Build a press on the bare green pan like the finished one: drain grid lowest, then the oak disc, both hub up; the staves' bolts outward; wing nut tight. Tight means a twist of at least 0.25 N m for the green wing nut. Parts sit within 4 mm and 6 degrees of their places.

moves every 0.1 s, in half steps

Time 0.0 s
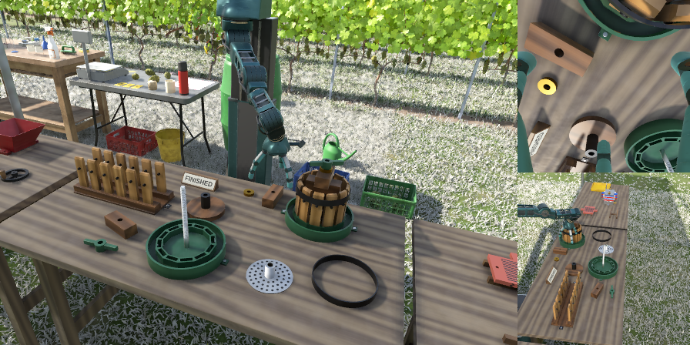C529 R521657538500600500462500407148t500416653i573542653m427542653e499583584

hold
R486498489497504499500t500506500i495497500m505497500
R465498470492508497500t500512500i490494500m510494500
R439498447482514495500t500511500i490494500m510494500e456532497
R418498431476522496500t500509500i491495500m509495500e444548505
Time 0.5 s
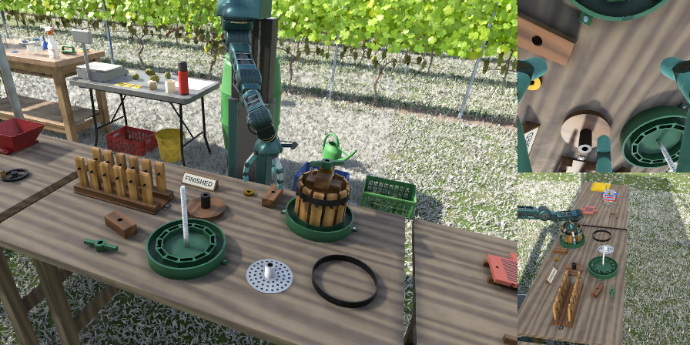C529 R512657530502600491455492411128t500428653i562536653m438536653e494585583

R407500423470528497500t500506500i491495500m509495500e441548507
R402498418463530498500t500505500i491495500m509495500e441542507
R403500420462530499500t500505500i491495500m509495500e444540512
R407500427462530499500t500507500i491495500m509495500
R422498440466524499500t500508500i490494500m510494500
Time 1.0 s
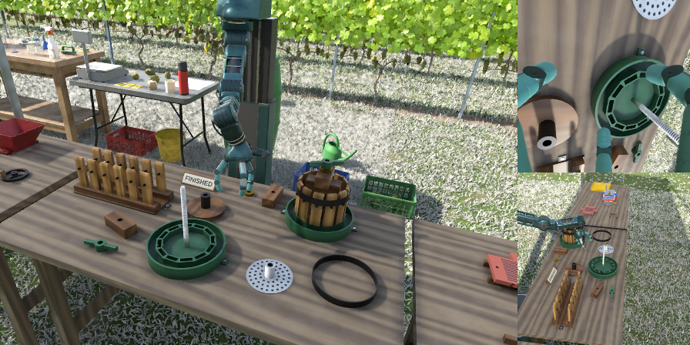C529 R486656508497591459433468433100t500438653i549528653m451528653e479596586

R441498456473518500500t500508500i490494500m510494500
R465498473482512500500t500508500i490494500m510494500
Rt500508500i490494500m510494500
R499500498t500508500i489494500m511494500
Rt500509500i490494500m510494500
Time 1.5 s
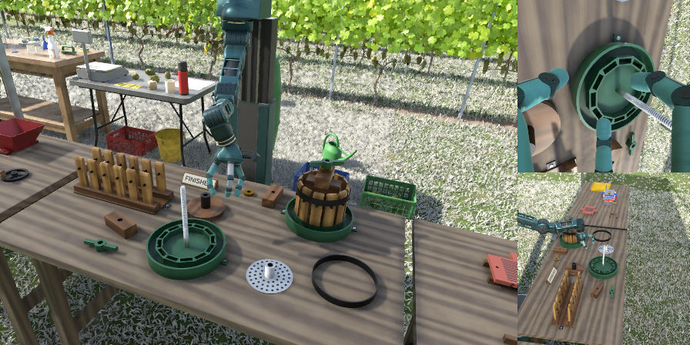C529 R480656503494587450428462442068t500450653i534519653m466519653e475600587

Rt500512500i495497500m505497500
Rt500512500i496498500m504498500
Rt500512500 B505500503
Rt500505498i491495497m509495497 B515500509
Rt500502500i499499500m501499500 B527500517
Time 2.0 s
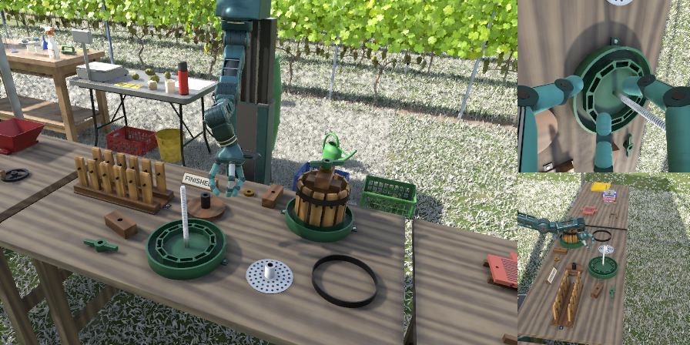C529 R482655500495586450430461441045t500466652i525515652m475515652e475600585

Rt500502500 B538501524
Ri503502501m497502501 B548501530
R501506493 B557502533
B562502537
B565502539
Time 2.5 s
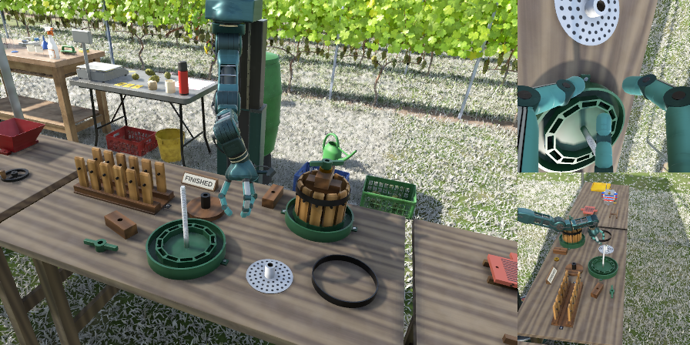C529 R495656473501587450437462432048t500468652i528516653m472516653e477600559

B565502538
B563502538
B558502536
B551502531
B542501525
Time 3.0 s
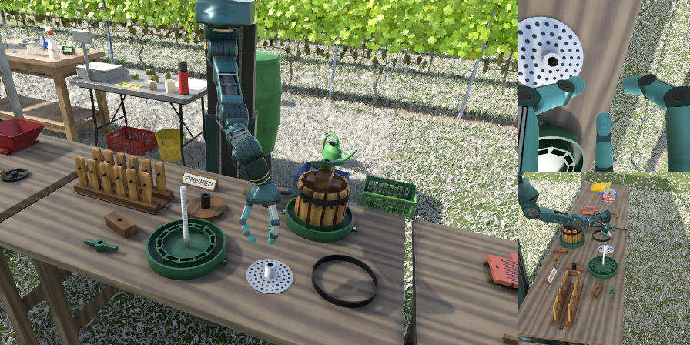C529 R513656445508587451447462424048t500468652i528516653m472516653e484600528

B532501518
R497494507 B520501512
B509501505
hold
hold
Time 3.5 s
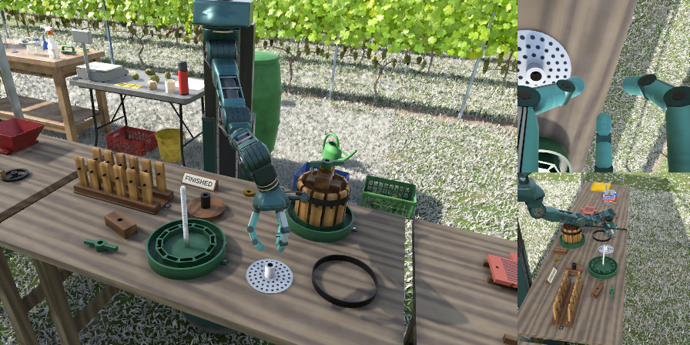C529 R517656440509587451449462423048t500468652i528516653m472516653e487600519

R500498502
hold
hold
hold
hold
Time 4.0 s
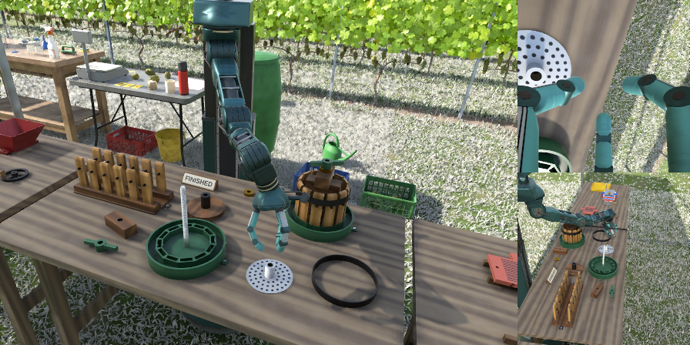C529 R517656440509587451449462423048t500468652i528516653m472516653e487600519

hold
R499502504497486505500 B500500500
R499506504495472509500
R497512507492458515500
R497512509489446520500
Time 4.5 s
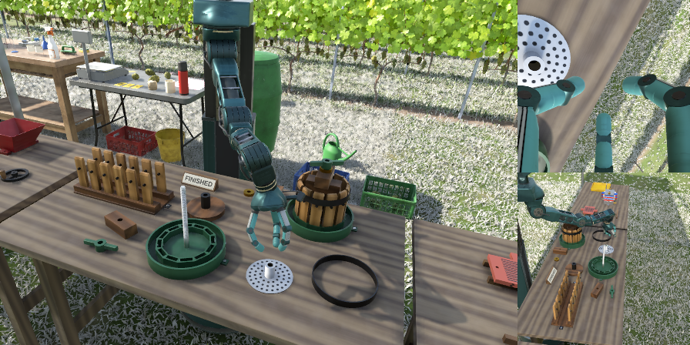C529 R516657441514585449472454416048t500468652i528516653m472516653e487600519

R498512512489438520500
R498512512489436522500
R496514513489438522500
R498514512489436522500
R498512510489436522500
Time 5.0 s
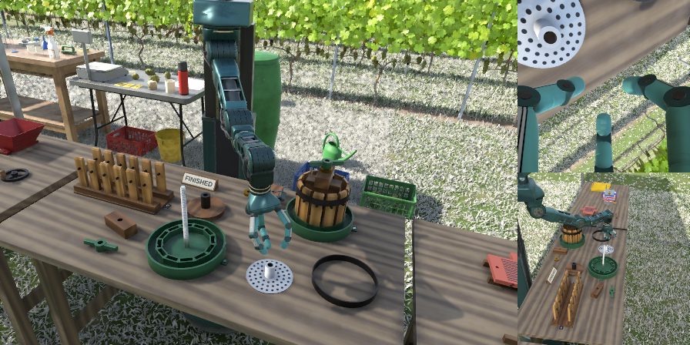C529 R516661444527584453532446422048t500468652i528516653m472516653e488604521

R498512510489436522500
R498512510491436522500
R498510510492436524500
R498510512490438524500
R500512512489438522500
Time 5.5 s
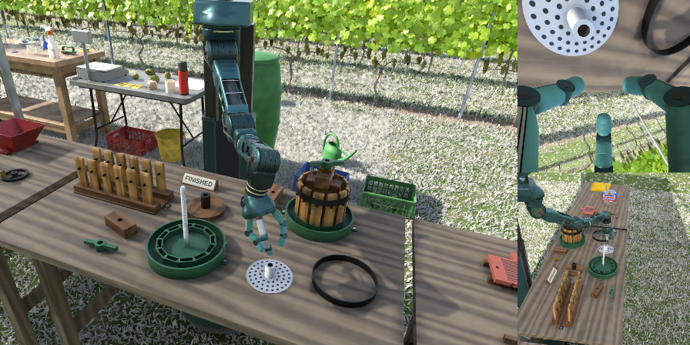C529 R515664448534587464579453461048t500468652i528516653m472516653e490608524

R500512512491436522500
R498510510492436524500
R498510510492436524500
R498510512492438524500
R500510512492438524500
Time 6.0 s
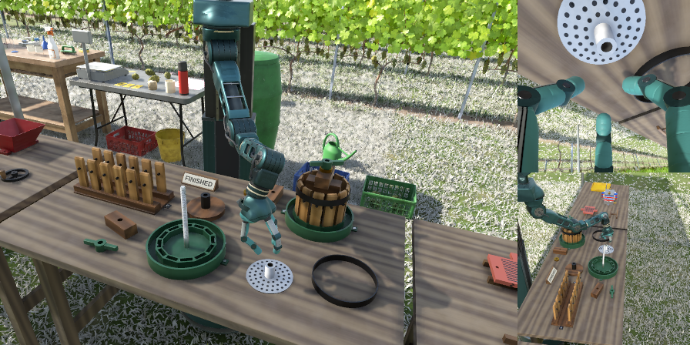C529 R515667451532592477594471517048t500468652i528516653m472516653e491614529

R500510512490436524500
R498510510490436524500
R498512512492438526500
R500510512492438526500
R502510512492438524500
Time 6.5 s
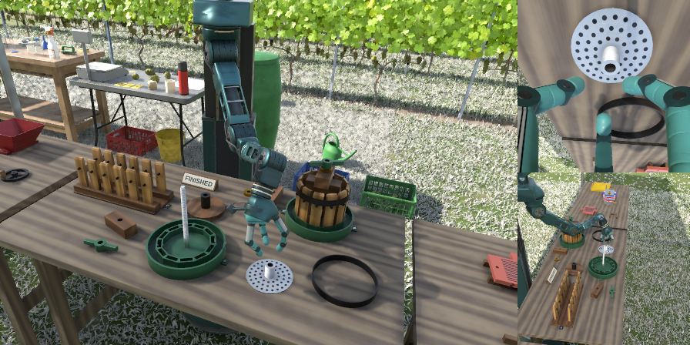C529 R514670454521597486571495570048t500468652i528516653m472516653e491621535

R500510512492442524500
R500510512492446524500
R499506508493458517500
R499504506496472511500
R500502502497486507500
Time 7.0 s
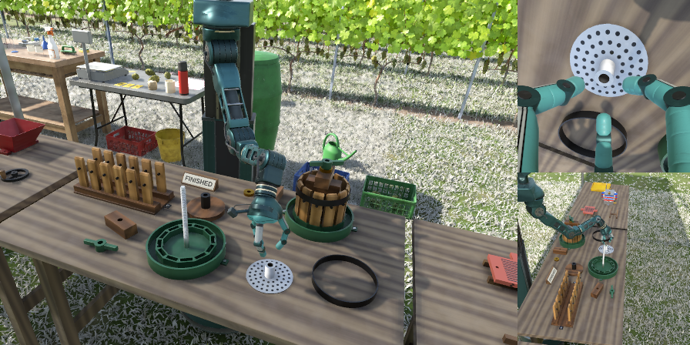C529 R514671456511598486539509592048t500468652i528516653m472516653e490627541

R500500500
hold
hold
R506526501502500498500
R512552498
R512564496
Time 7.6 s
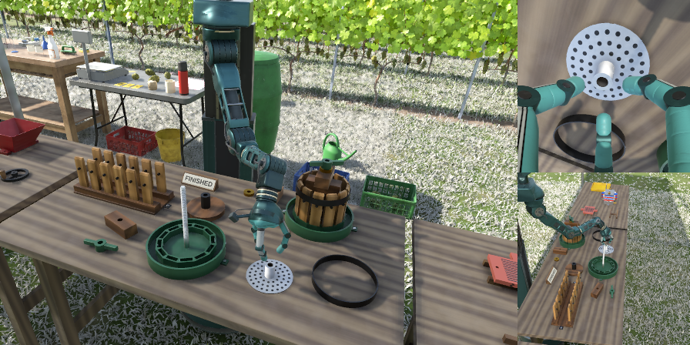C529 R515677456511598487539508592048t500468652i528516653m472516653e491627541

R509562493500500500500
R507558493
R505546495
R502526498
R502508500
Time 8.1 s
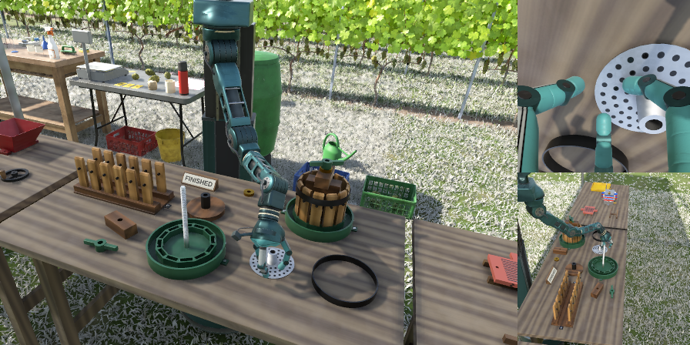C529 R517690455511599487538508592048t500468652i528516653m472516653e492624539

hold
hold
hold
R496478501
R493454505
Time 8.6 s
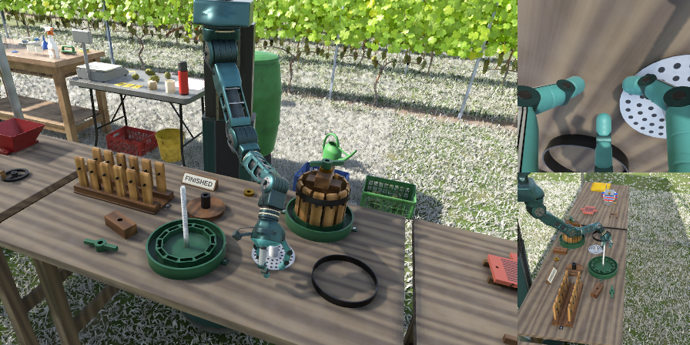C529 R517689455511598487539508592048t500468652i528516653m472516653e492625539

R493438509
R492436511
R493440507
R493452507
R497472505
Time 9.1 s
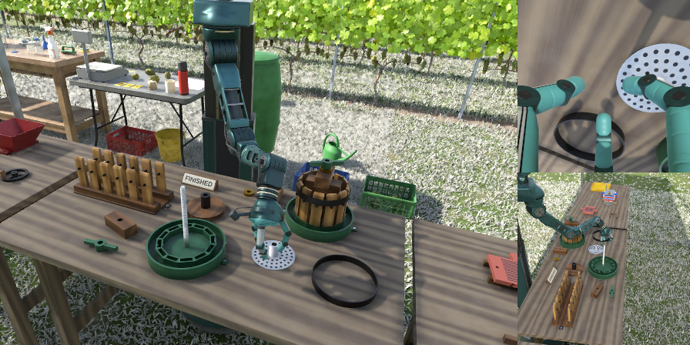C529 R515673457511598486539509592048t500468652i528516653m472516653e490627542

hold
hold
hold
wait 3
R500496498
R500484500e500484500
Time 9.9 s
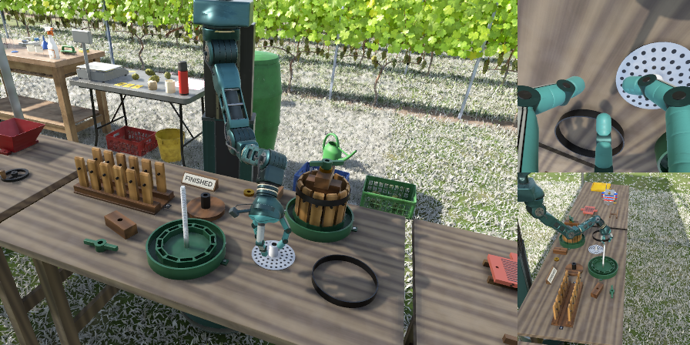C529 R515671457511598487539508592048t500468652i528516653m472516653e490627541

R500470500e500468500
R500456500e500458500
R500448500e502456498
R500448500e502458500
R500456500e500460500
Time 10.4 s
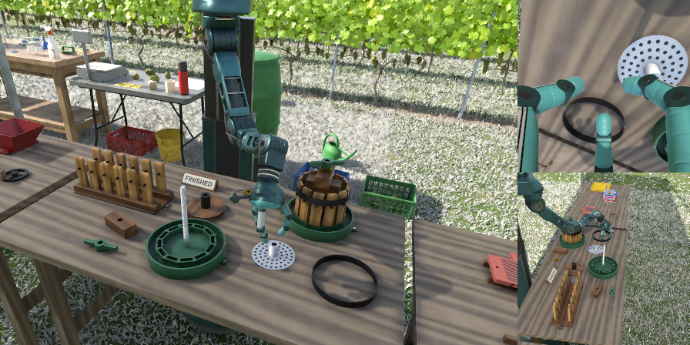C529 R515659457511598486539508592048t500468652i528516653m472516653e491617541

R500462500e500460500
R500460500e500460500
R500462500e500460500
R500460500e500460500
R500462500e500460500
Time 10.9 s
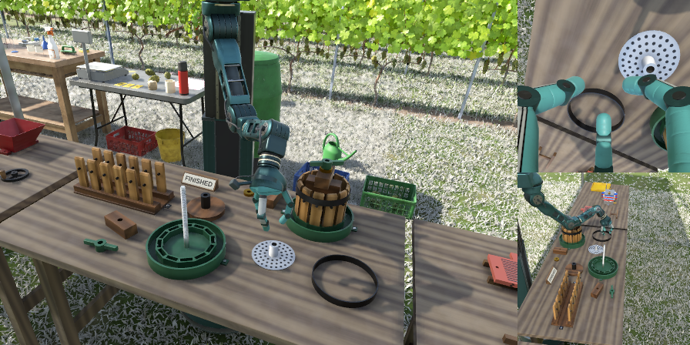C529 R515648457511598487539508592048t500468652i528516653m472516653e491606541

R500468500e500462502
R500484500e498472502
hold
hold
hold
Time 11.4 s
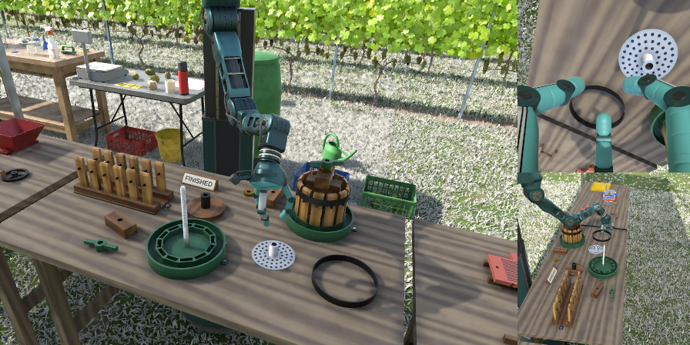C529 R515645457511598487539508592048t500468652i528516653m472516653e490600541

hold
R502518516500496500500
R506540536500492500500
R507562556500488502500
R508574566498486500500
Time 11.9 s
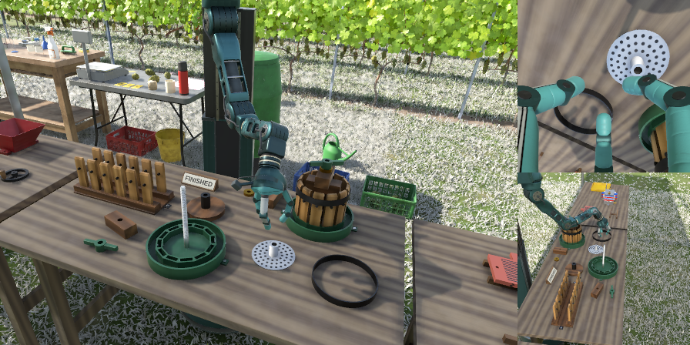C529 R516655466511599487532508594048t500468652i528516653m472516653e489606548

R509582571498484500500
R508576568500486500500
R506560554500488500500
R506540536500492500500
R503522518
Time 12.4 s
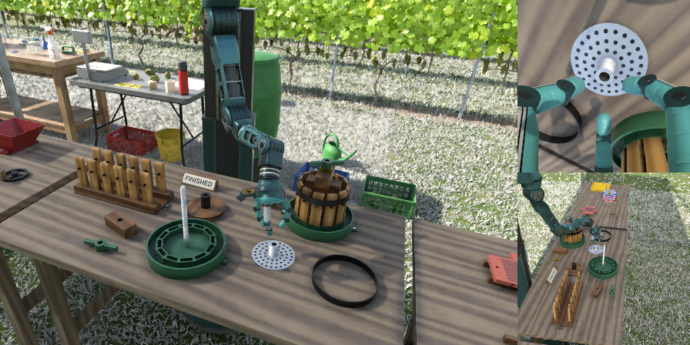C529 R518671480512599488522509597048t500468652i528516653m472516653e485614562

hold
hold
hold
R502518498
R505536495500498498500
R507548495
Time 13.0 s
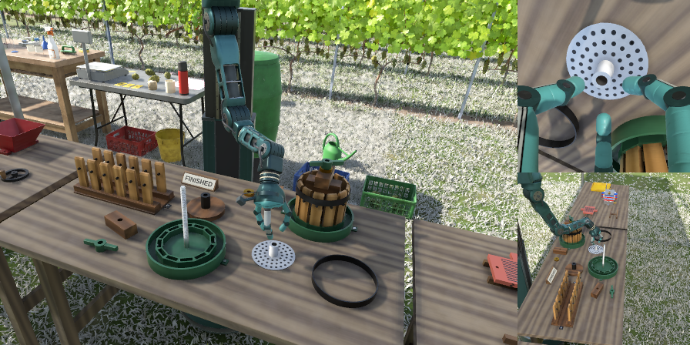C529 R519675480513598488522509597048t500468652i528516653m472516653e485614562

R507550493
R507550495
R507544495
R505536495500500500500
R504528497
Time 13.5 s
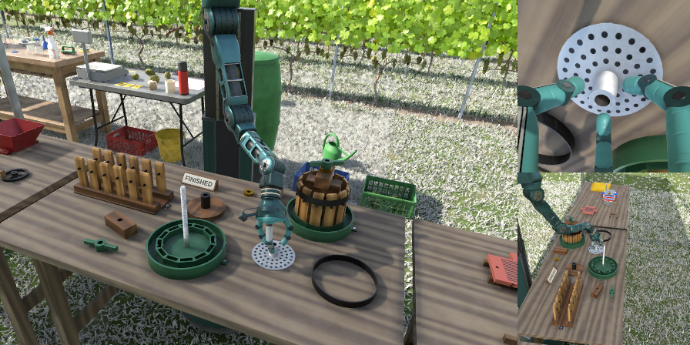C529 R520688478513598489521509597048t500468652i528516653m472516653e488612558

R502516498
hold
hold
hold
Rt500505500i495497500m505497500
hold
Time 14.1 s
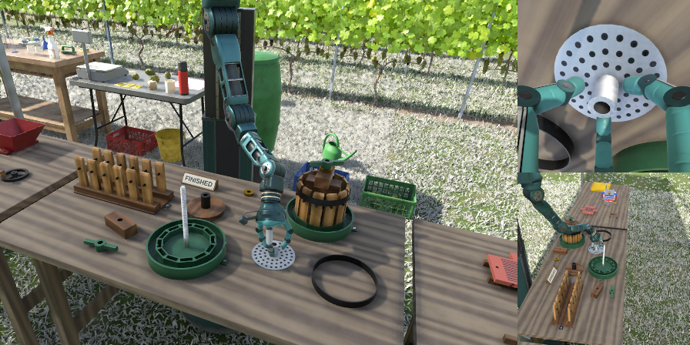C529 R521690478513598488521509597046t500469653i527516653m473516653e488611556

Rt500505500
Rt500505500i495497500m505497500
Rt500505500i495497500m505497500
Rt500505500i495497500m505497500
Rt500505500i495497500m505497500
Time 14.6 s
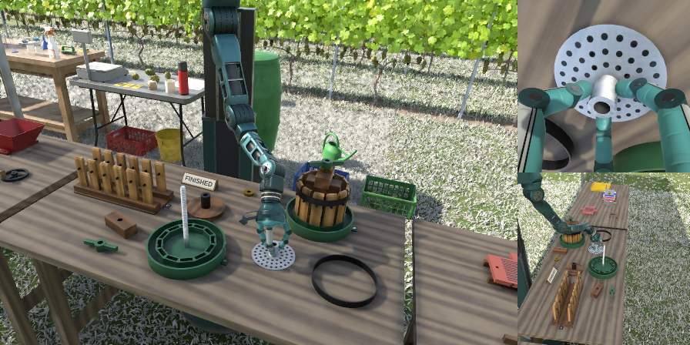C529 R521690478513598488521509597029t500477652i520511653m481511653e488611557

Rt500505500i499500500m505497500
Rt500501500i498499499m502499499
Rt500506497i490494495m509495495
Rt500511494i483490491m515491491
hold
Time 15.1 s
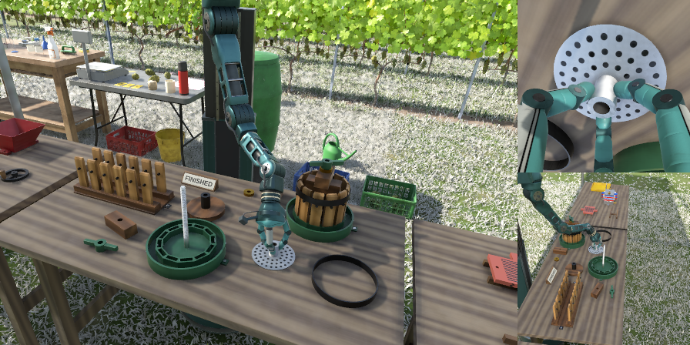C529 R521690478513598489521509597024t500480652i518510652m483510652e488611557

R500486500t500511495
R500464498
R502442498i484491492m515491492
R500428500t500513494i482490490m517490490
R485418496500506500500t500515493i480489489m519489489
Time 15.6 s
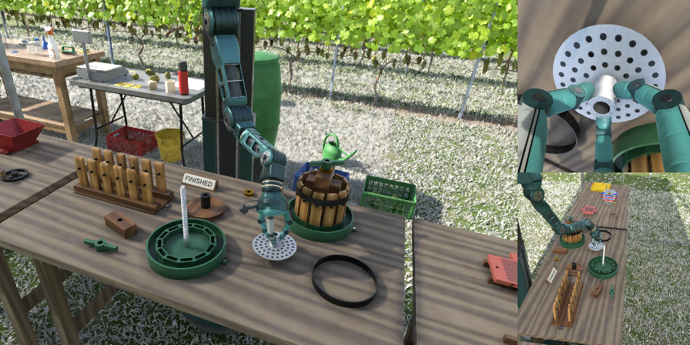C529 R520675478513598488523509597023t500480652i518510652m483510652e486613560

R462412488500516502500i479488488m520489488
R442406479500522502500
R427404471502526502500
R418404470502528502500
R415404471501528504500
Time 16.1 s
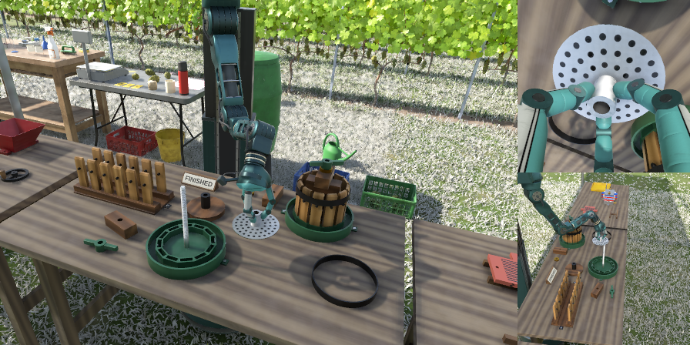C529 R503653472509599487543508590023t500480652i518510652m483510652e483612557

R415404473499528504500
R415404473498528502500
R413406475500528502500
R411406475500528502500
R406418482500528500500
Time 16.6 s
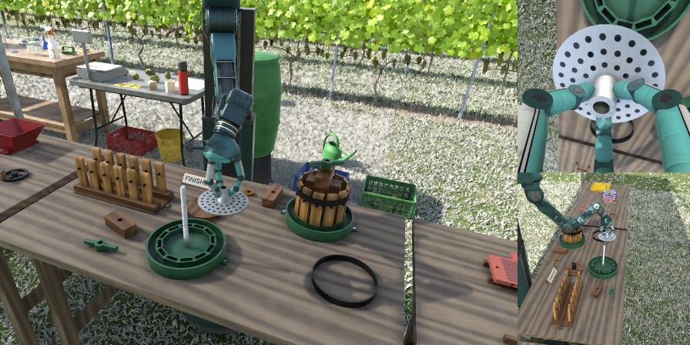C529 R479629465504599485564509576023t500480652i518510652m483510652e479606545

R400440493498528498500
R407464502498526498500
R429488511498518498500
R457500511500510498500
R483502507500504498500
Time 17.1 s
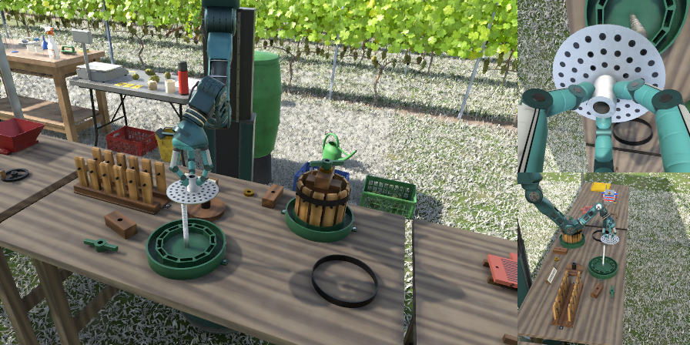C529 R460623466503599483577508564023t500480652i518510652m483510652e470604542

hold
hold
R502496500
R499496504
R489496518500500502500
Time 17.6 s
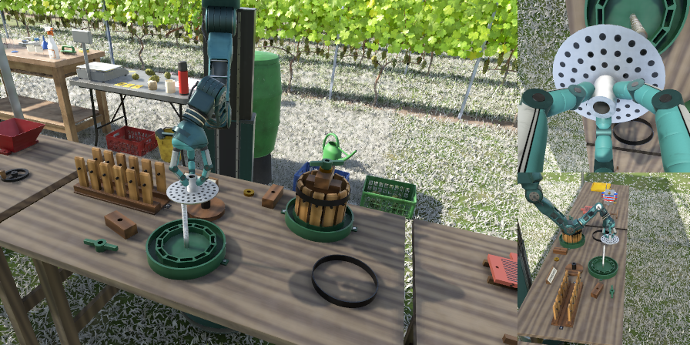C529 R460624466503598483576508564023t500480652i517510652m483510652e470605542

R477498532t500516492i480488488m519489489
R472500541502502502500
R470500543
R472500541502500502500
R474502539
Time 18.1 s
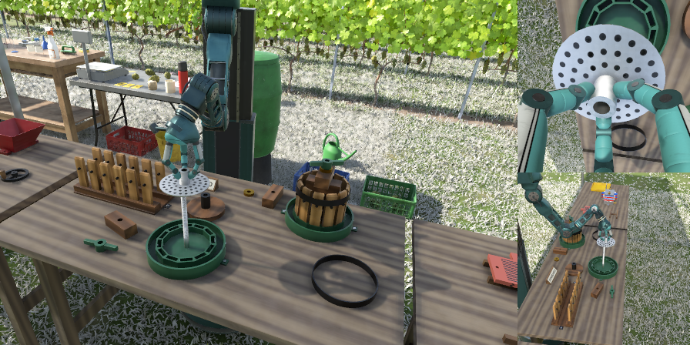C529 R452624476502599484577509563023t500480652i518510652m483510652e467609548

R484506525502500502500
R494512511
R498518502
R500520500
R500518500
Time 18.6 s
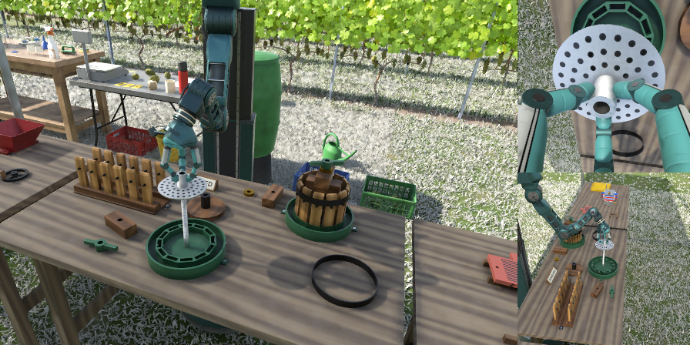C529 R451629479501599485577509563023t500480652i518510652m483510652e466611552

R500518502
R500518502
R500516502i480487488m519488489
R502508500i480487488
Ri481487488
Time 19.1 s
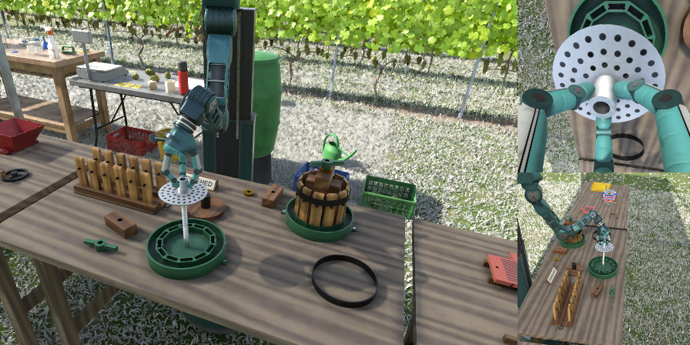C529 R451633479501599485577509563023t500480652i518510652m483510652e467613555

Ri481487488m519488489
Ri481487488m519488489
Ri481487488m519488489
Ri481487488m519488489
R500504502494500499500t500514493i483488490m517490491
R499518504485500496500t500513494i484489491m515490492
R499530504481500495500t500512495i485490493m514491493
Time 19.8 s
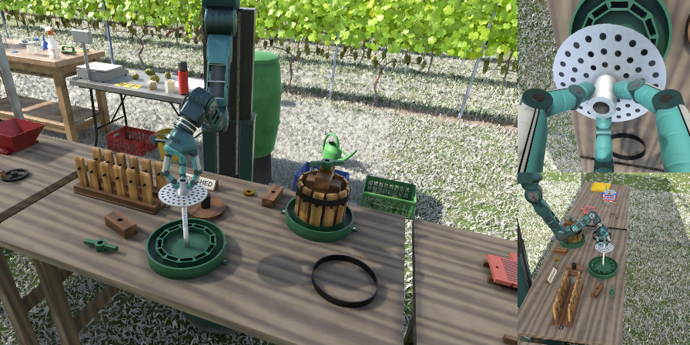C529 R451635479502598481577511563023t500480652i518510652m483510652e466614558

R501530504479500495500i486490493m513491493
R500530502479500495500t500511495i487491493m513492493
R500532502481500495500i487491494m512492494
R500532502481500497500t500511495i488491494m512492494
R500530502482500499500i489492495m512492494
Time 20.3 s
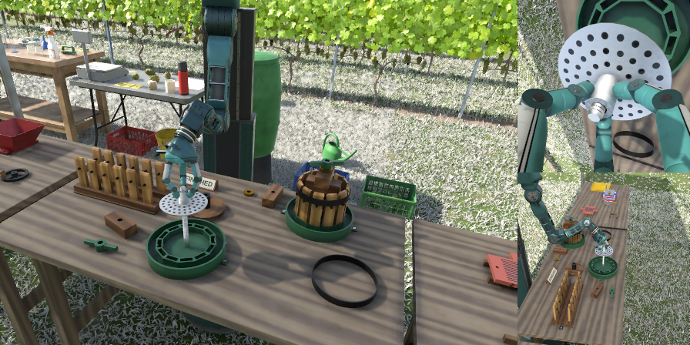C529 R451644479506593464577518560024t500479652i517510652m483510653e466619571

R500530500481500497500i489492495m512492494
R500530500481500497500i489492495m511492494
R500532500483500497500i489492496m511492494
R500538500486500498500i489491496m511492494
R500550498490500500500i489491496m511492494
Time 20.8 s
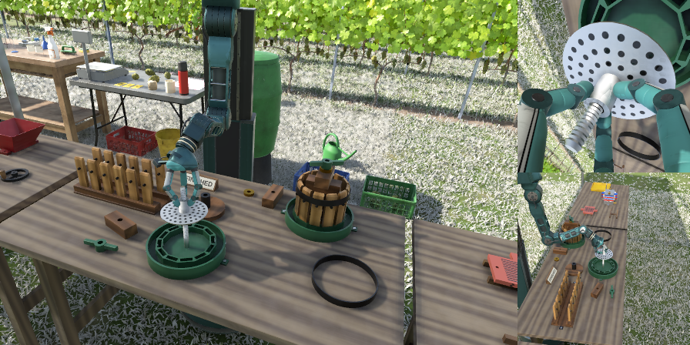C529 R451653480508587451578526557025t500478653i518510652m483510653e467622583

R501568496i489491496m511492494
R501582496i489491495m511492493
R499588496i489491495m511492494
R499584496i489491495m511492494
R499578496i490491495m511491494
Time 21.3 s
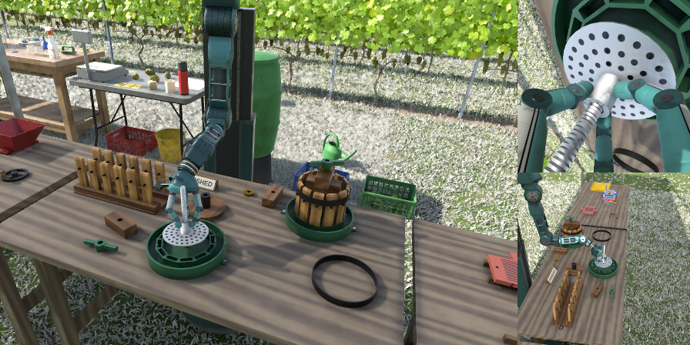C529 R451673480508586450578526557025t500478653i518511652m483510653e467622584

R499562496i490491496m511491494
R499542496i490491496m511491494
R499526496i490491496m511491494
R499520496i490491496m511491494
R499514496i490491496m511491494
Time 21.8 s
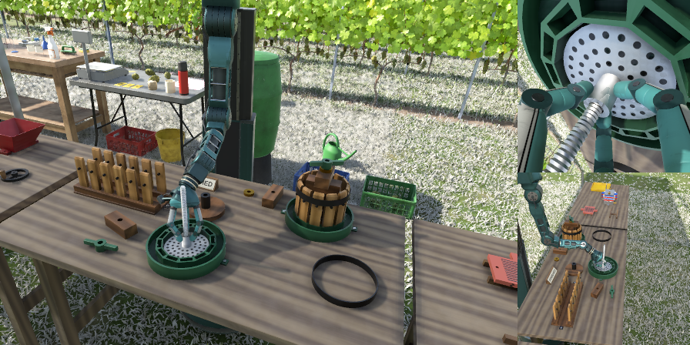C529 R451685480508586450578526557025t500478653i518511652m482510653e467621582

Ri490491495m511491493
Ri490490496m511491494
Ri490490496m511491494
Ri490490496m511491494
R499504496t500507497i495495498m506495497
Rt500501500i499500500m501500500
Rt500499500i501500500m499500500
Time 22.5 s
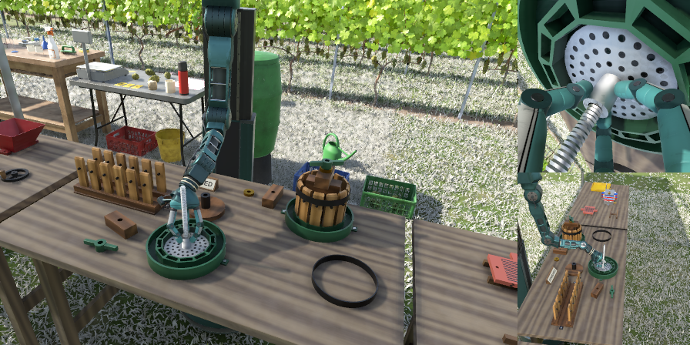C529 R451685480508586450578526557027t500477653i519511652m482511653e467621581

Rt500498500i501501500m498501500
Rt500498500i502501500m498501500
Rt500497500i502501500m497502500
Rt500494499i506503500m494504499
Rt500496499i507504500
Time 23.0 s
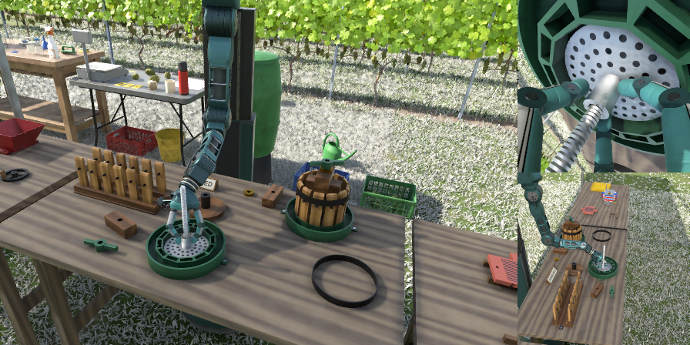C529 R451686479508586449578526557038t500472653i524514652m477513653e467621581

hold
Ri501500500
Ri498499500
hold
R499488508
R497468519
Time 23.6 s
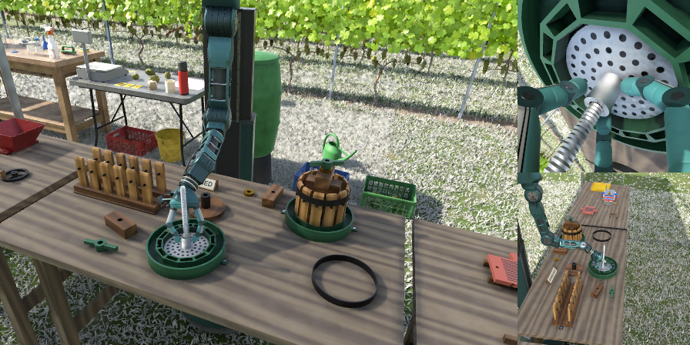C529 R450684480508586449578526557042t500471652i526515652m474515652e467621582

R494452529
R495444535
R498446553504508499500
R502456577510520498500
R511468595516530496500
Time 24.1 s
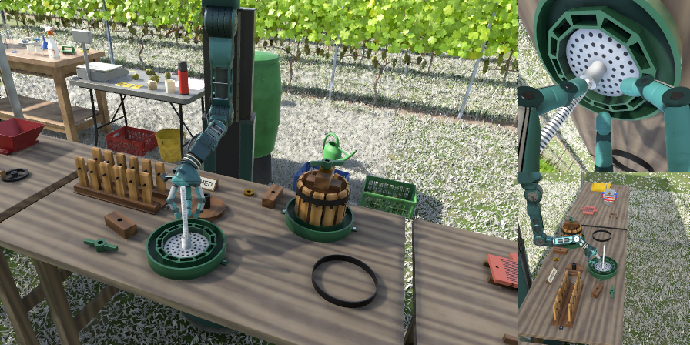C529 R450671495504588453583523550042t500471652i525515652m474515652e469622595

R521480608521540495500
R528486613525546494500
R528490615525548494500
R528492615525548494500
R527492611526548496500
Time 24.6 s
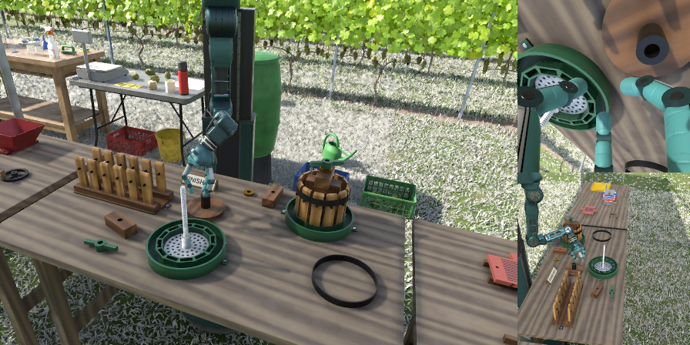C529 R457667526493596473598511515042t500471652i525515652m474515652e466621608

R525492597522542497500
R520496574518532497500
R511498545512520498500
hold
hold
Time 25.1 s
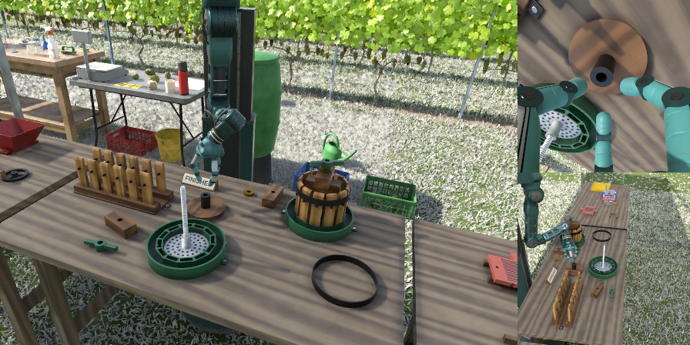C529 R460666540491598485600509496042t500471652i525515652m474515652e463621611

hold
R502500500
R500504500t500496500i503502500m497502500
R497524496500502500500t500492500i506504500m494504500
R495548495
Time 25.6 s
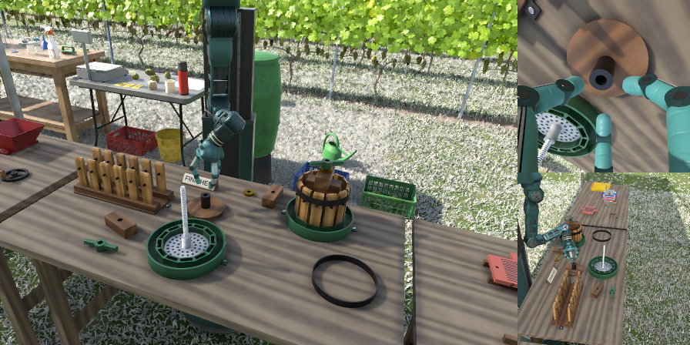C529 R460670540491598485600509495052t500465652i529517652m471517652e464621610

R495560491
R495562491
R495558491
R495550493500500500500
R497528496
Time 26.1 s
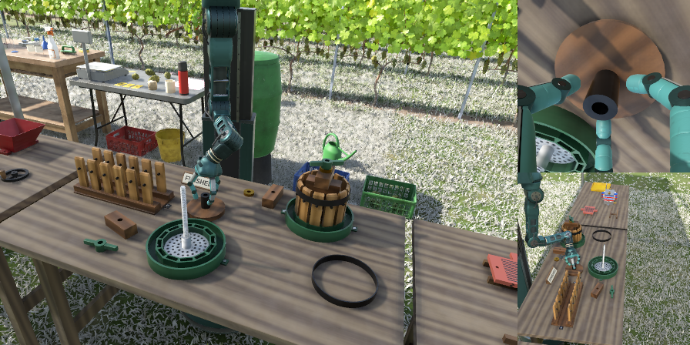C529 R459685538491599486600509495057t500463652i532518652m468518652e465621609

hold
R500500500
hold
Rt500502500i498499500m502499500
Rt500505500i496498500m504498500
hold
Rt500505500i496498500m504498500
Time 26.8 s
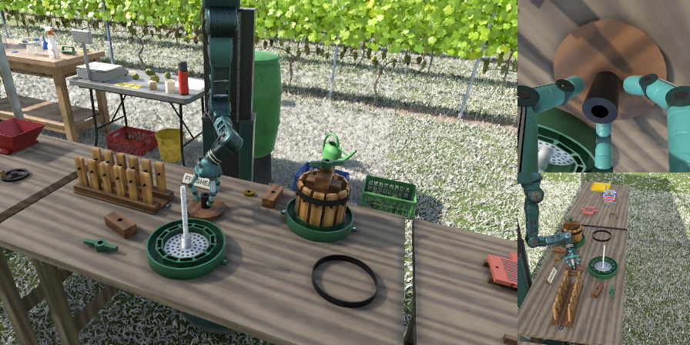C529 R459685538491598485600509495049t500468652i528516652m472516652e465621609

Rt500505500i496498500m504498500
Rt500505500m504498500
Rt500505500i497498500m504498500
Rt500505500i497498500m504498500
Rt500504500i497498500m504498500
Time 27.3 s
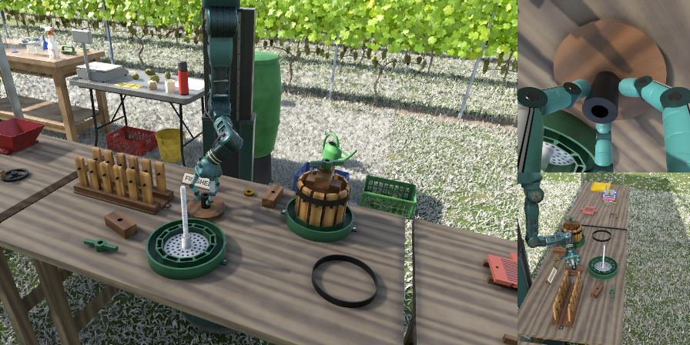C529 R459685538491598485599509495036t500475652i524514652m477513652e465621609

Rt500502500i497498500m504498500
Rt500499500i497498500m504498500
Ri497498500m499500500
Ri496498501
Rt500502499i499500500m502499499
Rt500509497i492495496m511494496
Rt500512495i487492493m516491493
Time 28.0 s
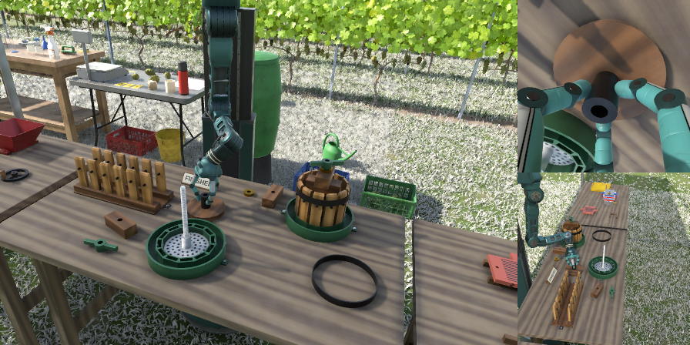C529 R459685538491598485600509495030t500476652i519511652m479512652e465621609

R500496500t500510496i489493494m513492494
R500476500t500511495i487492493m515492493
R500454500t500513495i484491492m517490492
R500438500t500515493i482490490m519489490
R500428498t500517492i480489488m521488488
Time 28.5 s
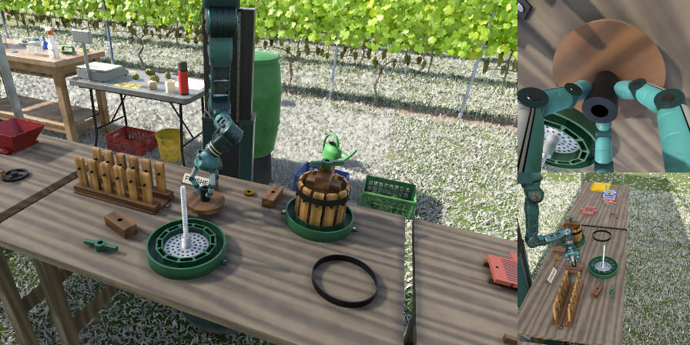C529 R459675538491599485600509495029t500476652i519511652m480511652e465621609

R498418486500492500500t500519491i478487487m523487486
R497412470498486500500i479487487
R495406454498480500500
R493402442496476501500
R494400436496474501500
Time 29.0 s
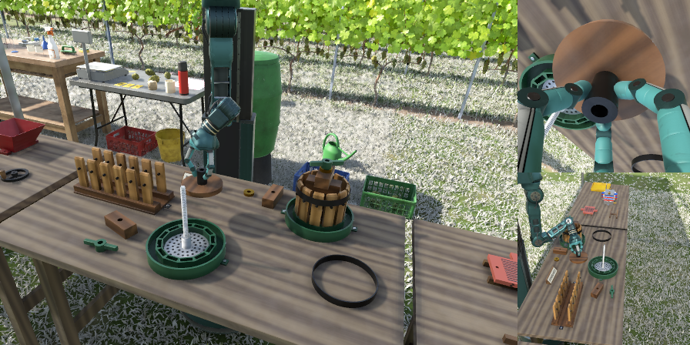C529 R458651527494598482599509511028t500476652i518511651m481511652e467622601

R494400438496474503500
R492400438494472503500
R492402436494472501500
R492404432494472501500
R491410427496472503500
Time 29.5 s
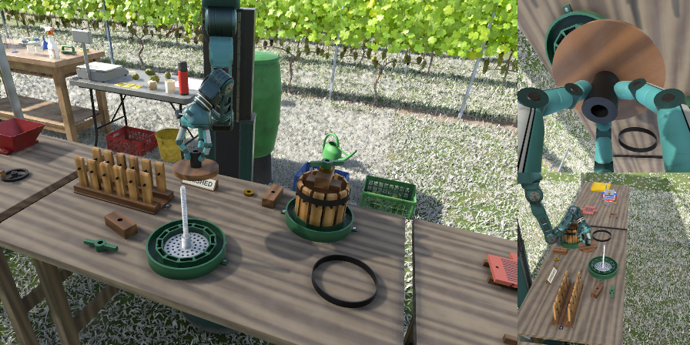C529 R455623507498597477592511538028t500476652i518511651m481511652e470619570

R489426415499470504500
R485444403500470502500
R482472400504472501500i480487488
R483494405506474501500
R488508425506480499500
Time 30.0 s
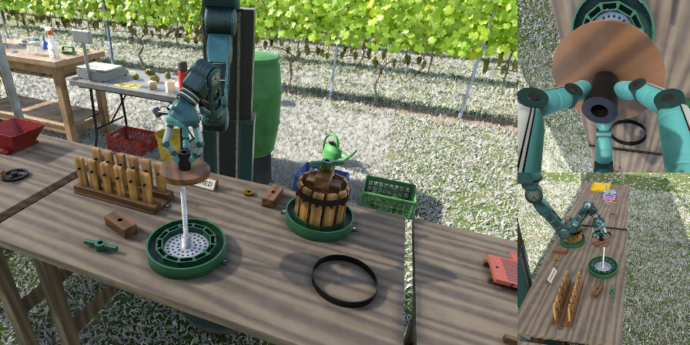C529 R452617484502598481580510559028t500476652i518511651m481511652e467611551

R492512451504486499500
R497508478
R501502496500498500500i480487488
Ri480487488
Ri480487488
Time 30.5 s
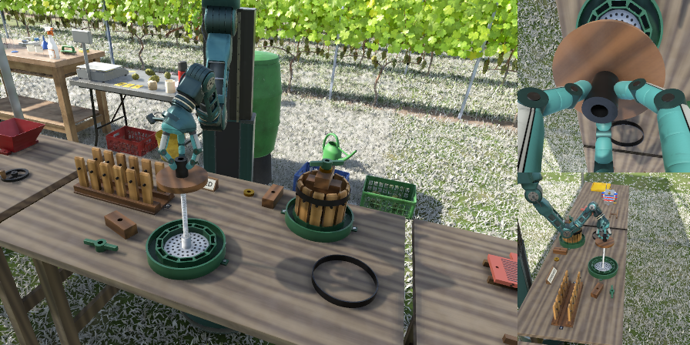C529 R451618479503599483577508563028t500476652i518511651m481511652e466608547

Ri480487488
Ri480487488
R500500502i480487488m523487486
R500508502500500502500i480487488
R500514502i480487488
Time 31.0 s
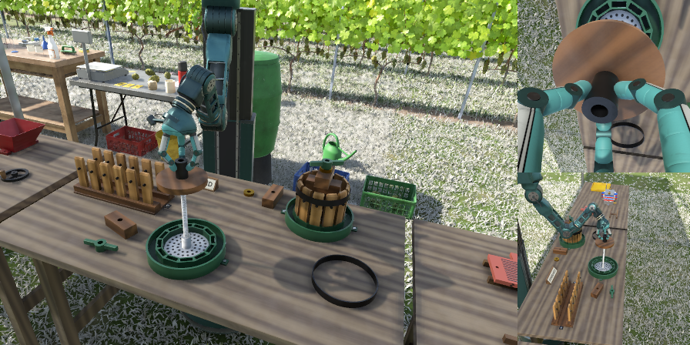C529 R451620479502599483577509563028t500476652i518511651m481511652e466609548

R500516502i481487488
R500516500i481487488
R498516500502500500500i481486488
R498518502i481486489
R500516502i481486489
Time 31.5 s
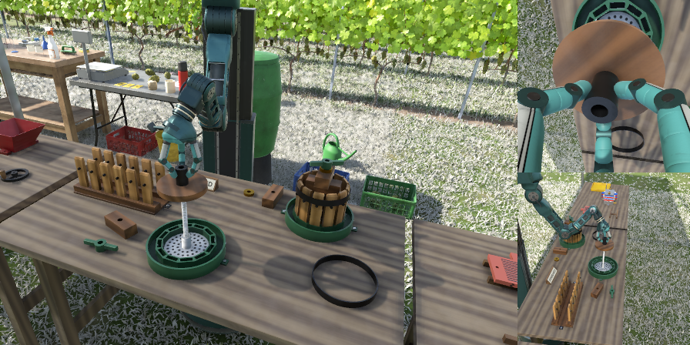C529 R451626479502599485577508563028t500476652i518511651m481511652e466610551

R500516502i481486489
R500514500i481486488
R500510500i481486488
R500504502i481486488
Ri481486489
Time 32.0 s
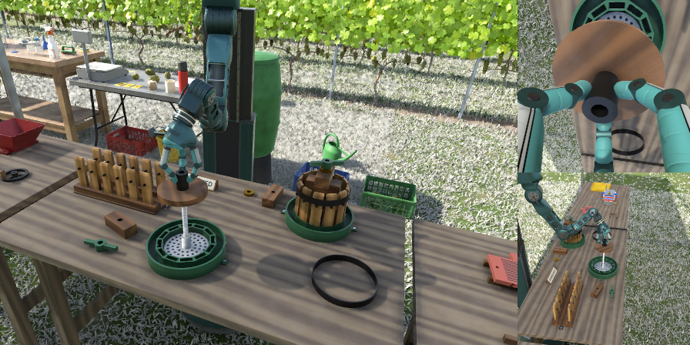C529 R451629479502599485577508563028t500476652i518511652m481511652e466612553

Ri481486489
Ri481486489
Ri481486489
Ri481486488
R500494502t501519491i481486488
Ri481486489
Ri481486489
Ri481486489
Ri481486488m524487486
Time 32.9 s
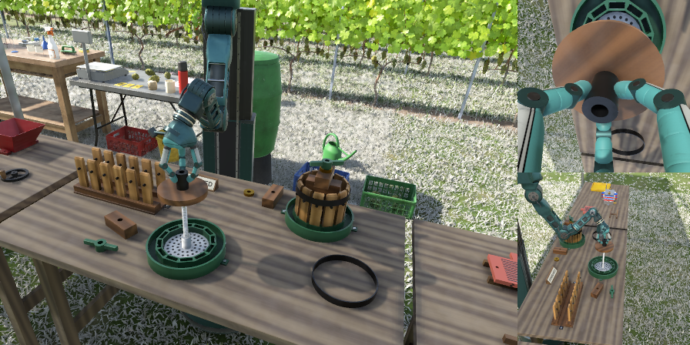C529 R451629479502599484577508563028t500476652i518511652m481511652e466612553

R500500502498500500500t501518492i484487490m522488488
R500516502490500500500t501516493i486488492m519490490
R500532502484500499500t501514494i488489493m517491491
R499538504479500497500t501513494i490490494m516492492
R499538504479500497500t501512495i491491495m515492493
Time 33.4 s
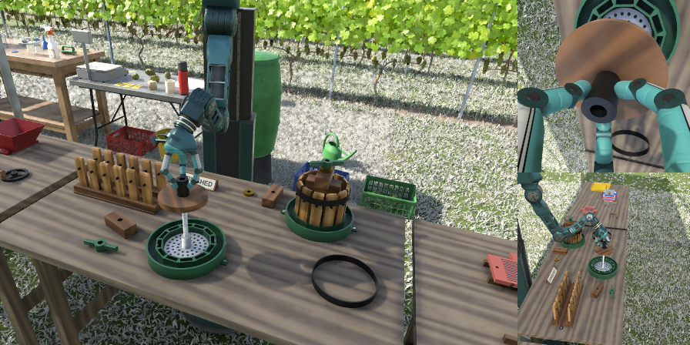C529 R451636479503596473577515562029t500476652i519511651m480511652e466616561

R500538502479500497500i492491495m514493493
R500540502481500497500i493492497m513493494
R500536502481500497500t501512495i493492497m513494494
R500534502481500497500i493492497m512494494
R500534502479500497500i493492497m512494494
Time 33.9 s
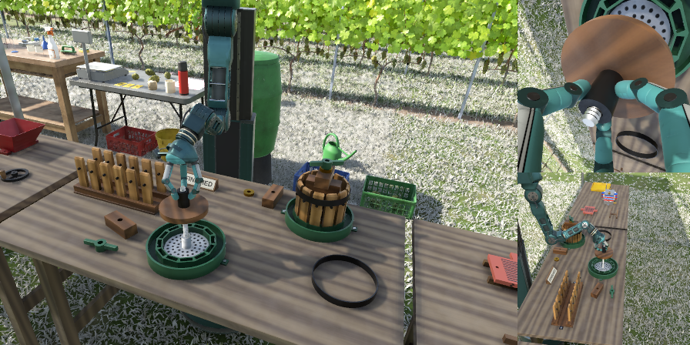C529 R451645480506591458578522559030t500475652i520512651m480511652e467620574

R500536502481500497500t501512495i493492497m512494494
R500540502486500498500t501512495i491491496m512494494
R500548500488500500500t501512495i492491497m511494495
R500562500t501512495i491490496m511495495
R500572498t501512495i491491496m511495495
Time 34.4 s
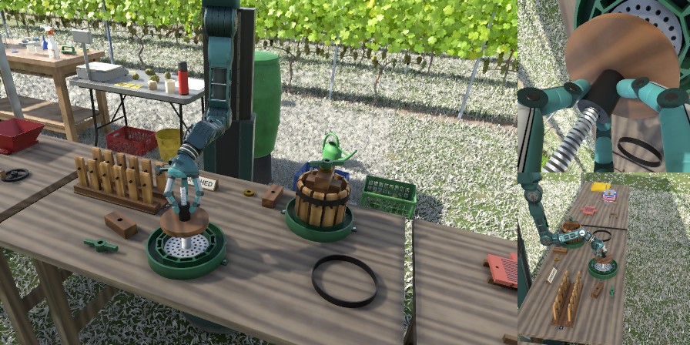C529 R451659480507586450578527557032t500475653i522512652m480511652e467622584

R500560498t501512495i491490496m511495495
R500540498t501512495i489489495m511495495
R500526500t501512495i491490496m511495495
R500520498t501512495i491490496m511495495
R500514498t501512495i489489495m511496495
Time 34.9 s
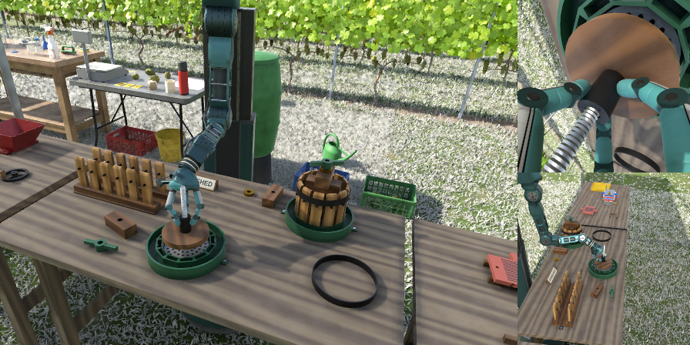C529 R451669480507586450578527557032t500475653i522513652m480511652e468622584

Rt501512495i491490496m511496495
Rt501512495i491490496m511496495
Rt501512495i491490496m511496495
R500500498t501509497i493492497m508497497
Rt500503499i498497499m503499499
Rt500499500i501500500m499500500
Rt500499500i501501500m499501500
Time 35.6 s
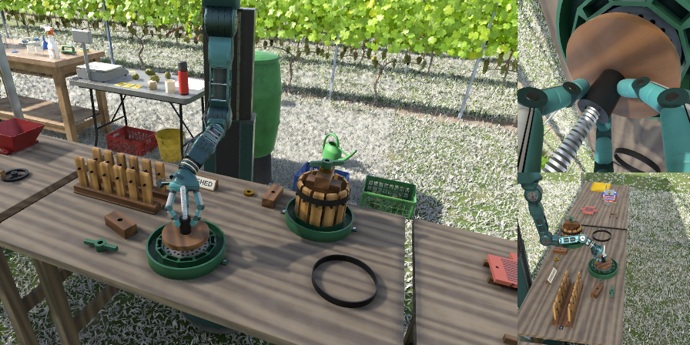C529 R451669479507586449578527556035t500473653i523513652m479512652e468622584

Rt500498500i502501500m499501500
Rt500498500i502501500m498501500
Rt500495500i505503500m494503500
Rt500494500i507504500m493504500
Ri505503500
Rt500498499i502501500
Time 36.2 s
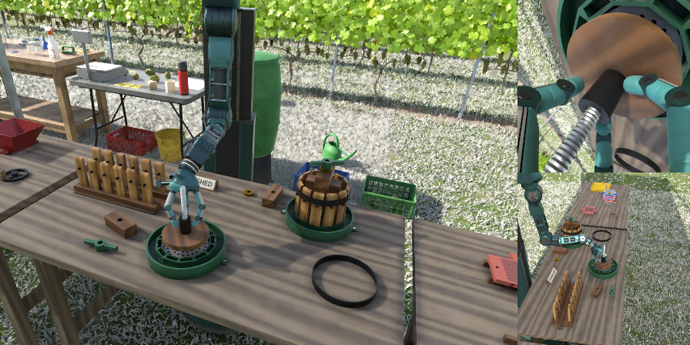C529 R451669479507586449578527556050t500467653i529517652m472516652e468622584

hold
hold
R500498500
hold
R498496502
R498480512
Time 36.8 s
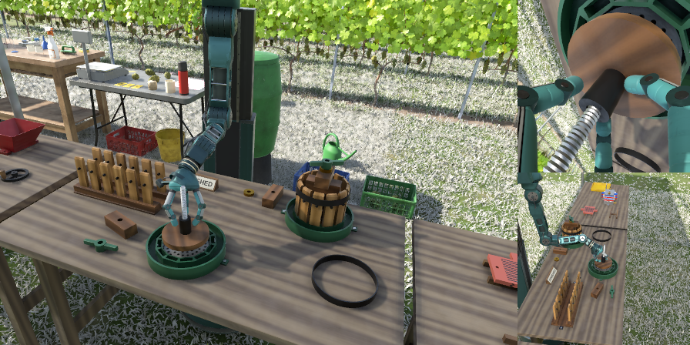C529 R451668480507586449578527556051t500466652i530517652m471517653e468622585

R496460525
R497448533
R494444539500502500500
R480448554506506501500
R462458567513512504500
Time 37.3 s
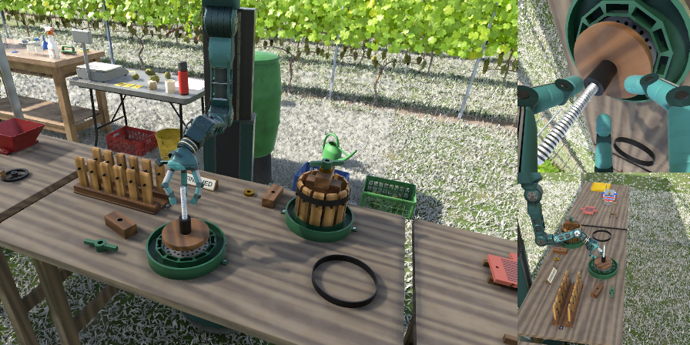C529 R447655491505587451580527554051t500466652i530517652m471517653e468622592

R439470574521518505500
R419478577525522506500
R408482575526526508500
R404484574528528508500
R402484572528528508500
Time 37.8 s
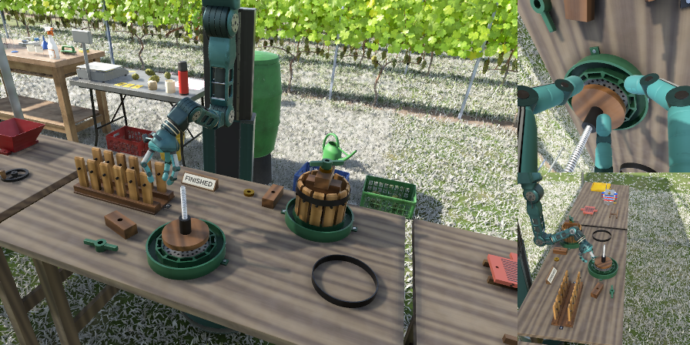C529 R424649512491596472589521541051t500466652i530517652m471517653e468622593

R402486574528528508500
R402488574528528508500
R404492574527526506500
R406496571525526506500
R413498566523524507500
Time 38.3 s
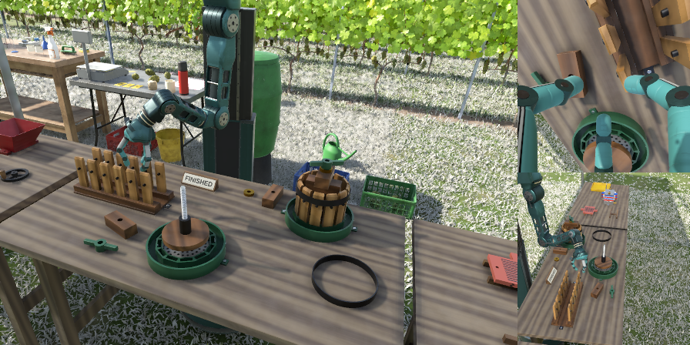C529 R399647533482598498596518523051t500466652i530517652m471517653e463622586

R433500553519518505500
R455502535513512504500
R476500518507506503500
hold
hold
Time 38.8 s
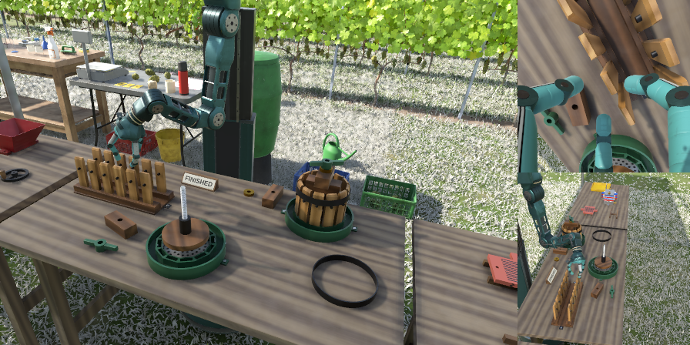C529 R391647540480598507597518517051t500466652i530517652m471517653e459621584

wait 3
R500502498
hold
hold
R500500500
hold
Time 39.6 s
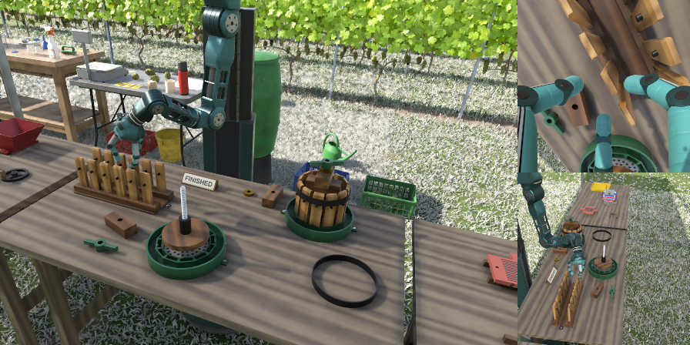C529 R391647539480598507597518517051t500466652i530517652m471517653e459621584

R500504500t500502500i498499500m503499500
R498520500t500504500i496498500m504497500
R498538498t500504500i496498500
R498548498t500504500i496498500m504498500
R500550498t500502500i499499500m501500500
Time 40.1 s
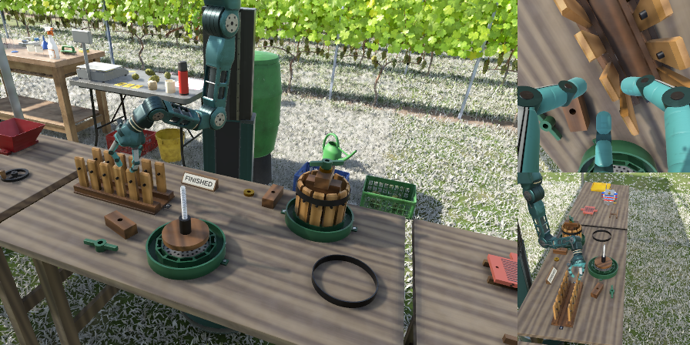C529 R390654539481598507597518517042t500471652i526515652m475514653e460621585

R500546498t500503499i495497498m505497498
R500540500t500501500i498499500m501499500
R500524500t500501500i498499499m503498499
Rt500505499i494497498m506496498
Rt500499500i500500501m501500500
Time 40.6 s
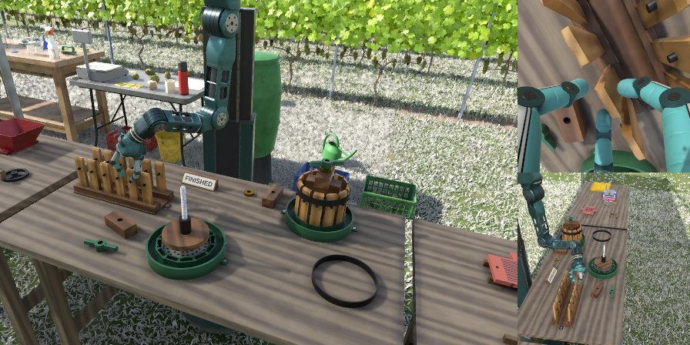C529 R390663539480598507597518517033t500474652i522512651m480512651e462622587

Rt500503499i496498499m504498499
Rt500499501i503502502m496502502
Ri502501501
Rt500502501i498499501m502499501
Rt500504500
Rt500504500i496498500
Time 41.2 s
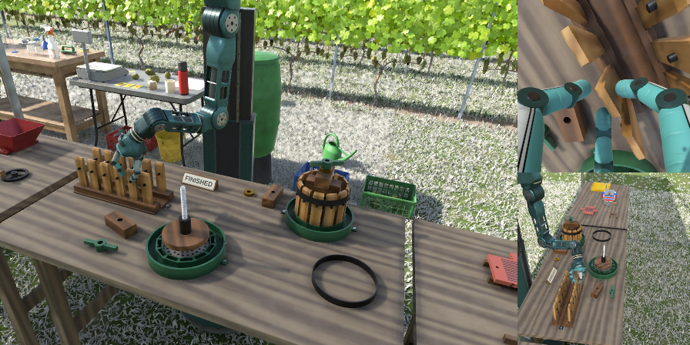C529 R390662539480598507597518517029t500477652i520511652m481511652e462622587

Rt500504500i496498500m504498500
Rt500504500i496498500m504498500
Rt500504500i496498500m504498500
Rt500504500i496497500m504498500
Rt500504500i499500500m504498500
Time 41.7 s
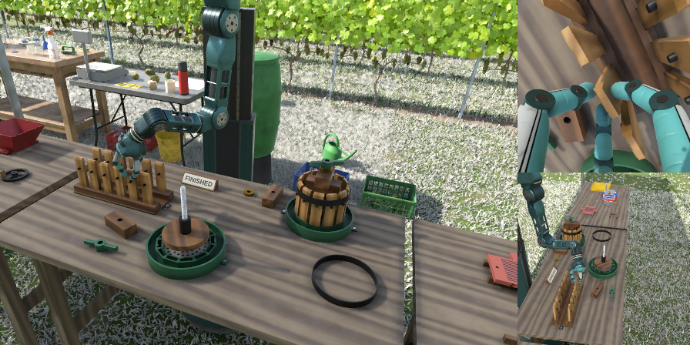C529 R390662539480598507597518517018t500482652i516509653m486508653e462622587

Rt500505500m499500500
Rt500505500
Rt500505500
Rt500506500
Rt500506499
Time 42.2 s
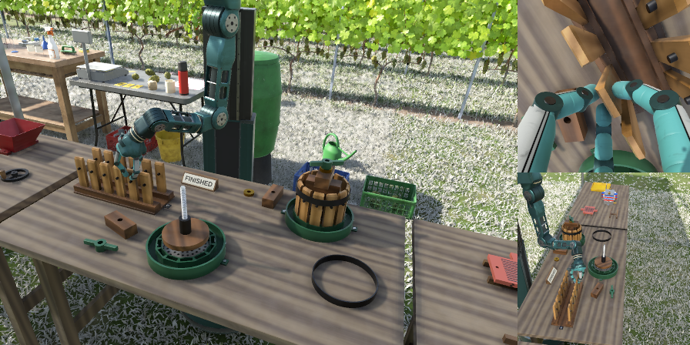C529 R390662539480598507597518517016t500488653i517510653m485508653e462622587

Rt500503499i498499499m501500500
Rt500508495i487492493m511494494
Rt500515491i477487487m520488488
Rt500521487i471483480m524486483
Rt500519488i470483480m517490488
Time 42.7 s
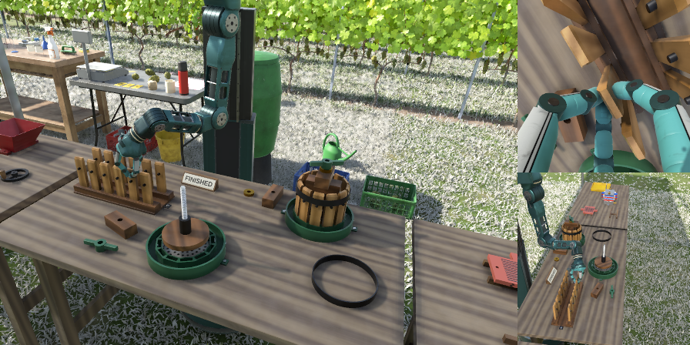C529 R390663539480598507597518517006t500493651i517510653m493504649e462622587

R500486500t500517489m515492489
R500464500i472483481
R497448496496506499500t500517489m518490487
R495448491490512500500
R495458481480524499500
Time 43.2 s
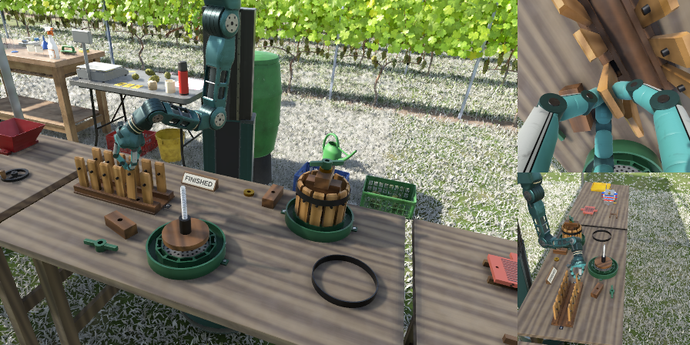C529 R390653538481598504597519513005t500494651i517510653m494504648e460621584

R497472470469540493500
R507482465462550488500
R517488465459554484500
R530494471459554482500
R543496475460556480500
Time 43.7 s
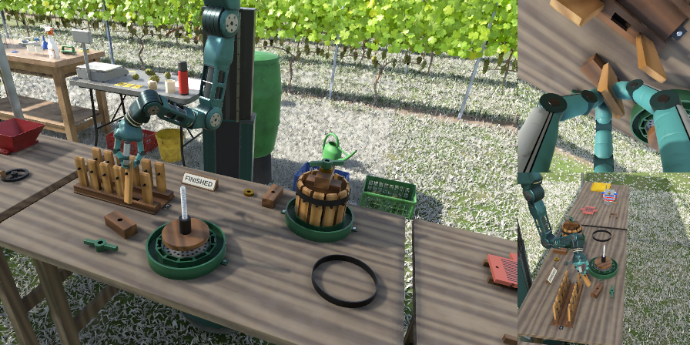C529 R393649529488597478594504465005t500494651i517510653m494504648e457620581

R553500480462556476500
R560504485461556474500
R565508490463554473500
R568510492465554473500
R566512494465554473500
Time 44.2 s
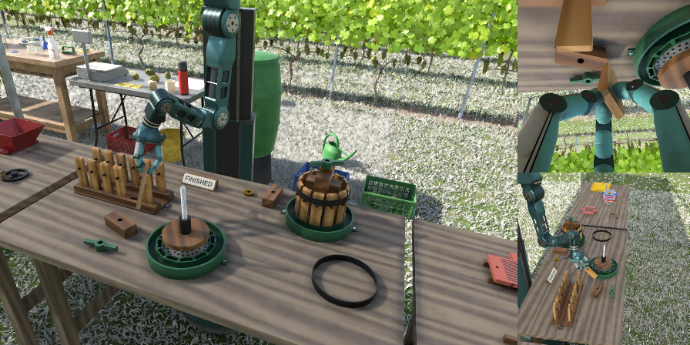C529 R410650524490586451561466428005t500494651i517510653m494504648e463622587

R564514494468554475500
R560516497472552474500
R559516499473552472500
R555514500475550471500
R555510500478550473500
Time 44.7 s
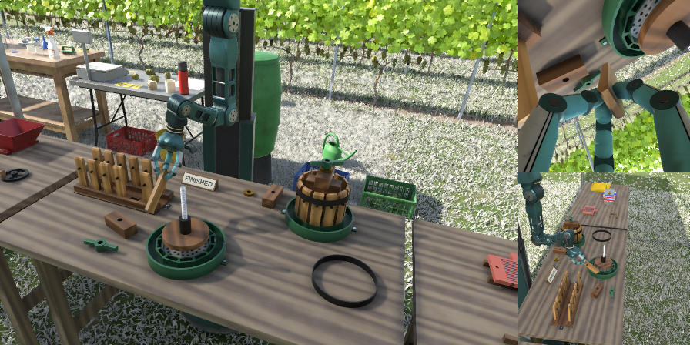C529 R426653523481575436512437423005t500494651i517510653m494504648e471622599

R553510500482550473500
R552508498483548470500
R552506498487548470500
R551504500489548469500
R548500499493548469500
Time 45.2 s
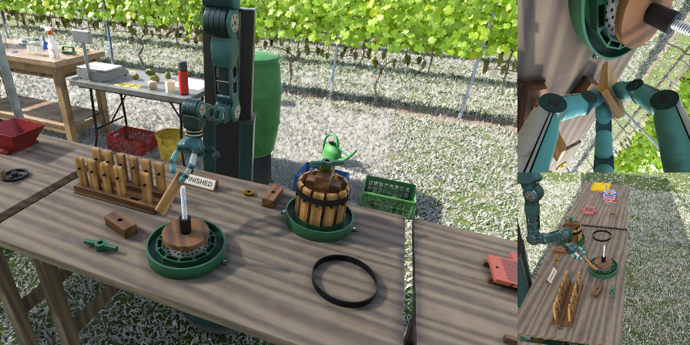C529 R440655523471572437461431439005t500494651i517510653m494504648e474621607

R548498497495548466500
R548494495497548466500
R547492493501548465500
R547488489502546463500
R548486484504546461500
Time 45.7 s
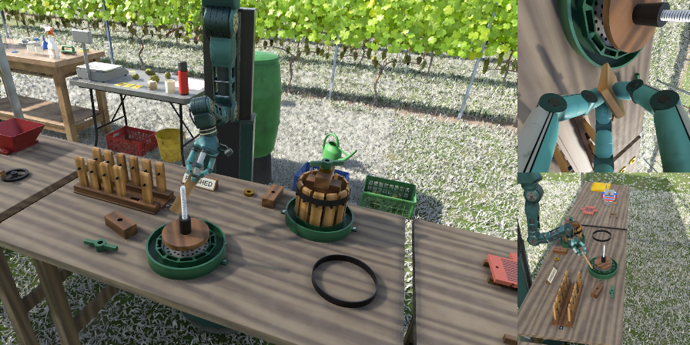C529 R453654521470581450421449467005t500494651i517510653m494504648e471622604

R549484476508548460500
R548482468514548457500
R546482458515548455500
R542484445517548451500
R536488434519546451500
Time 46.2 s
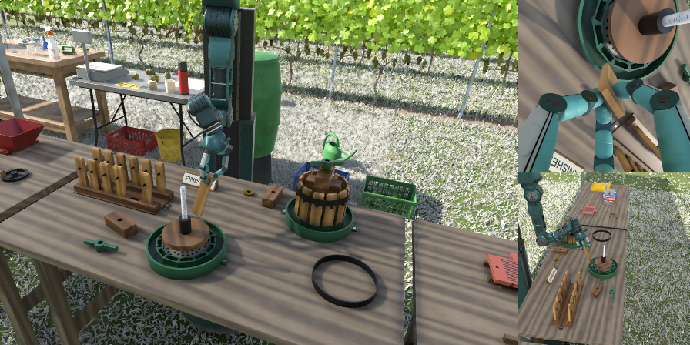C529 R467650512487595471401488504005t500494651i517510653m494504648e467622588

R527492427519542453500
R518498432516536459500
R512502448512526470500
R507502469507516481500
R502500488
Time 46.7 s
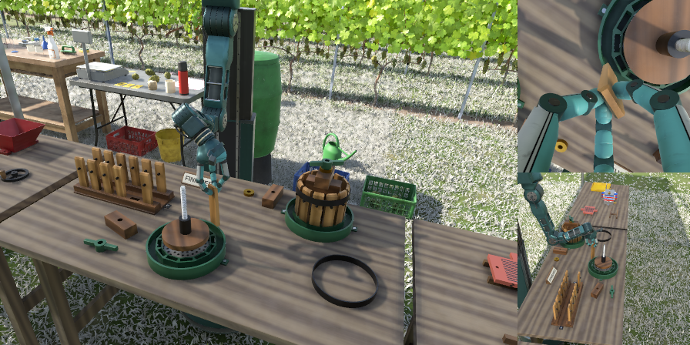C529 R472649497513598485407518533005t500494651i517510653m494504648e463619572

R500500498
hold
R500500502498500500500
R500500500
hold
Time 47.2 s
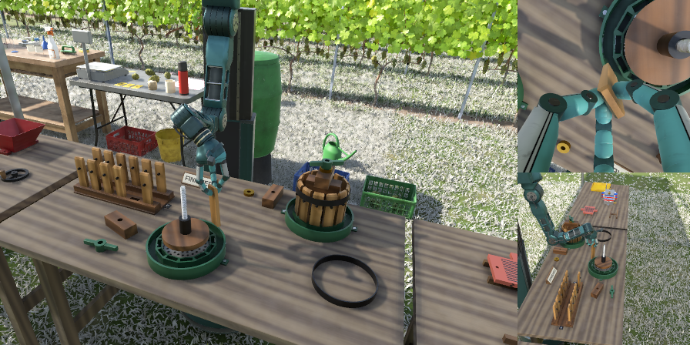C529 R472649497514598484408518533005t500494651i517510653m494504648e463619572

R495500493501502504500
R483504482500504510500
R481508481500504512500
R488514488499502508500
R495518493
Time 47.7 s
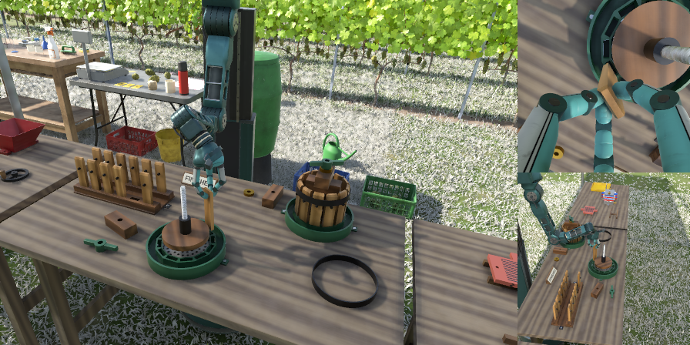C529 R469652493506598483407512536005t500494651i517510653m494504648e463619570

R498518498
R498520502
R500522502
R500526500
R500526500
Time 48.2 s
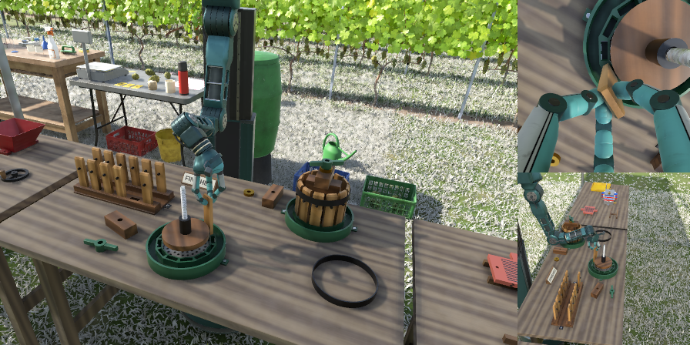C529 R469657493506598483407512536005t500494651i517510653m494504648e463619571

R500520500
R500508500
R500502500
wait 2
Rt500514491i474485484m515492489
Rt500501497i486492492m503498497
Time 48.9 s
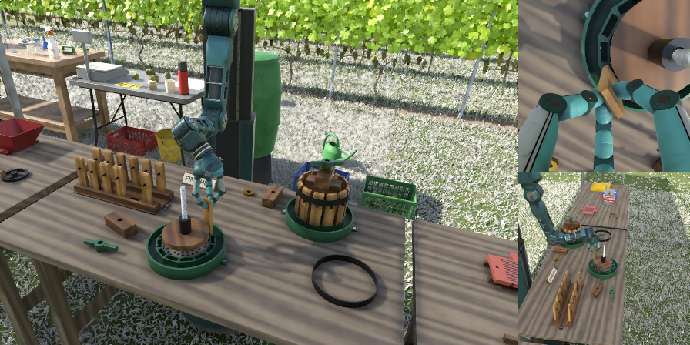C529 R469660493506598483407512536005t500494651i517510653m494504648e463619572

Rt500486501i501500498m489507503
Rt500481502i506503500m484510504
Rt500480503i507504500m482510505
Rt500489501
Rt500498500i502501500m496502501
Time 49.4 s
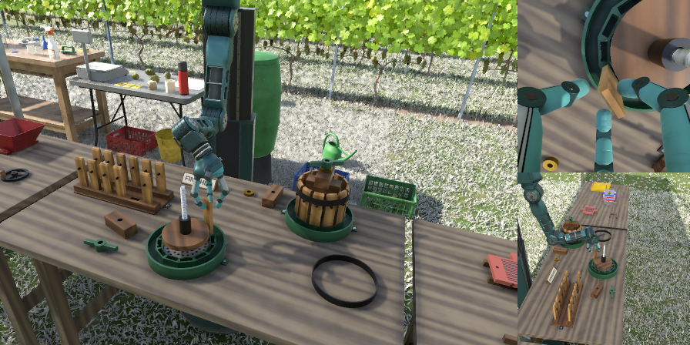C529 R469660493506598483407512536038t500472653i523513652m477513653e463619572

hold
Rm501499499
R500498500t500501500
R500484500
R500462500
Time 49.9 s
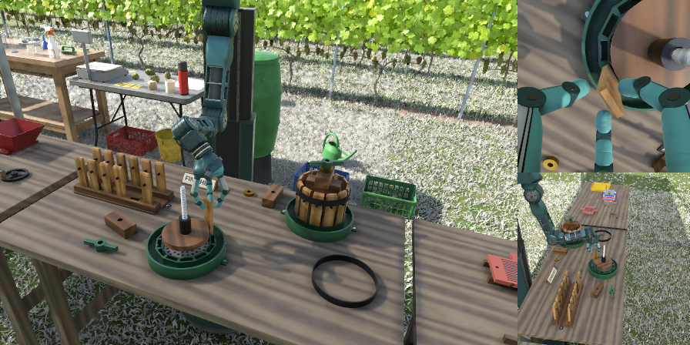C529 R469659493506598483407512536037t500473652i523513652m477513652e463619572

R495446505500506500500
R484442513502514500500
R458452529504524497500
R426470548506538497500
R402488562508548497500
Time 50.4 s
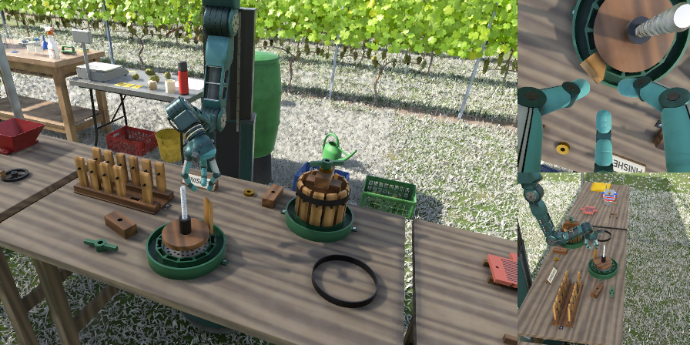C529 R460646499505599484415512552036t500474652i523513652m477513652e461620574

R392496563508552497500
R390502562508552499500
R390504560508550501500
R390506560508550499500
R390506562508552499500
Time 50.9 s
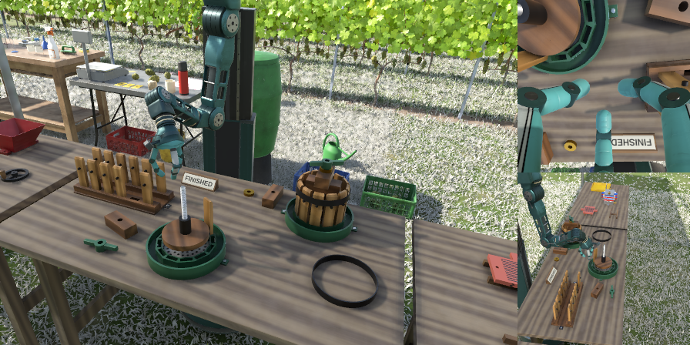C529 R430646516501599489449510585036t500474652i523513652m477513652e458621582

R388504564508552499500
R388504564508552501500
R388504564508550501500
R388504564508550501500
R388506564506552499500
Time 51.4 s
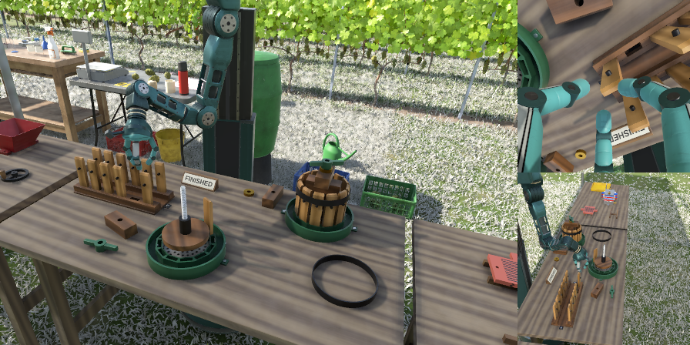C529 R401647533499600495494505600036t500474652i523513652m477513652e451620584

R390510564506552499500
R402516558506548499500
R422524546506542499500
R448536530504528501500
R478546512502512502500
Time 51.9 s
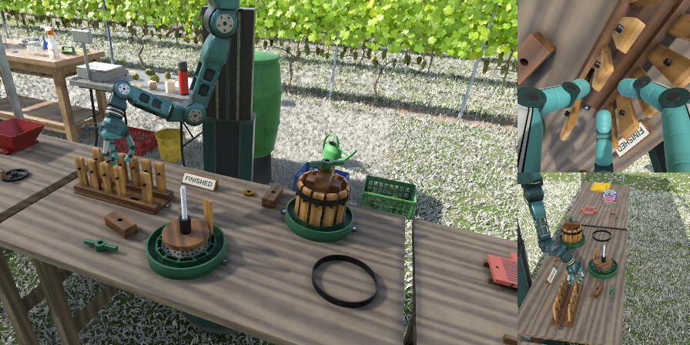C529 R378653547501600500534500594036t500474652i523513652m477513652e442618585

R496548501
R502546500
R502534500
R500518500
hold
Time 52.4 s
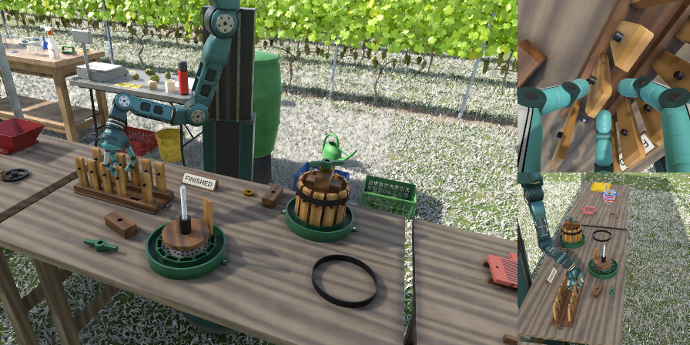C529 R378662548500600500535500594036t500474652i523513652m477513652e444618586

hold
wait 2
Rt500503500i498499500m502499500
Rt500505500i496498500m503498500
Rt500505500i496498500
Rt500505500i496498500m503498500
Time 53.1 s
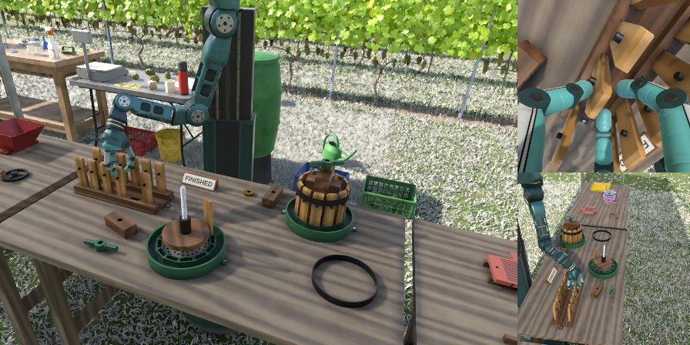C529 R377662548500600500535500594030t500478652i520512652m479512652e444618586

Rt500505500i496498500m503498500
Rt500505500i496498500m503498500
Rt500505500i496498500m504498500
Rt500503500i496498500
Rt500499500i500500499m504498500
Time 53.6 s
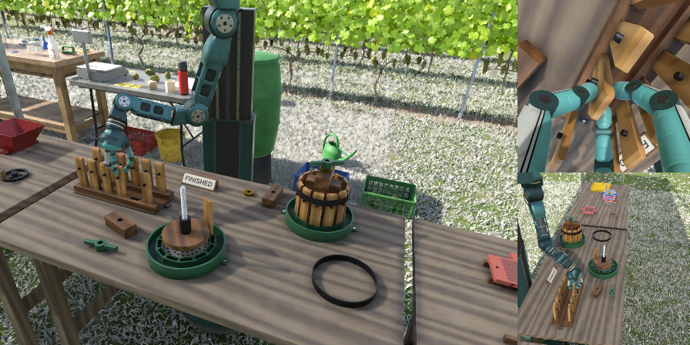C529 R377662547500600500535500594020t500483653i516509653m483510653e444618586

Ri501500499m504497500
Rt500500499m505497500
Rm502499499
Rt500510496i491495496m509495495
Rt500518491i481489489m518490488
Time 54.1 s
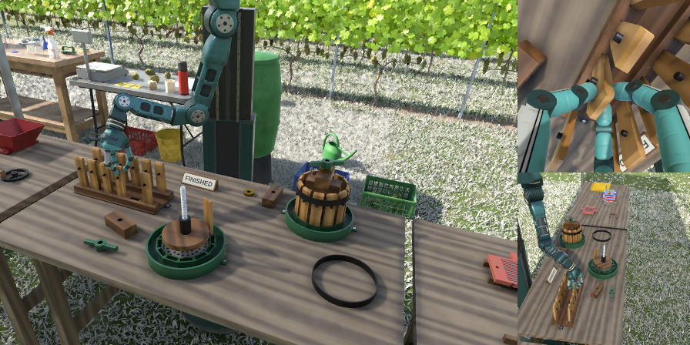C529 R377663547500600500535500594015t500483652i514508651m488507652e444618586

R500494500t500523488i475486484m524486483
R500474500t500523487i481489487m521487484
R502454498t500523487i485491490m518489487
R508442487500498500500i487492491m516489488
R518444471500496500500i488491491m515489488
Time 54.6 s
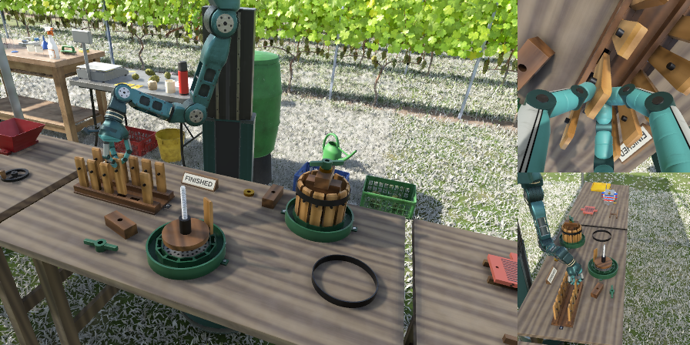C529 R379653546500600500534500594008t500482653i508505648m492504649e443618585

R535458442498492500500i488491492m515489489
R551474413496488501500i488491492m514488489
R559486398496486501500i489490492m514488489
R560492393496486501500i489490492m514487489
R562494393496486501500i489490492m513487489
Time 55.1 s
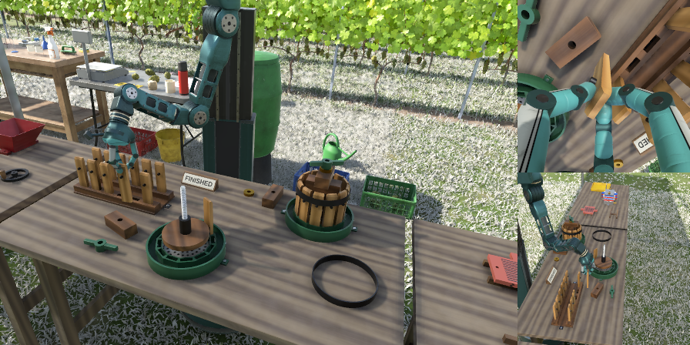C529 R393647521499600497523503597008t500482653i508505648m492504649e445617578

R563496395494486501500t500524486i490489492m513486489
R563496395494486503500i490489492m513486489
R565496395494486503500t500525486i490488492m512485489
R565496397494486503500i491488492m512485489
R565498397494486503500i491488492m512485489
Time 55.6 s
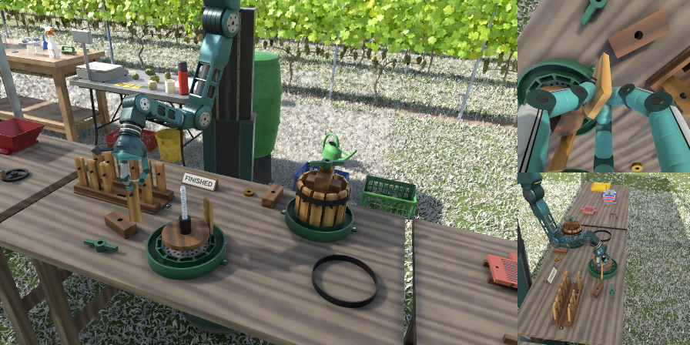C529 R410646493497600493510507599008t500482653i508505648m492504649e448615566

R567498397494486503500i492488493m511485490
R569496400494488503500i492488493m511485490
R572496402494488501500i492488493m511484490
R574496405494486501500t500525485i493488493m510484489
R584498412498486500500i493488493m510484490
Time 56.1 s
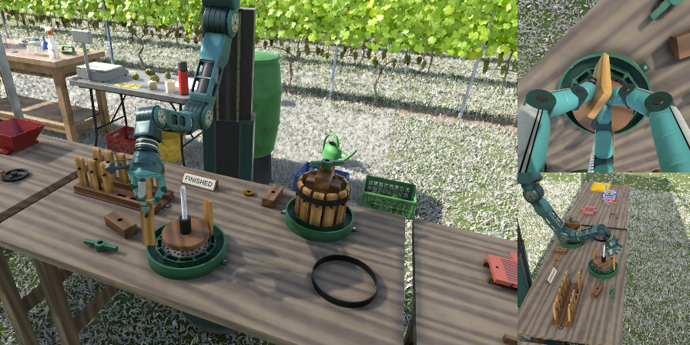C529 R429646466496599489497511599008t500482653i508505648m492504649e452609551

R591502423502486500500i494488494m510484490
R598508440508484499500t500526485i494488494m509484490
R597514461512484496500i494488494m509484490
R580514480514488496500i495488494m509483490
R553512492512492496500i495488495m508483491
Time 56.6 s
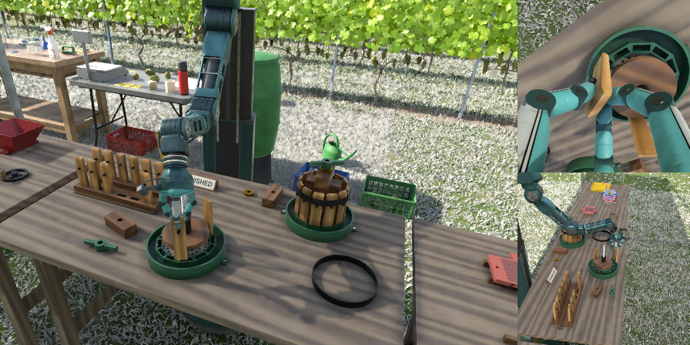C529 R453649454499600499485501599008t500482652i508505648m492504649e460600538

R526506498i496488495m508483491
Ri496487495m508483491
R498498502i496487495m508483491
Ri497487495m508483491
R500500502i497487495m507483491
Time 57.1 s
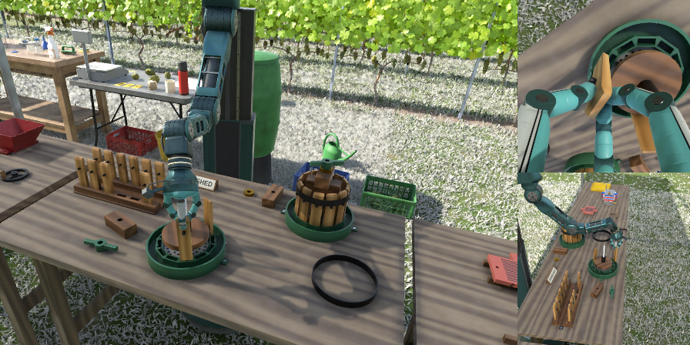C529 R455649454500600500484500599008t500482652i508505649m492504649e461599536

R498502514498498500500t500526484i497486495m507484491
R496504527498498502500i498486495m507484491
R494508529498498502500i498486495m507484491
R495512523i498486495m507484491
R496518513t499527484i498486495m507484491
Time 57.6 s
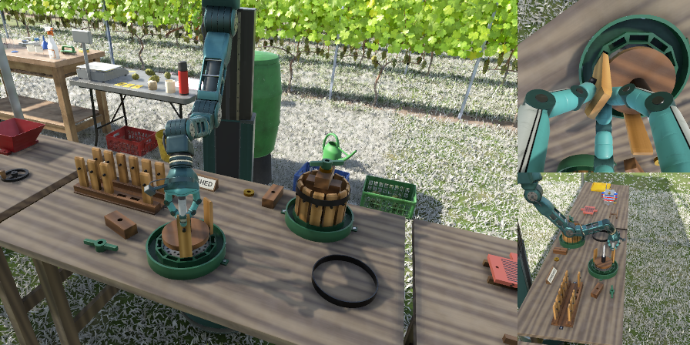C529 R454651460499600498482501598008t500482652i508505648m492505649e461604542

R499520504i498486496m507484492
R502524500t499527484i498486496m507484492
R502526498t499527484i498486496m507484492
R500528500t499527484i498486496m507484492
R500526500498500500500t499527484i498486496m507484492
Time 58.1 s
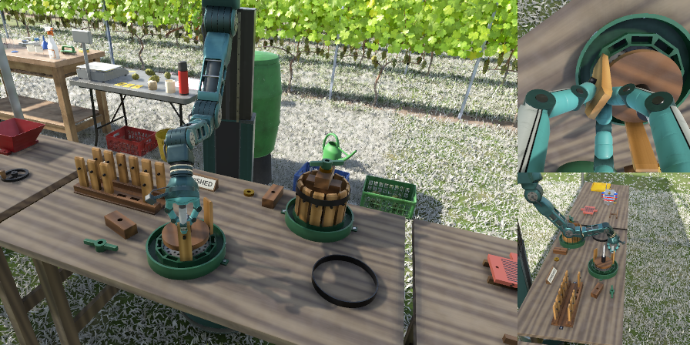C529 R454659460499600499482501598008t500482652i508505649m492505649e461605543

R500516500t499527484i498486496m507484492
Rt499527484i498486496m507484492
Rt499527484i498486496m507484492
Rt499527484i498486496m507484492
Rt499521489i496494497m508492495
Rt500507497i499496499m502496498
Rt500499500i501500500m499500500
Rt500499500i501501500m499501500
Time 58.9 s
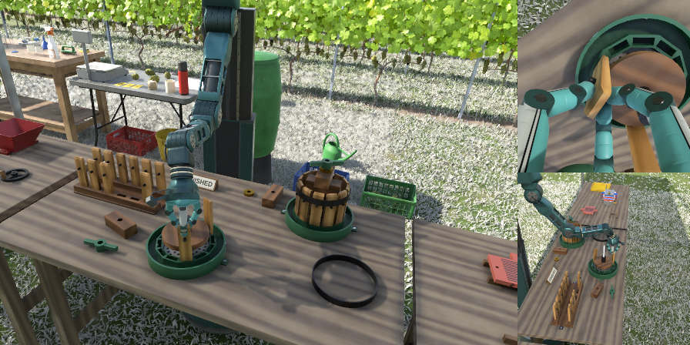C529 R454660460499600498482502598010t500480653i509505649m491505649e461605544

Rt500499499i502501500m498501500
Rt500499499i503502500m498501500
Rt500496499i507504501m492505501
Rt500493500i511506503m488507502
Rt500495500
Rt500499500i507504502m493504502
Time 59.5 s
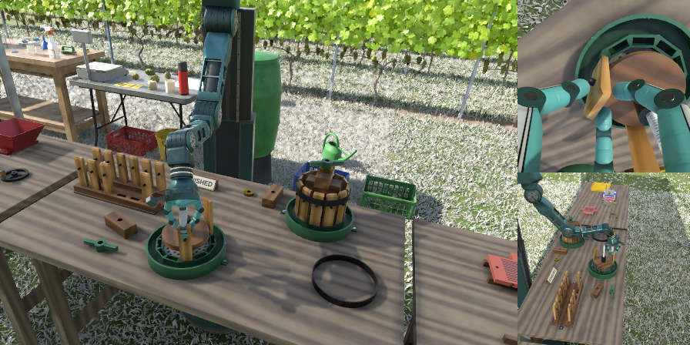C529 R454660460499600498482502598031t500473652i519511651m481511651e461605544

Rt500501500
Ri502501501
R500496500
R500476500
R498454500
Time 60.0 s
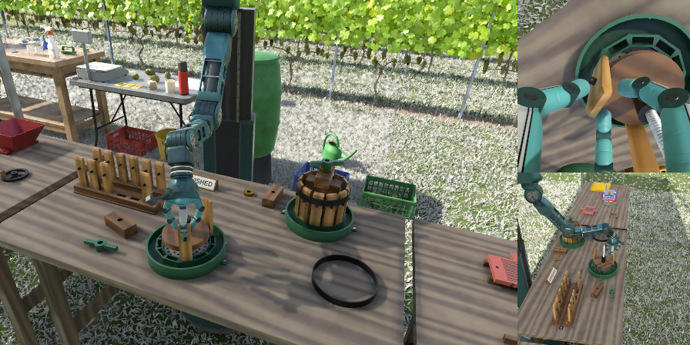C529 R454658460499600498482502598035t500474652i522513652m478513652e461605543

R494440501502502498500
R482436503504506497500
R451440508505512495500
R418448519507516493500
R403462537507516493500
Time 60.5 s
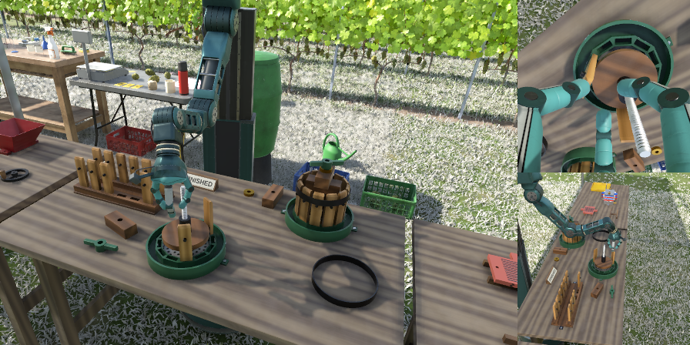C529 R444642462502600501490499600035t500474652i522513652m478513652e456602541

R399478556505516495500
R406492571504514497500
R413500580504512499500
R420506587502512500500
R423510589502512500500
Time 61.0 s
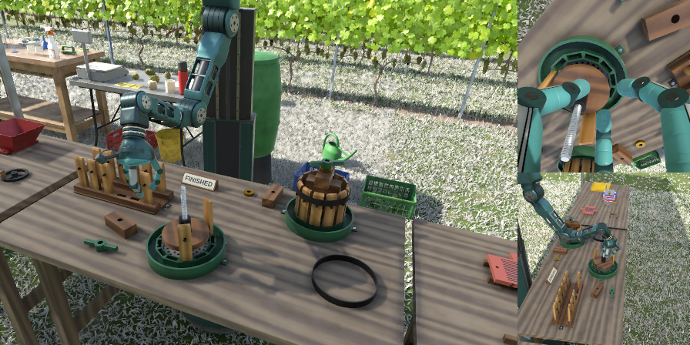C529 R419640481505600503503497600035t500474652i522513652m478513652e445607551

R423512589502510500500
R423510589502510502500
R425512591500512502500
R425512593500512502500
R427510592500512502500
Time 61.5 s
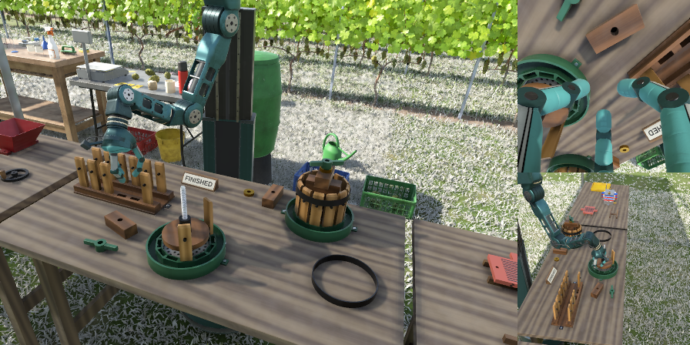C529 R399643506505600502514497599035t500474652i522513652m478513652e440612565

R427510592501512504500
R428512594501512504500
R428512594500512502500
R428510594501512504500
R430512594501512504500
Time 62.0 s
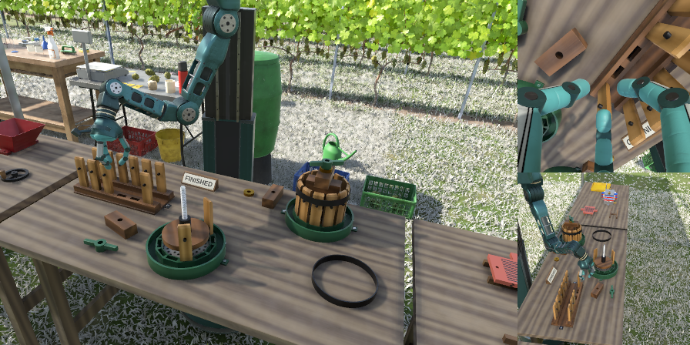C529 R379646531503600501525498597035t500474652i522513652m478513652e435614576

R434516593501512504500
R435518589499512504500
R448526571499510504500
R465534548498508502500
R481540523
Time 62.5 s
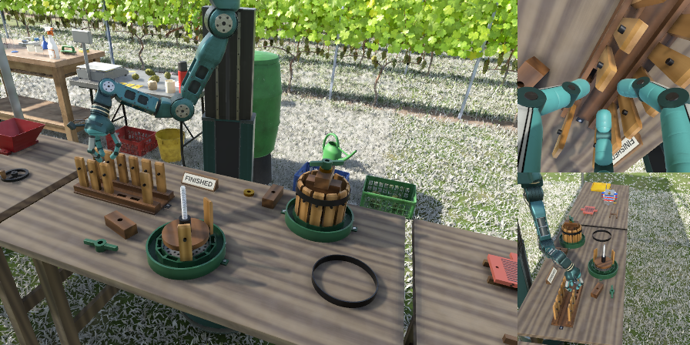C529 R364652552500600500534500594035t500474652i522513652m478513652e431613585

R495544507
R502544500
R502540498
R500524500
R500508500
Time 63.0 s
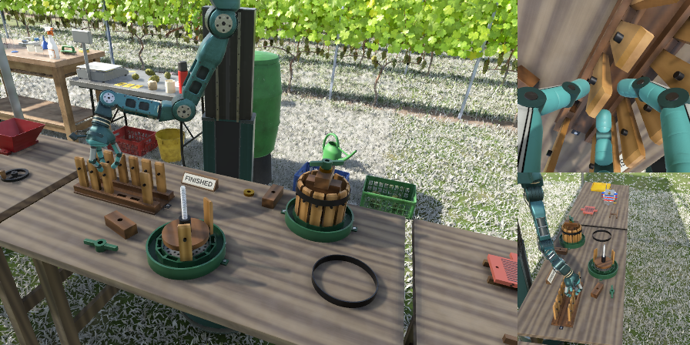C529 R363662553500600500535500594035t500474652i522513652m478513652e433614585

hold
hold
Rt500504500i496498500m504498500
hold
Rt500504500i496498500m504498500
Rt500504500i496497500m504498500
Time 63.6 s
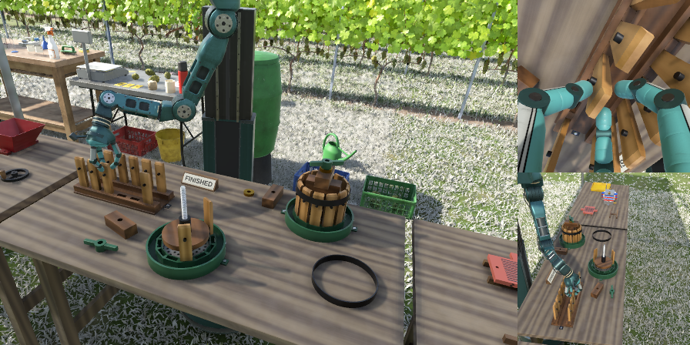C529 R363662553500600500535500594028t500478652i519511652m481511652e433614585

Rt500504500i496498500m504498500
Rt500504500i496497500m504498500
Rt500504500i495497500m504498500
Rt500504500m504498500
Rt500499500i499500500m505497500
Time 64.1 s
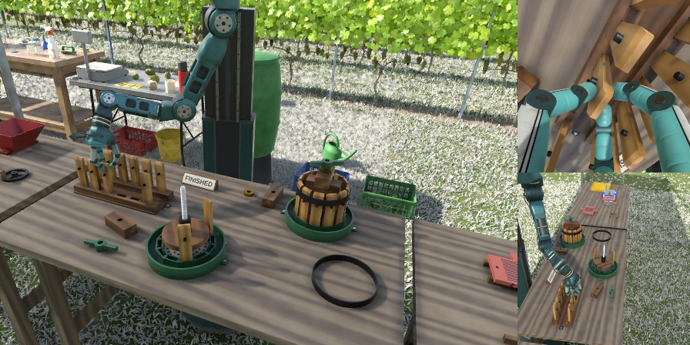C529 R363662553500600500535500594017t500482653i514508653m485508653e433614585

Rm505497500
Rm506497499
Rt500502499i498499499m502499499
Rt500511496i488493494m510494494
Rt500519491i479488487m519489487
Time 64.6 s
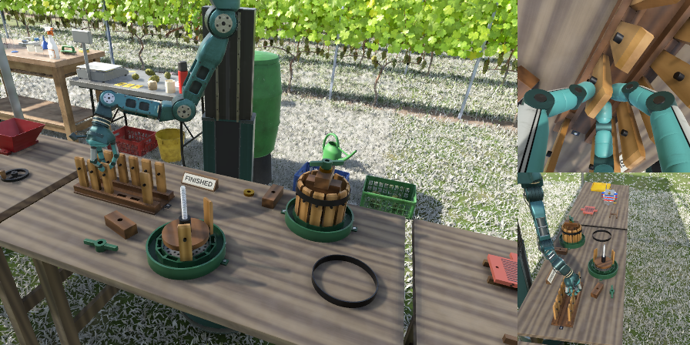C529 R363662553500600500535500594013t500481653i512507652m490506652e433614585

Rt500523487i476486482m524486481
Rt500524487i481489486m521487484
R500488500t500523488i481489485m521488483
R500464500m521488484
R505448495
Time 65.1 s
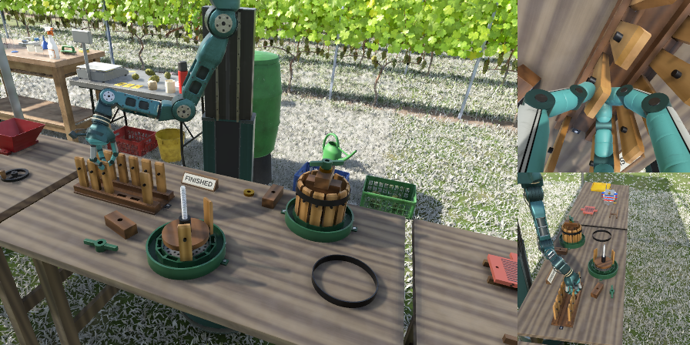C529 R363659552500600500535500594006t500481653i506504649m494504650e432614585

R512444486500496500500
R527448465500492498500
R549458438499488496500
R564468419499484494500
R571472410497482494500
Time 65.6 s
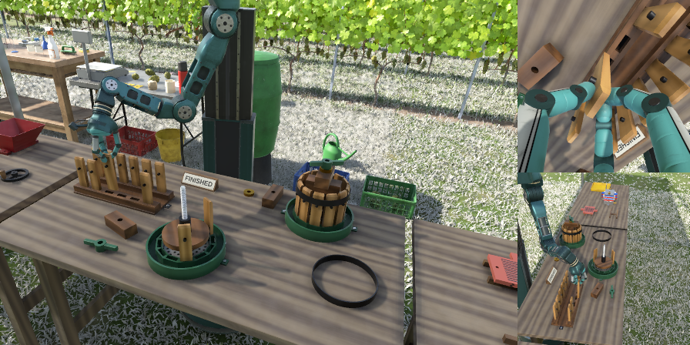C529 R373647540502600499527500596006t500481653i506504649m494504650e434614580

R573474408497484496500
R575474409497484496500
R573474412497484494500
R573474412495484495500
R575476411495484497500
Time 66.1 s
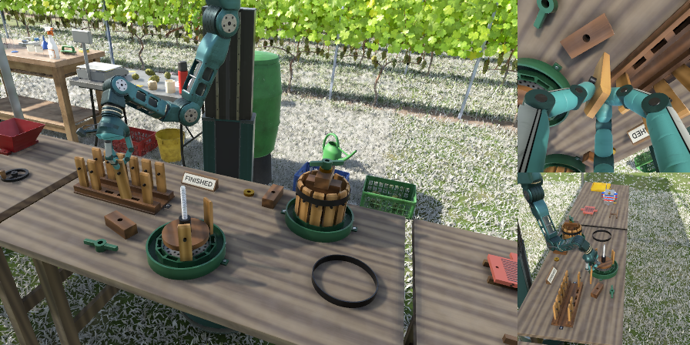C529 R395639513506600497510502599006t500481653i506504649m494504650e439613568

R575476411495482497500
R576474413495484497500
R578474413495484497500
R578476413495484497500
R578474413495484497500
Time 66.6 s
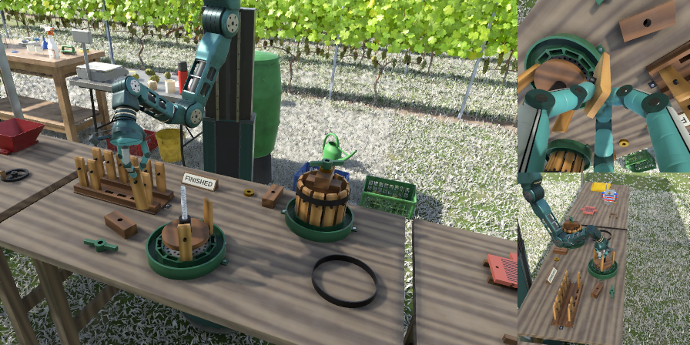C529 R414633492509600495496505600006t500481653i506504649m494504650e442610558

R578474415497484496500
R580476419497484496500
R588480428499482496500t500523487i482488486m520488484
R598484440501480494500
R607492459507476493500
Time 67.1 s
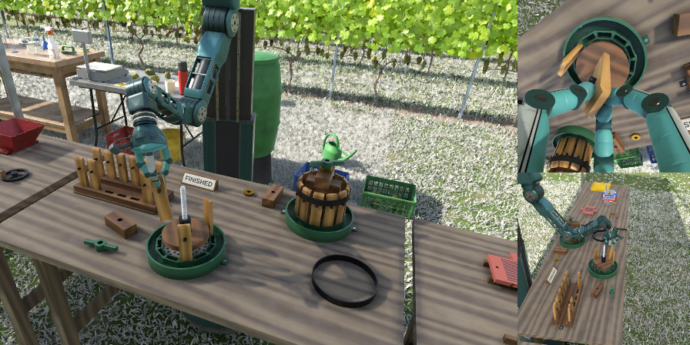C529 R437627471513599497480505598006t500481653i506504649m494504650e448603544

R614506480511470494500
R611526487510466496500
R600546482504462501500
R581564471497462509500i482488486m519487484
R554576459488464514500i482488487m519487485
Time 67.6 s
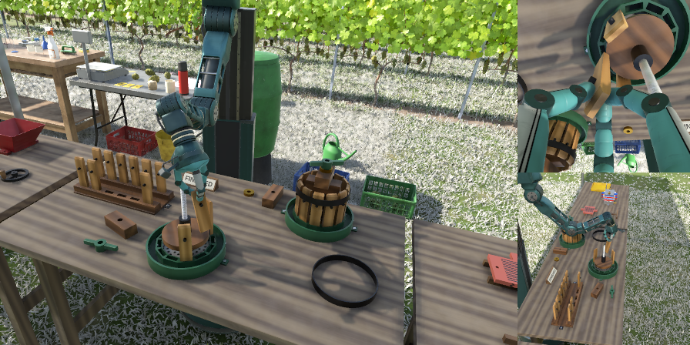C529 R465637466511599508450499587006t500481652i506504649m494504650e459601538

R528572457486472516500i482488487m519487485
R507556467488480514500i482488486m519487484
R499534478491488509500
hold
R498502498
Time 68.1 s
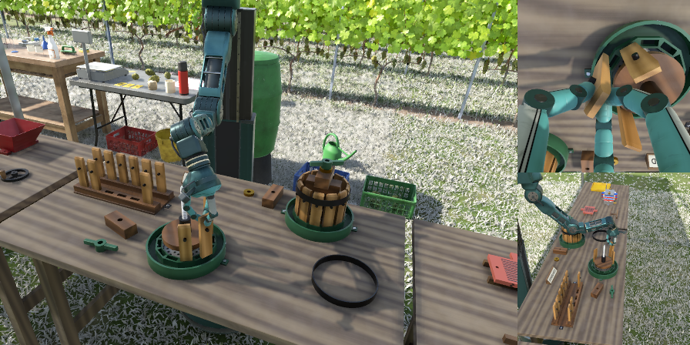C529 R468649458500600501436499577006t500481652i506504649m494504650e463599536

R498500500498500500500
hold
hold
R488500514496500501500
R478502528494502499500
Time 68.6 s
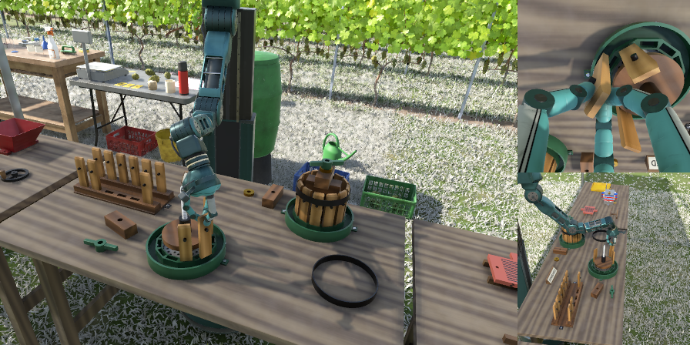C529 R467649459500600499436501577006t500481652i506504649m494504650e463601538

R475508534494502499500
R480512529496500499500
R488516516
R496520503
R502524498
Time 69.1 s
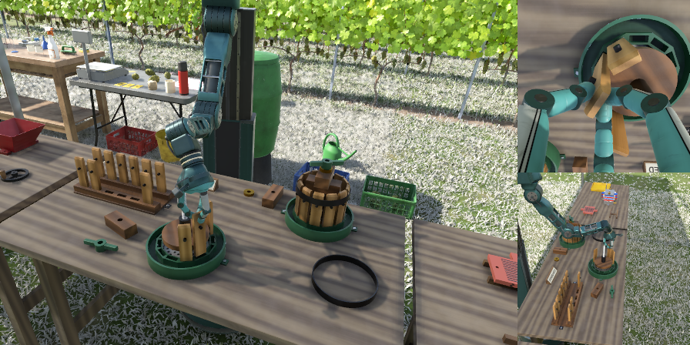C529 R463653464501600495437504577006t500481652i506504649m494504650e461606545

R502528500
R500528500
R500528500
R500516500
hold
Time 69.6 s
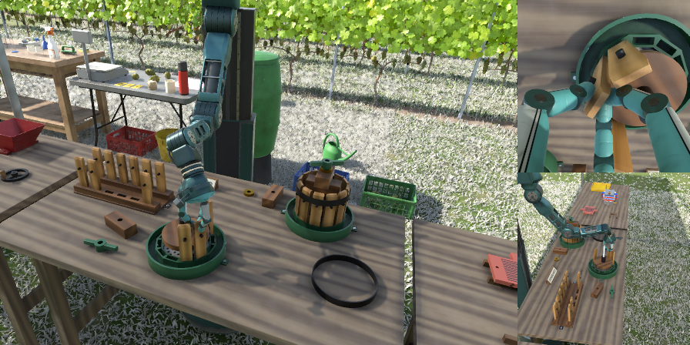C529 R463660464500600496436504577006t500481652i506504649m494503650e461606545

R500502500
hold
Rt500523488
Rt500516492i489494491m512493490
Rt500503497i504502499m496502499
Rt500494500i515509503m485509502
R500500500t500493500i517510504m483510503
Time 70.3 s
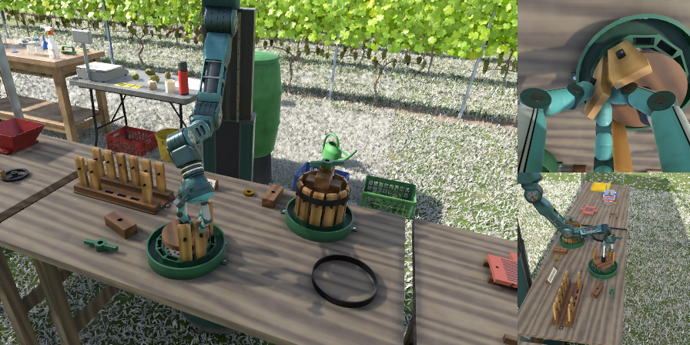C529 R463660464501600496436504577020t500478652i514508650m486508650e461607545

Rt500493501i517510504m483510503
Rt500497500i507504501m493504501
Ri501501500m499501500
Rm502499500
hold
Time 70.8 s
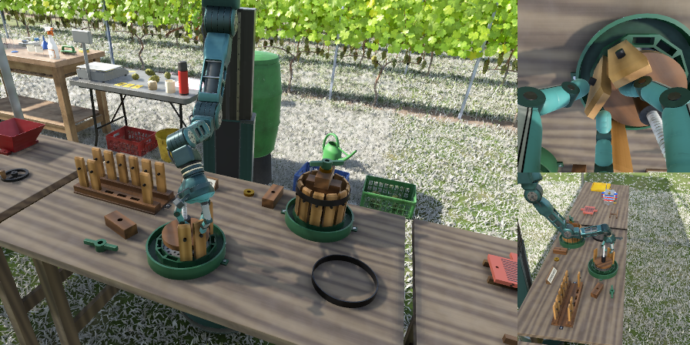C529 R463660464500600496436504577037t500473652i524514652m477514652e461607545

R500494500
R500474500
R498452500
R493436497
R483430493502502502500
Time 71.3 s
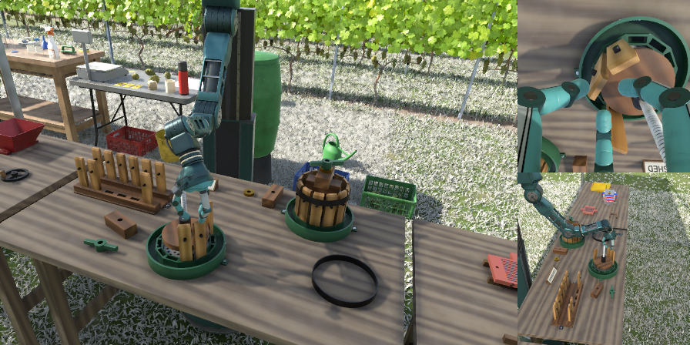C529 R462649464500600495437504577037t500473652i523514652m477513652e461606544

R453430485506504501500
R422434482509504503500
R398450498509504503500
R388468523507504503500
R388488550507502503500
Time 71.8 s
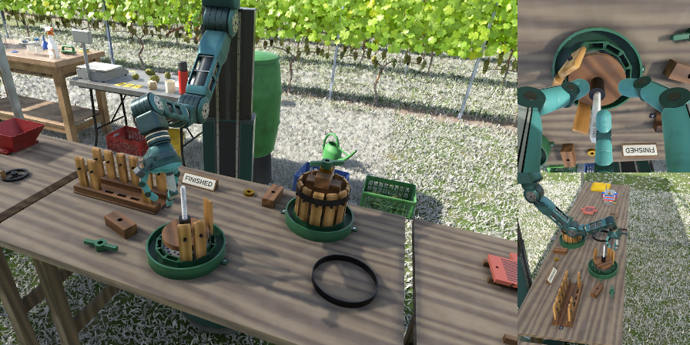C529 R438636465498600502439497580037t500473652i523514652m477513652e450598537

R397500567505500505500
R402510576505500505500
R407514579505500505500
R407514581505500503500
R410516583505500503500
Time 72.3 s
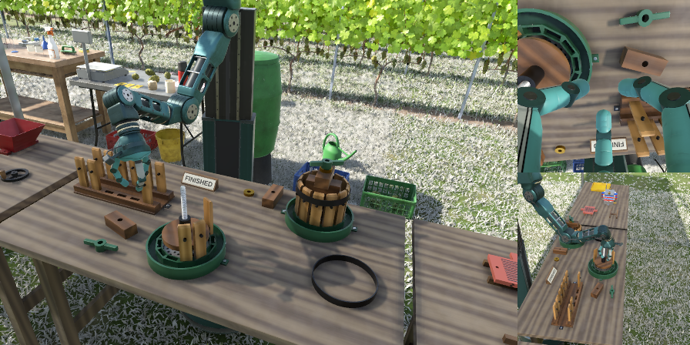C529 R412638486494600505440492579037t500473652i523514652m477513652e439602547

R410516583503500506500
R412516585503500506500
R412516586503500506500
R414516586503500506500
R414516586503500506500
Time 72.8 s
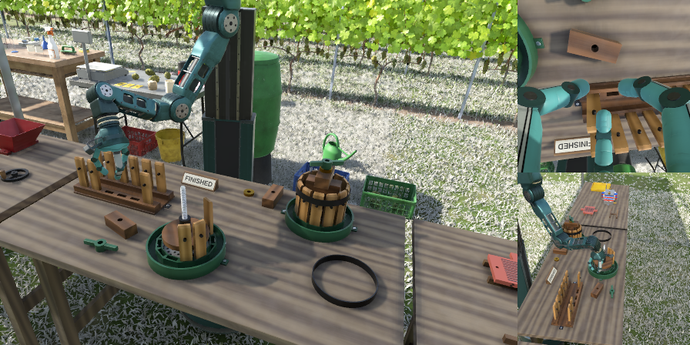C529 R388643509490599507440488579037t500473652i523514652m477513652e431605559

R413516588503500506500
R415516588501502508500
R417514590501502508500
R417514592501500506500
R419512592501498506500
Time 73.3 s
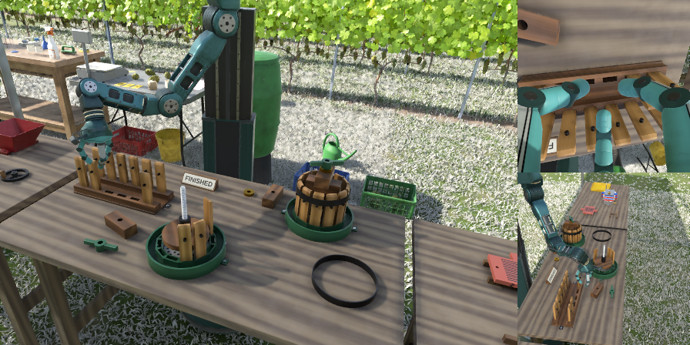C529 R365647534484598508441485579037t500473652i523514652m477513652e422604570

R421514593501498506500
R425516593501496506500
R439520578501494504500
R457526559500494502500
R477536532
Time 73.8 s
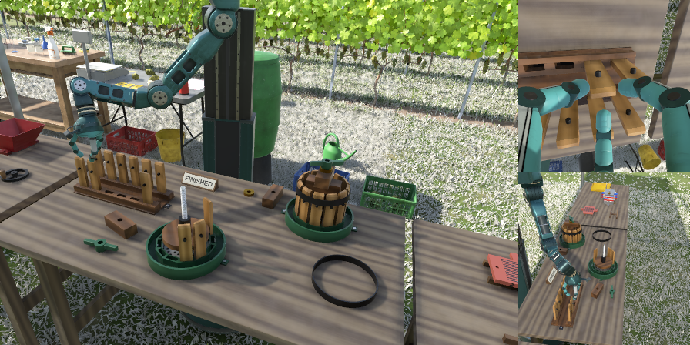C529 R349654555481598507438483577037t500473652i523514652m477513652e412600580

R494544511
R502546500
R502542498
R502526498
R500508500
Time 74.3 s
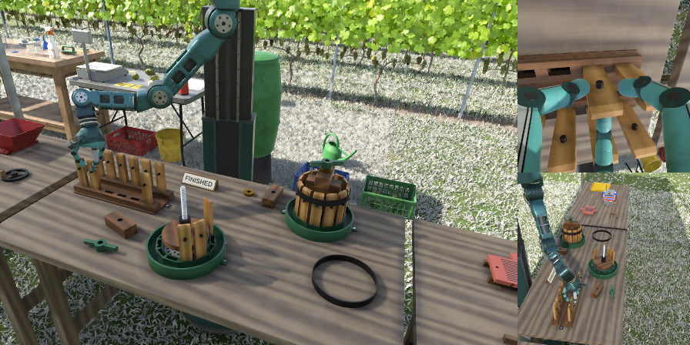C529 R349662555481598507438482577037t500473652i523514652m477513652e413600580

hold
hold
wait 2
Rt500504500i496498500m504498500
hold
Rt500504500i496498500m504498500
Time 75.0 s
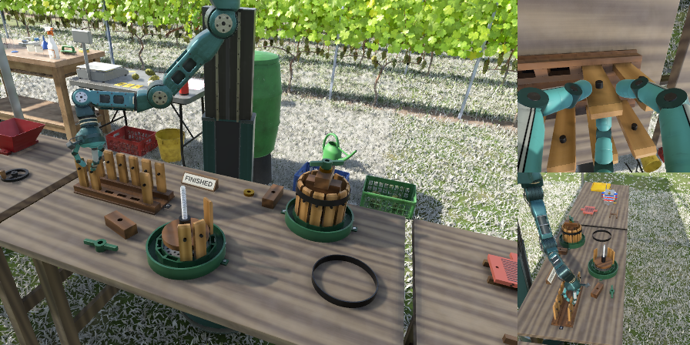C529 R349662555481598507438482577030t500477652i520512652m480511652e413600580

Rt500504500i496498500m504498500
Rt500504500i496498500m504498500
Rt500504500i496498500m504498500
Rt500504500i496498500m504498500
Rt500504500i496498500m504498500
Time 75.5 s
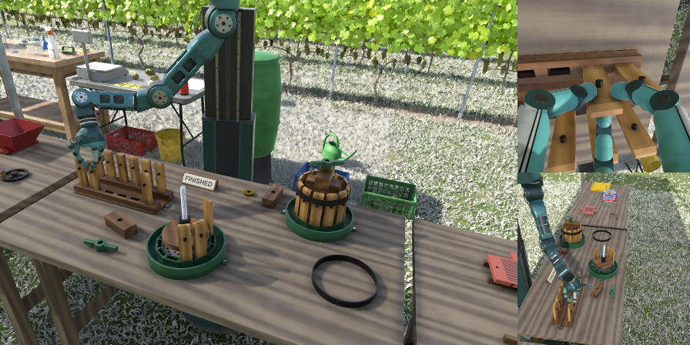C529 R349662555481598507438482577019t500482652i516509653m485509653e413600580

Rt500504500i496497500m500500499
Rt500499500i495497499m500500499
Ri495497499
Rt500501500i499499500
Rt500509497i490494495m511494495
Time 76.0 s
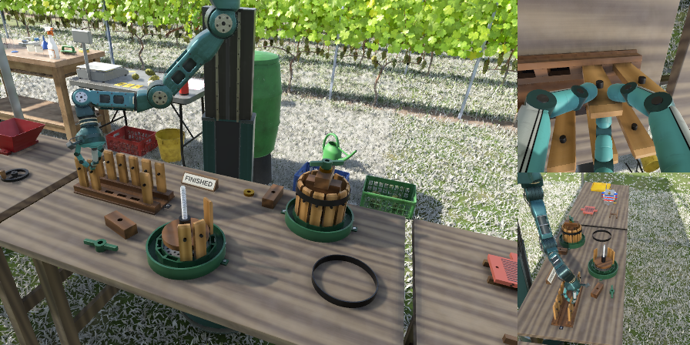C529 R349662555481598507438482577016t500484652i512507653m483510653e413600580

Rt500517492i481489487m520488488
Rt500520488i475486481m527485482
Rt500516490
R500486500t500512493i480489485
R500464500
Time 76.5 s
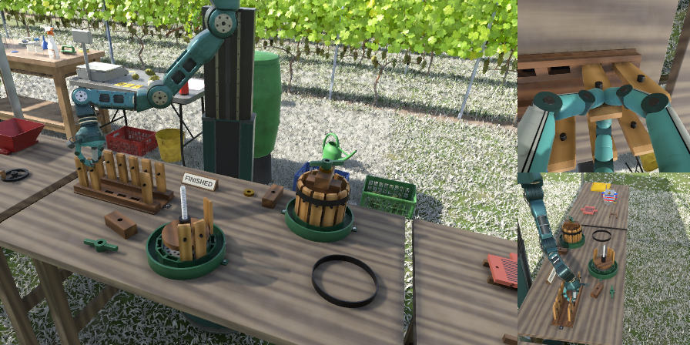C529 R349660555481598507438482577006t500493648i507504650m484509652e413600580

R505446493t500512493
R512442484502502500500
R530452461502508500500
R550466431504512497500
R567480411504514497500
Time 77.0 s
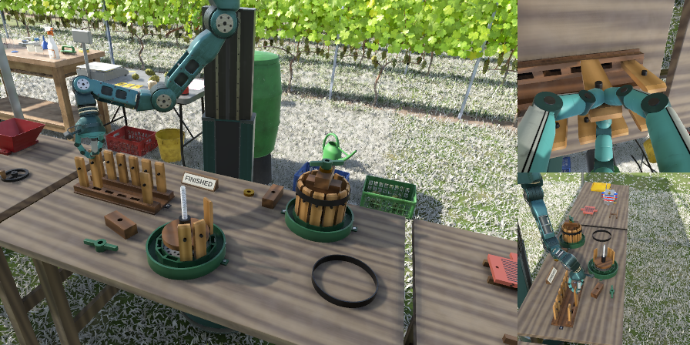C529 R356648544482598510443481580006t500493648i507504650m484509652e416602576

R572488402504514497500
R574496402502514500500
R574496403502514500500
R577496407502514498500
R576494405500514500500
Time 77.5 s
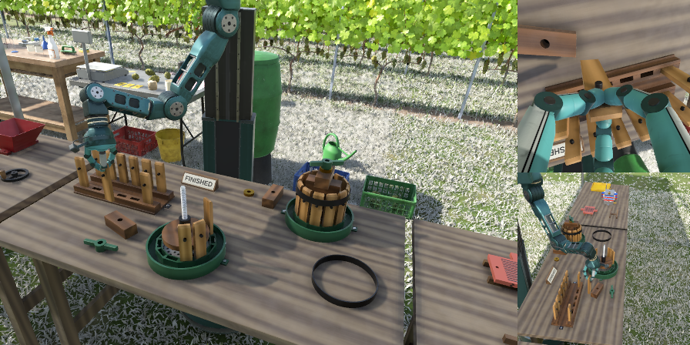C529 R377647518485598515454479586006t500493648i507504650m484509652e427605564

R576496405500514500500
R577498407500514500500
R579496407500514500500
R579496407498514502500
R579496409498514502500
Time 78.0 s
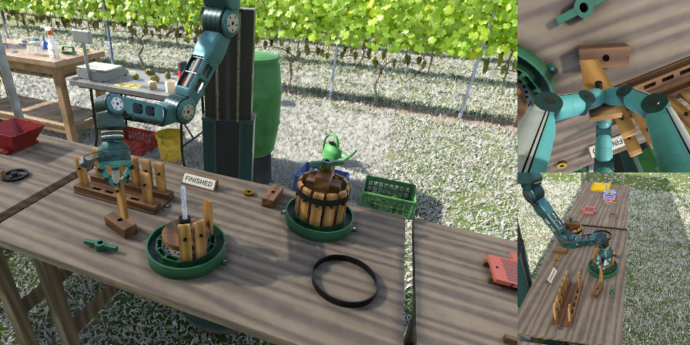C529 R398646493486597517466479592006t500493648i507504650m484509652e436604552

R581498410498514500500
R581498410496514501500
R582502412496514503500
R582506416496514503500
R579510421494514503500
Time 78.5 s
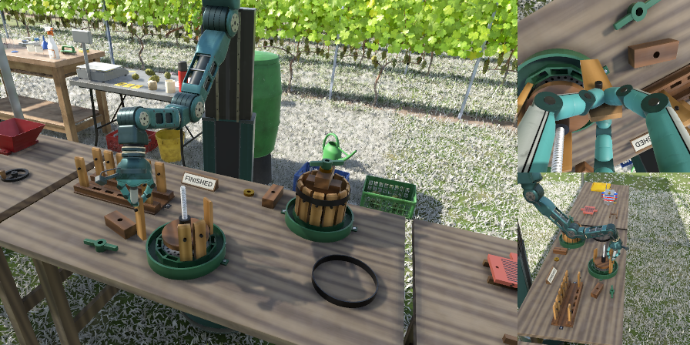C529 R420647469487598517479480596006t500493648i507504650m484509652e446597538

R567514435494512503500
R552514456496508501500
R531510475
R511502490
hold
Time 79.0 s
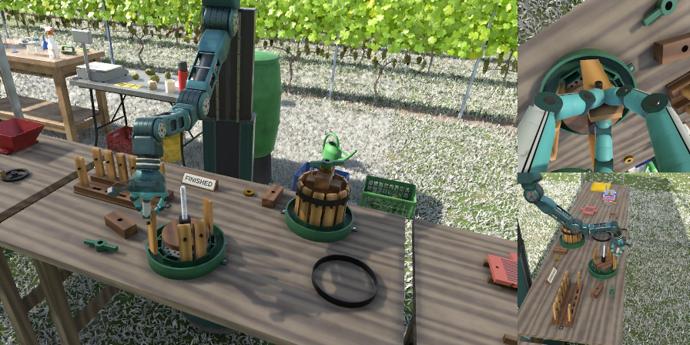C529 R429649460487598516484482597006t500493648i507504650m484509652e451592532

hold
hold
hold
R512502510504502497500
R523506521507504495500
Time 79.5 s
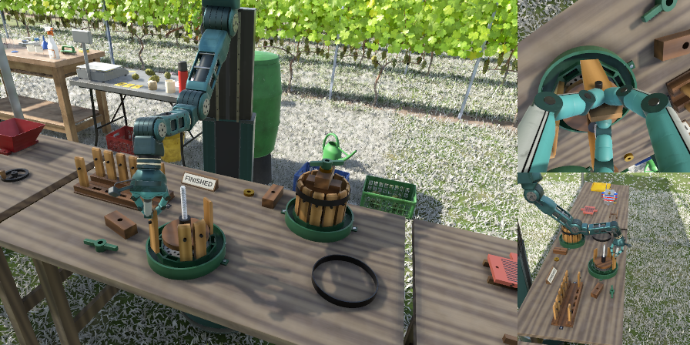C529 R431650462488598518485480597006t500493648i507504650m484509652e452593532

R521514519507502495500
R510518511
R503520504502500498500
R500520500
R500522500
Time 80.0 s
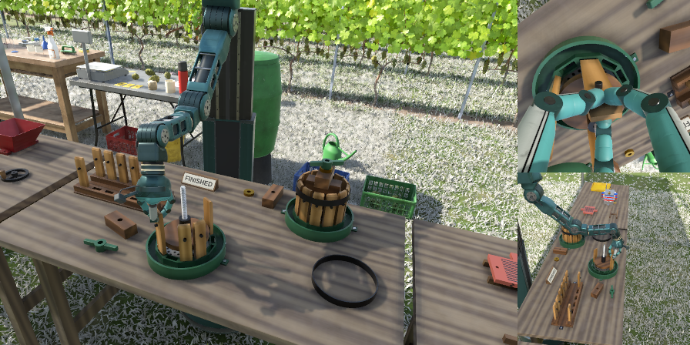C529 R433655464491597521485478596006t500493648i507504650m484509652e452594533

R500524500
R500526500
R500524500
R500516500
hold
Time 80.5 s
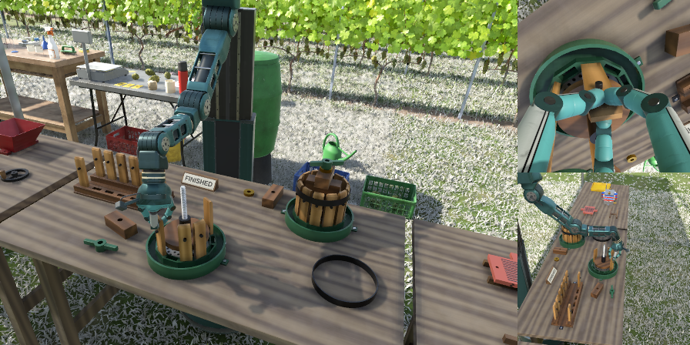C529 R433660464491597520485478596006t500493648i506504650m484509652e452594532

hold
Rt500511493
Rt500504496i489493491m520489488
Rt500491501i504502499m505497496
Rt500482504i515509503m495503500
Rt500481505i517510504m494504501
Rt500487503i516509503m493504501
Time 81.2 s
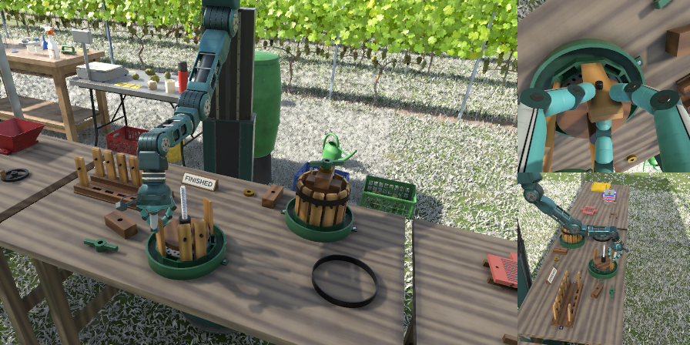C529 R433660464491597521485478596027t500477652i517510651m480511652e452594533

Rt500496501i507504501m496502501
Ri501501500
Rt500501500
Rm501500500
R500494500
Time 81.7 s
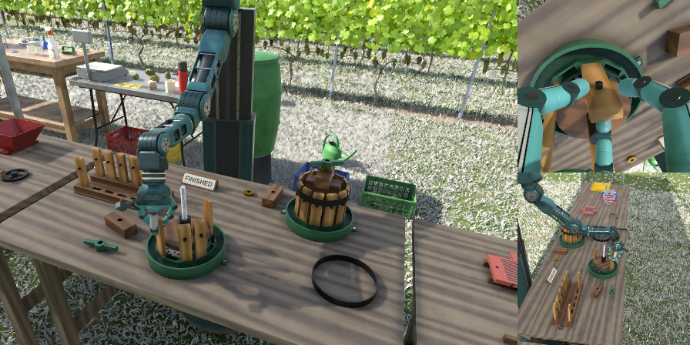C529 R433660464491597521485478596037t500473653i523514652m477514653e452594533

R500474500
R498454500
R491442507500502498500
R481444519498504498500
R457458547497508496500
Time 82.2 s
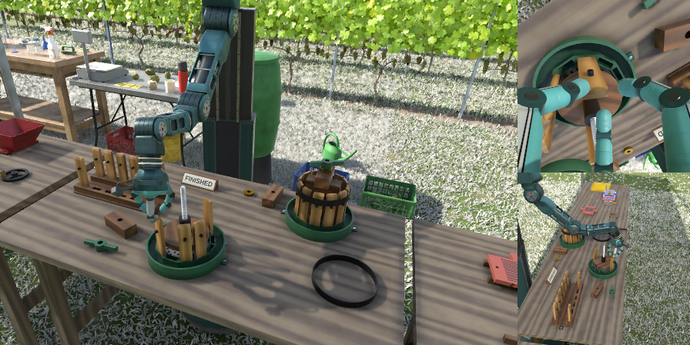C529 R431649466492598519486480597037t500473653i523513652m477513653e451596535

R437474575497512494500
R428488594497514494500
R431496602497514494500
R435500603497514496500
R439502605498514498500
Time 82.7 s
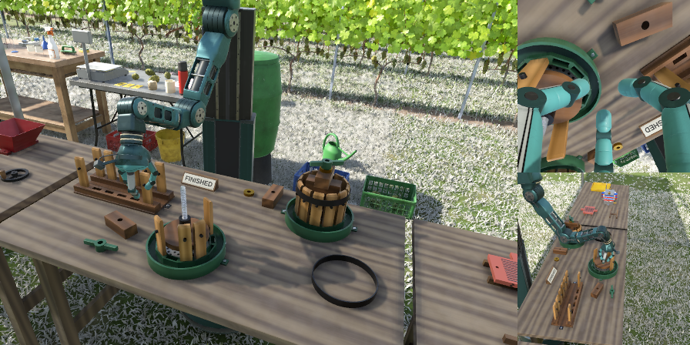C529 R413645490498599516497484599037t500473653i523513652m477513653e445607552

R442504606498512498500
R442504608498512498500
R442504608496514499500
R442504608496514501500
R442502608496514501500
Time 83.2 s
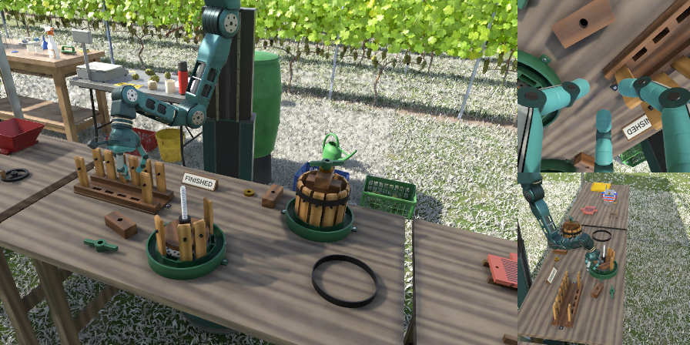C529 R398646519501599511509488599037t500473653i523513652m477513653e443615570

R444502608496514501500
R446502608496514501500
R446502608496514501500
R446504610496514503500
R448506609496514503500
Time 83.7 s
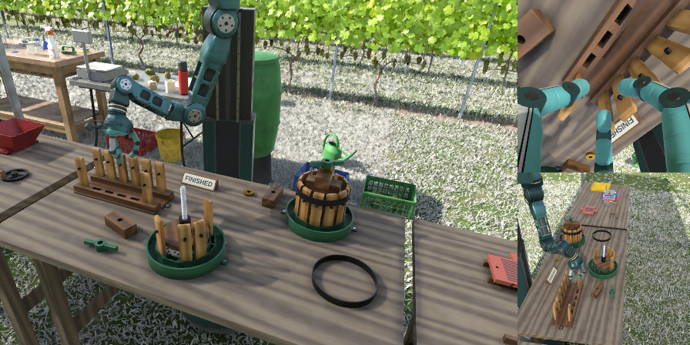C529 R383647548502600506522494597037t500473653i523513652m477513653e441617584

R448508609494516503500
R451512605494516503500
R461522585494512503500
R473532559496508503500
R487542530498506500500
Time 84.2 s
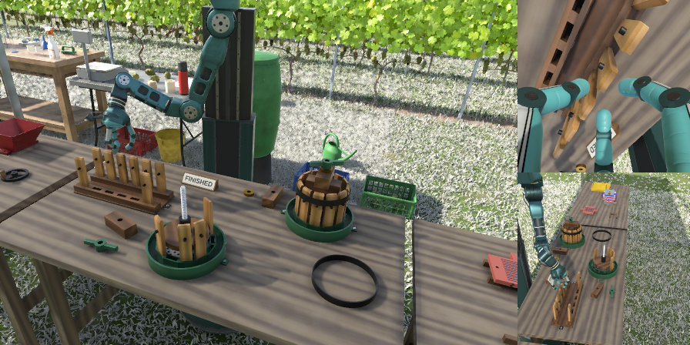C529 R372652573500600500534500594037t500473653i523513652m477513653e440617593

R497546509500502500500
R500544500
R500540498
R500524498
R500508500
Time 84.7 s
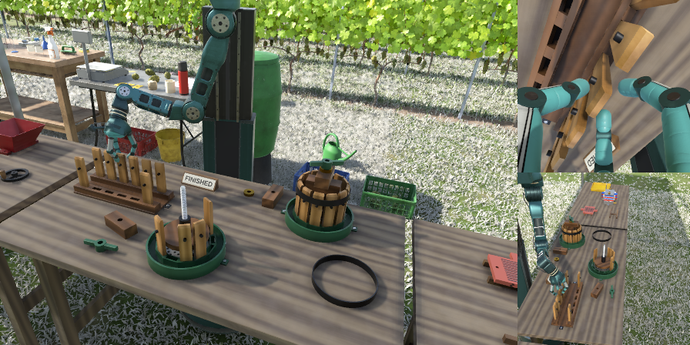C529 R371662574500600500535500594037t500473653i523513652m477513653e442618593

hold
R502500500
hold
hold
Rt500505500i496498500m505497500
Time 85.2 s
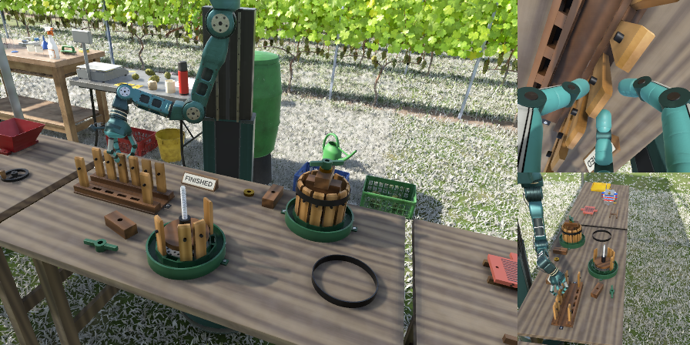C529 R371662574500600500535500594036t500474653i523513652m477513653e442618593

hold
Rt500505500i496498500m505497500
Rt500505500i496498500m505497500
Rt500505500i496498500m505497500
Rt500505500i496498500m505497500
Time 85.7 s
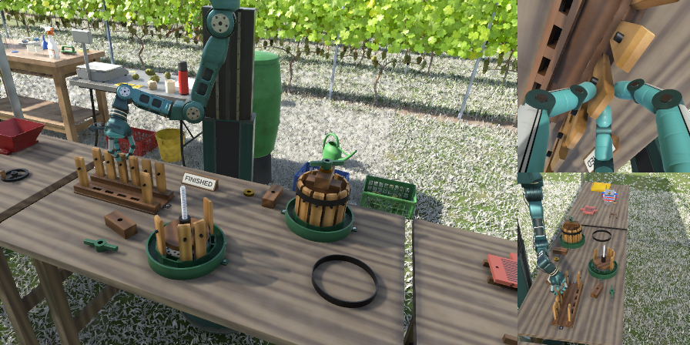C529 R371662574500600500535500594020t500482653i517510652m485509653e442618593

Rt500505500i496498500m505497500
Rt500500499i496497500m501499499
Rt500500499i495497500
Ri495497499
Ri494497500
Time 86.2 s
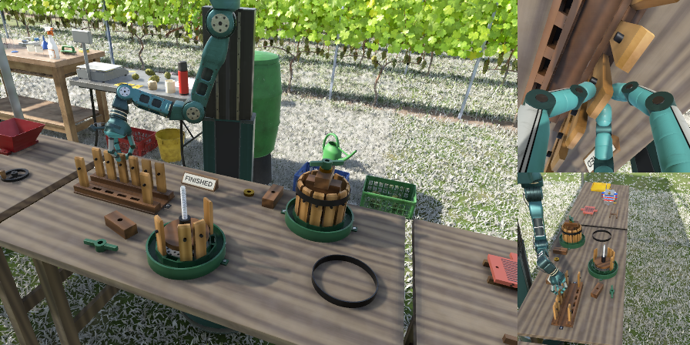C529 R371662574500600500535500594016t500481653i513507653m486508652e442618593

Ri494497499
Rt500506497i494496496m506497497
Rt500514494i485492490m516491491
Rt500522489i478487483m523486484
Rt500523488i478487483
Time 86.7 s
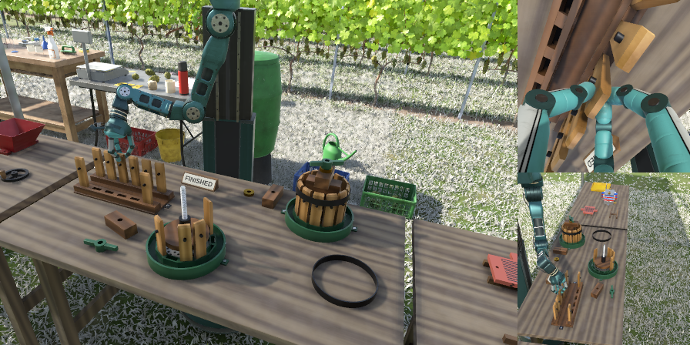C529 R371662574500600500535500594006t500481653i507504650m493504649e442618593

R500486500t500524487i481488486m516490489
R500462500t500523487i482489486m515490489
R499444494498498502500i483488486m515490489
R497436482497496505500i483488486m514490489
R501436455493490507500i483487486m514489489
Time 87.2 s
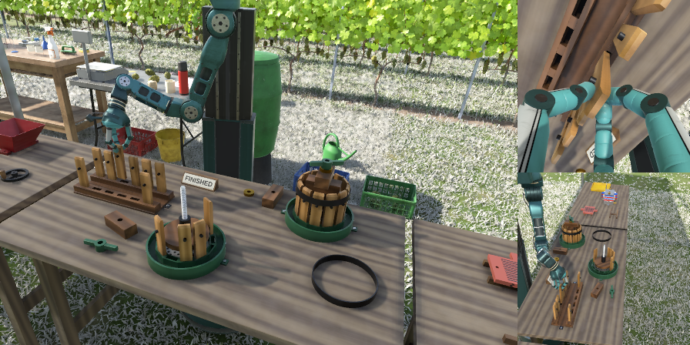C529 R371650571497600498533503594006t500481653i506504650m493504649e440617593

R514440423487484508500i484487487m514489490
R529450400485478506500t500524487i484487487m513489490
R542458392486476504500i484486487m513488490
R552460395488476502500i485486487m513488490
R561462397490476500500i485486487m513488490
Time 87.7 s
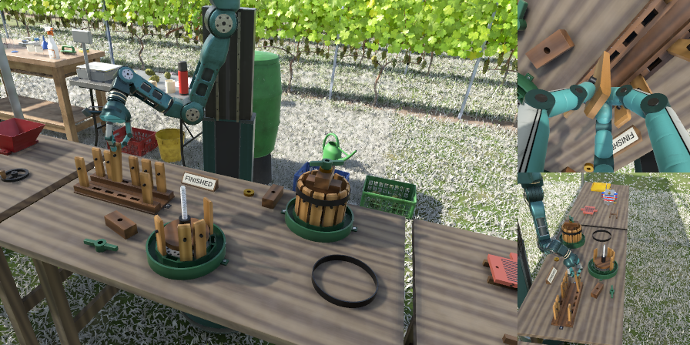C529 R381637544494599486512515598006t500481653i506504650m493504649e440617587

R566466401490474498500i485485487m512488490
R570468402490474498500i486485487m512487490
R572468404491474497500i486485487m512487490
R574468405491474497500t500524486i486485487m511487490
R576468405490474498500i486484487m511487490
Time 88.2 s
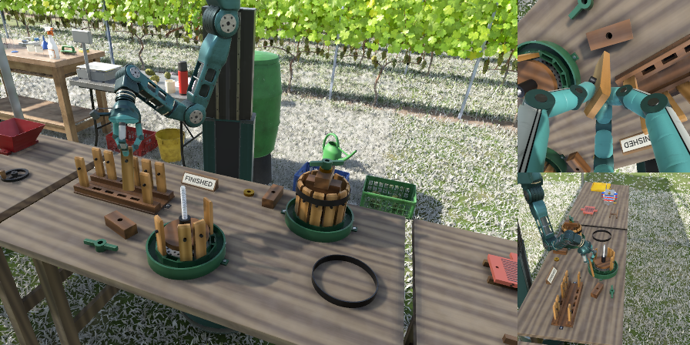C529 R400629517501597478489522597006t500481652i506504650m493504649e442616578

R576468405490474498500t500525486i487484488m511487491
R577468407491474497500i487484488m510487491
R575468409491474497500i487484488m510487491
R575468409489474496500i487484488m510487491
R577466409490474498500i488484488m509487492
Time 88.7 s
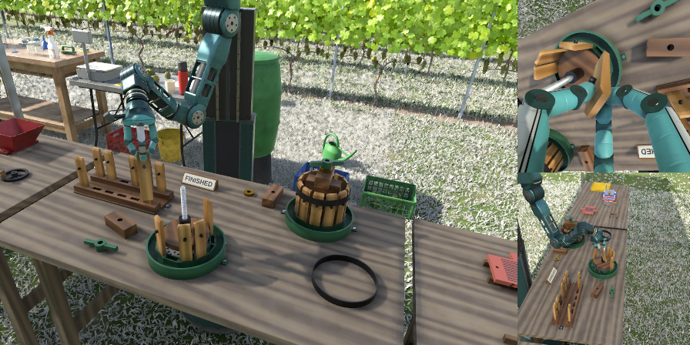C529 R421620492509595471467530589006t500481652i506504650m493504649e443613565

R582466412491472497500i488484488m509487492
R588470417495470497500i488483488m509487492
R599480434502466498500t500525485i489483488m508487492
R611496458512460498500i489483488m508487492
R613518486520456501500i489483489m507486493
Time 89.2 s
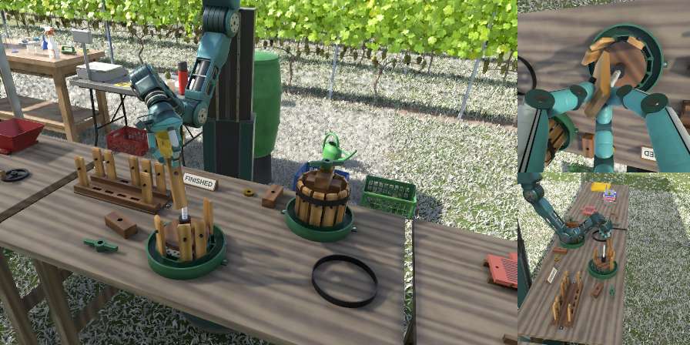C529 R451617475520597483437526573006t500481652i506504650m493504649e449605547

R607542510527452504500i489483489m507486493
R595566514526450510500t500526485i490483489m507486493
R581586500517454516500i490483489m506486493
R566598484507460517500i490482489m506486493
R550600472499464518500i491482490m506486494
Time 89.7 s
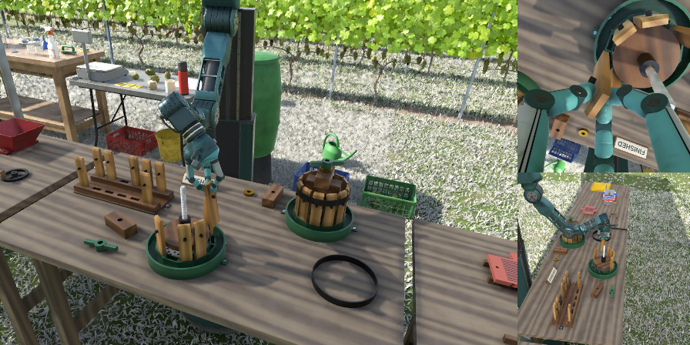C529 R470637475510599502412508547006t500481652i507504650m493504649e459605543

R534586468495472519500i491482490m506486494
R520564473494480515500i491483490m505486494
R509538482495488509500i491483490m505485494
R503514491i491483490m505485494
Ri491483490m505485494
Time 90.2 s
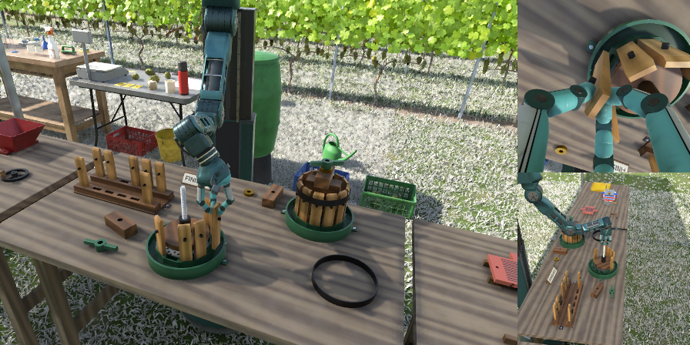C529 R474650470500600500406500534006t500481652i507504650m493504649e464603540

Ri491483490m505485494
Ri491483490m505485494
Rt500526484i491483490m505485493
R498500502i491483490m505485493
R485502506502500498500i491483490m505485494
R469504511i491483490m505485494
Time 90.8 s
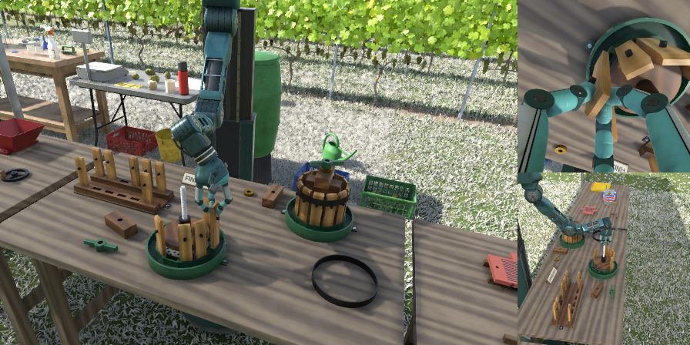C529 R472650471501600501406501535006t500481652i507504650m493504649e463603541

R471510511502500498500i491483490m504485494
R483514507502500498500i491483490m504485494
R492518503i491483490m504485494
R498520500i491483490m504485494
R500524502i491483490m504485494
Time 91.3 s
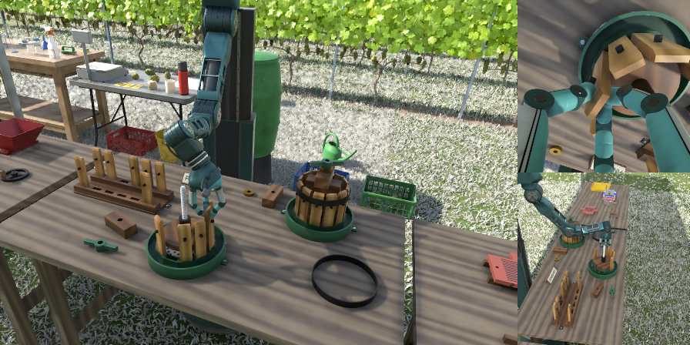C529 R469654472502600501406501535006t500481652i507504650m493504649e461604542

R500524502i491483490m504485494
R500526500i491483490m504485494
R500524500i491483490m504485494
R500514500i491483490m504485494
Ri491483490m504485494
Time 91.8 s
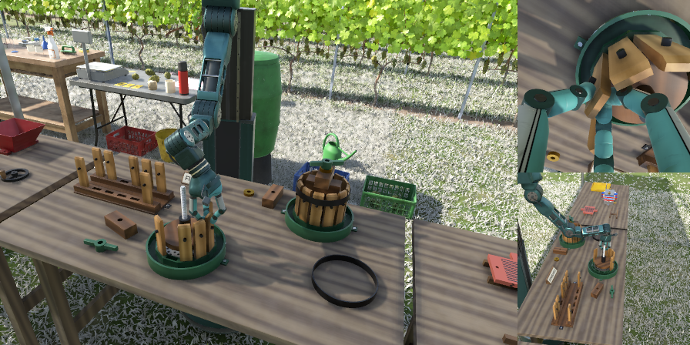C529 R468660472502600501406501535006t500481652i507504650m493504649e461604543

R500500500i491483490m504485494
Ri491483490m504485494
Rt500521489i491491493m506493496
Rt500507497i498495498m501496499
Rt500499500i501500500m499500500
Rt500499500i501501500m499501500
Rt500499500i502501500m498501500
Rt500499499i502501500m498501500
Rt500495500i507504501m492504501
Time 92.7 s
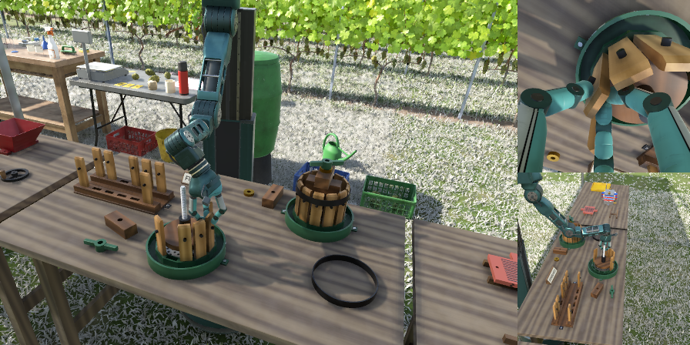C529 R468660472502600501406501535012t500478653i509505650m491505650e461604542

Rt500492499i515509501m487508502
Rt500494500i512507501
Rt500499500i508505501m493504502
Rt500502500m497502501
Ri501501501
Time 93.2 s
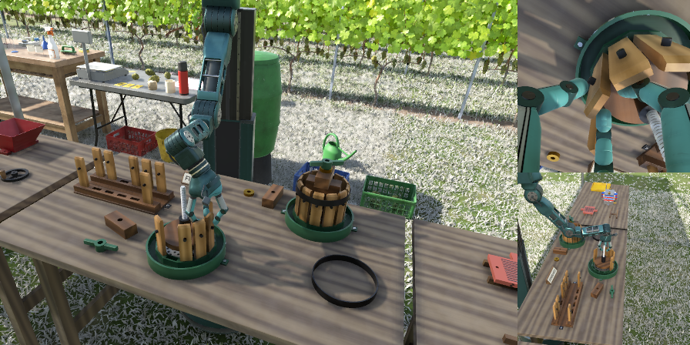C529 R468660472502600501406501535035t500472652i522513652m479512652e461604543

R500496500
R500474500
R500450500
R498434500500502502500
R492424503498504502500
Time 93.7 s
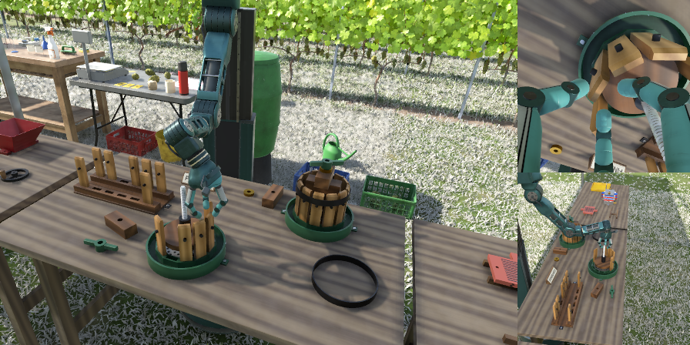C529 R468651472501600501406501535036t500473652i523513652m478513652e461604542

R475412510494508503500
R454404519493514505500
R428416531491518507500
R407438543489520510500
R392470549489522510500
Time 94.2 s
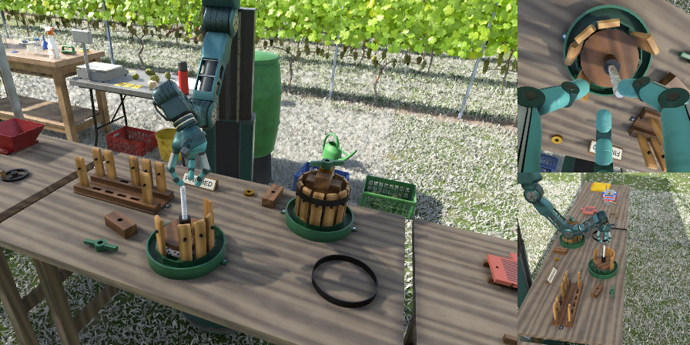C529 R453629478495600493412499547036t500473652i523513652m478513652e455605545

R389494554491522509500
R389512556495520509500
R392522557496518511500
R394528559498518510500
R394528561500516510500
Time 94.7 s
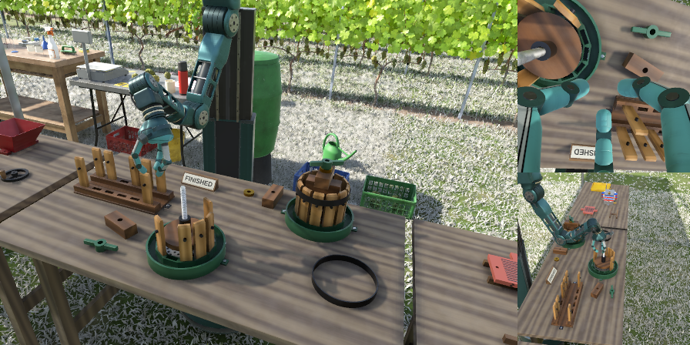C529 R424631493486598489422496563036t500473652i523513652m478513652e446611558

R396528563502514512500
R397528565504514512500
R397526567504512510500
R399526568504510510500
R402524570505510509500
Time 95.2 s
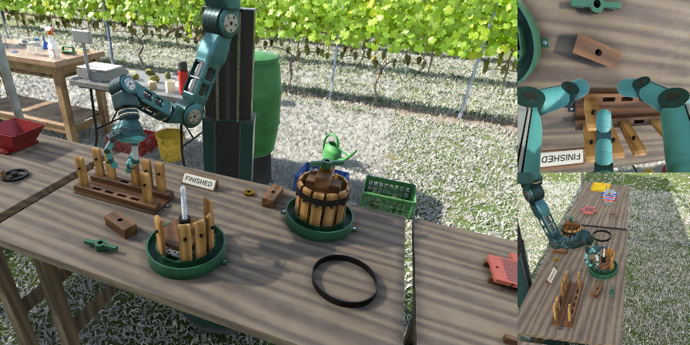C529 R395639511476597493431488571036t500473652i523513652m478513652e439613567

R402522570507510509500
R402518572507508509500
R400516574507506509500
R402516576509506509500
R402516576509506509500
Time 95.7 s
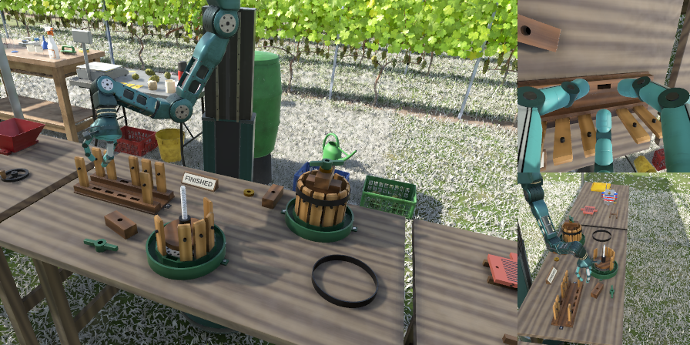C529 R368644531469595501437478575036t500473652i523513652m478513652e429610573

R405514578509506507500
R405514578509504507500
R405516580509504507500
R409518577509504507500
R425522564509504507500
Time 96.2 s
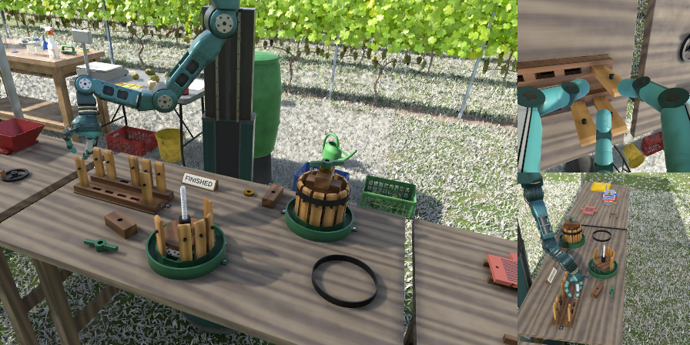C529 R343648553464593510442469575036t500473652i523513652m478513652e415602579

R445530547507502505500
R469540525505500503500
R491546507
R502546500
R502542500
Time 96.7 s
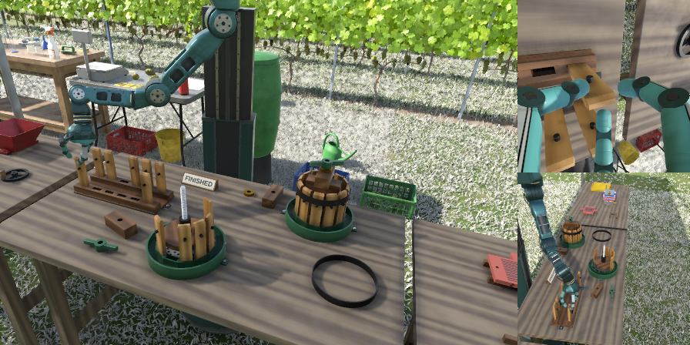C529 R335659560462591514443465574036t500473652i523513652m478513652e411599580

R502526500
R500508500
hold
hold
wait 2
Rt500504500i496498500m504498500
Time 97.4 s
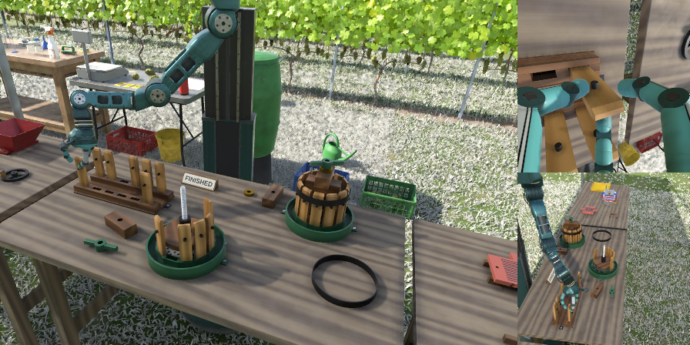C529 R335662560462591514443465574036t500473652i523513652m478513652e411599580

hold
Rt500504500i496498500
Rt500504500i496497500m504498500
Rt500504500i496497500m504498500
Rt500504500i496497500m504498500
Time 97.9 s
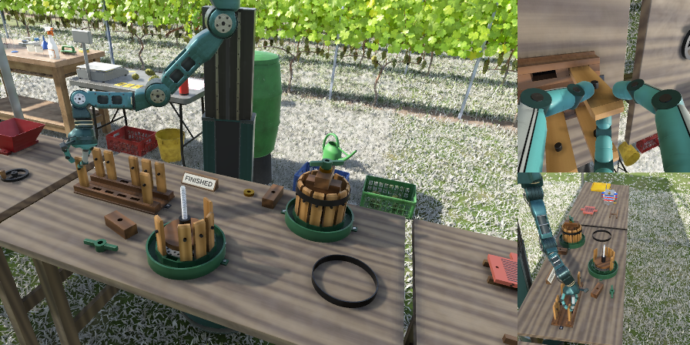C529 R335662560462591514443465574023t500480652i517510653m483510652e411599580

Rt500504500i495497500m504498500
Rt500504500i495497500m502499500
Rt500504501i499500500m499500500
Rt500504500
Rt500505500
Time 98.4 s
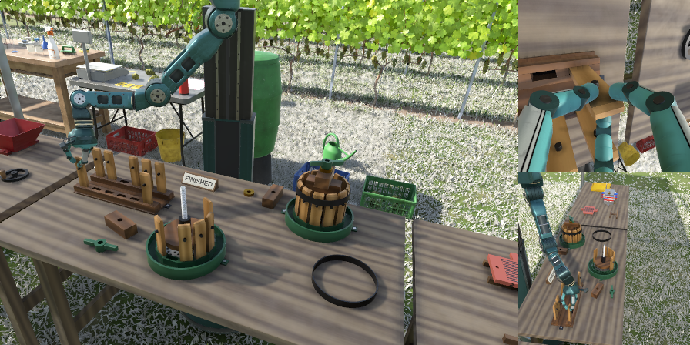C529 R335662560462591514443465574017t500485653i514508653m483510653e411599580

Rt500506499
Rt500504498i493496497m507496497
Rt500510494i483490490m518490490
Rt500517489i476486483m527485482
Rt500518489i478488484m529484480
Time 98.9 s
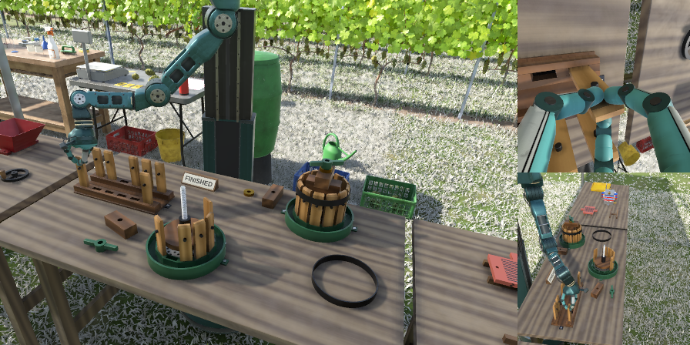C529 R335662560462591514443465574007t500492650i507504650m484509652e411599580

R500486500t500514492i481490487
R500462498i482490487m527484481
R504448497500496502500i482491487
R507448495501486506500i482491487
R514460488504468510500t499512492i482492487m528484481
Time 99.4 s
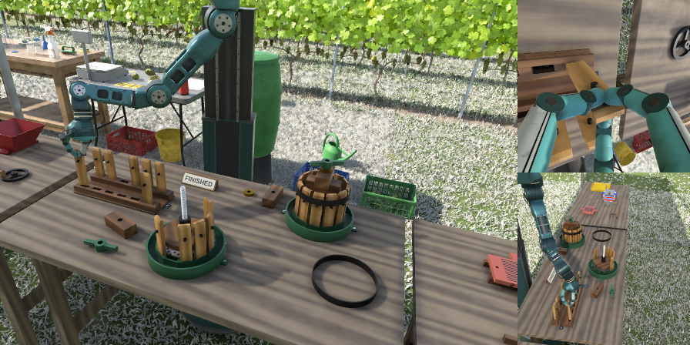C529 R335653559459590513441463572006t500493650i507504649m484509652e412600580

R523474476506448515500t499512492i481492487
R534488468507436519500t499512493i481492488
R539496464507432521500t499512493i481493488
R543502461507432521500t499512493i481493488
R544506461507432521500t499512493i481494488
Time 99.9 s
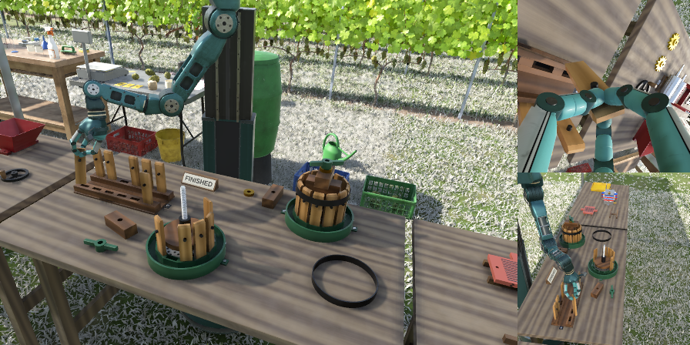C529 R344649550443582489420448528006t500493650i507504650m484509652e424608580

R544508461507430521500t499512493i481494488
R546508460507430519500t499512493i481494488m528483480
R549508462507430517500t498512493i481495488m528483480
R549506462509430517500t498512493i481495488m528483480
R549506462509430517500t498511493i481495488m529483480
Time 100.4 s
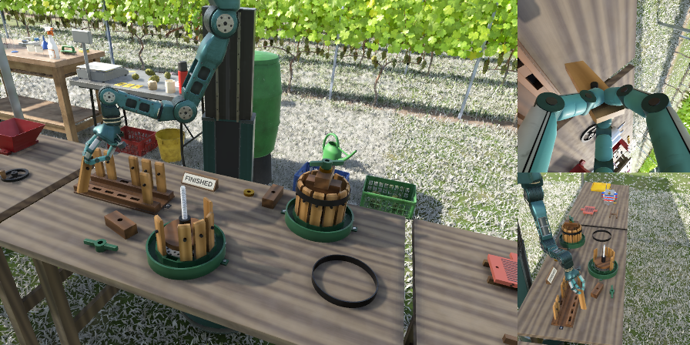C529 R356651539447573458430434473006t500493650i507504650m484509652e434614581

R549504462511430517500t498511493i481495488
R551500462510428515500t498511493i481496488m529483479
R553498463510428513500t500514491i481489485m527484482
R553496463512430512500
R553496463512430512500
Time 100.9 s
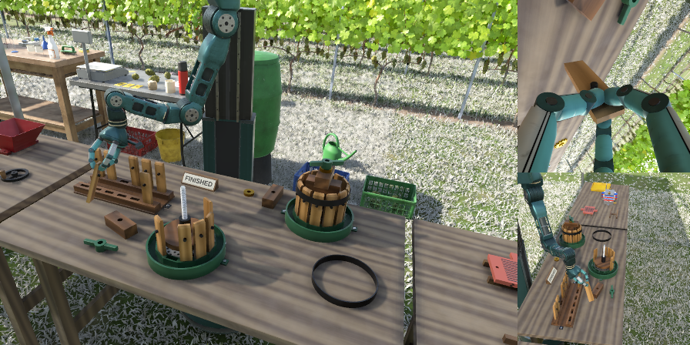C529 R371651528473573437472432432006t500493649i507504649m484510652e439616580

R555494463512428512500
R555492463512430512500
R555494465514430510500
R557494465516430510500
R557494465516430510500
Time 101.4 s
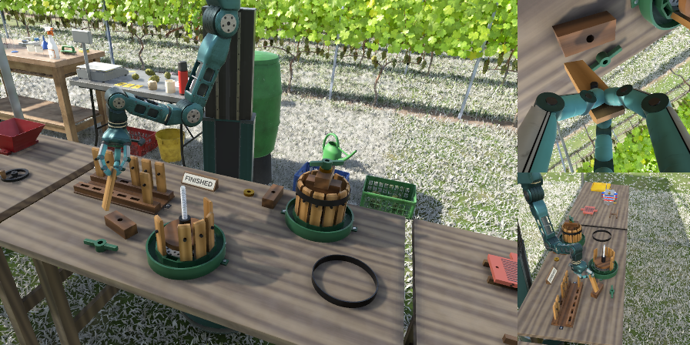C529 R387650519507580440528441424006t500493649i507504649m483510652e440615575

R559492464515428508500
R561492464517428507500
R564494466517430507500
R566496468519432507500
R566496468521432505500
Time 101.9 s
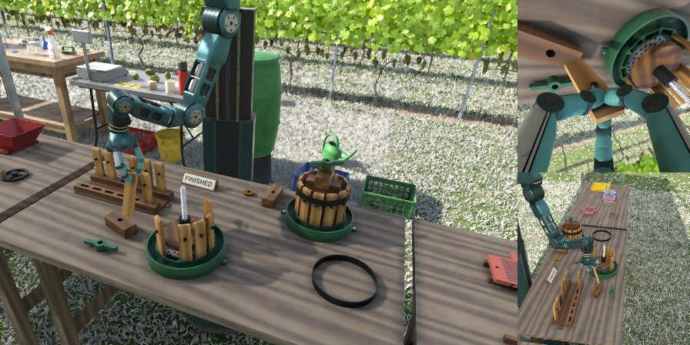C529 R404649510532589468575456451006t500493649i507504649m483510652e441612565

R570496469523432505500
R574496468523432505500
R576500470525434502500
R575502472525436502500
R563504478520446501500
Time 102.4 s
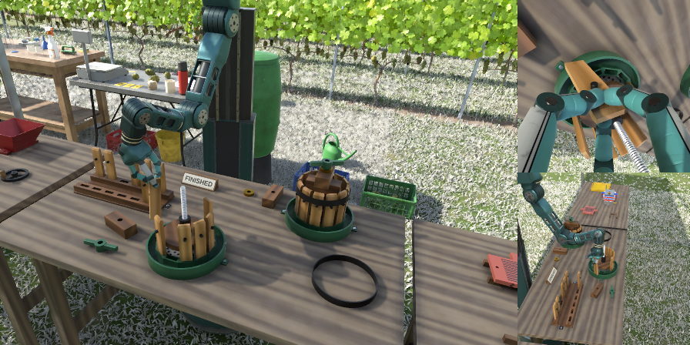C529 R426649502535593515594465500006t500493649i507504649m483510652e449608551

R548504484516460501500
R529504491508476501500
R512502498
R502500502
hold
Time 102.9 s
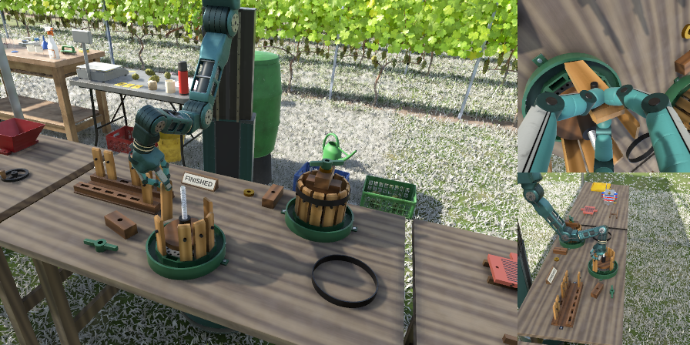C529 R431649501531592525593465513006t500493649i507504649m483510652e452607549

hold
R512502486501502496500
R522506472501504492500
R522510472499504492500
R517514481499504494500
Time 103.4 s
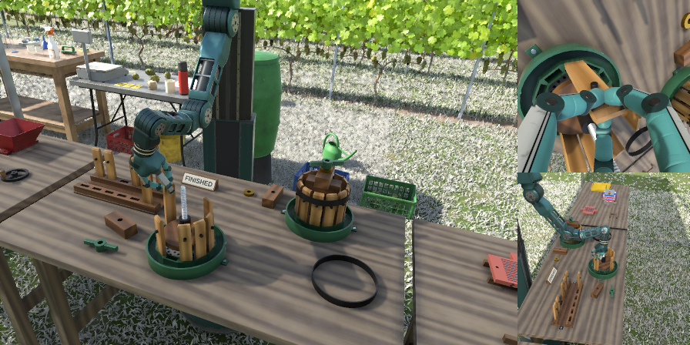C529 R435651497536590525591461510006t500493649i507504649m483510652e451605546

R509518491499502496500
R501520496
R500522500
R500524502
R500528500
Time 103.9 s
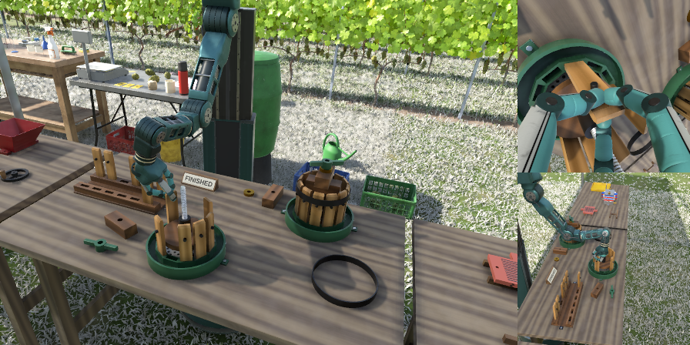C529 R436656496538589524591459510006t500493649i507504649m483510652e452605546

R500528500
R500516500
hold
hold
Rt500513492
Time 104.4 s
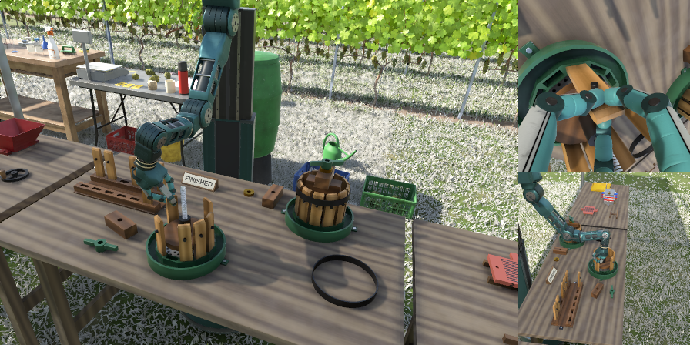C529 R436660496538589524591459510006t500493649i506504649m483510652e452605546

Rt500506496i489494492m520488488
Rt500491501i504502500m506497496
Rt500482503i515509503m495503500
Rt500480503i517510503m494504500
Rt500485503i516509504m493504501
Rt500495501i507504502m496502501
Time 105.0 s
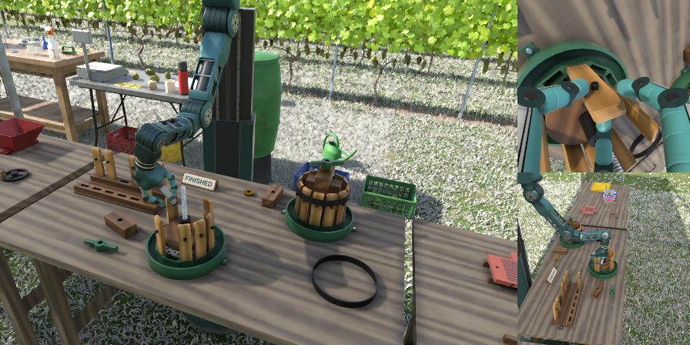C529 R436660496538589524591459510038t500472653i524514653m477513652e452605546

Rt500501500i501501500
hold
Rm501500500
R500496500
R500476500
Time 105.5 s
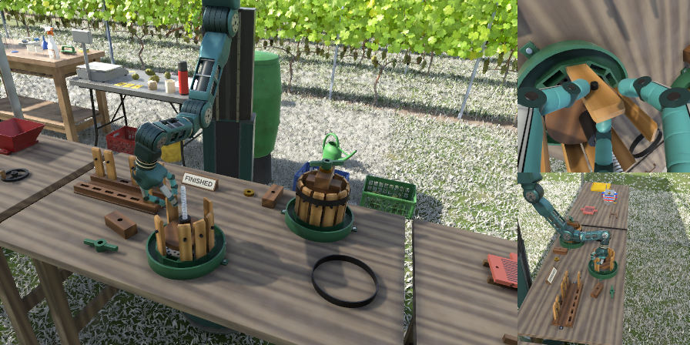C529 R436659496538589524591459510036t500474652i523513652m477513653e452605546

R498454500
R489442506498506502500
R474446516497514507500
R443466535496526511500
R413486554495538517500
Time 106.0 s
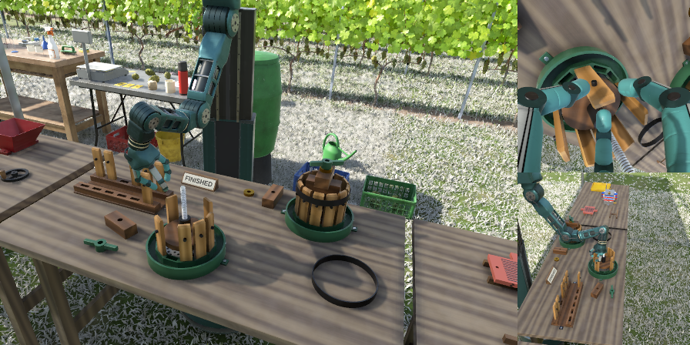C529 R427648501535592516594465497036t500474652i523513652m477513653e449606548

R401500568497544519500
R400506572499548518500
R402508576501550518500
R407510579501552520500
R409508581503552520500
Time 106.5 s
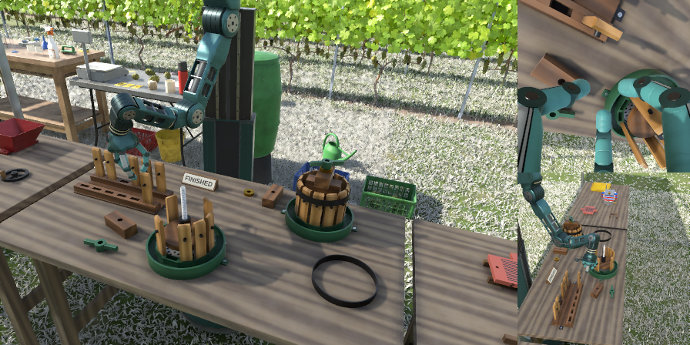C529 R400649521522598502587481455036t500474652i523513652m477513653e443611560

R409504581503554518500
R410502583503554518500
R412500585503554518500
R412500586503556518500
R414498586503556518500
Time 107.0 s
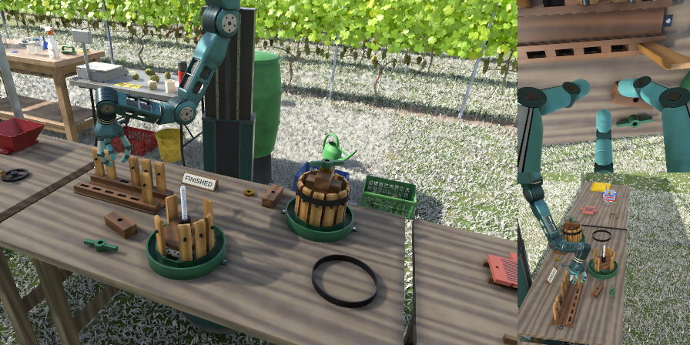C529 R376650544505600496555494417036t500474652i523513652m477513653e434611568

R416496586505556517500
R416496588505558517500
R416496588503560520500
R419496590503560520500
R423500589503562518500
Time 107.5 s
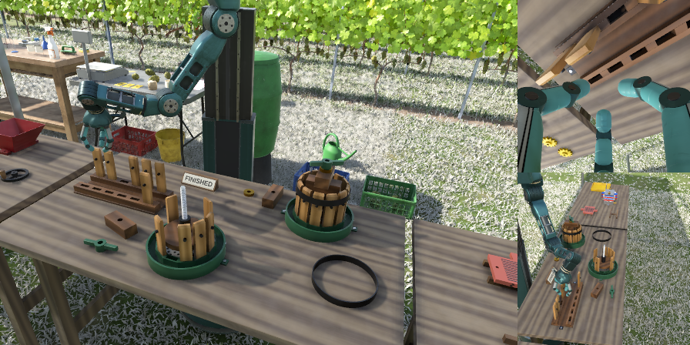C529 R353649568488599501503501400036t500474652i523513652m477513653e422605574

R430506584500562516500
R449514565500556514500
R468524543500544510500
R485536521501524506500
R497544505
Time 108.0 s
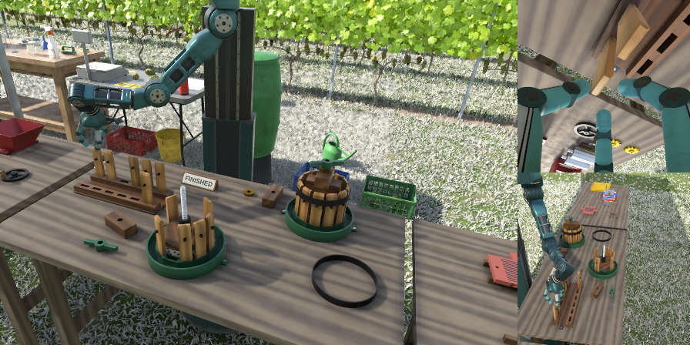C529 R342655581481598507465500406036t500474652i523513652m477513653e411598578

R502546500500500500500
R502540500
R500524500
hold
hold
hold
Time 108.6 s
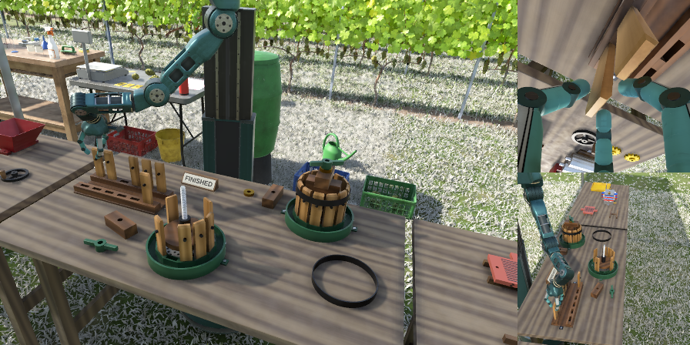C529 R342662581481598507465500406036t500474652i523513652m477513653e411598578

hold
hold
Rt500505500i496498500m505497500
hold
Rt500505500i496498500m505497499
Rt500505500i496498500m505497499
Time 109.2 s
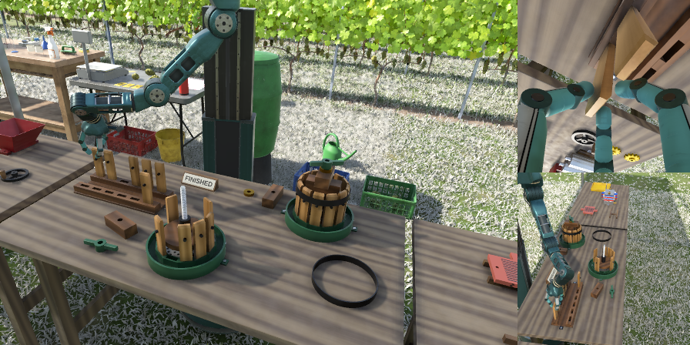C529 R343662581481598507465500406026t500479652i520511652m482510652e411598578

Rt500505500i496498500m505497500
Rt500505500i496498500
Rt500502500i496498500m504498500
Rt500499500i496498500m500500499
Ri495497500
Ri495497500
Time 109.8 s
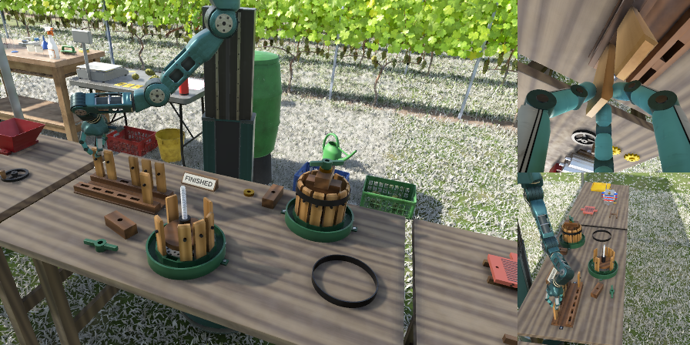C529 R343662581481598507465500406018t500481653i514508653m486508652e411598578

Ri495497499
Rt500502499i498499499
Rt500510496i490494494m510494496
Rt500518491i481489487m519489489
Rt500523487i475486481m524486483
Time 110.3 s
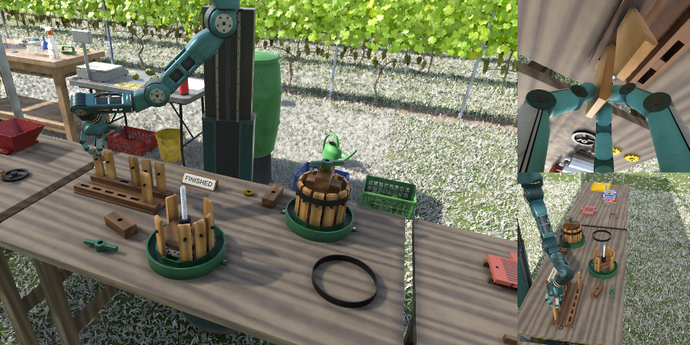C529 R343662581481598507465500406010t500482653i509505651m490506650e411598578

Ri479487484m518489487
R500486500i482489487m514491490
R500462498i483489487m513491490
R500450498499502504500i484488487m513491490
R497450494494504511500i484488487m513490490
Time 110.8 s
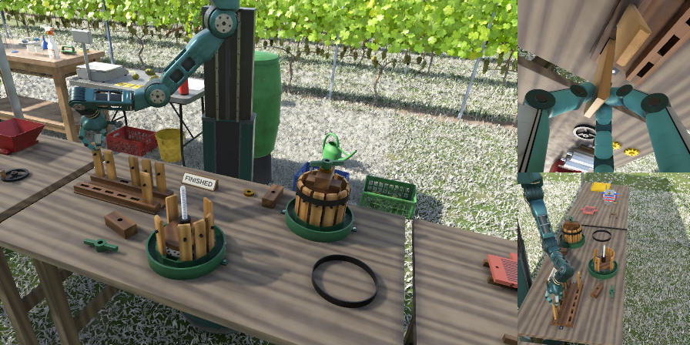C529 R342655580478597507464498407006t500481653i506504650m493504648e413600578

R497462482485512523500i484488487m513490490
R500480464475522536500i485487488m512490491
R510496446470532543500i485487488m512490491
R520504434466540542500i485487488m512489491
R532512432465544534500i486486488m511489491
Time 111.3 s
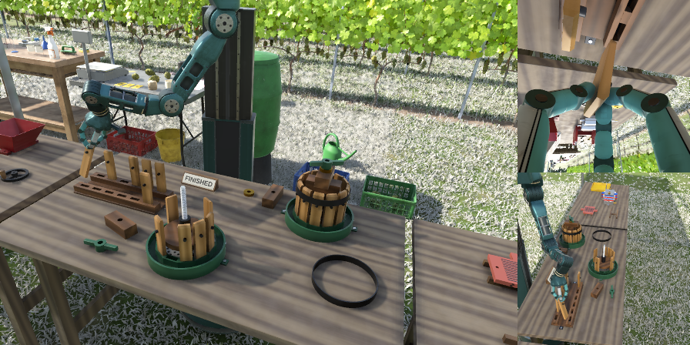C529 R343651569450586495450466421006t500481653i506504650m493504649e424608579

R541518435467544525500i486486488m511489491
R547520438469546519500i486485488m511488491
R551518439470546513500t500524486i487485488m511488491
R554514443471546509500i487485488m510488491
R556512443471548507500i487485488m510488491
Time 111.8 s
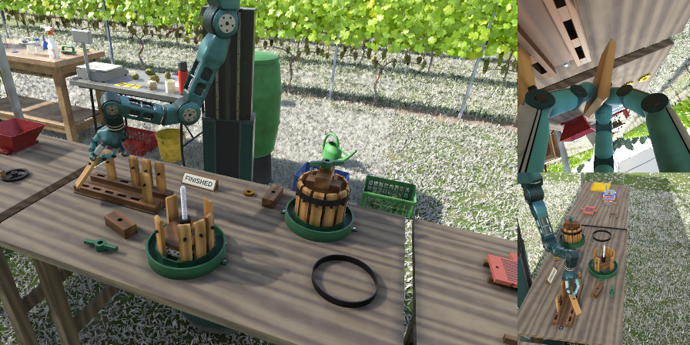C529 R355655552434575498432439460006t500481652i506504650m493504649e438615578

R558508444472548502500t500525486i487485488m510488491
R560504446474548500500i488484489m509488492
R565500447473548496500i488484489m509488492
R569498449474548492500i488484489m509488492
R571492450476548490500i489484489m508488492
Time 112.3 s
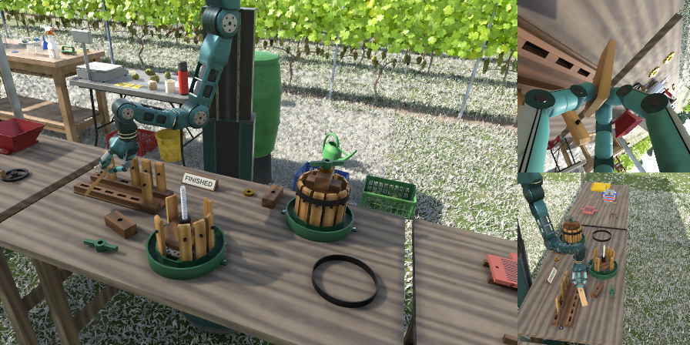C529 R374656536437577510424437514006t500481652i506504650m493504649e446617574

R576490452478548487500i489484489m508487492
R580488453477550485500i489484490m508487493
R584486457479550481500i490484490m507487493
R589484458480548477500t500525485i490483490m507487493
R591484460482548474500i490483490m507487493
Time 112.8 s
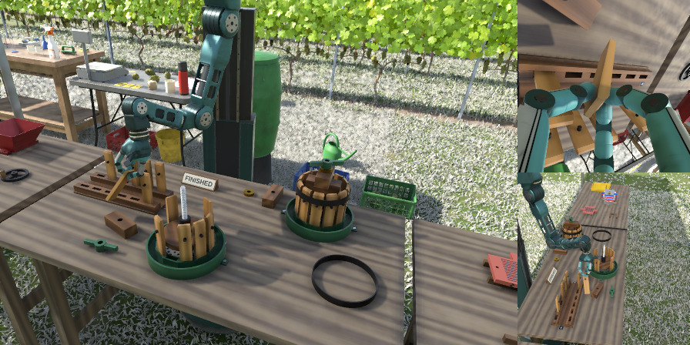C529 R395653525455588518430453554006t500481652i507504650m493504649e449617572

R595484463484550472500t500526485i490483490m506487493
R602486464483552468500i491483490m506487493
R606488465485552466500i491483490m506487494
R608490467484552464500i491483490m505487494
R608492467484550462500i491483491m505487494
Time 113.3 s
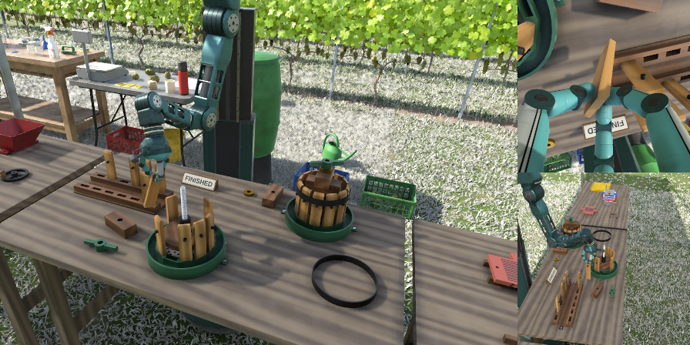C529 R424650515491598517455481587006t500481652i507504650m493504649e453618571

R604496468484548462500i491483491m505487494
R587500472487540468500i491483491m504486494
R563500478490530477500i491483491m504486494
R538500486494518485500i492483490m504486494
R516502496t500526484i492483490m504486494
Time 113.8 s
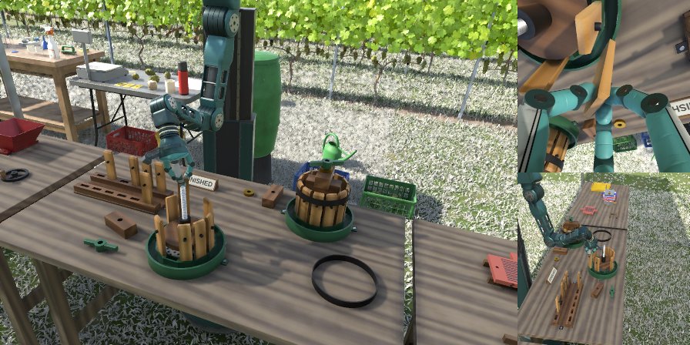C529 R445649508520598505482499598006t500481652i507504650m493504649e459620576

R502500500498502498500i492484490m503486494
Ri492484491m503486494
Ri492484491m503486494
R500500500i492484492m503486495
R501502496i492484491m503486495
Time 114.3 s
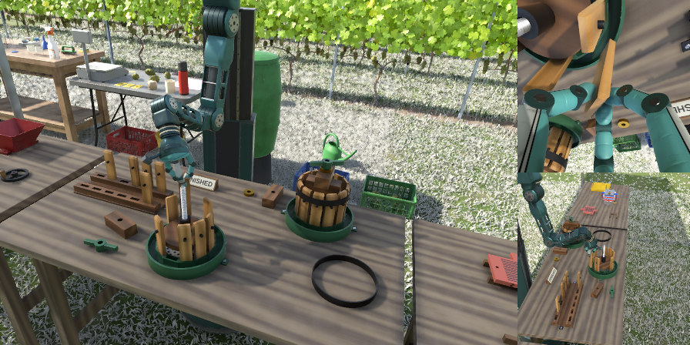C529 R445649508521598503483500599007t500482652i507504650m493504648e459620576

R503502481500502500500i492484491m503486495
R505504467500504500500i492484491m503486495
R505510467i492484491m503486495
R505516477498502500500i492484491m503486495
R502518488t501527484i492484491m503486495
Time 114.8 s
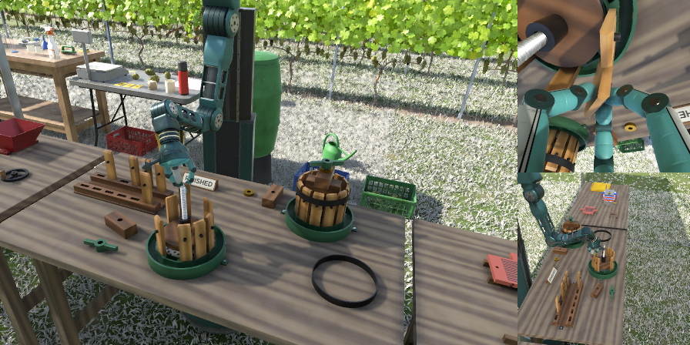C529 R446652501521598503485500599007t500482652i507504650m493504648e458619573

R502520498i492484491m503486495
R500522502i492484491m503486495
R500524500i492484491m503486495
R500526500i492484491m503486495
R500528500i492484491m503486495
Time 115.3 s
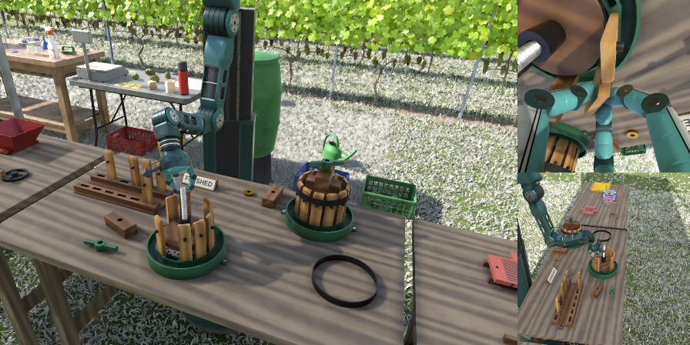C529 R447658501521598502485501599007t500482652i507504650m493504649e459619575

R500518500i492484491m503486495
Ri492484491m503486495
Ri492484491m503486495
Ri492484491m503486495
Rt500521489i491491494m505493497
Rt500507497i498496498m501496499
Rt500499500i501500500m499500500
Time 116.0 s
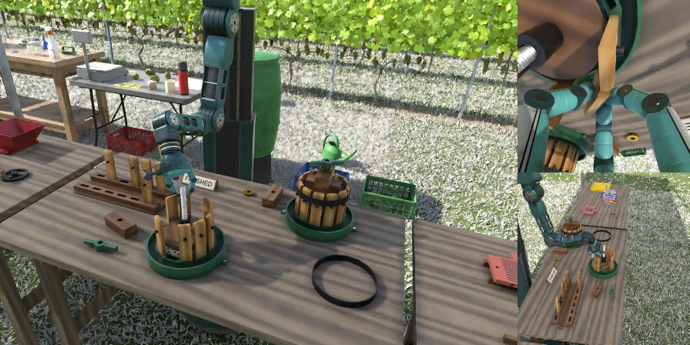C529 R446660501521598502485501599008t500480652i507504650m492504649e459620575

Rt500499500i501501500m499501500
Rt500499500i502501500m498501500
Rt500499499i502501500m497501500
Rt500495500i508504501m492504501
Rt500492500i515508502m488507503
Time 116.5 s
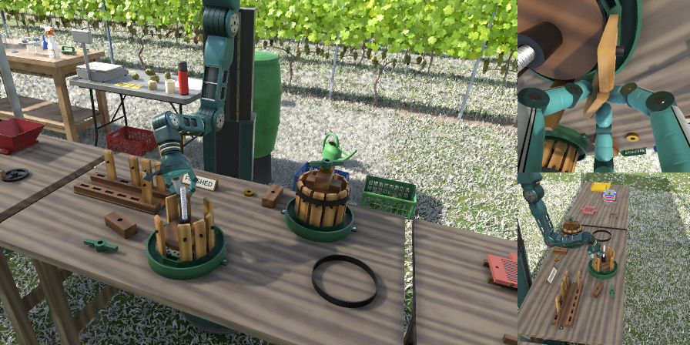C529 R447660501521598502485501599019t500475652i512507650m487507649e460620575

Rt500494500
Rt500499500i508505502m493504502
Rt500502500
Rm498501501
R500494500
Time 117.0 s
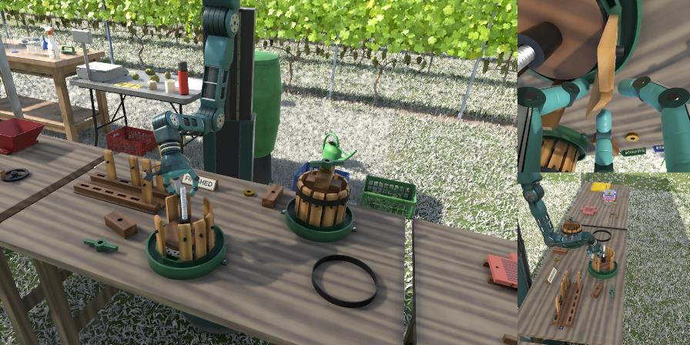C529 R447660501521598502485501599036t500473652i523513652m478513652e460620575

R500474500
R498452502
R489442508500502500500
R475444520500504500500
R448458543500508502500
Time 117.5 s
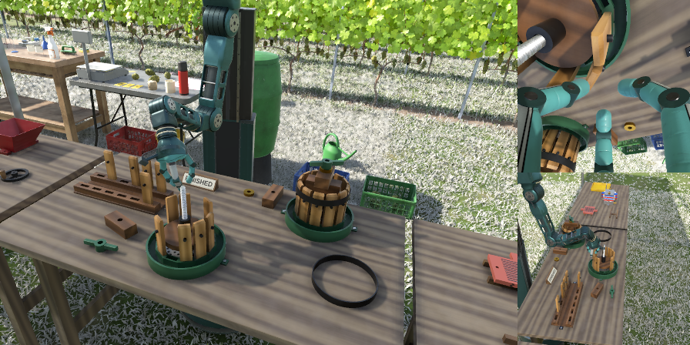C529 R443647504520598501488501599036t500473652i523513653m478513652e458619573

R421474565503512504500
R407490577503514504500
R403498580503514506500
R405502581503514506500
R405504580505516507500
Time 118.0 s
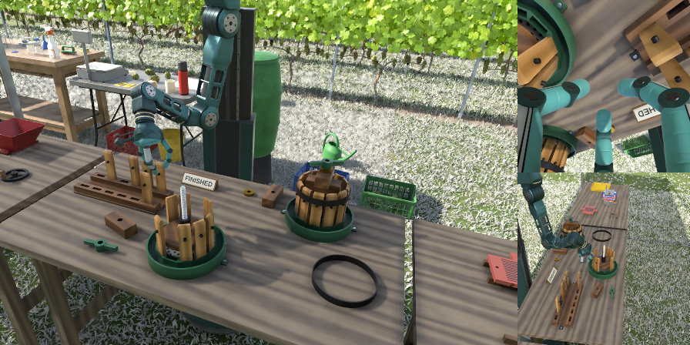C529 R418645525516599500501500600036t500473652i523513653m478513652e453620580

R405504580505516507500
R405504581503514508500
R405504581503514508500
R405504581503514508500
R406504583503514508500
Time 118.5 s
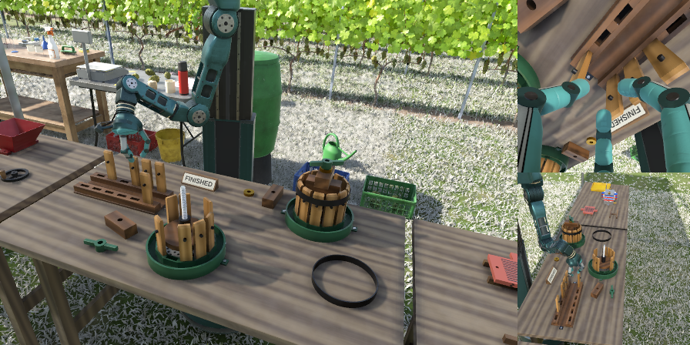C529 R392646547510599500515498599036t500473652i523513653m478513652e445618585

R406504583501514508500
R408502583502516510500
R408504583502516510500
R410508583502514510500
R413510580501514508500
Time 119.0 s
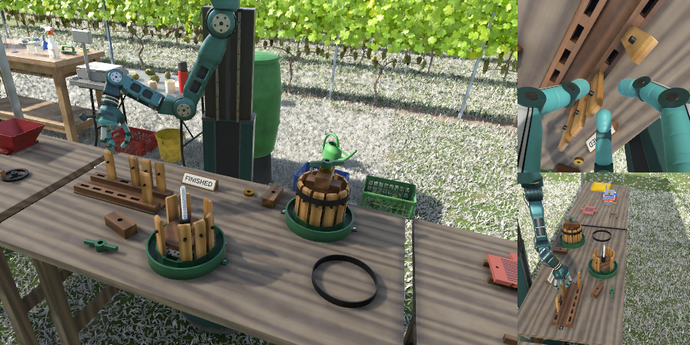C529 R367648570503600500529499596036t500473652i523513653m478513652e433615591

R428520568501512508500
R445530551501510506500
R471540525501506504500
R491546505
R502548500
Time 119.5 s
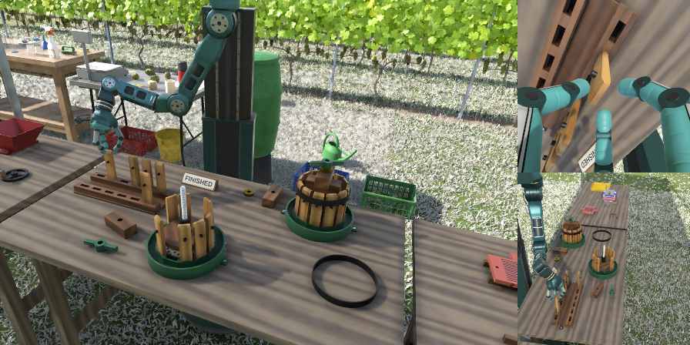C529 R357658579500600500535500594036t500473652i523513653m478513652e428612595

R502542500
R502524500
R500508500
hold
hold
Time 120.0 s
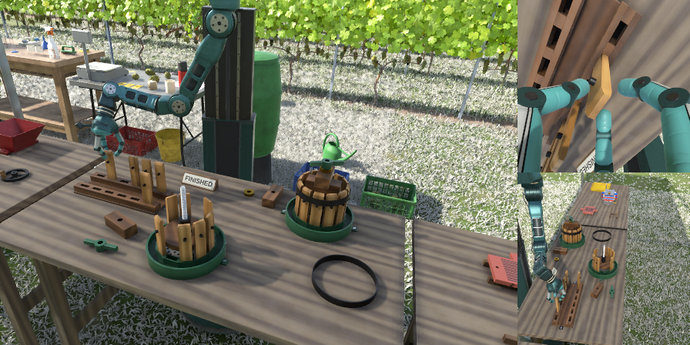C529 R357662579500600500535500594036t500473652i523513653m478513652e429613595

hold
hold
Rt500505500i496497500m504498500
hold
Rt500505500i495497500m504498500
Rt500505500i495497500m504498500
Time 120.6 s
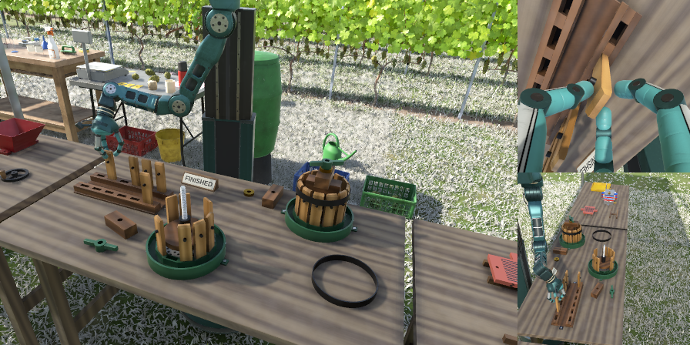C529 R357662579500600500535500594026t500479652i518511653m481511652e429613595

Rt500505500i495497500m504498500
Rt500505500i495497500m504498500
Rt500505500i495497500m504497500
Rt500499500i499500500m505497500
Rt500499499i500500499
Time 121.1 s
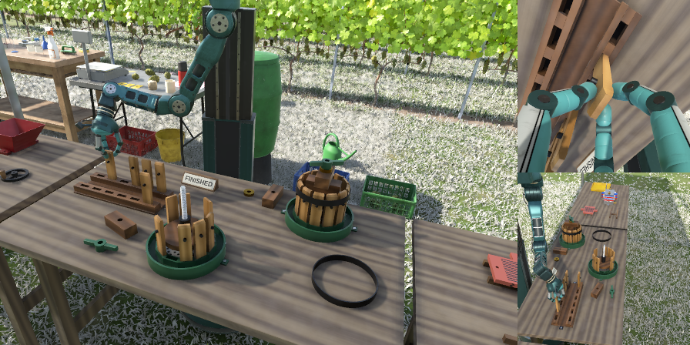C529 R357662579500600500535500594017t500482653i514508653m486508653e429613595

Rm506497499
Rm506497499
Rt500509496i490494495m509494494
Rt500518492i480489488m517490488
Rt500524488i475485483m523486482
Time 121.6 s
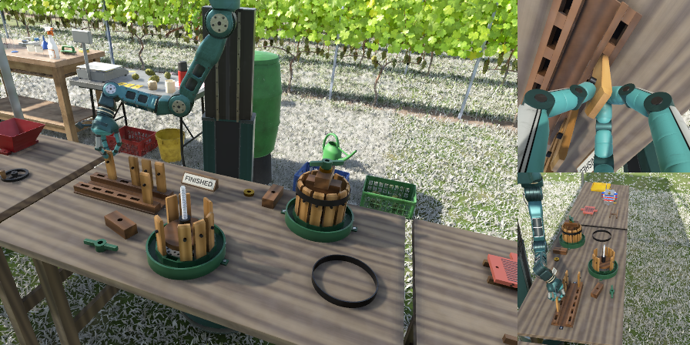C529 R357662579500600500535500594007t500481652i507504649m493504650e429613595

R500486500t500524487i481489487m521488484
R500462500t500523487i485490489m518489486
R502448498502496502500t500523488i485490490m517488487
R503450493505486505500i486490490m517488487
R507460483508470511500i486490490m516488487
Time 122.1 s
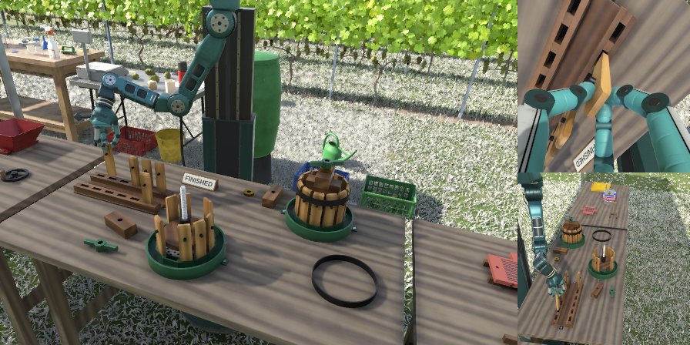C529 R358652578497600502528499596006t500481652i507504649m494504650e428612594

R512474470515452518500i486489489m516487487
R518488457518440522500t500524487i486489489m516487487
R521494450518434524500i487489489m515486487
R520498448518434524500i487488490m515486487
R520502448518434524500i487488490m515485487
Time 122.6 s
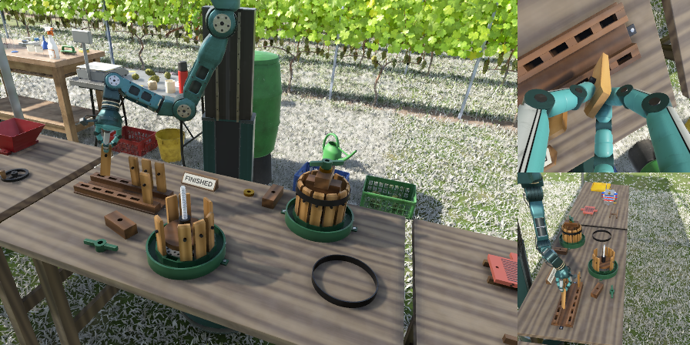C529 R362649566472595509474483595006t500481652i507504649m494504650e433614589

R520506446518434524500i488488490m514485487
R522508446518434524500i488487490m514485488
R522508446518434522500i488487490m514485488
R524510446518434522500i488487491m513484488
R524510446518434524500i489487491m513484488
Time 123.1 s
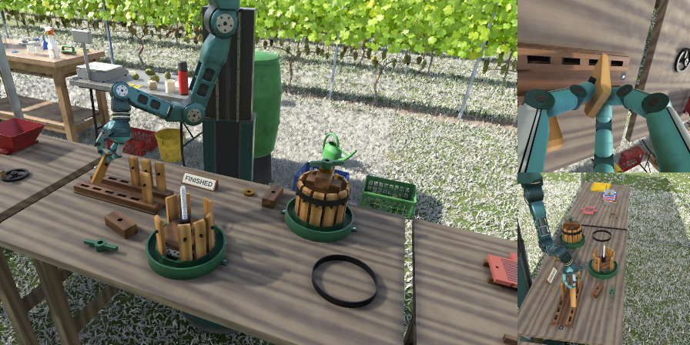C529 R367652551448586500431458559006t500481652i506504649m494504650e441617584

R524510448518434524500i489487491m513484488
R522508448518434522500t500525486i489487490m512484488
R524508448518434522500i490487491m512484488
R524506446517434520500i490487491m512483488
R524504448517434520500i491487491m511483488
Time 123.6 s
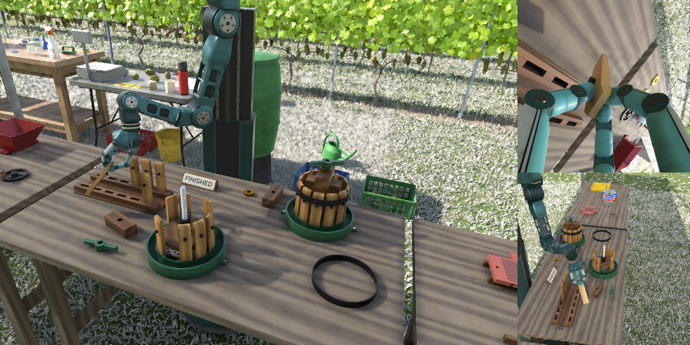C529 R373653536439576477422438502006t500481652i507504649m494504650e448619582

R524504448519432519500i491487492m511483489
R526502447519432519500i491486492m511483489
R529500449521434517500i492486492m510483489
R531500451521434517500i492486492m510483489
R530498449523432515500i492486492m510483489
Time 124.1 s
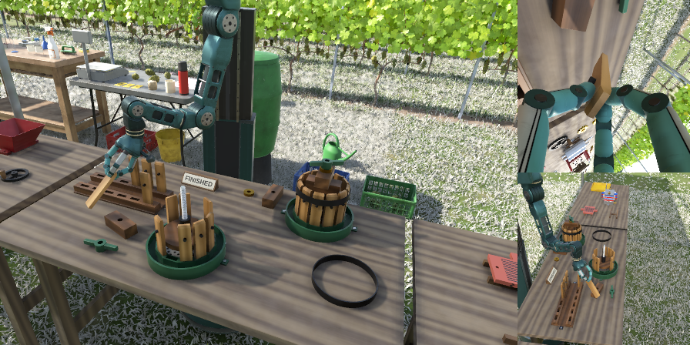C529 R381654522448573455450431447006t500481652i507504649m494504650e450619579

R530496449523432515500t500525485i493486492m510482489
R533494450523434515500i493486492m509482489
R535494452525434514500i493486492m509482489
R537492450524432512500i494486493m509483490
R537492452526432512500t500526485i494485493m509483490
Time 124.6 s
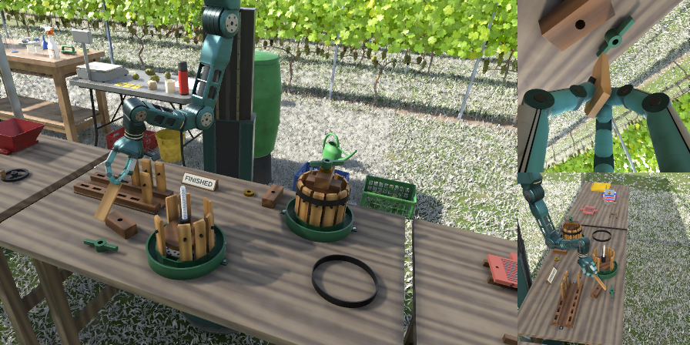C529 R390652508470579446502444417006t500481652i507504649m494504650e449617573

R537490452526434512500i494485493m509483490
R539490451526434512500i494485493m509483490
R541488451526434512500i495485493m509483490
R541488451526434512500i495485493m509483490
R541490451526434512500i495484493m509483490
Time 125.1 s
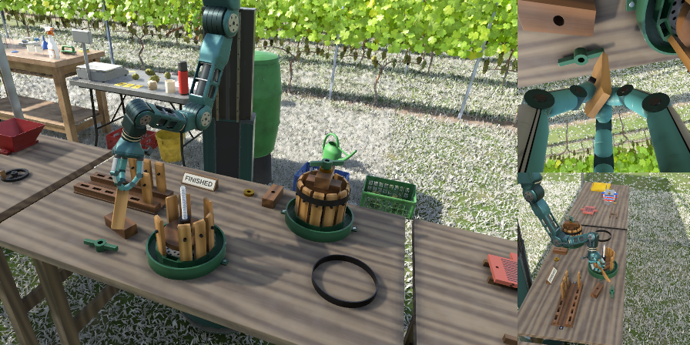C529 R401650495492589456558468425006t500481652i507504649m494504650e449614562

R543490453526434512500i495484493m509483490
R543490453526434512500i495484494m509483491
R545492452526434510500t499526485i495485494m509483491
R547494452528434510500i495485493m509483490
R548498454526436512500t499526485i495484493m509483490
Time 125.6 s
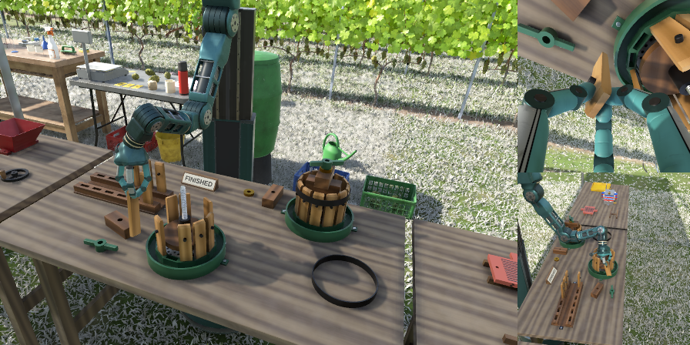C529 R415648482503598482596493474006t500481652i507504649m494504650e452607548

R546500454524436512500i495484493m509483490
R544504459524438510500i495484493m509483490
R539504466521448507500t499526484i496485493m509483490
R531504475515462506500t499526484i496485493m509483490
R518502485509476505500t499526484i496485494m509483490
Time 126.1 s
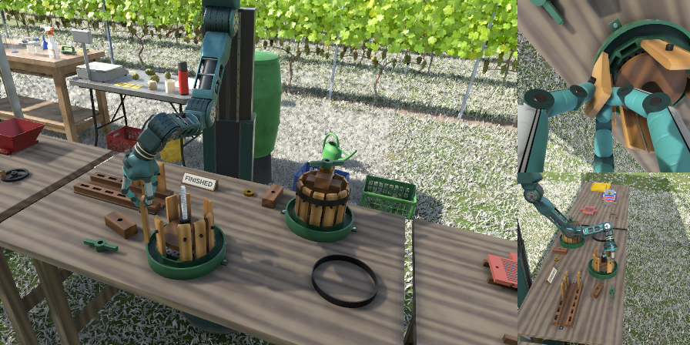C529 R424649474500600499599500515006t500481652i507504649m494504650e456602541

R507500493502490502500t499526484i496485494m509483490
Rt499526484i496485494m509483490
Ri496485494m509483490
R500500502i496485494m509483490
R510500502500500500500i496485494m509483490
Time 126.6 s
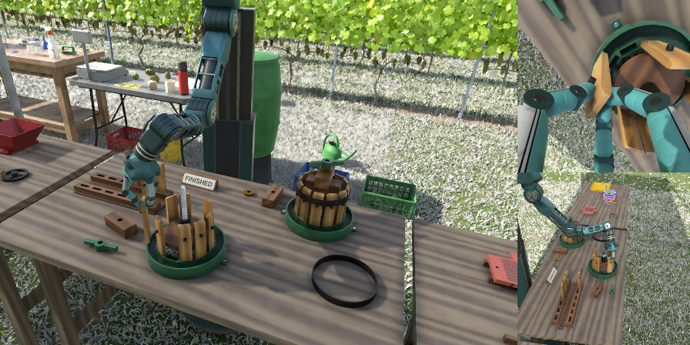C529 R424649474500600500599500517006t500481652i507504649m494504650e456602540

R529502506502498500500t499526485i496485494m509483490
R538506508t499526485i496485494m509483490
R535510507i496485494m509483490
R523514505500498500500i496485494m509483490
R510520502i496485494m509483490
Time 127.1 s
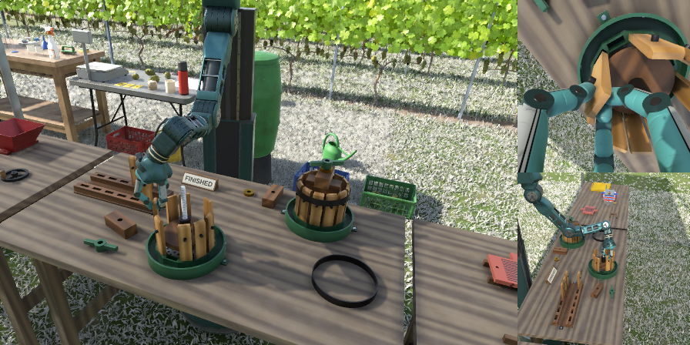C529 R432652475500600501598500519006t500481652i507504649m494504650e460604542

R500524500i496485494m509483490
R498524498i496485494m509483490
R500526500i496485494m509483490
R503538504i496485494m509483490
R503542504t500522489i481489486m520488484
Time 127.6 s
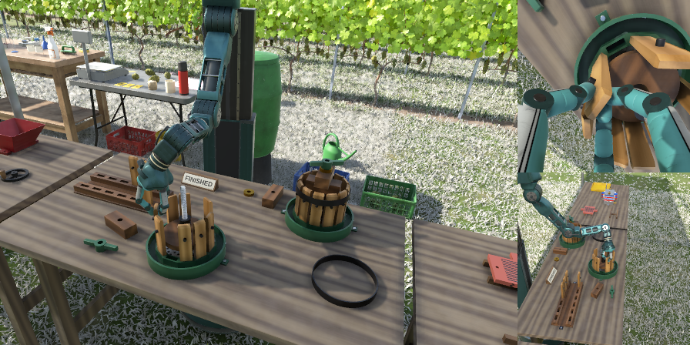C529 R432659476500600501598500519006t500481652i507504649m494504650e460605543

hold
R499502496
hold
hold
Rt500512495i490494494m510494493
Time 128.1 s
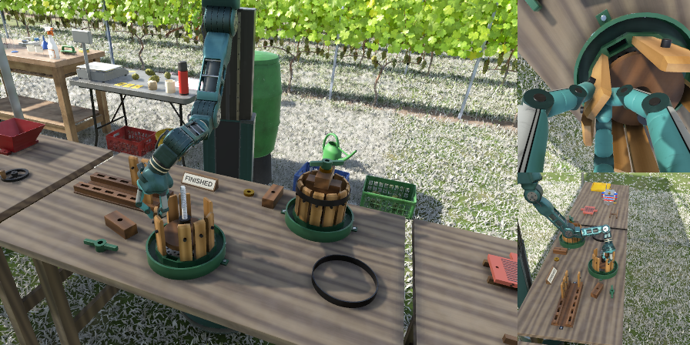C529 R432660475500600501598500519006t500481652i506504649m494503649e460605543

Rt500500499i499500500m501500500
Rt500499500i501500500m499500500
Rt500499500i501501500m499501500
Rt500499500i502501500m498501500
Rt500498500i502501500m498501500
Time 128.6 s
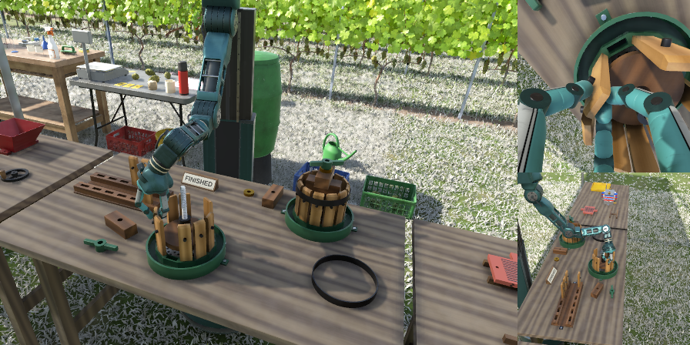C529 R432660475500600501598500519011t500477653i509505650m492505650e460605543

Rt500492500i512507501m487508501
Ri513507502
Rt500496500m489506502
Rt500501500i506503502
Rt500503500m497502501
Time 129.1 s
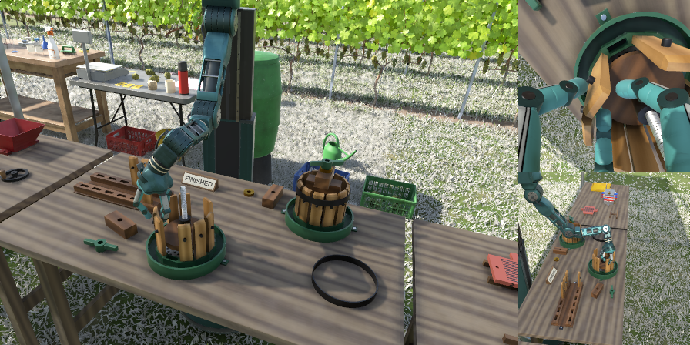C529 R432660475500600501598500519035t500471653i521512652m479512652e460605543

hold
R500484500
R500460500
R500436500
R500422500
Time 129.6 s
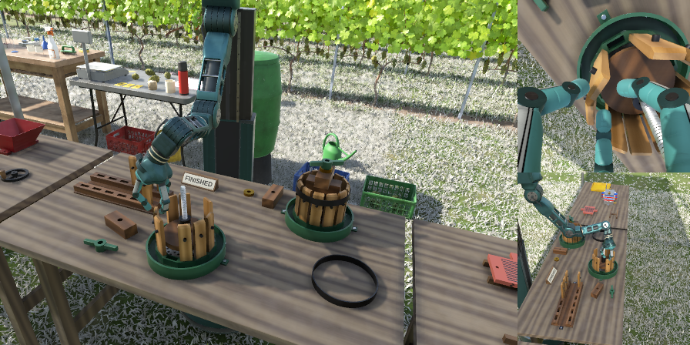C529 R432650475500600500598500519036t500473653i522513652m477513652e460604543

R500416500
R500416502
R500416500
R500416500
R500422500
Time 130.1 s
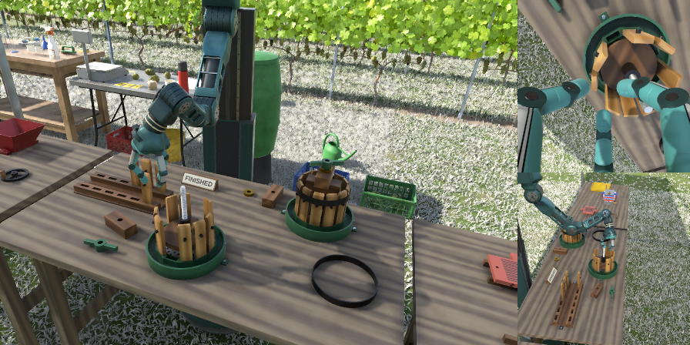C529 R432627475500600500598500519036t500473653i522513652m477513652e459600537

R500434500
R500456500
hold
R500498500
hold
hold
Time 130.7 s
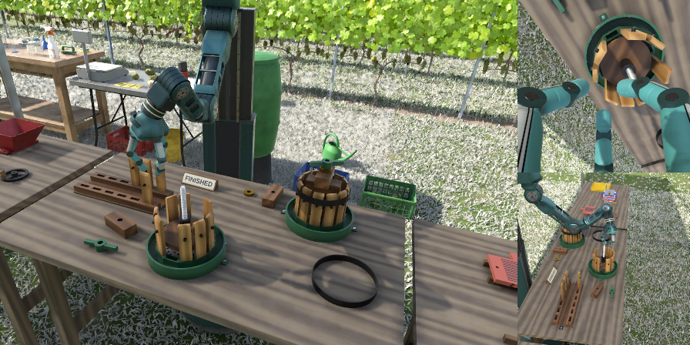C529 R432619475500600501598500519036t500473653i522513652m477513652e459596534

hold
B496500500
B488500500
B478500500
B468500500
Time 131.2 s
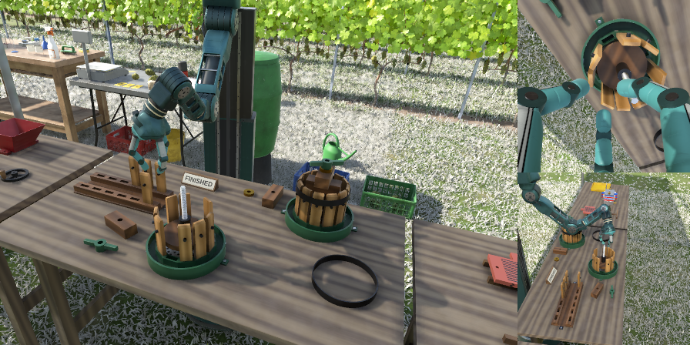C529 R432620481500600501598500519036t500473653i522513652m477513652e459596538

B459500500
B451500500
B444500499
B439500499
B435500499
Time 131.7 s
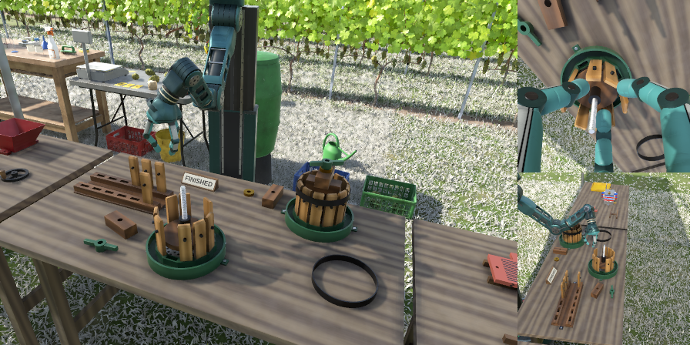C529 R435620510500600501598500518036t500473653i522513652m477513652e461596565

B432500500
B431500500
B432500500
B434500500
B437500500
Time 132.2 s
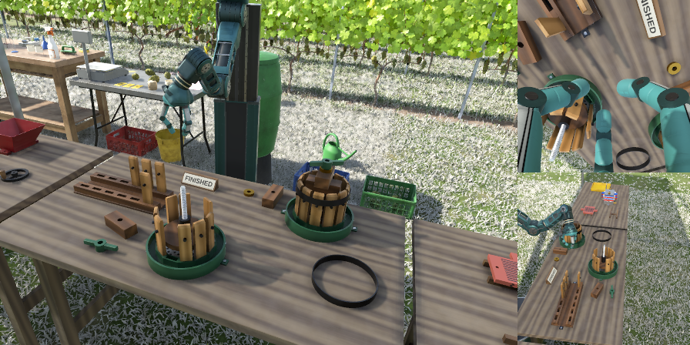C529 R438619547500600500598500518036t500473653i522513652m477513652e464596602

B441500499
B448500499
B455500500
B464500500
B473500500
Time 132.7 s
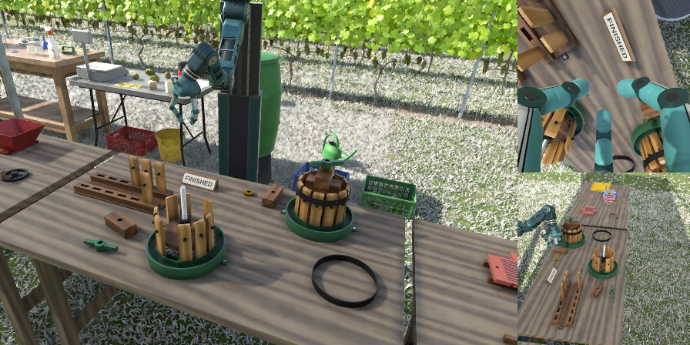C529 R440619573500600500598500518036t500473653i522513652m477513652e467596629

B483500500
B492500500
B499500504
B501500512
B500500522
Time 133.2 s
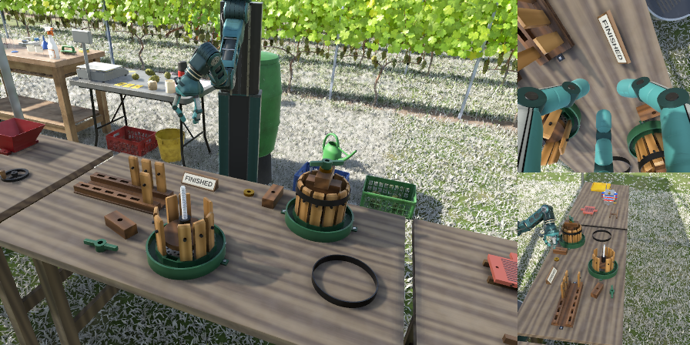C529 R443620574500600501598500520036t500473653i522513652m477513652e468596633

B500500532
R504496503 B500500541
B500500549
B499500556
B500500562
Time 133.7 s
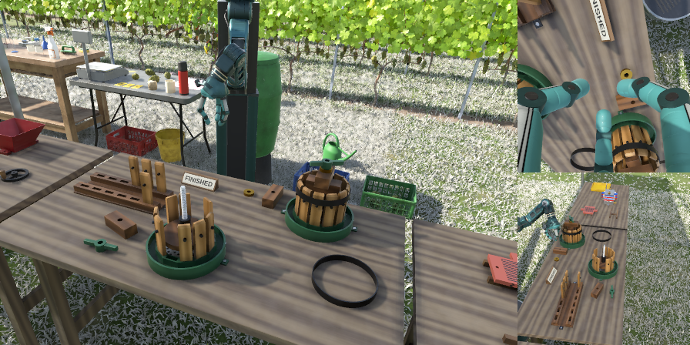C529 R468619570500600501593500537036t500473653i522513652m477513652e481596632

B500500568
R502500500 B500500573
B500500577
B500500580
B500500582
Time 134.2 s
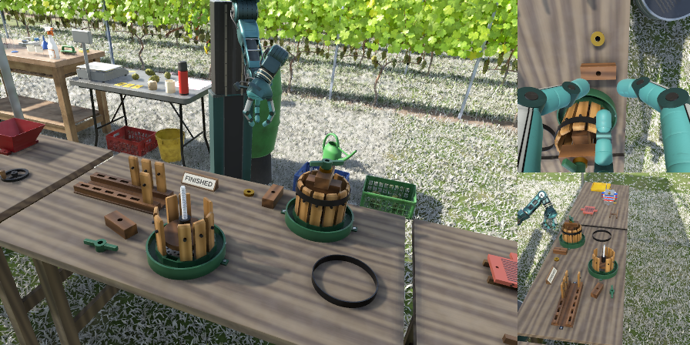C529 R509619573500600501579500562036t500473653i522513652m477513652e503596636

B500500582
B500500582
B500500580
B500500577
B500500573
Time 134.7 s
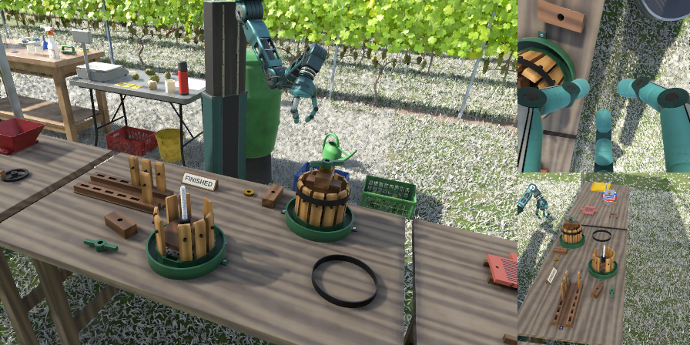C529 R550619588499600500557500582036t500473653i522513652m477513652e526596647

B500500568
B500500562
B500500556
B500500548
R499500499 B500500540
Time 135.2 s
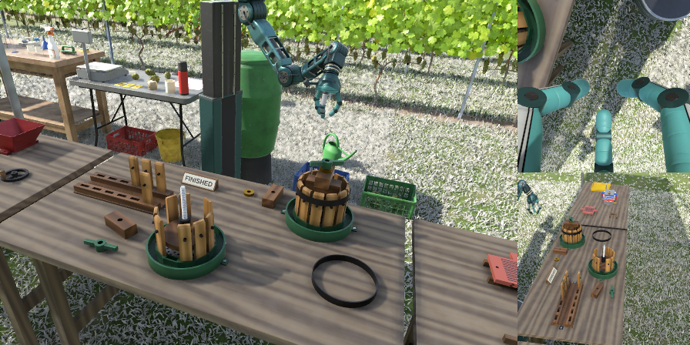C529 R575619606499600500538500592036t500473653i522513652m477513652e539596659

B500500531
B500500522
R499500498 B500500513
R496500498 B501500503
B506500494
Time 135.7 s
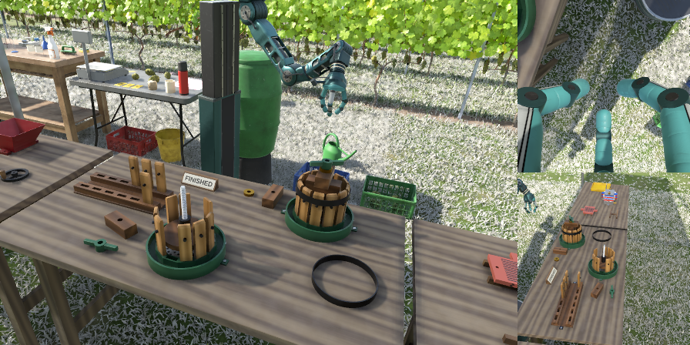C529 R580619611499600500533500594036t500473653i522513652m477513652e543596663

R499500498 B513500485
B520500477
R505504493 B527499469
B535499460
B542498454
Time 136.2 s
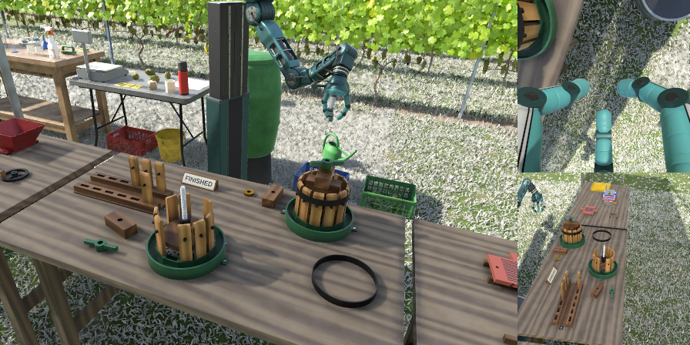C529 R579619592499600500543500590036t500473653i522513652m477513652e547596650

B547498448
B553497443
B558497437
R498502496 B562496432
B565496428
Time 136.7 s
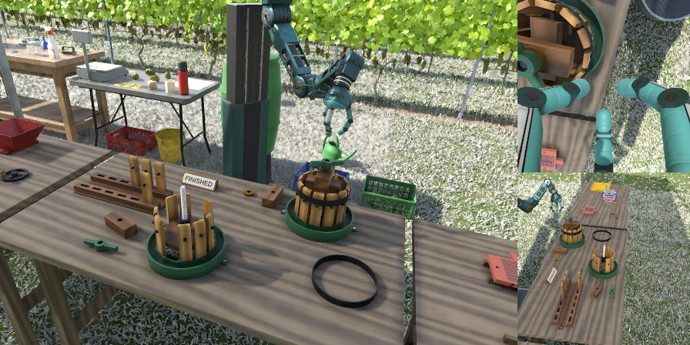C529 R571619552499600500563500578036t500473653i522513652m477513652e554596617

R498502496500502500500 B568495426
B571495423
B572495422
B573494422
B572494421
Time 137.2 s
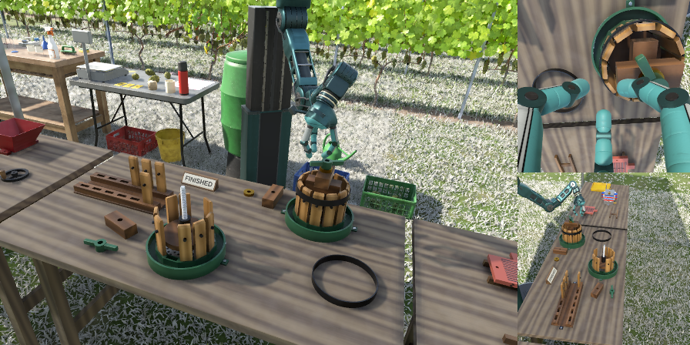C529 R548620505499600500584500555036t500473653i522513652m477513652e550596574

B571495424
B569495427
B567495428
B563495431
B559496437
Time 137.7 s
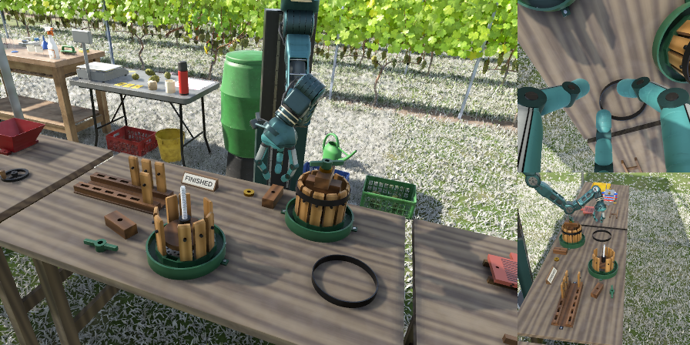C529 R514620469500600501595500530036t500473653i522513652m477513652e535596534

B554496443
B549497448
R500498504 B543497455
B536498462
B529498469
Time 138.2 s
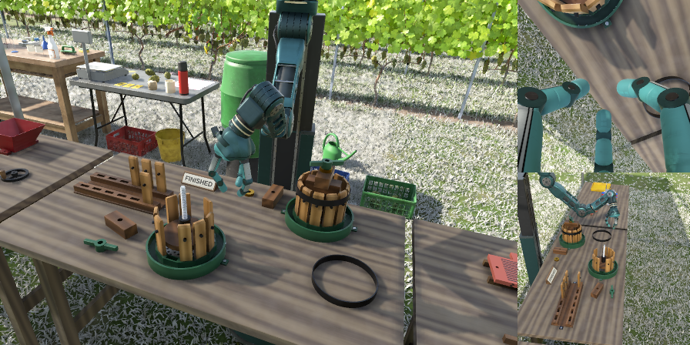C529 R488620452500600501599500512036t500473653i522513652m477513652e519596510

B522498477
R503496503 B515499486
R505496503500498500500 B508499494
hold
R503498503
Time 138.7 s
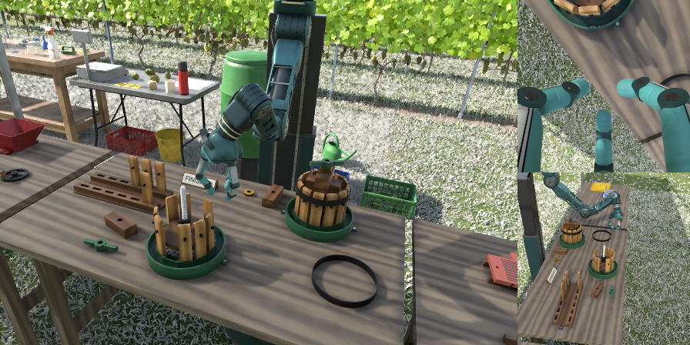C529 R483620448500600501600500510036t500473653i522513652m477513652e514596504

hold
hold
hold
hold
hold
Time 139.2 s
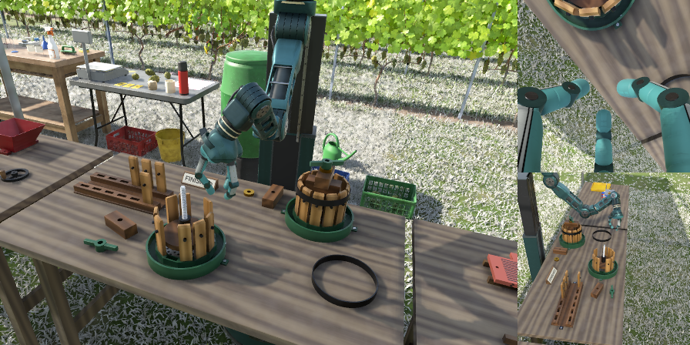C529 R482620448500600501600500509036t500473653i522513652m477513652e514596504

hold
R497500505500502500500 B500500500
R482504519499510502500
R460508539497520503500
R439512561495530505500
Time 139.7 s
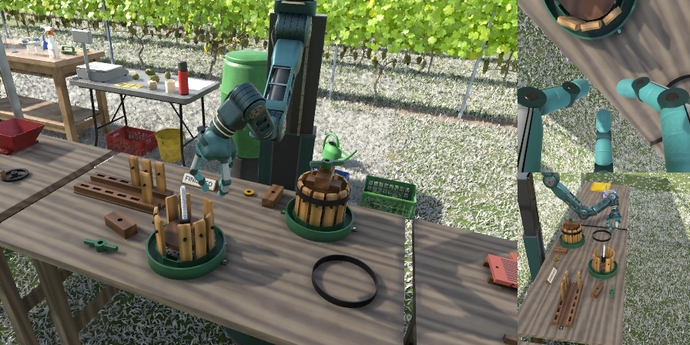C529 R476621454498600499600502499036t500473653i522513652m477513652e512598506

R424516575496538507500
R418518585496542507500
R417518589494544508500
R417518589494544510500
R417520589496544509500
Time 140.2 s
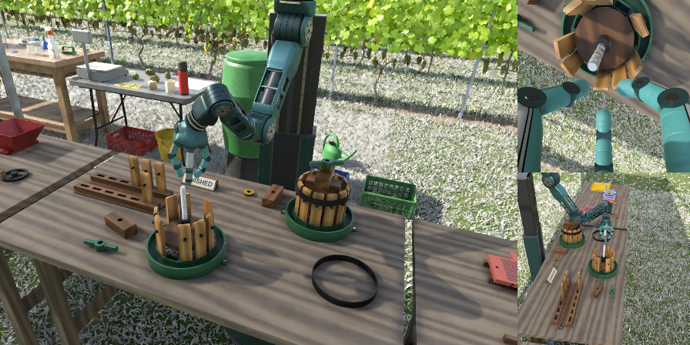C529 R454625477490599496591508460036t500473653i522513652m477513652e505605519

R422522590496546507500
R425524593496548507500
R427526595497548505500
R427528595497548505500
R429530596497548505500
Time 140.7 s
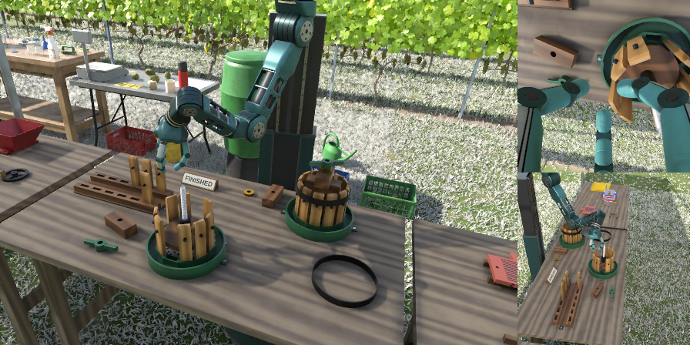C529 R434632502483599498565509424036t500473653i522513652m477513652e497608530

R432532598497550505500
R434530597497550503500
R434528597495552503500
R434528599495552503500
R435526601497552503500
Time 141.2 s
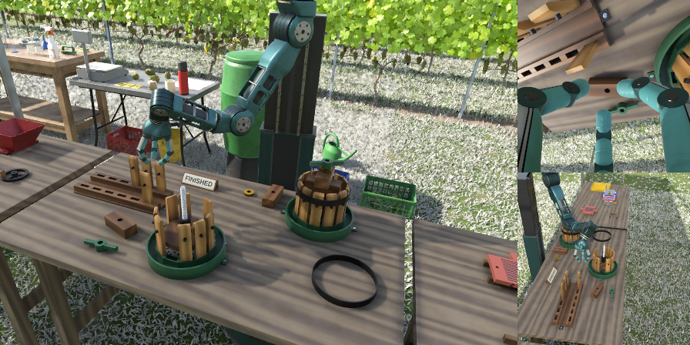C529 R416641529481598502522506403036t500473653i522513652m477513652e487607539

R437524602497554503500
R439522602495556503500
R445522601495554503500
R451518593495550503500
R463512573497538503500
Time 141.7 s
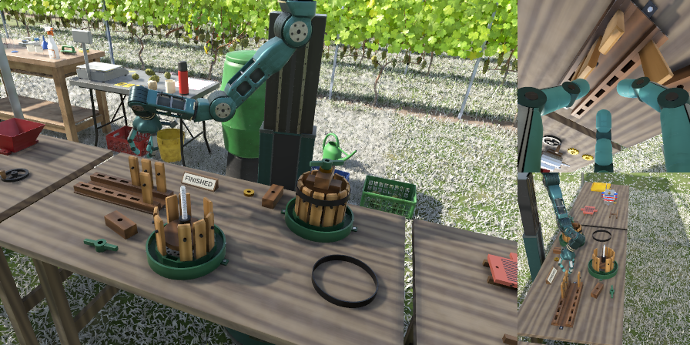C529 R401647556481598506473501404036t500473653i522513652m477513652e472599549

R473508550497526503500
R488504526499514502500
R498500507
hold
hold
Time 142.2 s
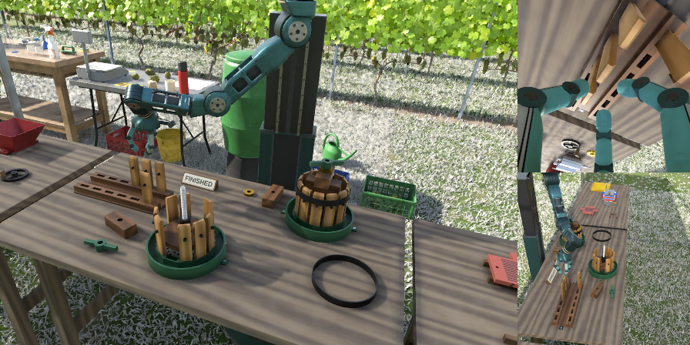C529 R398647561480598507465500406036t500473653i522513652m477513652e468595552

R499520496
R501540496
R501548496
R501550496
R500546498
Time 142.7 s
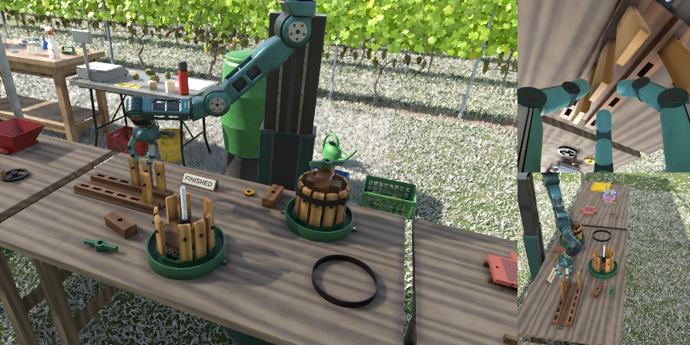C529 R398658560481598507465500406036t500473653i522513652m477513652e468595552

R500538500
R500522500
hold
hold
hold
R502500500t500503500i498499500m502499500
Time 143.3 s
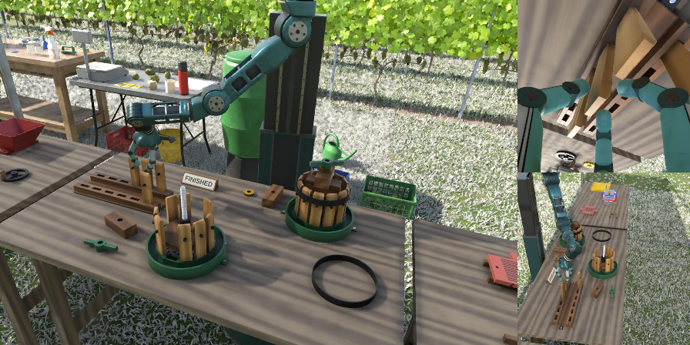C529 R398662560480598507465500406035t500473653i522513652m477513652e467594551

Rt500505500i496498500m504498500
Rt500505500
Rt500505500i496498500m504498500
Rt500505500i496498500m504498500
Rt500505500i496498500m504498500
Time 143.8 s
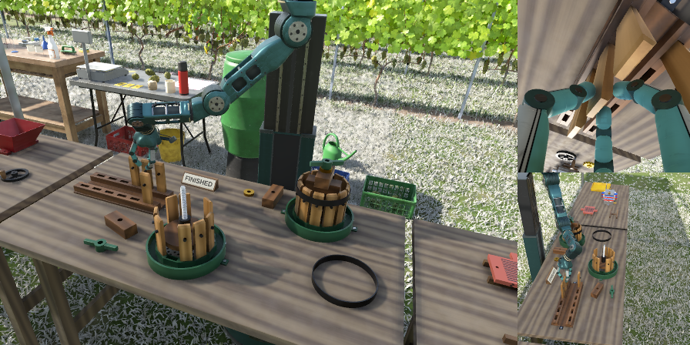C529 R398662560480598507465500406022t500482653i517510652m483510652e467594552

Rt500505500i496498500m504497500
Rt500501500i496498500m504497500
Ri500500499m505497500
Rt500500499i501500499m506497499
Rm506497499
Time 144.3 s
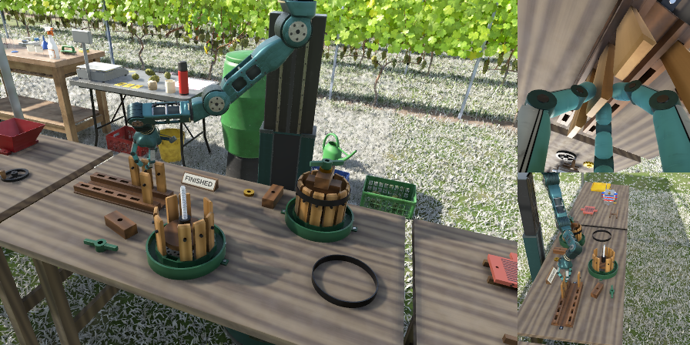C529 R398662560480598507465500406017t500481653i515509652m487507653e467594552

Rt500506498i496498499m505497497
Rt500514494i486492493m514492491
Rt500521489i477487486m522487484
R500496500t500523487i478487485m524486482
R498476500t500525486i483490488m521487484
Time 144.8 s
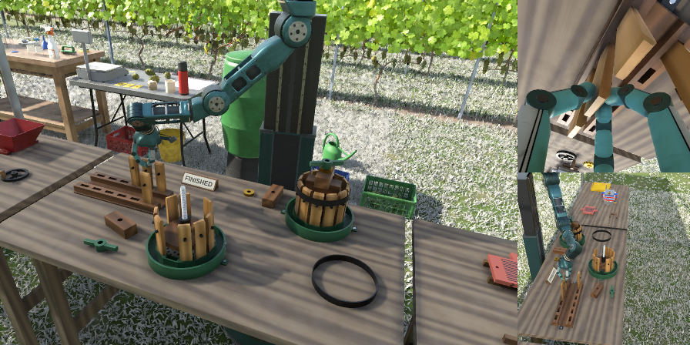C529 R398660560481598507465500406006t500482653i507504649m493504650e468595552

R500454498t500524487i486491490m518488487
R500446494493504506500i487491490m517488487
R501450487486510512500i487491491m517488487
R501466479477522524500i483490487m520488484
R503482472468534535500
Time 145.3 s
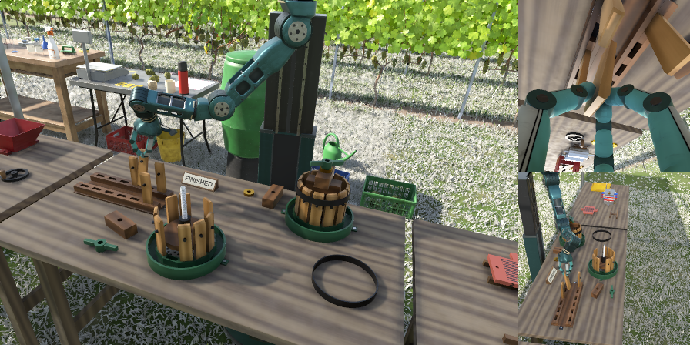C529 R398650556468595498456483412006t500481653i507504649m493504650e472599553

R508490473465542540500
R511490477467546539500
R516488482468550537500
R521486486470552535500
R526486489469556533500
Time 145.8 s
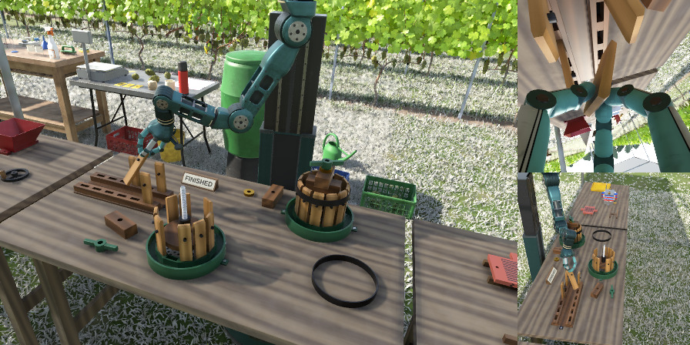C529 R401646551435576495436442449006t500481653i507504649m493504650e488611556

R531484492470556530500
R537480491470556526500
R540478486469556522500
R541478483468556520500
R545478480469556516500
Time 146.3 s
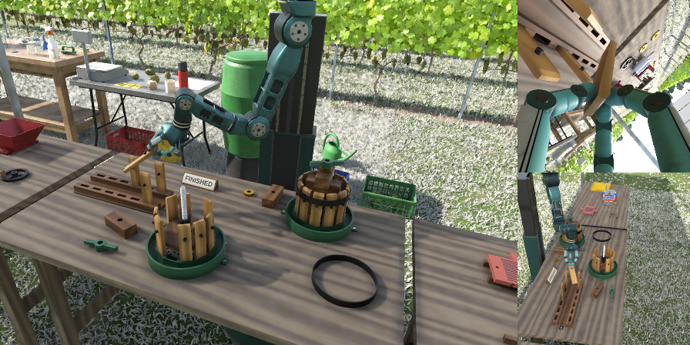C529 R411640548422561515439421503006t500481653i507504649m493504650e502618556

R547478480469556514500
R548478480468554512500
R552478477467552508500
R553482474467552506500
R553486472468554502500
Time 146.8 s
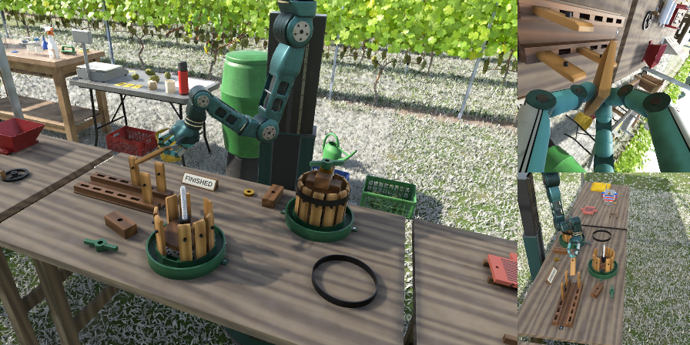C529 R425635541429562534460425553006t500481653i507504648m493504650e510620555

R554492470465554499500
R553500466464552495500
R555508463462552487500
R553514458462550479500
R554522453460550473500
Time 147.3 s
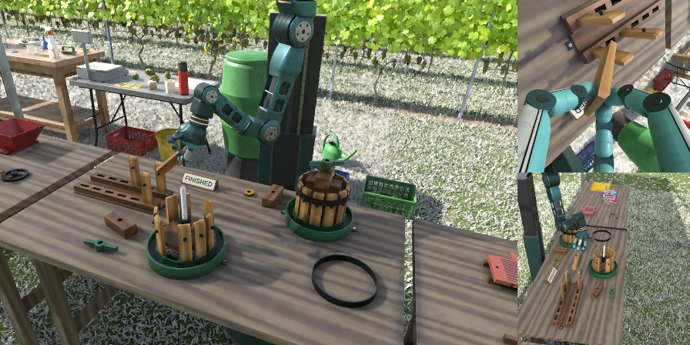C529 R440637531456581538487452587006t500481653i507504648m493504650e510619552

R553528449461548467500
R551528448460546463500
R546528445459544461500
R546530445459542461500
R544528446462540462500
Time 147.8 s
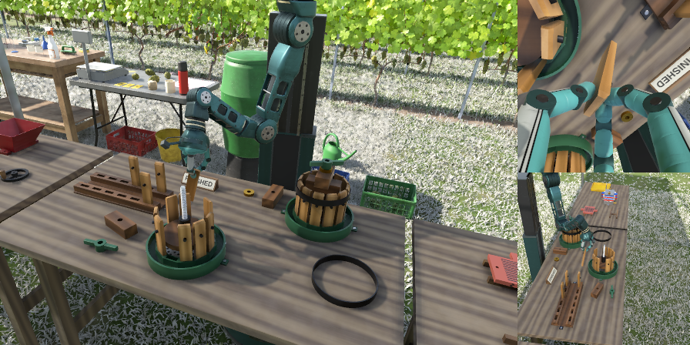C529 R455645516500599513516487598006t500481653i507504648m493504650e508619552

R539526449464538464500
R529518460472530472500
R520512472481520480500
R511506485489510490500
hold
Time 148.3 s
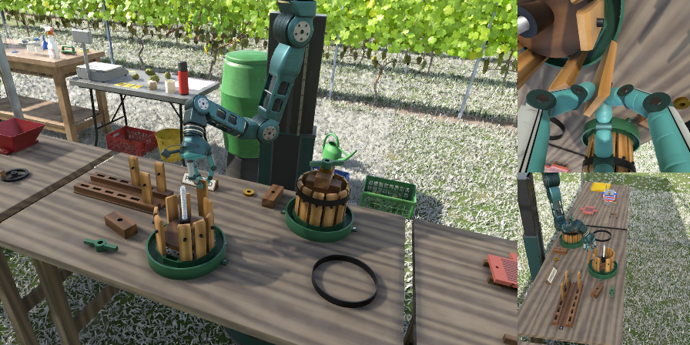C529 R461649507520598493535500594006t500481653i507504648m493504650e510620554

hold
hold
R494502483499500502500
R488506468495500503500
R488510468495500503500
R492514475
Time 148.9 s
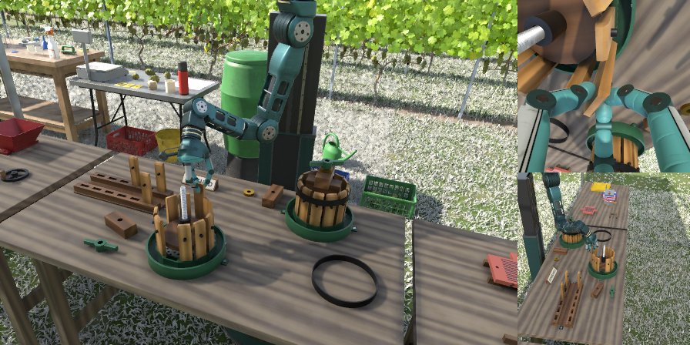C529 R459650502518598490535503594006t500481653i507504648m493504650e509619553

R497518486499500502500
R499520496
R500522502
R500524502
R500528500
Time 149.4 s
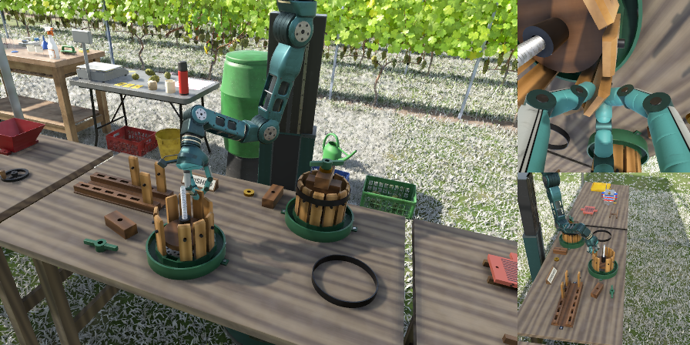C529 R459656500517598490534504594006t500481653i507504648m493504650e510619553

R500528500
R500518500
hold
hold
hold
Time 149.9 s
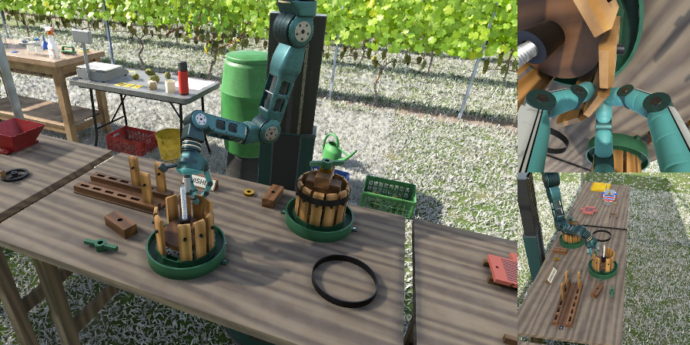C529 R458660500517598489535504594006t500481653i507504648m494504650e511620553

Rt500519491i487493491m515491489
Rt500507498i495497498m505497497
Rt500499500i501500500m499500500
Rt500499500i501501500m499501500
Rt500499499i502501500m498501500
Rt500499499i502501500m498501500
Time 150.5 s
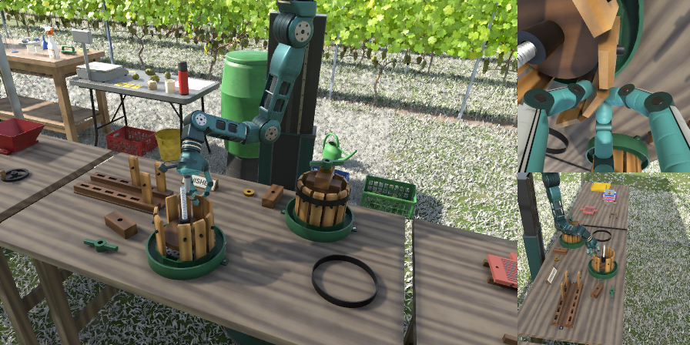C529 R458660500517598489535504594010t500478654i508505649m492505650e511620553

Rt500496499i506504501m493504501
Rt500492499i512507503m485508502
R500498500t500494499i512507503m488507502
Rt500499500
Rt500502500m497502501
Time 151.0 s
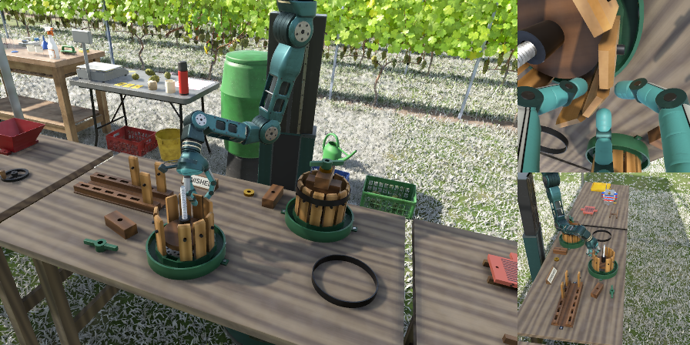C529 R459660500517598490535504594034t500471652i520512651m479512652e511620553

Ri502501501
R500496500
R500476500
R498454500
R493442506500504500500
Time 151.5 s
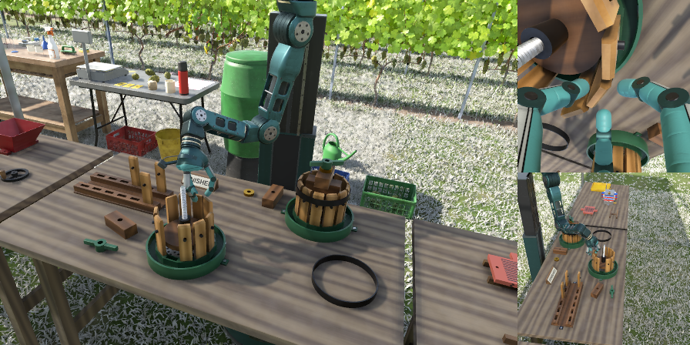C529 R458655500517598489534504594035t500473652i522513652m478513652e510619553

R482444517500510502500
R454458540501522506500
R427474562504532509500
R413490573506536509500
R410498576507536511500
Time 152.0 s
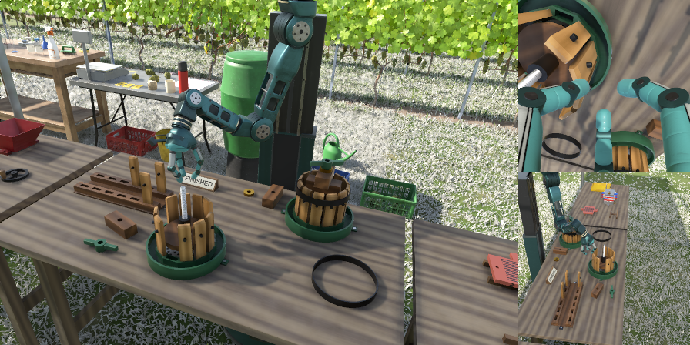C529 R444645512509599489554505584035t500473652i522513652m478513652e504618554

R408502577507536511500
R408504577507536511500
R410504578507536511500
R410504578507536513500
R410504578507536513500
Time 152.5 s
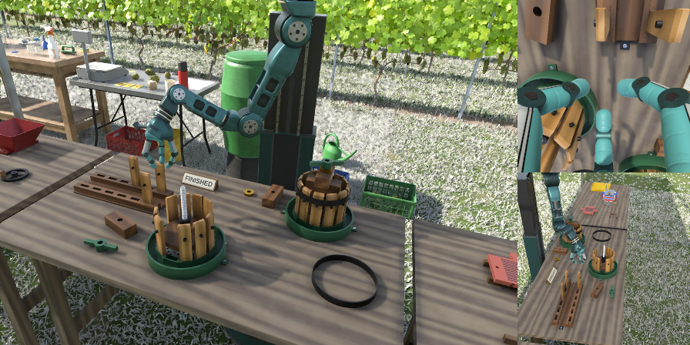C529 R419646534497600493578507562035t500473652i522513652m478513652e495615558

R410504578507536513500
R410504578507536513500
R412504578507534513500
R414508577505534513500
R416512575505534513500
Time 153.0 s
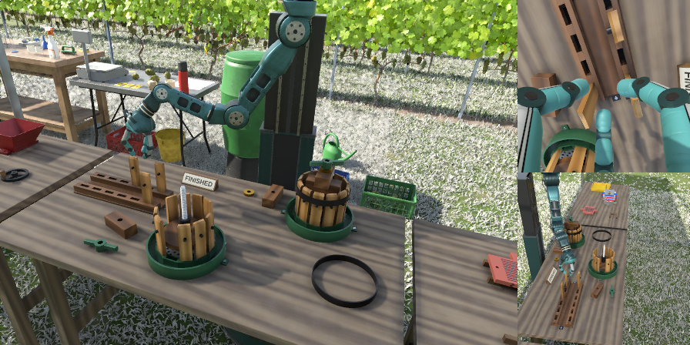C529 R395648555486599502593513534035t500473652i522513652m478513652e484609562

R433522560505530511500
R453532541504522509500
R478542518501512506500
R495548503501504504500
R501546498
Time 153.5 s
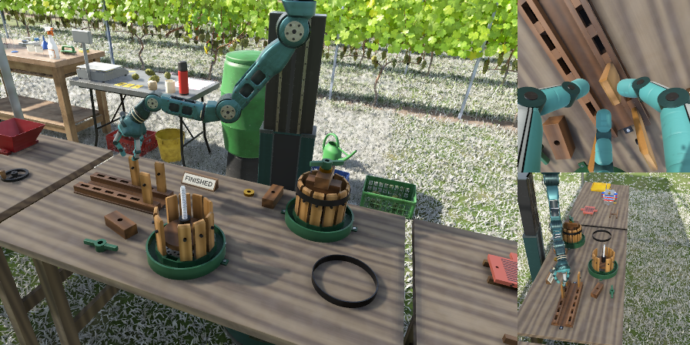C529 R384657565481598507597518518035t500473652i522513652m478513652e478605564

R501540498
R500524500
R500510500
hold
hold
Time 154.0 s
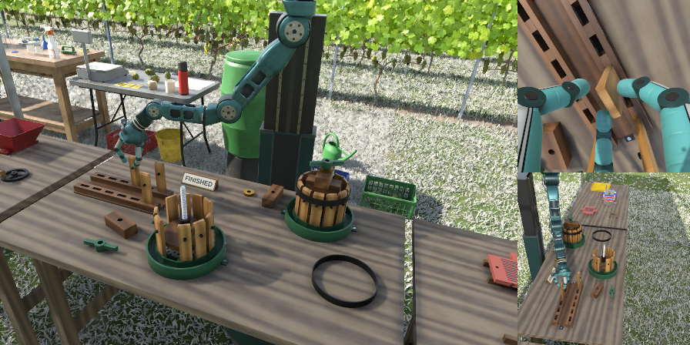C529 R384662565480598507597518518035t500473652i522513652m478513652e479606564

hold
hold
Rt500505500i496498500m504498500
hold
Rt500505500i496498500m504497500
Rt500505500i496498500m504497500
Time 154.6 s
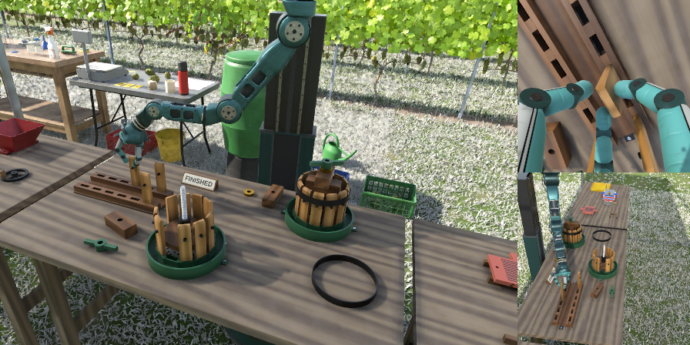C529 R384662565480598507597518518027t500478652i519511652m481511653e479606564

Rt500505500i496498500m504497500
Rt500505500i496498500m505497500
Rt500505500i496497500m505497500
Rt500505500i499500500m505497500
Rt500499500m505497500
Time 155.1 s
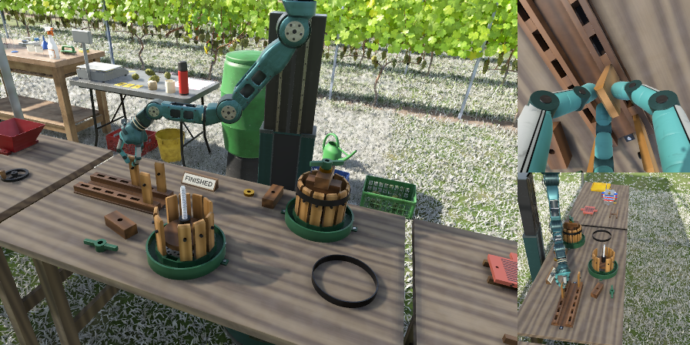C529 R384662565480598507597518518016t500485653i516509653m487508653e479606564

Rm506497499
Rt500498500m506496499
Rt500506498i492496497m507496496
Rt500515493i482490490m516491489
Rt500521489i473485483m524486481
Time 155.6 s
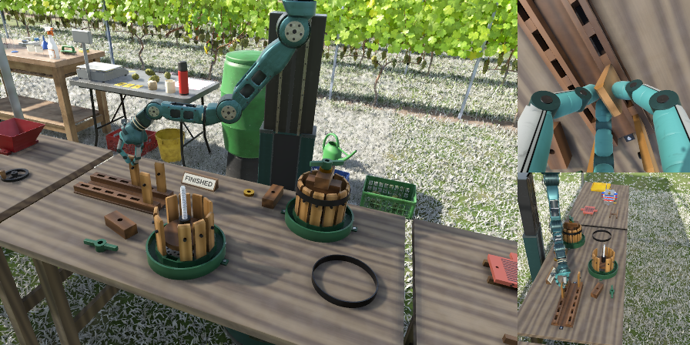C529 R384662565480598507597518518010t500489651i516510653m492505652e479606564

Rt500518489i472484480m524486480
Rt500515491m522487482
R500486498
R500462498i472484481
R501444496498498500500
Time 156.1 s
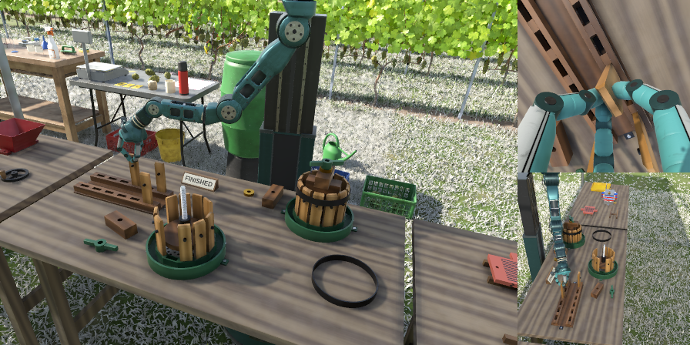C529 R384659565480598507597518518005t500493649i517510653m494503650e479606564

R502434491497494503500
R508430473492484508500
R513428445487472516500
R521430420484462518500
R531434410482458517500
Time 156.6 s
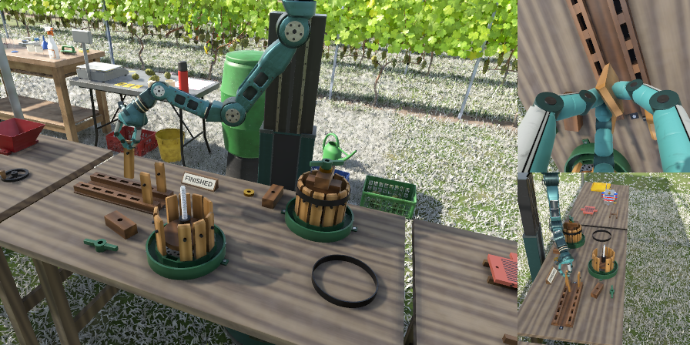C529 R386640554470595494589530534005t500493649i517510653m494503650e483609563

R541438409483458513500
R552444411484458510500
R563452416485458506500
R575456423486456503500
R588462430489454499500
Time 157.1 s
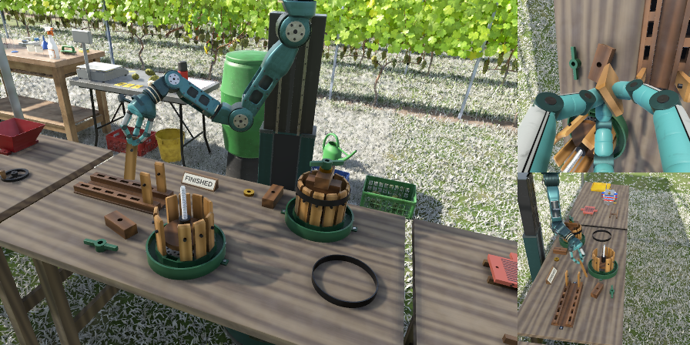C529 R404625528470590467564544562005t500493649i517510653m494503650e491613561

R596468439493454496500
R600474446494456493500
R603476449496456491500
R605478449496454491500
R603478449496454491500
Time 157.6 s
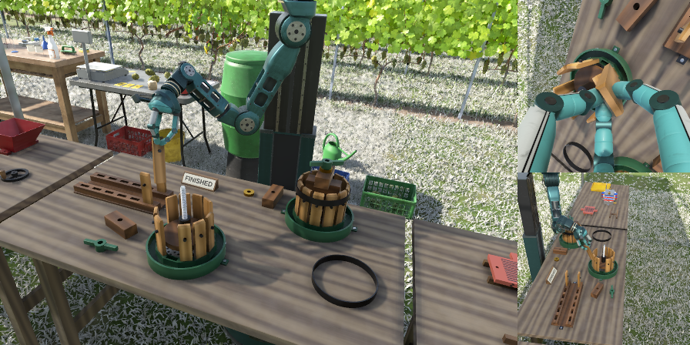C529 R429618515489589456539545580005t500493649i517510653m494503650e494615560

R605480449496454491500
R605486449496454491500
R606496446499454494500
R606508446501452496500
R602524445504450499500
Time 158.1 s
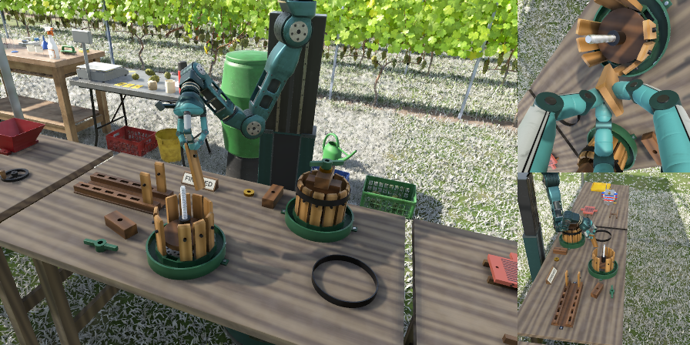C529 R458616501512589455504545589005t500493649i517510653m494503650e499616555

R595544445505448505500
R582564448508450515500
R566584452512450522500
R548594461513454528500
R533598467512458530500
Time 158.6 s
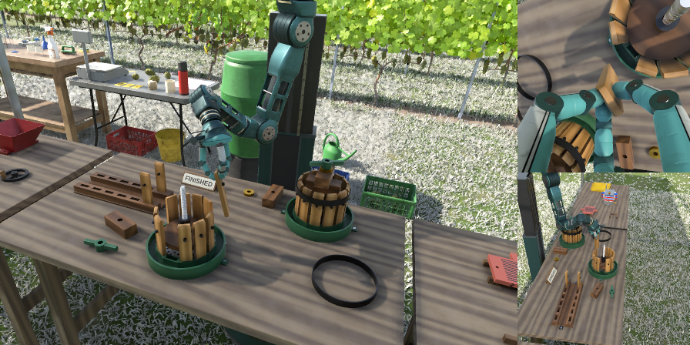C529 R478634488515595472457532584005t500493649i517510653m494503650e509619550

R518586475509464529500
R508564483508474523500
R502538491506484515500
R501516496
hold
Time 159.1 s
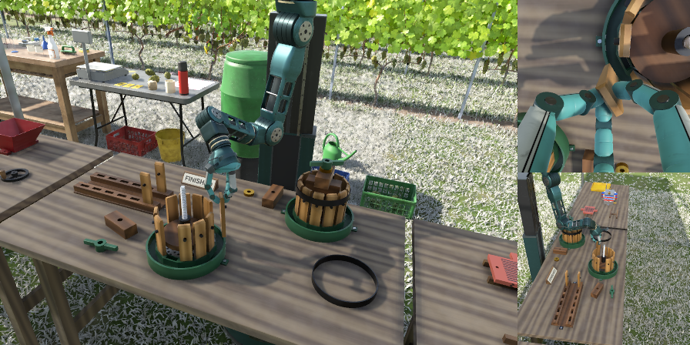C529 R480650484503598480436517575005t500493649i517510653m494503650e513620549

hold
hold
hold
R481500499499504502500
R466504494499508504500
R466508494499508504500
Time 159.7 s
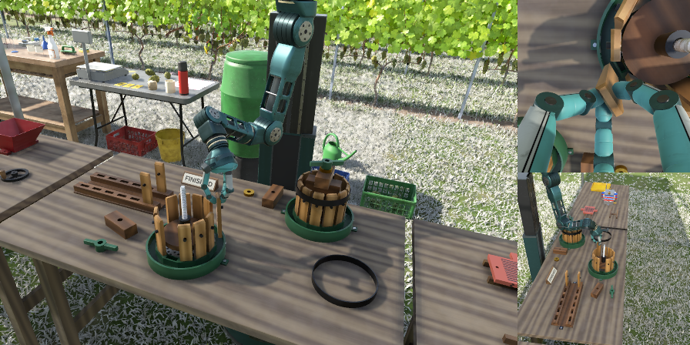C529 R477650483501598479438517576005t500493649i517510653m494503650e512619549

R474512496499506502500
R485516498
R496518499
R500522500500500502500
R502524500
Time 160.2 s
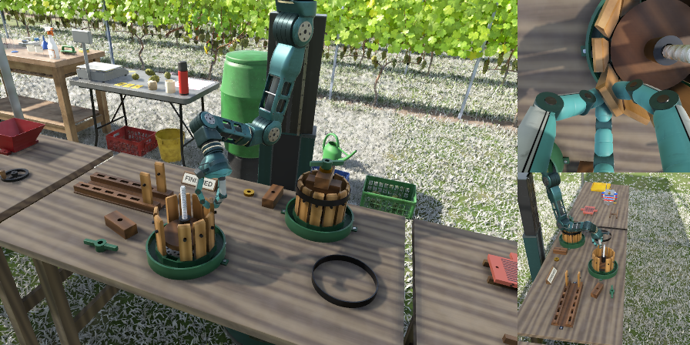C529 R473655483499598479440516578005t500493649i517510653m494503650e512619549

R502528500
R500528500
hold
R500504500
R500500500
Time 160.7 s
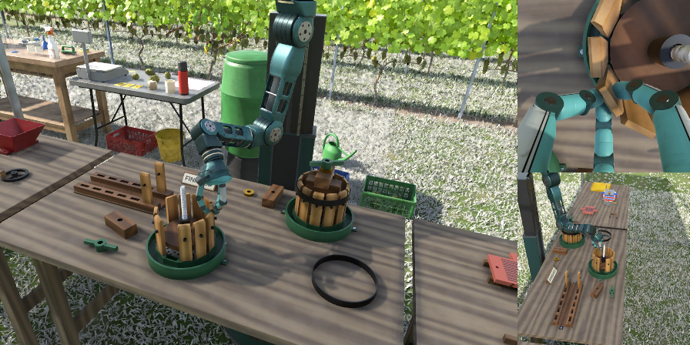C529 R473660483499598479439516578005t500493649i517510653m494503650e513620550

hold
Rt500513492m521488483
Rt500506495i479488487m513493489
Rt500492501i494497496m496502499
Rt500482503i505503499m484509502
Rt500481504i506504500m482510503
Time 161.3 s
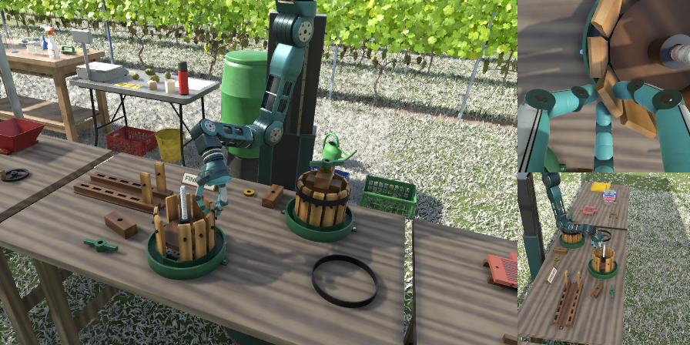C529 R473660483499598479439516578021t500481651i518511652m486508651e513620550

Rt500484503i507504501m483510503
Rt500495501i504502501m493504501
Rt500501500i501501500m499501500
Rm502499500
hold
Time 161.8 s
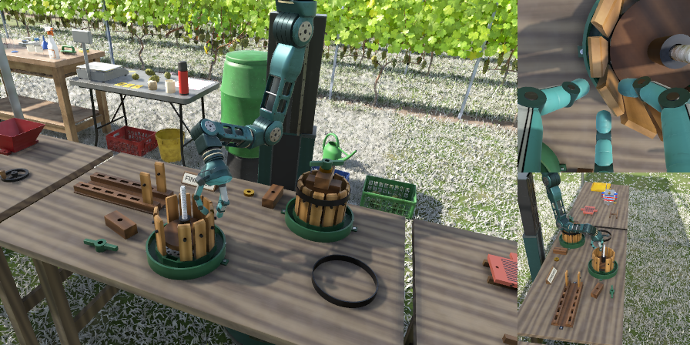C529 R473660483499598479439516578037t500474653i523513652m476514653e513620550

R500496500
R500476500
R499452502
R496440509500506500500
R486442520501512498500
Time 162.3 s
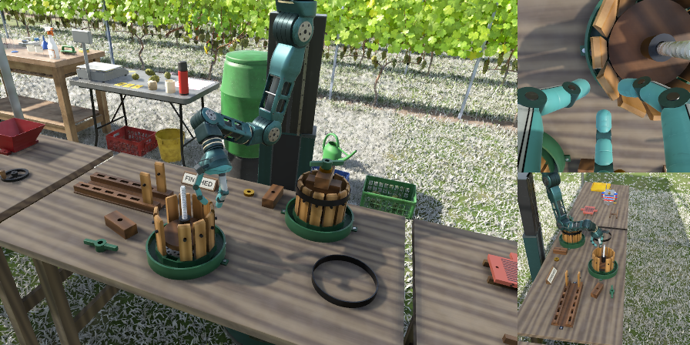C529 R473650484498598479442516580036t500474652i523513652m477513653e512619549

R460456545505524497500
R430472567507534496500
R412490576509538496500
R403500574509538496500
R400504571509538496500
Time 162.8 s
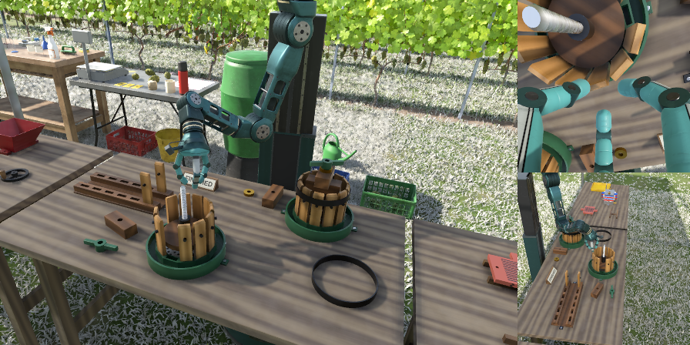C529 R452645502497599486470512595036t500474652i523513652m477513653e504618551

R400506571507538496500
R402506570507538496500
R403506572510538498500
R403504572510538498500
R403506572508538498500
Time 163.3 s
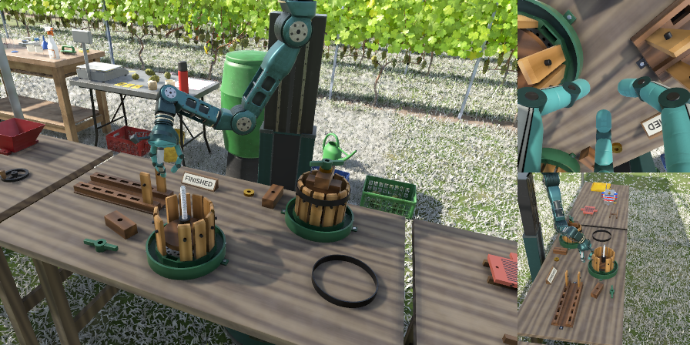C529 R425647522498600494506506600036t500474652i523513652m477513653e490612555

R403508572508538498500
R408512571508538498500
R425522556506532499500
R448534538504524499500
R474542519
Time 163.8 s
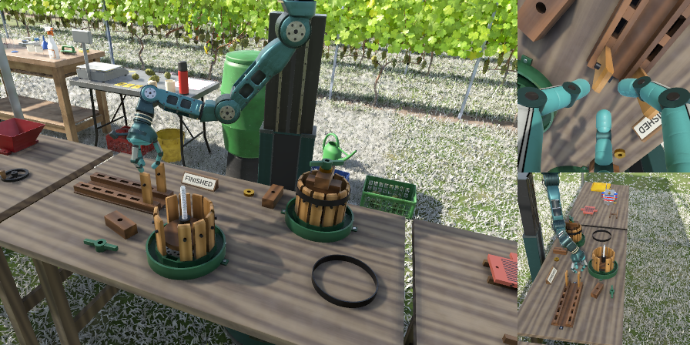C529 R406653537501600499534500594036t500474652i523513652m477513653e477604559

R493546506502504501500
R501546498
R501540498
R500524498
R500510500
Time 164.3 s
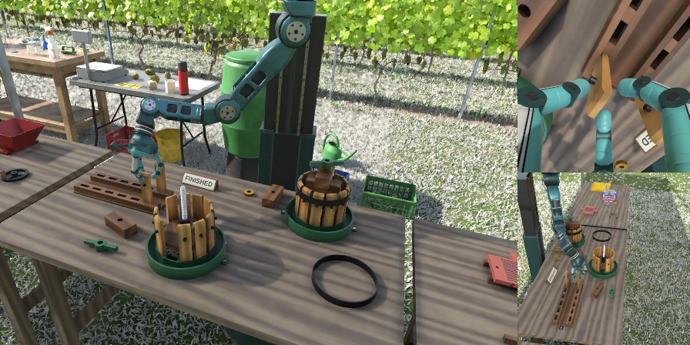C529 R405662537500600500534500594036t500474652i523513652m477513653e477604559

hold
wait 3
Rt500501500i499500500m501499500
Rt500505500i496498500m505497500
hold
Rt500505500i496498500m505497500
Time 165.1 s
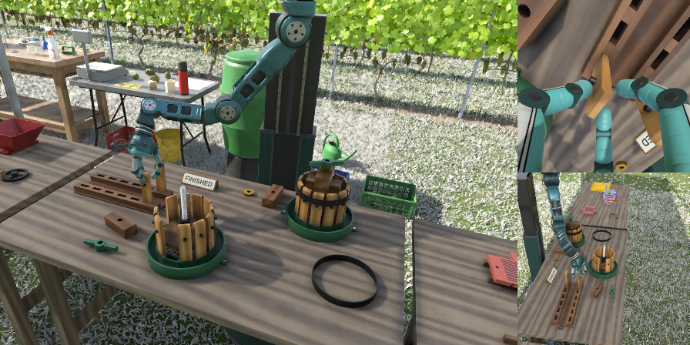C529 R405662537500600500534500594029t500478652i521512652m480511653e477604559

Rt500505500i496498500m505497500
Rt500505500i496498500m505497500
Rt500505500i496497500m505497500
Rt500501500i496497500m503498500
Ri495497500m500500499
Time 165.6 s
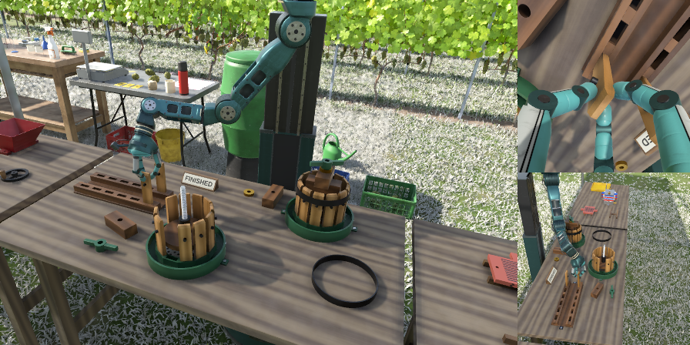C529 R405662537500600500534500594018t500483653i516509653m486508654e477604559

Rt500500499i495497499m500500499
Ri494497499
Ri494497500
Rt500507497i493496496m507496496
Rt500515493i485491490m517490490
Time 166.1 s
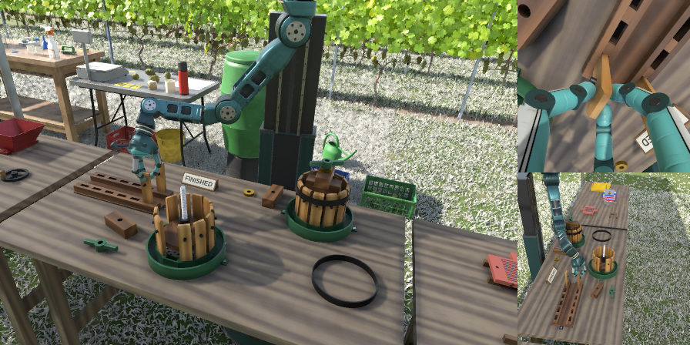C529 R405662537500600500534500594014t500481653i510506653m487508652e477604559

R500498500t500523488i477487482m524486484
R500480500t500524487i478487483m520488486
R500456500t500524487i482488486m515490489
R501444489t500523488i483488487m514491490
R506442474500500502500i483488486m514490490
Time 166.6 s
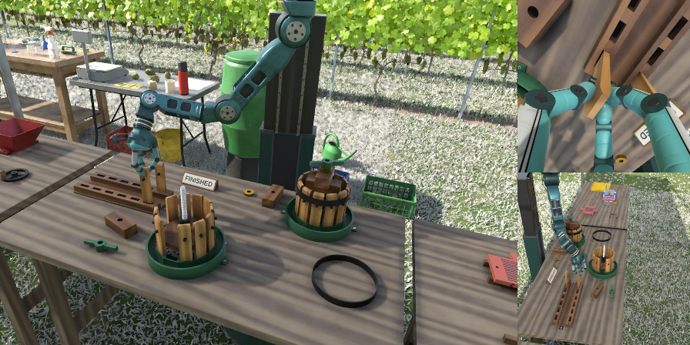C529 R405655536500600500534500594006t500481653i507504650m493504649e477604559

R513454439499500504500t500524487i483488486m514490490
R521472404497500505500i484487487m513490490
R526486382497498505500i484487487m513489490
R528492375496498507500i484486487m513489491
R528494375494498508500i485486487m512489491
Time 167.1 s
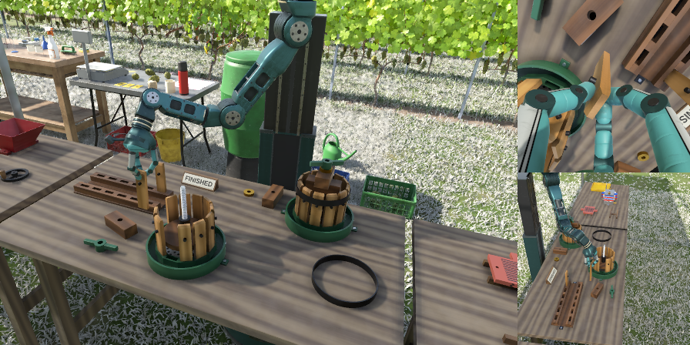C529 R411647508494600497533505594006t500481653i507504650m493504649e482606546

R529494379494498510500i485486487m512488491
R525494380494498510500i485485487m512488491
R521498377495500512500i486485487m511488491
R523494377494502508500t500525486i486485487m511488491
R529486379490500501500i486484487m511488491
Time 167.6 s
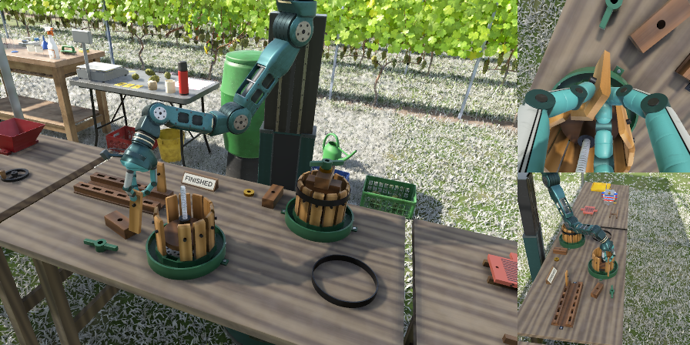C529 R417646478487599493533511594006t500481653i507504650m493504649e485603534

R543480386488498495500i486484487m510487491
R558478397489496488500i487484487m510487491
R575494421498498484500i487484488m510487492
R587518451513500484500i487484488m509487492
R578532482518502489500i488483488m509487492
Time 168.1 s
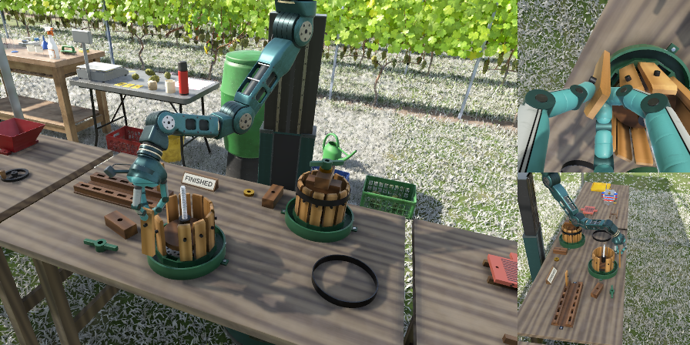C529 R434645454497600492532509594006t500481653i507504650m493504649e488599522

R557530504517504494500i488483487m508487492
R532520513t500525485i488483488m508487492
R510506506504500499500i488483488m508487493
Rt500526485i489483488m507487493
Ri489483488m507487493
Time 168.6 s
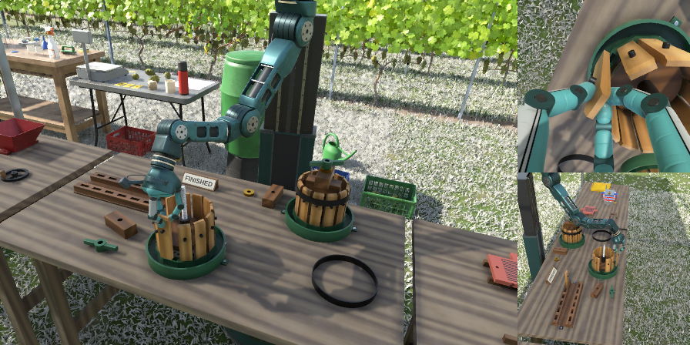C529 R442649455500600500534500594006t500481652i507504650m493504649e491600521

R500500500i489482488m506487493
R505500511498502500500i490482489m506487494
R511502528498502499500i490482489m506487494
R510510532497500497500i490482489m505487494
R506516525498500499500i490482489m505487494
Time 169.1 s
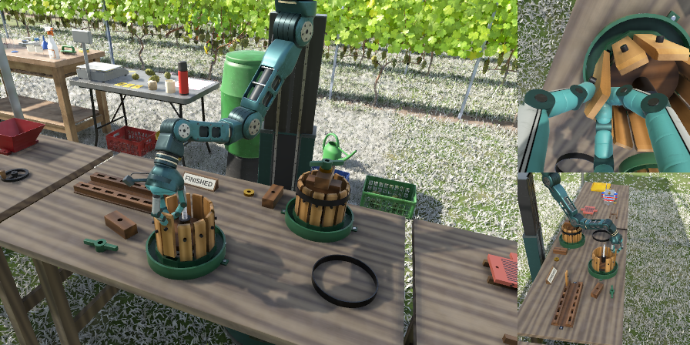C529 R444651460501600498535501594006t500481652i507504650m493504649e494605526

R503518512i490482489m505486494
R500520502i491482489m504486494
R500522498t500526484i491482489m504486494
R502526500i491482489m504486494
R502526501i491483489m504486494
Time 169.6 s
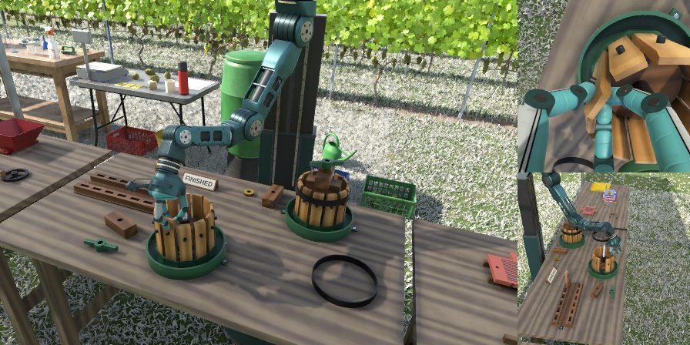C529 R444656461501600498535501594006t500481652i507504650m493504649e494605526

R500526502i491483490m504486495
R500520500i491483490m504486495
Ri491483490m504486495
Ri491483490m504486495
Ri491483490m504486495
R500504502500500498500t500524487i489487491m506490496
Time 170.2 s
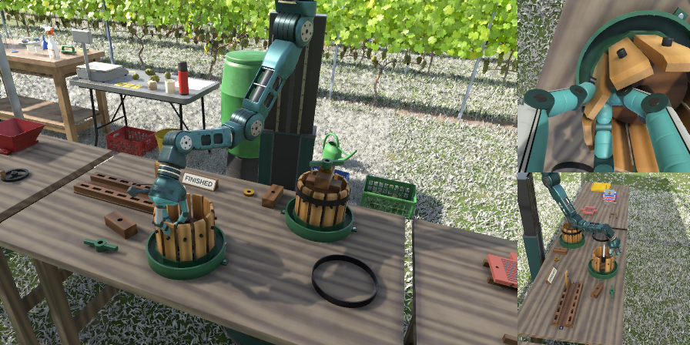C529 R444660461501600498535502594006t500481652i507504650m493504649e495606526

Rt500511495i496494497m502495499
Rt500499500i501500500m499500500
R502504500t500499500
Rt500499500i502501500m498501500
Rt500499499i502501500m498501500
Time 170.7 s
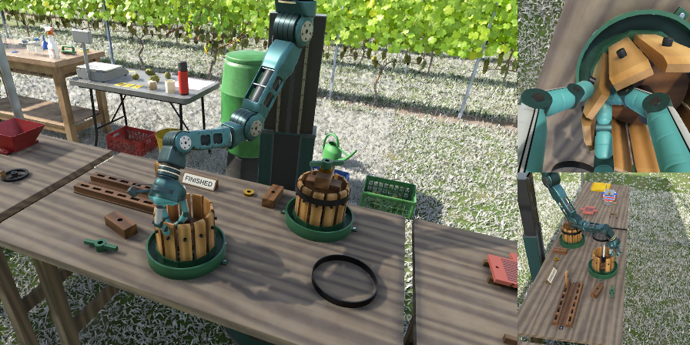C529 R444660461502600497535502594010t500478653i508505650m492505649e495606527

Rt500497499i504502500m496502500
Rt500492499i514508501m487507501
Rt500493500i513507502m487507502
Rt500497501m490506503
Rt500502501
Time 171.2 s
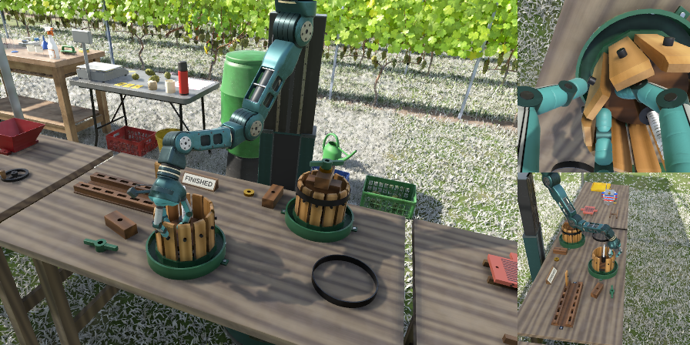C529 R444660461502600497535502594035t500471652i521512652m479512651e495606527

hold
R500498500
R500482500
R500460500
R494444501
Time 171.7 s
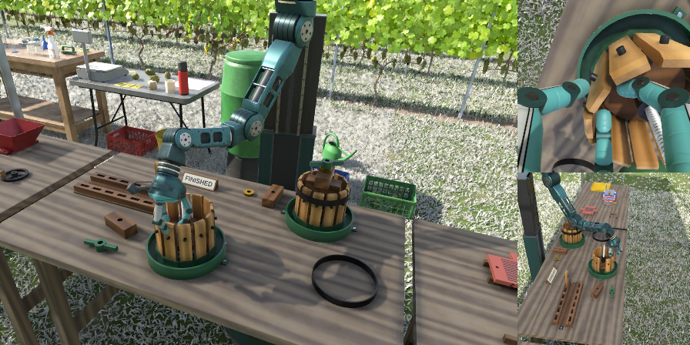C529 R444656461502600497535502594035t500474653i522513652m478513652e494606526

R489438507501502498500
R467440523503502495500
R441444544504504493500
R431460569504504493500
R436476588502502493500
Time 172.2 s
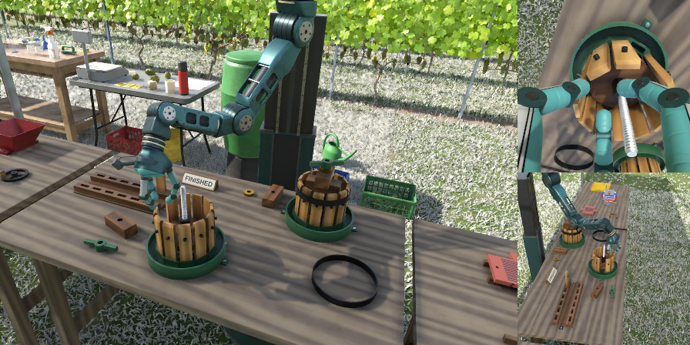C529 R434642470506600500537498593035t500474653i522513652m478513652e486601527

R450490603
R460500611
R471508615502498501500
R475510614
R477512613
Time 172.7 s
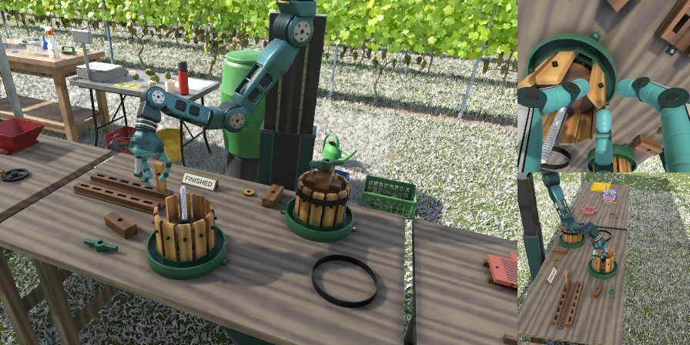C529 R423642499507600500537497593035t500474653i522513652m478513652e482605542

R477512615500498502500
R477512615
R479512615501498504500
R482512616
R482514616501500504500
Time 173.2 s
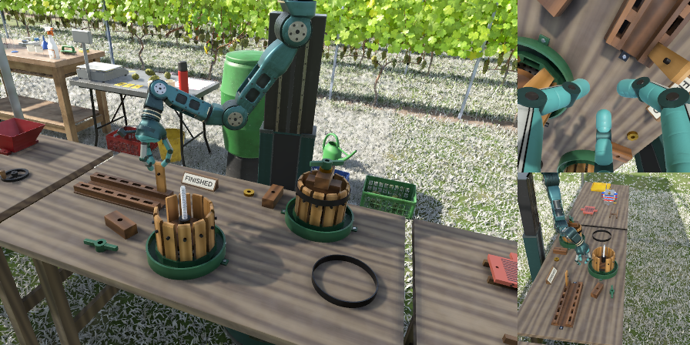C529 R417645531504600500535498594035t500474653i522513652m478513652e483608556

R483516614501500504500
R484520609501498506500
R486526590
R489534565500500502500
R495540536500500502500
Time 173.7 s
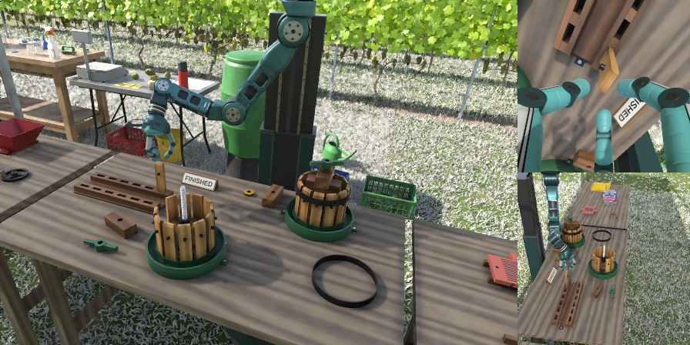C529 R413651557501600500535500594035t500474653i522513652m478513652e483608567

R499546513
R500546500
R501542498
R500528500
R500510500
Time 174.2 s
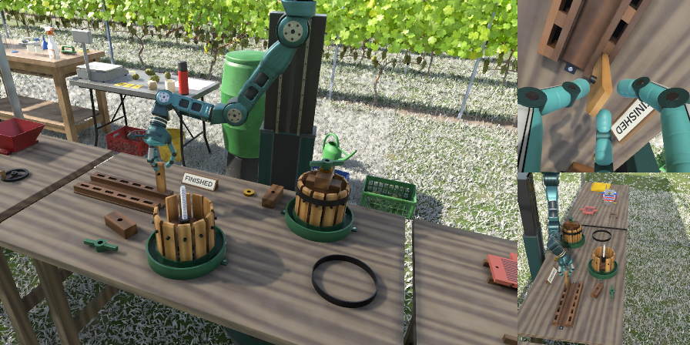C529 R413662558501600500534500594035t500474653i522513652m478513652e485609568

hold
hold
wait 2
R500500500t500504500i498499501m503498500
Rt500506500i497498501m504498500
Ri496498500m504497500
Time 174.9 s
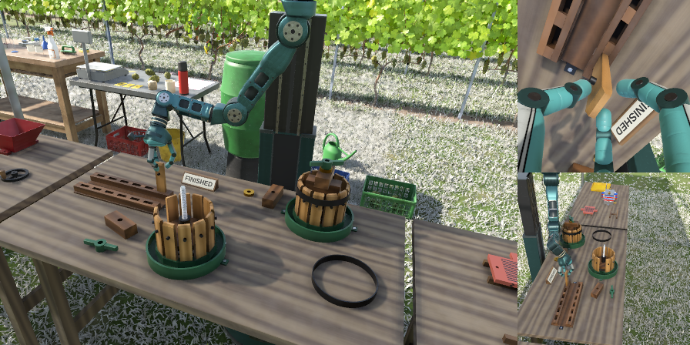C529 R413662558500600500535500594031t500477653i521512653m480512653e485609568

Rt500506500i495497500m504497500
Rt500505500i495497500m504497500
Rt500505500i495497500m504497500
Ri495497500m505497500
Rt500500499i499499500m505497500
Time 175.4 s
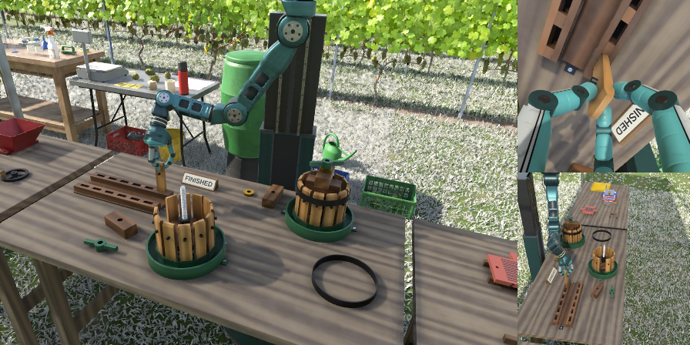C529 R413662558500600500535500594018t500483653i515509653m485509653e485609568

Rt500500499i500500499m506497499
Rm506496499
Rt500508497i491495496m507496496
Rt500517492i481489489m516491489
Rt500524487i474485483m523486482
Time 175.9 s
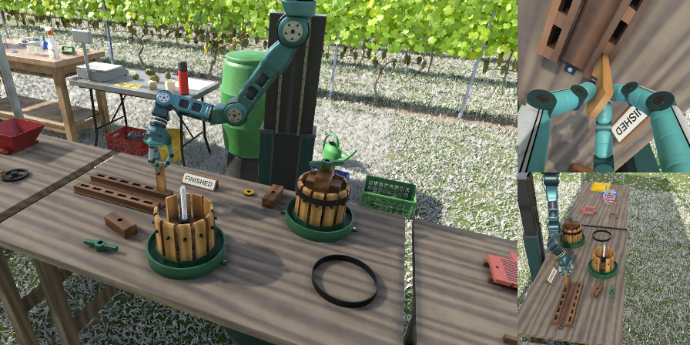C529 R413662558500600500535500594010t500482653i510506651m490505652e485609568

Rt500525486i479487485
R500492500t500524487i483489488m518488487
R500470500i484489489m517489487
R500450500500496502500i484489489m516488488
R501446496503488505500i485489488m516488487
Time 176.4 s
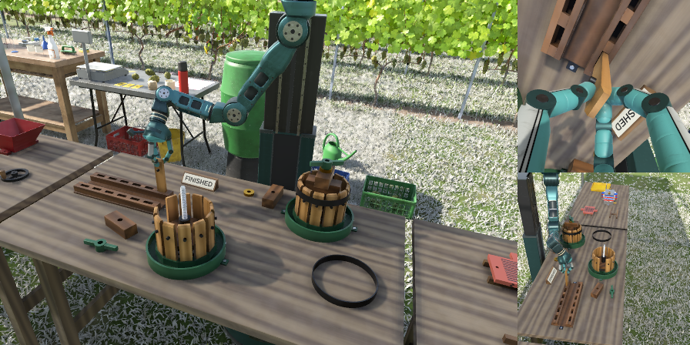C529 R413657558499600500533500594006t500481653i507504650m493504650e484609568

R499456490508476508500i485488488m516487487
R499470480516456513500t500525486i485488488m515487487
R498484469519442520500i486488489m515486488
R498494461522436521500i486487489m514486488
R498498459522434521500i486487489m514485488
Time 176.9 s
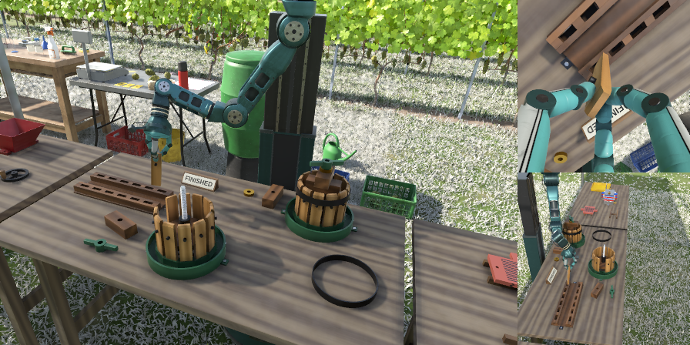C529 R412650552483598511493488599006t500481653i507504650m493504650e484610564

R496502458520434522500i487486489m514485488
R496506460520434522500i487486489m513485488
R498510459522434521500i487486489m513485488
R498512459522434521500i488486489m513484488
R498512459519434520500t500526485i488486489m512484488
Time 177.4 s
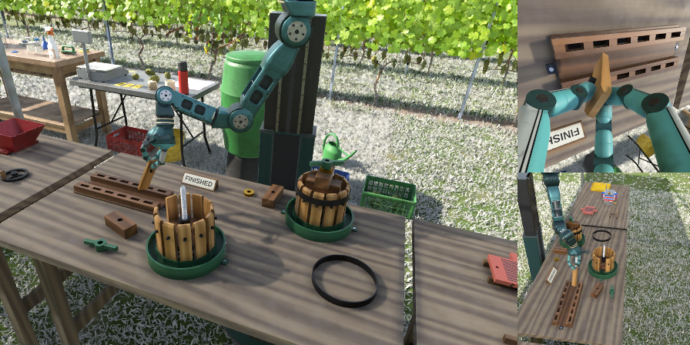C529 R410651541456589511443463573006t500481653i507504650m493504650e488612557

R498510459519434520500i488486489m512484489
R498510461521432519500i489486490m511484489
R500508461521432519500i489486490m511484489
R501506463521432517500i489485490m511484489
R501502463522432515500i490485490m510483490
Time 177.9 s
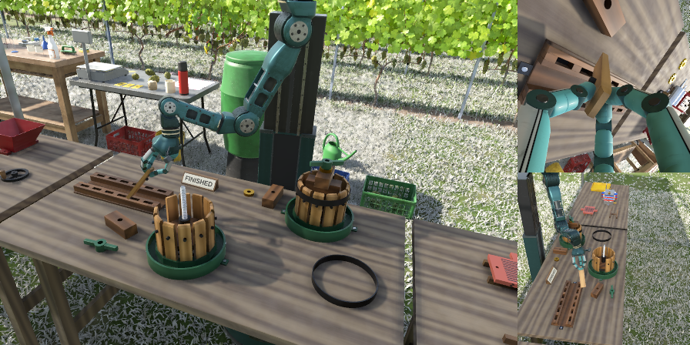C529 R410653530439579493421441519006t500482653i507504650m493504650e493613554

R503500462522432513500i490485491m510483490
R505500462523432511500i490485491m510483490
R505498462523432511500i491485491m509483490
R505494464525432508500t500527484i491485491m509483490
R507490463524432506500i492485491m509483490
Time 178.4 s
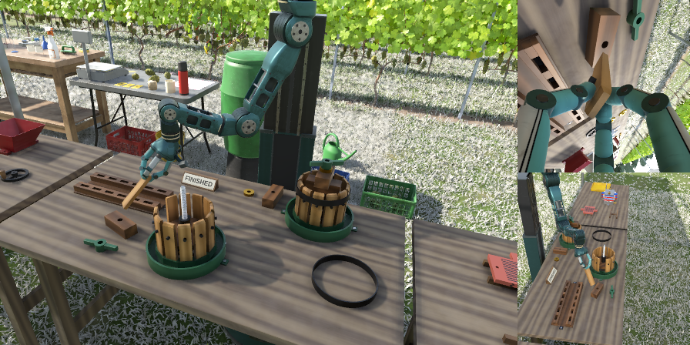C529 R411653519443577472435436458006t500482653i507504650m493504650e493613550

R510488465526432504500i492485491m508483490
R510488465526432504500i492484491m508483490
R510488465528432503500i492484492m508483491
R512488464527432501500i493484492m508483491
R511486462527432501500i493484492m508483491
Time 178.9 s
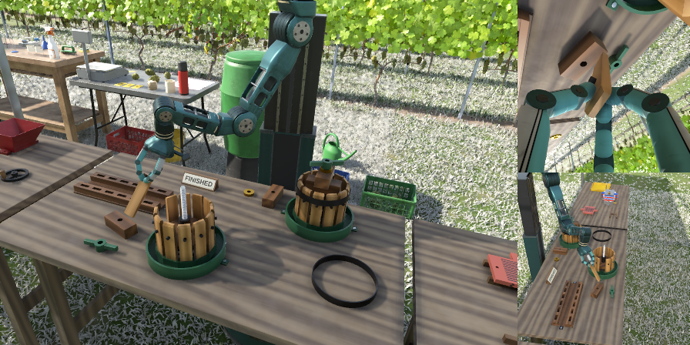C529 R414650510463584461479451415006t500482653i507504650m493504650e489610544

R512488464527432501500i493483492m508484491
R513488464529434501500i494483492m508484491
R515490463529434501500i494483492m508484492
R515490463527432501500i494483492m508484491
R516492465527432501500i494483492m508484491
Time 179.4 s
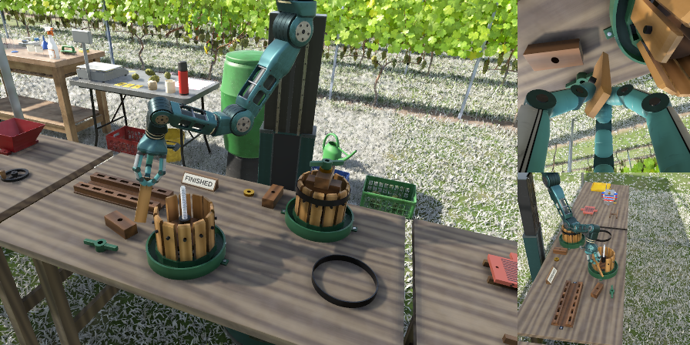C529 R418647500485594468537475410006t500482653i507504650m493504650e487606536

R516496465529434501500t499528483i494483492m508484491
R518500465529434501500i494483492m508484491
R520502464527434501500i494483492m508484491
R520506466527436501500t499528483i494483492m508484491
R519508468525442500500t499528483i494483492m508484491
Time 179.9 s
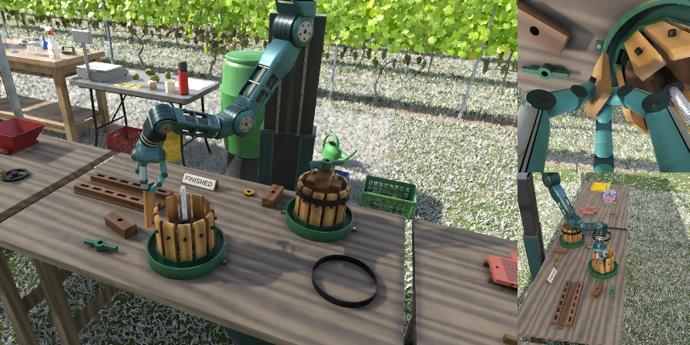C529 R423648491498599490583496445006t500482653i507504650m493504650e488603529

R516508475518456499500t499528483i494483492m508484491
R511506485513472501500t499528483i494483492m508484491
R505504495504486501500t499528483i494483492m508484491
Rt499528483i494483492m508484491
Rt499528483i494483492m508484491
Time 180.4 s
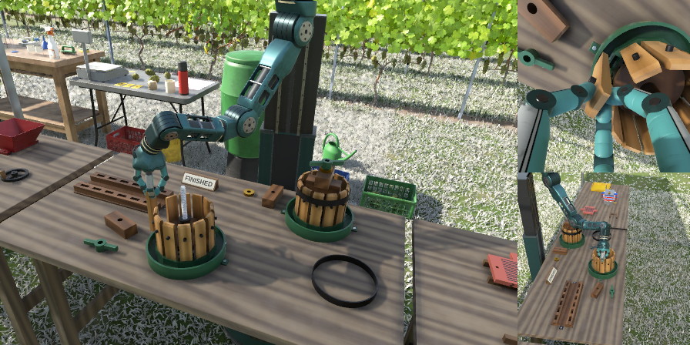C529 R425649488500600500594500466006t500482653i507504650m493504650e490603526

R500498500t499528483i494483492m508484491
Rt499528483i494483492m508484491
Rt499528483i494483492m508484491
Rt499528483i494483492m508484491
R500498500t499528483i494483492m508484491
Rt499528483i494483492m508484491
Rt499528483i494483492m508484491
R500500500502500500500t499528483i494483492m508484491
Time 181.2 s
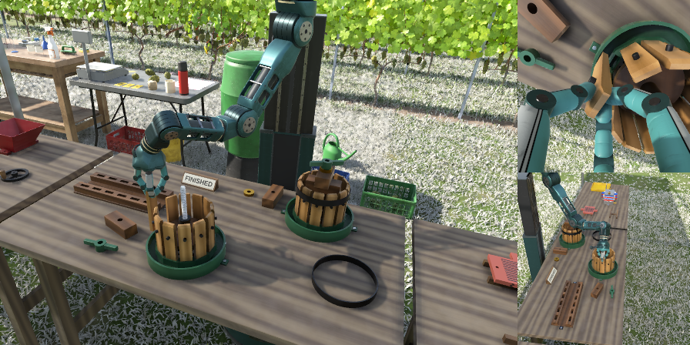C529 R425649488500600500594500466006t500482653i507504650m493504650e490603526

R502500500t499528483i494483492m508484491
R513500495t499528483i494483492m508484491
R531502490502500500500t499528483i494483492m508484491
R536506487504500501500t499528483i494483492m508484491
R532512488t499528483i494483492m508484491
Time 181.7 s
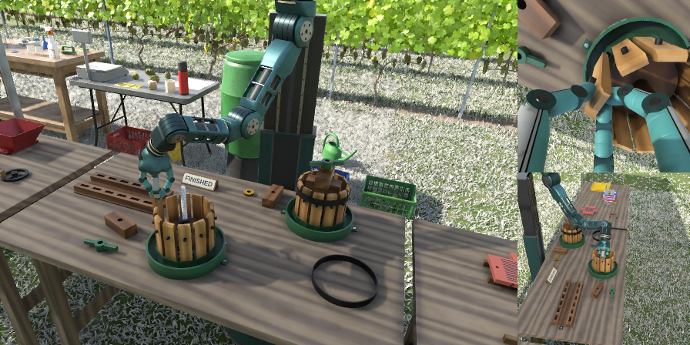C529 R431650485499600502594501466006t500482653i507504650m493504650e492604525

R521518493t499528483i494483492m508484491
R508520498t499528483i494483492m508484491
R500522500t499528483i494483492m508484491
R500524500t499528483i494483492m508484491
R500526500t499528483i494483492m508484491
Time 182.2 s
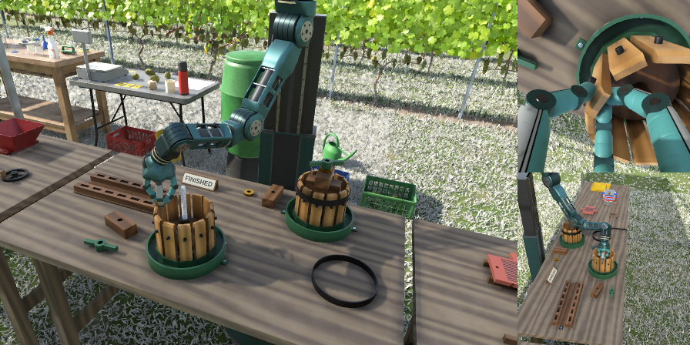C529 R433656485500600502594501466006t500482653i507504650m493504650e494605526

R502528500t499528483i494483492m508484491
R500520500t499528483i494483492m508484491
R500510500t499528483i494483492m508484491
Rt499528483i494483492m508484491
Rt499528483i494483492m508484491
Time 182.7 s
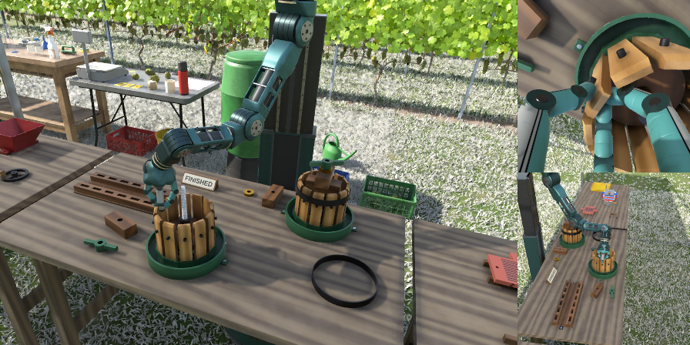C529 R433659485499600502594501466006t500482653i507504650m493504650e495605526

Rt499525485i492488493m510488492
Rt500512494i497494497m504494497
Rt500499500i501500500m499500500
hold
Rt500499500i502501500m498501500
R500500500t500499500i502501500m498501500
Rt500497499i504502500m496502500
Rt500492499i513508502m486508501
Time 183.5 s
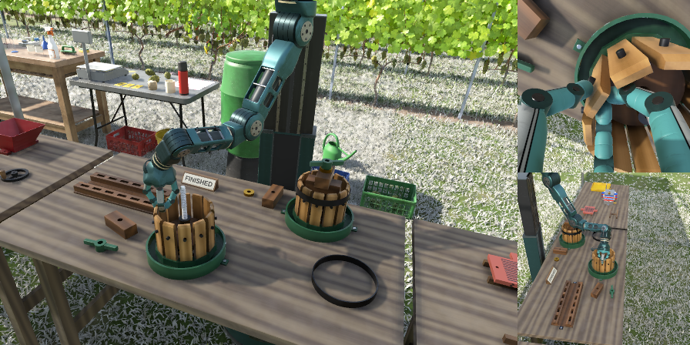C529 R433660485499600502594501466013t500477653i510506650m490506650e495605526

R500500500m487507502
Rt500497500
Rt500502500
Ri502501501
R500498500
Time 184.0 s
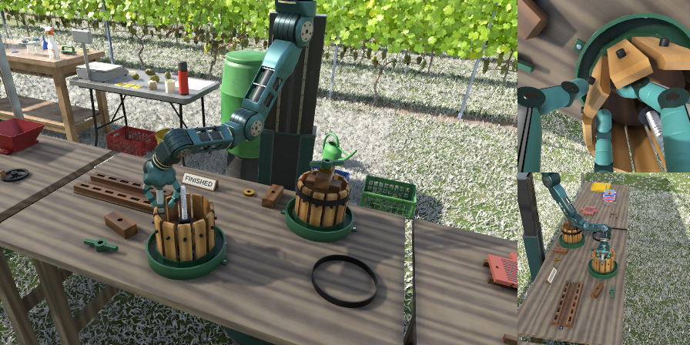C529 R433660485499600502594501466035t500473652i522513652m478513652e495605526

R500482500
R500458500
R500440492500496500500
R500434484502492500500
R503434456503482497500
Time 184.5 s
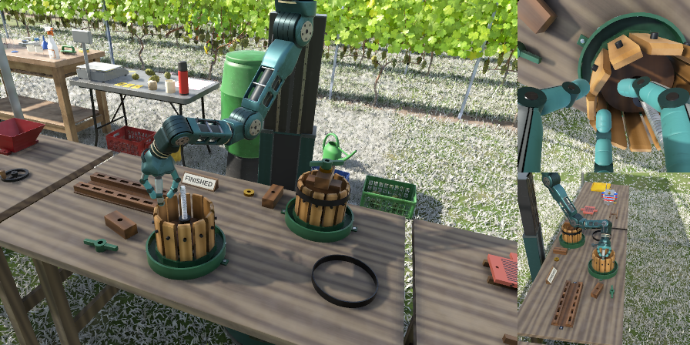C529 R433648483499600502595501468035t500474652i523513653m478513652e494604524

R510436423505472495500
R532450405507464494500
R560470404507460496500
R587494420505462497500
R605512441501464498500
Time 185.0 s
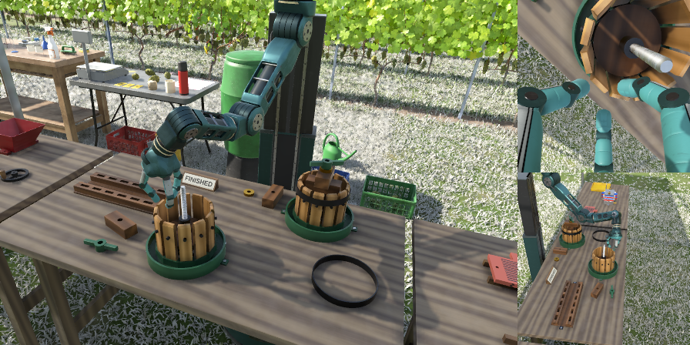C529 R445638461502600509600498500035t500474652i523513653m478513652e496595511

R614526461501466498500
R615532473501470498500
R614538479501470498500
R615540483501470498500
R616540487501472498500
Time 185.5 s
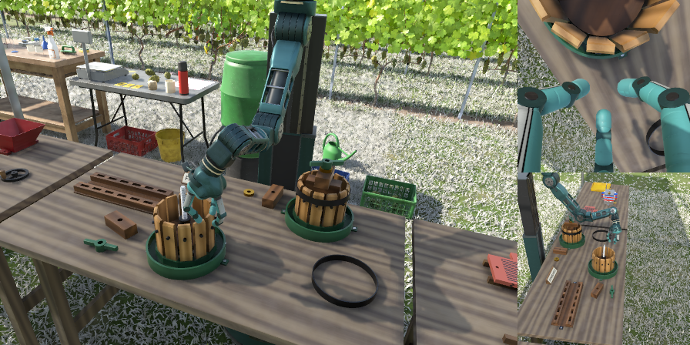C529 R476647453500599511596497529035t500474652i523513653m478513652e513604513

R617540491500472498500
R618538493500470498500
R618538493500470498500
R618538493497470497500
R618538493497470497500
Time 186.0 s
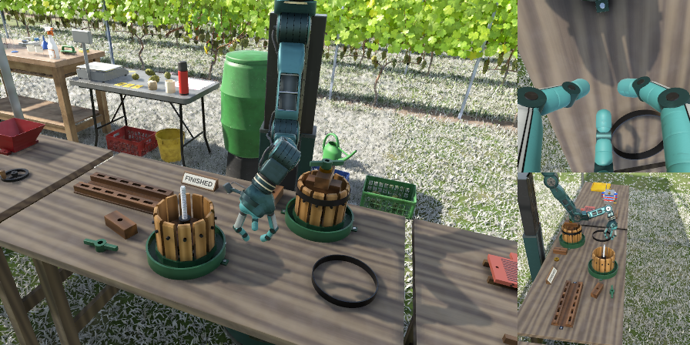C529 R508657451498599510584496554035t500474652i523513653m478513652e527610520

R616538495497470497500
R616538495497470497500
R617538497497470497500
R619536499497470497500
R618536501495470497500
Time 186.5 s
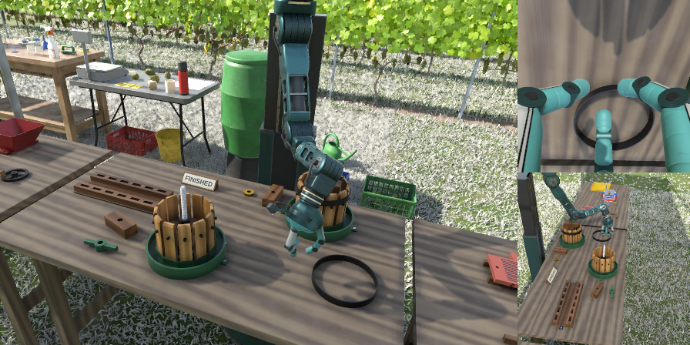C529 R539667450498600507565496576035t500474652i523513653m478513652e538612524

R618534501493468498500
R614534502493468496500
R608532504495470495500
R588526505495476495500
R563518505495484497500
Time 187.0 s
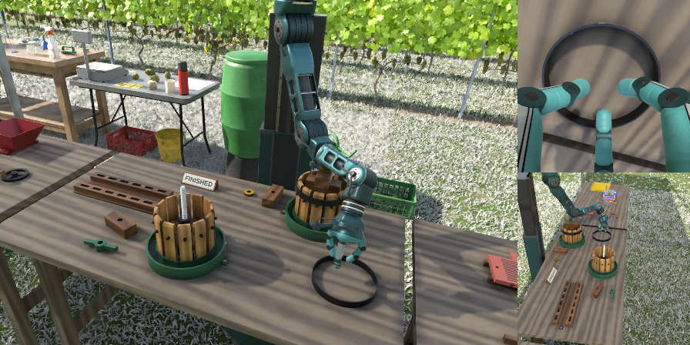C529 R569676451499600502542499591035t500474652i523513653m478513652e548611525

R536510503497490497500
hold
R500500500
hold
hold
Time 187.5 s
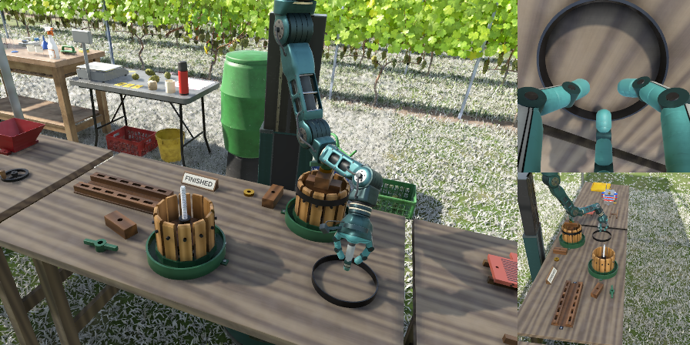C529 R573677451500600500538500593035t500474652i523513653m478513652e550611525

hold
Rt500498501i502501501m498501501
Rt500483504i515509503m485509504
Rt500454501i540523501m459523501
Rt500437491i559534490m440534490
Rt500441481i556532481m444533481
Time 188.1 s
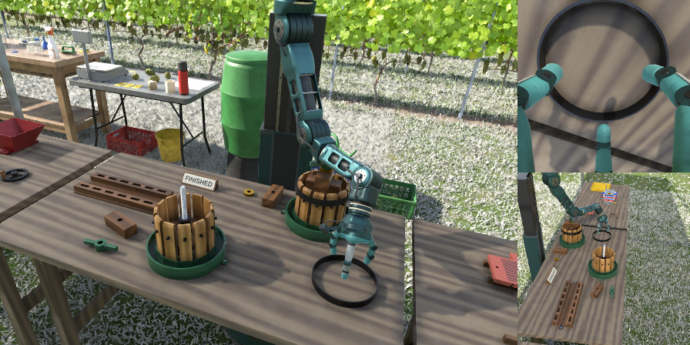C529 R573677451500600500538500593120t500430654i559534655m441534655e549611525

Rt500462482i536521482m464521482
Rt500482489
hold
Rt500495495
Rt500499498
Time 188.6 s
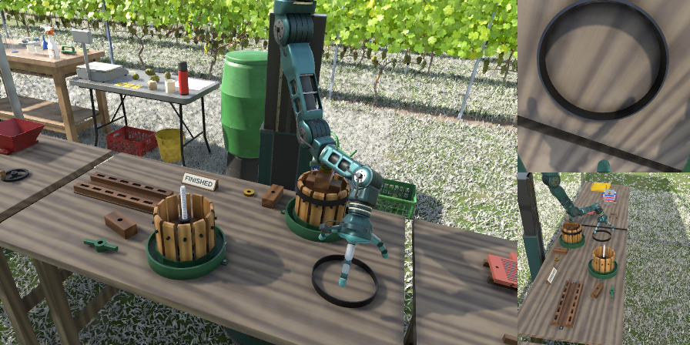C529 R573677451500600500538500593148t500392636i594554637m406554638e549611525

hold
R500510500
R500530498
R499548496498500500500
R497554497
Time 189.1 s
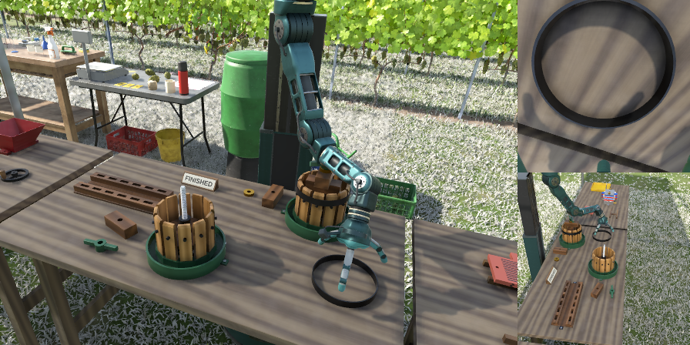C529 R573683451500600500538500593148t500391635i594554637m406554638e550610524

R498552500
R500548500
R500540500
R500530500
R500520500
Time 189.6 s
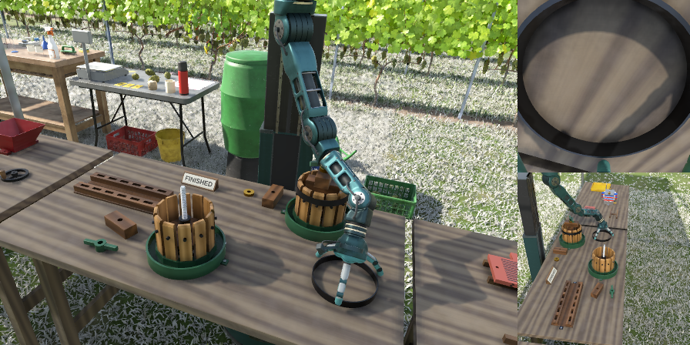C529 R573695451500600500538500593148t500392635i594554637m406554638e553606518

hold
R500502500
hold
hold
Rt500506505i495497503m505497503
hold
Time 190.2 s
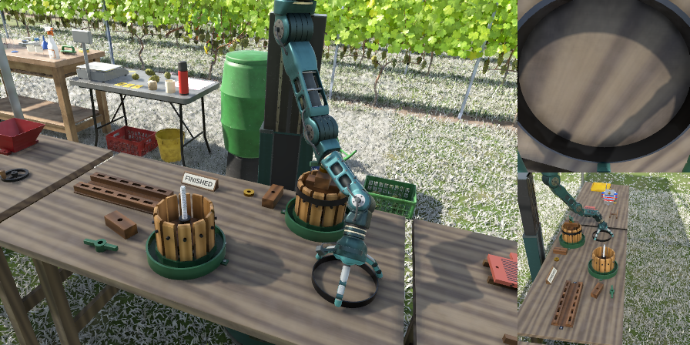C529 R573696450500600500538500592148t500395638i592553639m408553639e553605517

Ri495497503m505497503
Rt500499499i499500500m501500500
Rt500504502i493496505m507496505
Rt500510505i486492509m514492509
Rt500515507i479488511m521488511
Ri479488511
R500496500
R500484500
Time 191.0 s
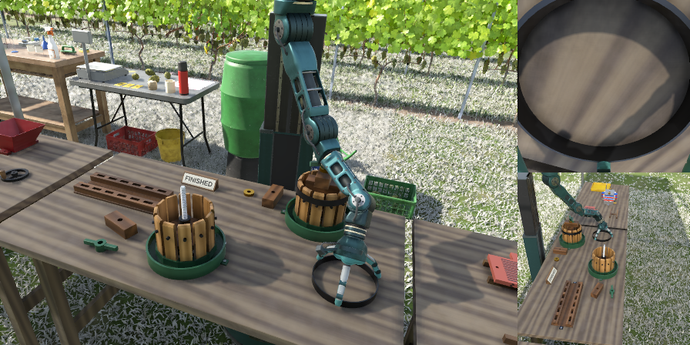C529 R573696451500600500538500592148t500398640i590552640m411551641e553605518

R500468500
R500454500
R496444501500502502500
R490434501502504501500
R469432502505510503500
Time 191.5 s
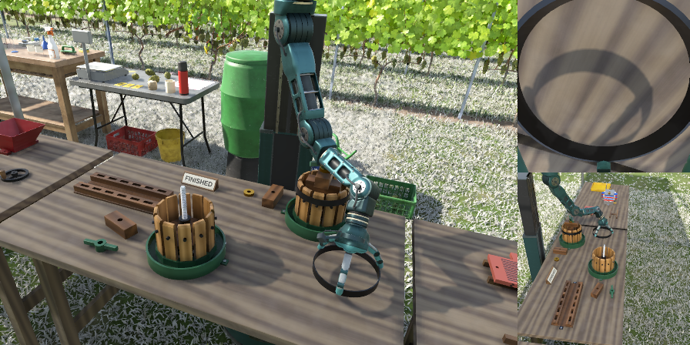C529 R572684451499600500539500592148t500398640i590552640m411551641e550610524

R436430500507520504500
R410432502510526506500
R396434506508526506500
R391438511505526505500
R392440515505526505500
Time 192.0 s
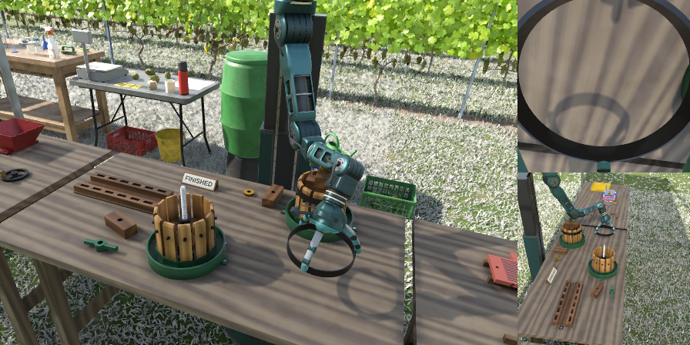C529 R549666452496600507558497581148t500398640i590552640m411551641e542613525

R393440517503526505500
R393442519500526506500
R392442521500524506500
R392442523500524506500
R393442525498524507500
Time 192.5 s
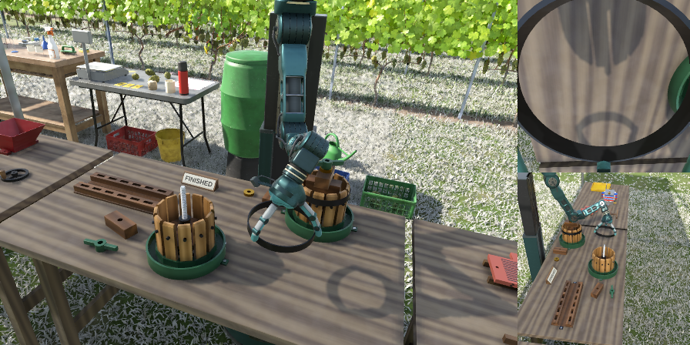C529 R520651458494599509576499566148t500398640i590552640m411551641e532614527

R393442525498524507500
R393442525497524505500
R393444525497524505500
R393446527497524505500
R392448529497524505500
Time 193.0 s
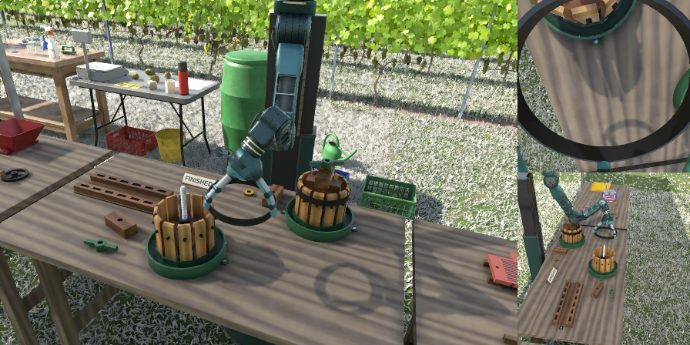C529 R491636465492599507588504547148t500398640i590552640m411551641e522613525

R389456532494524501500
R388468537494524500500
R388480537493526496500
R392492538492524494500
R405498534492520492500
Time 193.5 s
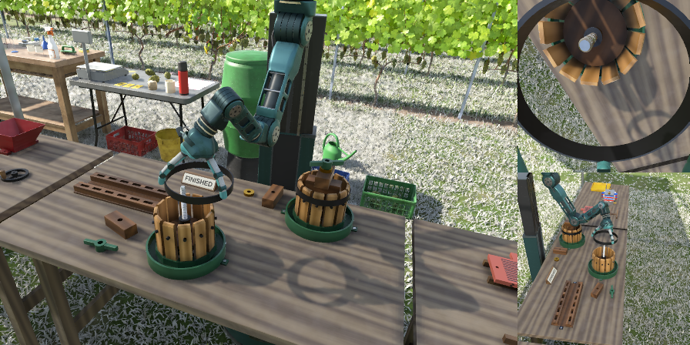C529 R458629475497600502597502523148t500398640i590552640m411551641e504609525

R430500526494516493500
R457500517497510497500
R484500508
hold
hold
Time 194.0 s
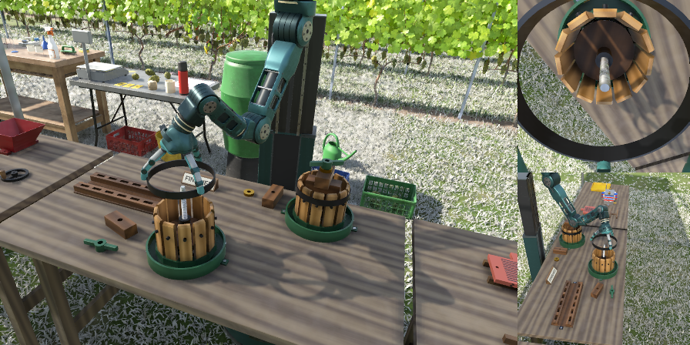C529 R450630478500600500598500517148t500398640i590552640m411551641e501608526

Ri480488511m519490510
R500500500
R500520500
R500546502498502500500
R502564501
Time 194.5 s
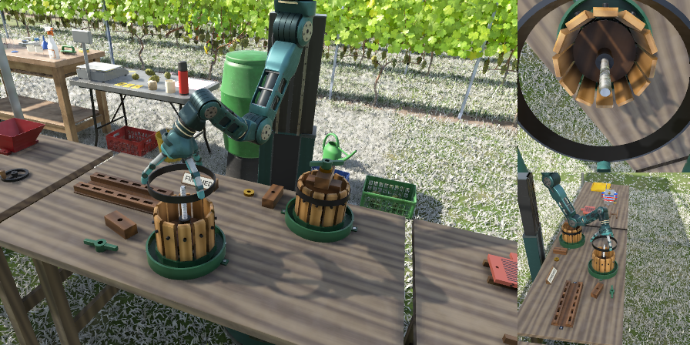C529 R450635478500600500599500517148t500398640i590552640m411551641e503610527

R502570500
R502568500
R500560500
R500544502
R500528502
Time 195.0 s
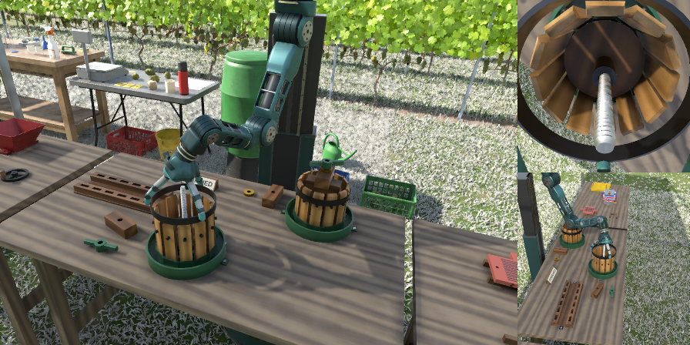C529 R451652478500600499599500517148t500398640i590552640m411551641e506613532

R500520502
R500520500
R500520500
R500520500
R500512500
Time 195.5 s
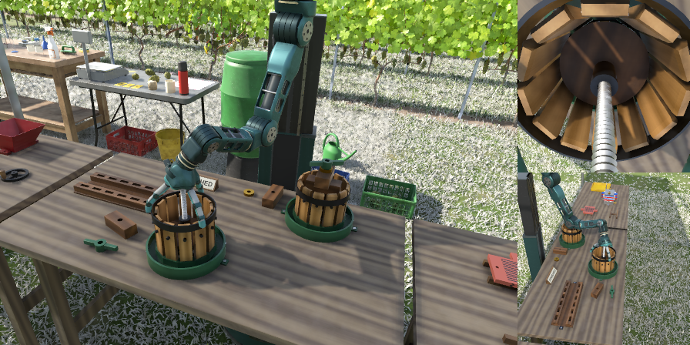C529 R451658478500600499599501517148t500398640i590552640m411551641e507614533

hold
hold
R500500502t500511505i484491509m514492508
Rt500504502i494497504m505497503
Rt500499500i501500500m499500500
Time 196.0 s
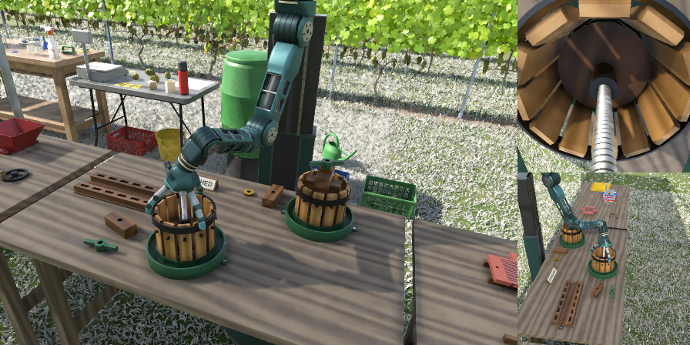C529 R451659478500600499599501517148t500397639i591552640m410552640e507614534

Rt500499499i501501499m499501499
Rt500498498i502501499m498501499
R502500500t500496496i504502497m495503497
Rt500496497
Rt500497498
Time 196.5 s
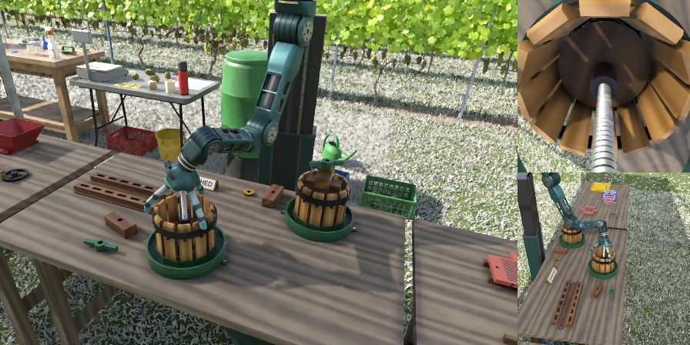C529 R451659478499600499599501517148t500393636i593554638m406554638e507614533

R500498500i502501499
R500480500
R500460500
R500454500
R500458500
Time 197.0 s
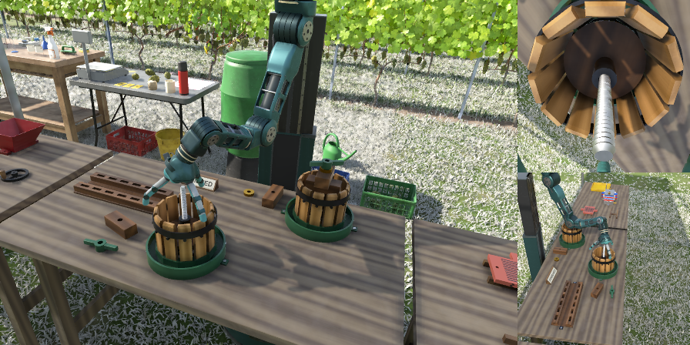C529 R451651478499600499599501516148t500392635i595555637m405555637e506613532

R500474500
R500490500
hold
hold
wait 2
R501496496495514497500t500501501i499499500m501499500
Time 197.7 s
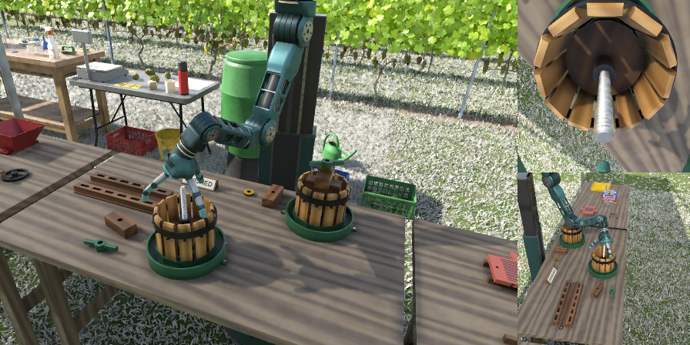C529 R451649478499600499599501517148t500392635i595555637m405555637e506613532

R502492491488530495500t500506506i493496504m507496504
R500486485482544492500t500512510i489494508m511494508
R501484481477556491500t500511509i489494508m511494508
R499482480475562490500t500511508i491495507m509495507
R497482478473564490500t500510506i490494507m510494507
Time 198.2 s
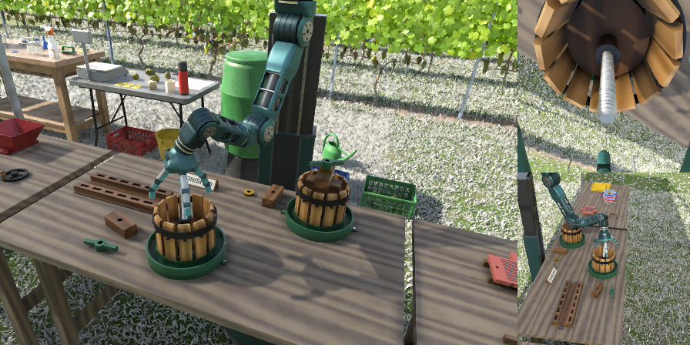C529 R451645474502598481596493475148t500405646i582548646m417548646e504611529

R489482480473566490500t500510506i489494507m511494507
R483482482473566490500t500508504i489494505m511494505
R474482488473564490500t500507502i490494502m510494502
R467482492473564492500t500507501i490495501m510494501
R460484498473566492500t500506500i490494500m510494500
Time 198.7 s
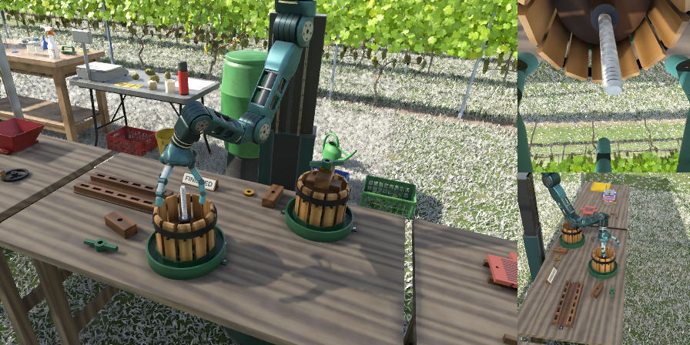C529 R445640469491590458564473428140t500419653i566538653m434538653e500609528

R455484501471564491500t500506500i490494500m510494500
R449486509471564491500t500508500i490494500m510494500
R443486512471564493500t500509500i490494500m510494500
R441488519471564493500t500509500i490494500m510494500
R438490524471564493500t500509500i496498500m504498500
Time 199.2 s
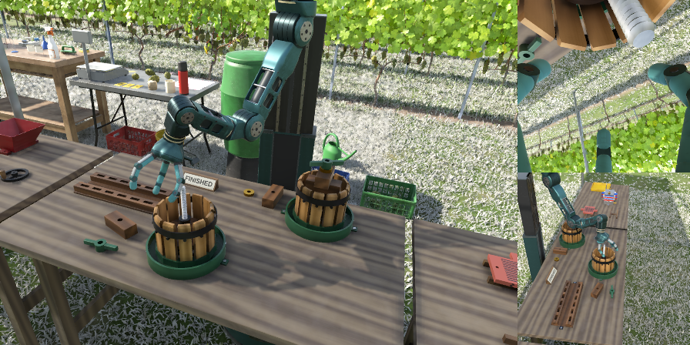C529 R430636471468579447512448415107t500432653i551529653m449529653e495607529

R439492528471566493500t500509500i496498500m504498500
R439492530471564493500t500509500
R442494531469564493500t500499500
R444496531469564493500t500502500i492495499m508495499
R448498530471564493500t500501500i499500500m501500500
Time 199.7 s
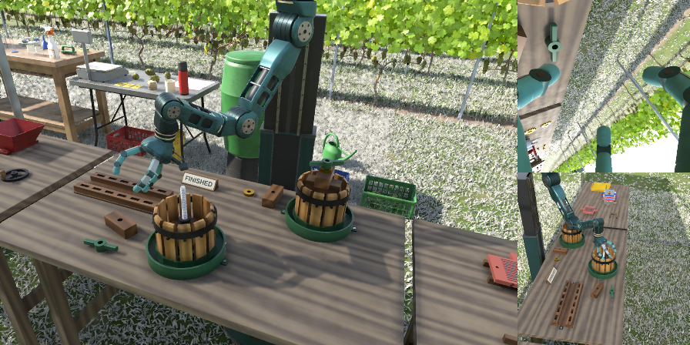C529 R414635479442568454463428441094t500440653i546527652m454527652e489606533

R452498529471564493500t500506500
R457502527471564491500
R463502526469564491500
R469504522471564491500
R474506521470564489500
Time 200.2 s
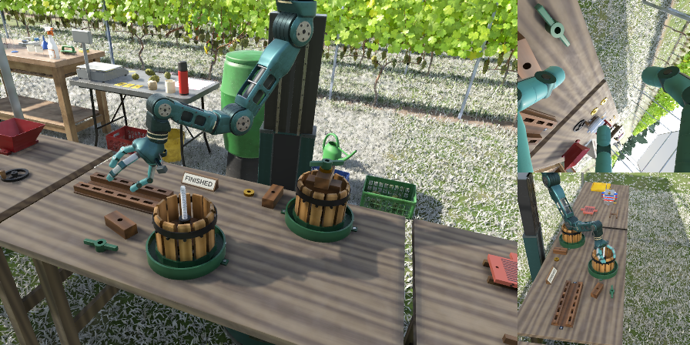C529 R402635487426563476436423494092t500445653i547527653m453527653e486604534

R480506519470564489500
R484508518470564489500
R485510516470564487500
R487510516470564487500
R490508517470564487500
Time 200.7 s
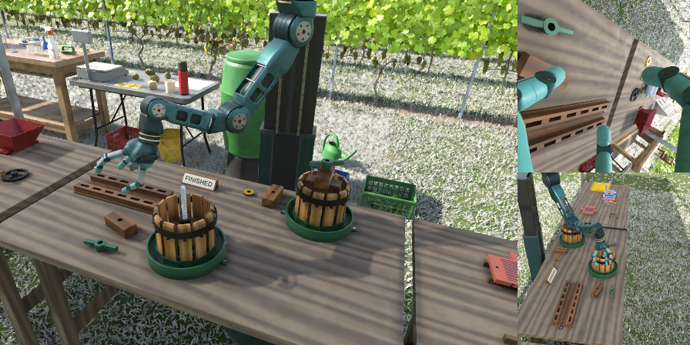C529 R397637492428569503442437552092t500445653i547527653m453527653e483602534

R492510517470562487500
R492512517470562487500
R494510516470564487500
R494510516469564485500
R496510516469562485500
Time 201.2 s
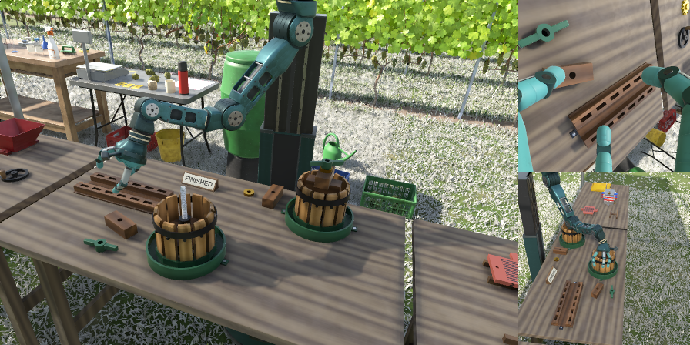C529 R396641498447582521484466593092t500445653i547527653m453527653e479600535

R496510516470562487500
R494510518472562486500
R494510518469562485500
R494510516469562485500
R494510516472560486500
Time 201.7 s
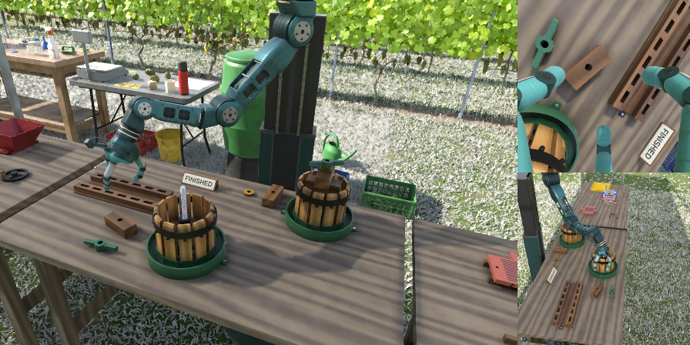C529 R395644502470593521532489594092t500445653i547527653m453527653e476598536

R494510516474554488500
R495508514479542491500
R498506509486530493500
R501502504493516496500
hold
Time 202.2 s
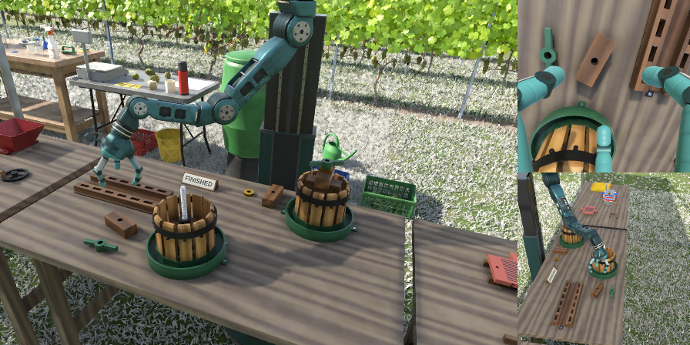C529 R394646504484598513562500578092t500445653i547527653m453527653e474597538

hold
hold
R500502500
R500508500e500508500
R500522500e500524500
R500536500e500538500
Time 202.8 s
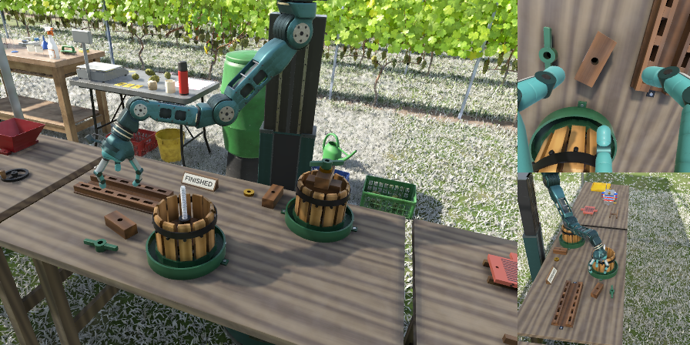C529 R394648504484598513562500578092t500445653i547527653m453527653e474599538

R500548500e502544500
R500554498e502544501
R500550500e502544501
R500544500e500544502
R500540500e500544500
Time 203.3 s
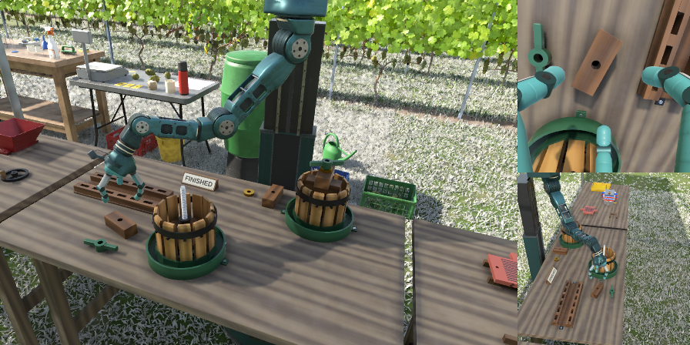C529 R394661504484598513562500578092t500445653i547527653m453527653e474611538

R500542500e500544500
R500542500e500544500
R500540500e500544502
R500530500e500542500
R500514500
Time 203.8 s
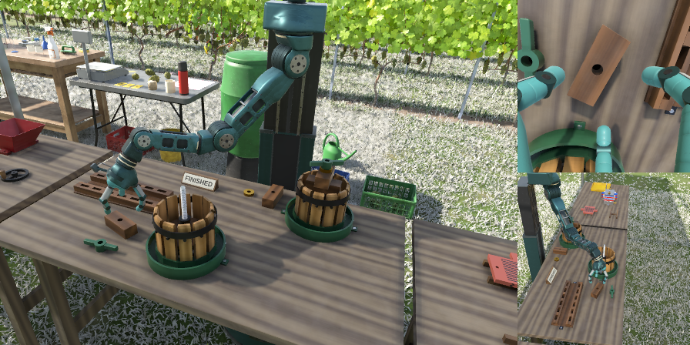C529 R394672504484598513562500578092t500445653i547527653m453527653e474623538

hold
hold
hold
hold
R497526503
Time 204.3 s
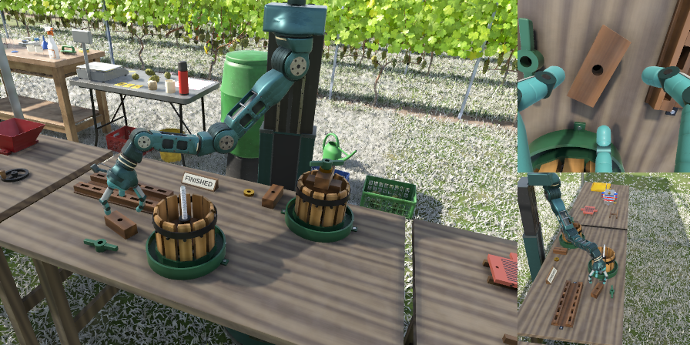C529 R394672504484598513562500578092t500445653i547527653m453527653e474623538

R493552506
R492566508498500500500
R490564509
R492558508
R493544506500500502500
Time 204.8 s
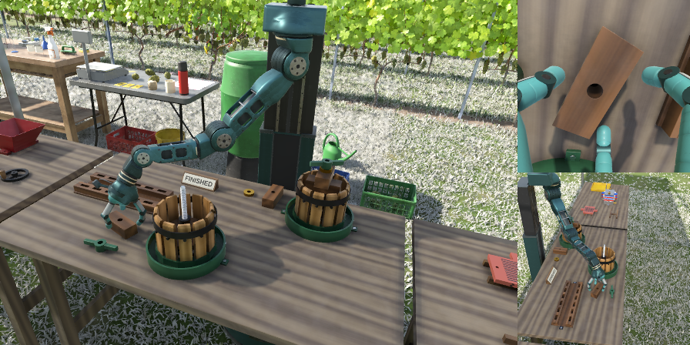C529 R392689507484598513562500578092t500445653i547527653m453527653e472622539

R497526503
hold
R500500500
hold
Rt500502500i498499500m502499500
Rt500504500i496498500m504498500
Rt500504500
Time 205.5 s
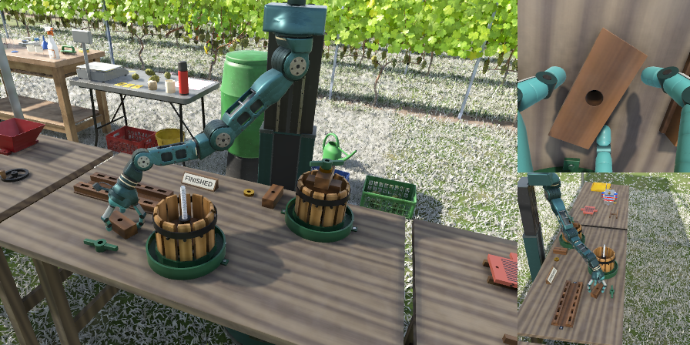C529 R391691507483598513562500578088t500447653i545526653m455526653e471621539

Rt500505500i496498500m504498500
Rt500505500i496498500m504498500
Rt500505500i496497500m504497500
Rt500505500i496497500m504497500
Rt500505500i496497500m504497500
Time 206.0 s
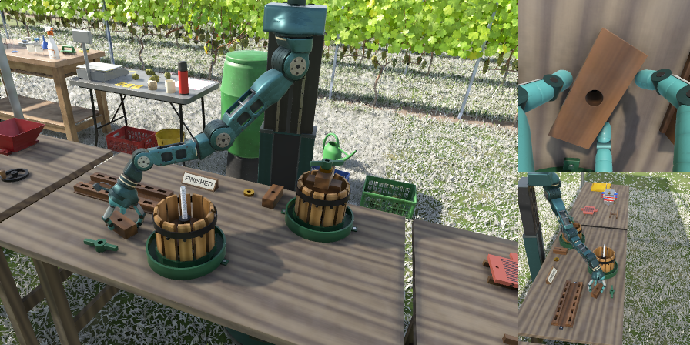C529 R391691507483598513562500578074t500455653i539523653m461523653e472621539

Rt500505500i496497500m505497500
Rt500501500i495497500m505497500
Ri495497500m505497500
Ri495497500m501500500
Ri495497500
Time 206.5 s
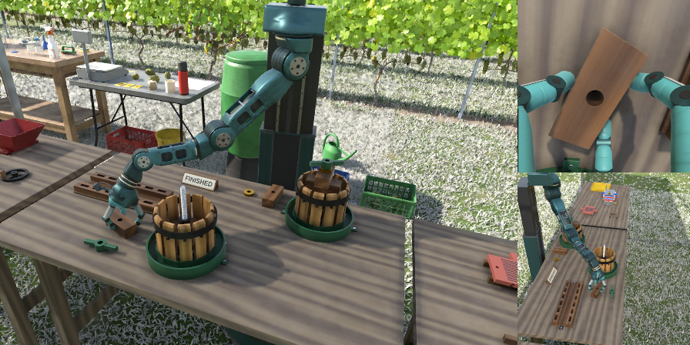C529 R391691507483598513562500578064t500456653i533519653m466520653e472621539

Ri495497500
Rt500509498i491495497m510494497
Rt500517495i483490493m520489493
R500496500t500523493i477487489m526485489
R500474500t500523493i479487491m520488492
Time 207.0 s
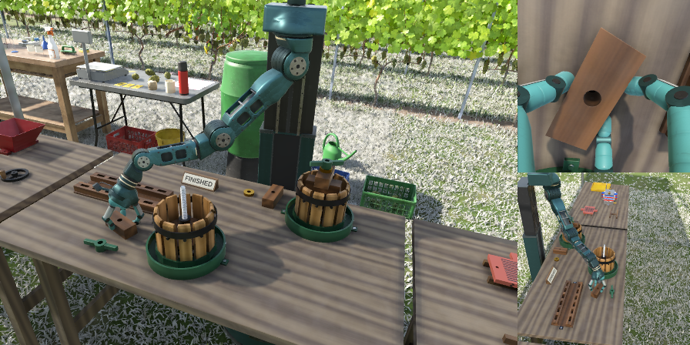C529 R391691507483598513562500578052t500456652i525515650m474515650e472621539

R500448500t500523494i485490494m515491495
R500440500i487491495m511492496
R500446500i488490495m510492496
R500466500i489489494m510491495
Ri483490492m516491493
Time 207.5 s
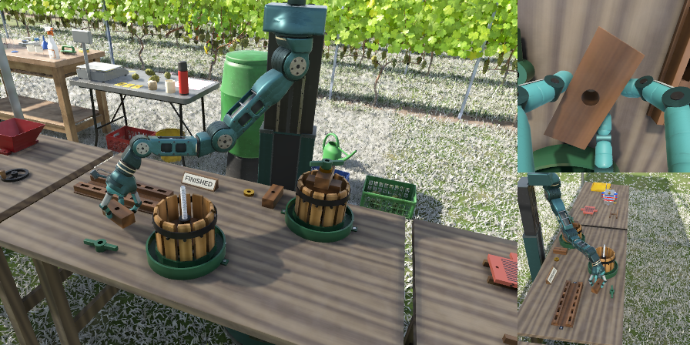C529 R391678507483598513562500578050t500455652i524514650m476514650e473623539

hold
hold
R500496500
R500486500e500490500
R500472500i485491492m514492493e500472500
R500458500e500458500
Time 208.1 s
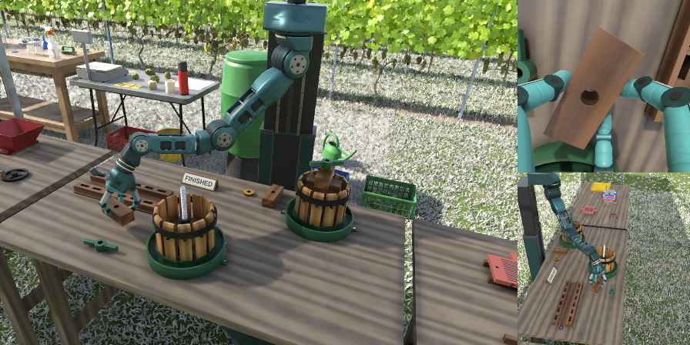C529 R391675507483598513562500578049t500455653i523513650m477513650e473620539

R502454500e500456500
R502458500e500458500
R502472500e500468500
R500488500
Ri486491493m513491493
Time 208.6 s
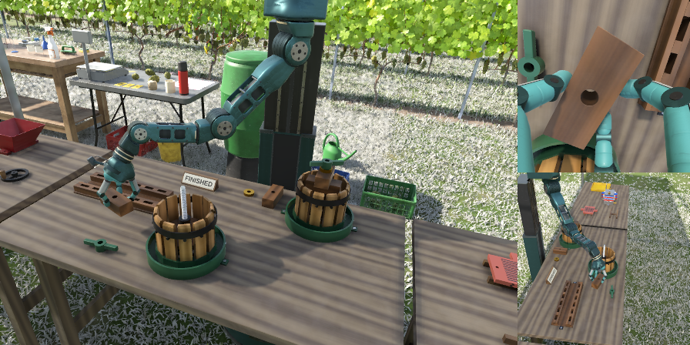C529 R391667507483598513562500578048t500454653i522513650m478513650e473611539

hold
hold
Ri486491493m513491493
R506492499i487490493m513491493
R519478493498496500500t500525493i487490493m513491493
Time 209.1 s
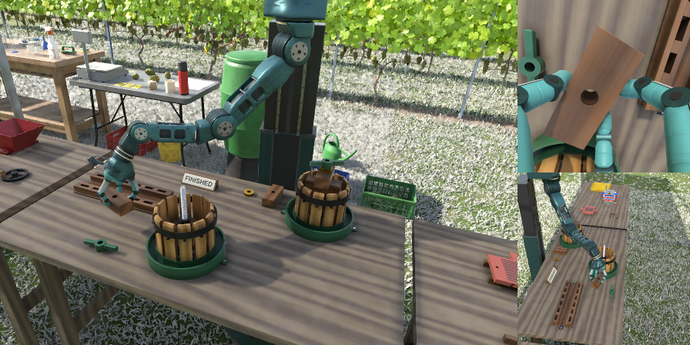C529 R392666506483598513562500578048t500454653i522513650m478513650e473611539

R535462485498494499500i487490493m513491493
R554442476498492499500i487490493m512491493
R567426471498490499500i487490493m512491494
R575420471498488499500i487490493m512491494
R578418472498488499500i487490493m512490494
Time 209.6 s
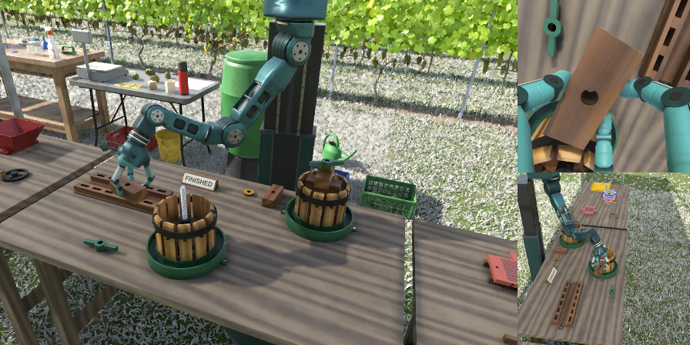C529 R408648499483598508554503584048t500454653i522513650m478513650e481617538

R579418472498488499500i487490493m512490494
R579418472498488499500i487490493m512490494
R581420471496488499500i487489493m512490494
R583424471496486499500i488489493m512490494
R589434467498486500500i488489493m512490494
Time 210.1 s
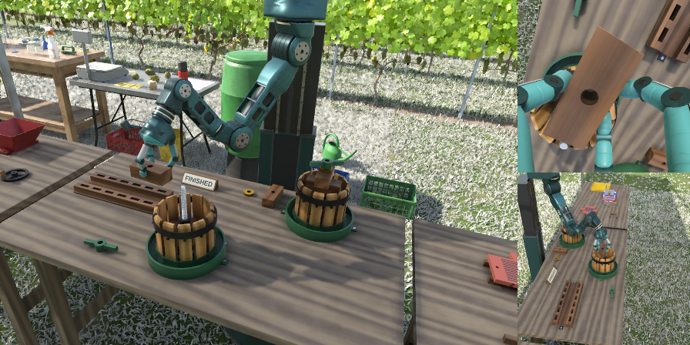C529 R430627492481598503544506590048t500454653i522513650m478513650e486619534

R592446464499488502500i488489493m511490494
R594472462500488502500i488489493m511490494
R588494463500488502500i488489493m511490494
R567508473503490503500i488489493m511489494
R541512483i488489493m511489494
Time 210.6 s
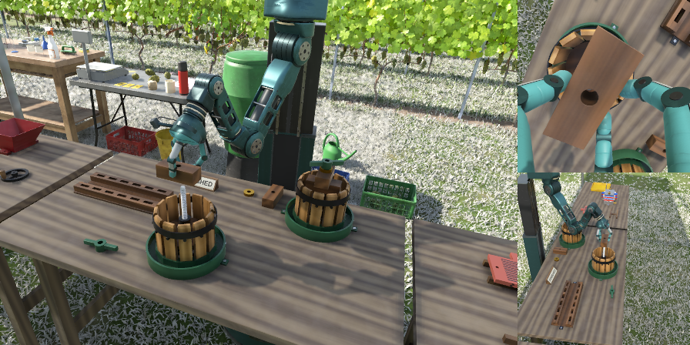C529 R451624483477597502534506594048t500454653i522513650m478513650e495621527

R519508493500498500500i488488493m511489494
Ri488488493m511489494
Ri488488493m511489494
Ri489488493m511489494
Ri489488493m511489494
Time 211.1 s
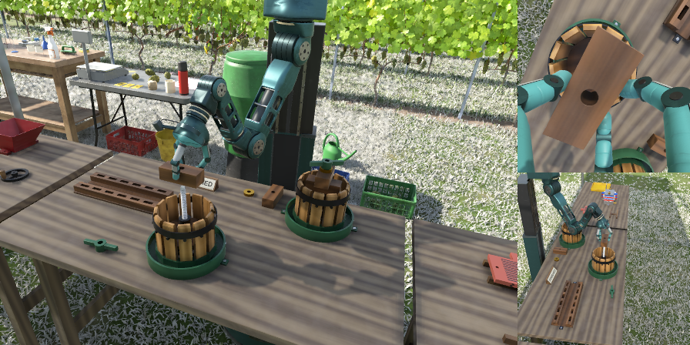C529 R452624482478597501534507594048t500454653i522513650m478513650e497622528

Ri489488493m511489494
R500504500502500500500i489488493m510489494
R500512500501500498500i489488493m510489494
R500518500501500498500i489488494m510489494
R500518500501500498500i489488494m510488494
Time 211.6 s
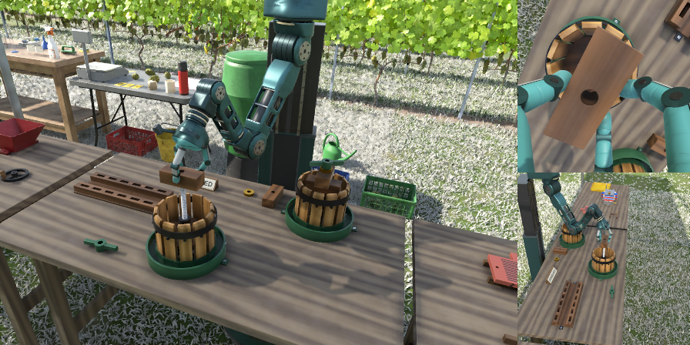C529 R452627482479598502534505594048t500454653i522513650m478513650e498623528

R500518500i489488494m510488494
R500518500i489488493m510488494
R502518501i489488493m510488494
R502518500i489488494m510488494
R500512500i490488494m510488494
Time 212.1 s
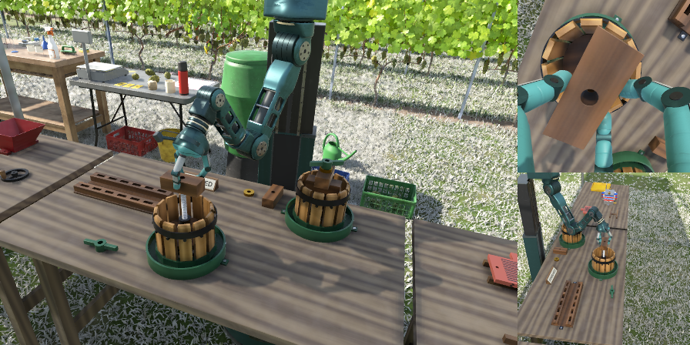C529 R452632482480598503534505594048t500454653i522513650m478513650e500625531

Ri490488494m510488495
Ri490488494m509488495
Ri490487494m509488495
Ri490487494m509488494
R500514500i490487494m509488494
R500536500i490487494m509488494
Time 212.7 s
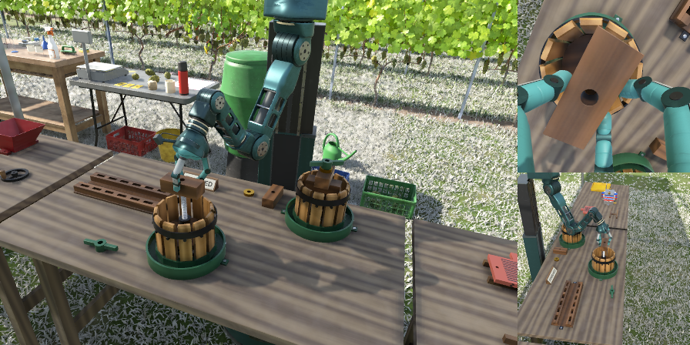C529 R452635482480598503534505594048t500454653i522513650m478513650e501626531

R500550500i490487494m509488495
R502556500i490487494m509488495
R502558501502500500500i490487494m509488495
R500558502i491487494m509488495
R500552500t500526493i491487494m509488495
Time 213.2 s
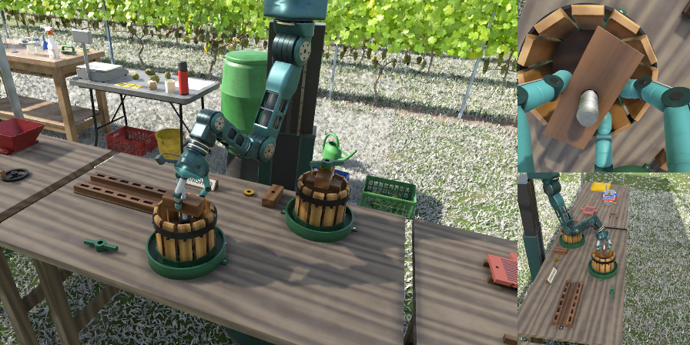C529 R452650482480598504534503594048t500454653i522513650m478513650e506630538

R500544500i491487494m509488495
R500532500i491487495m508488495
R500522500i491487495m508488495
R500514502i491487495m508488495
Ri491487494m508488495
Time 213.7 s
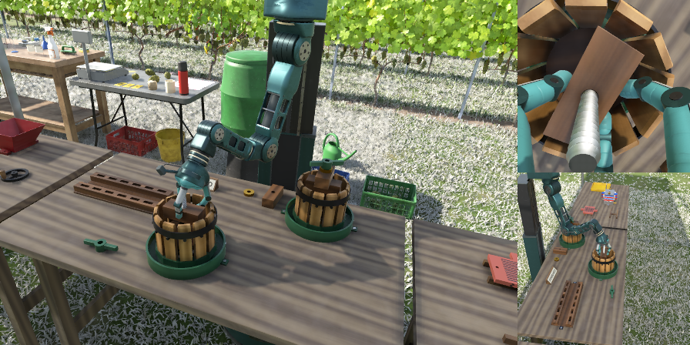C529 R452657482480598503534504594048t500454653i522513650m478513650e509632541

Ri491487494m508488495
Ri491487494m508488495
Rt500523494i491491495m509491496
Rt500511498i496495498m503495498
Rt500499500i500500501m499500500
Ri501501500
Rt500499500i502501500m498501500
Rt500499500i502501500m498501500
Rt500497500i504502500m496502500
Rt500492499i516509501m484509501
Rt500493500i517510502m484510502
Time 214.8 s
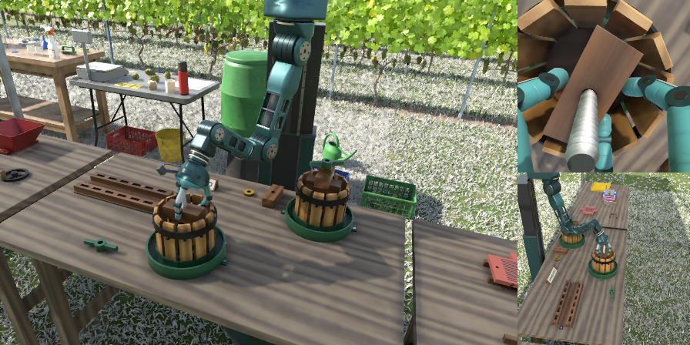C529 R452657483480598503534504594062t500448653i529517651m471517650e509632541

Rt500498500
Rt500502500
Rt500504500m497502501
Rt500505500
R499484496t500505500
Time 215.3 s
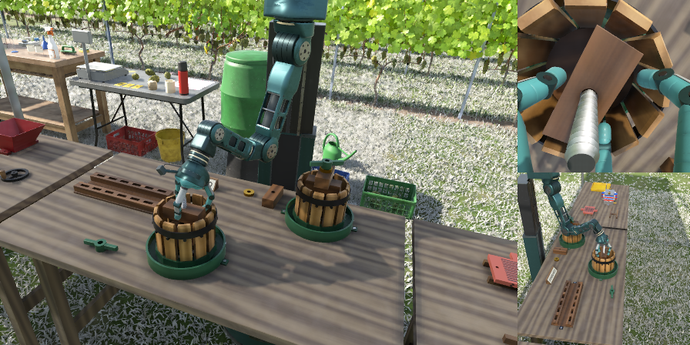C529 R452657483480598503534504594083t500448653i542524652m458524653e509632541

R498462490
R498442490
R499430496
R500422500
R500422500
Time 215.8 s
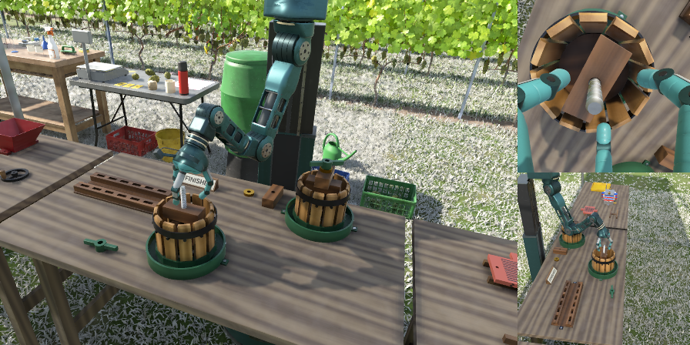C529 R452642481480598503534504594081t500451652i542524652m458525653e503628534

R500432500
R500446500
R500466500
R500486500
hold
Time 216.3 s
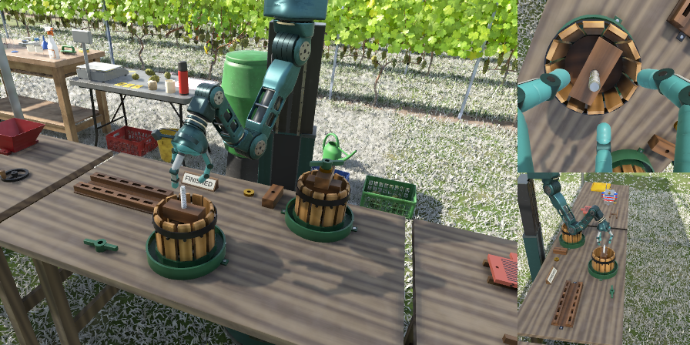C529 R452630481480598503534504594081t500451652i542524652m458525653e498623528

hold
hold
R500496500
R500484500e500484500
R500468500e500466502
R500454500e500456500
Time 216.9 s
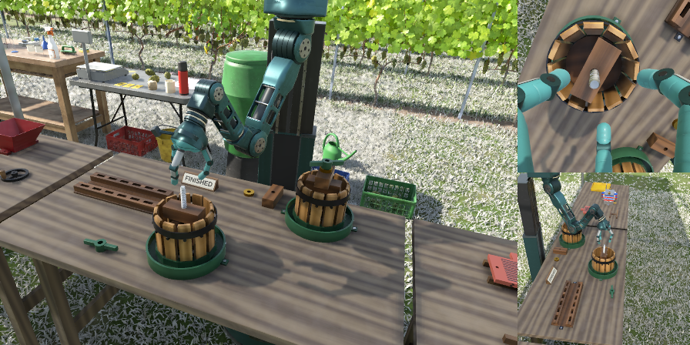C529 R452626481480598503534504594081t500451652i542524652m458525653e498620528

R500450500e497454497
R500450500e497456497
R500460500e500460502
R500476500e506470507
hold
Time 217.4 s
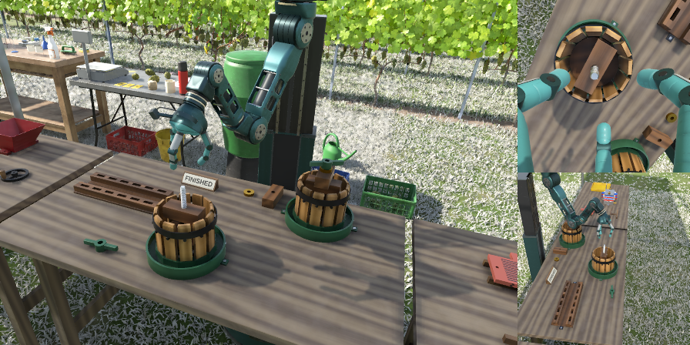C529 R452615481480598503534504594081t500451652i542524652m458525653e498609528

hold
hold
hold
hold
R515512517500496498500t500495500i505503500m496502500
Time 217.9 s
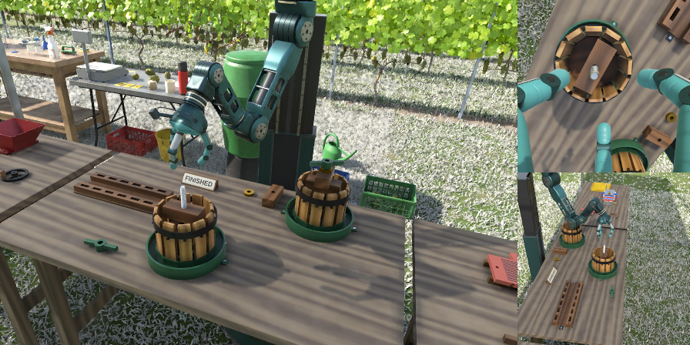C529 R452615481480598503534504594081t500451652i542524652m457525653e498608529

R532530537500492494500m495503500
R548546560502488491500
R560554574502486491500t500498500
R568560580501484489500
R570562579503484487500
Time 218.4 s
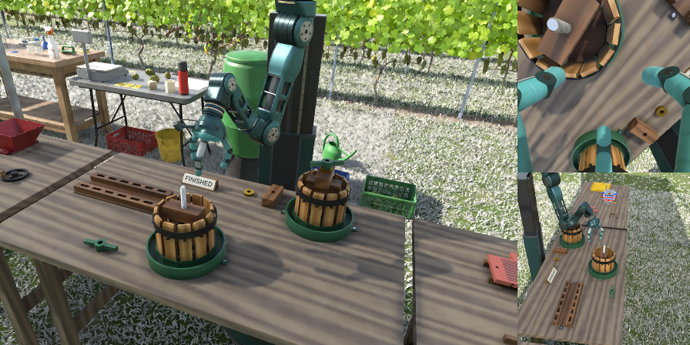C529 R467629499488599502522501598092t500446652i547527652m453527653e510618544

R568562582503484487500
R568562582503484489500
R570562581505484488500
R572560581505486486500
R572560581503486487500
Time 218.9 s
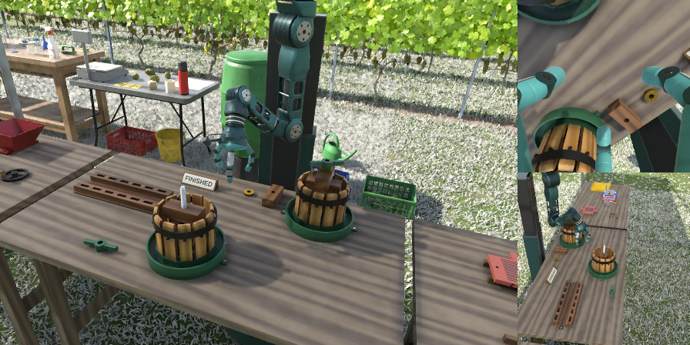C529 R486645521498600504508496600092t500446652i547527652m453527653e533622566

R573558578503486489500
R575558578506486490500
R575558576508486490500
R579560575510488491500
R582558570511488493500
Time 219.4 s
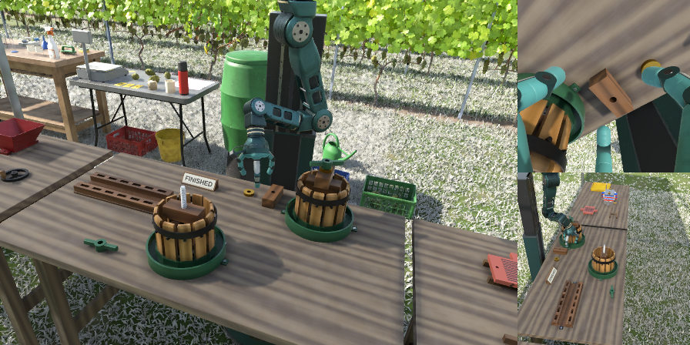C529 R508661542506599510495490599092t500446652i547527652m453527653e561615576

R580554564511488495500
R576550557511488495500
R561540544510490498500
R541526531508492498500
R521512517
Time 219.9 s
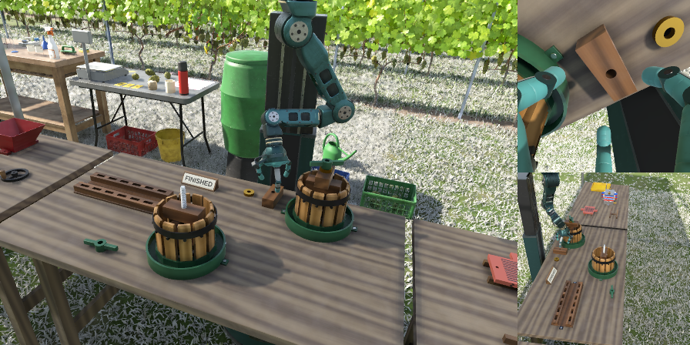C529 R524672554508598519485483597092t500446652i547527652m453527653e580605575

R505504505
hold
hold
hold
hold
R503524503500502502500
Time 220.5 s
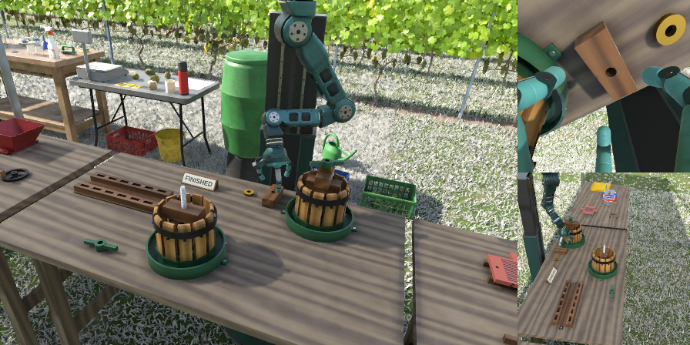C529 R524672554508598519485482597092t500446652i547527652m453527653e581605575

R504550507
R505562511
R505562511
R505558511
R504548509
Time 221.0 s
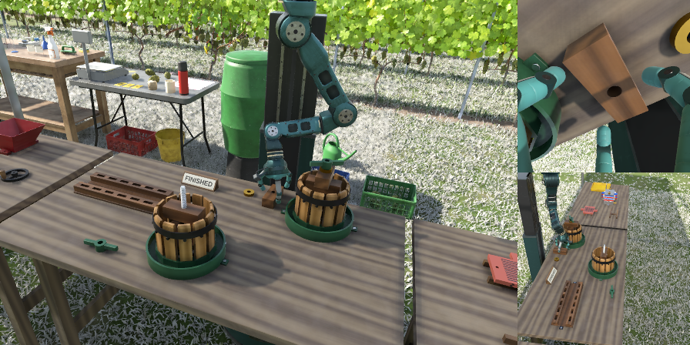C529 R525687557508598519486482597092t500446652i547527652m453527653e581605565

R501528506
hold
hold
hold
R502500500
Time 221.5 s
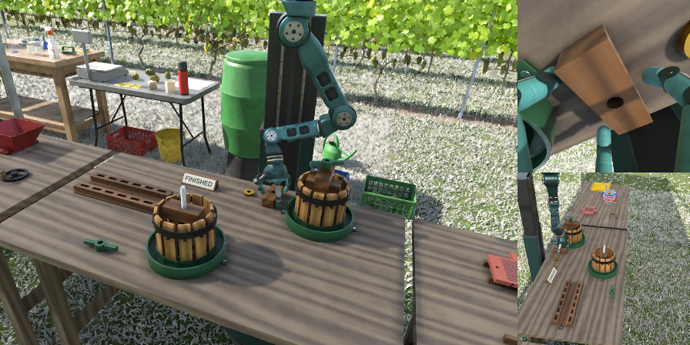C529 R526691558508598519486482597092t500446652i547527652m453527653e580606561

Rt500503500i497499500m502499500
Rt500505500i496497500m504498500
Rt500505500
Rt500505500i496497500m504498500
Rt500505500i496498500m504498500
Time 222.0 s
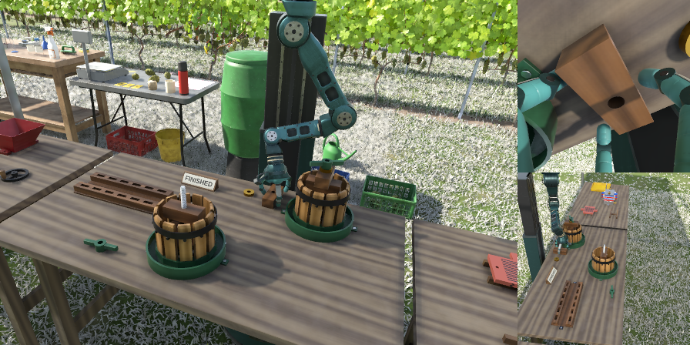C529 R526691558508598519486482597082t500451653i543525652m456525653e580606561

Rt500505500i496498500m504498500
Rt500505500i496498500m504497500
Rt500505500i496498500m504497500
Rt500505500i496498500m505497500
Rt500505500i499500500m505497500
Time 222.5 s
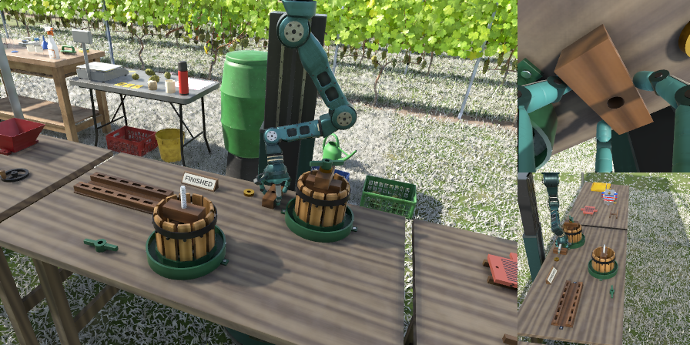C529 R526691558508598519486482597069t500459653i538522652m462522653e580606561

Rt500505500i501500500m505497500
Rt500500499m505497500
Rt500499500m505497500
Rm505497500
Rm505497499
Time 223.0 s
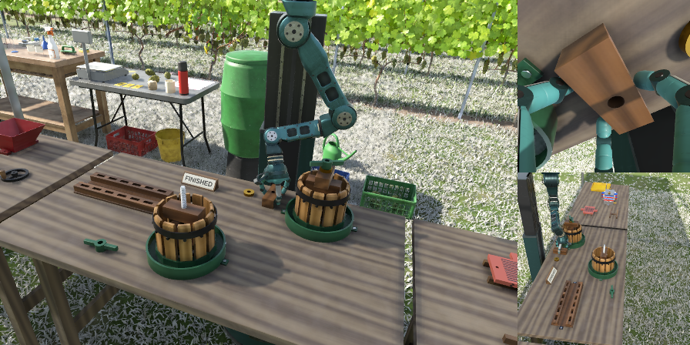C529 R526691558508598519486482597064t500461652i539522652m469518653e580606561

Rt500504499i494497499m506497498
Rt500512497i484491496m514492494
Rt500519494i475486492m522487490
R498496500t500518494i474485491m522487489
R498476500t500513495
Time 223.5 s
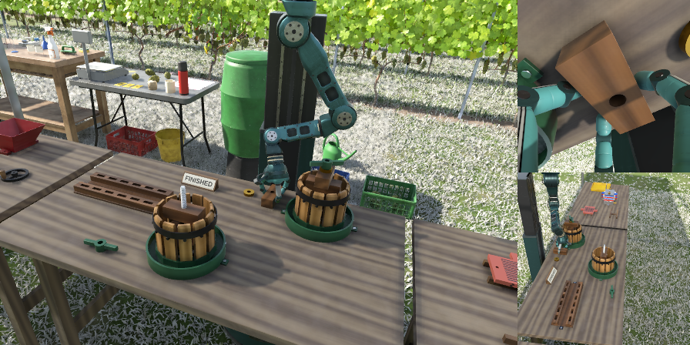C529 R526691558508598519486482597050t500472650i539522652m476514650e580606561

R500454500m518490492
R502442500t500508497
R497436497
R477432481498500499500
R456434464494500500500
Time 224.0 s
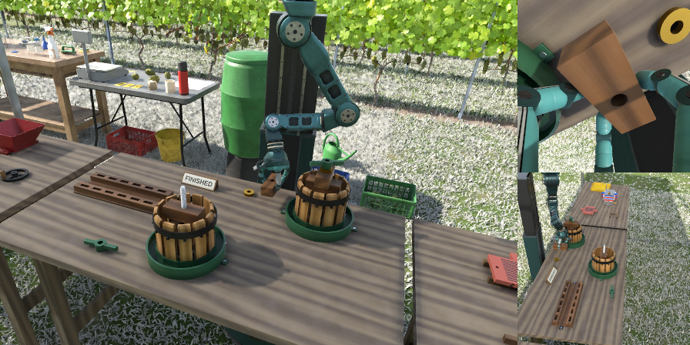C529 R524675556508598518486483598049t500473649i539523652m478513650e582605566

R439436445490500501500
R430438433487500499500
R426440428490500501500
R427442424490502502500
R430442421491502504500
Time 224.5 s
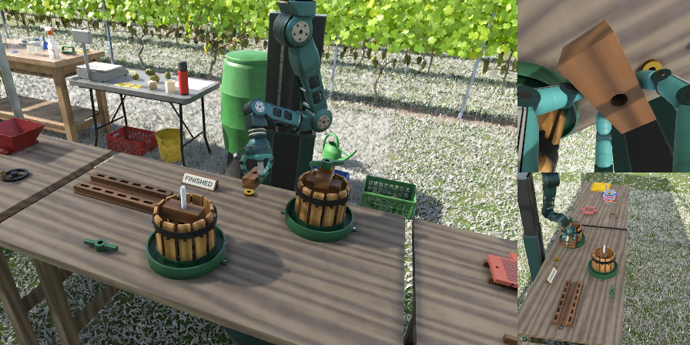C529 R506659538507599509486492599049t500473649i540523652m478513650e558617576

R433442422493502504500
R433442424493502504500
R433442422493502504500
R434442420495502505500
R434442420495502505500
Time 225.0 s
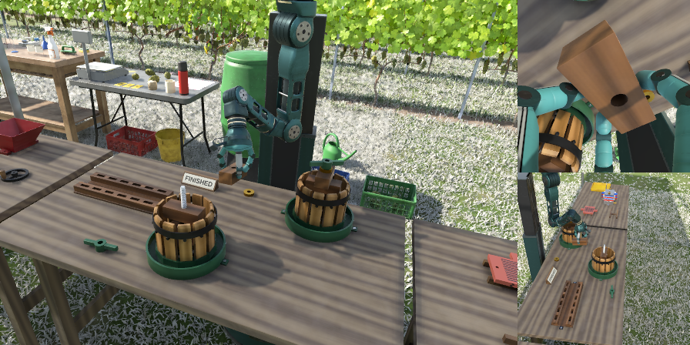C529 R487643517503600504488497599049t500473649i540523652m478513650e529622563

R436442419495502505500
R436442419495502503500
R436442419497502503500
R434446420
R429454417504500501500
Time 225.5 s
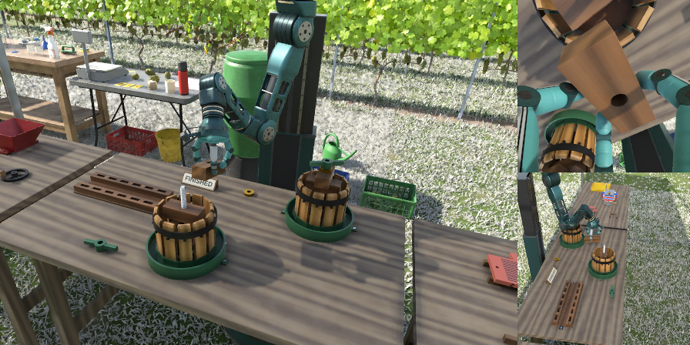C529 R470628495500600501490499599049t500473649i540523652m478513650e505616543

R428464417510496499500
R436480427517492494500
R448494443520492491500
R464502462519492493500
R478506479514494497500
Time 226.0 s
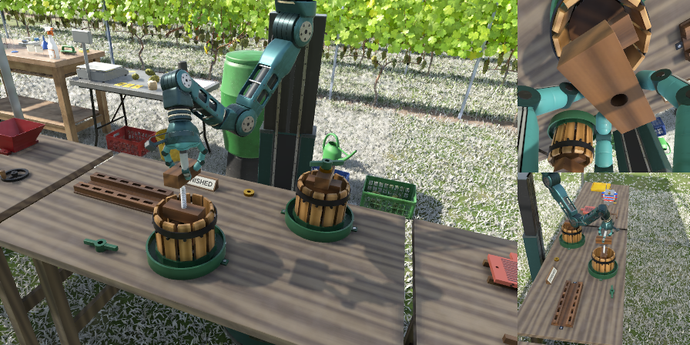C529 R454624478506598517484484597049t500473649i540523652m478513650e488600524

R492504494506496499500
R498500500
hold
hold
hold
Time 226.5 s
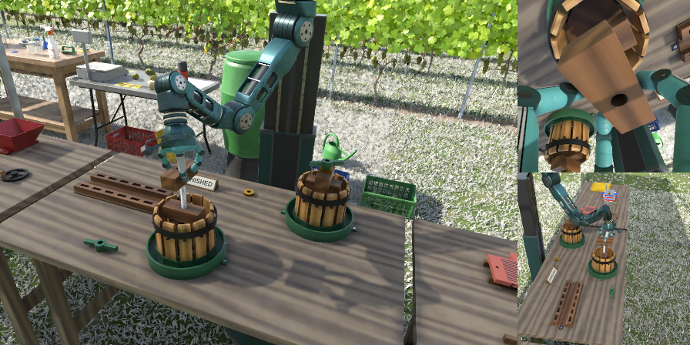C529 R453624477506598519482482597049t500473649i540523652m478513650e487599522

hold
hold
R500500502
hold
hold
hold
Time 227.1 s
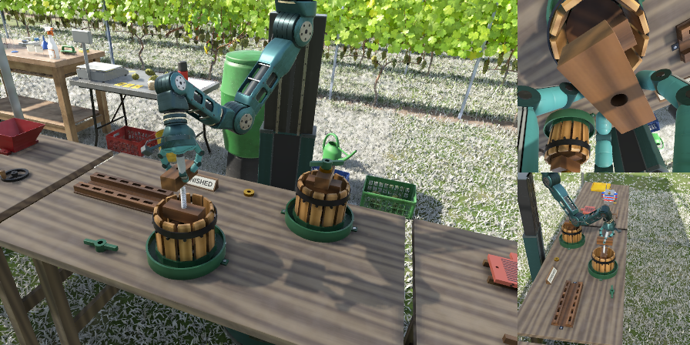C529 R453625477506598519482482597049t500473649i540523652m478513650e487599523

R504506499502500501500
R508514500503500503500
R510518499503498505500
R508518500
R504518501500500502500
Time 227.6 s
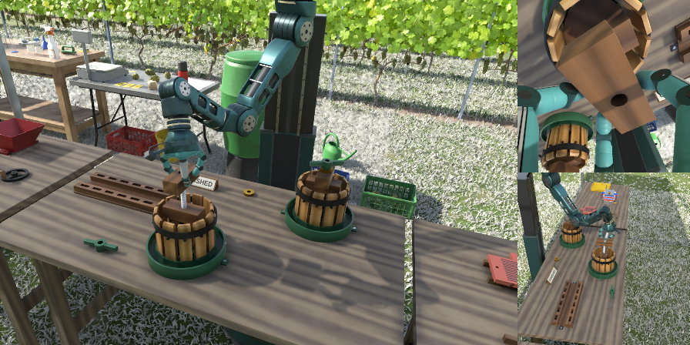C529 R455628477504598521482480596049t500473649i540523652m478513650e490601523

R502518500
R500518500
R500518500
hold
R500502500
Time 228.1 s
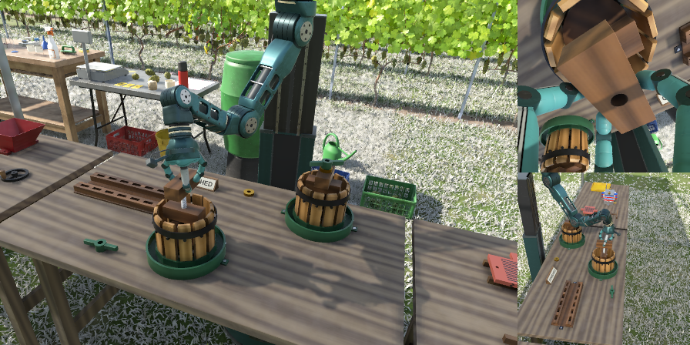C529 R455633477504598522482479596049t500473649i540523652m478513650e491602524

hold
hold
R500524500
R500548500
R502558501
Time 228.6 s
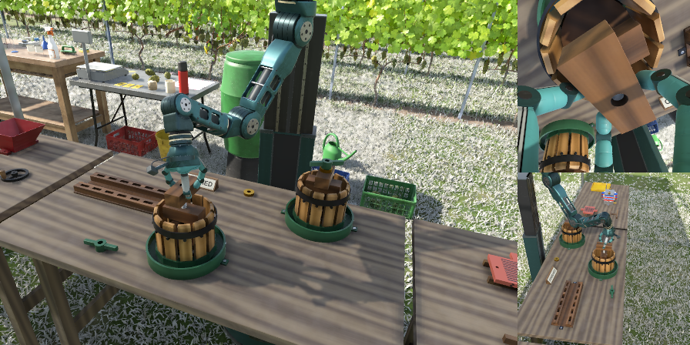C529 R455640477504598522482479596049t500474649i540523652m478513650e492604525

R500550500
R500540500
R500526500
R502514500
hold
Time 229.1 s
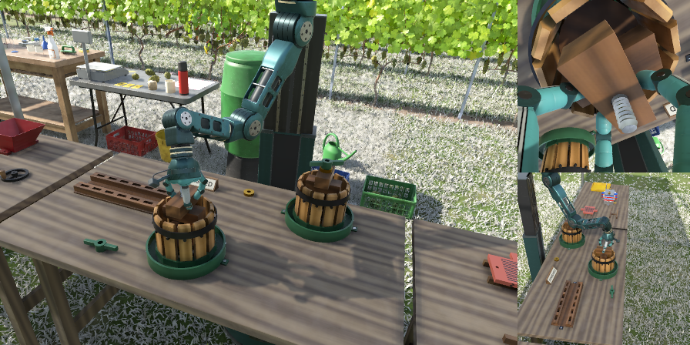C529 R455648477503598521482480596048t500474649i540523652m478513650e494606527

hold
hold
Rt500501500i479488495m508496497
Rt500488503i492495499m492505502
Rt500479503i501501500m481511502
Rt500478502i503501500m479512502
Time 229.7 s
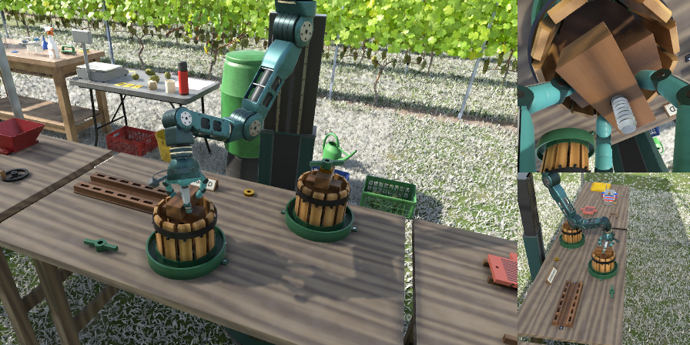C529 R454648477503598521482480596068t500458652i540523653m467519652e494606527

Ri503502500m484509501
Rt500496500m494504500
R500498500
Rm501500500
Ri499500500
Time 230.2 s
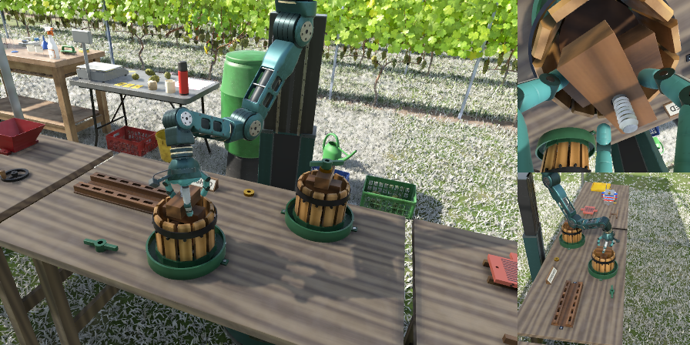C529 R455648477503598521482480596082t500451652i543525653m457525652e494606527

R498496500
R496476501
R494454501
R494440501
R497434503
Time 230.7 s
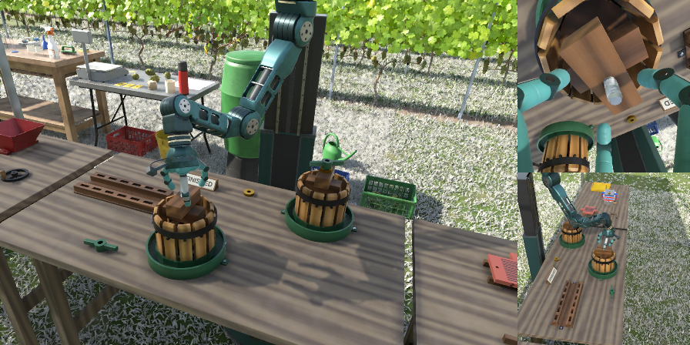C529 R454637478503598521482480596082t500451652i542524653m457525652e492604526

R505436511496506501500
R514446523492516500500
R528470555488532501500
R542494584485546500500
R547520604485552500500
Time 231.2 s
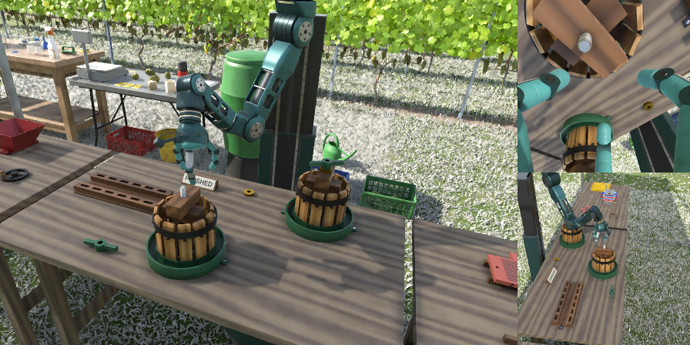C529 R461629491506599509509490599082t500451652i542524653m458525652e496610534

R545540612488554501500
R544552610490552501500
R543556607494550500500
R543560605496548499500
R544562602496546499500
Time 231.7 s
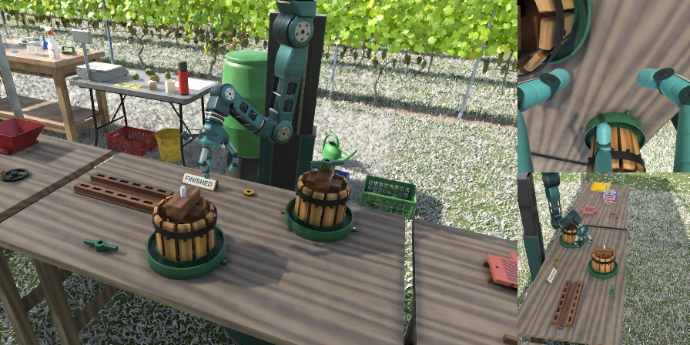C529 R472643520508600497553498585082t500451652i542524653m458525652e523622560

R544562602498546500500
R546562602498548500500
R548564601500550502500
R550564599502550501500
R549564597505552503500
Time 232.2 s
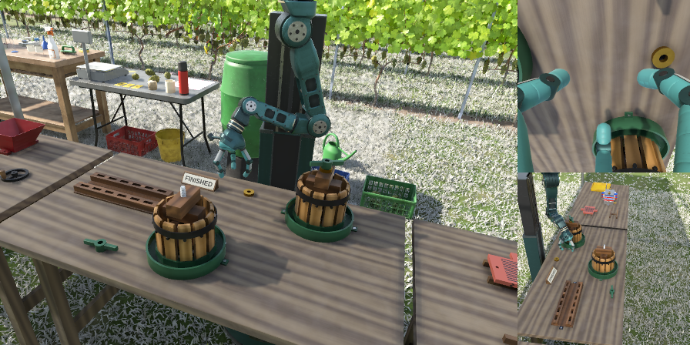C529 R485660547505600492586500552082t500451652i542524653m458525652e559617568

R551566596507554502500
R552564592509554504500
R548560583511552503500
R539550564511544501500
R526536547508532500500
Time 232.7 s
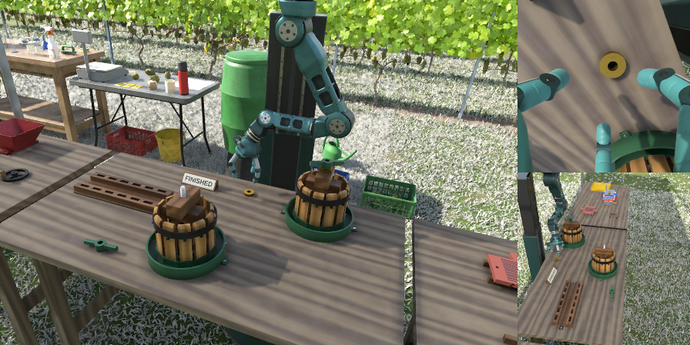C529 R498675567500600498600500508082t500451652i542524653m458525652e574607545

R513518526506516500500
R504506509
hold
hold
R500524500t500503500i498499500m502499500
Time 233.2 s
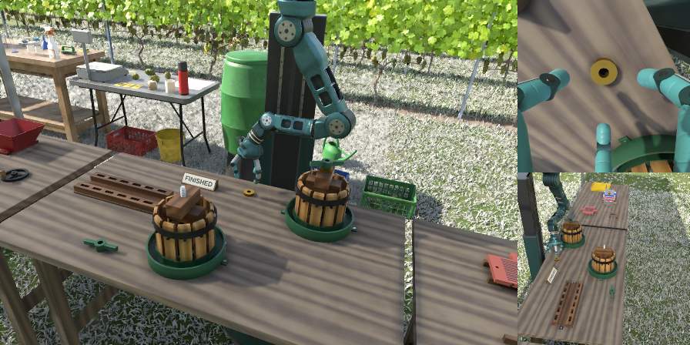C529 R499677570500600500600500504081t500451652i542524653m458525652e574606541

R500550500t500505500i496497500m504498500
R500562500m504498500
R500562500t500505500i496497500m504498500
R500558500t500505500i496497500m504498500
R502550501t500501500i497498500m502499500
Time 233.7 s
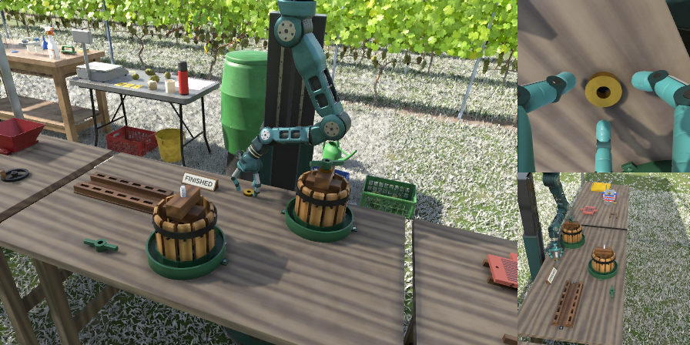C529 R499693570500600500600500504068t500458652i537521653m463521652e571609542

R500528502t500508499i489494498m511494498
Rt500501500i498499500m502499500
R500502498t500507499i491495498m509495498
Rt500498501i504502501m497502501
Ri505503501
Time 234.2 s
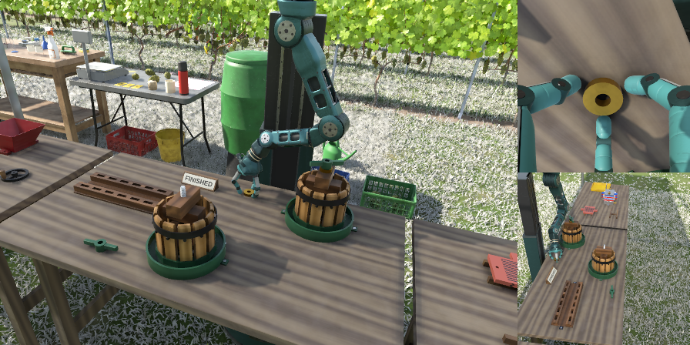C529 R499695570500600500600500504056t500463652i530518652m469518652e569610542

Rt500501501i500500501m500500501
Rt500505500i497498501m503498501
hold
Rt500505500i496498500m504498500
Rt500505500i495497500m505497500
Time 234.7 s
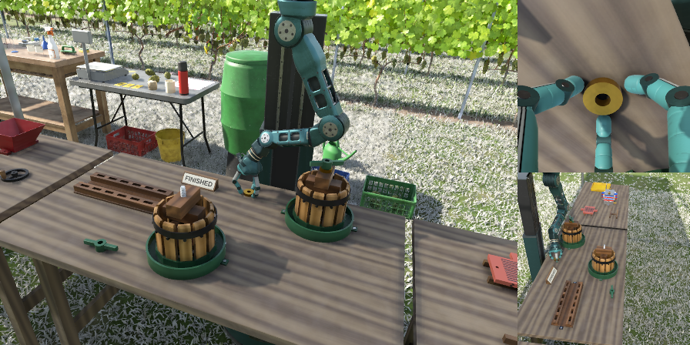C529 R499695570500600500600500504050t500468653i529517653m471517653e569610542

Rt500505500i495497500
Rt500505500i495497500m504497500
Rt500505500i495497500m504497500
Rt500501500i495497500m504497500
Rt500499500i495497500m501500500
Rt500504499i497498499m504498499
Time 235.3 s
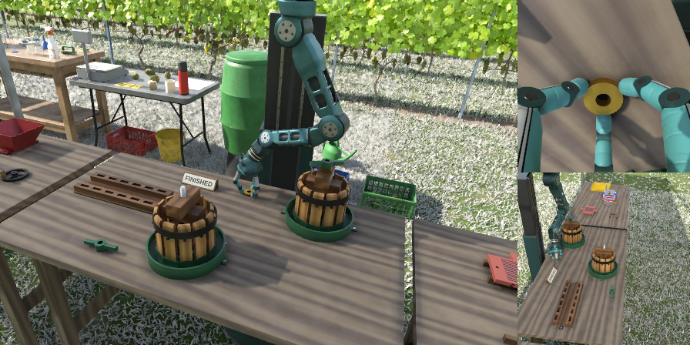C529 R499695570500600500600500504040t500472653i523514653m474515653e569610542

Rt500510497i491495496m510494496
Rt500514495i485491493m516491493
Rt500514494i483490492m518490492
R500498500
R502478500
R500454498
R500438498500498498500
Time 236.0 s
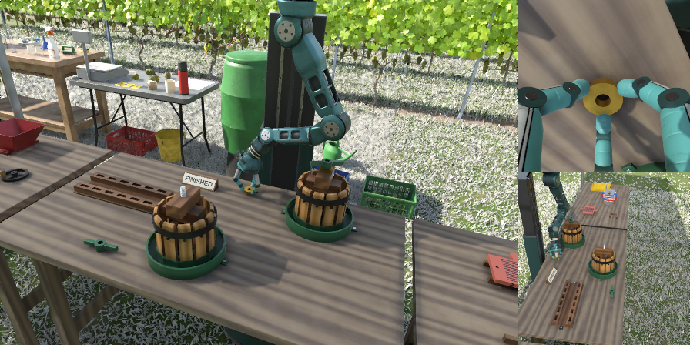C529 R499690570500600500600500504036t500474652i522513652m476514652e571608542

R495432495500496498500
R482430476498484499500
R465430453494468500500
R452430434492458500500
R447432423490454501500
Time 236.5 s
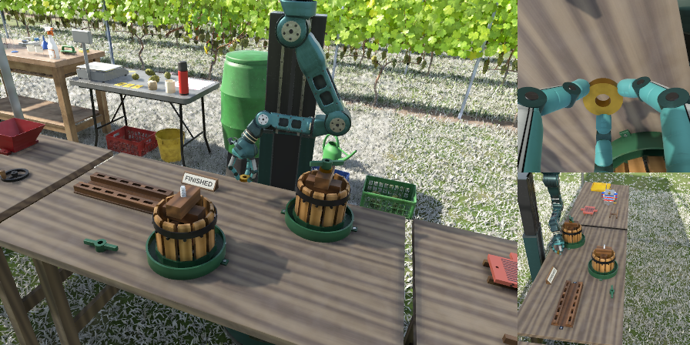C529 R492672560501600497597500525036t500474652i522513652m476514652e574610557

R445434413490454501500
R444438409492456502500
R445440407494458501500
R448440408497460503500
R450438407497462503500
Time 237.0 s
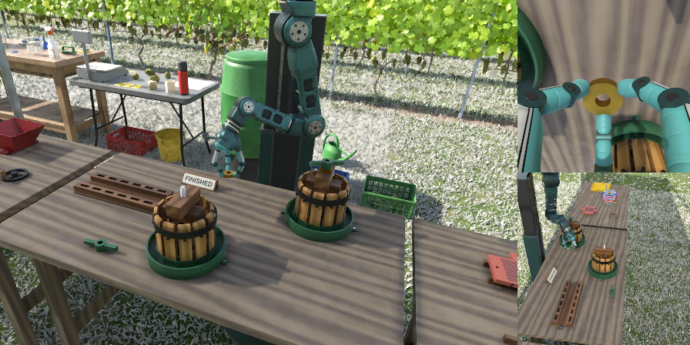C529 R478655537502600492579503561036t500474652i522513652m476514652e551619570

R452438407499462502500
R452440407499462502500
R451440405501464504500
R453438405501466504500
R456438406501466504500
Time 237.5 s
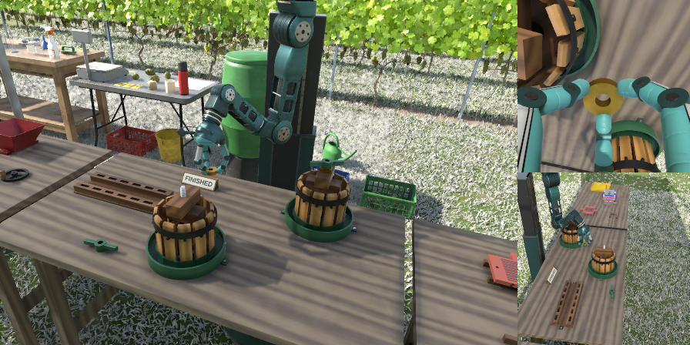C529 R465639511501600494554505584036t500474652i522513652m476514652e519622557

R455444404503464503500
R457452402503464503500i484492493m517492493
R457466402503466503500
R460480407505470503500
R469496425504476501500
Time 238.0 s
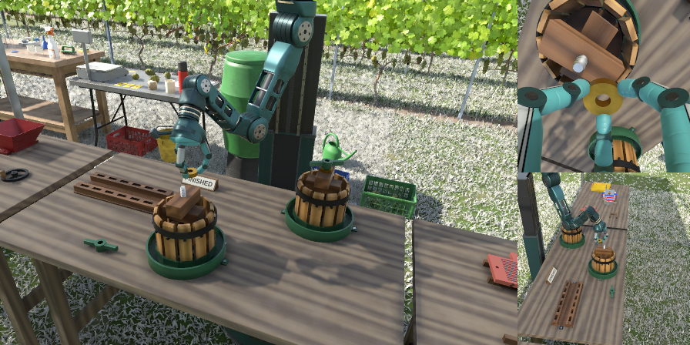C529 R453628485500600498525502597036t500474652i522513652m476514652e498612537

R479506450502484501500
R490506476500492502500
R497500495
hold
Ri484492493m517492493
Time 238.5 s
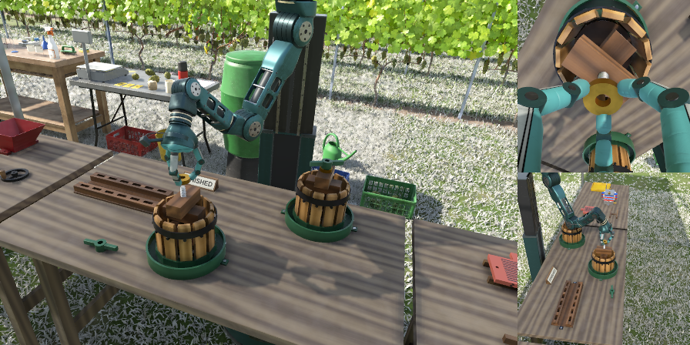C529 R450629479499600500517500598036t500474652i522513652m476514652e494608532

R500502500i484492493m517492493
R500508500i484492493m517492493
R500516500i484492493m517492493
R500520500i484492493m517492493
R500520500i484492493m517492493
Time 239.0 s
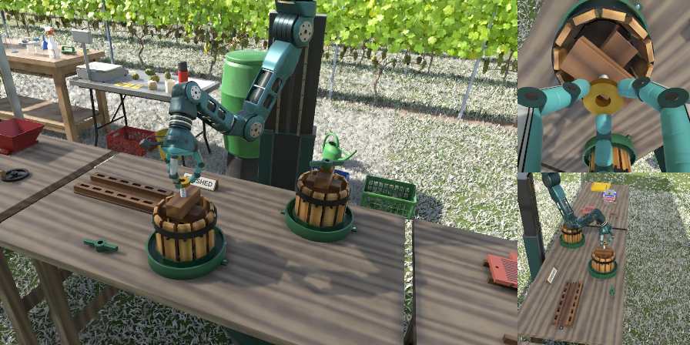C529 R450632478499600500518500598036t500474652i522513652m476514652e496609533

R500518500i484492493m517492493
R500516500i484492493m517492493
R500510500i484492493m517492493
Ri484492493m517492493
Ri484492493m517492493
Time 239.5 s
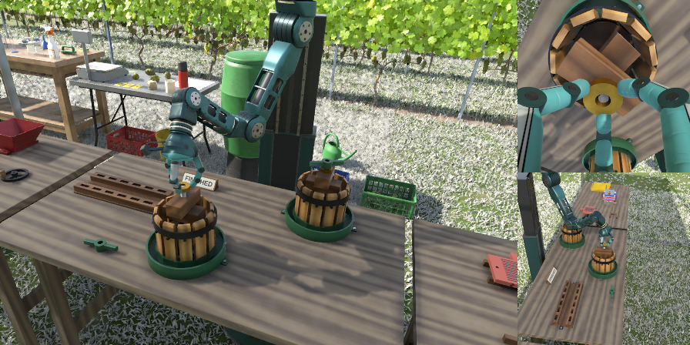C529 R450635478499600500518500598036t500474652i522513652m476514652e497610534

Ri484492493m517492493
R500502502i484492493m517492493
R500514502i484492493m517492493
R500526500i484492493m517492493
R502528500i484492493m517492493
R502520500i484492493m517492493
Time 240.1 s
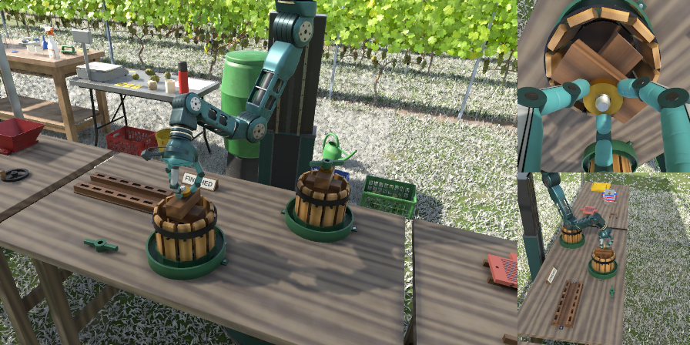C529 R450640479499600500518500598036t500474652i522513652m476514652e498611535

R500512500t500514494i484492493m517492493
Ri484492493m517493493
Ri484492493m517493493
Ri484493493m517493493
Ri484493493m517493493
Rt500509497i489495496m511495496
Rt500502499i497499499m503499499
Rt500499500i501500500m499500500
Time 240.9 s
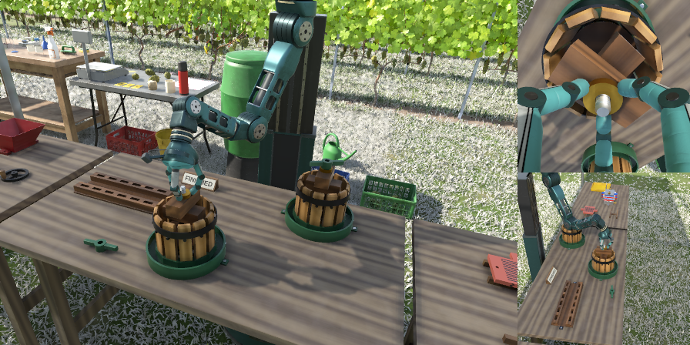C529 R450641479499600500518500598039t500473652i523513652m475514652e498612536

Rt500499500i501501500m499501500
Rt500499500i502501500m498501500
Rt500498500i502501500m498501500
Rt500493500i507504500m494504500
Rt500488500i509505500m490506500
Rt500488499i507504500m489506500
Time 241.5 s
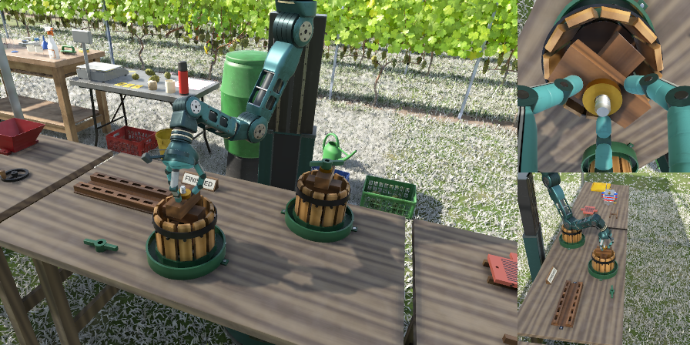C529 R450641479499600500518500598056t500463652i531518652m468518652e498612536

Rt500491499m491505500
Rt500498500m496502501
Rt500503501m502499501
R500492500m504498501
R500474500t500504500m504498500
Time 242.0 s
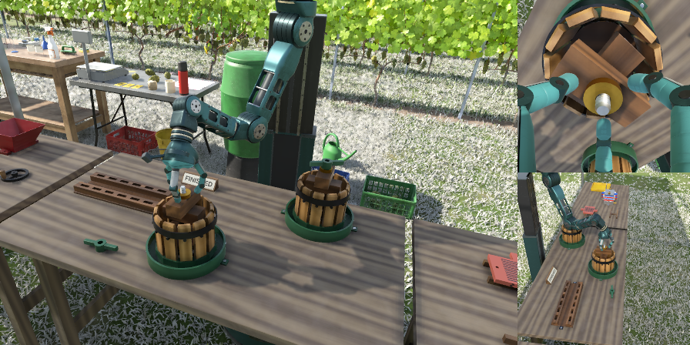C529 R450640479499600500518500598062t500461653i533519652m465520653e498612536

R500456500t500501500
R500444500
R500440500
R500448500
R500462500
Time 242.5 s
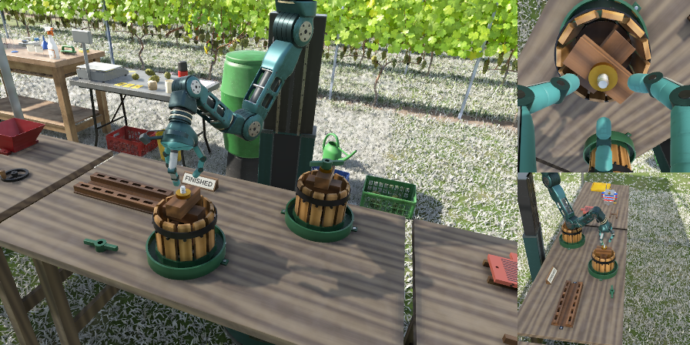C529 R450626479499600500518501598060t500462653i533519652m466519653e494608532

R500482500
hold
hold
B499500499
B492500497
B481500493
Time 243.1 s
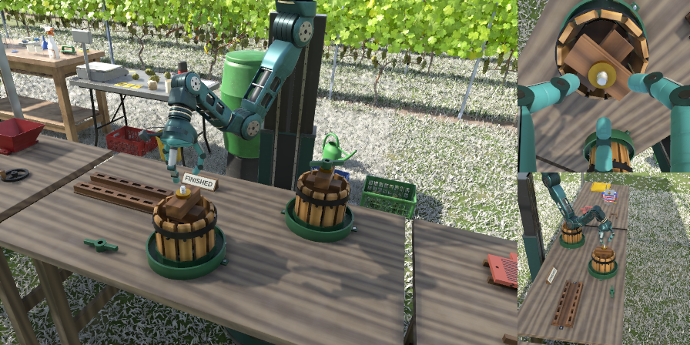C529 R450625479499600500518500598060t500462653i533519652m466519653e493607532

B468500488
B458501483
B449501479
B442501478
R501498502 B437501477
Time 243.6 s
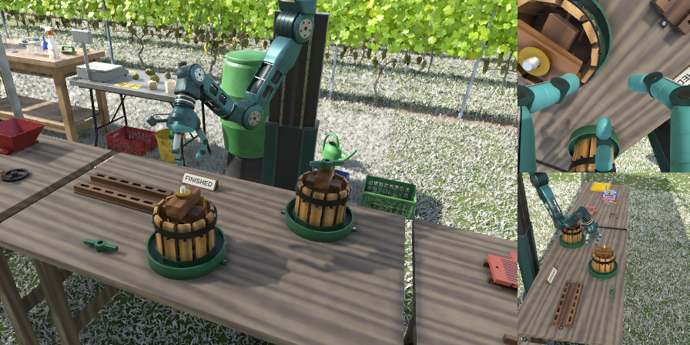C529 R449625508499600500524500597060t500462653i533519652m466519653e495607558

B434502475
B434502474
B437501476
B442501479
B448501480
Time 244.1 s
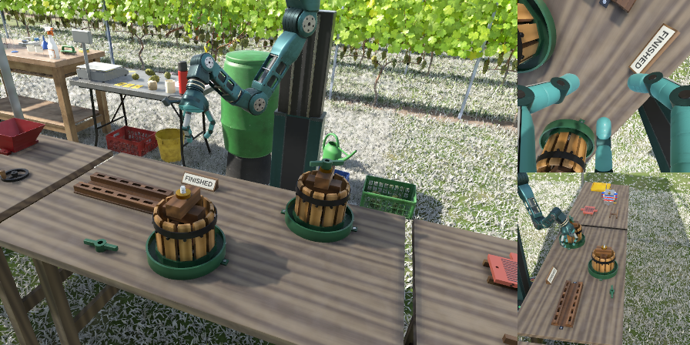C529 R450625550499600500533501594060t500462653i533519652m466519653e500607595

B457501483
B467501488
B479500493
B491500497
B505500495
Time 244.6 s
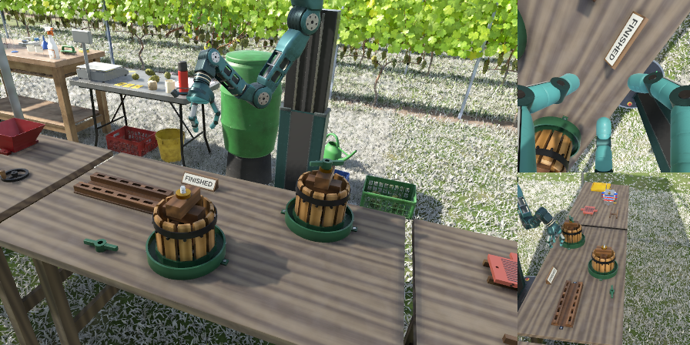C529 R452624570499600499537501593060t500462653i533519652m466519653e504607612

R498504492 B518500488
B530500479
B542499471
B551499464
B558498460
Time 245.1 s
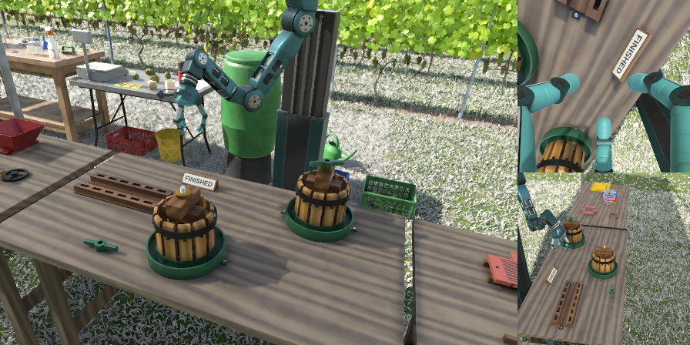C529 R438625561499600500544501590060t500462653i533519652m466519653e494607599

R496502498500502500500 B562498458
B565498457
R498500501500500500500 B563498459
B558498461
B551498465
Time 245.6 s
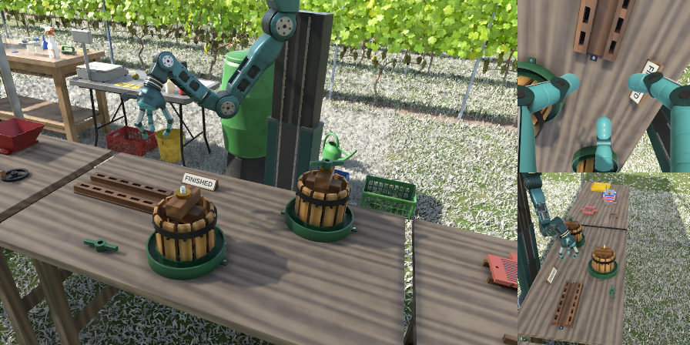C529 R410625549499600500558500582060t500462653i533519652m466519653e471607579

B541499472
B530499480
B518499489
R506496503
hold
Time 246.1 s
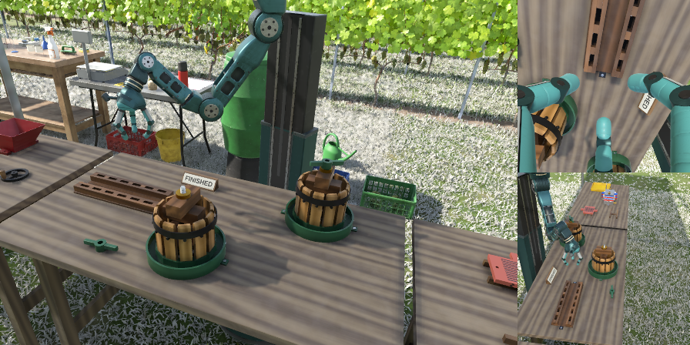C529 R397625546499600500563500578060t500462653i533519652m466519653e461607572

R506498503
hold
hold
hold
R494498473501496501500 B500500500
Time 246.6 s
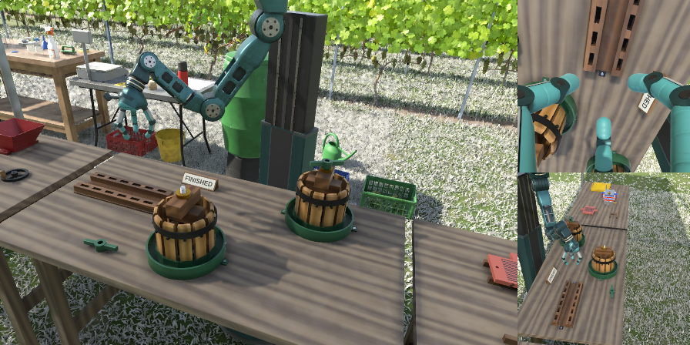C529 R398625546499600500563501578060t500462653i533519652m466519653e461607572

R491492449501490501500
R488484422503484503500
R483482402504482504500
R479482389503480506500
R478482384503480506500
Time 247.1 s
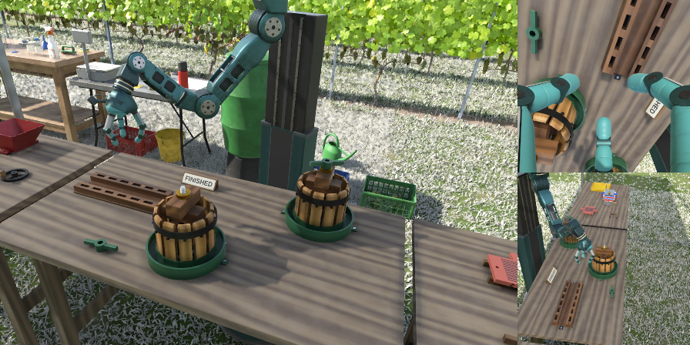C529 R394622525496600502551500586060t500462653i533519652m466519653e456600560

R481480385504480507500
R483478385502480509500
R485478386502480509500
R485478386502478509500
R484480392502480509500
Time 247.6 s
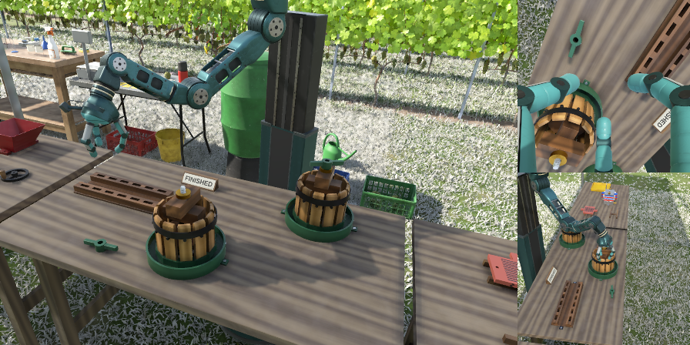C529 R389616494489599505534499594060t500462653i533519652m466519653e451585542

R487482400500482508500
R490484422498486507500
R495488447498490507500
R497494476
hold
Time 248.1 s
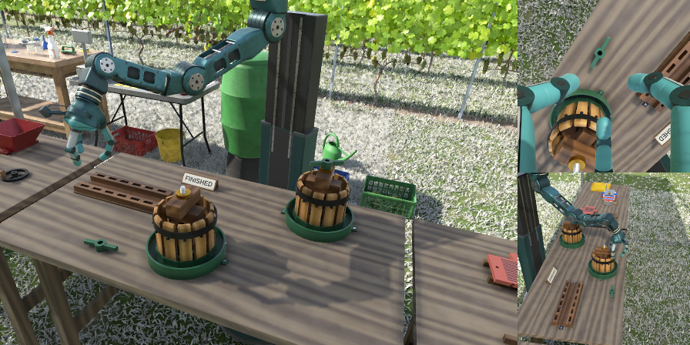C529 R387613475483598505523499597060t500462653i533519652m466519653e449572532

hold
R499500501
hold
hold
R500502500
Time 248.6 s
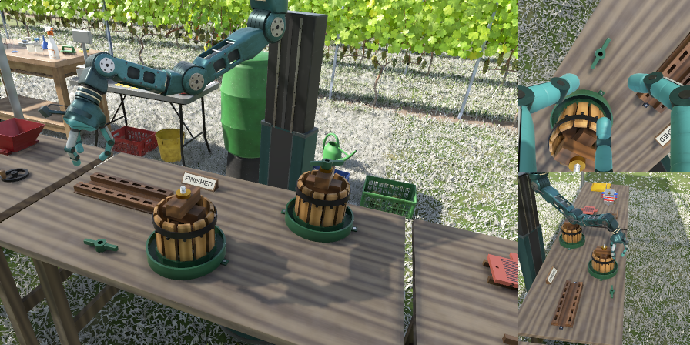C529 R387613476483598504523500597060t500462653i533519652m466519653e449572532

R500508500e500508500
R501518501e500518500
R500528500e500528500
R500536500e499534499
R500544500e500540500
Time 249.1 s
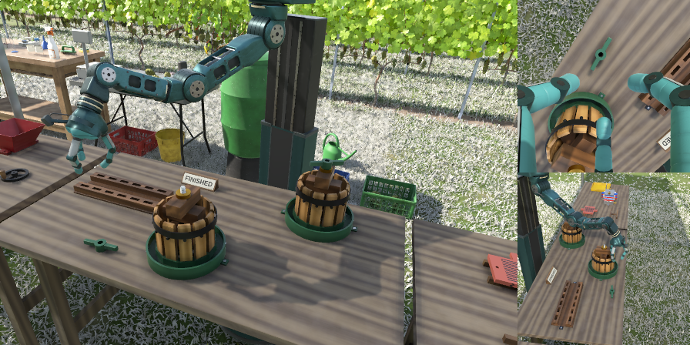C529 R387620476483598504523500597060t500462653i533519652m466519653e449578532

R500548500e500542500
R500544500e500540500
R500540500e500538500
R500536500e500536500
R501534499e500536500
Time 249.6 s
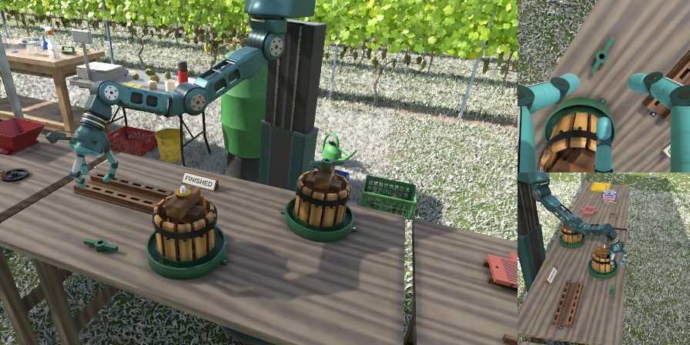C529 R387631476483598504523500597060t500462653i533519652m466519653e449588532

R501536499e500538500
R500538500e500538500
R500538500e500538500
R500536500e500538500
R500536500e500538500
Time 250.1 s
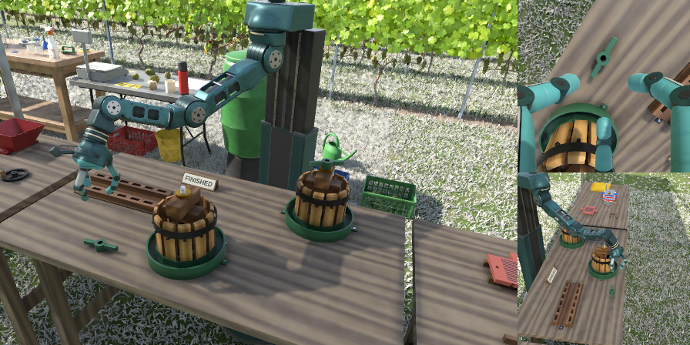C529 R387641475483598504523500597060t500462653i533519652m466519653e450598532

R500538500e500538500
R500538500e500538500
R501538501e500538500
R500532500e500534500
R500534500e499534499
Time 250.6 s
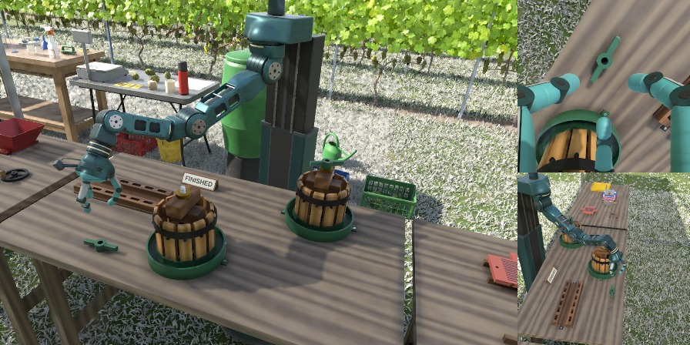C529 R387652475483598504523500597060t500462653i533519652m466519653e450610532

R500538500e500536500
R500536500e500536500
R500536500e500536500
R500534500e499536499
R500538500e500538500
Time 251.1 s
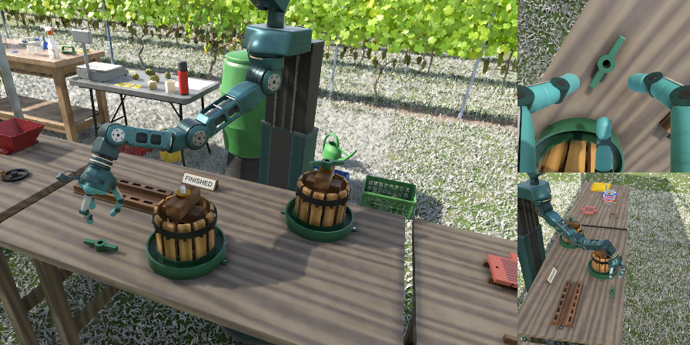C529 R387661475483598504523500597060t500462653i533519652m466519653e450618532

R500536500e500538500
R501538501e500538500
R500536500e500536500
R500536500e499536499
R500534500e499536499
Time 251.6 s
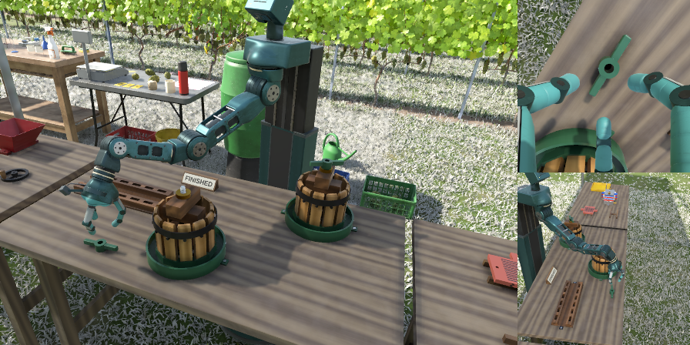C529 R387671476483598504523500597060t500462653i533519652m466519653e450628532

R500530500e499534499
R500522500e499530499
R500512500e499518499
hold
hold
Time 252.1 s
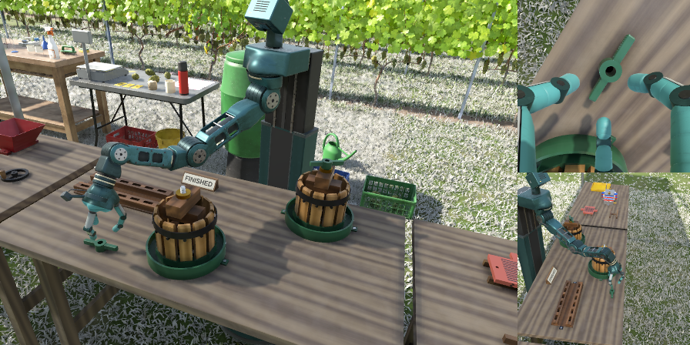C529 R387675475483598504523500597060t500462653i533519652m466519653e449634532

hold
hold
R491524508500502500500
R484546515
R482562513501502499500
R486564508
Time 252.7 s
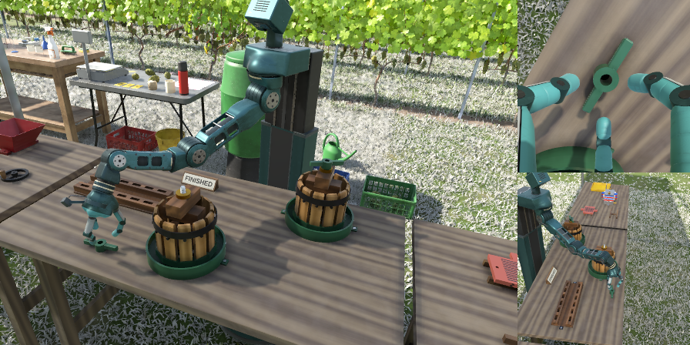C529 R384683478484599505524499597060t500462653i533519652m466519653e449635534

R488558505
R491550505
R494530503
hold
hold
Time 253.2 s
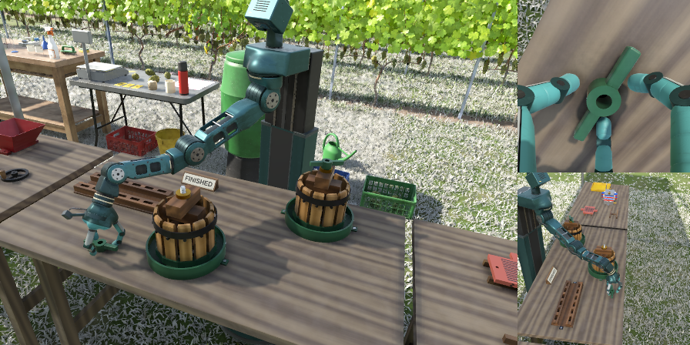C529 R382693479484599505525499597060t500462653i533519652m466519652e447634534

hold
hold
Rt500505500i496497500m504497500
hold
Rt500505500i496498500m504498500
Rt500505500i496498500m504498500
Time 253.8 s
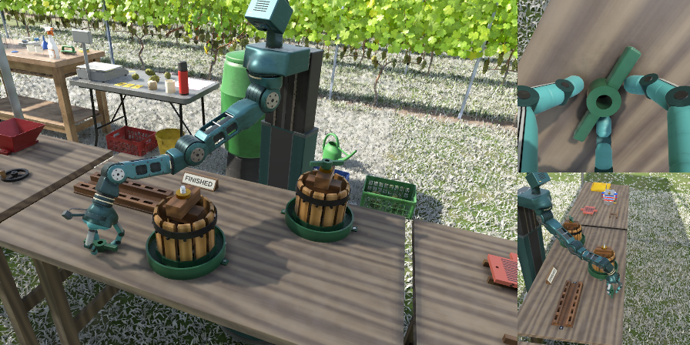C529 R382694479484599505525499597050t500467652i529517652m470517652e448634534

Rt500505500i496498500m504498500
Rt500505500i496498500m504498500
Rt500505500i496498500m504498500
Rt500505500i496498500m504498500
Rt500505500i496498500m504498500
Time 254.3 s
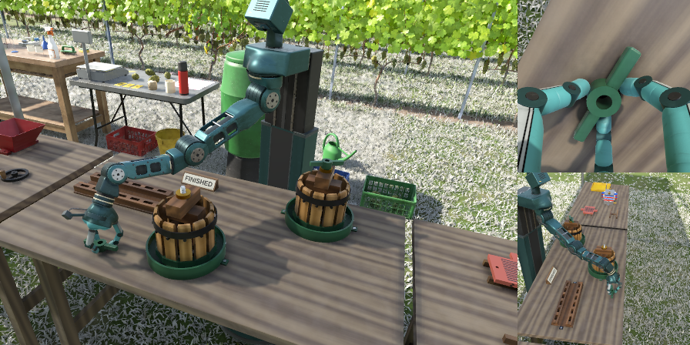C529 R382694479483599505525499597038t500474653i524514653m476514652e448634534

Rt500500499i495497500m504498500
Rt500499500m504498500
Ri494497500m500500499
Ri494497499m499501500
Ri494496499
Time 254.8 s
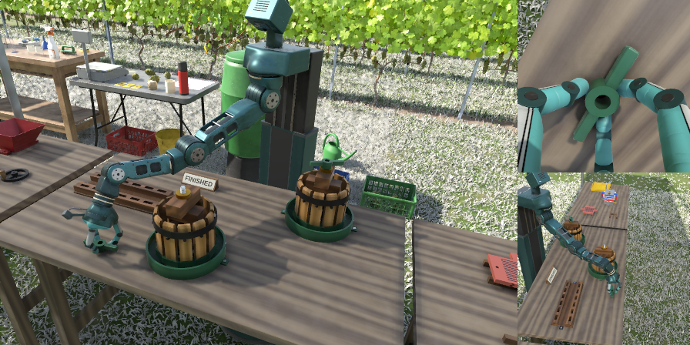C529 R382694479483598505525499597035t500472653i520512654m478513652e448634534

Ri493496499
Rt500506498i494496497m505497498
Rt500514495i486492492m514492494
Rt500517493i483490490m517490492
R501484499t500515494
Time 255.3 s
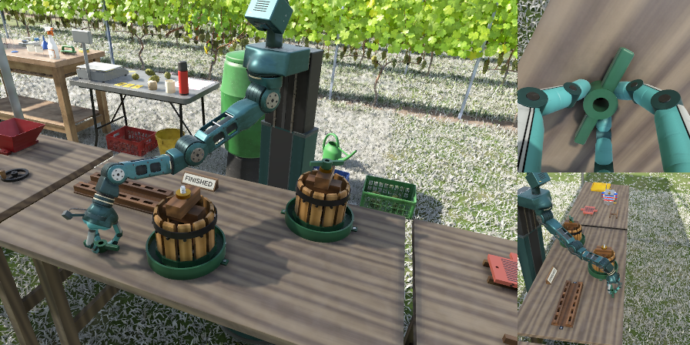C529 R382694479484599505525499597029t500475652i517510652m479512652e448634534

R500458500
R499440499t500515493m517490491
R500438500t500517492i482489489m519488490
R500454500t500519491i479488487m521487488
R500476500t500520491i478487486m523486487
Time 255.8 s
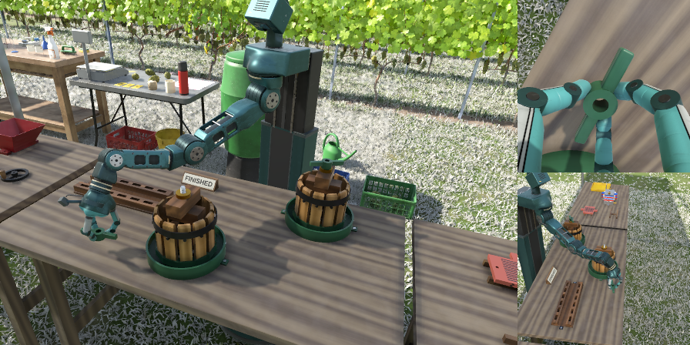C529 R382681478483598505525500597028t500475652i516509652m479512652e447633534

Rm523486487
Ri479487487m522486487
hold
R500496500
R500488500e500492500
R500480500i479487487m522486487e500484500
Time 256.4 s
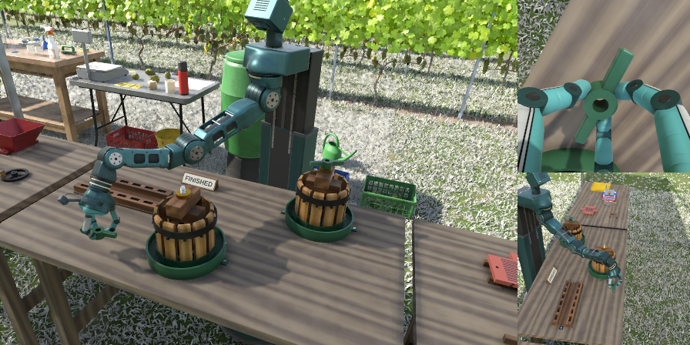C529 R382680478483599505525499597028t500475652i516509652m479512652e447632534

R501470501i479487487m522486487e501474501
R501462501i479487487m522485487e501464501
R501454501i479487487m522485487e500458500
R500446500i479487487m522485487e499456499
R500452500i479487487m522485487e500460500
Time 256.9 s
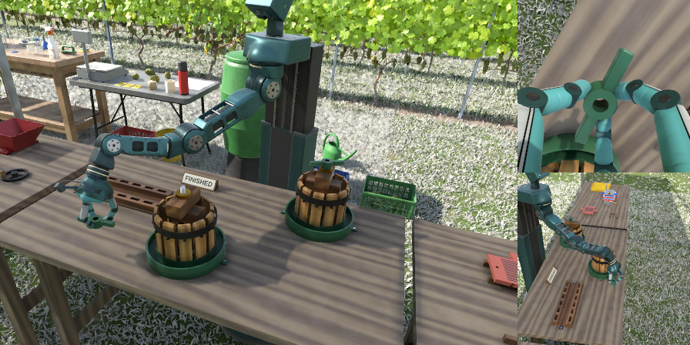C529 R382668478483598505525500597028t500475652i516509652m479512652e447623534

R500460500i479487487m522485487e500462500
R501464501i479487487m522485487e501464501
R501460501i479487487m522485487e500462500
R503456500i479487487m522485486e500460500
R501458499i480487487m522485486e500460500
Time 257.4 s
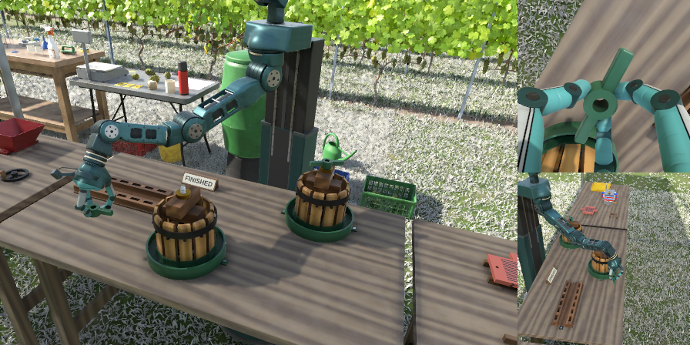C529 R382658478483599505525499597028t500475652i516509652m479512652e447612534

R500460500i480487487m522485486e500462500
R500462500i480487488m522485487e500462500
R500460500i480487488m522485487e500462500
R501462501i480487488m522484487e501464501
R501458501i480487488m522484487e501462501
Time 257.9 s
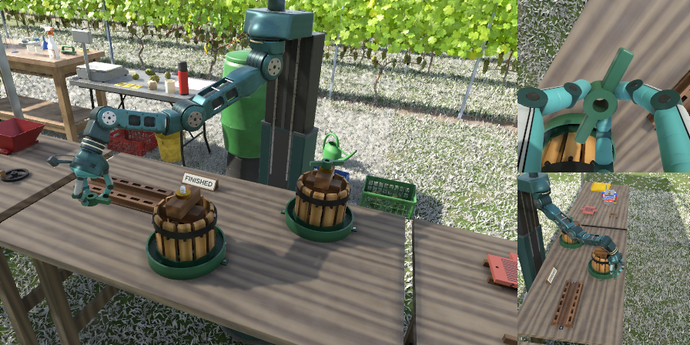C529 R382648478483599505525499597028t500475652i516509652m479512652e447602534

R501458501i480487488m522484487e500460500
R500460500i480487488m522484487e500460500
R500462500i480487488m522484487e500462500
R500462500i480487488m522484487e500464500
R501462501i480487488m522484487e500464500
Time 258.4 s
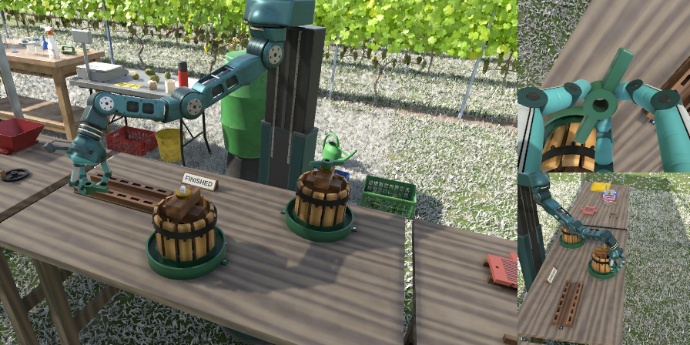C529 R382638478483599505525499597028t500475652i516509652m479512652e447592534

R501460501i480487488m522484487e500462500
R501458501i480487488m521484487e500460500
R500458500i480487488m521484486e500460500
R501460499i480487488m521483486e500462500
R501462499i480487488m521483486e500464500
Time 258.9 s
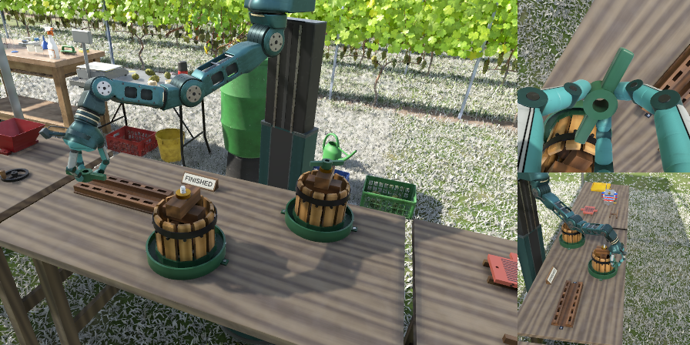C529 R382628478483599505525499597028t500475652i516509652m479512652e447582534

R500462500i480487488m521483487e500464500
R501464501i480487488m521483486e500466500
R501464501i480487488m521483486e501464501
R501470501i480487488m521483486e501464501
R500478500i481487488m521483486e501472501
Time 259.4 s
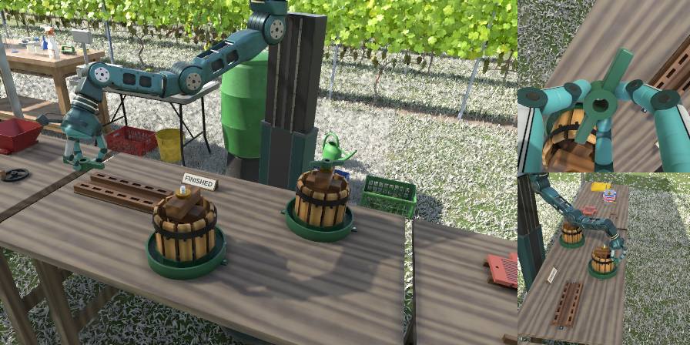C529 R382619478483599505525499597028t500475652i516509652m479512651e447572534

Ri481487488m521483486e501488501
Ri481487488m521483486
Ri481487488m521483486
Ri481487488m521483486
Ri481487488m521483486
R503496500i481487488m521482486
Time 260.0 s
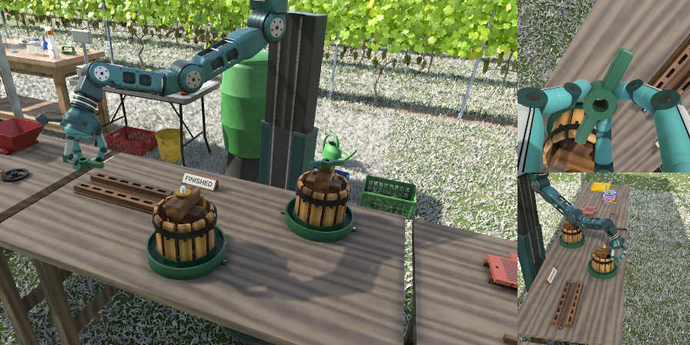C529 R382619478483599505525499597028t500475652i516509652m479512651e447571534

R520498501500492500500i481487488m521482486
R545502502500482497500i481487489m521482486
R578508505502470496500i481487489m521482486
R604510507500458497500i481487489m521482486
R621512510500450497500i481487489m521482486
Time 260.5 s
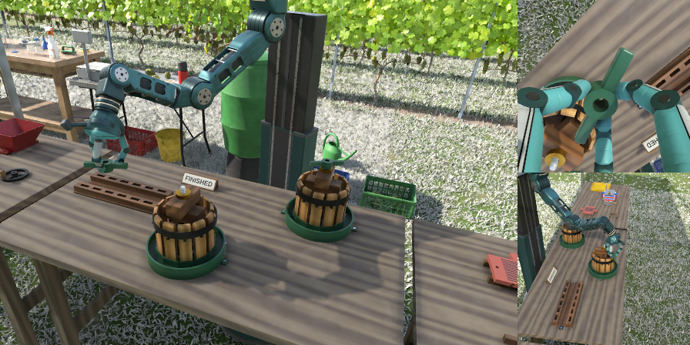C529 R400621479484599501499499600028t500475652i516509652m479512652e454584537

R627512514500450497500i481487489m521482486
R627512514500450497500i481487489m521482486
R627514514499450496500i481487489m521482486
R623514515499452496500i481487489m521482486
R617514515499454499500i481487489m521482486
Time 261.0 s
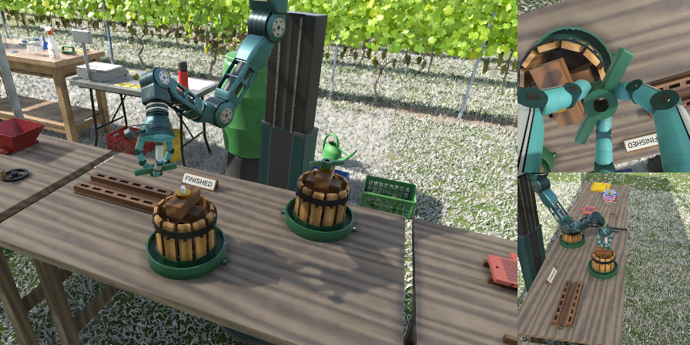C529 R434625483487599493455501589028t500475652i516509652m479512652e470602543

R594510511499462499500i482487489m521482486
R566508507500474497500i482487489m521482486
R537506504500486497500i482487489m521482486
Ri482487489m521482486
Ri482487489m521482486
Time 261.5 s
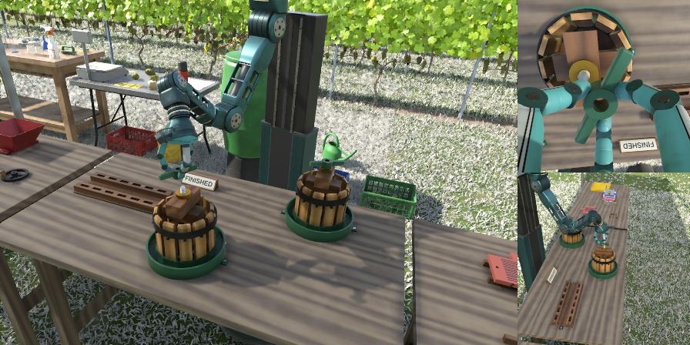C529 R446627484489599490441501581028t500475652i516509652m479512652e477607546

Ri482487489m521482486
R501498499t500520490i482487489m521482486
R510500488i482487489m521482486
R519504474i482487489m521482486
R519506474500500503500i482487489m521482486
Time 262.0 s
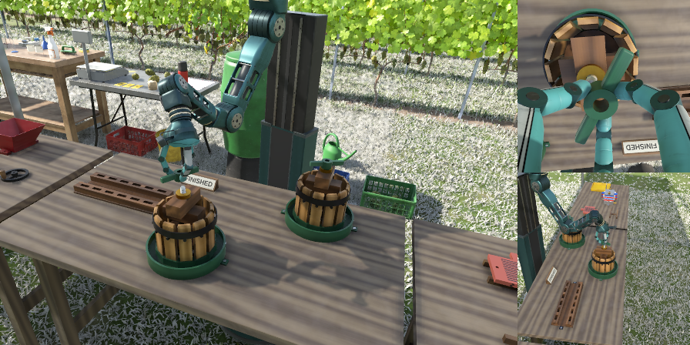C529 R448628480489599490441501581028t500475652i516509652m479512652e478607544

R515510481i482487489m521481486
R507514490i482487489m521481486
R501516499i482487489m521481486
R500516503i482487489m521481486
R500516503499502499500i482487489m521481485
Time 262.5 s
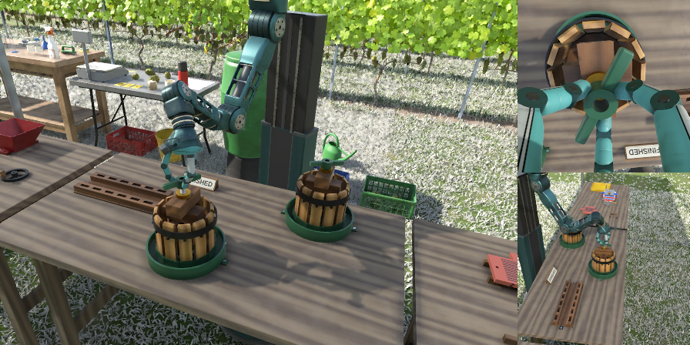C529 R450632478488599490441501581028t500475652i516509652m479512652e480608544

R500510500500510500500i482487489m521481485
R500502500500520500500t499519491i483487489m521481485
R500500500499536501500t499520491i483487490m521481486
R500500500500552500500i483487490m521481486
R501500501500564500500i483487490m521481486
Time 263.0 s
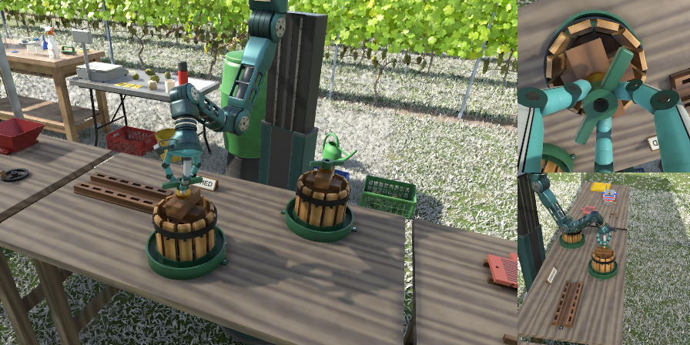C529 R450633479486599495469501595028t500475652i516509652m479512651e483610546

R501500501499568501500i483487490m521481486
R503500500499564501500i483487490m521481486
R501500499500556500500i483487490m521481486
R500500500500536500500i483487490m521481486
Ri483487490m521481486
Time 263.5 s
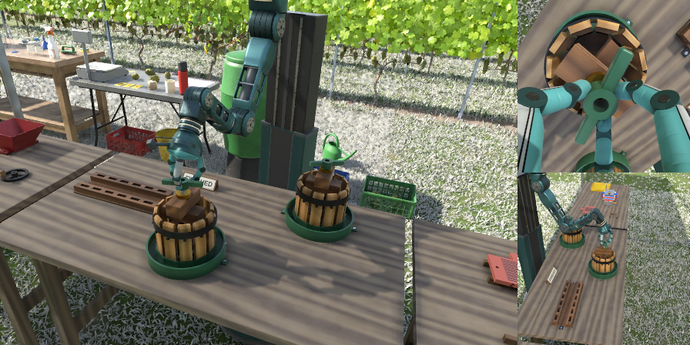C529 R450633479485599502516501599028t500475652i516509652m480512651e488611545

R500500500499502501500i483487490m521481486
Ri483487490m521481486
R500502500t499517492i484487490m517484489
Rt499512496i490491495m515485492
Rt500492504i511504504m495499503
Rt500466506i529516506m473513506
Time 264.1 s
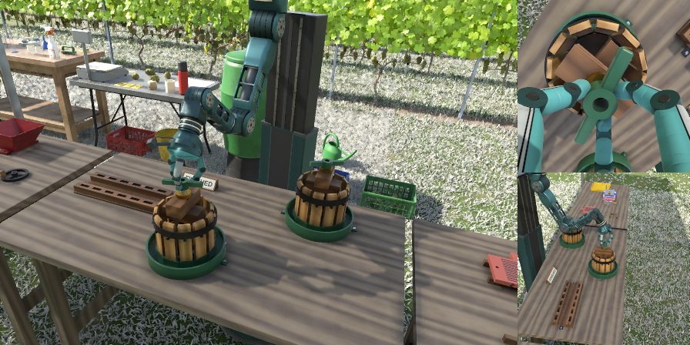C529 R450633479484599501516501599030t500474653i517510653m479512652e488611545

Rt500450502i551529501m457524503
R499502499t500459499i539523500m461523500
Rt500474495i531518494m472516495
Rt500486496m484510495
hold
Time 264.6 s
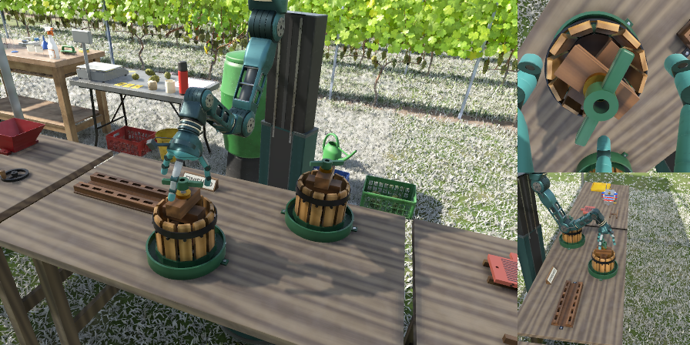C529 R450634479484599501516501599144t500419654i570540654m432539654e489611546

Rt500495499m495503499
R497498500500498500500t500498499
R483488494493490504500
R469476490487482509500t500501500
R466472490485480511500
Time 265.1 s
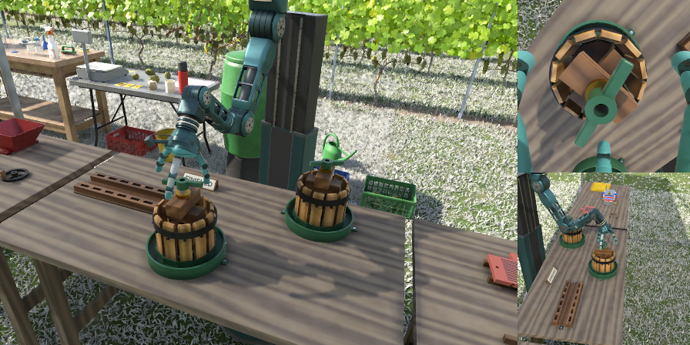C529 R447631478481598495509506599148t500415652i573542653m427542653e487611546

R471474483487482509500
R492484459491490505500
R508496432
R496502422
R469502425
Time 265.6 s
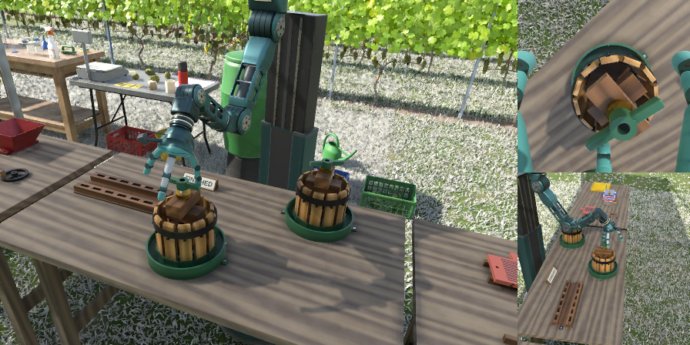C529 R443628465478597488500513599148t500415653i573542653m426543652e484607540

R443502447
R425500474m502499500
R419500509
R426500538m503498501
R449500563m503498501
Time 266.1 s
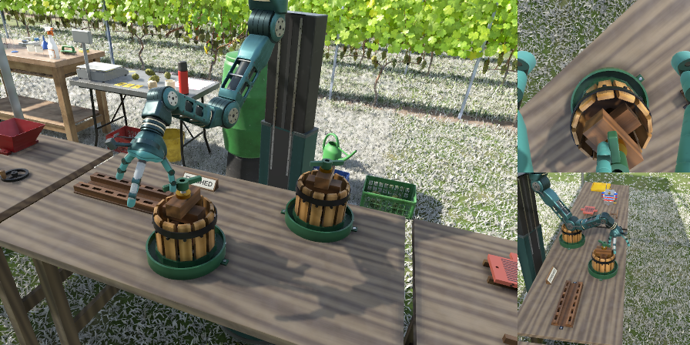C529 R425628461478597488500513599148t500415653i573542653m426543652e474599536

R477502576
R511502580m502499501
R540502572
R563502548
R578502520m498501500
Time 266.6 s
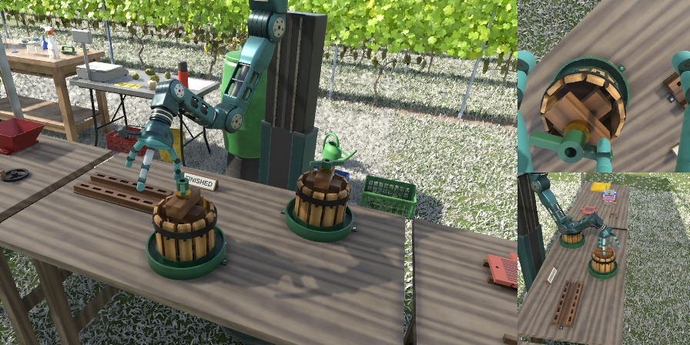C529 R430628479477596487500514599148t500415653i573542653m431540654e479609548

R580502486m497502499
R570502457m496502499
R545500434
R519500420m496502499
R485500422m498501499
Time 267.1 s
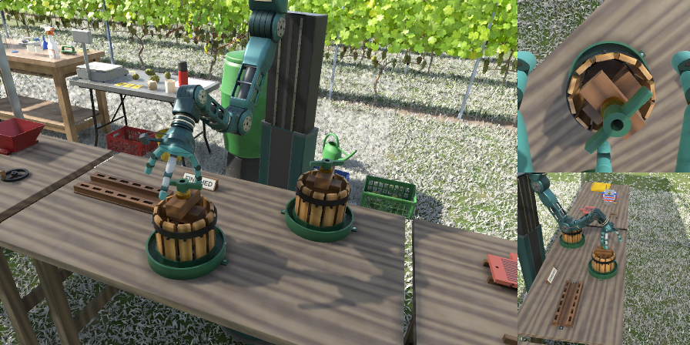C529 R444629468477597488500513599148t500415653i573542653m426543653e485608542

R457502433m499501499
R432500459
R420500484m502499500
R421500518m503498501
R433500548m504498501
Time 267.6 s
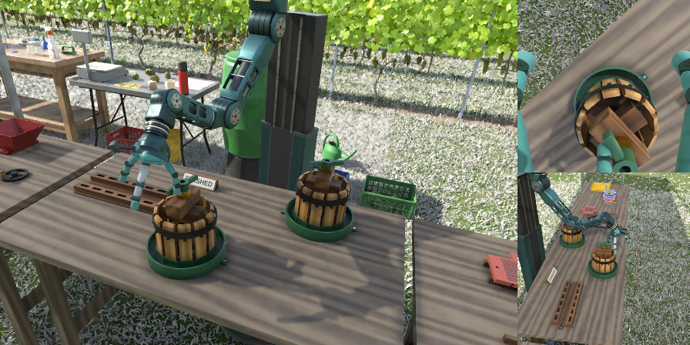C529 R428629459478597488500513599148t500415653i573542653m424544651e475599535

R459500571
R487500580m503498502
R521502576m502499501
R548502564
R571502538
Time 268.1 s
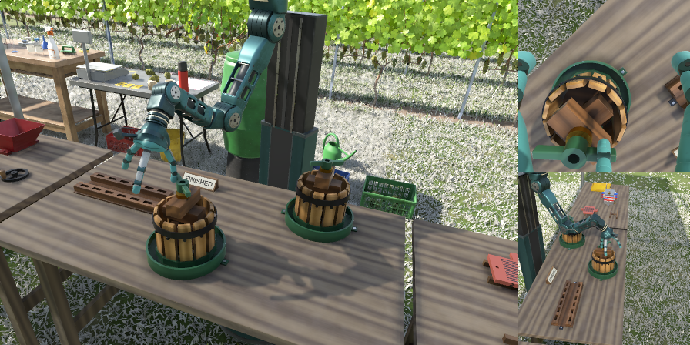C529 R427629478477596487500514599148t500415653i573542653m430540653e478608547

R582502509m498501500
R576502476m497502499
R563502450m496502499
R537502428
R509502418m497502499
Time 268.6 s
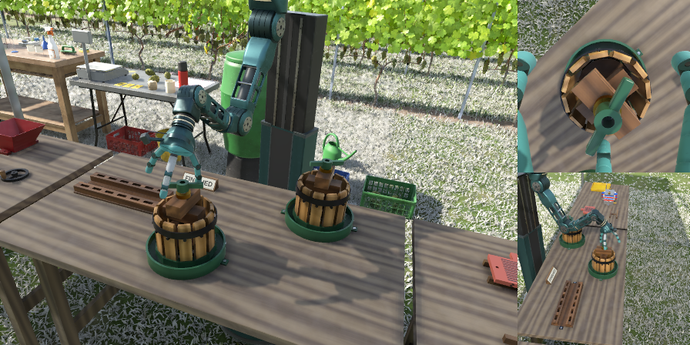C529 R444630471477597488500513599148t500415653i573542653m427542653e486610544

R473500424m498501499
R446500438
R426500467m501499500
R421500497
R425500531m504498501
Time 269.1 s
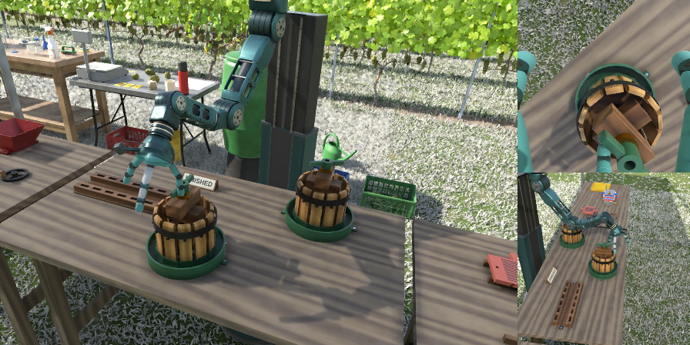C529 R430630458478597488500512599148t500415653i573542653m424544651e477600535

R440500556
R467500574m504498502
R498502581
R532502573
R559502558
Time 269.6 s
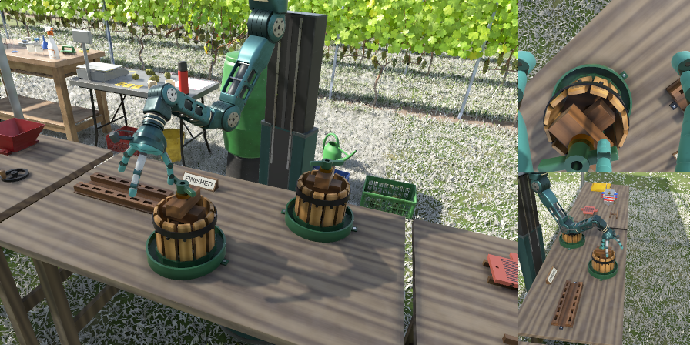C529 R425630476477597487500514599148t500415653i573542653m429541654e476607546

R575502528
R581502499m498501499
R572502466m497502499
R556502440
R527500423m496502498
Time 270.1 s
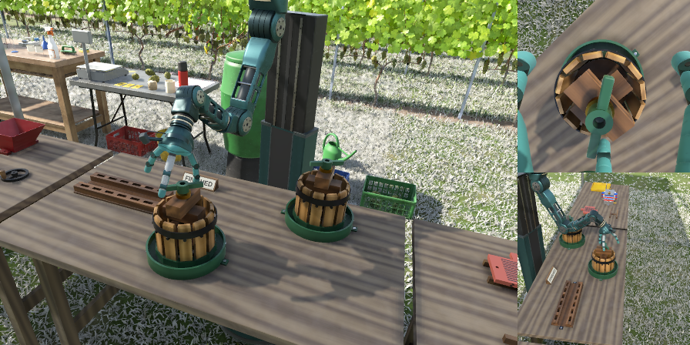C529 R444631471477597488500513599148t500415653i573542653m428542653e486610544

R496500419
R463500428
R438500448
R423500479
R423500503m503498501
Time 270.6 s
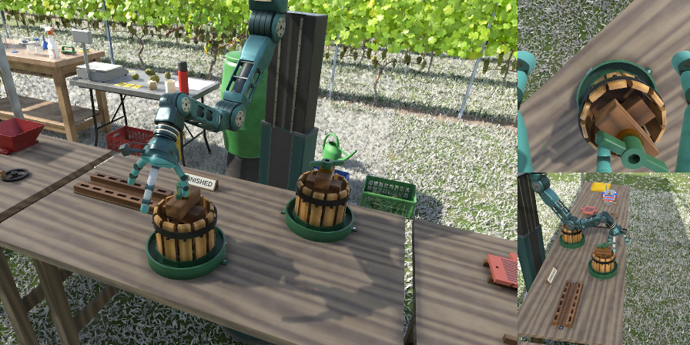C529 R433631458478597488500512599148t500415653i573542653m424544651e479601535

R449500509
Rm504498502
R499500501m502499501
hold
R498500504
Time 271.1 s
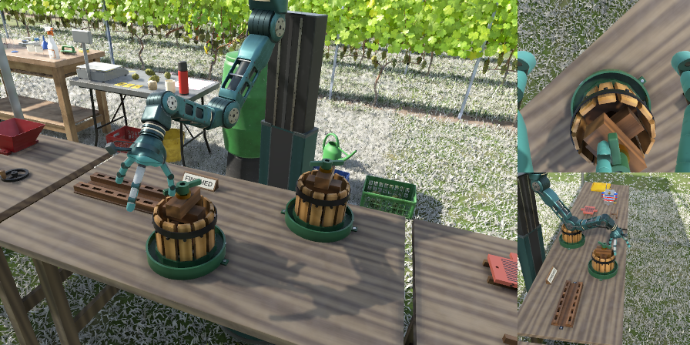C529 R427631459478597487500513599148t500415653i573542653m427542652e475599535

R482500525
R467502547
R475502564
R494502571m499500501
R517500566
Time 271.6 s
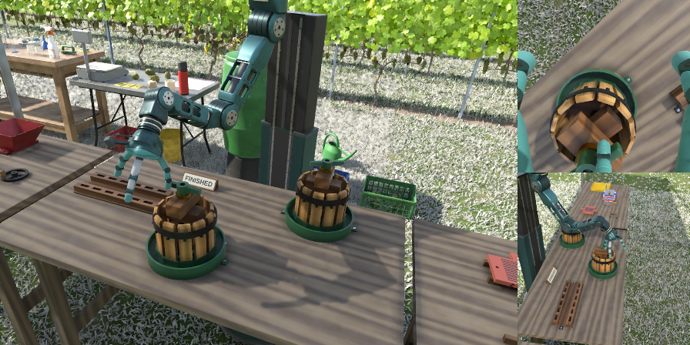C529 R422631471477597487500513599148t500415653i573542653m428542653e475604543

R539500557m499501500
R556502540
R566502521
R568500497m497502498
R562500478
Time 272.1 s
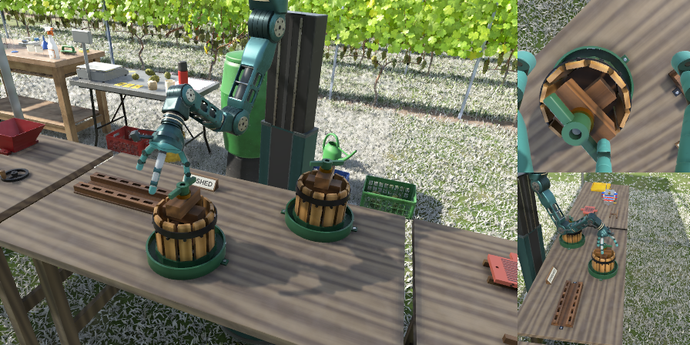C529 R436631480477596487500513599148t500415653i573542653m429541654e484612550

R545502475m497502498
R526500478
R510500488m497501499
hold
hold
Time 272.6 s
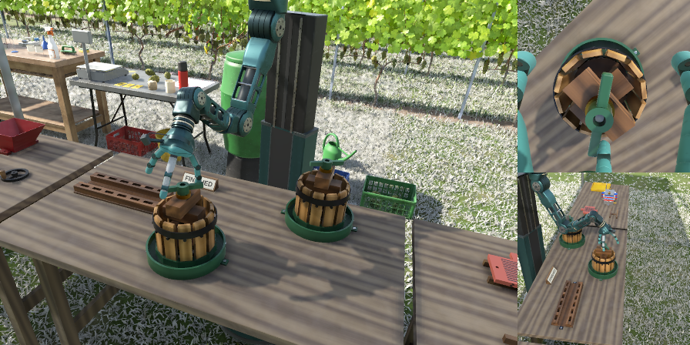C529 R443631476477597487500513599148t500415653i573542653m427542652e486612548

Rm498501499
R503500497
R505500490
R508500485
R509500481m499500500
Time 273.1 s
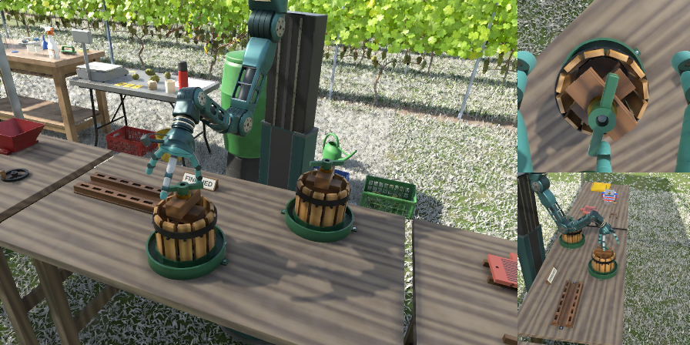C529 R443632475477597488500513599148t500415653i573542653m426543652e486612547

R511498479
hold
Rm501500500
R505500490
hold
R503498492m501499500
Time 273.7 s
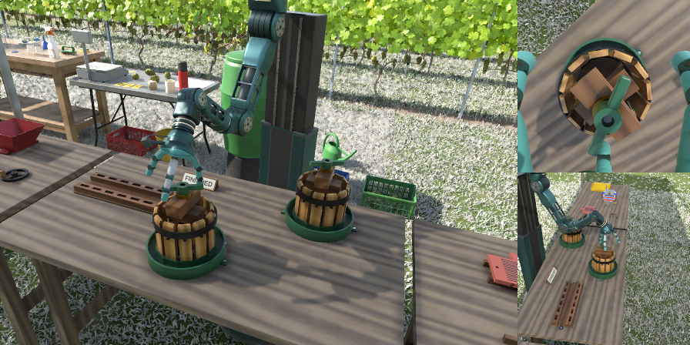C529 R444632473477597488498512599148t500415653i573542653m426543652e486611546

R495496507
R489490521
R491470519
R495450510
R498436507500500500500
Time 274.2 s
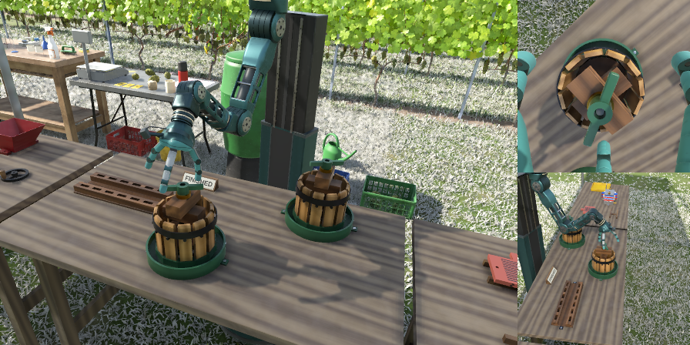C529 R443625476477597487500513599148t500415653i573542653m427542652e485610546

R500434511503498500500
R503432521507498502500
R509430530510496505500
R512440527510496505500
R511456520507496502500
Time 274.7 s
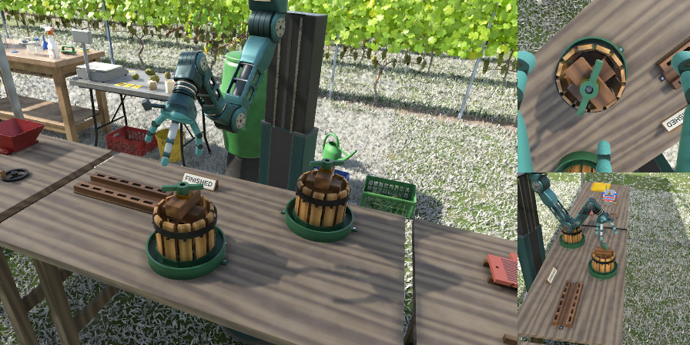C529 R444608482475596492497508600148t500415653i573542653m427542652e480605539

R505478512
hold
R497500500
hold
hold
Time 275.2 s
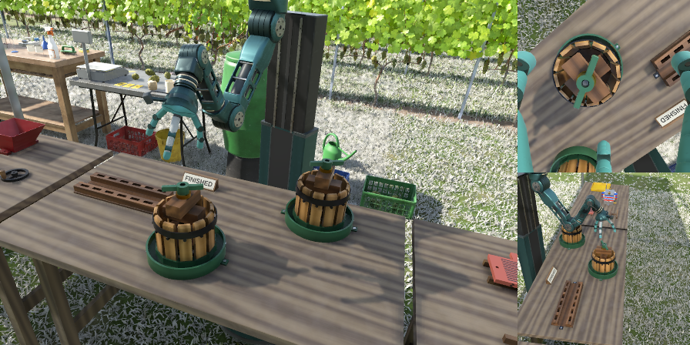C529 R445605483475597493496506600148t500415653i573542653m427542652e479604538

hold
hold
hold
hold
hold
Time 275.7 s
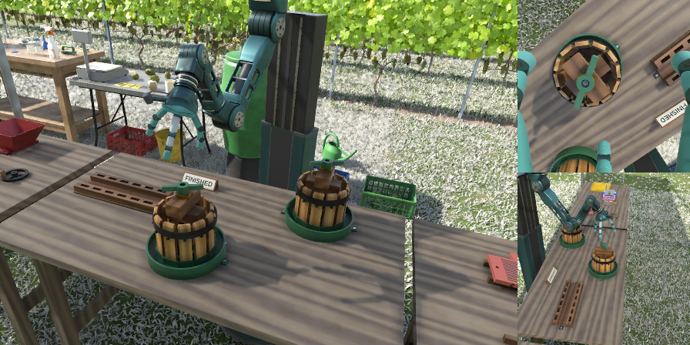C529 R445605483475597493496506600148t500415653i573542653m427542652e479604538

hold
hold
hold
hold
hold
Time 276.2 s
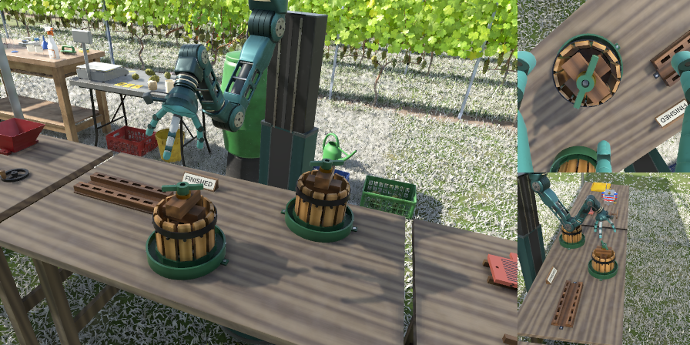C529 R445605483475597493496506600148t500415653i573542653m427542652e479604538

done
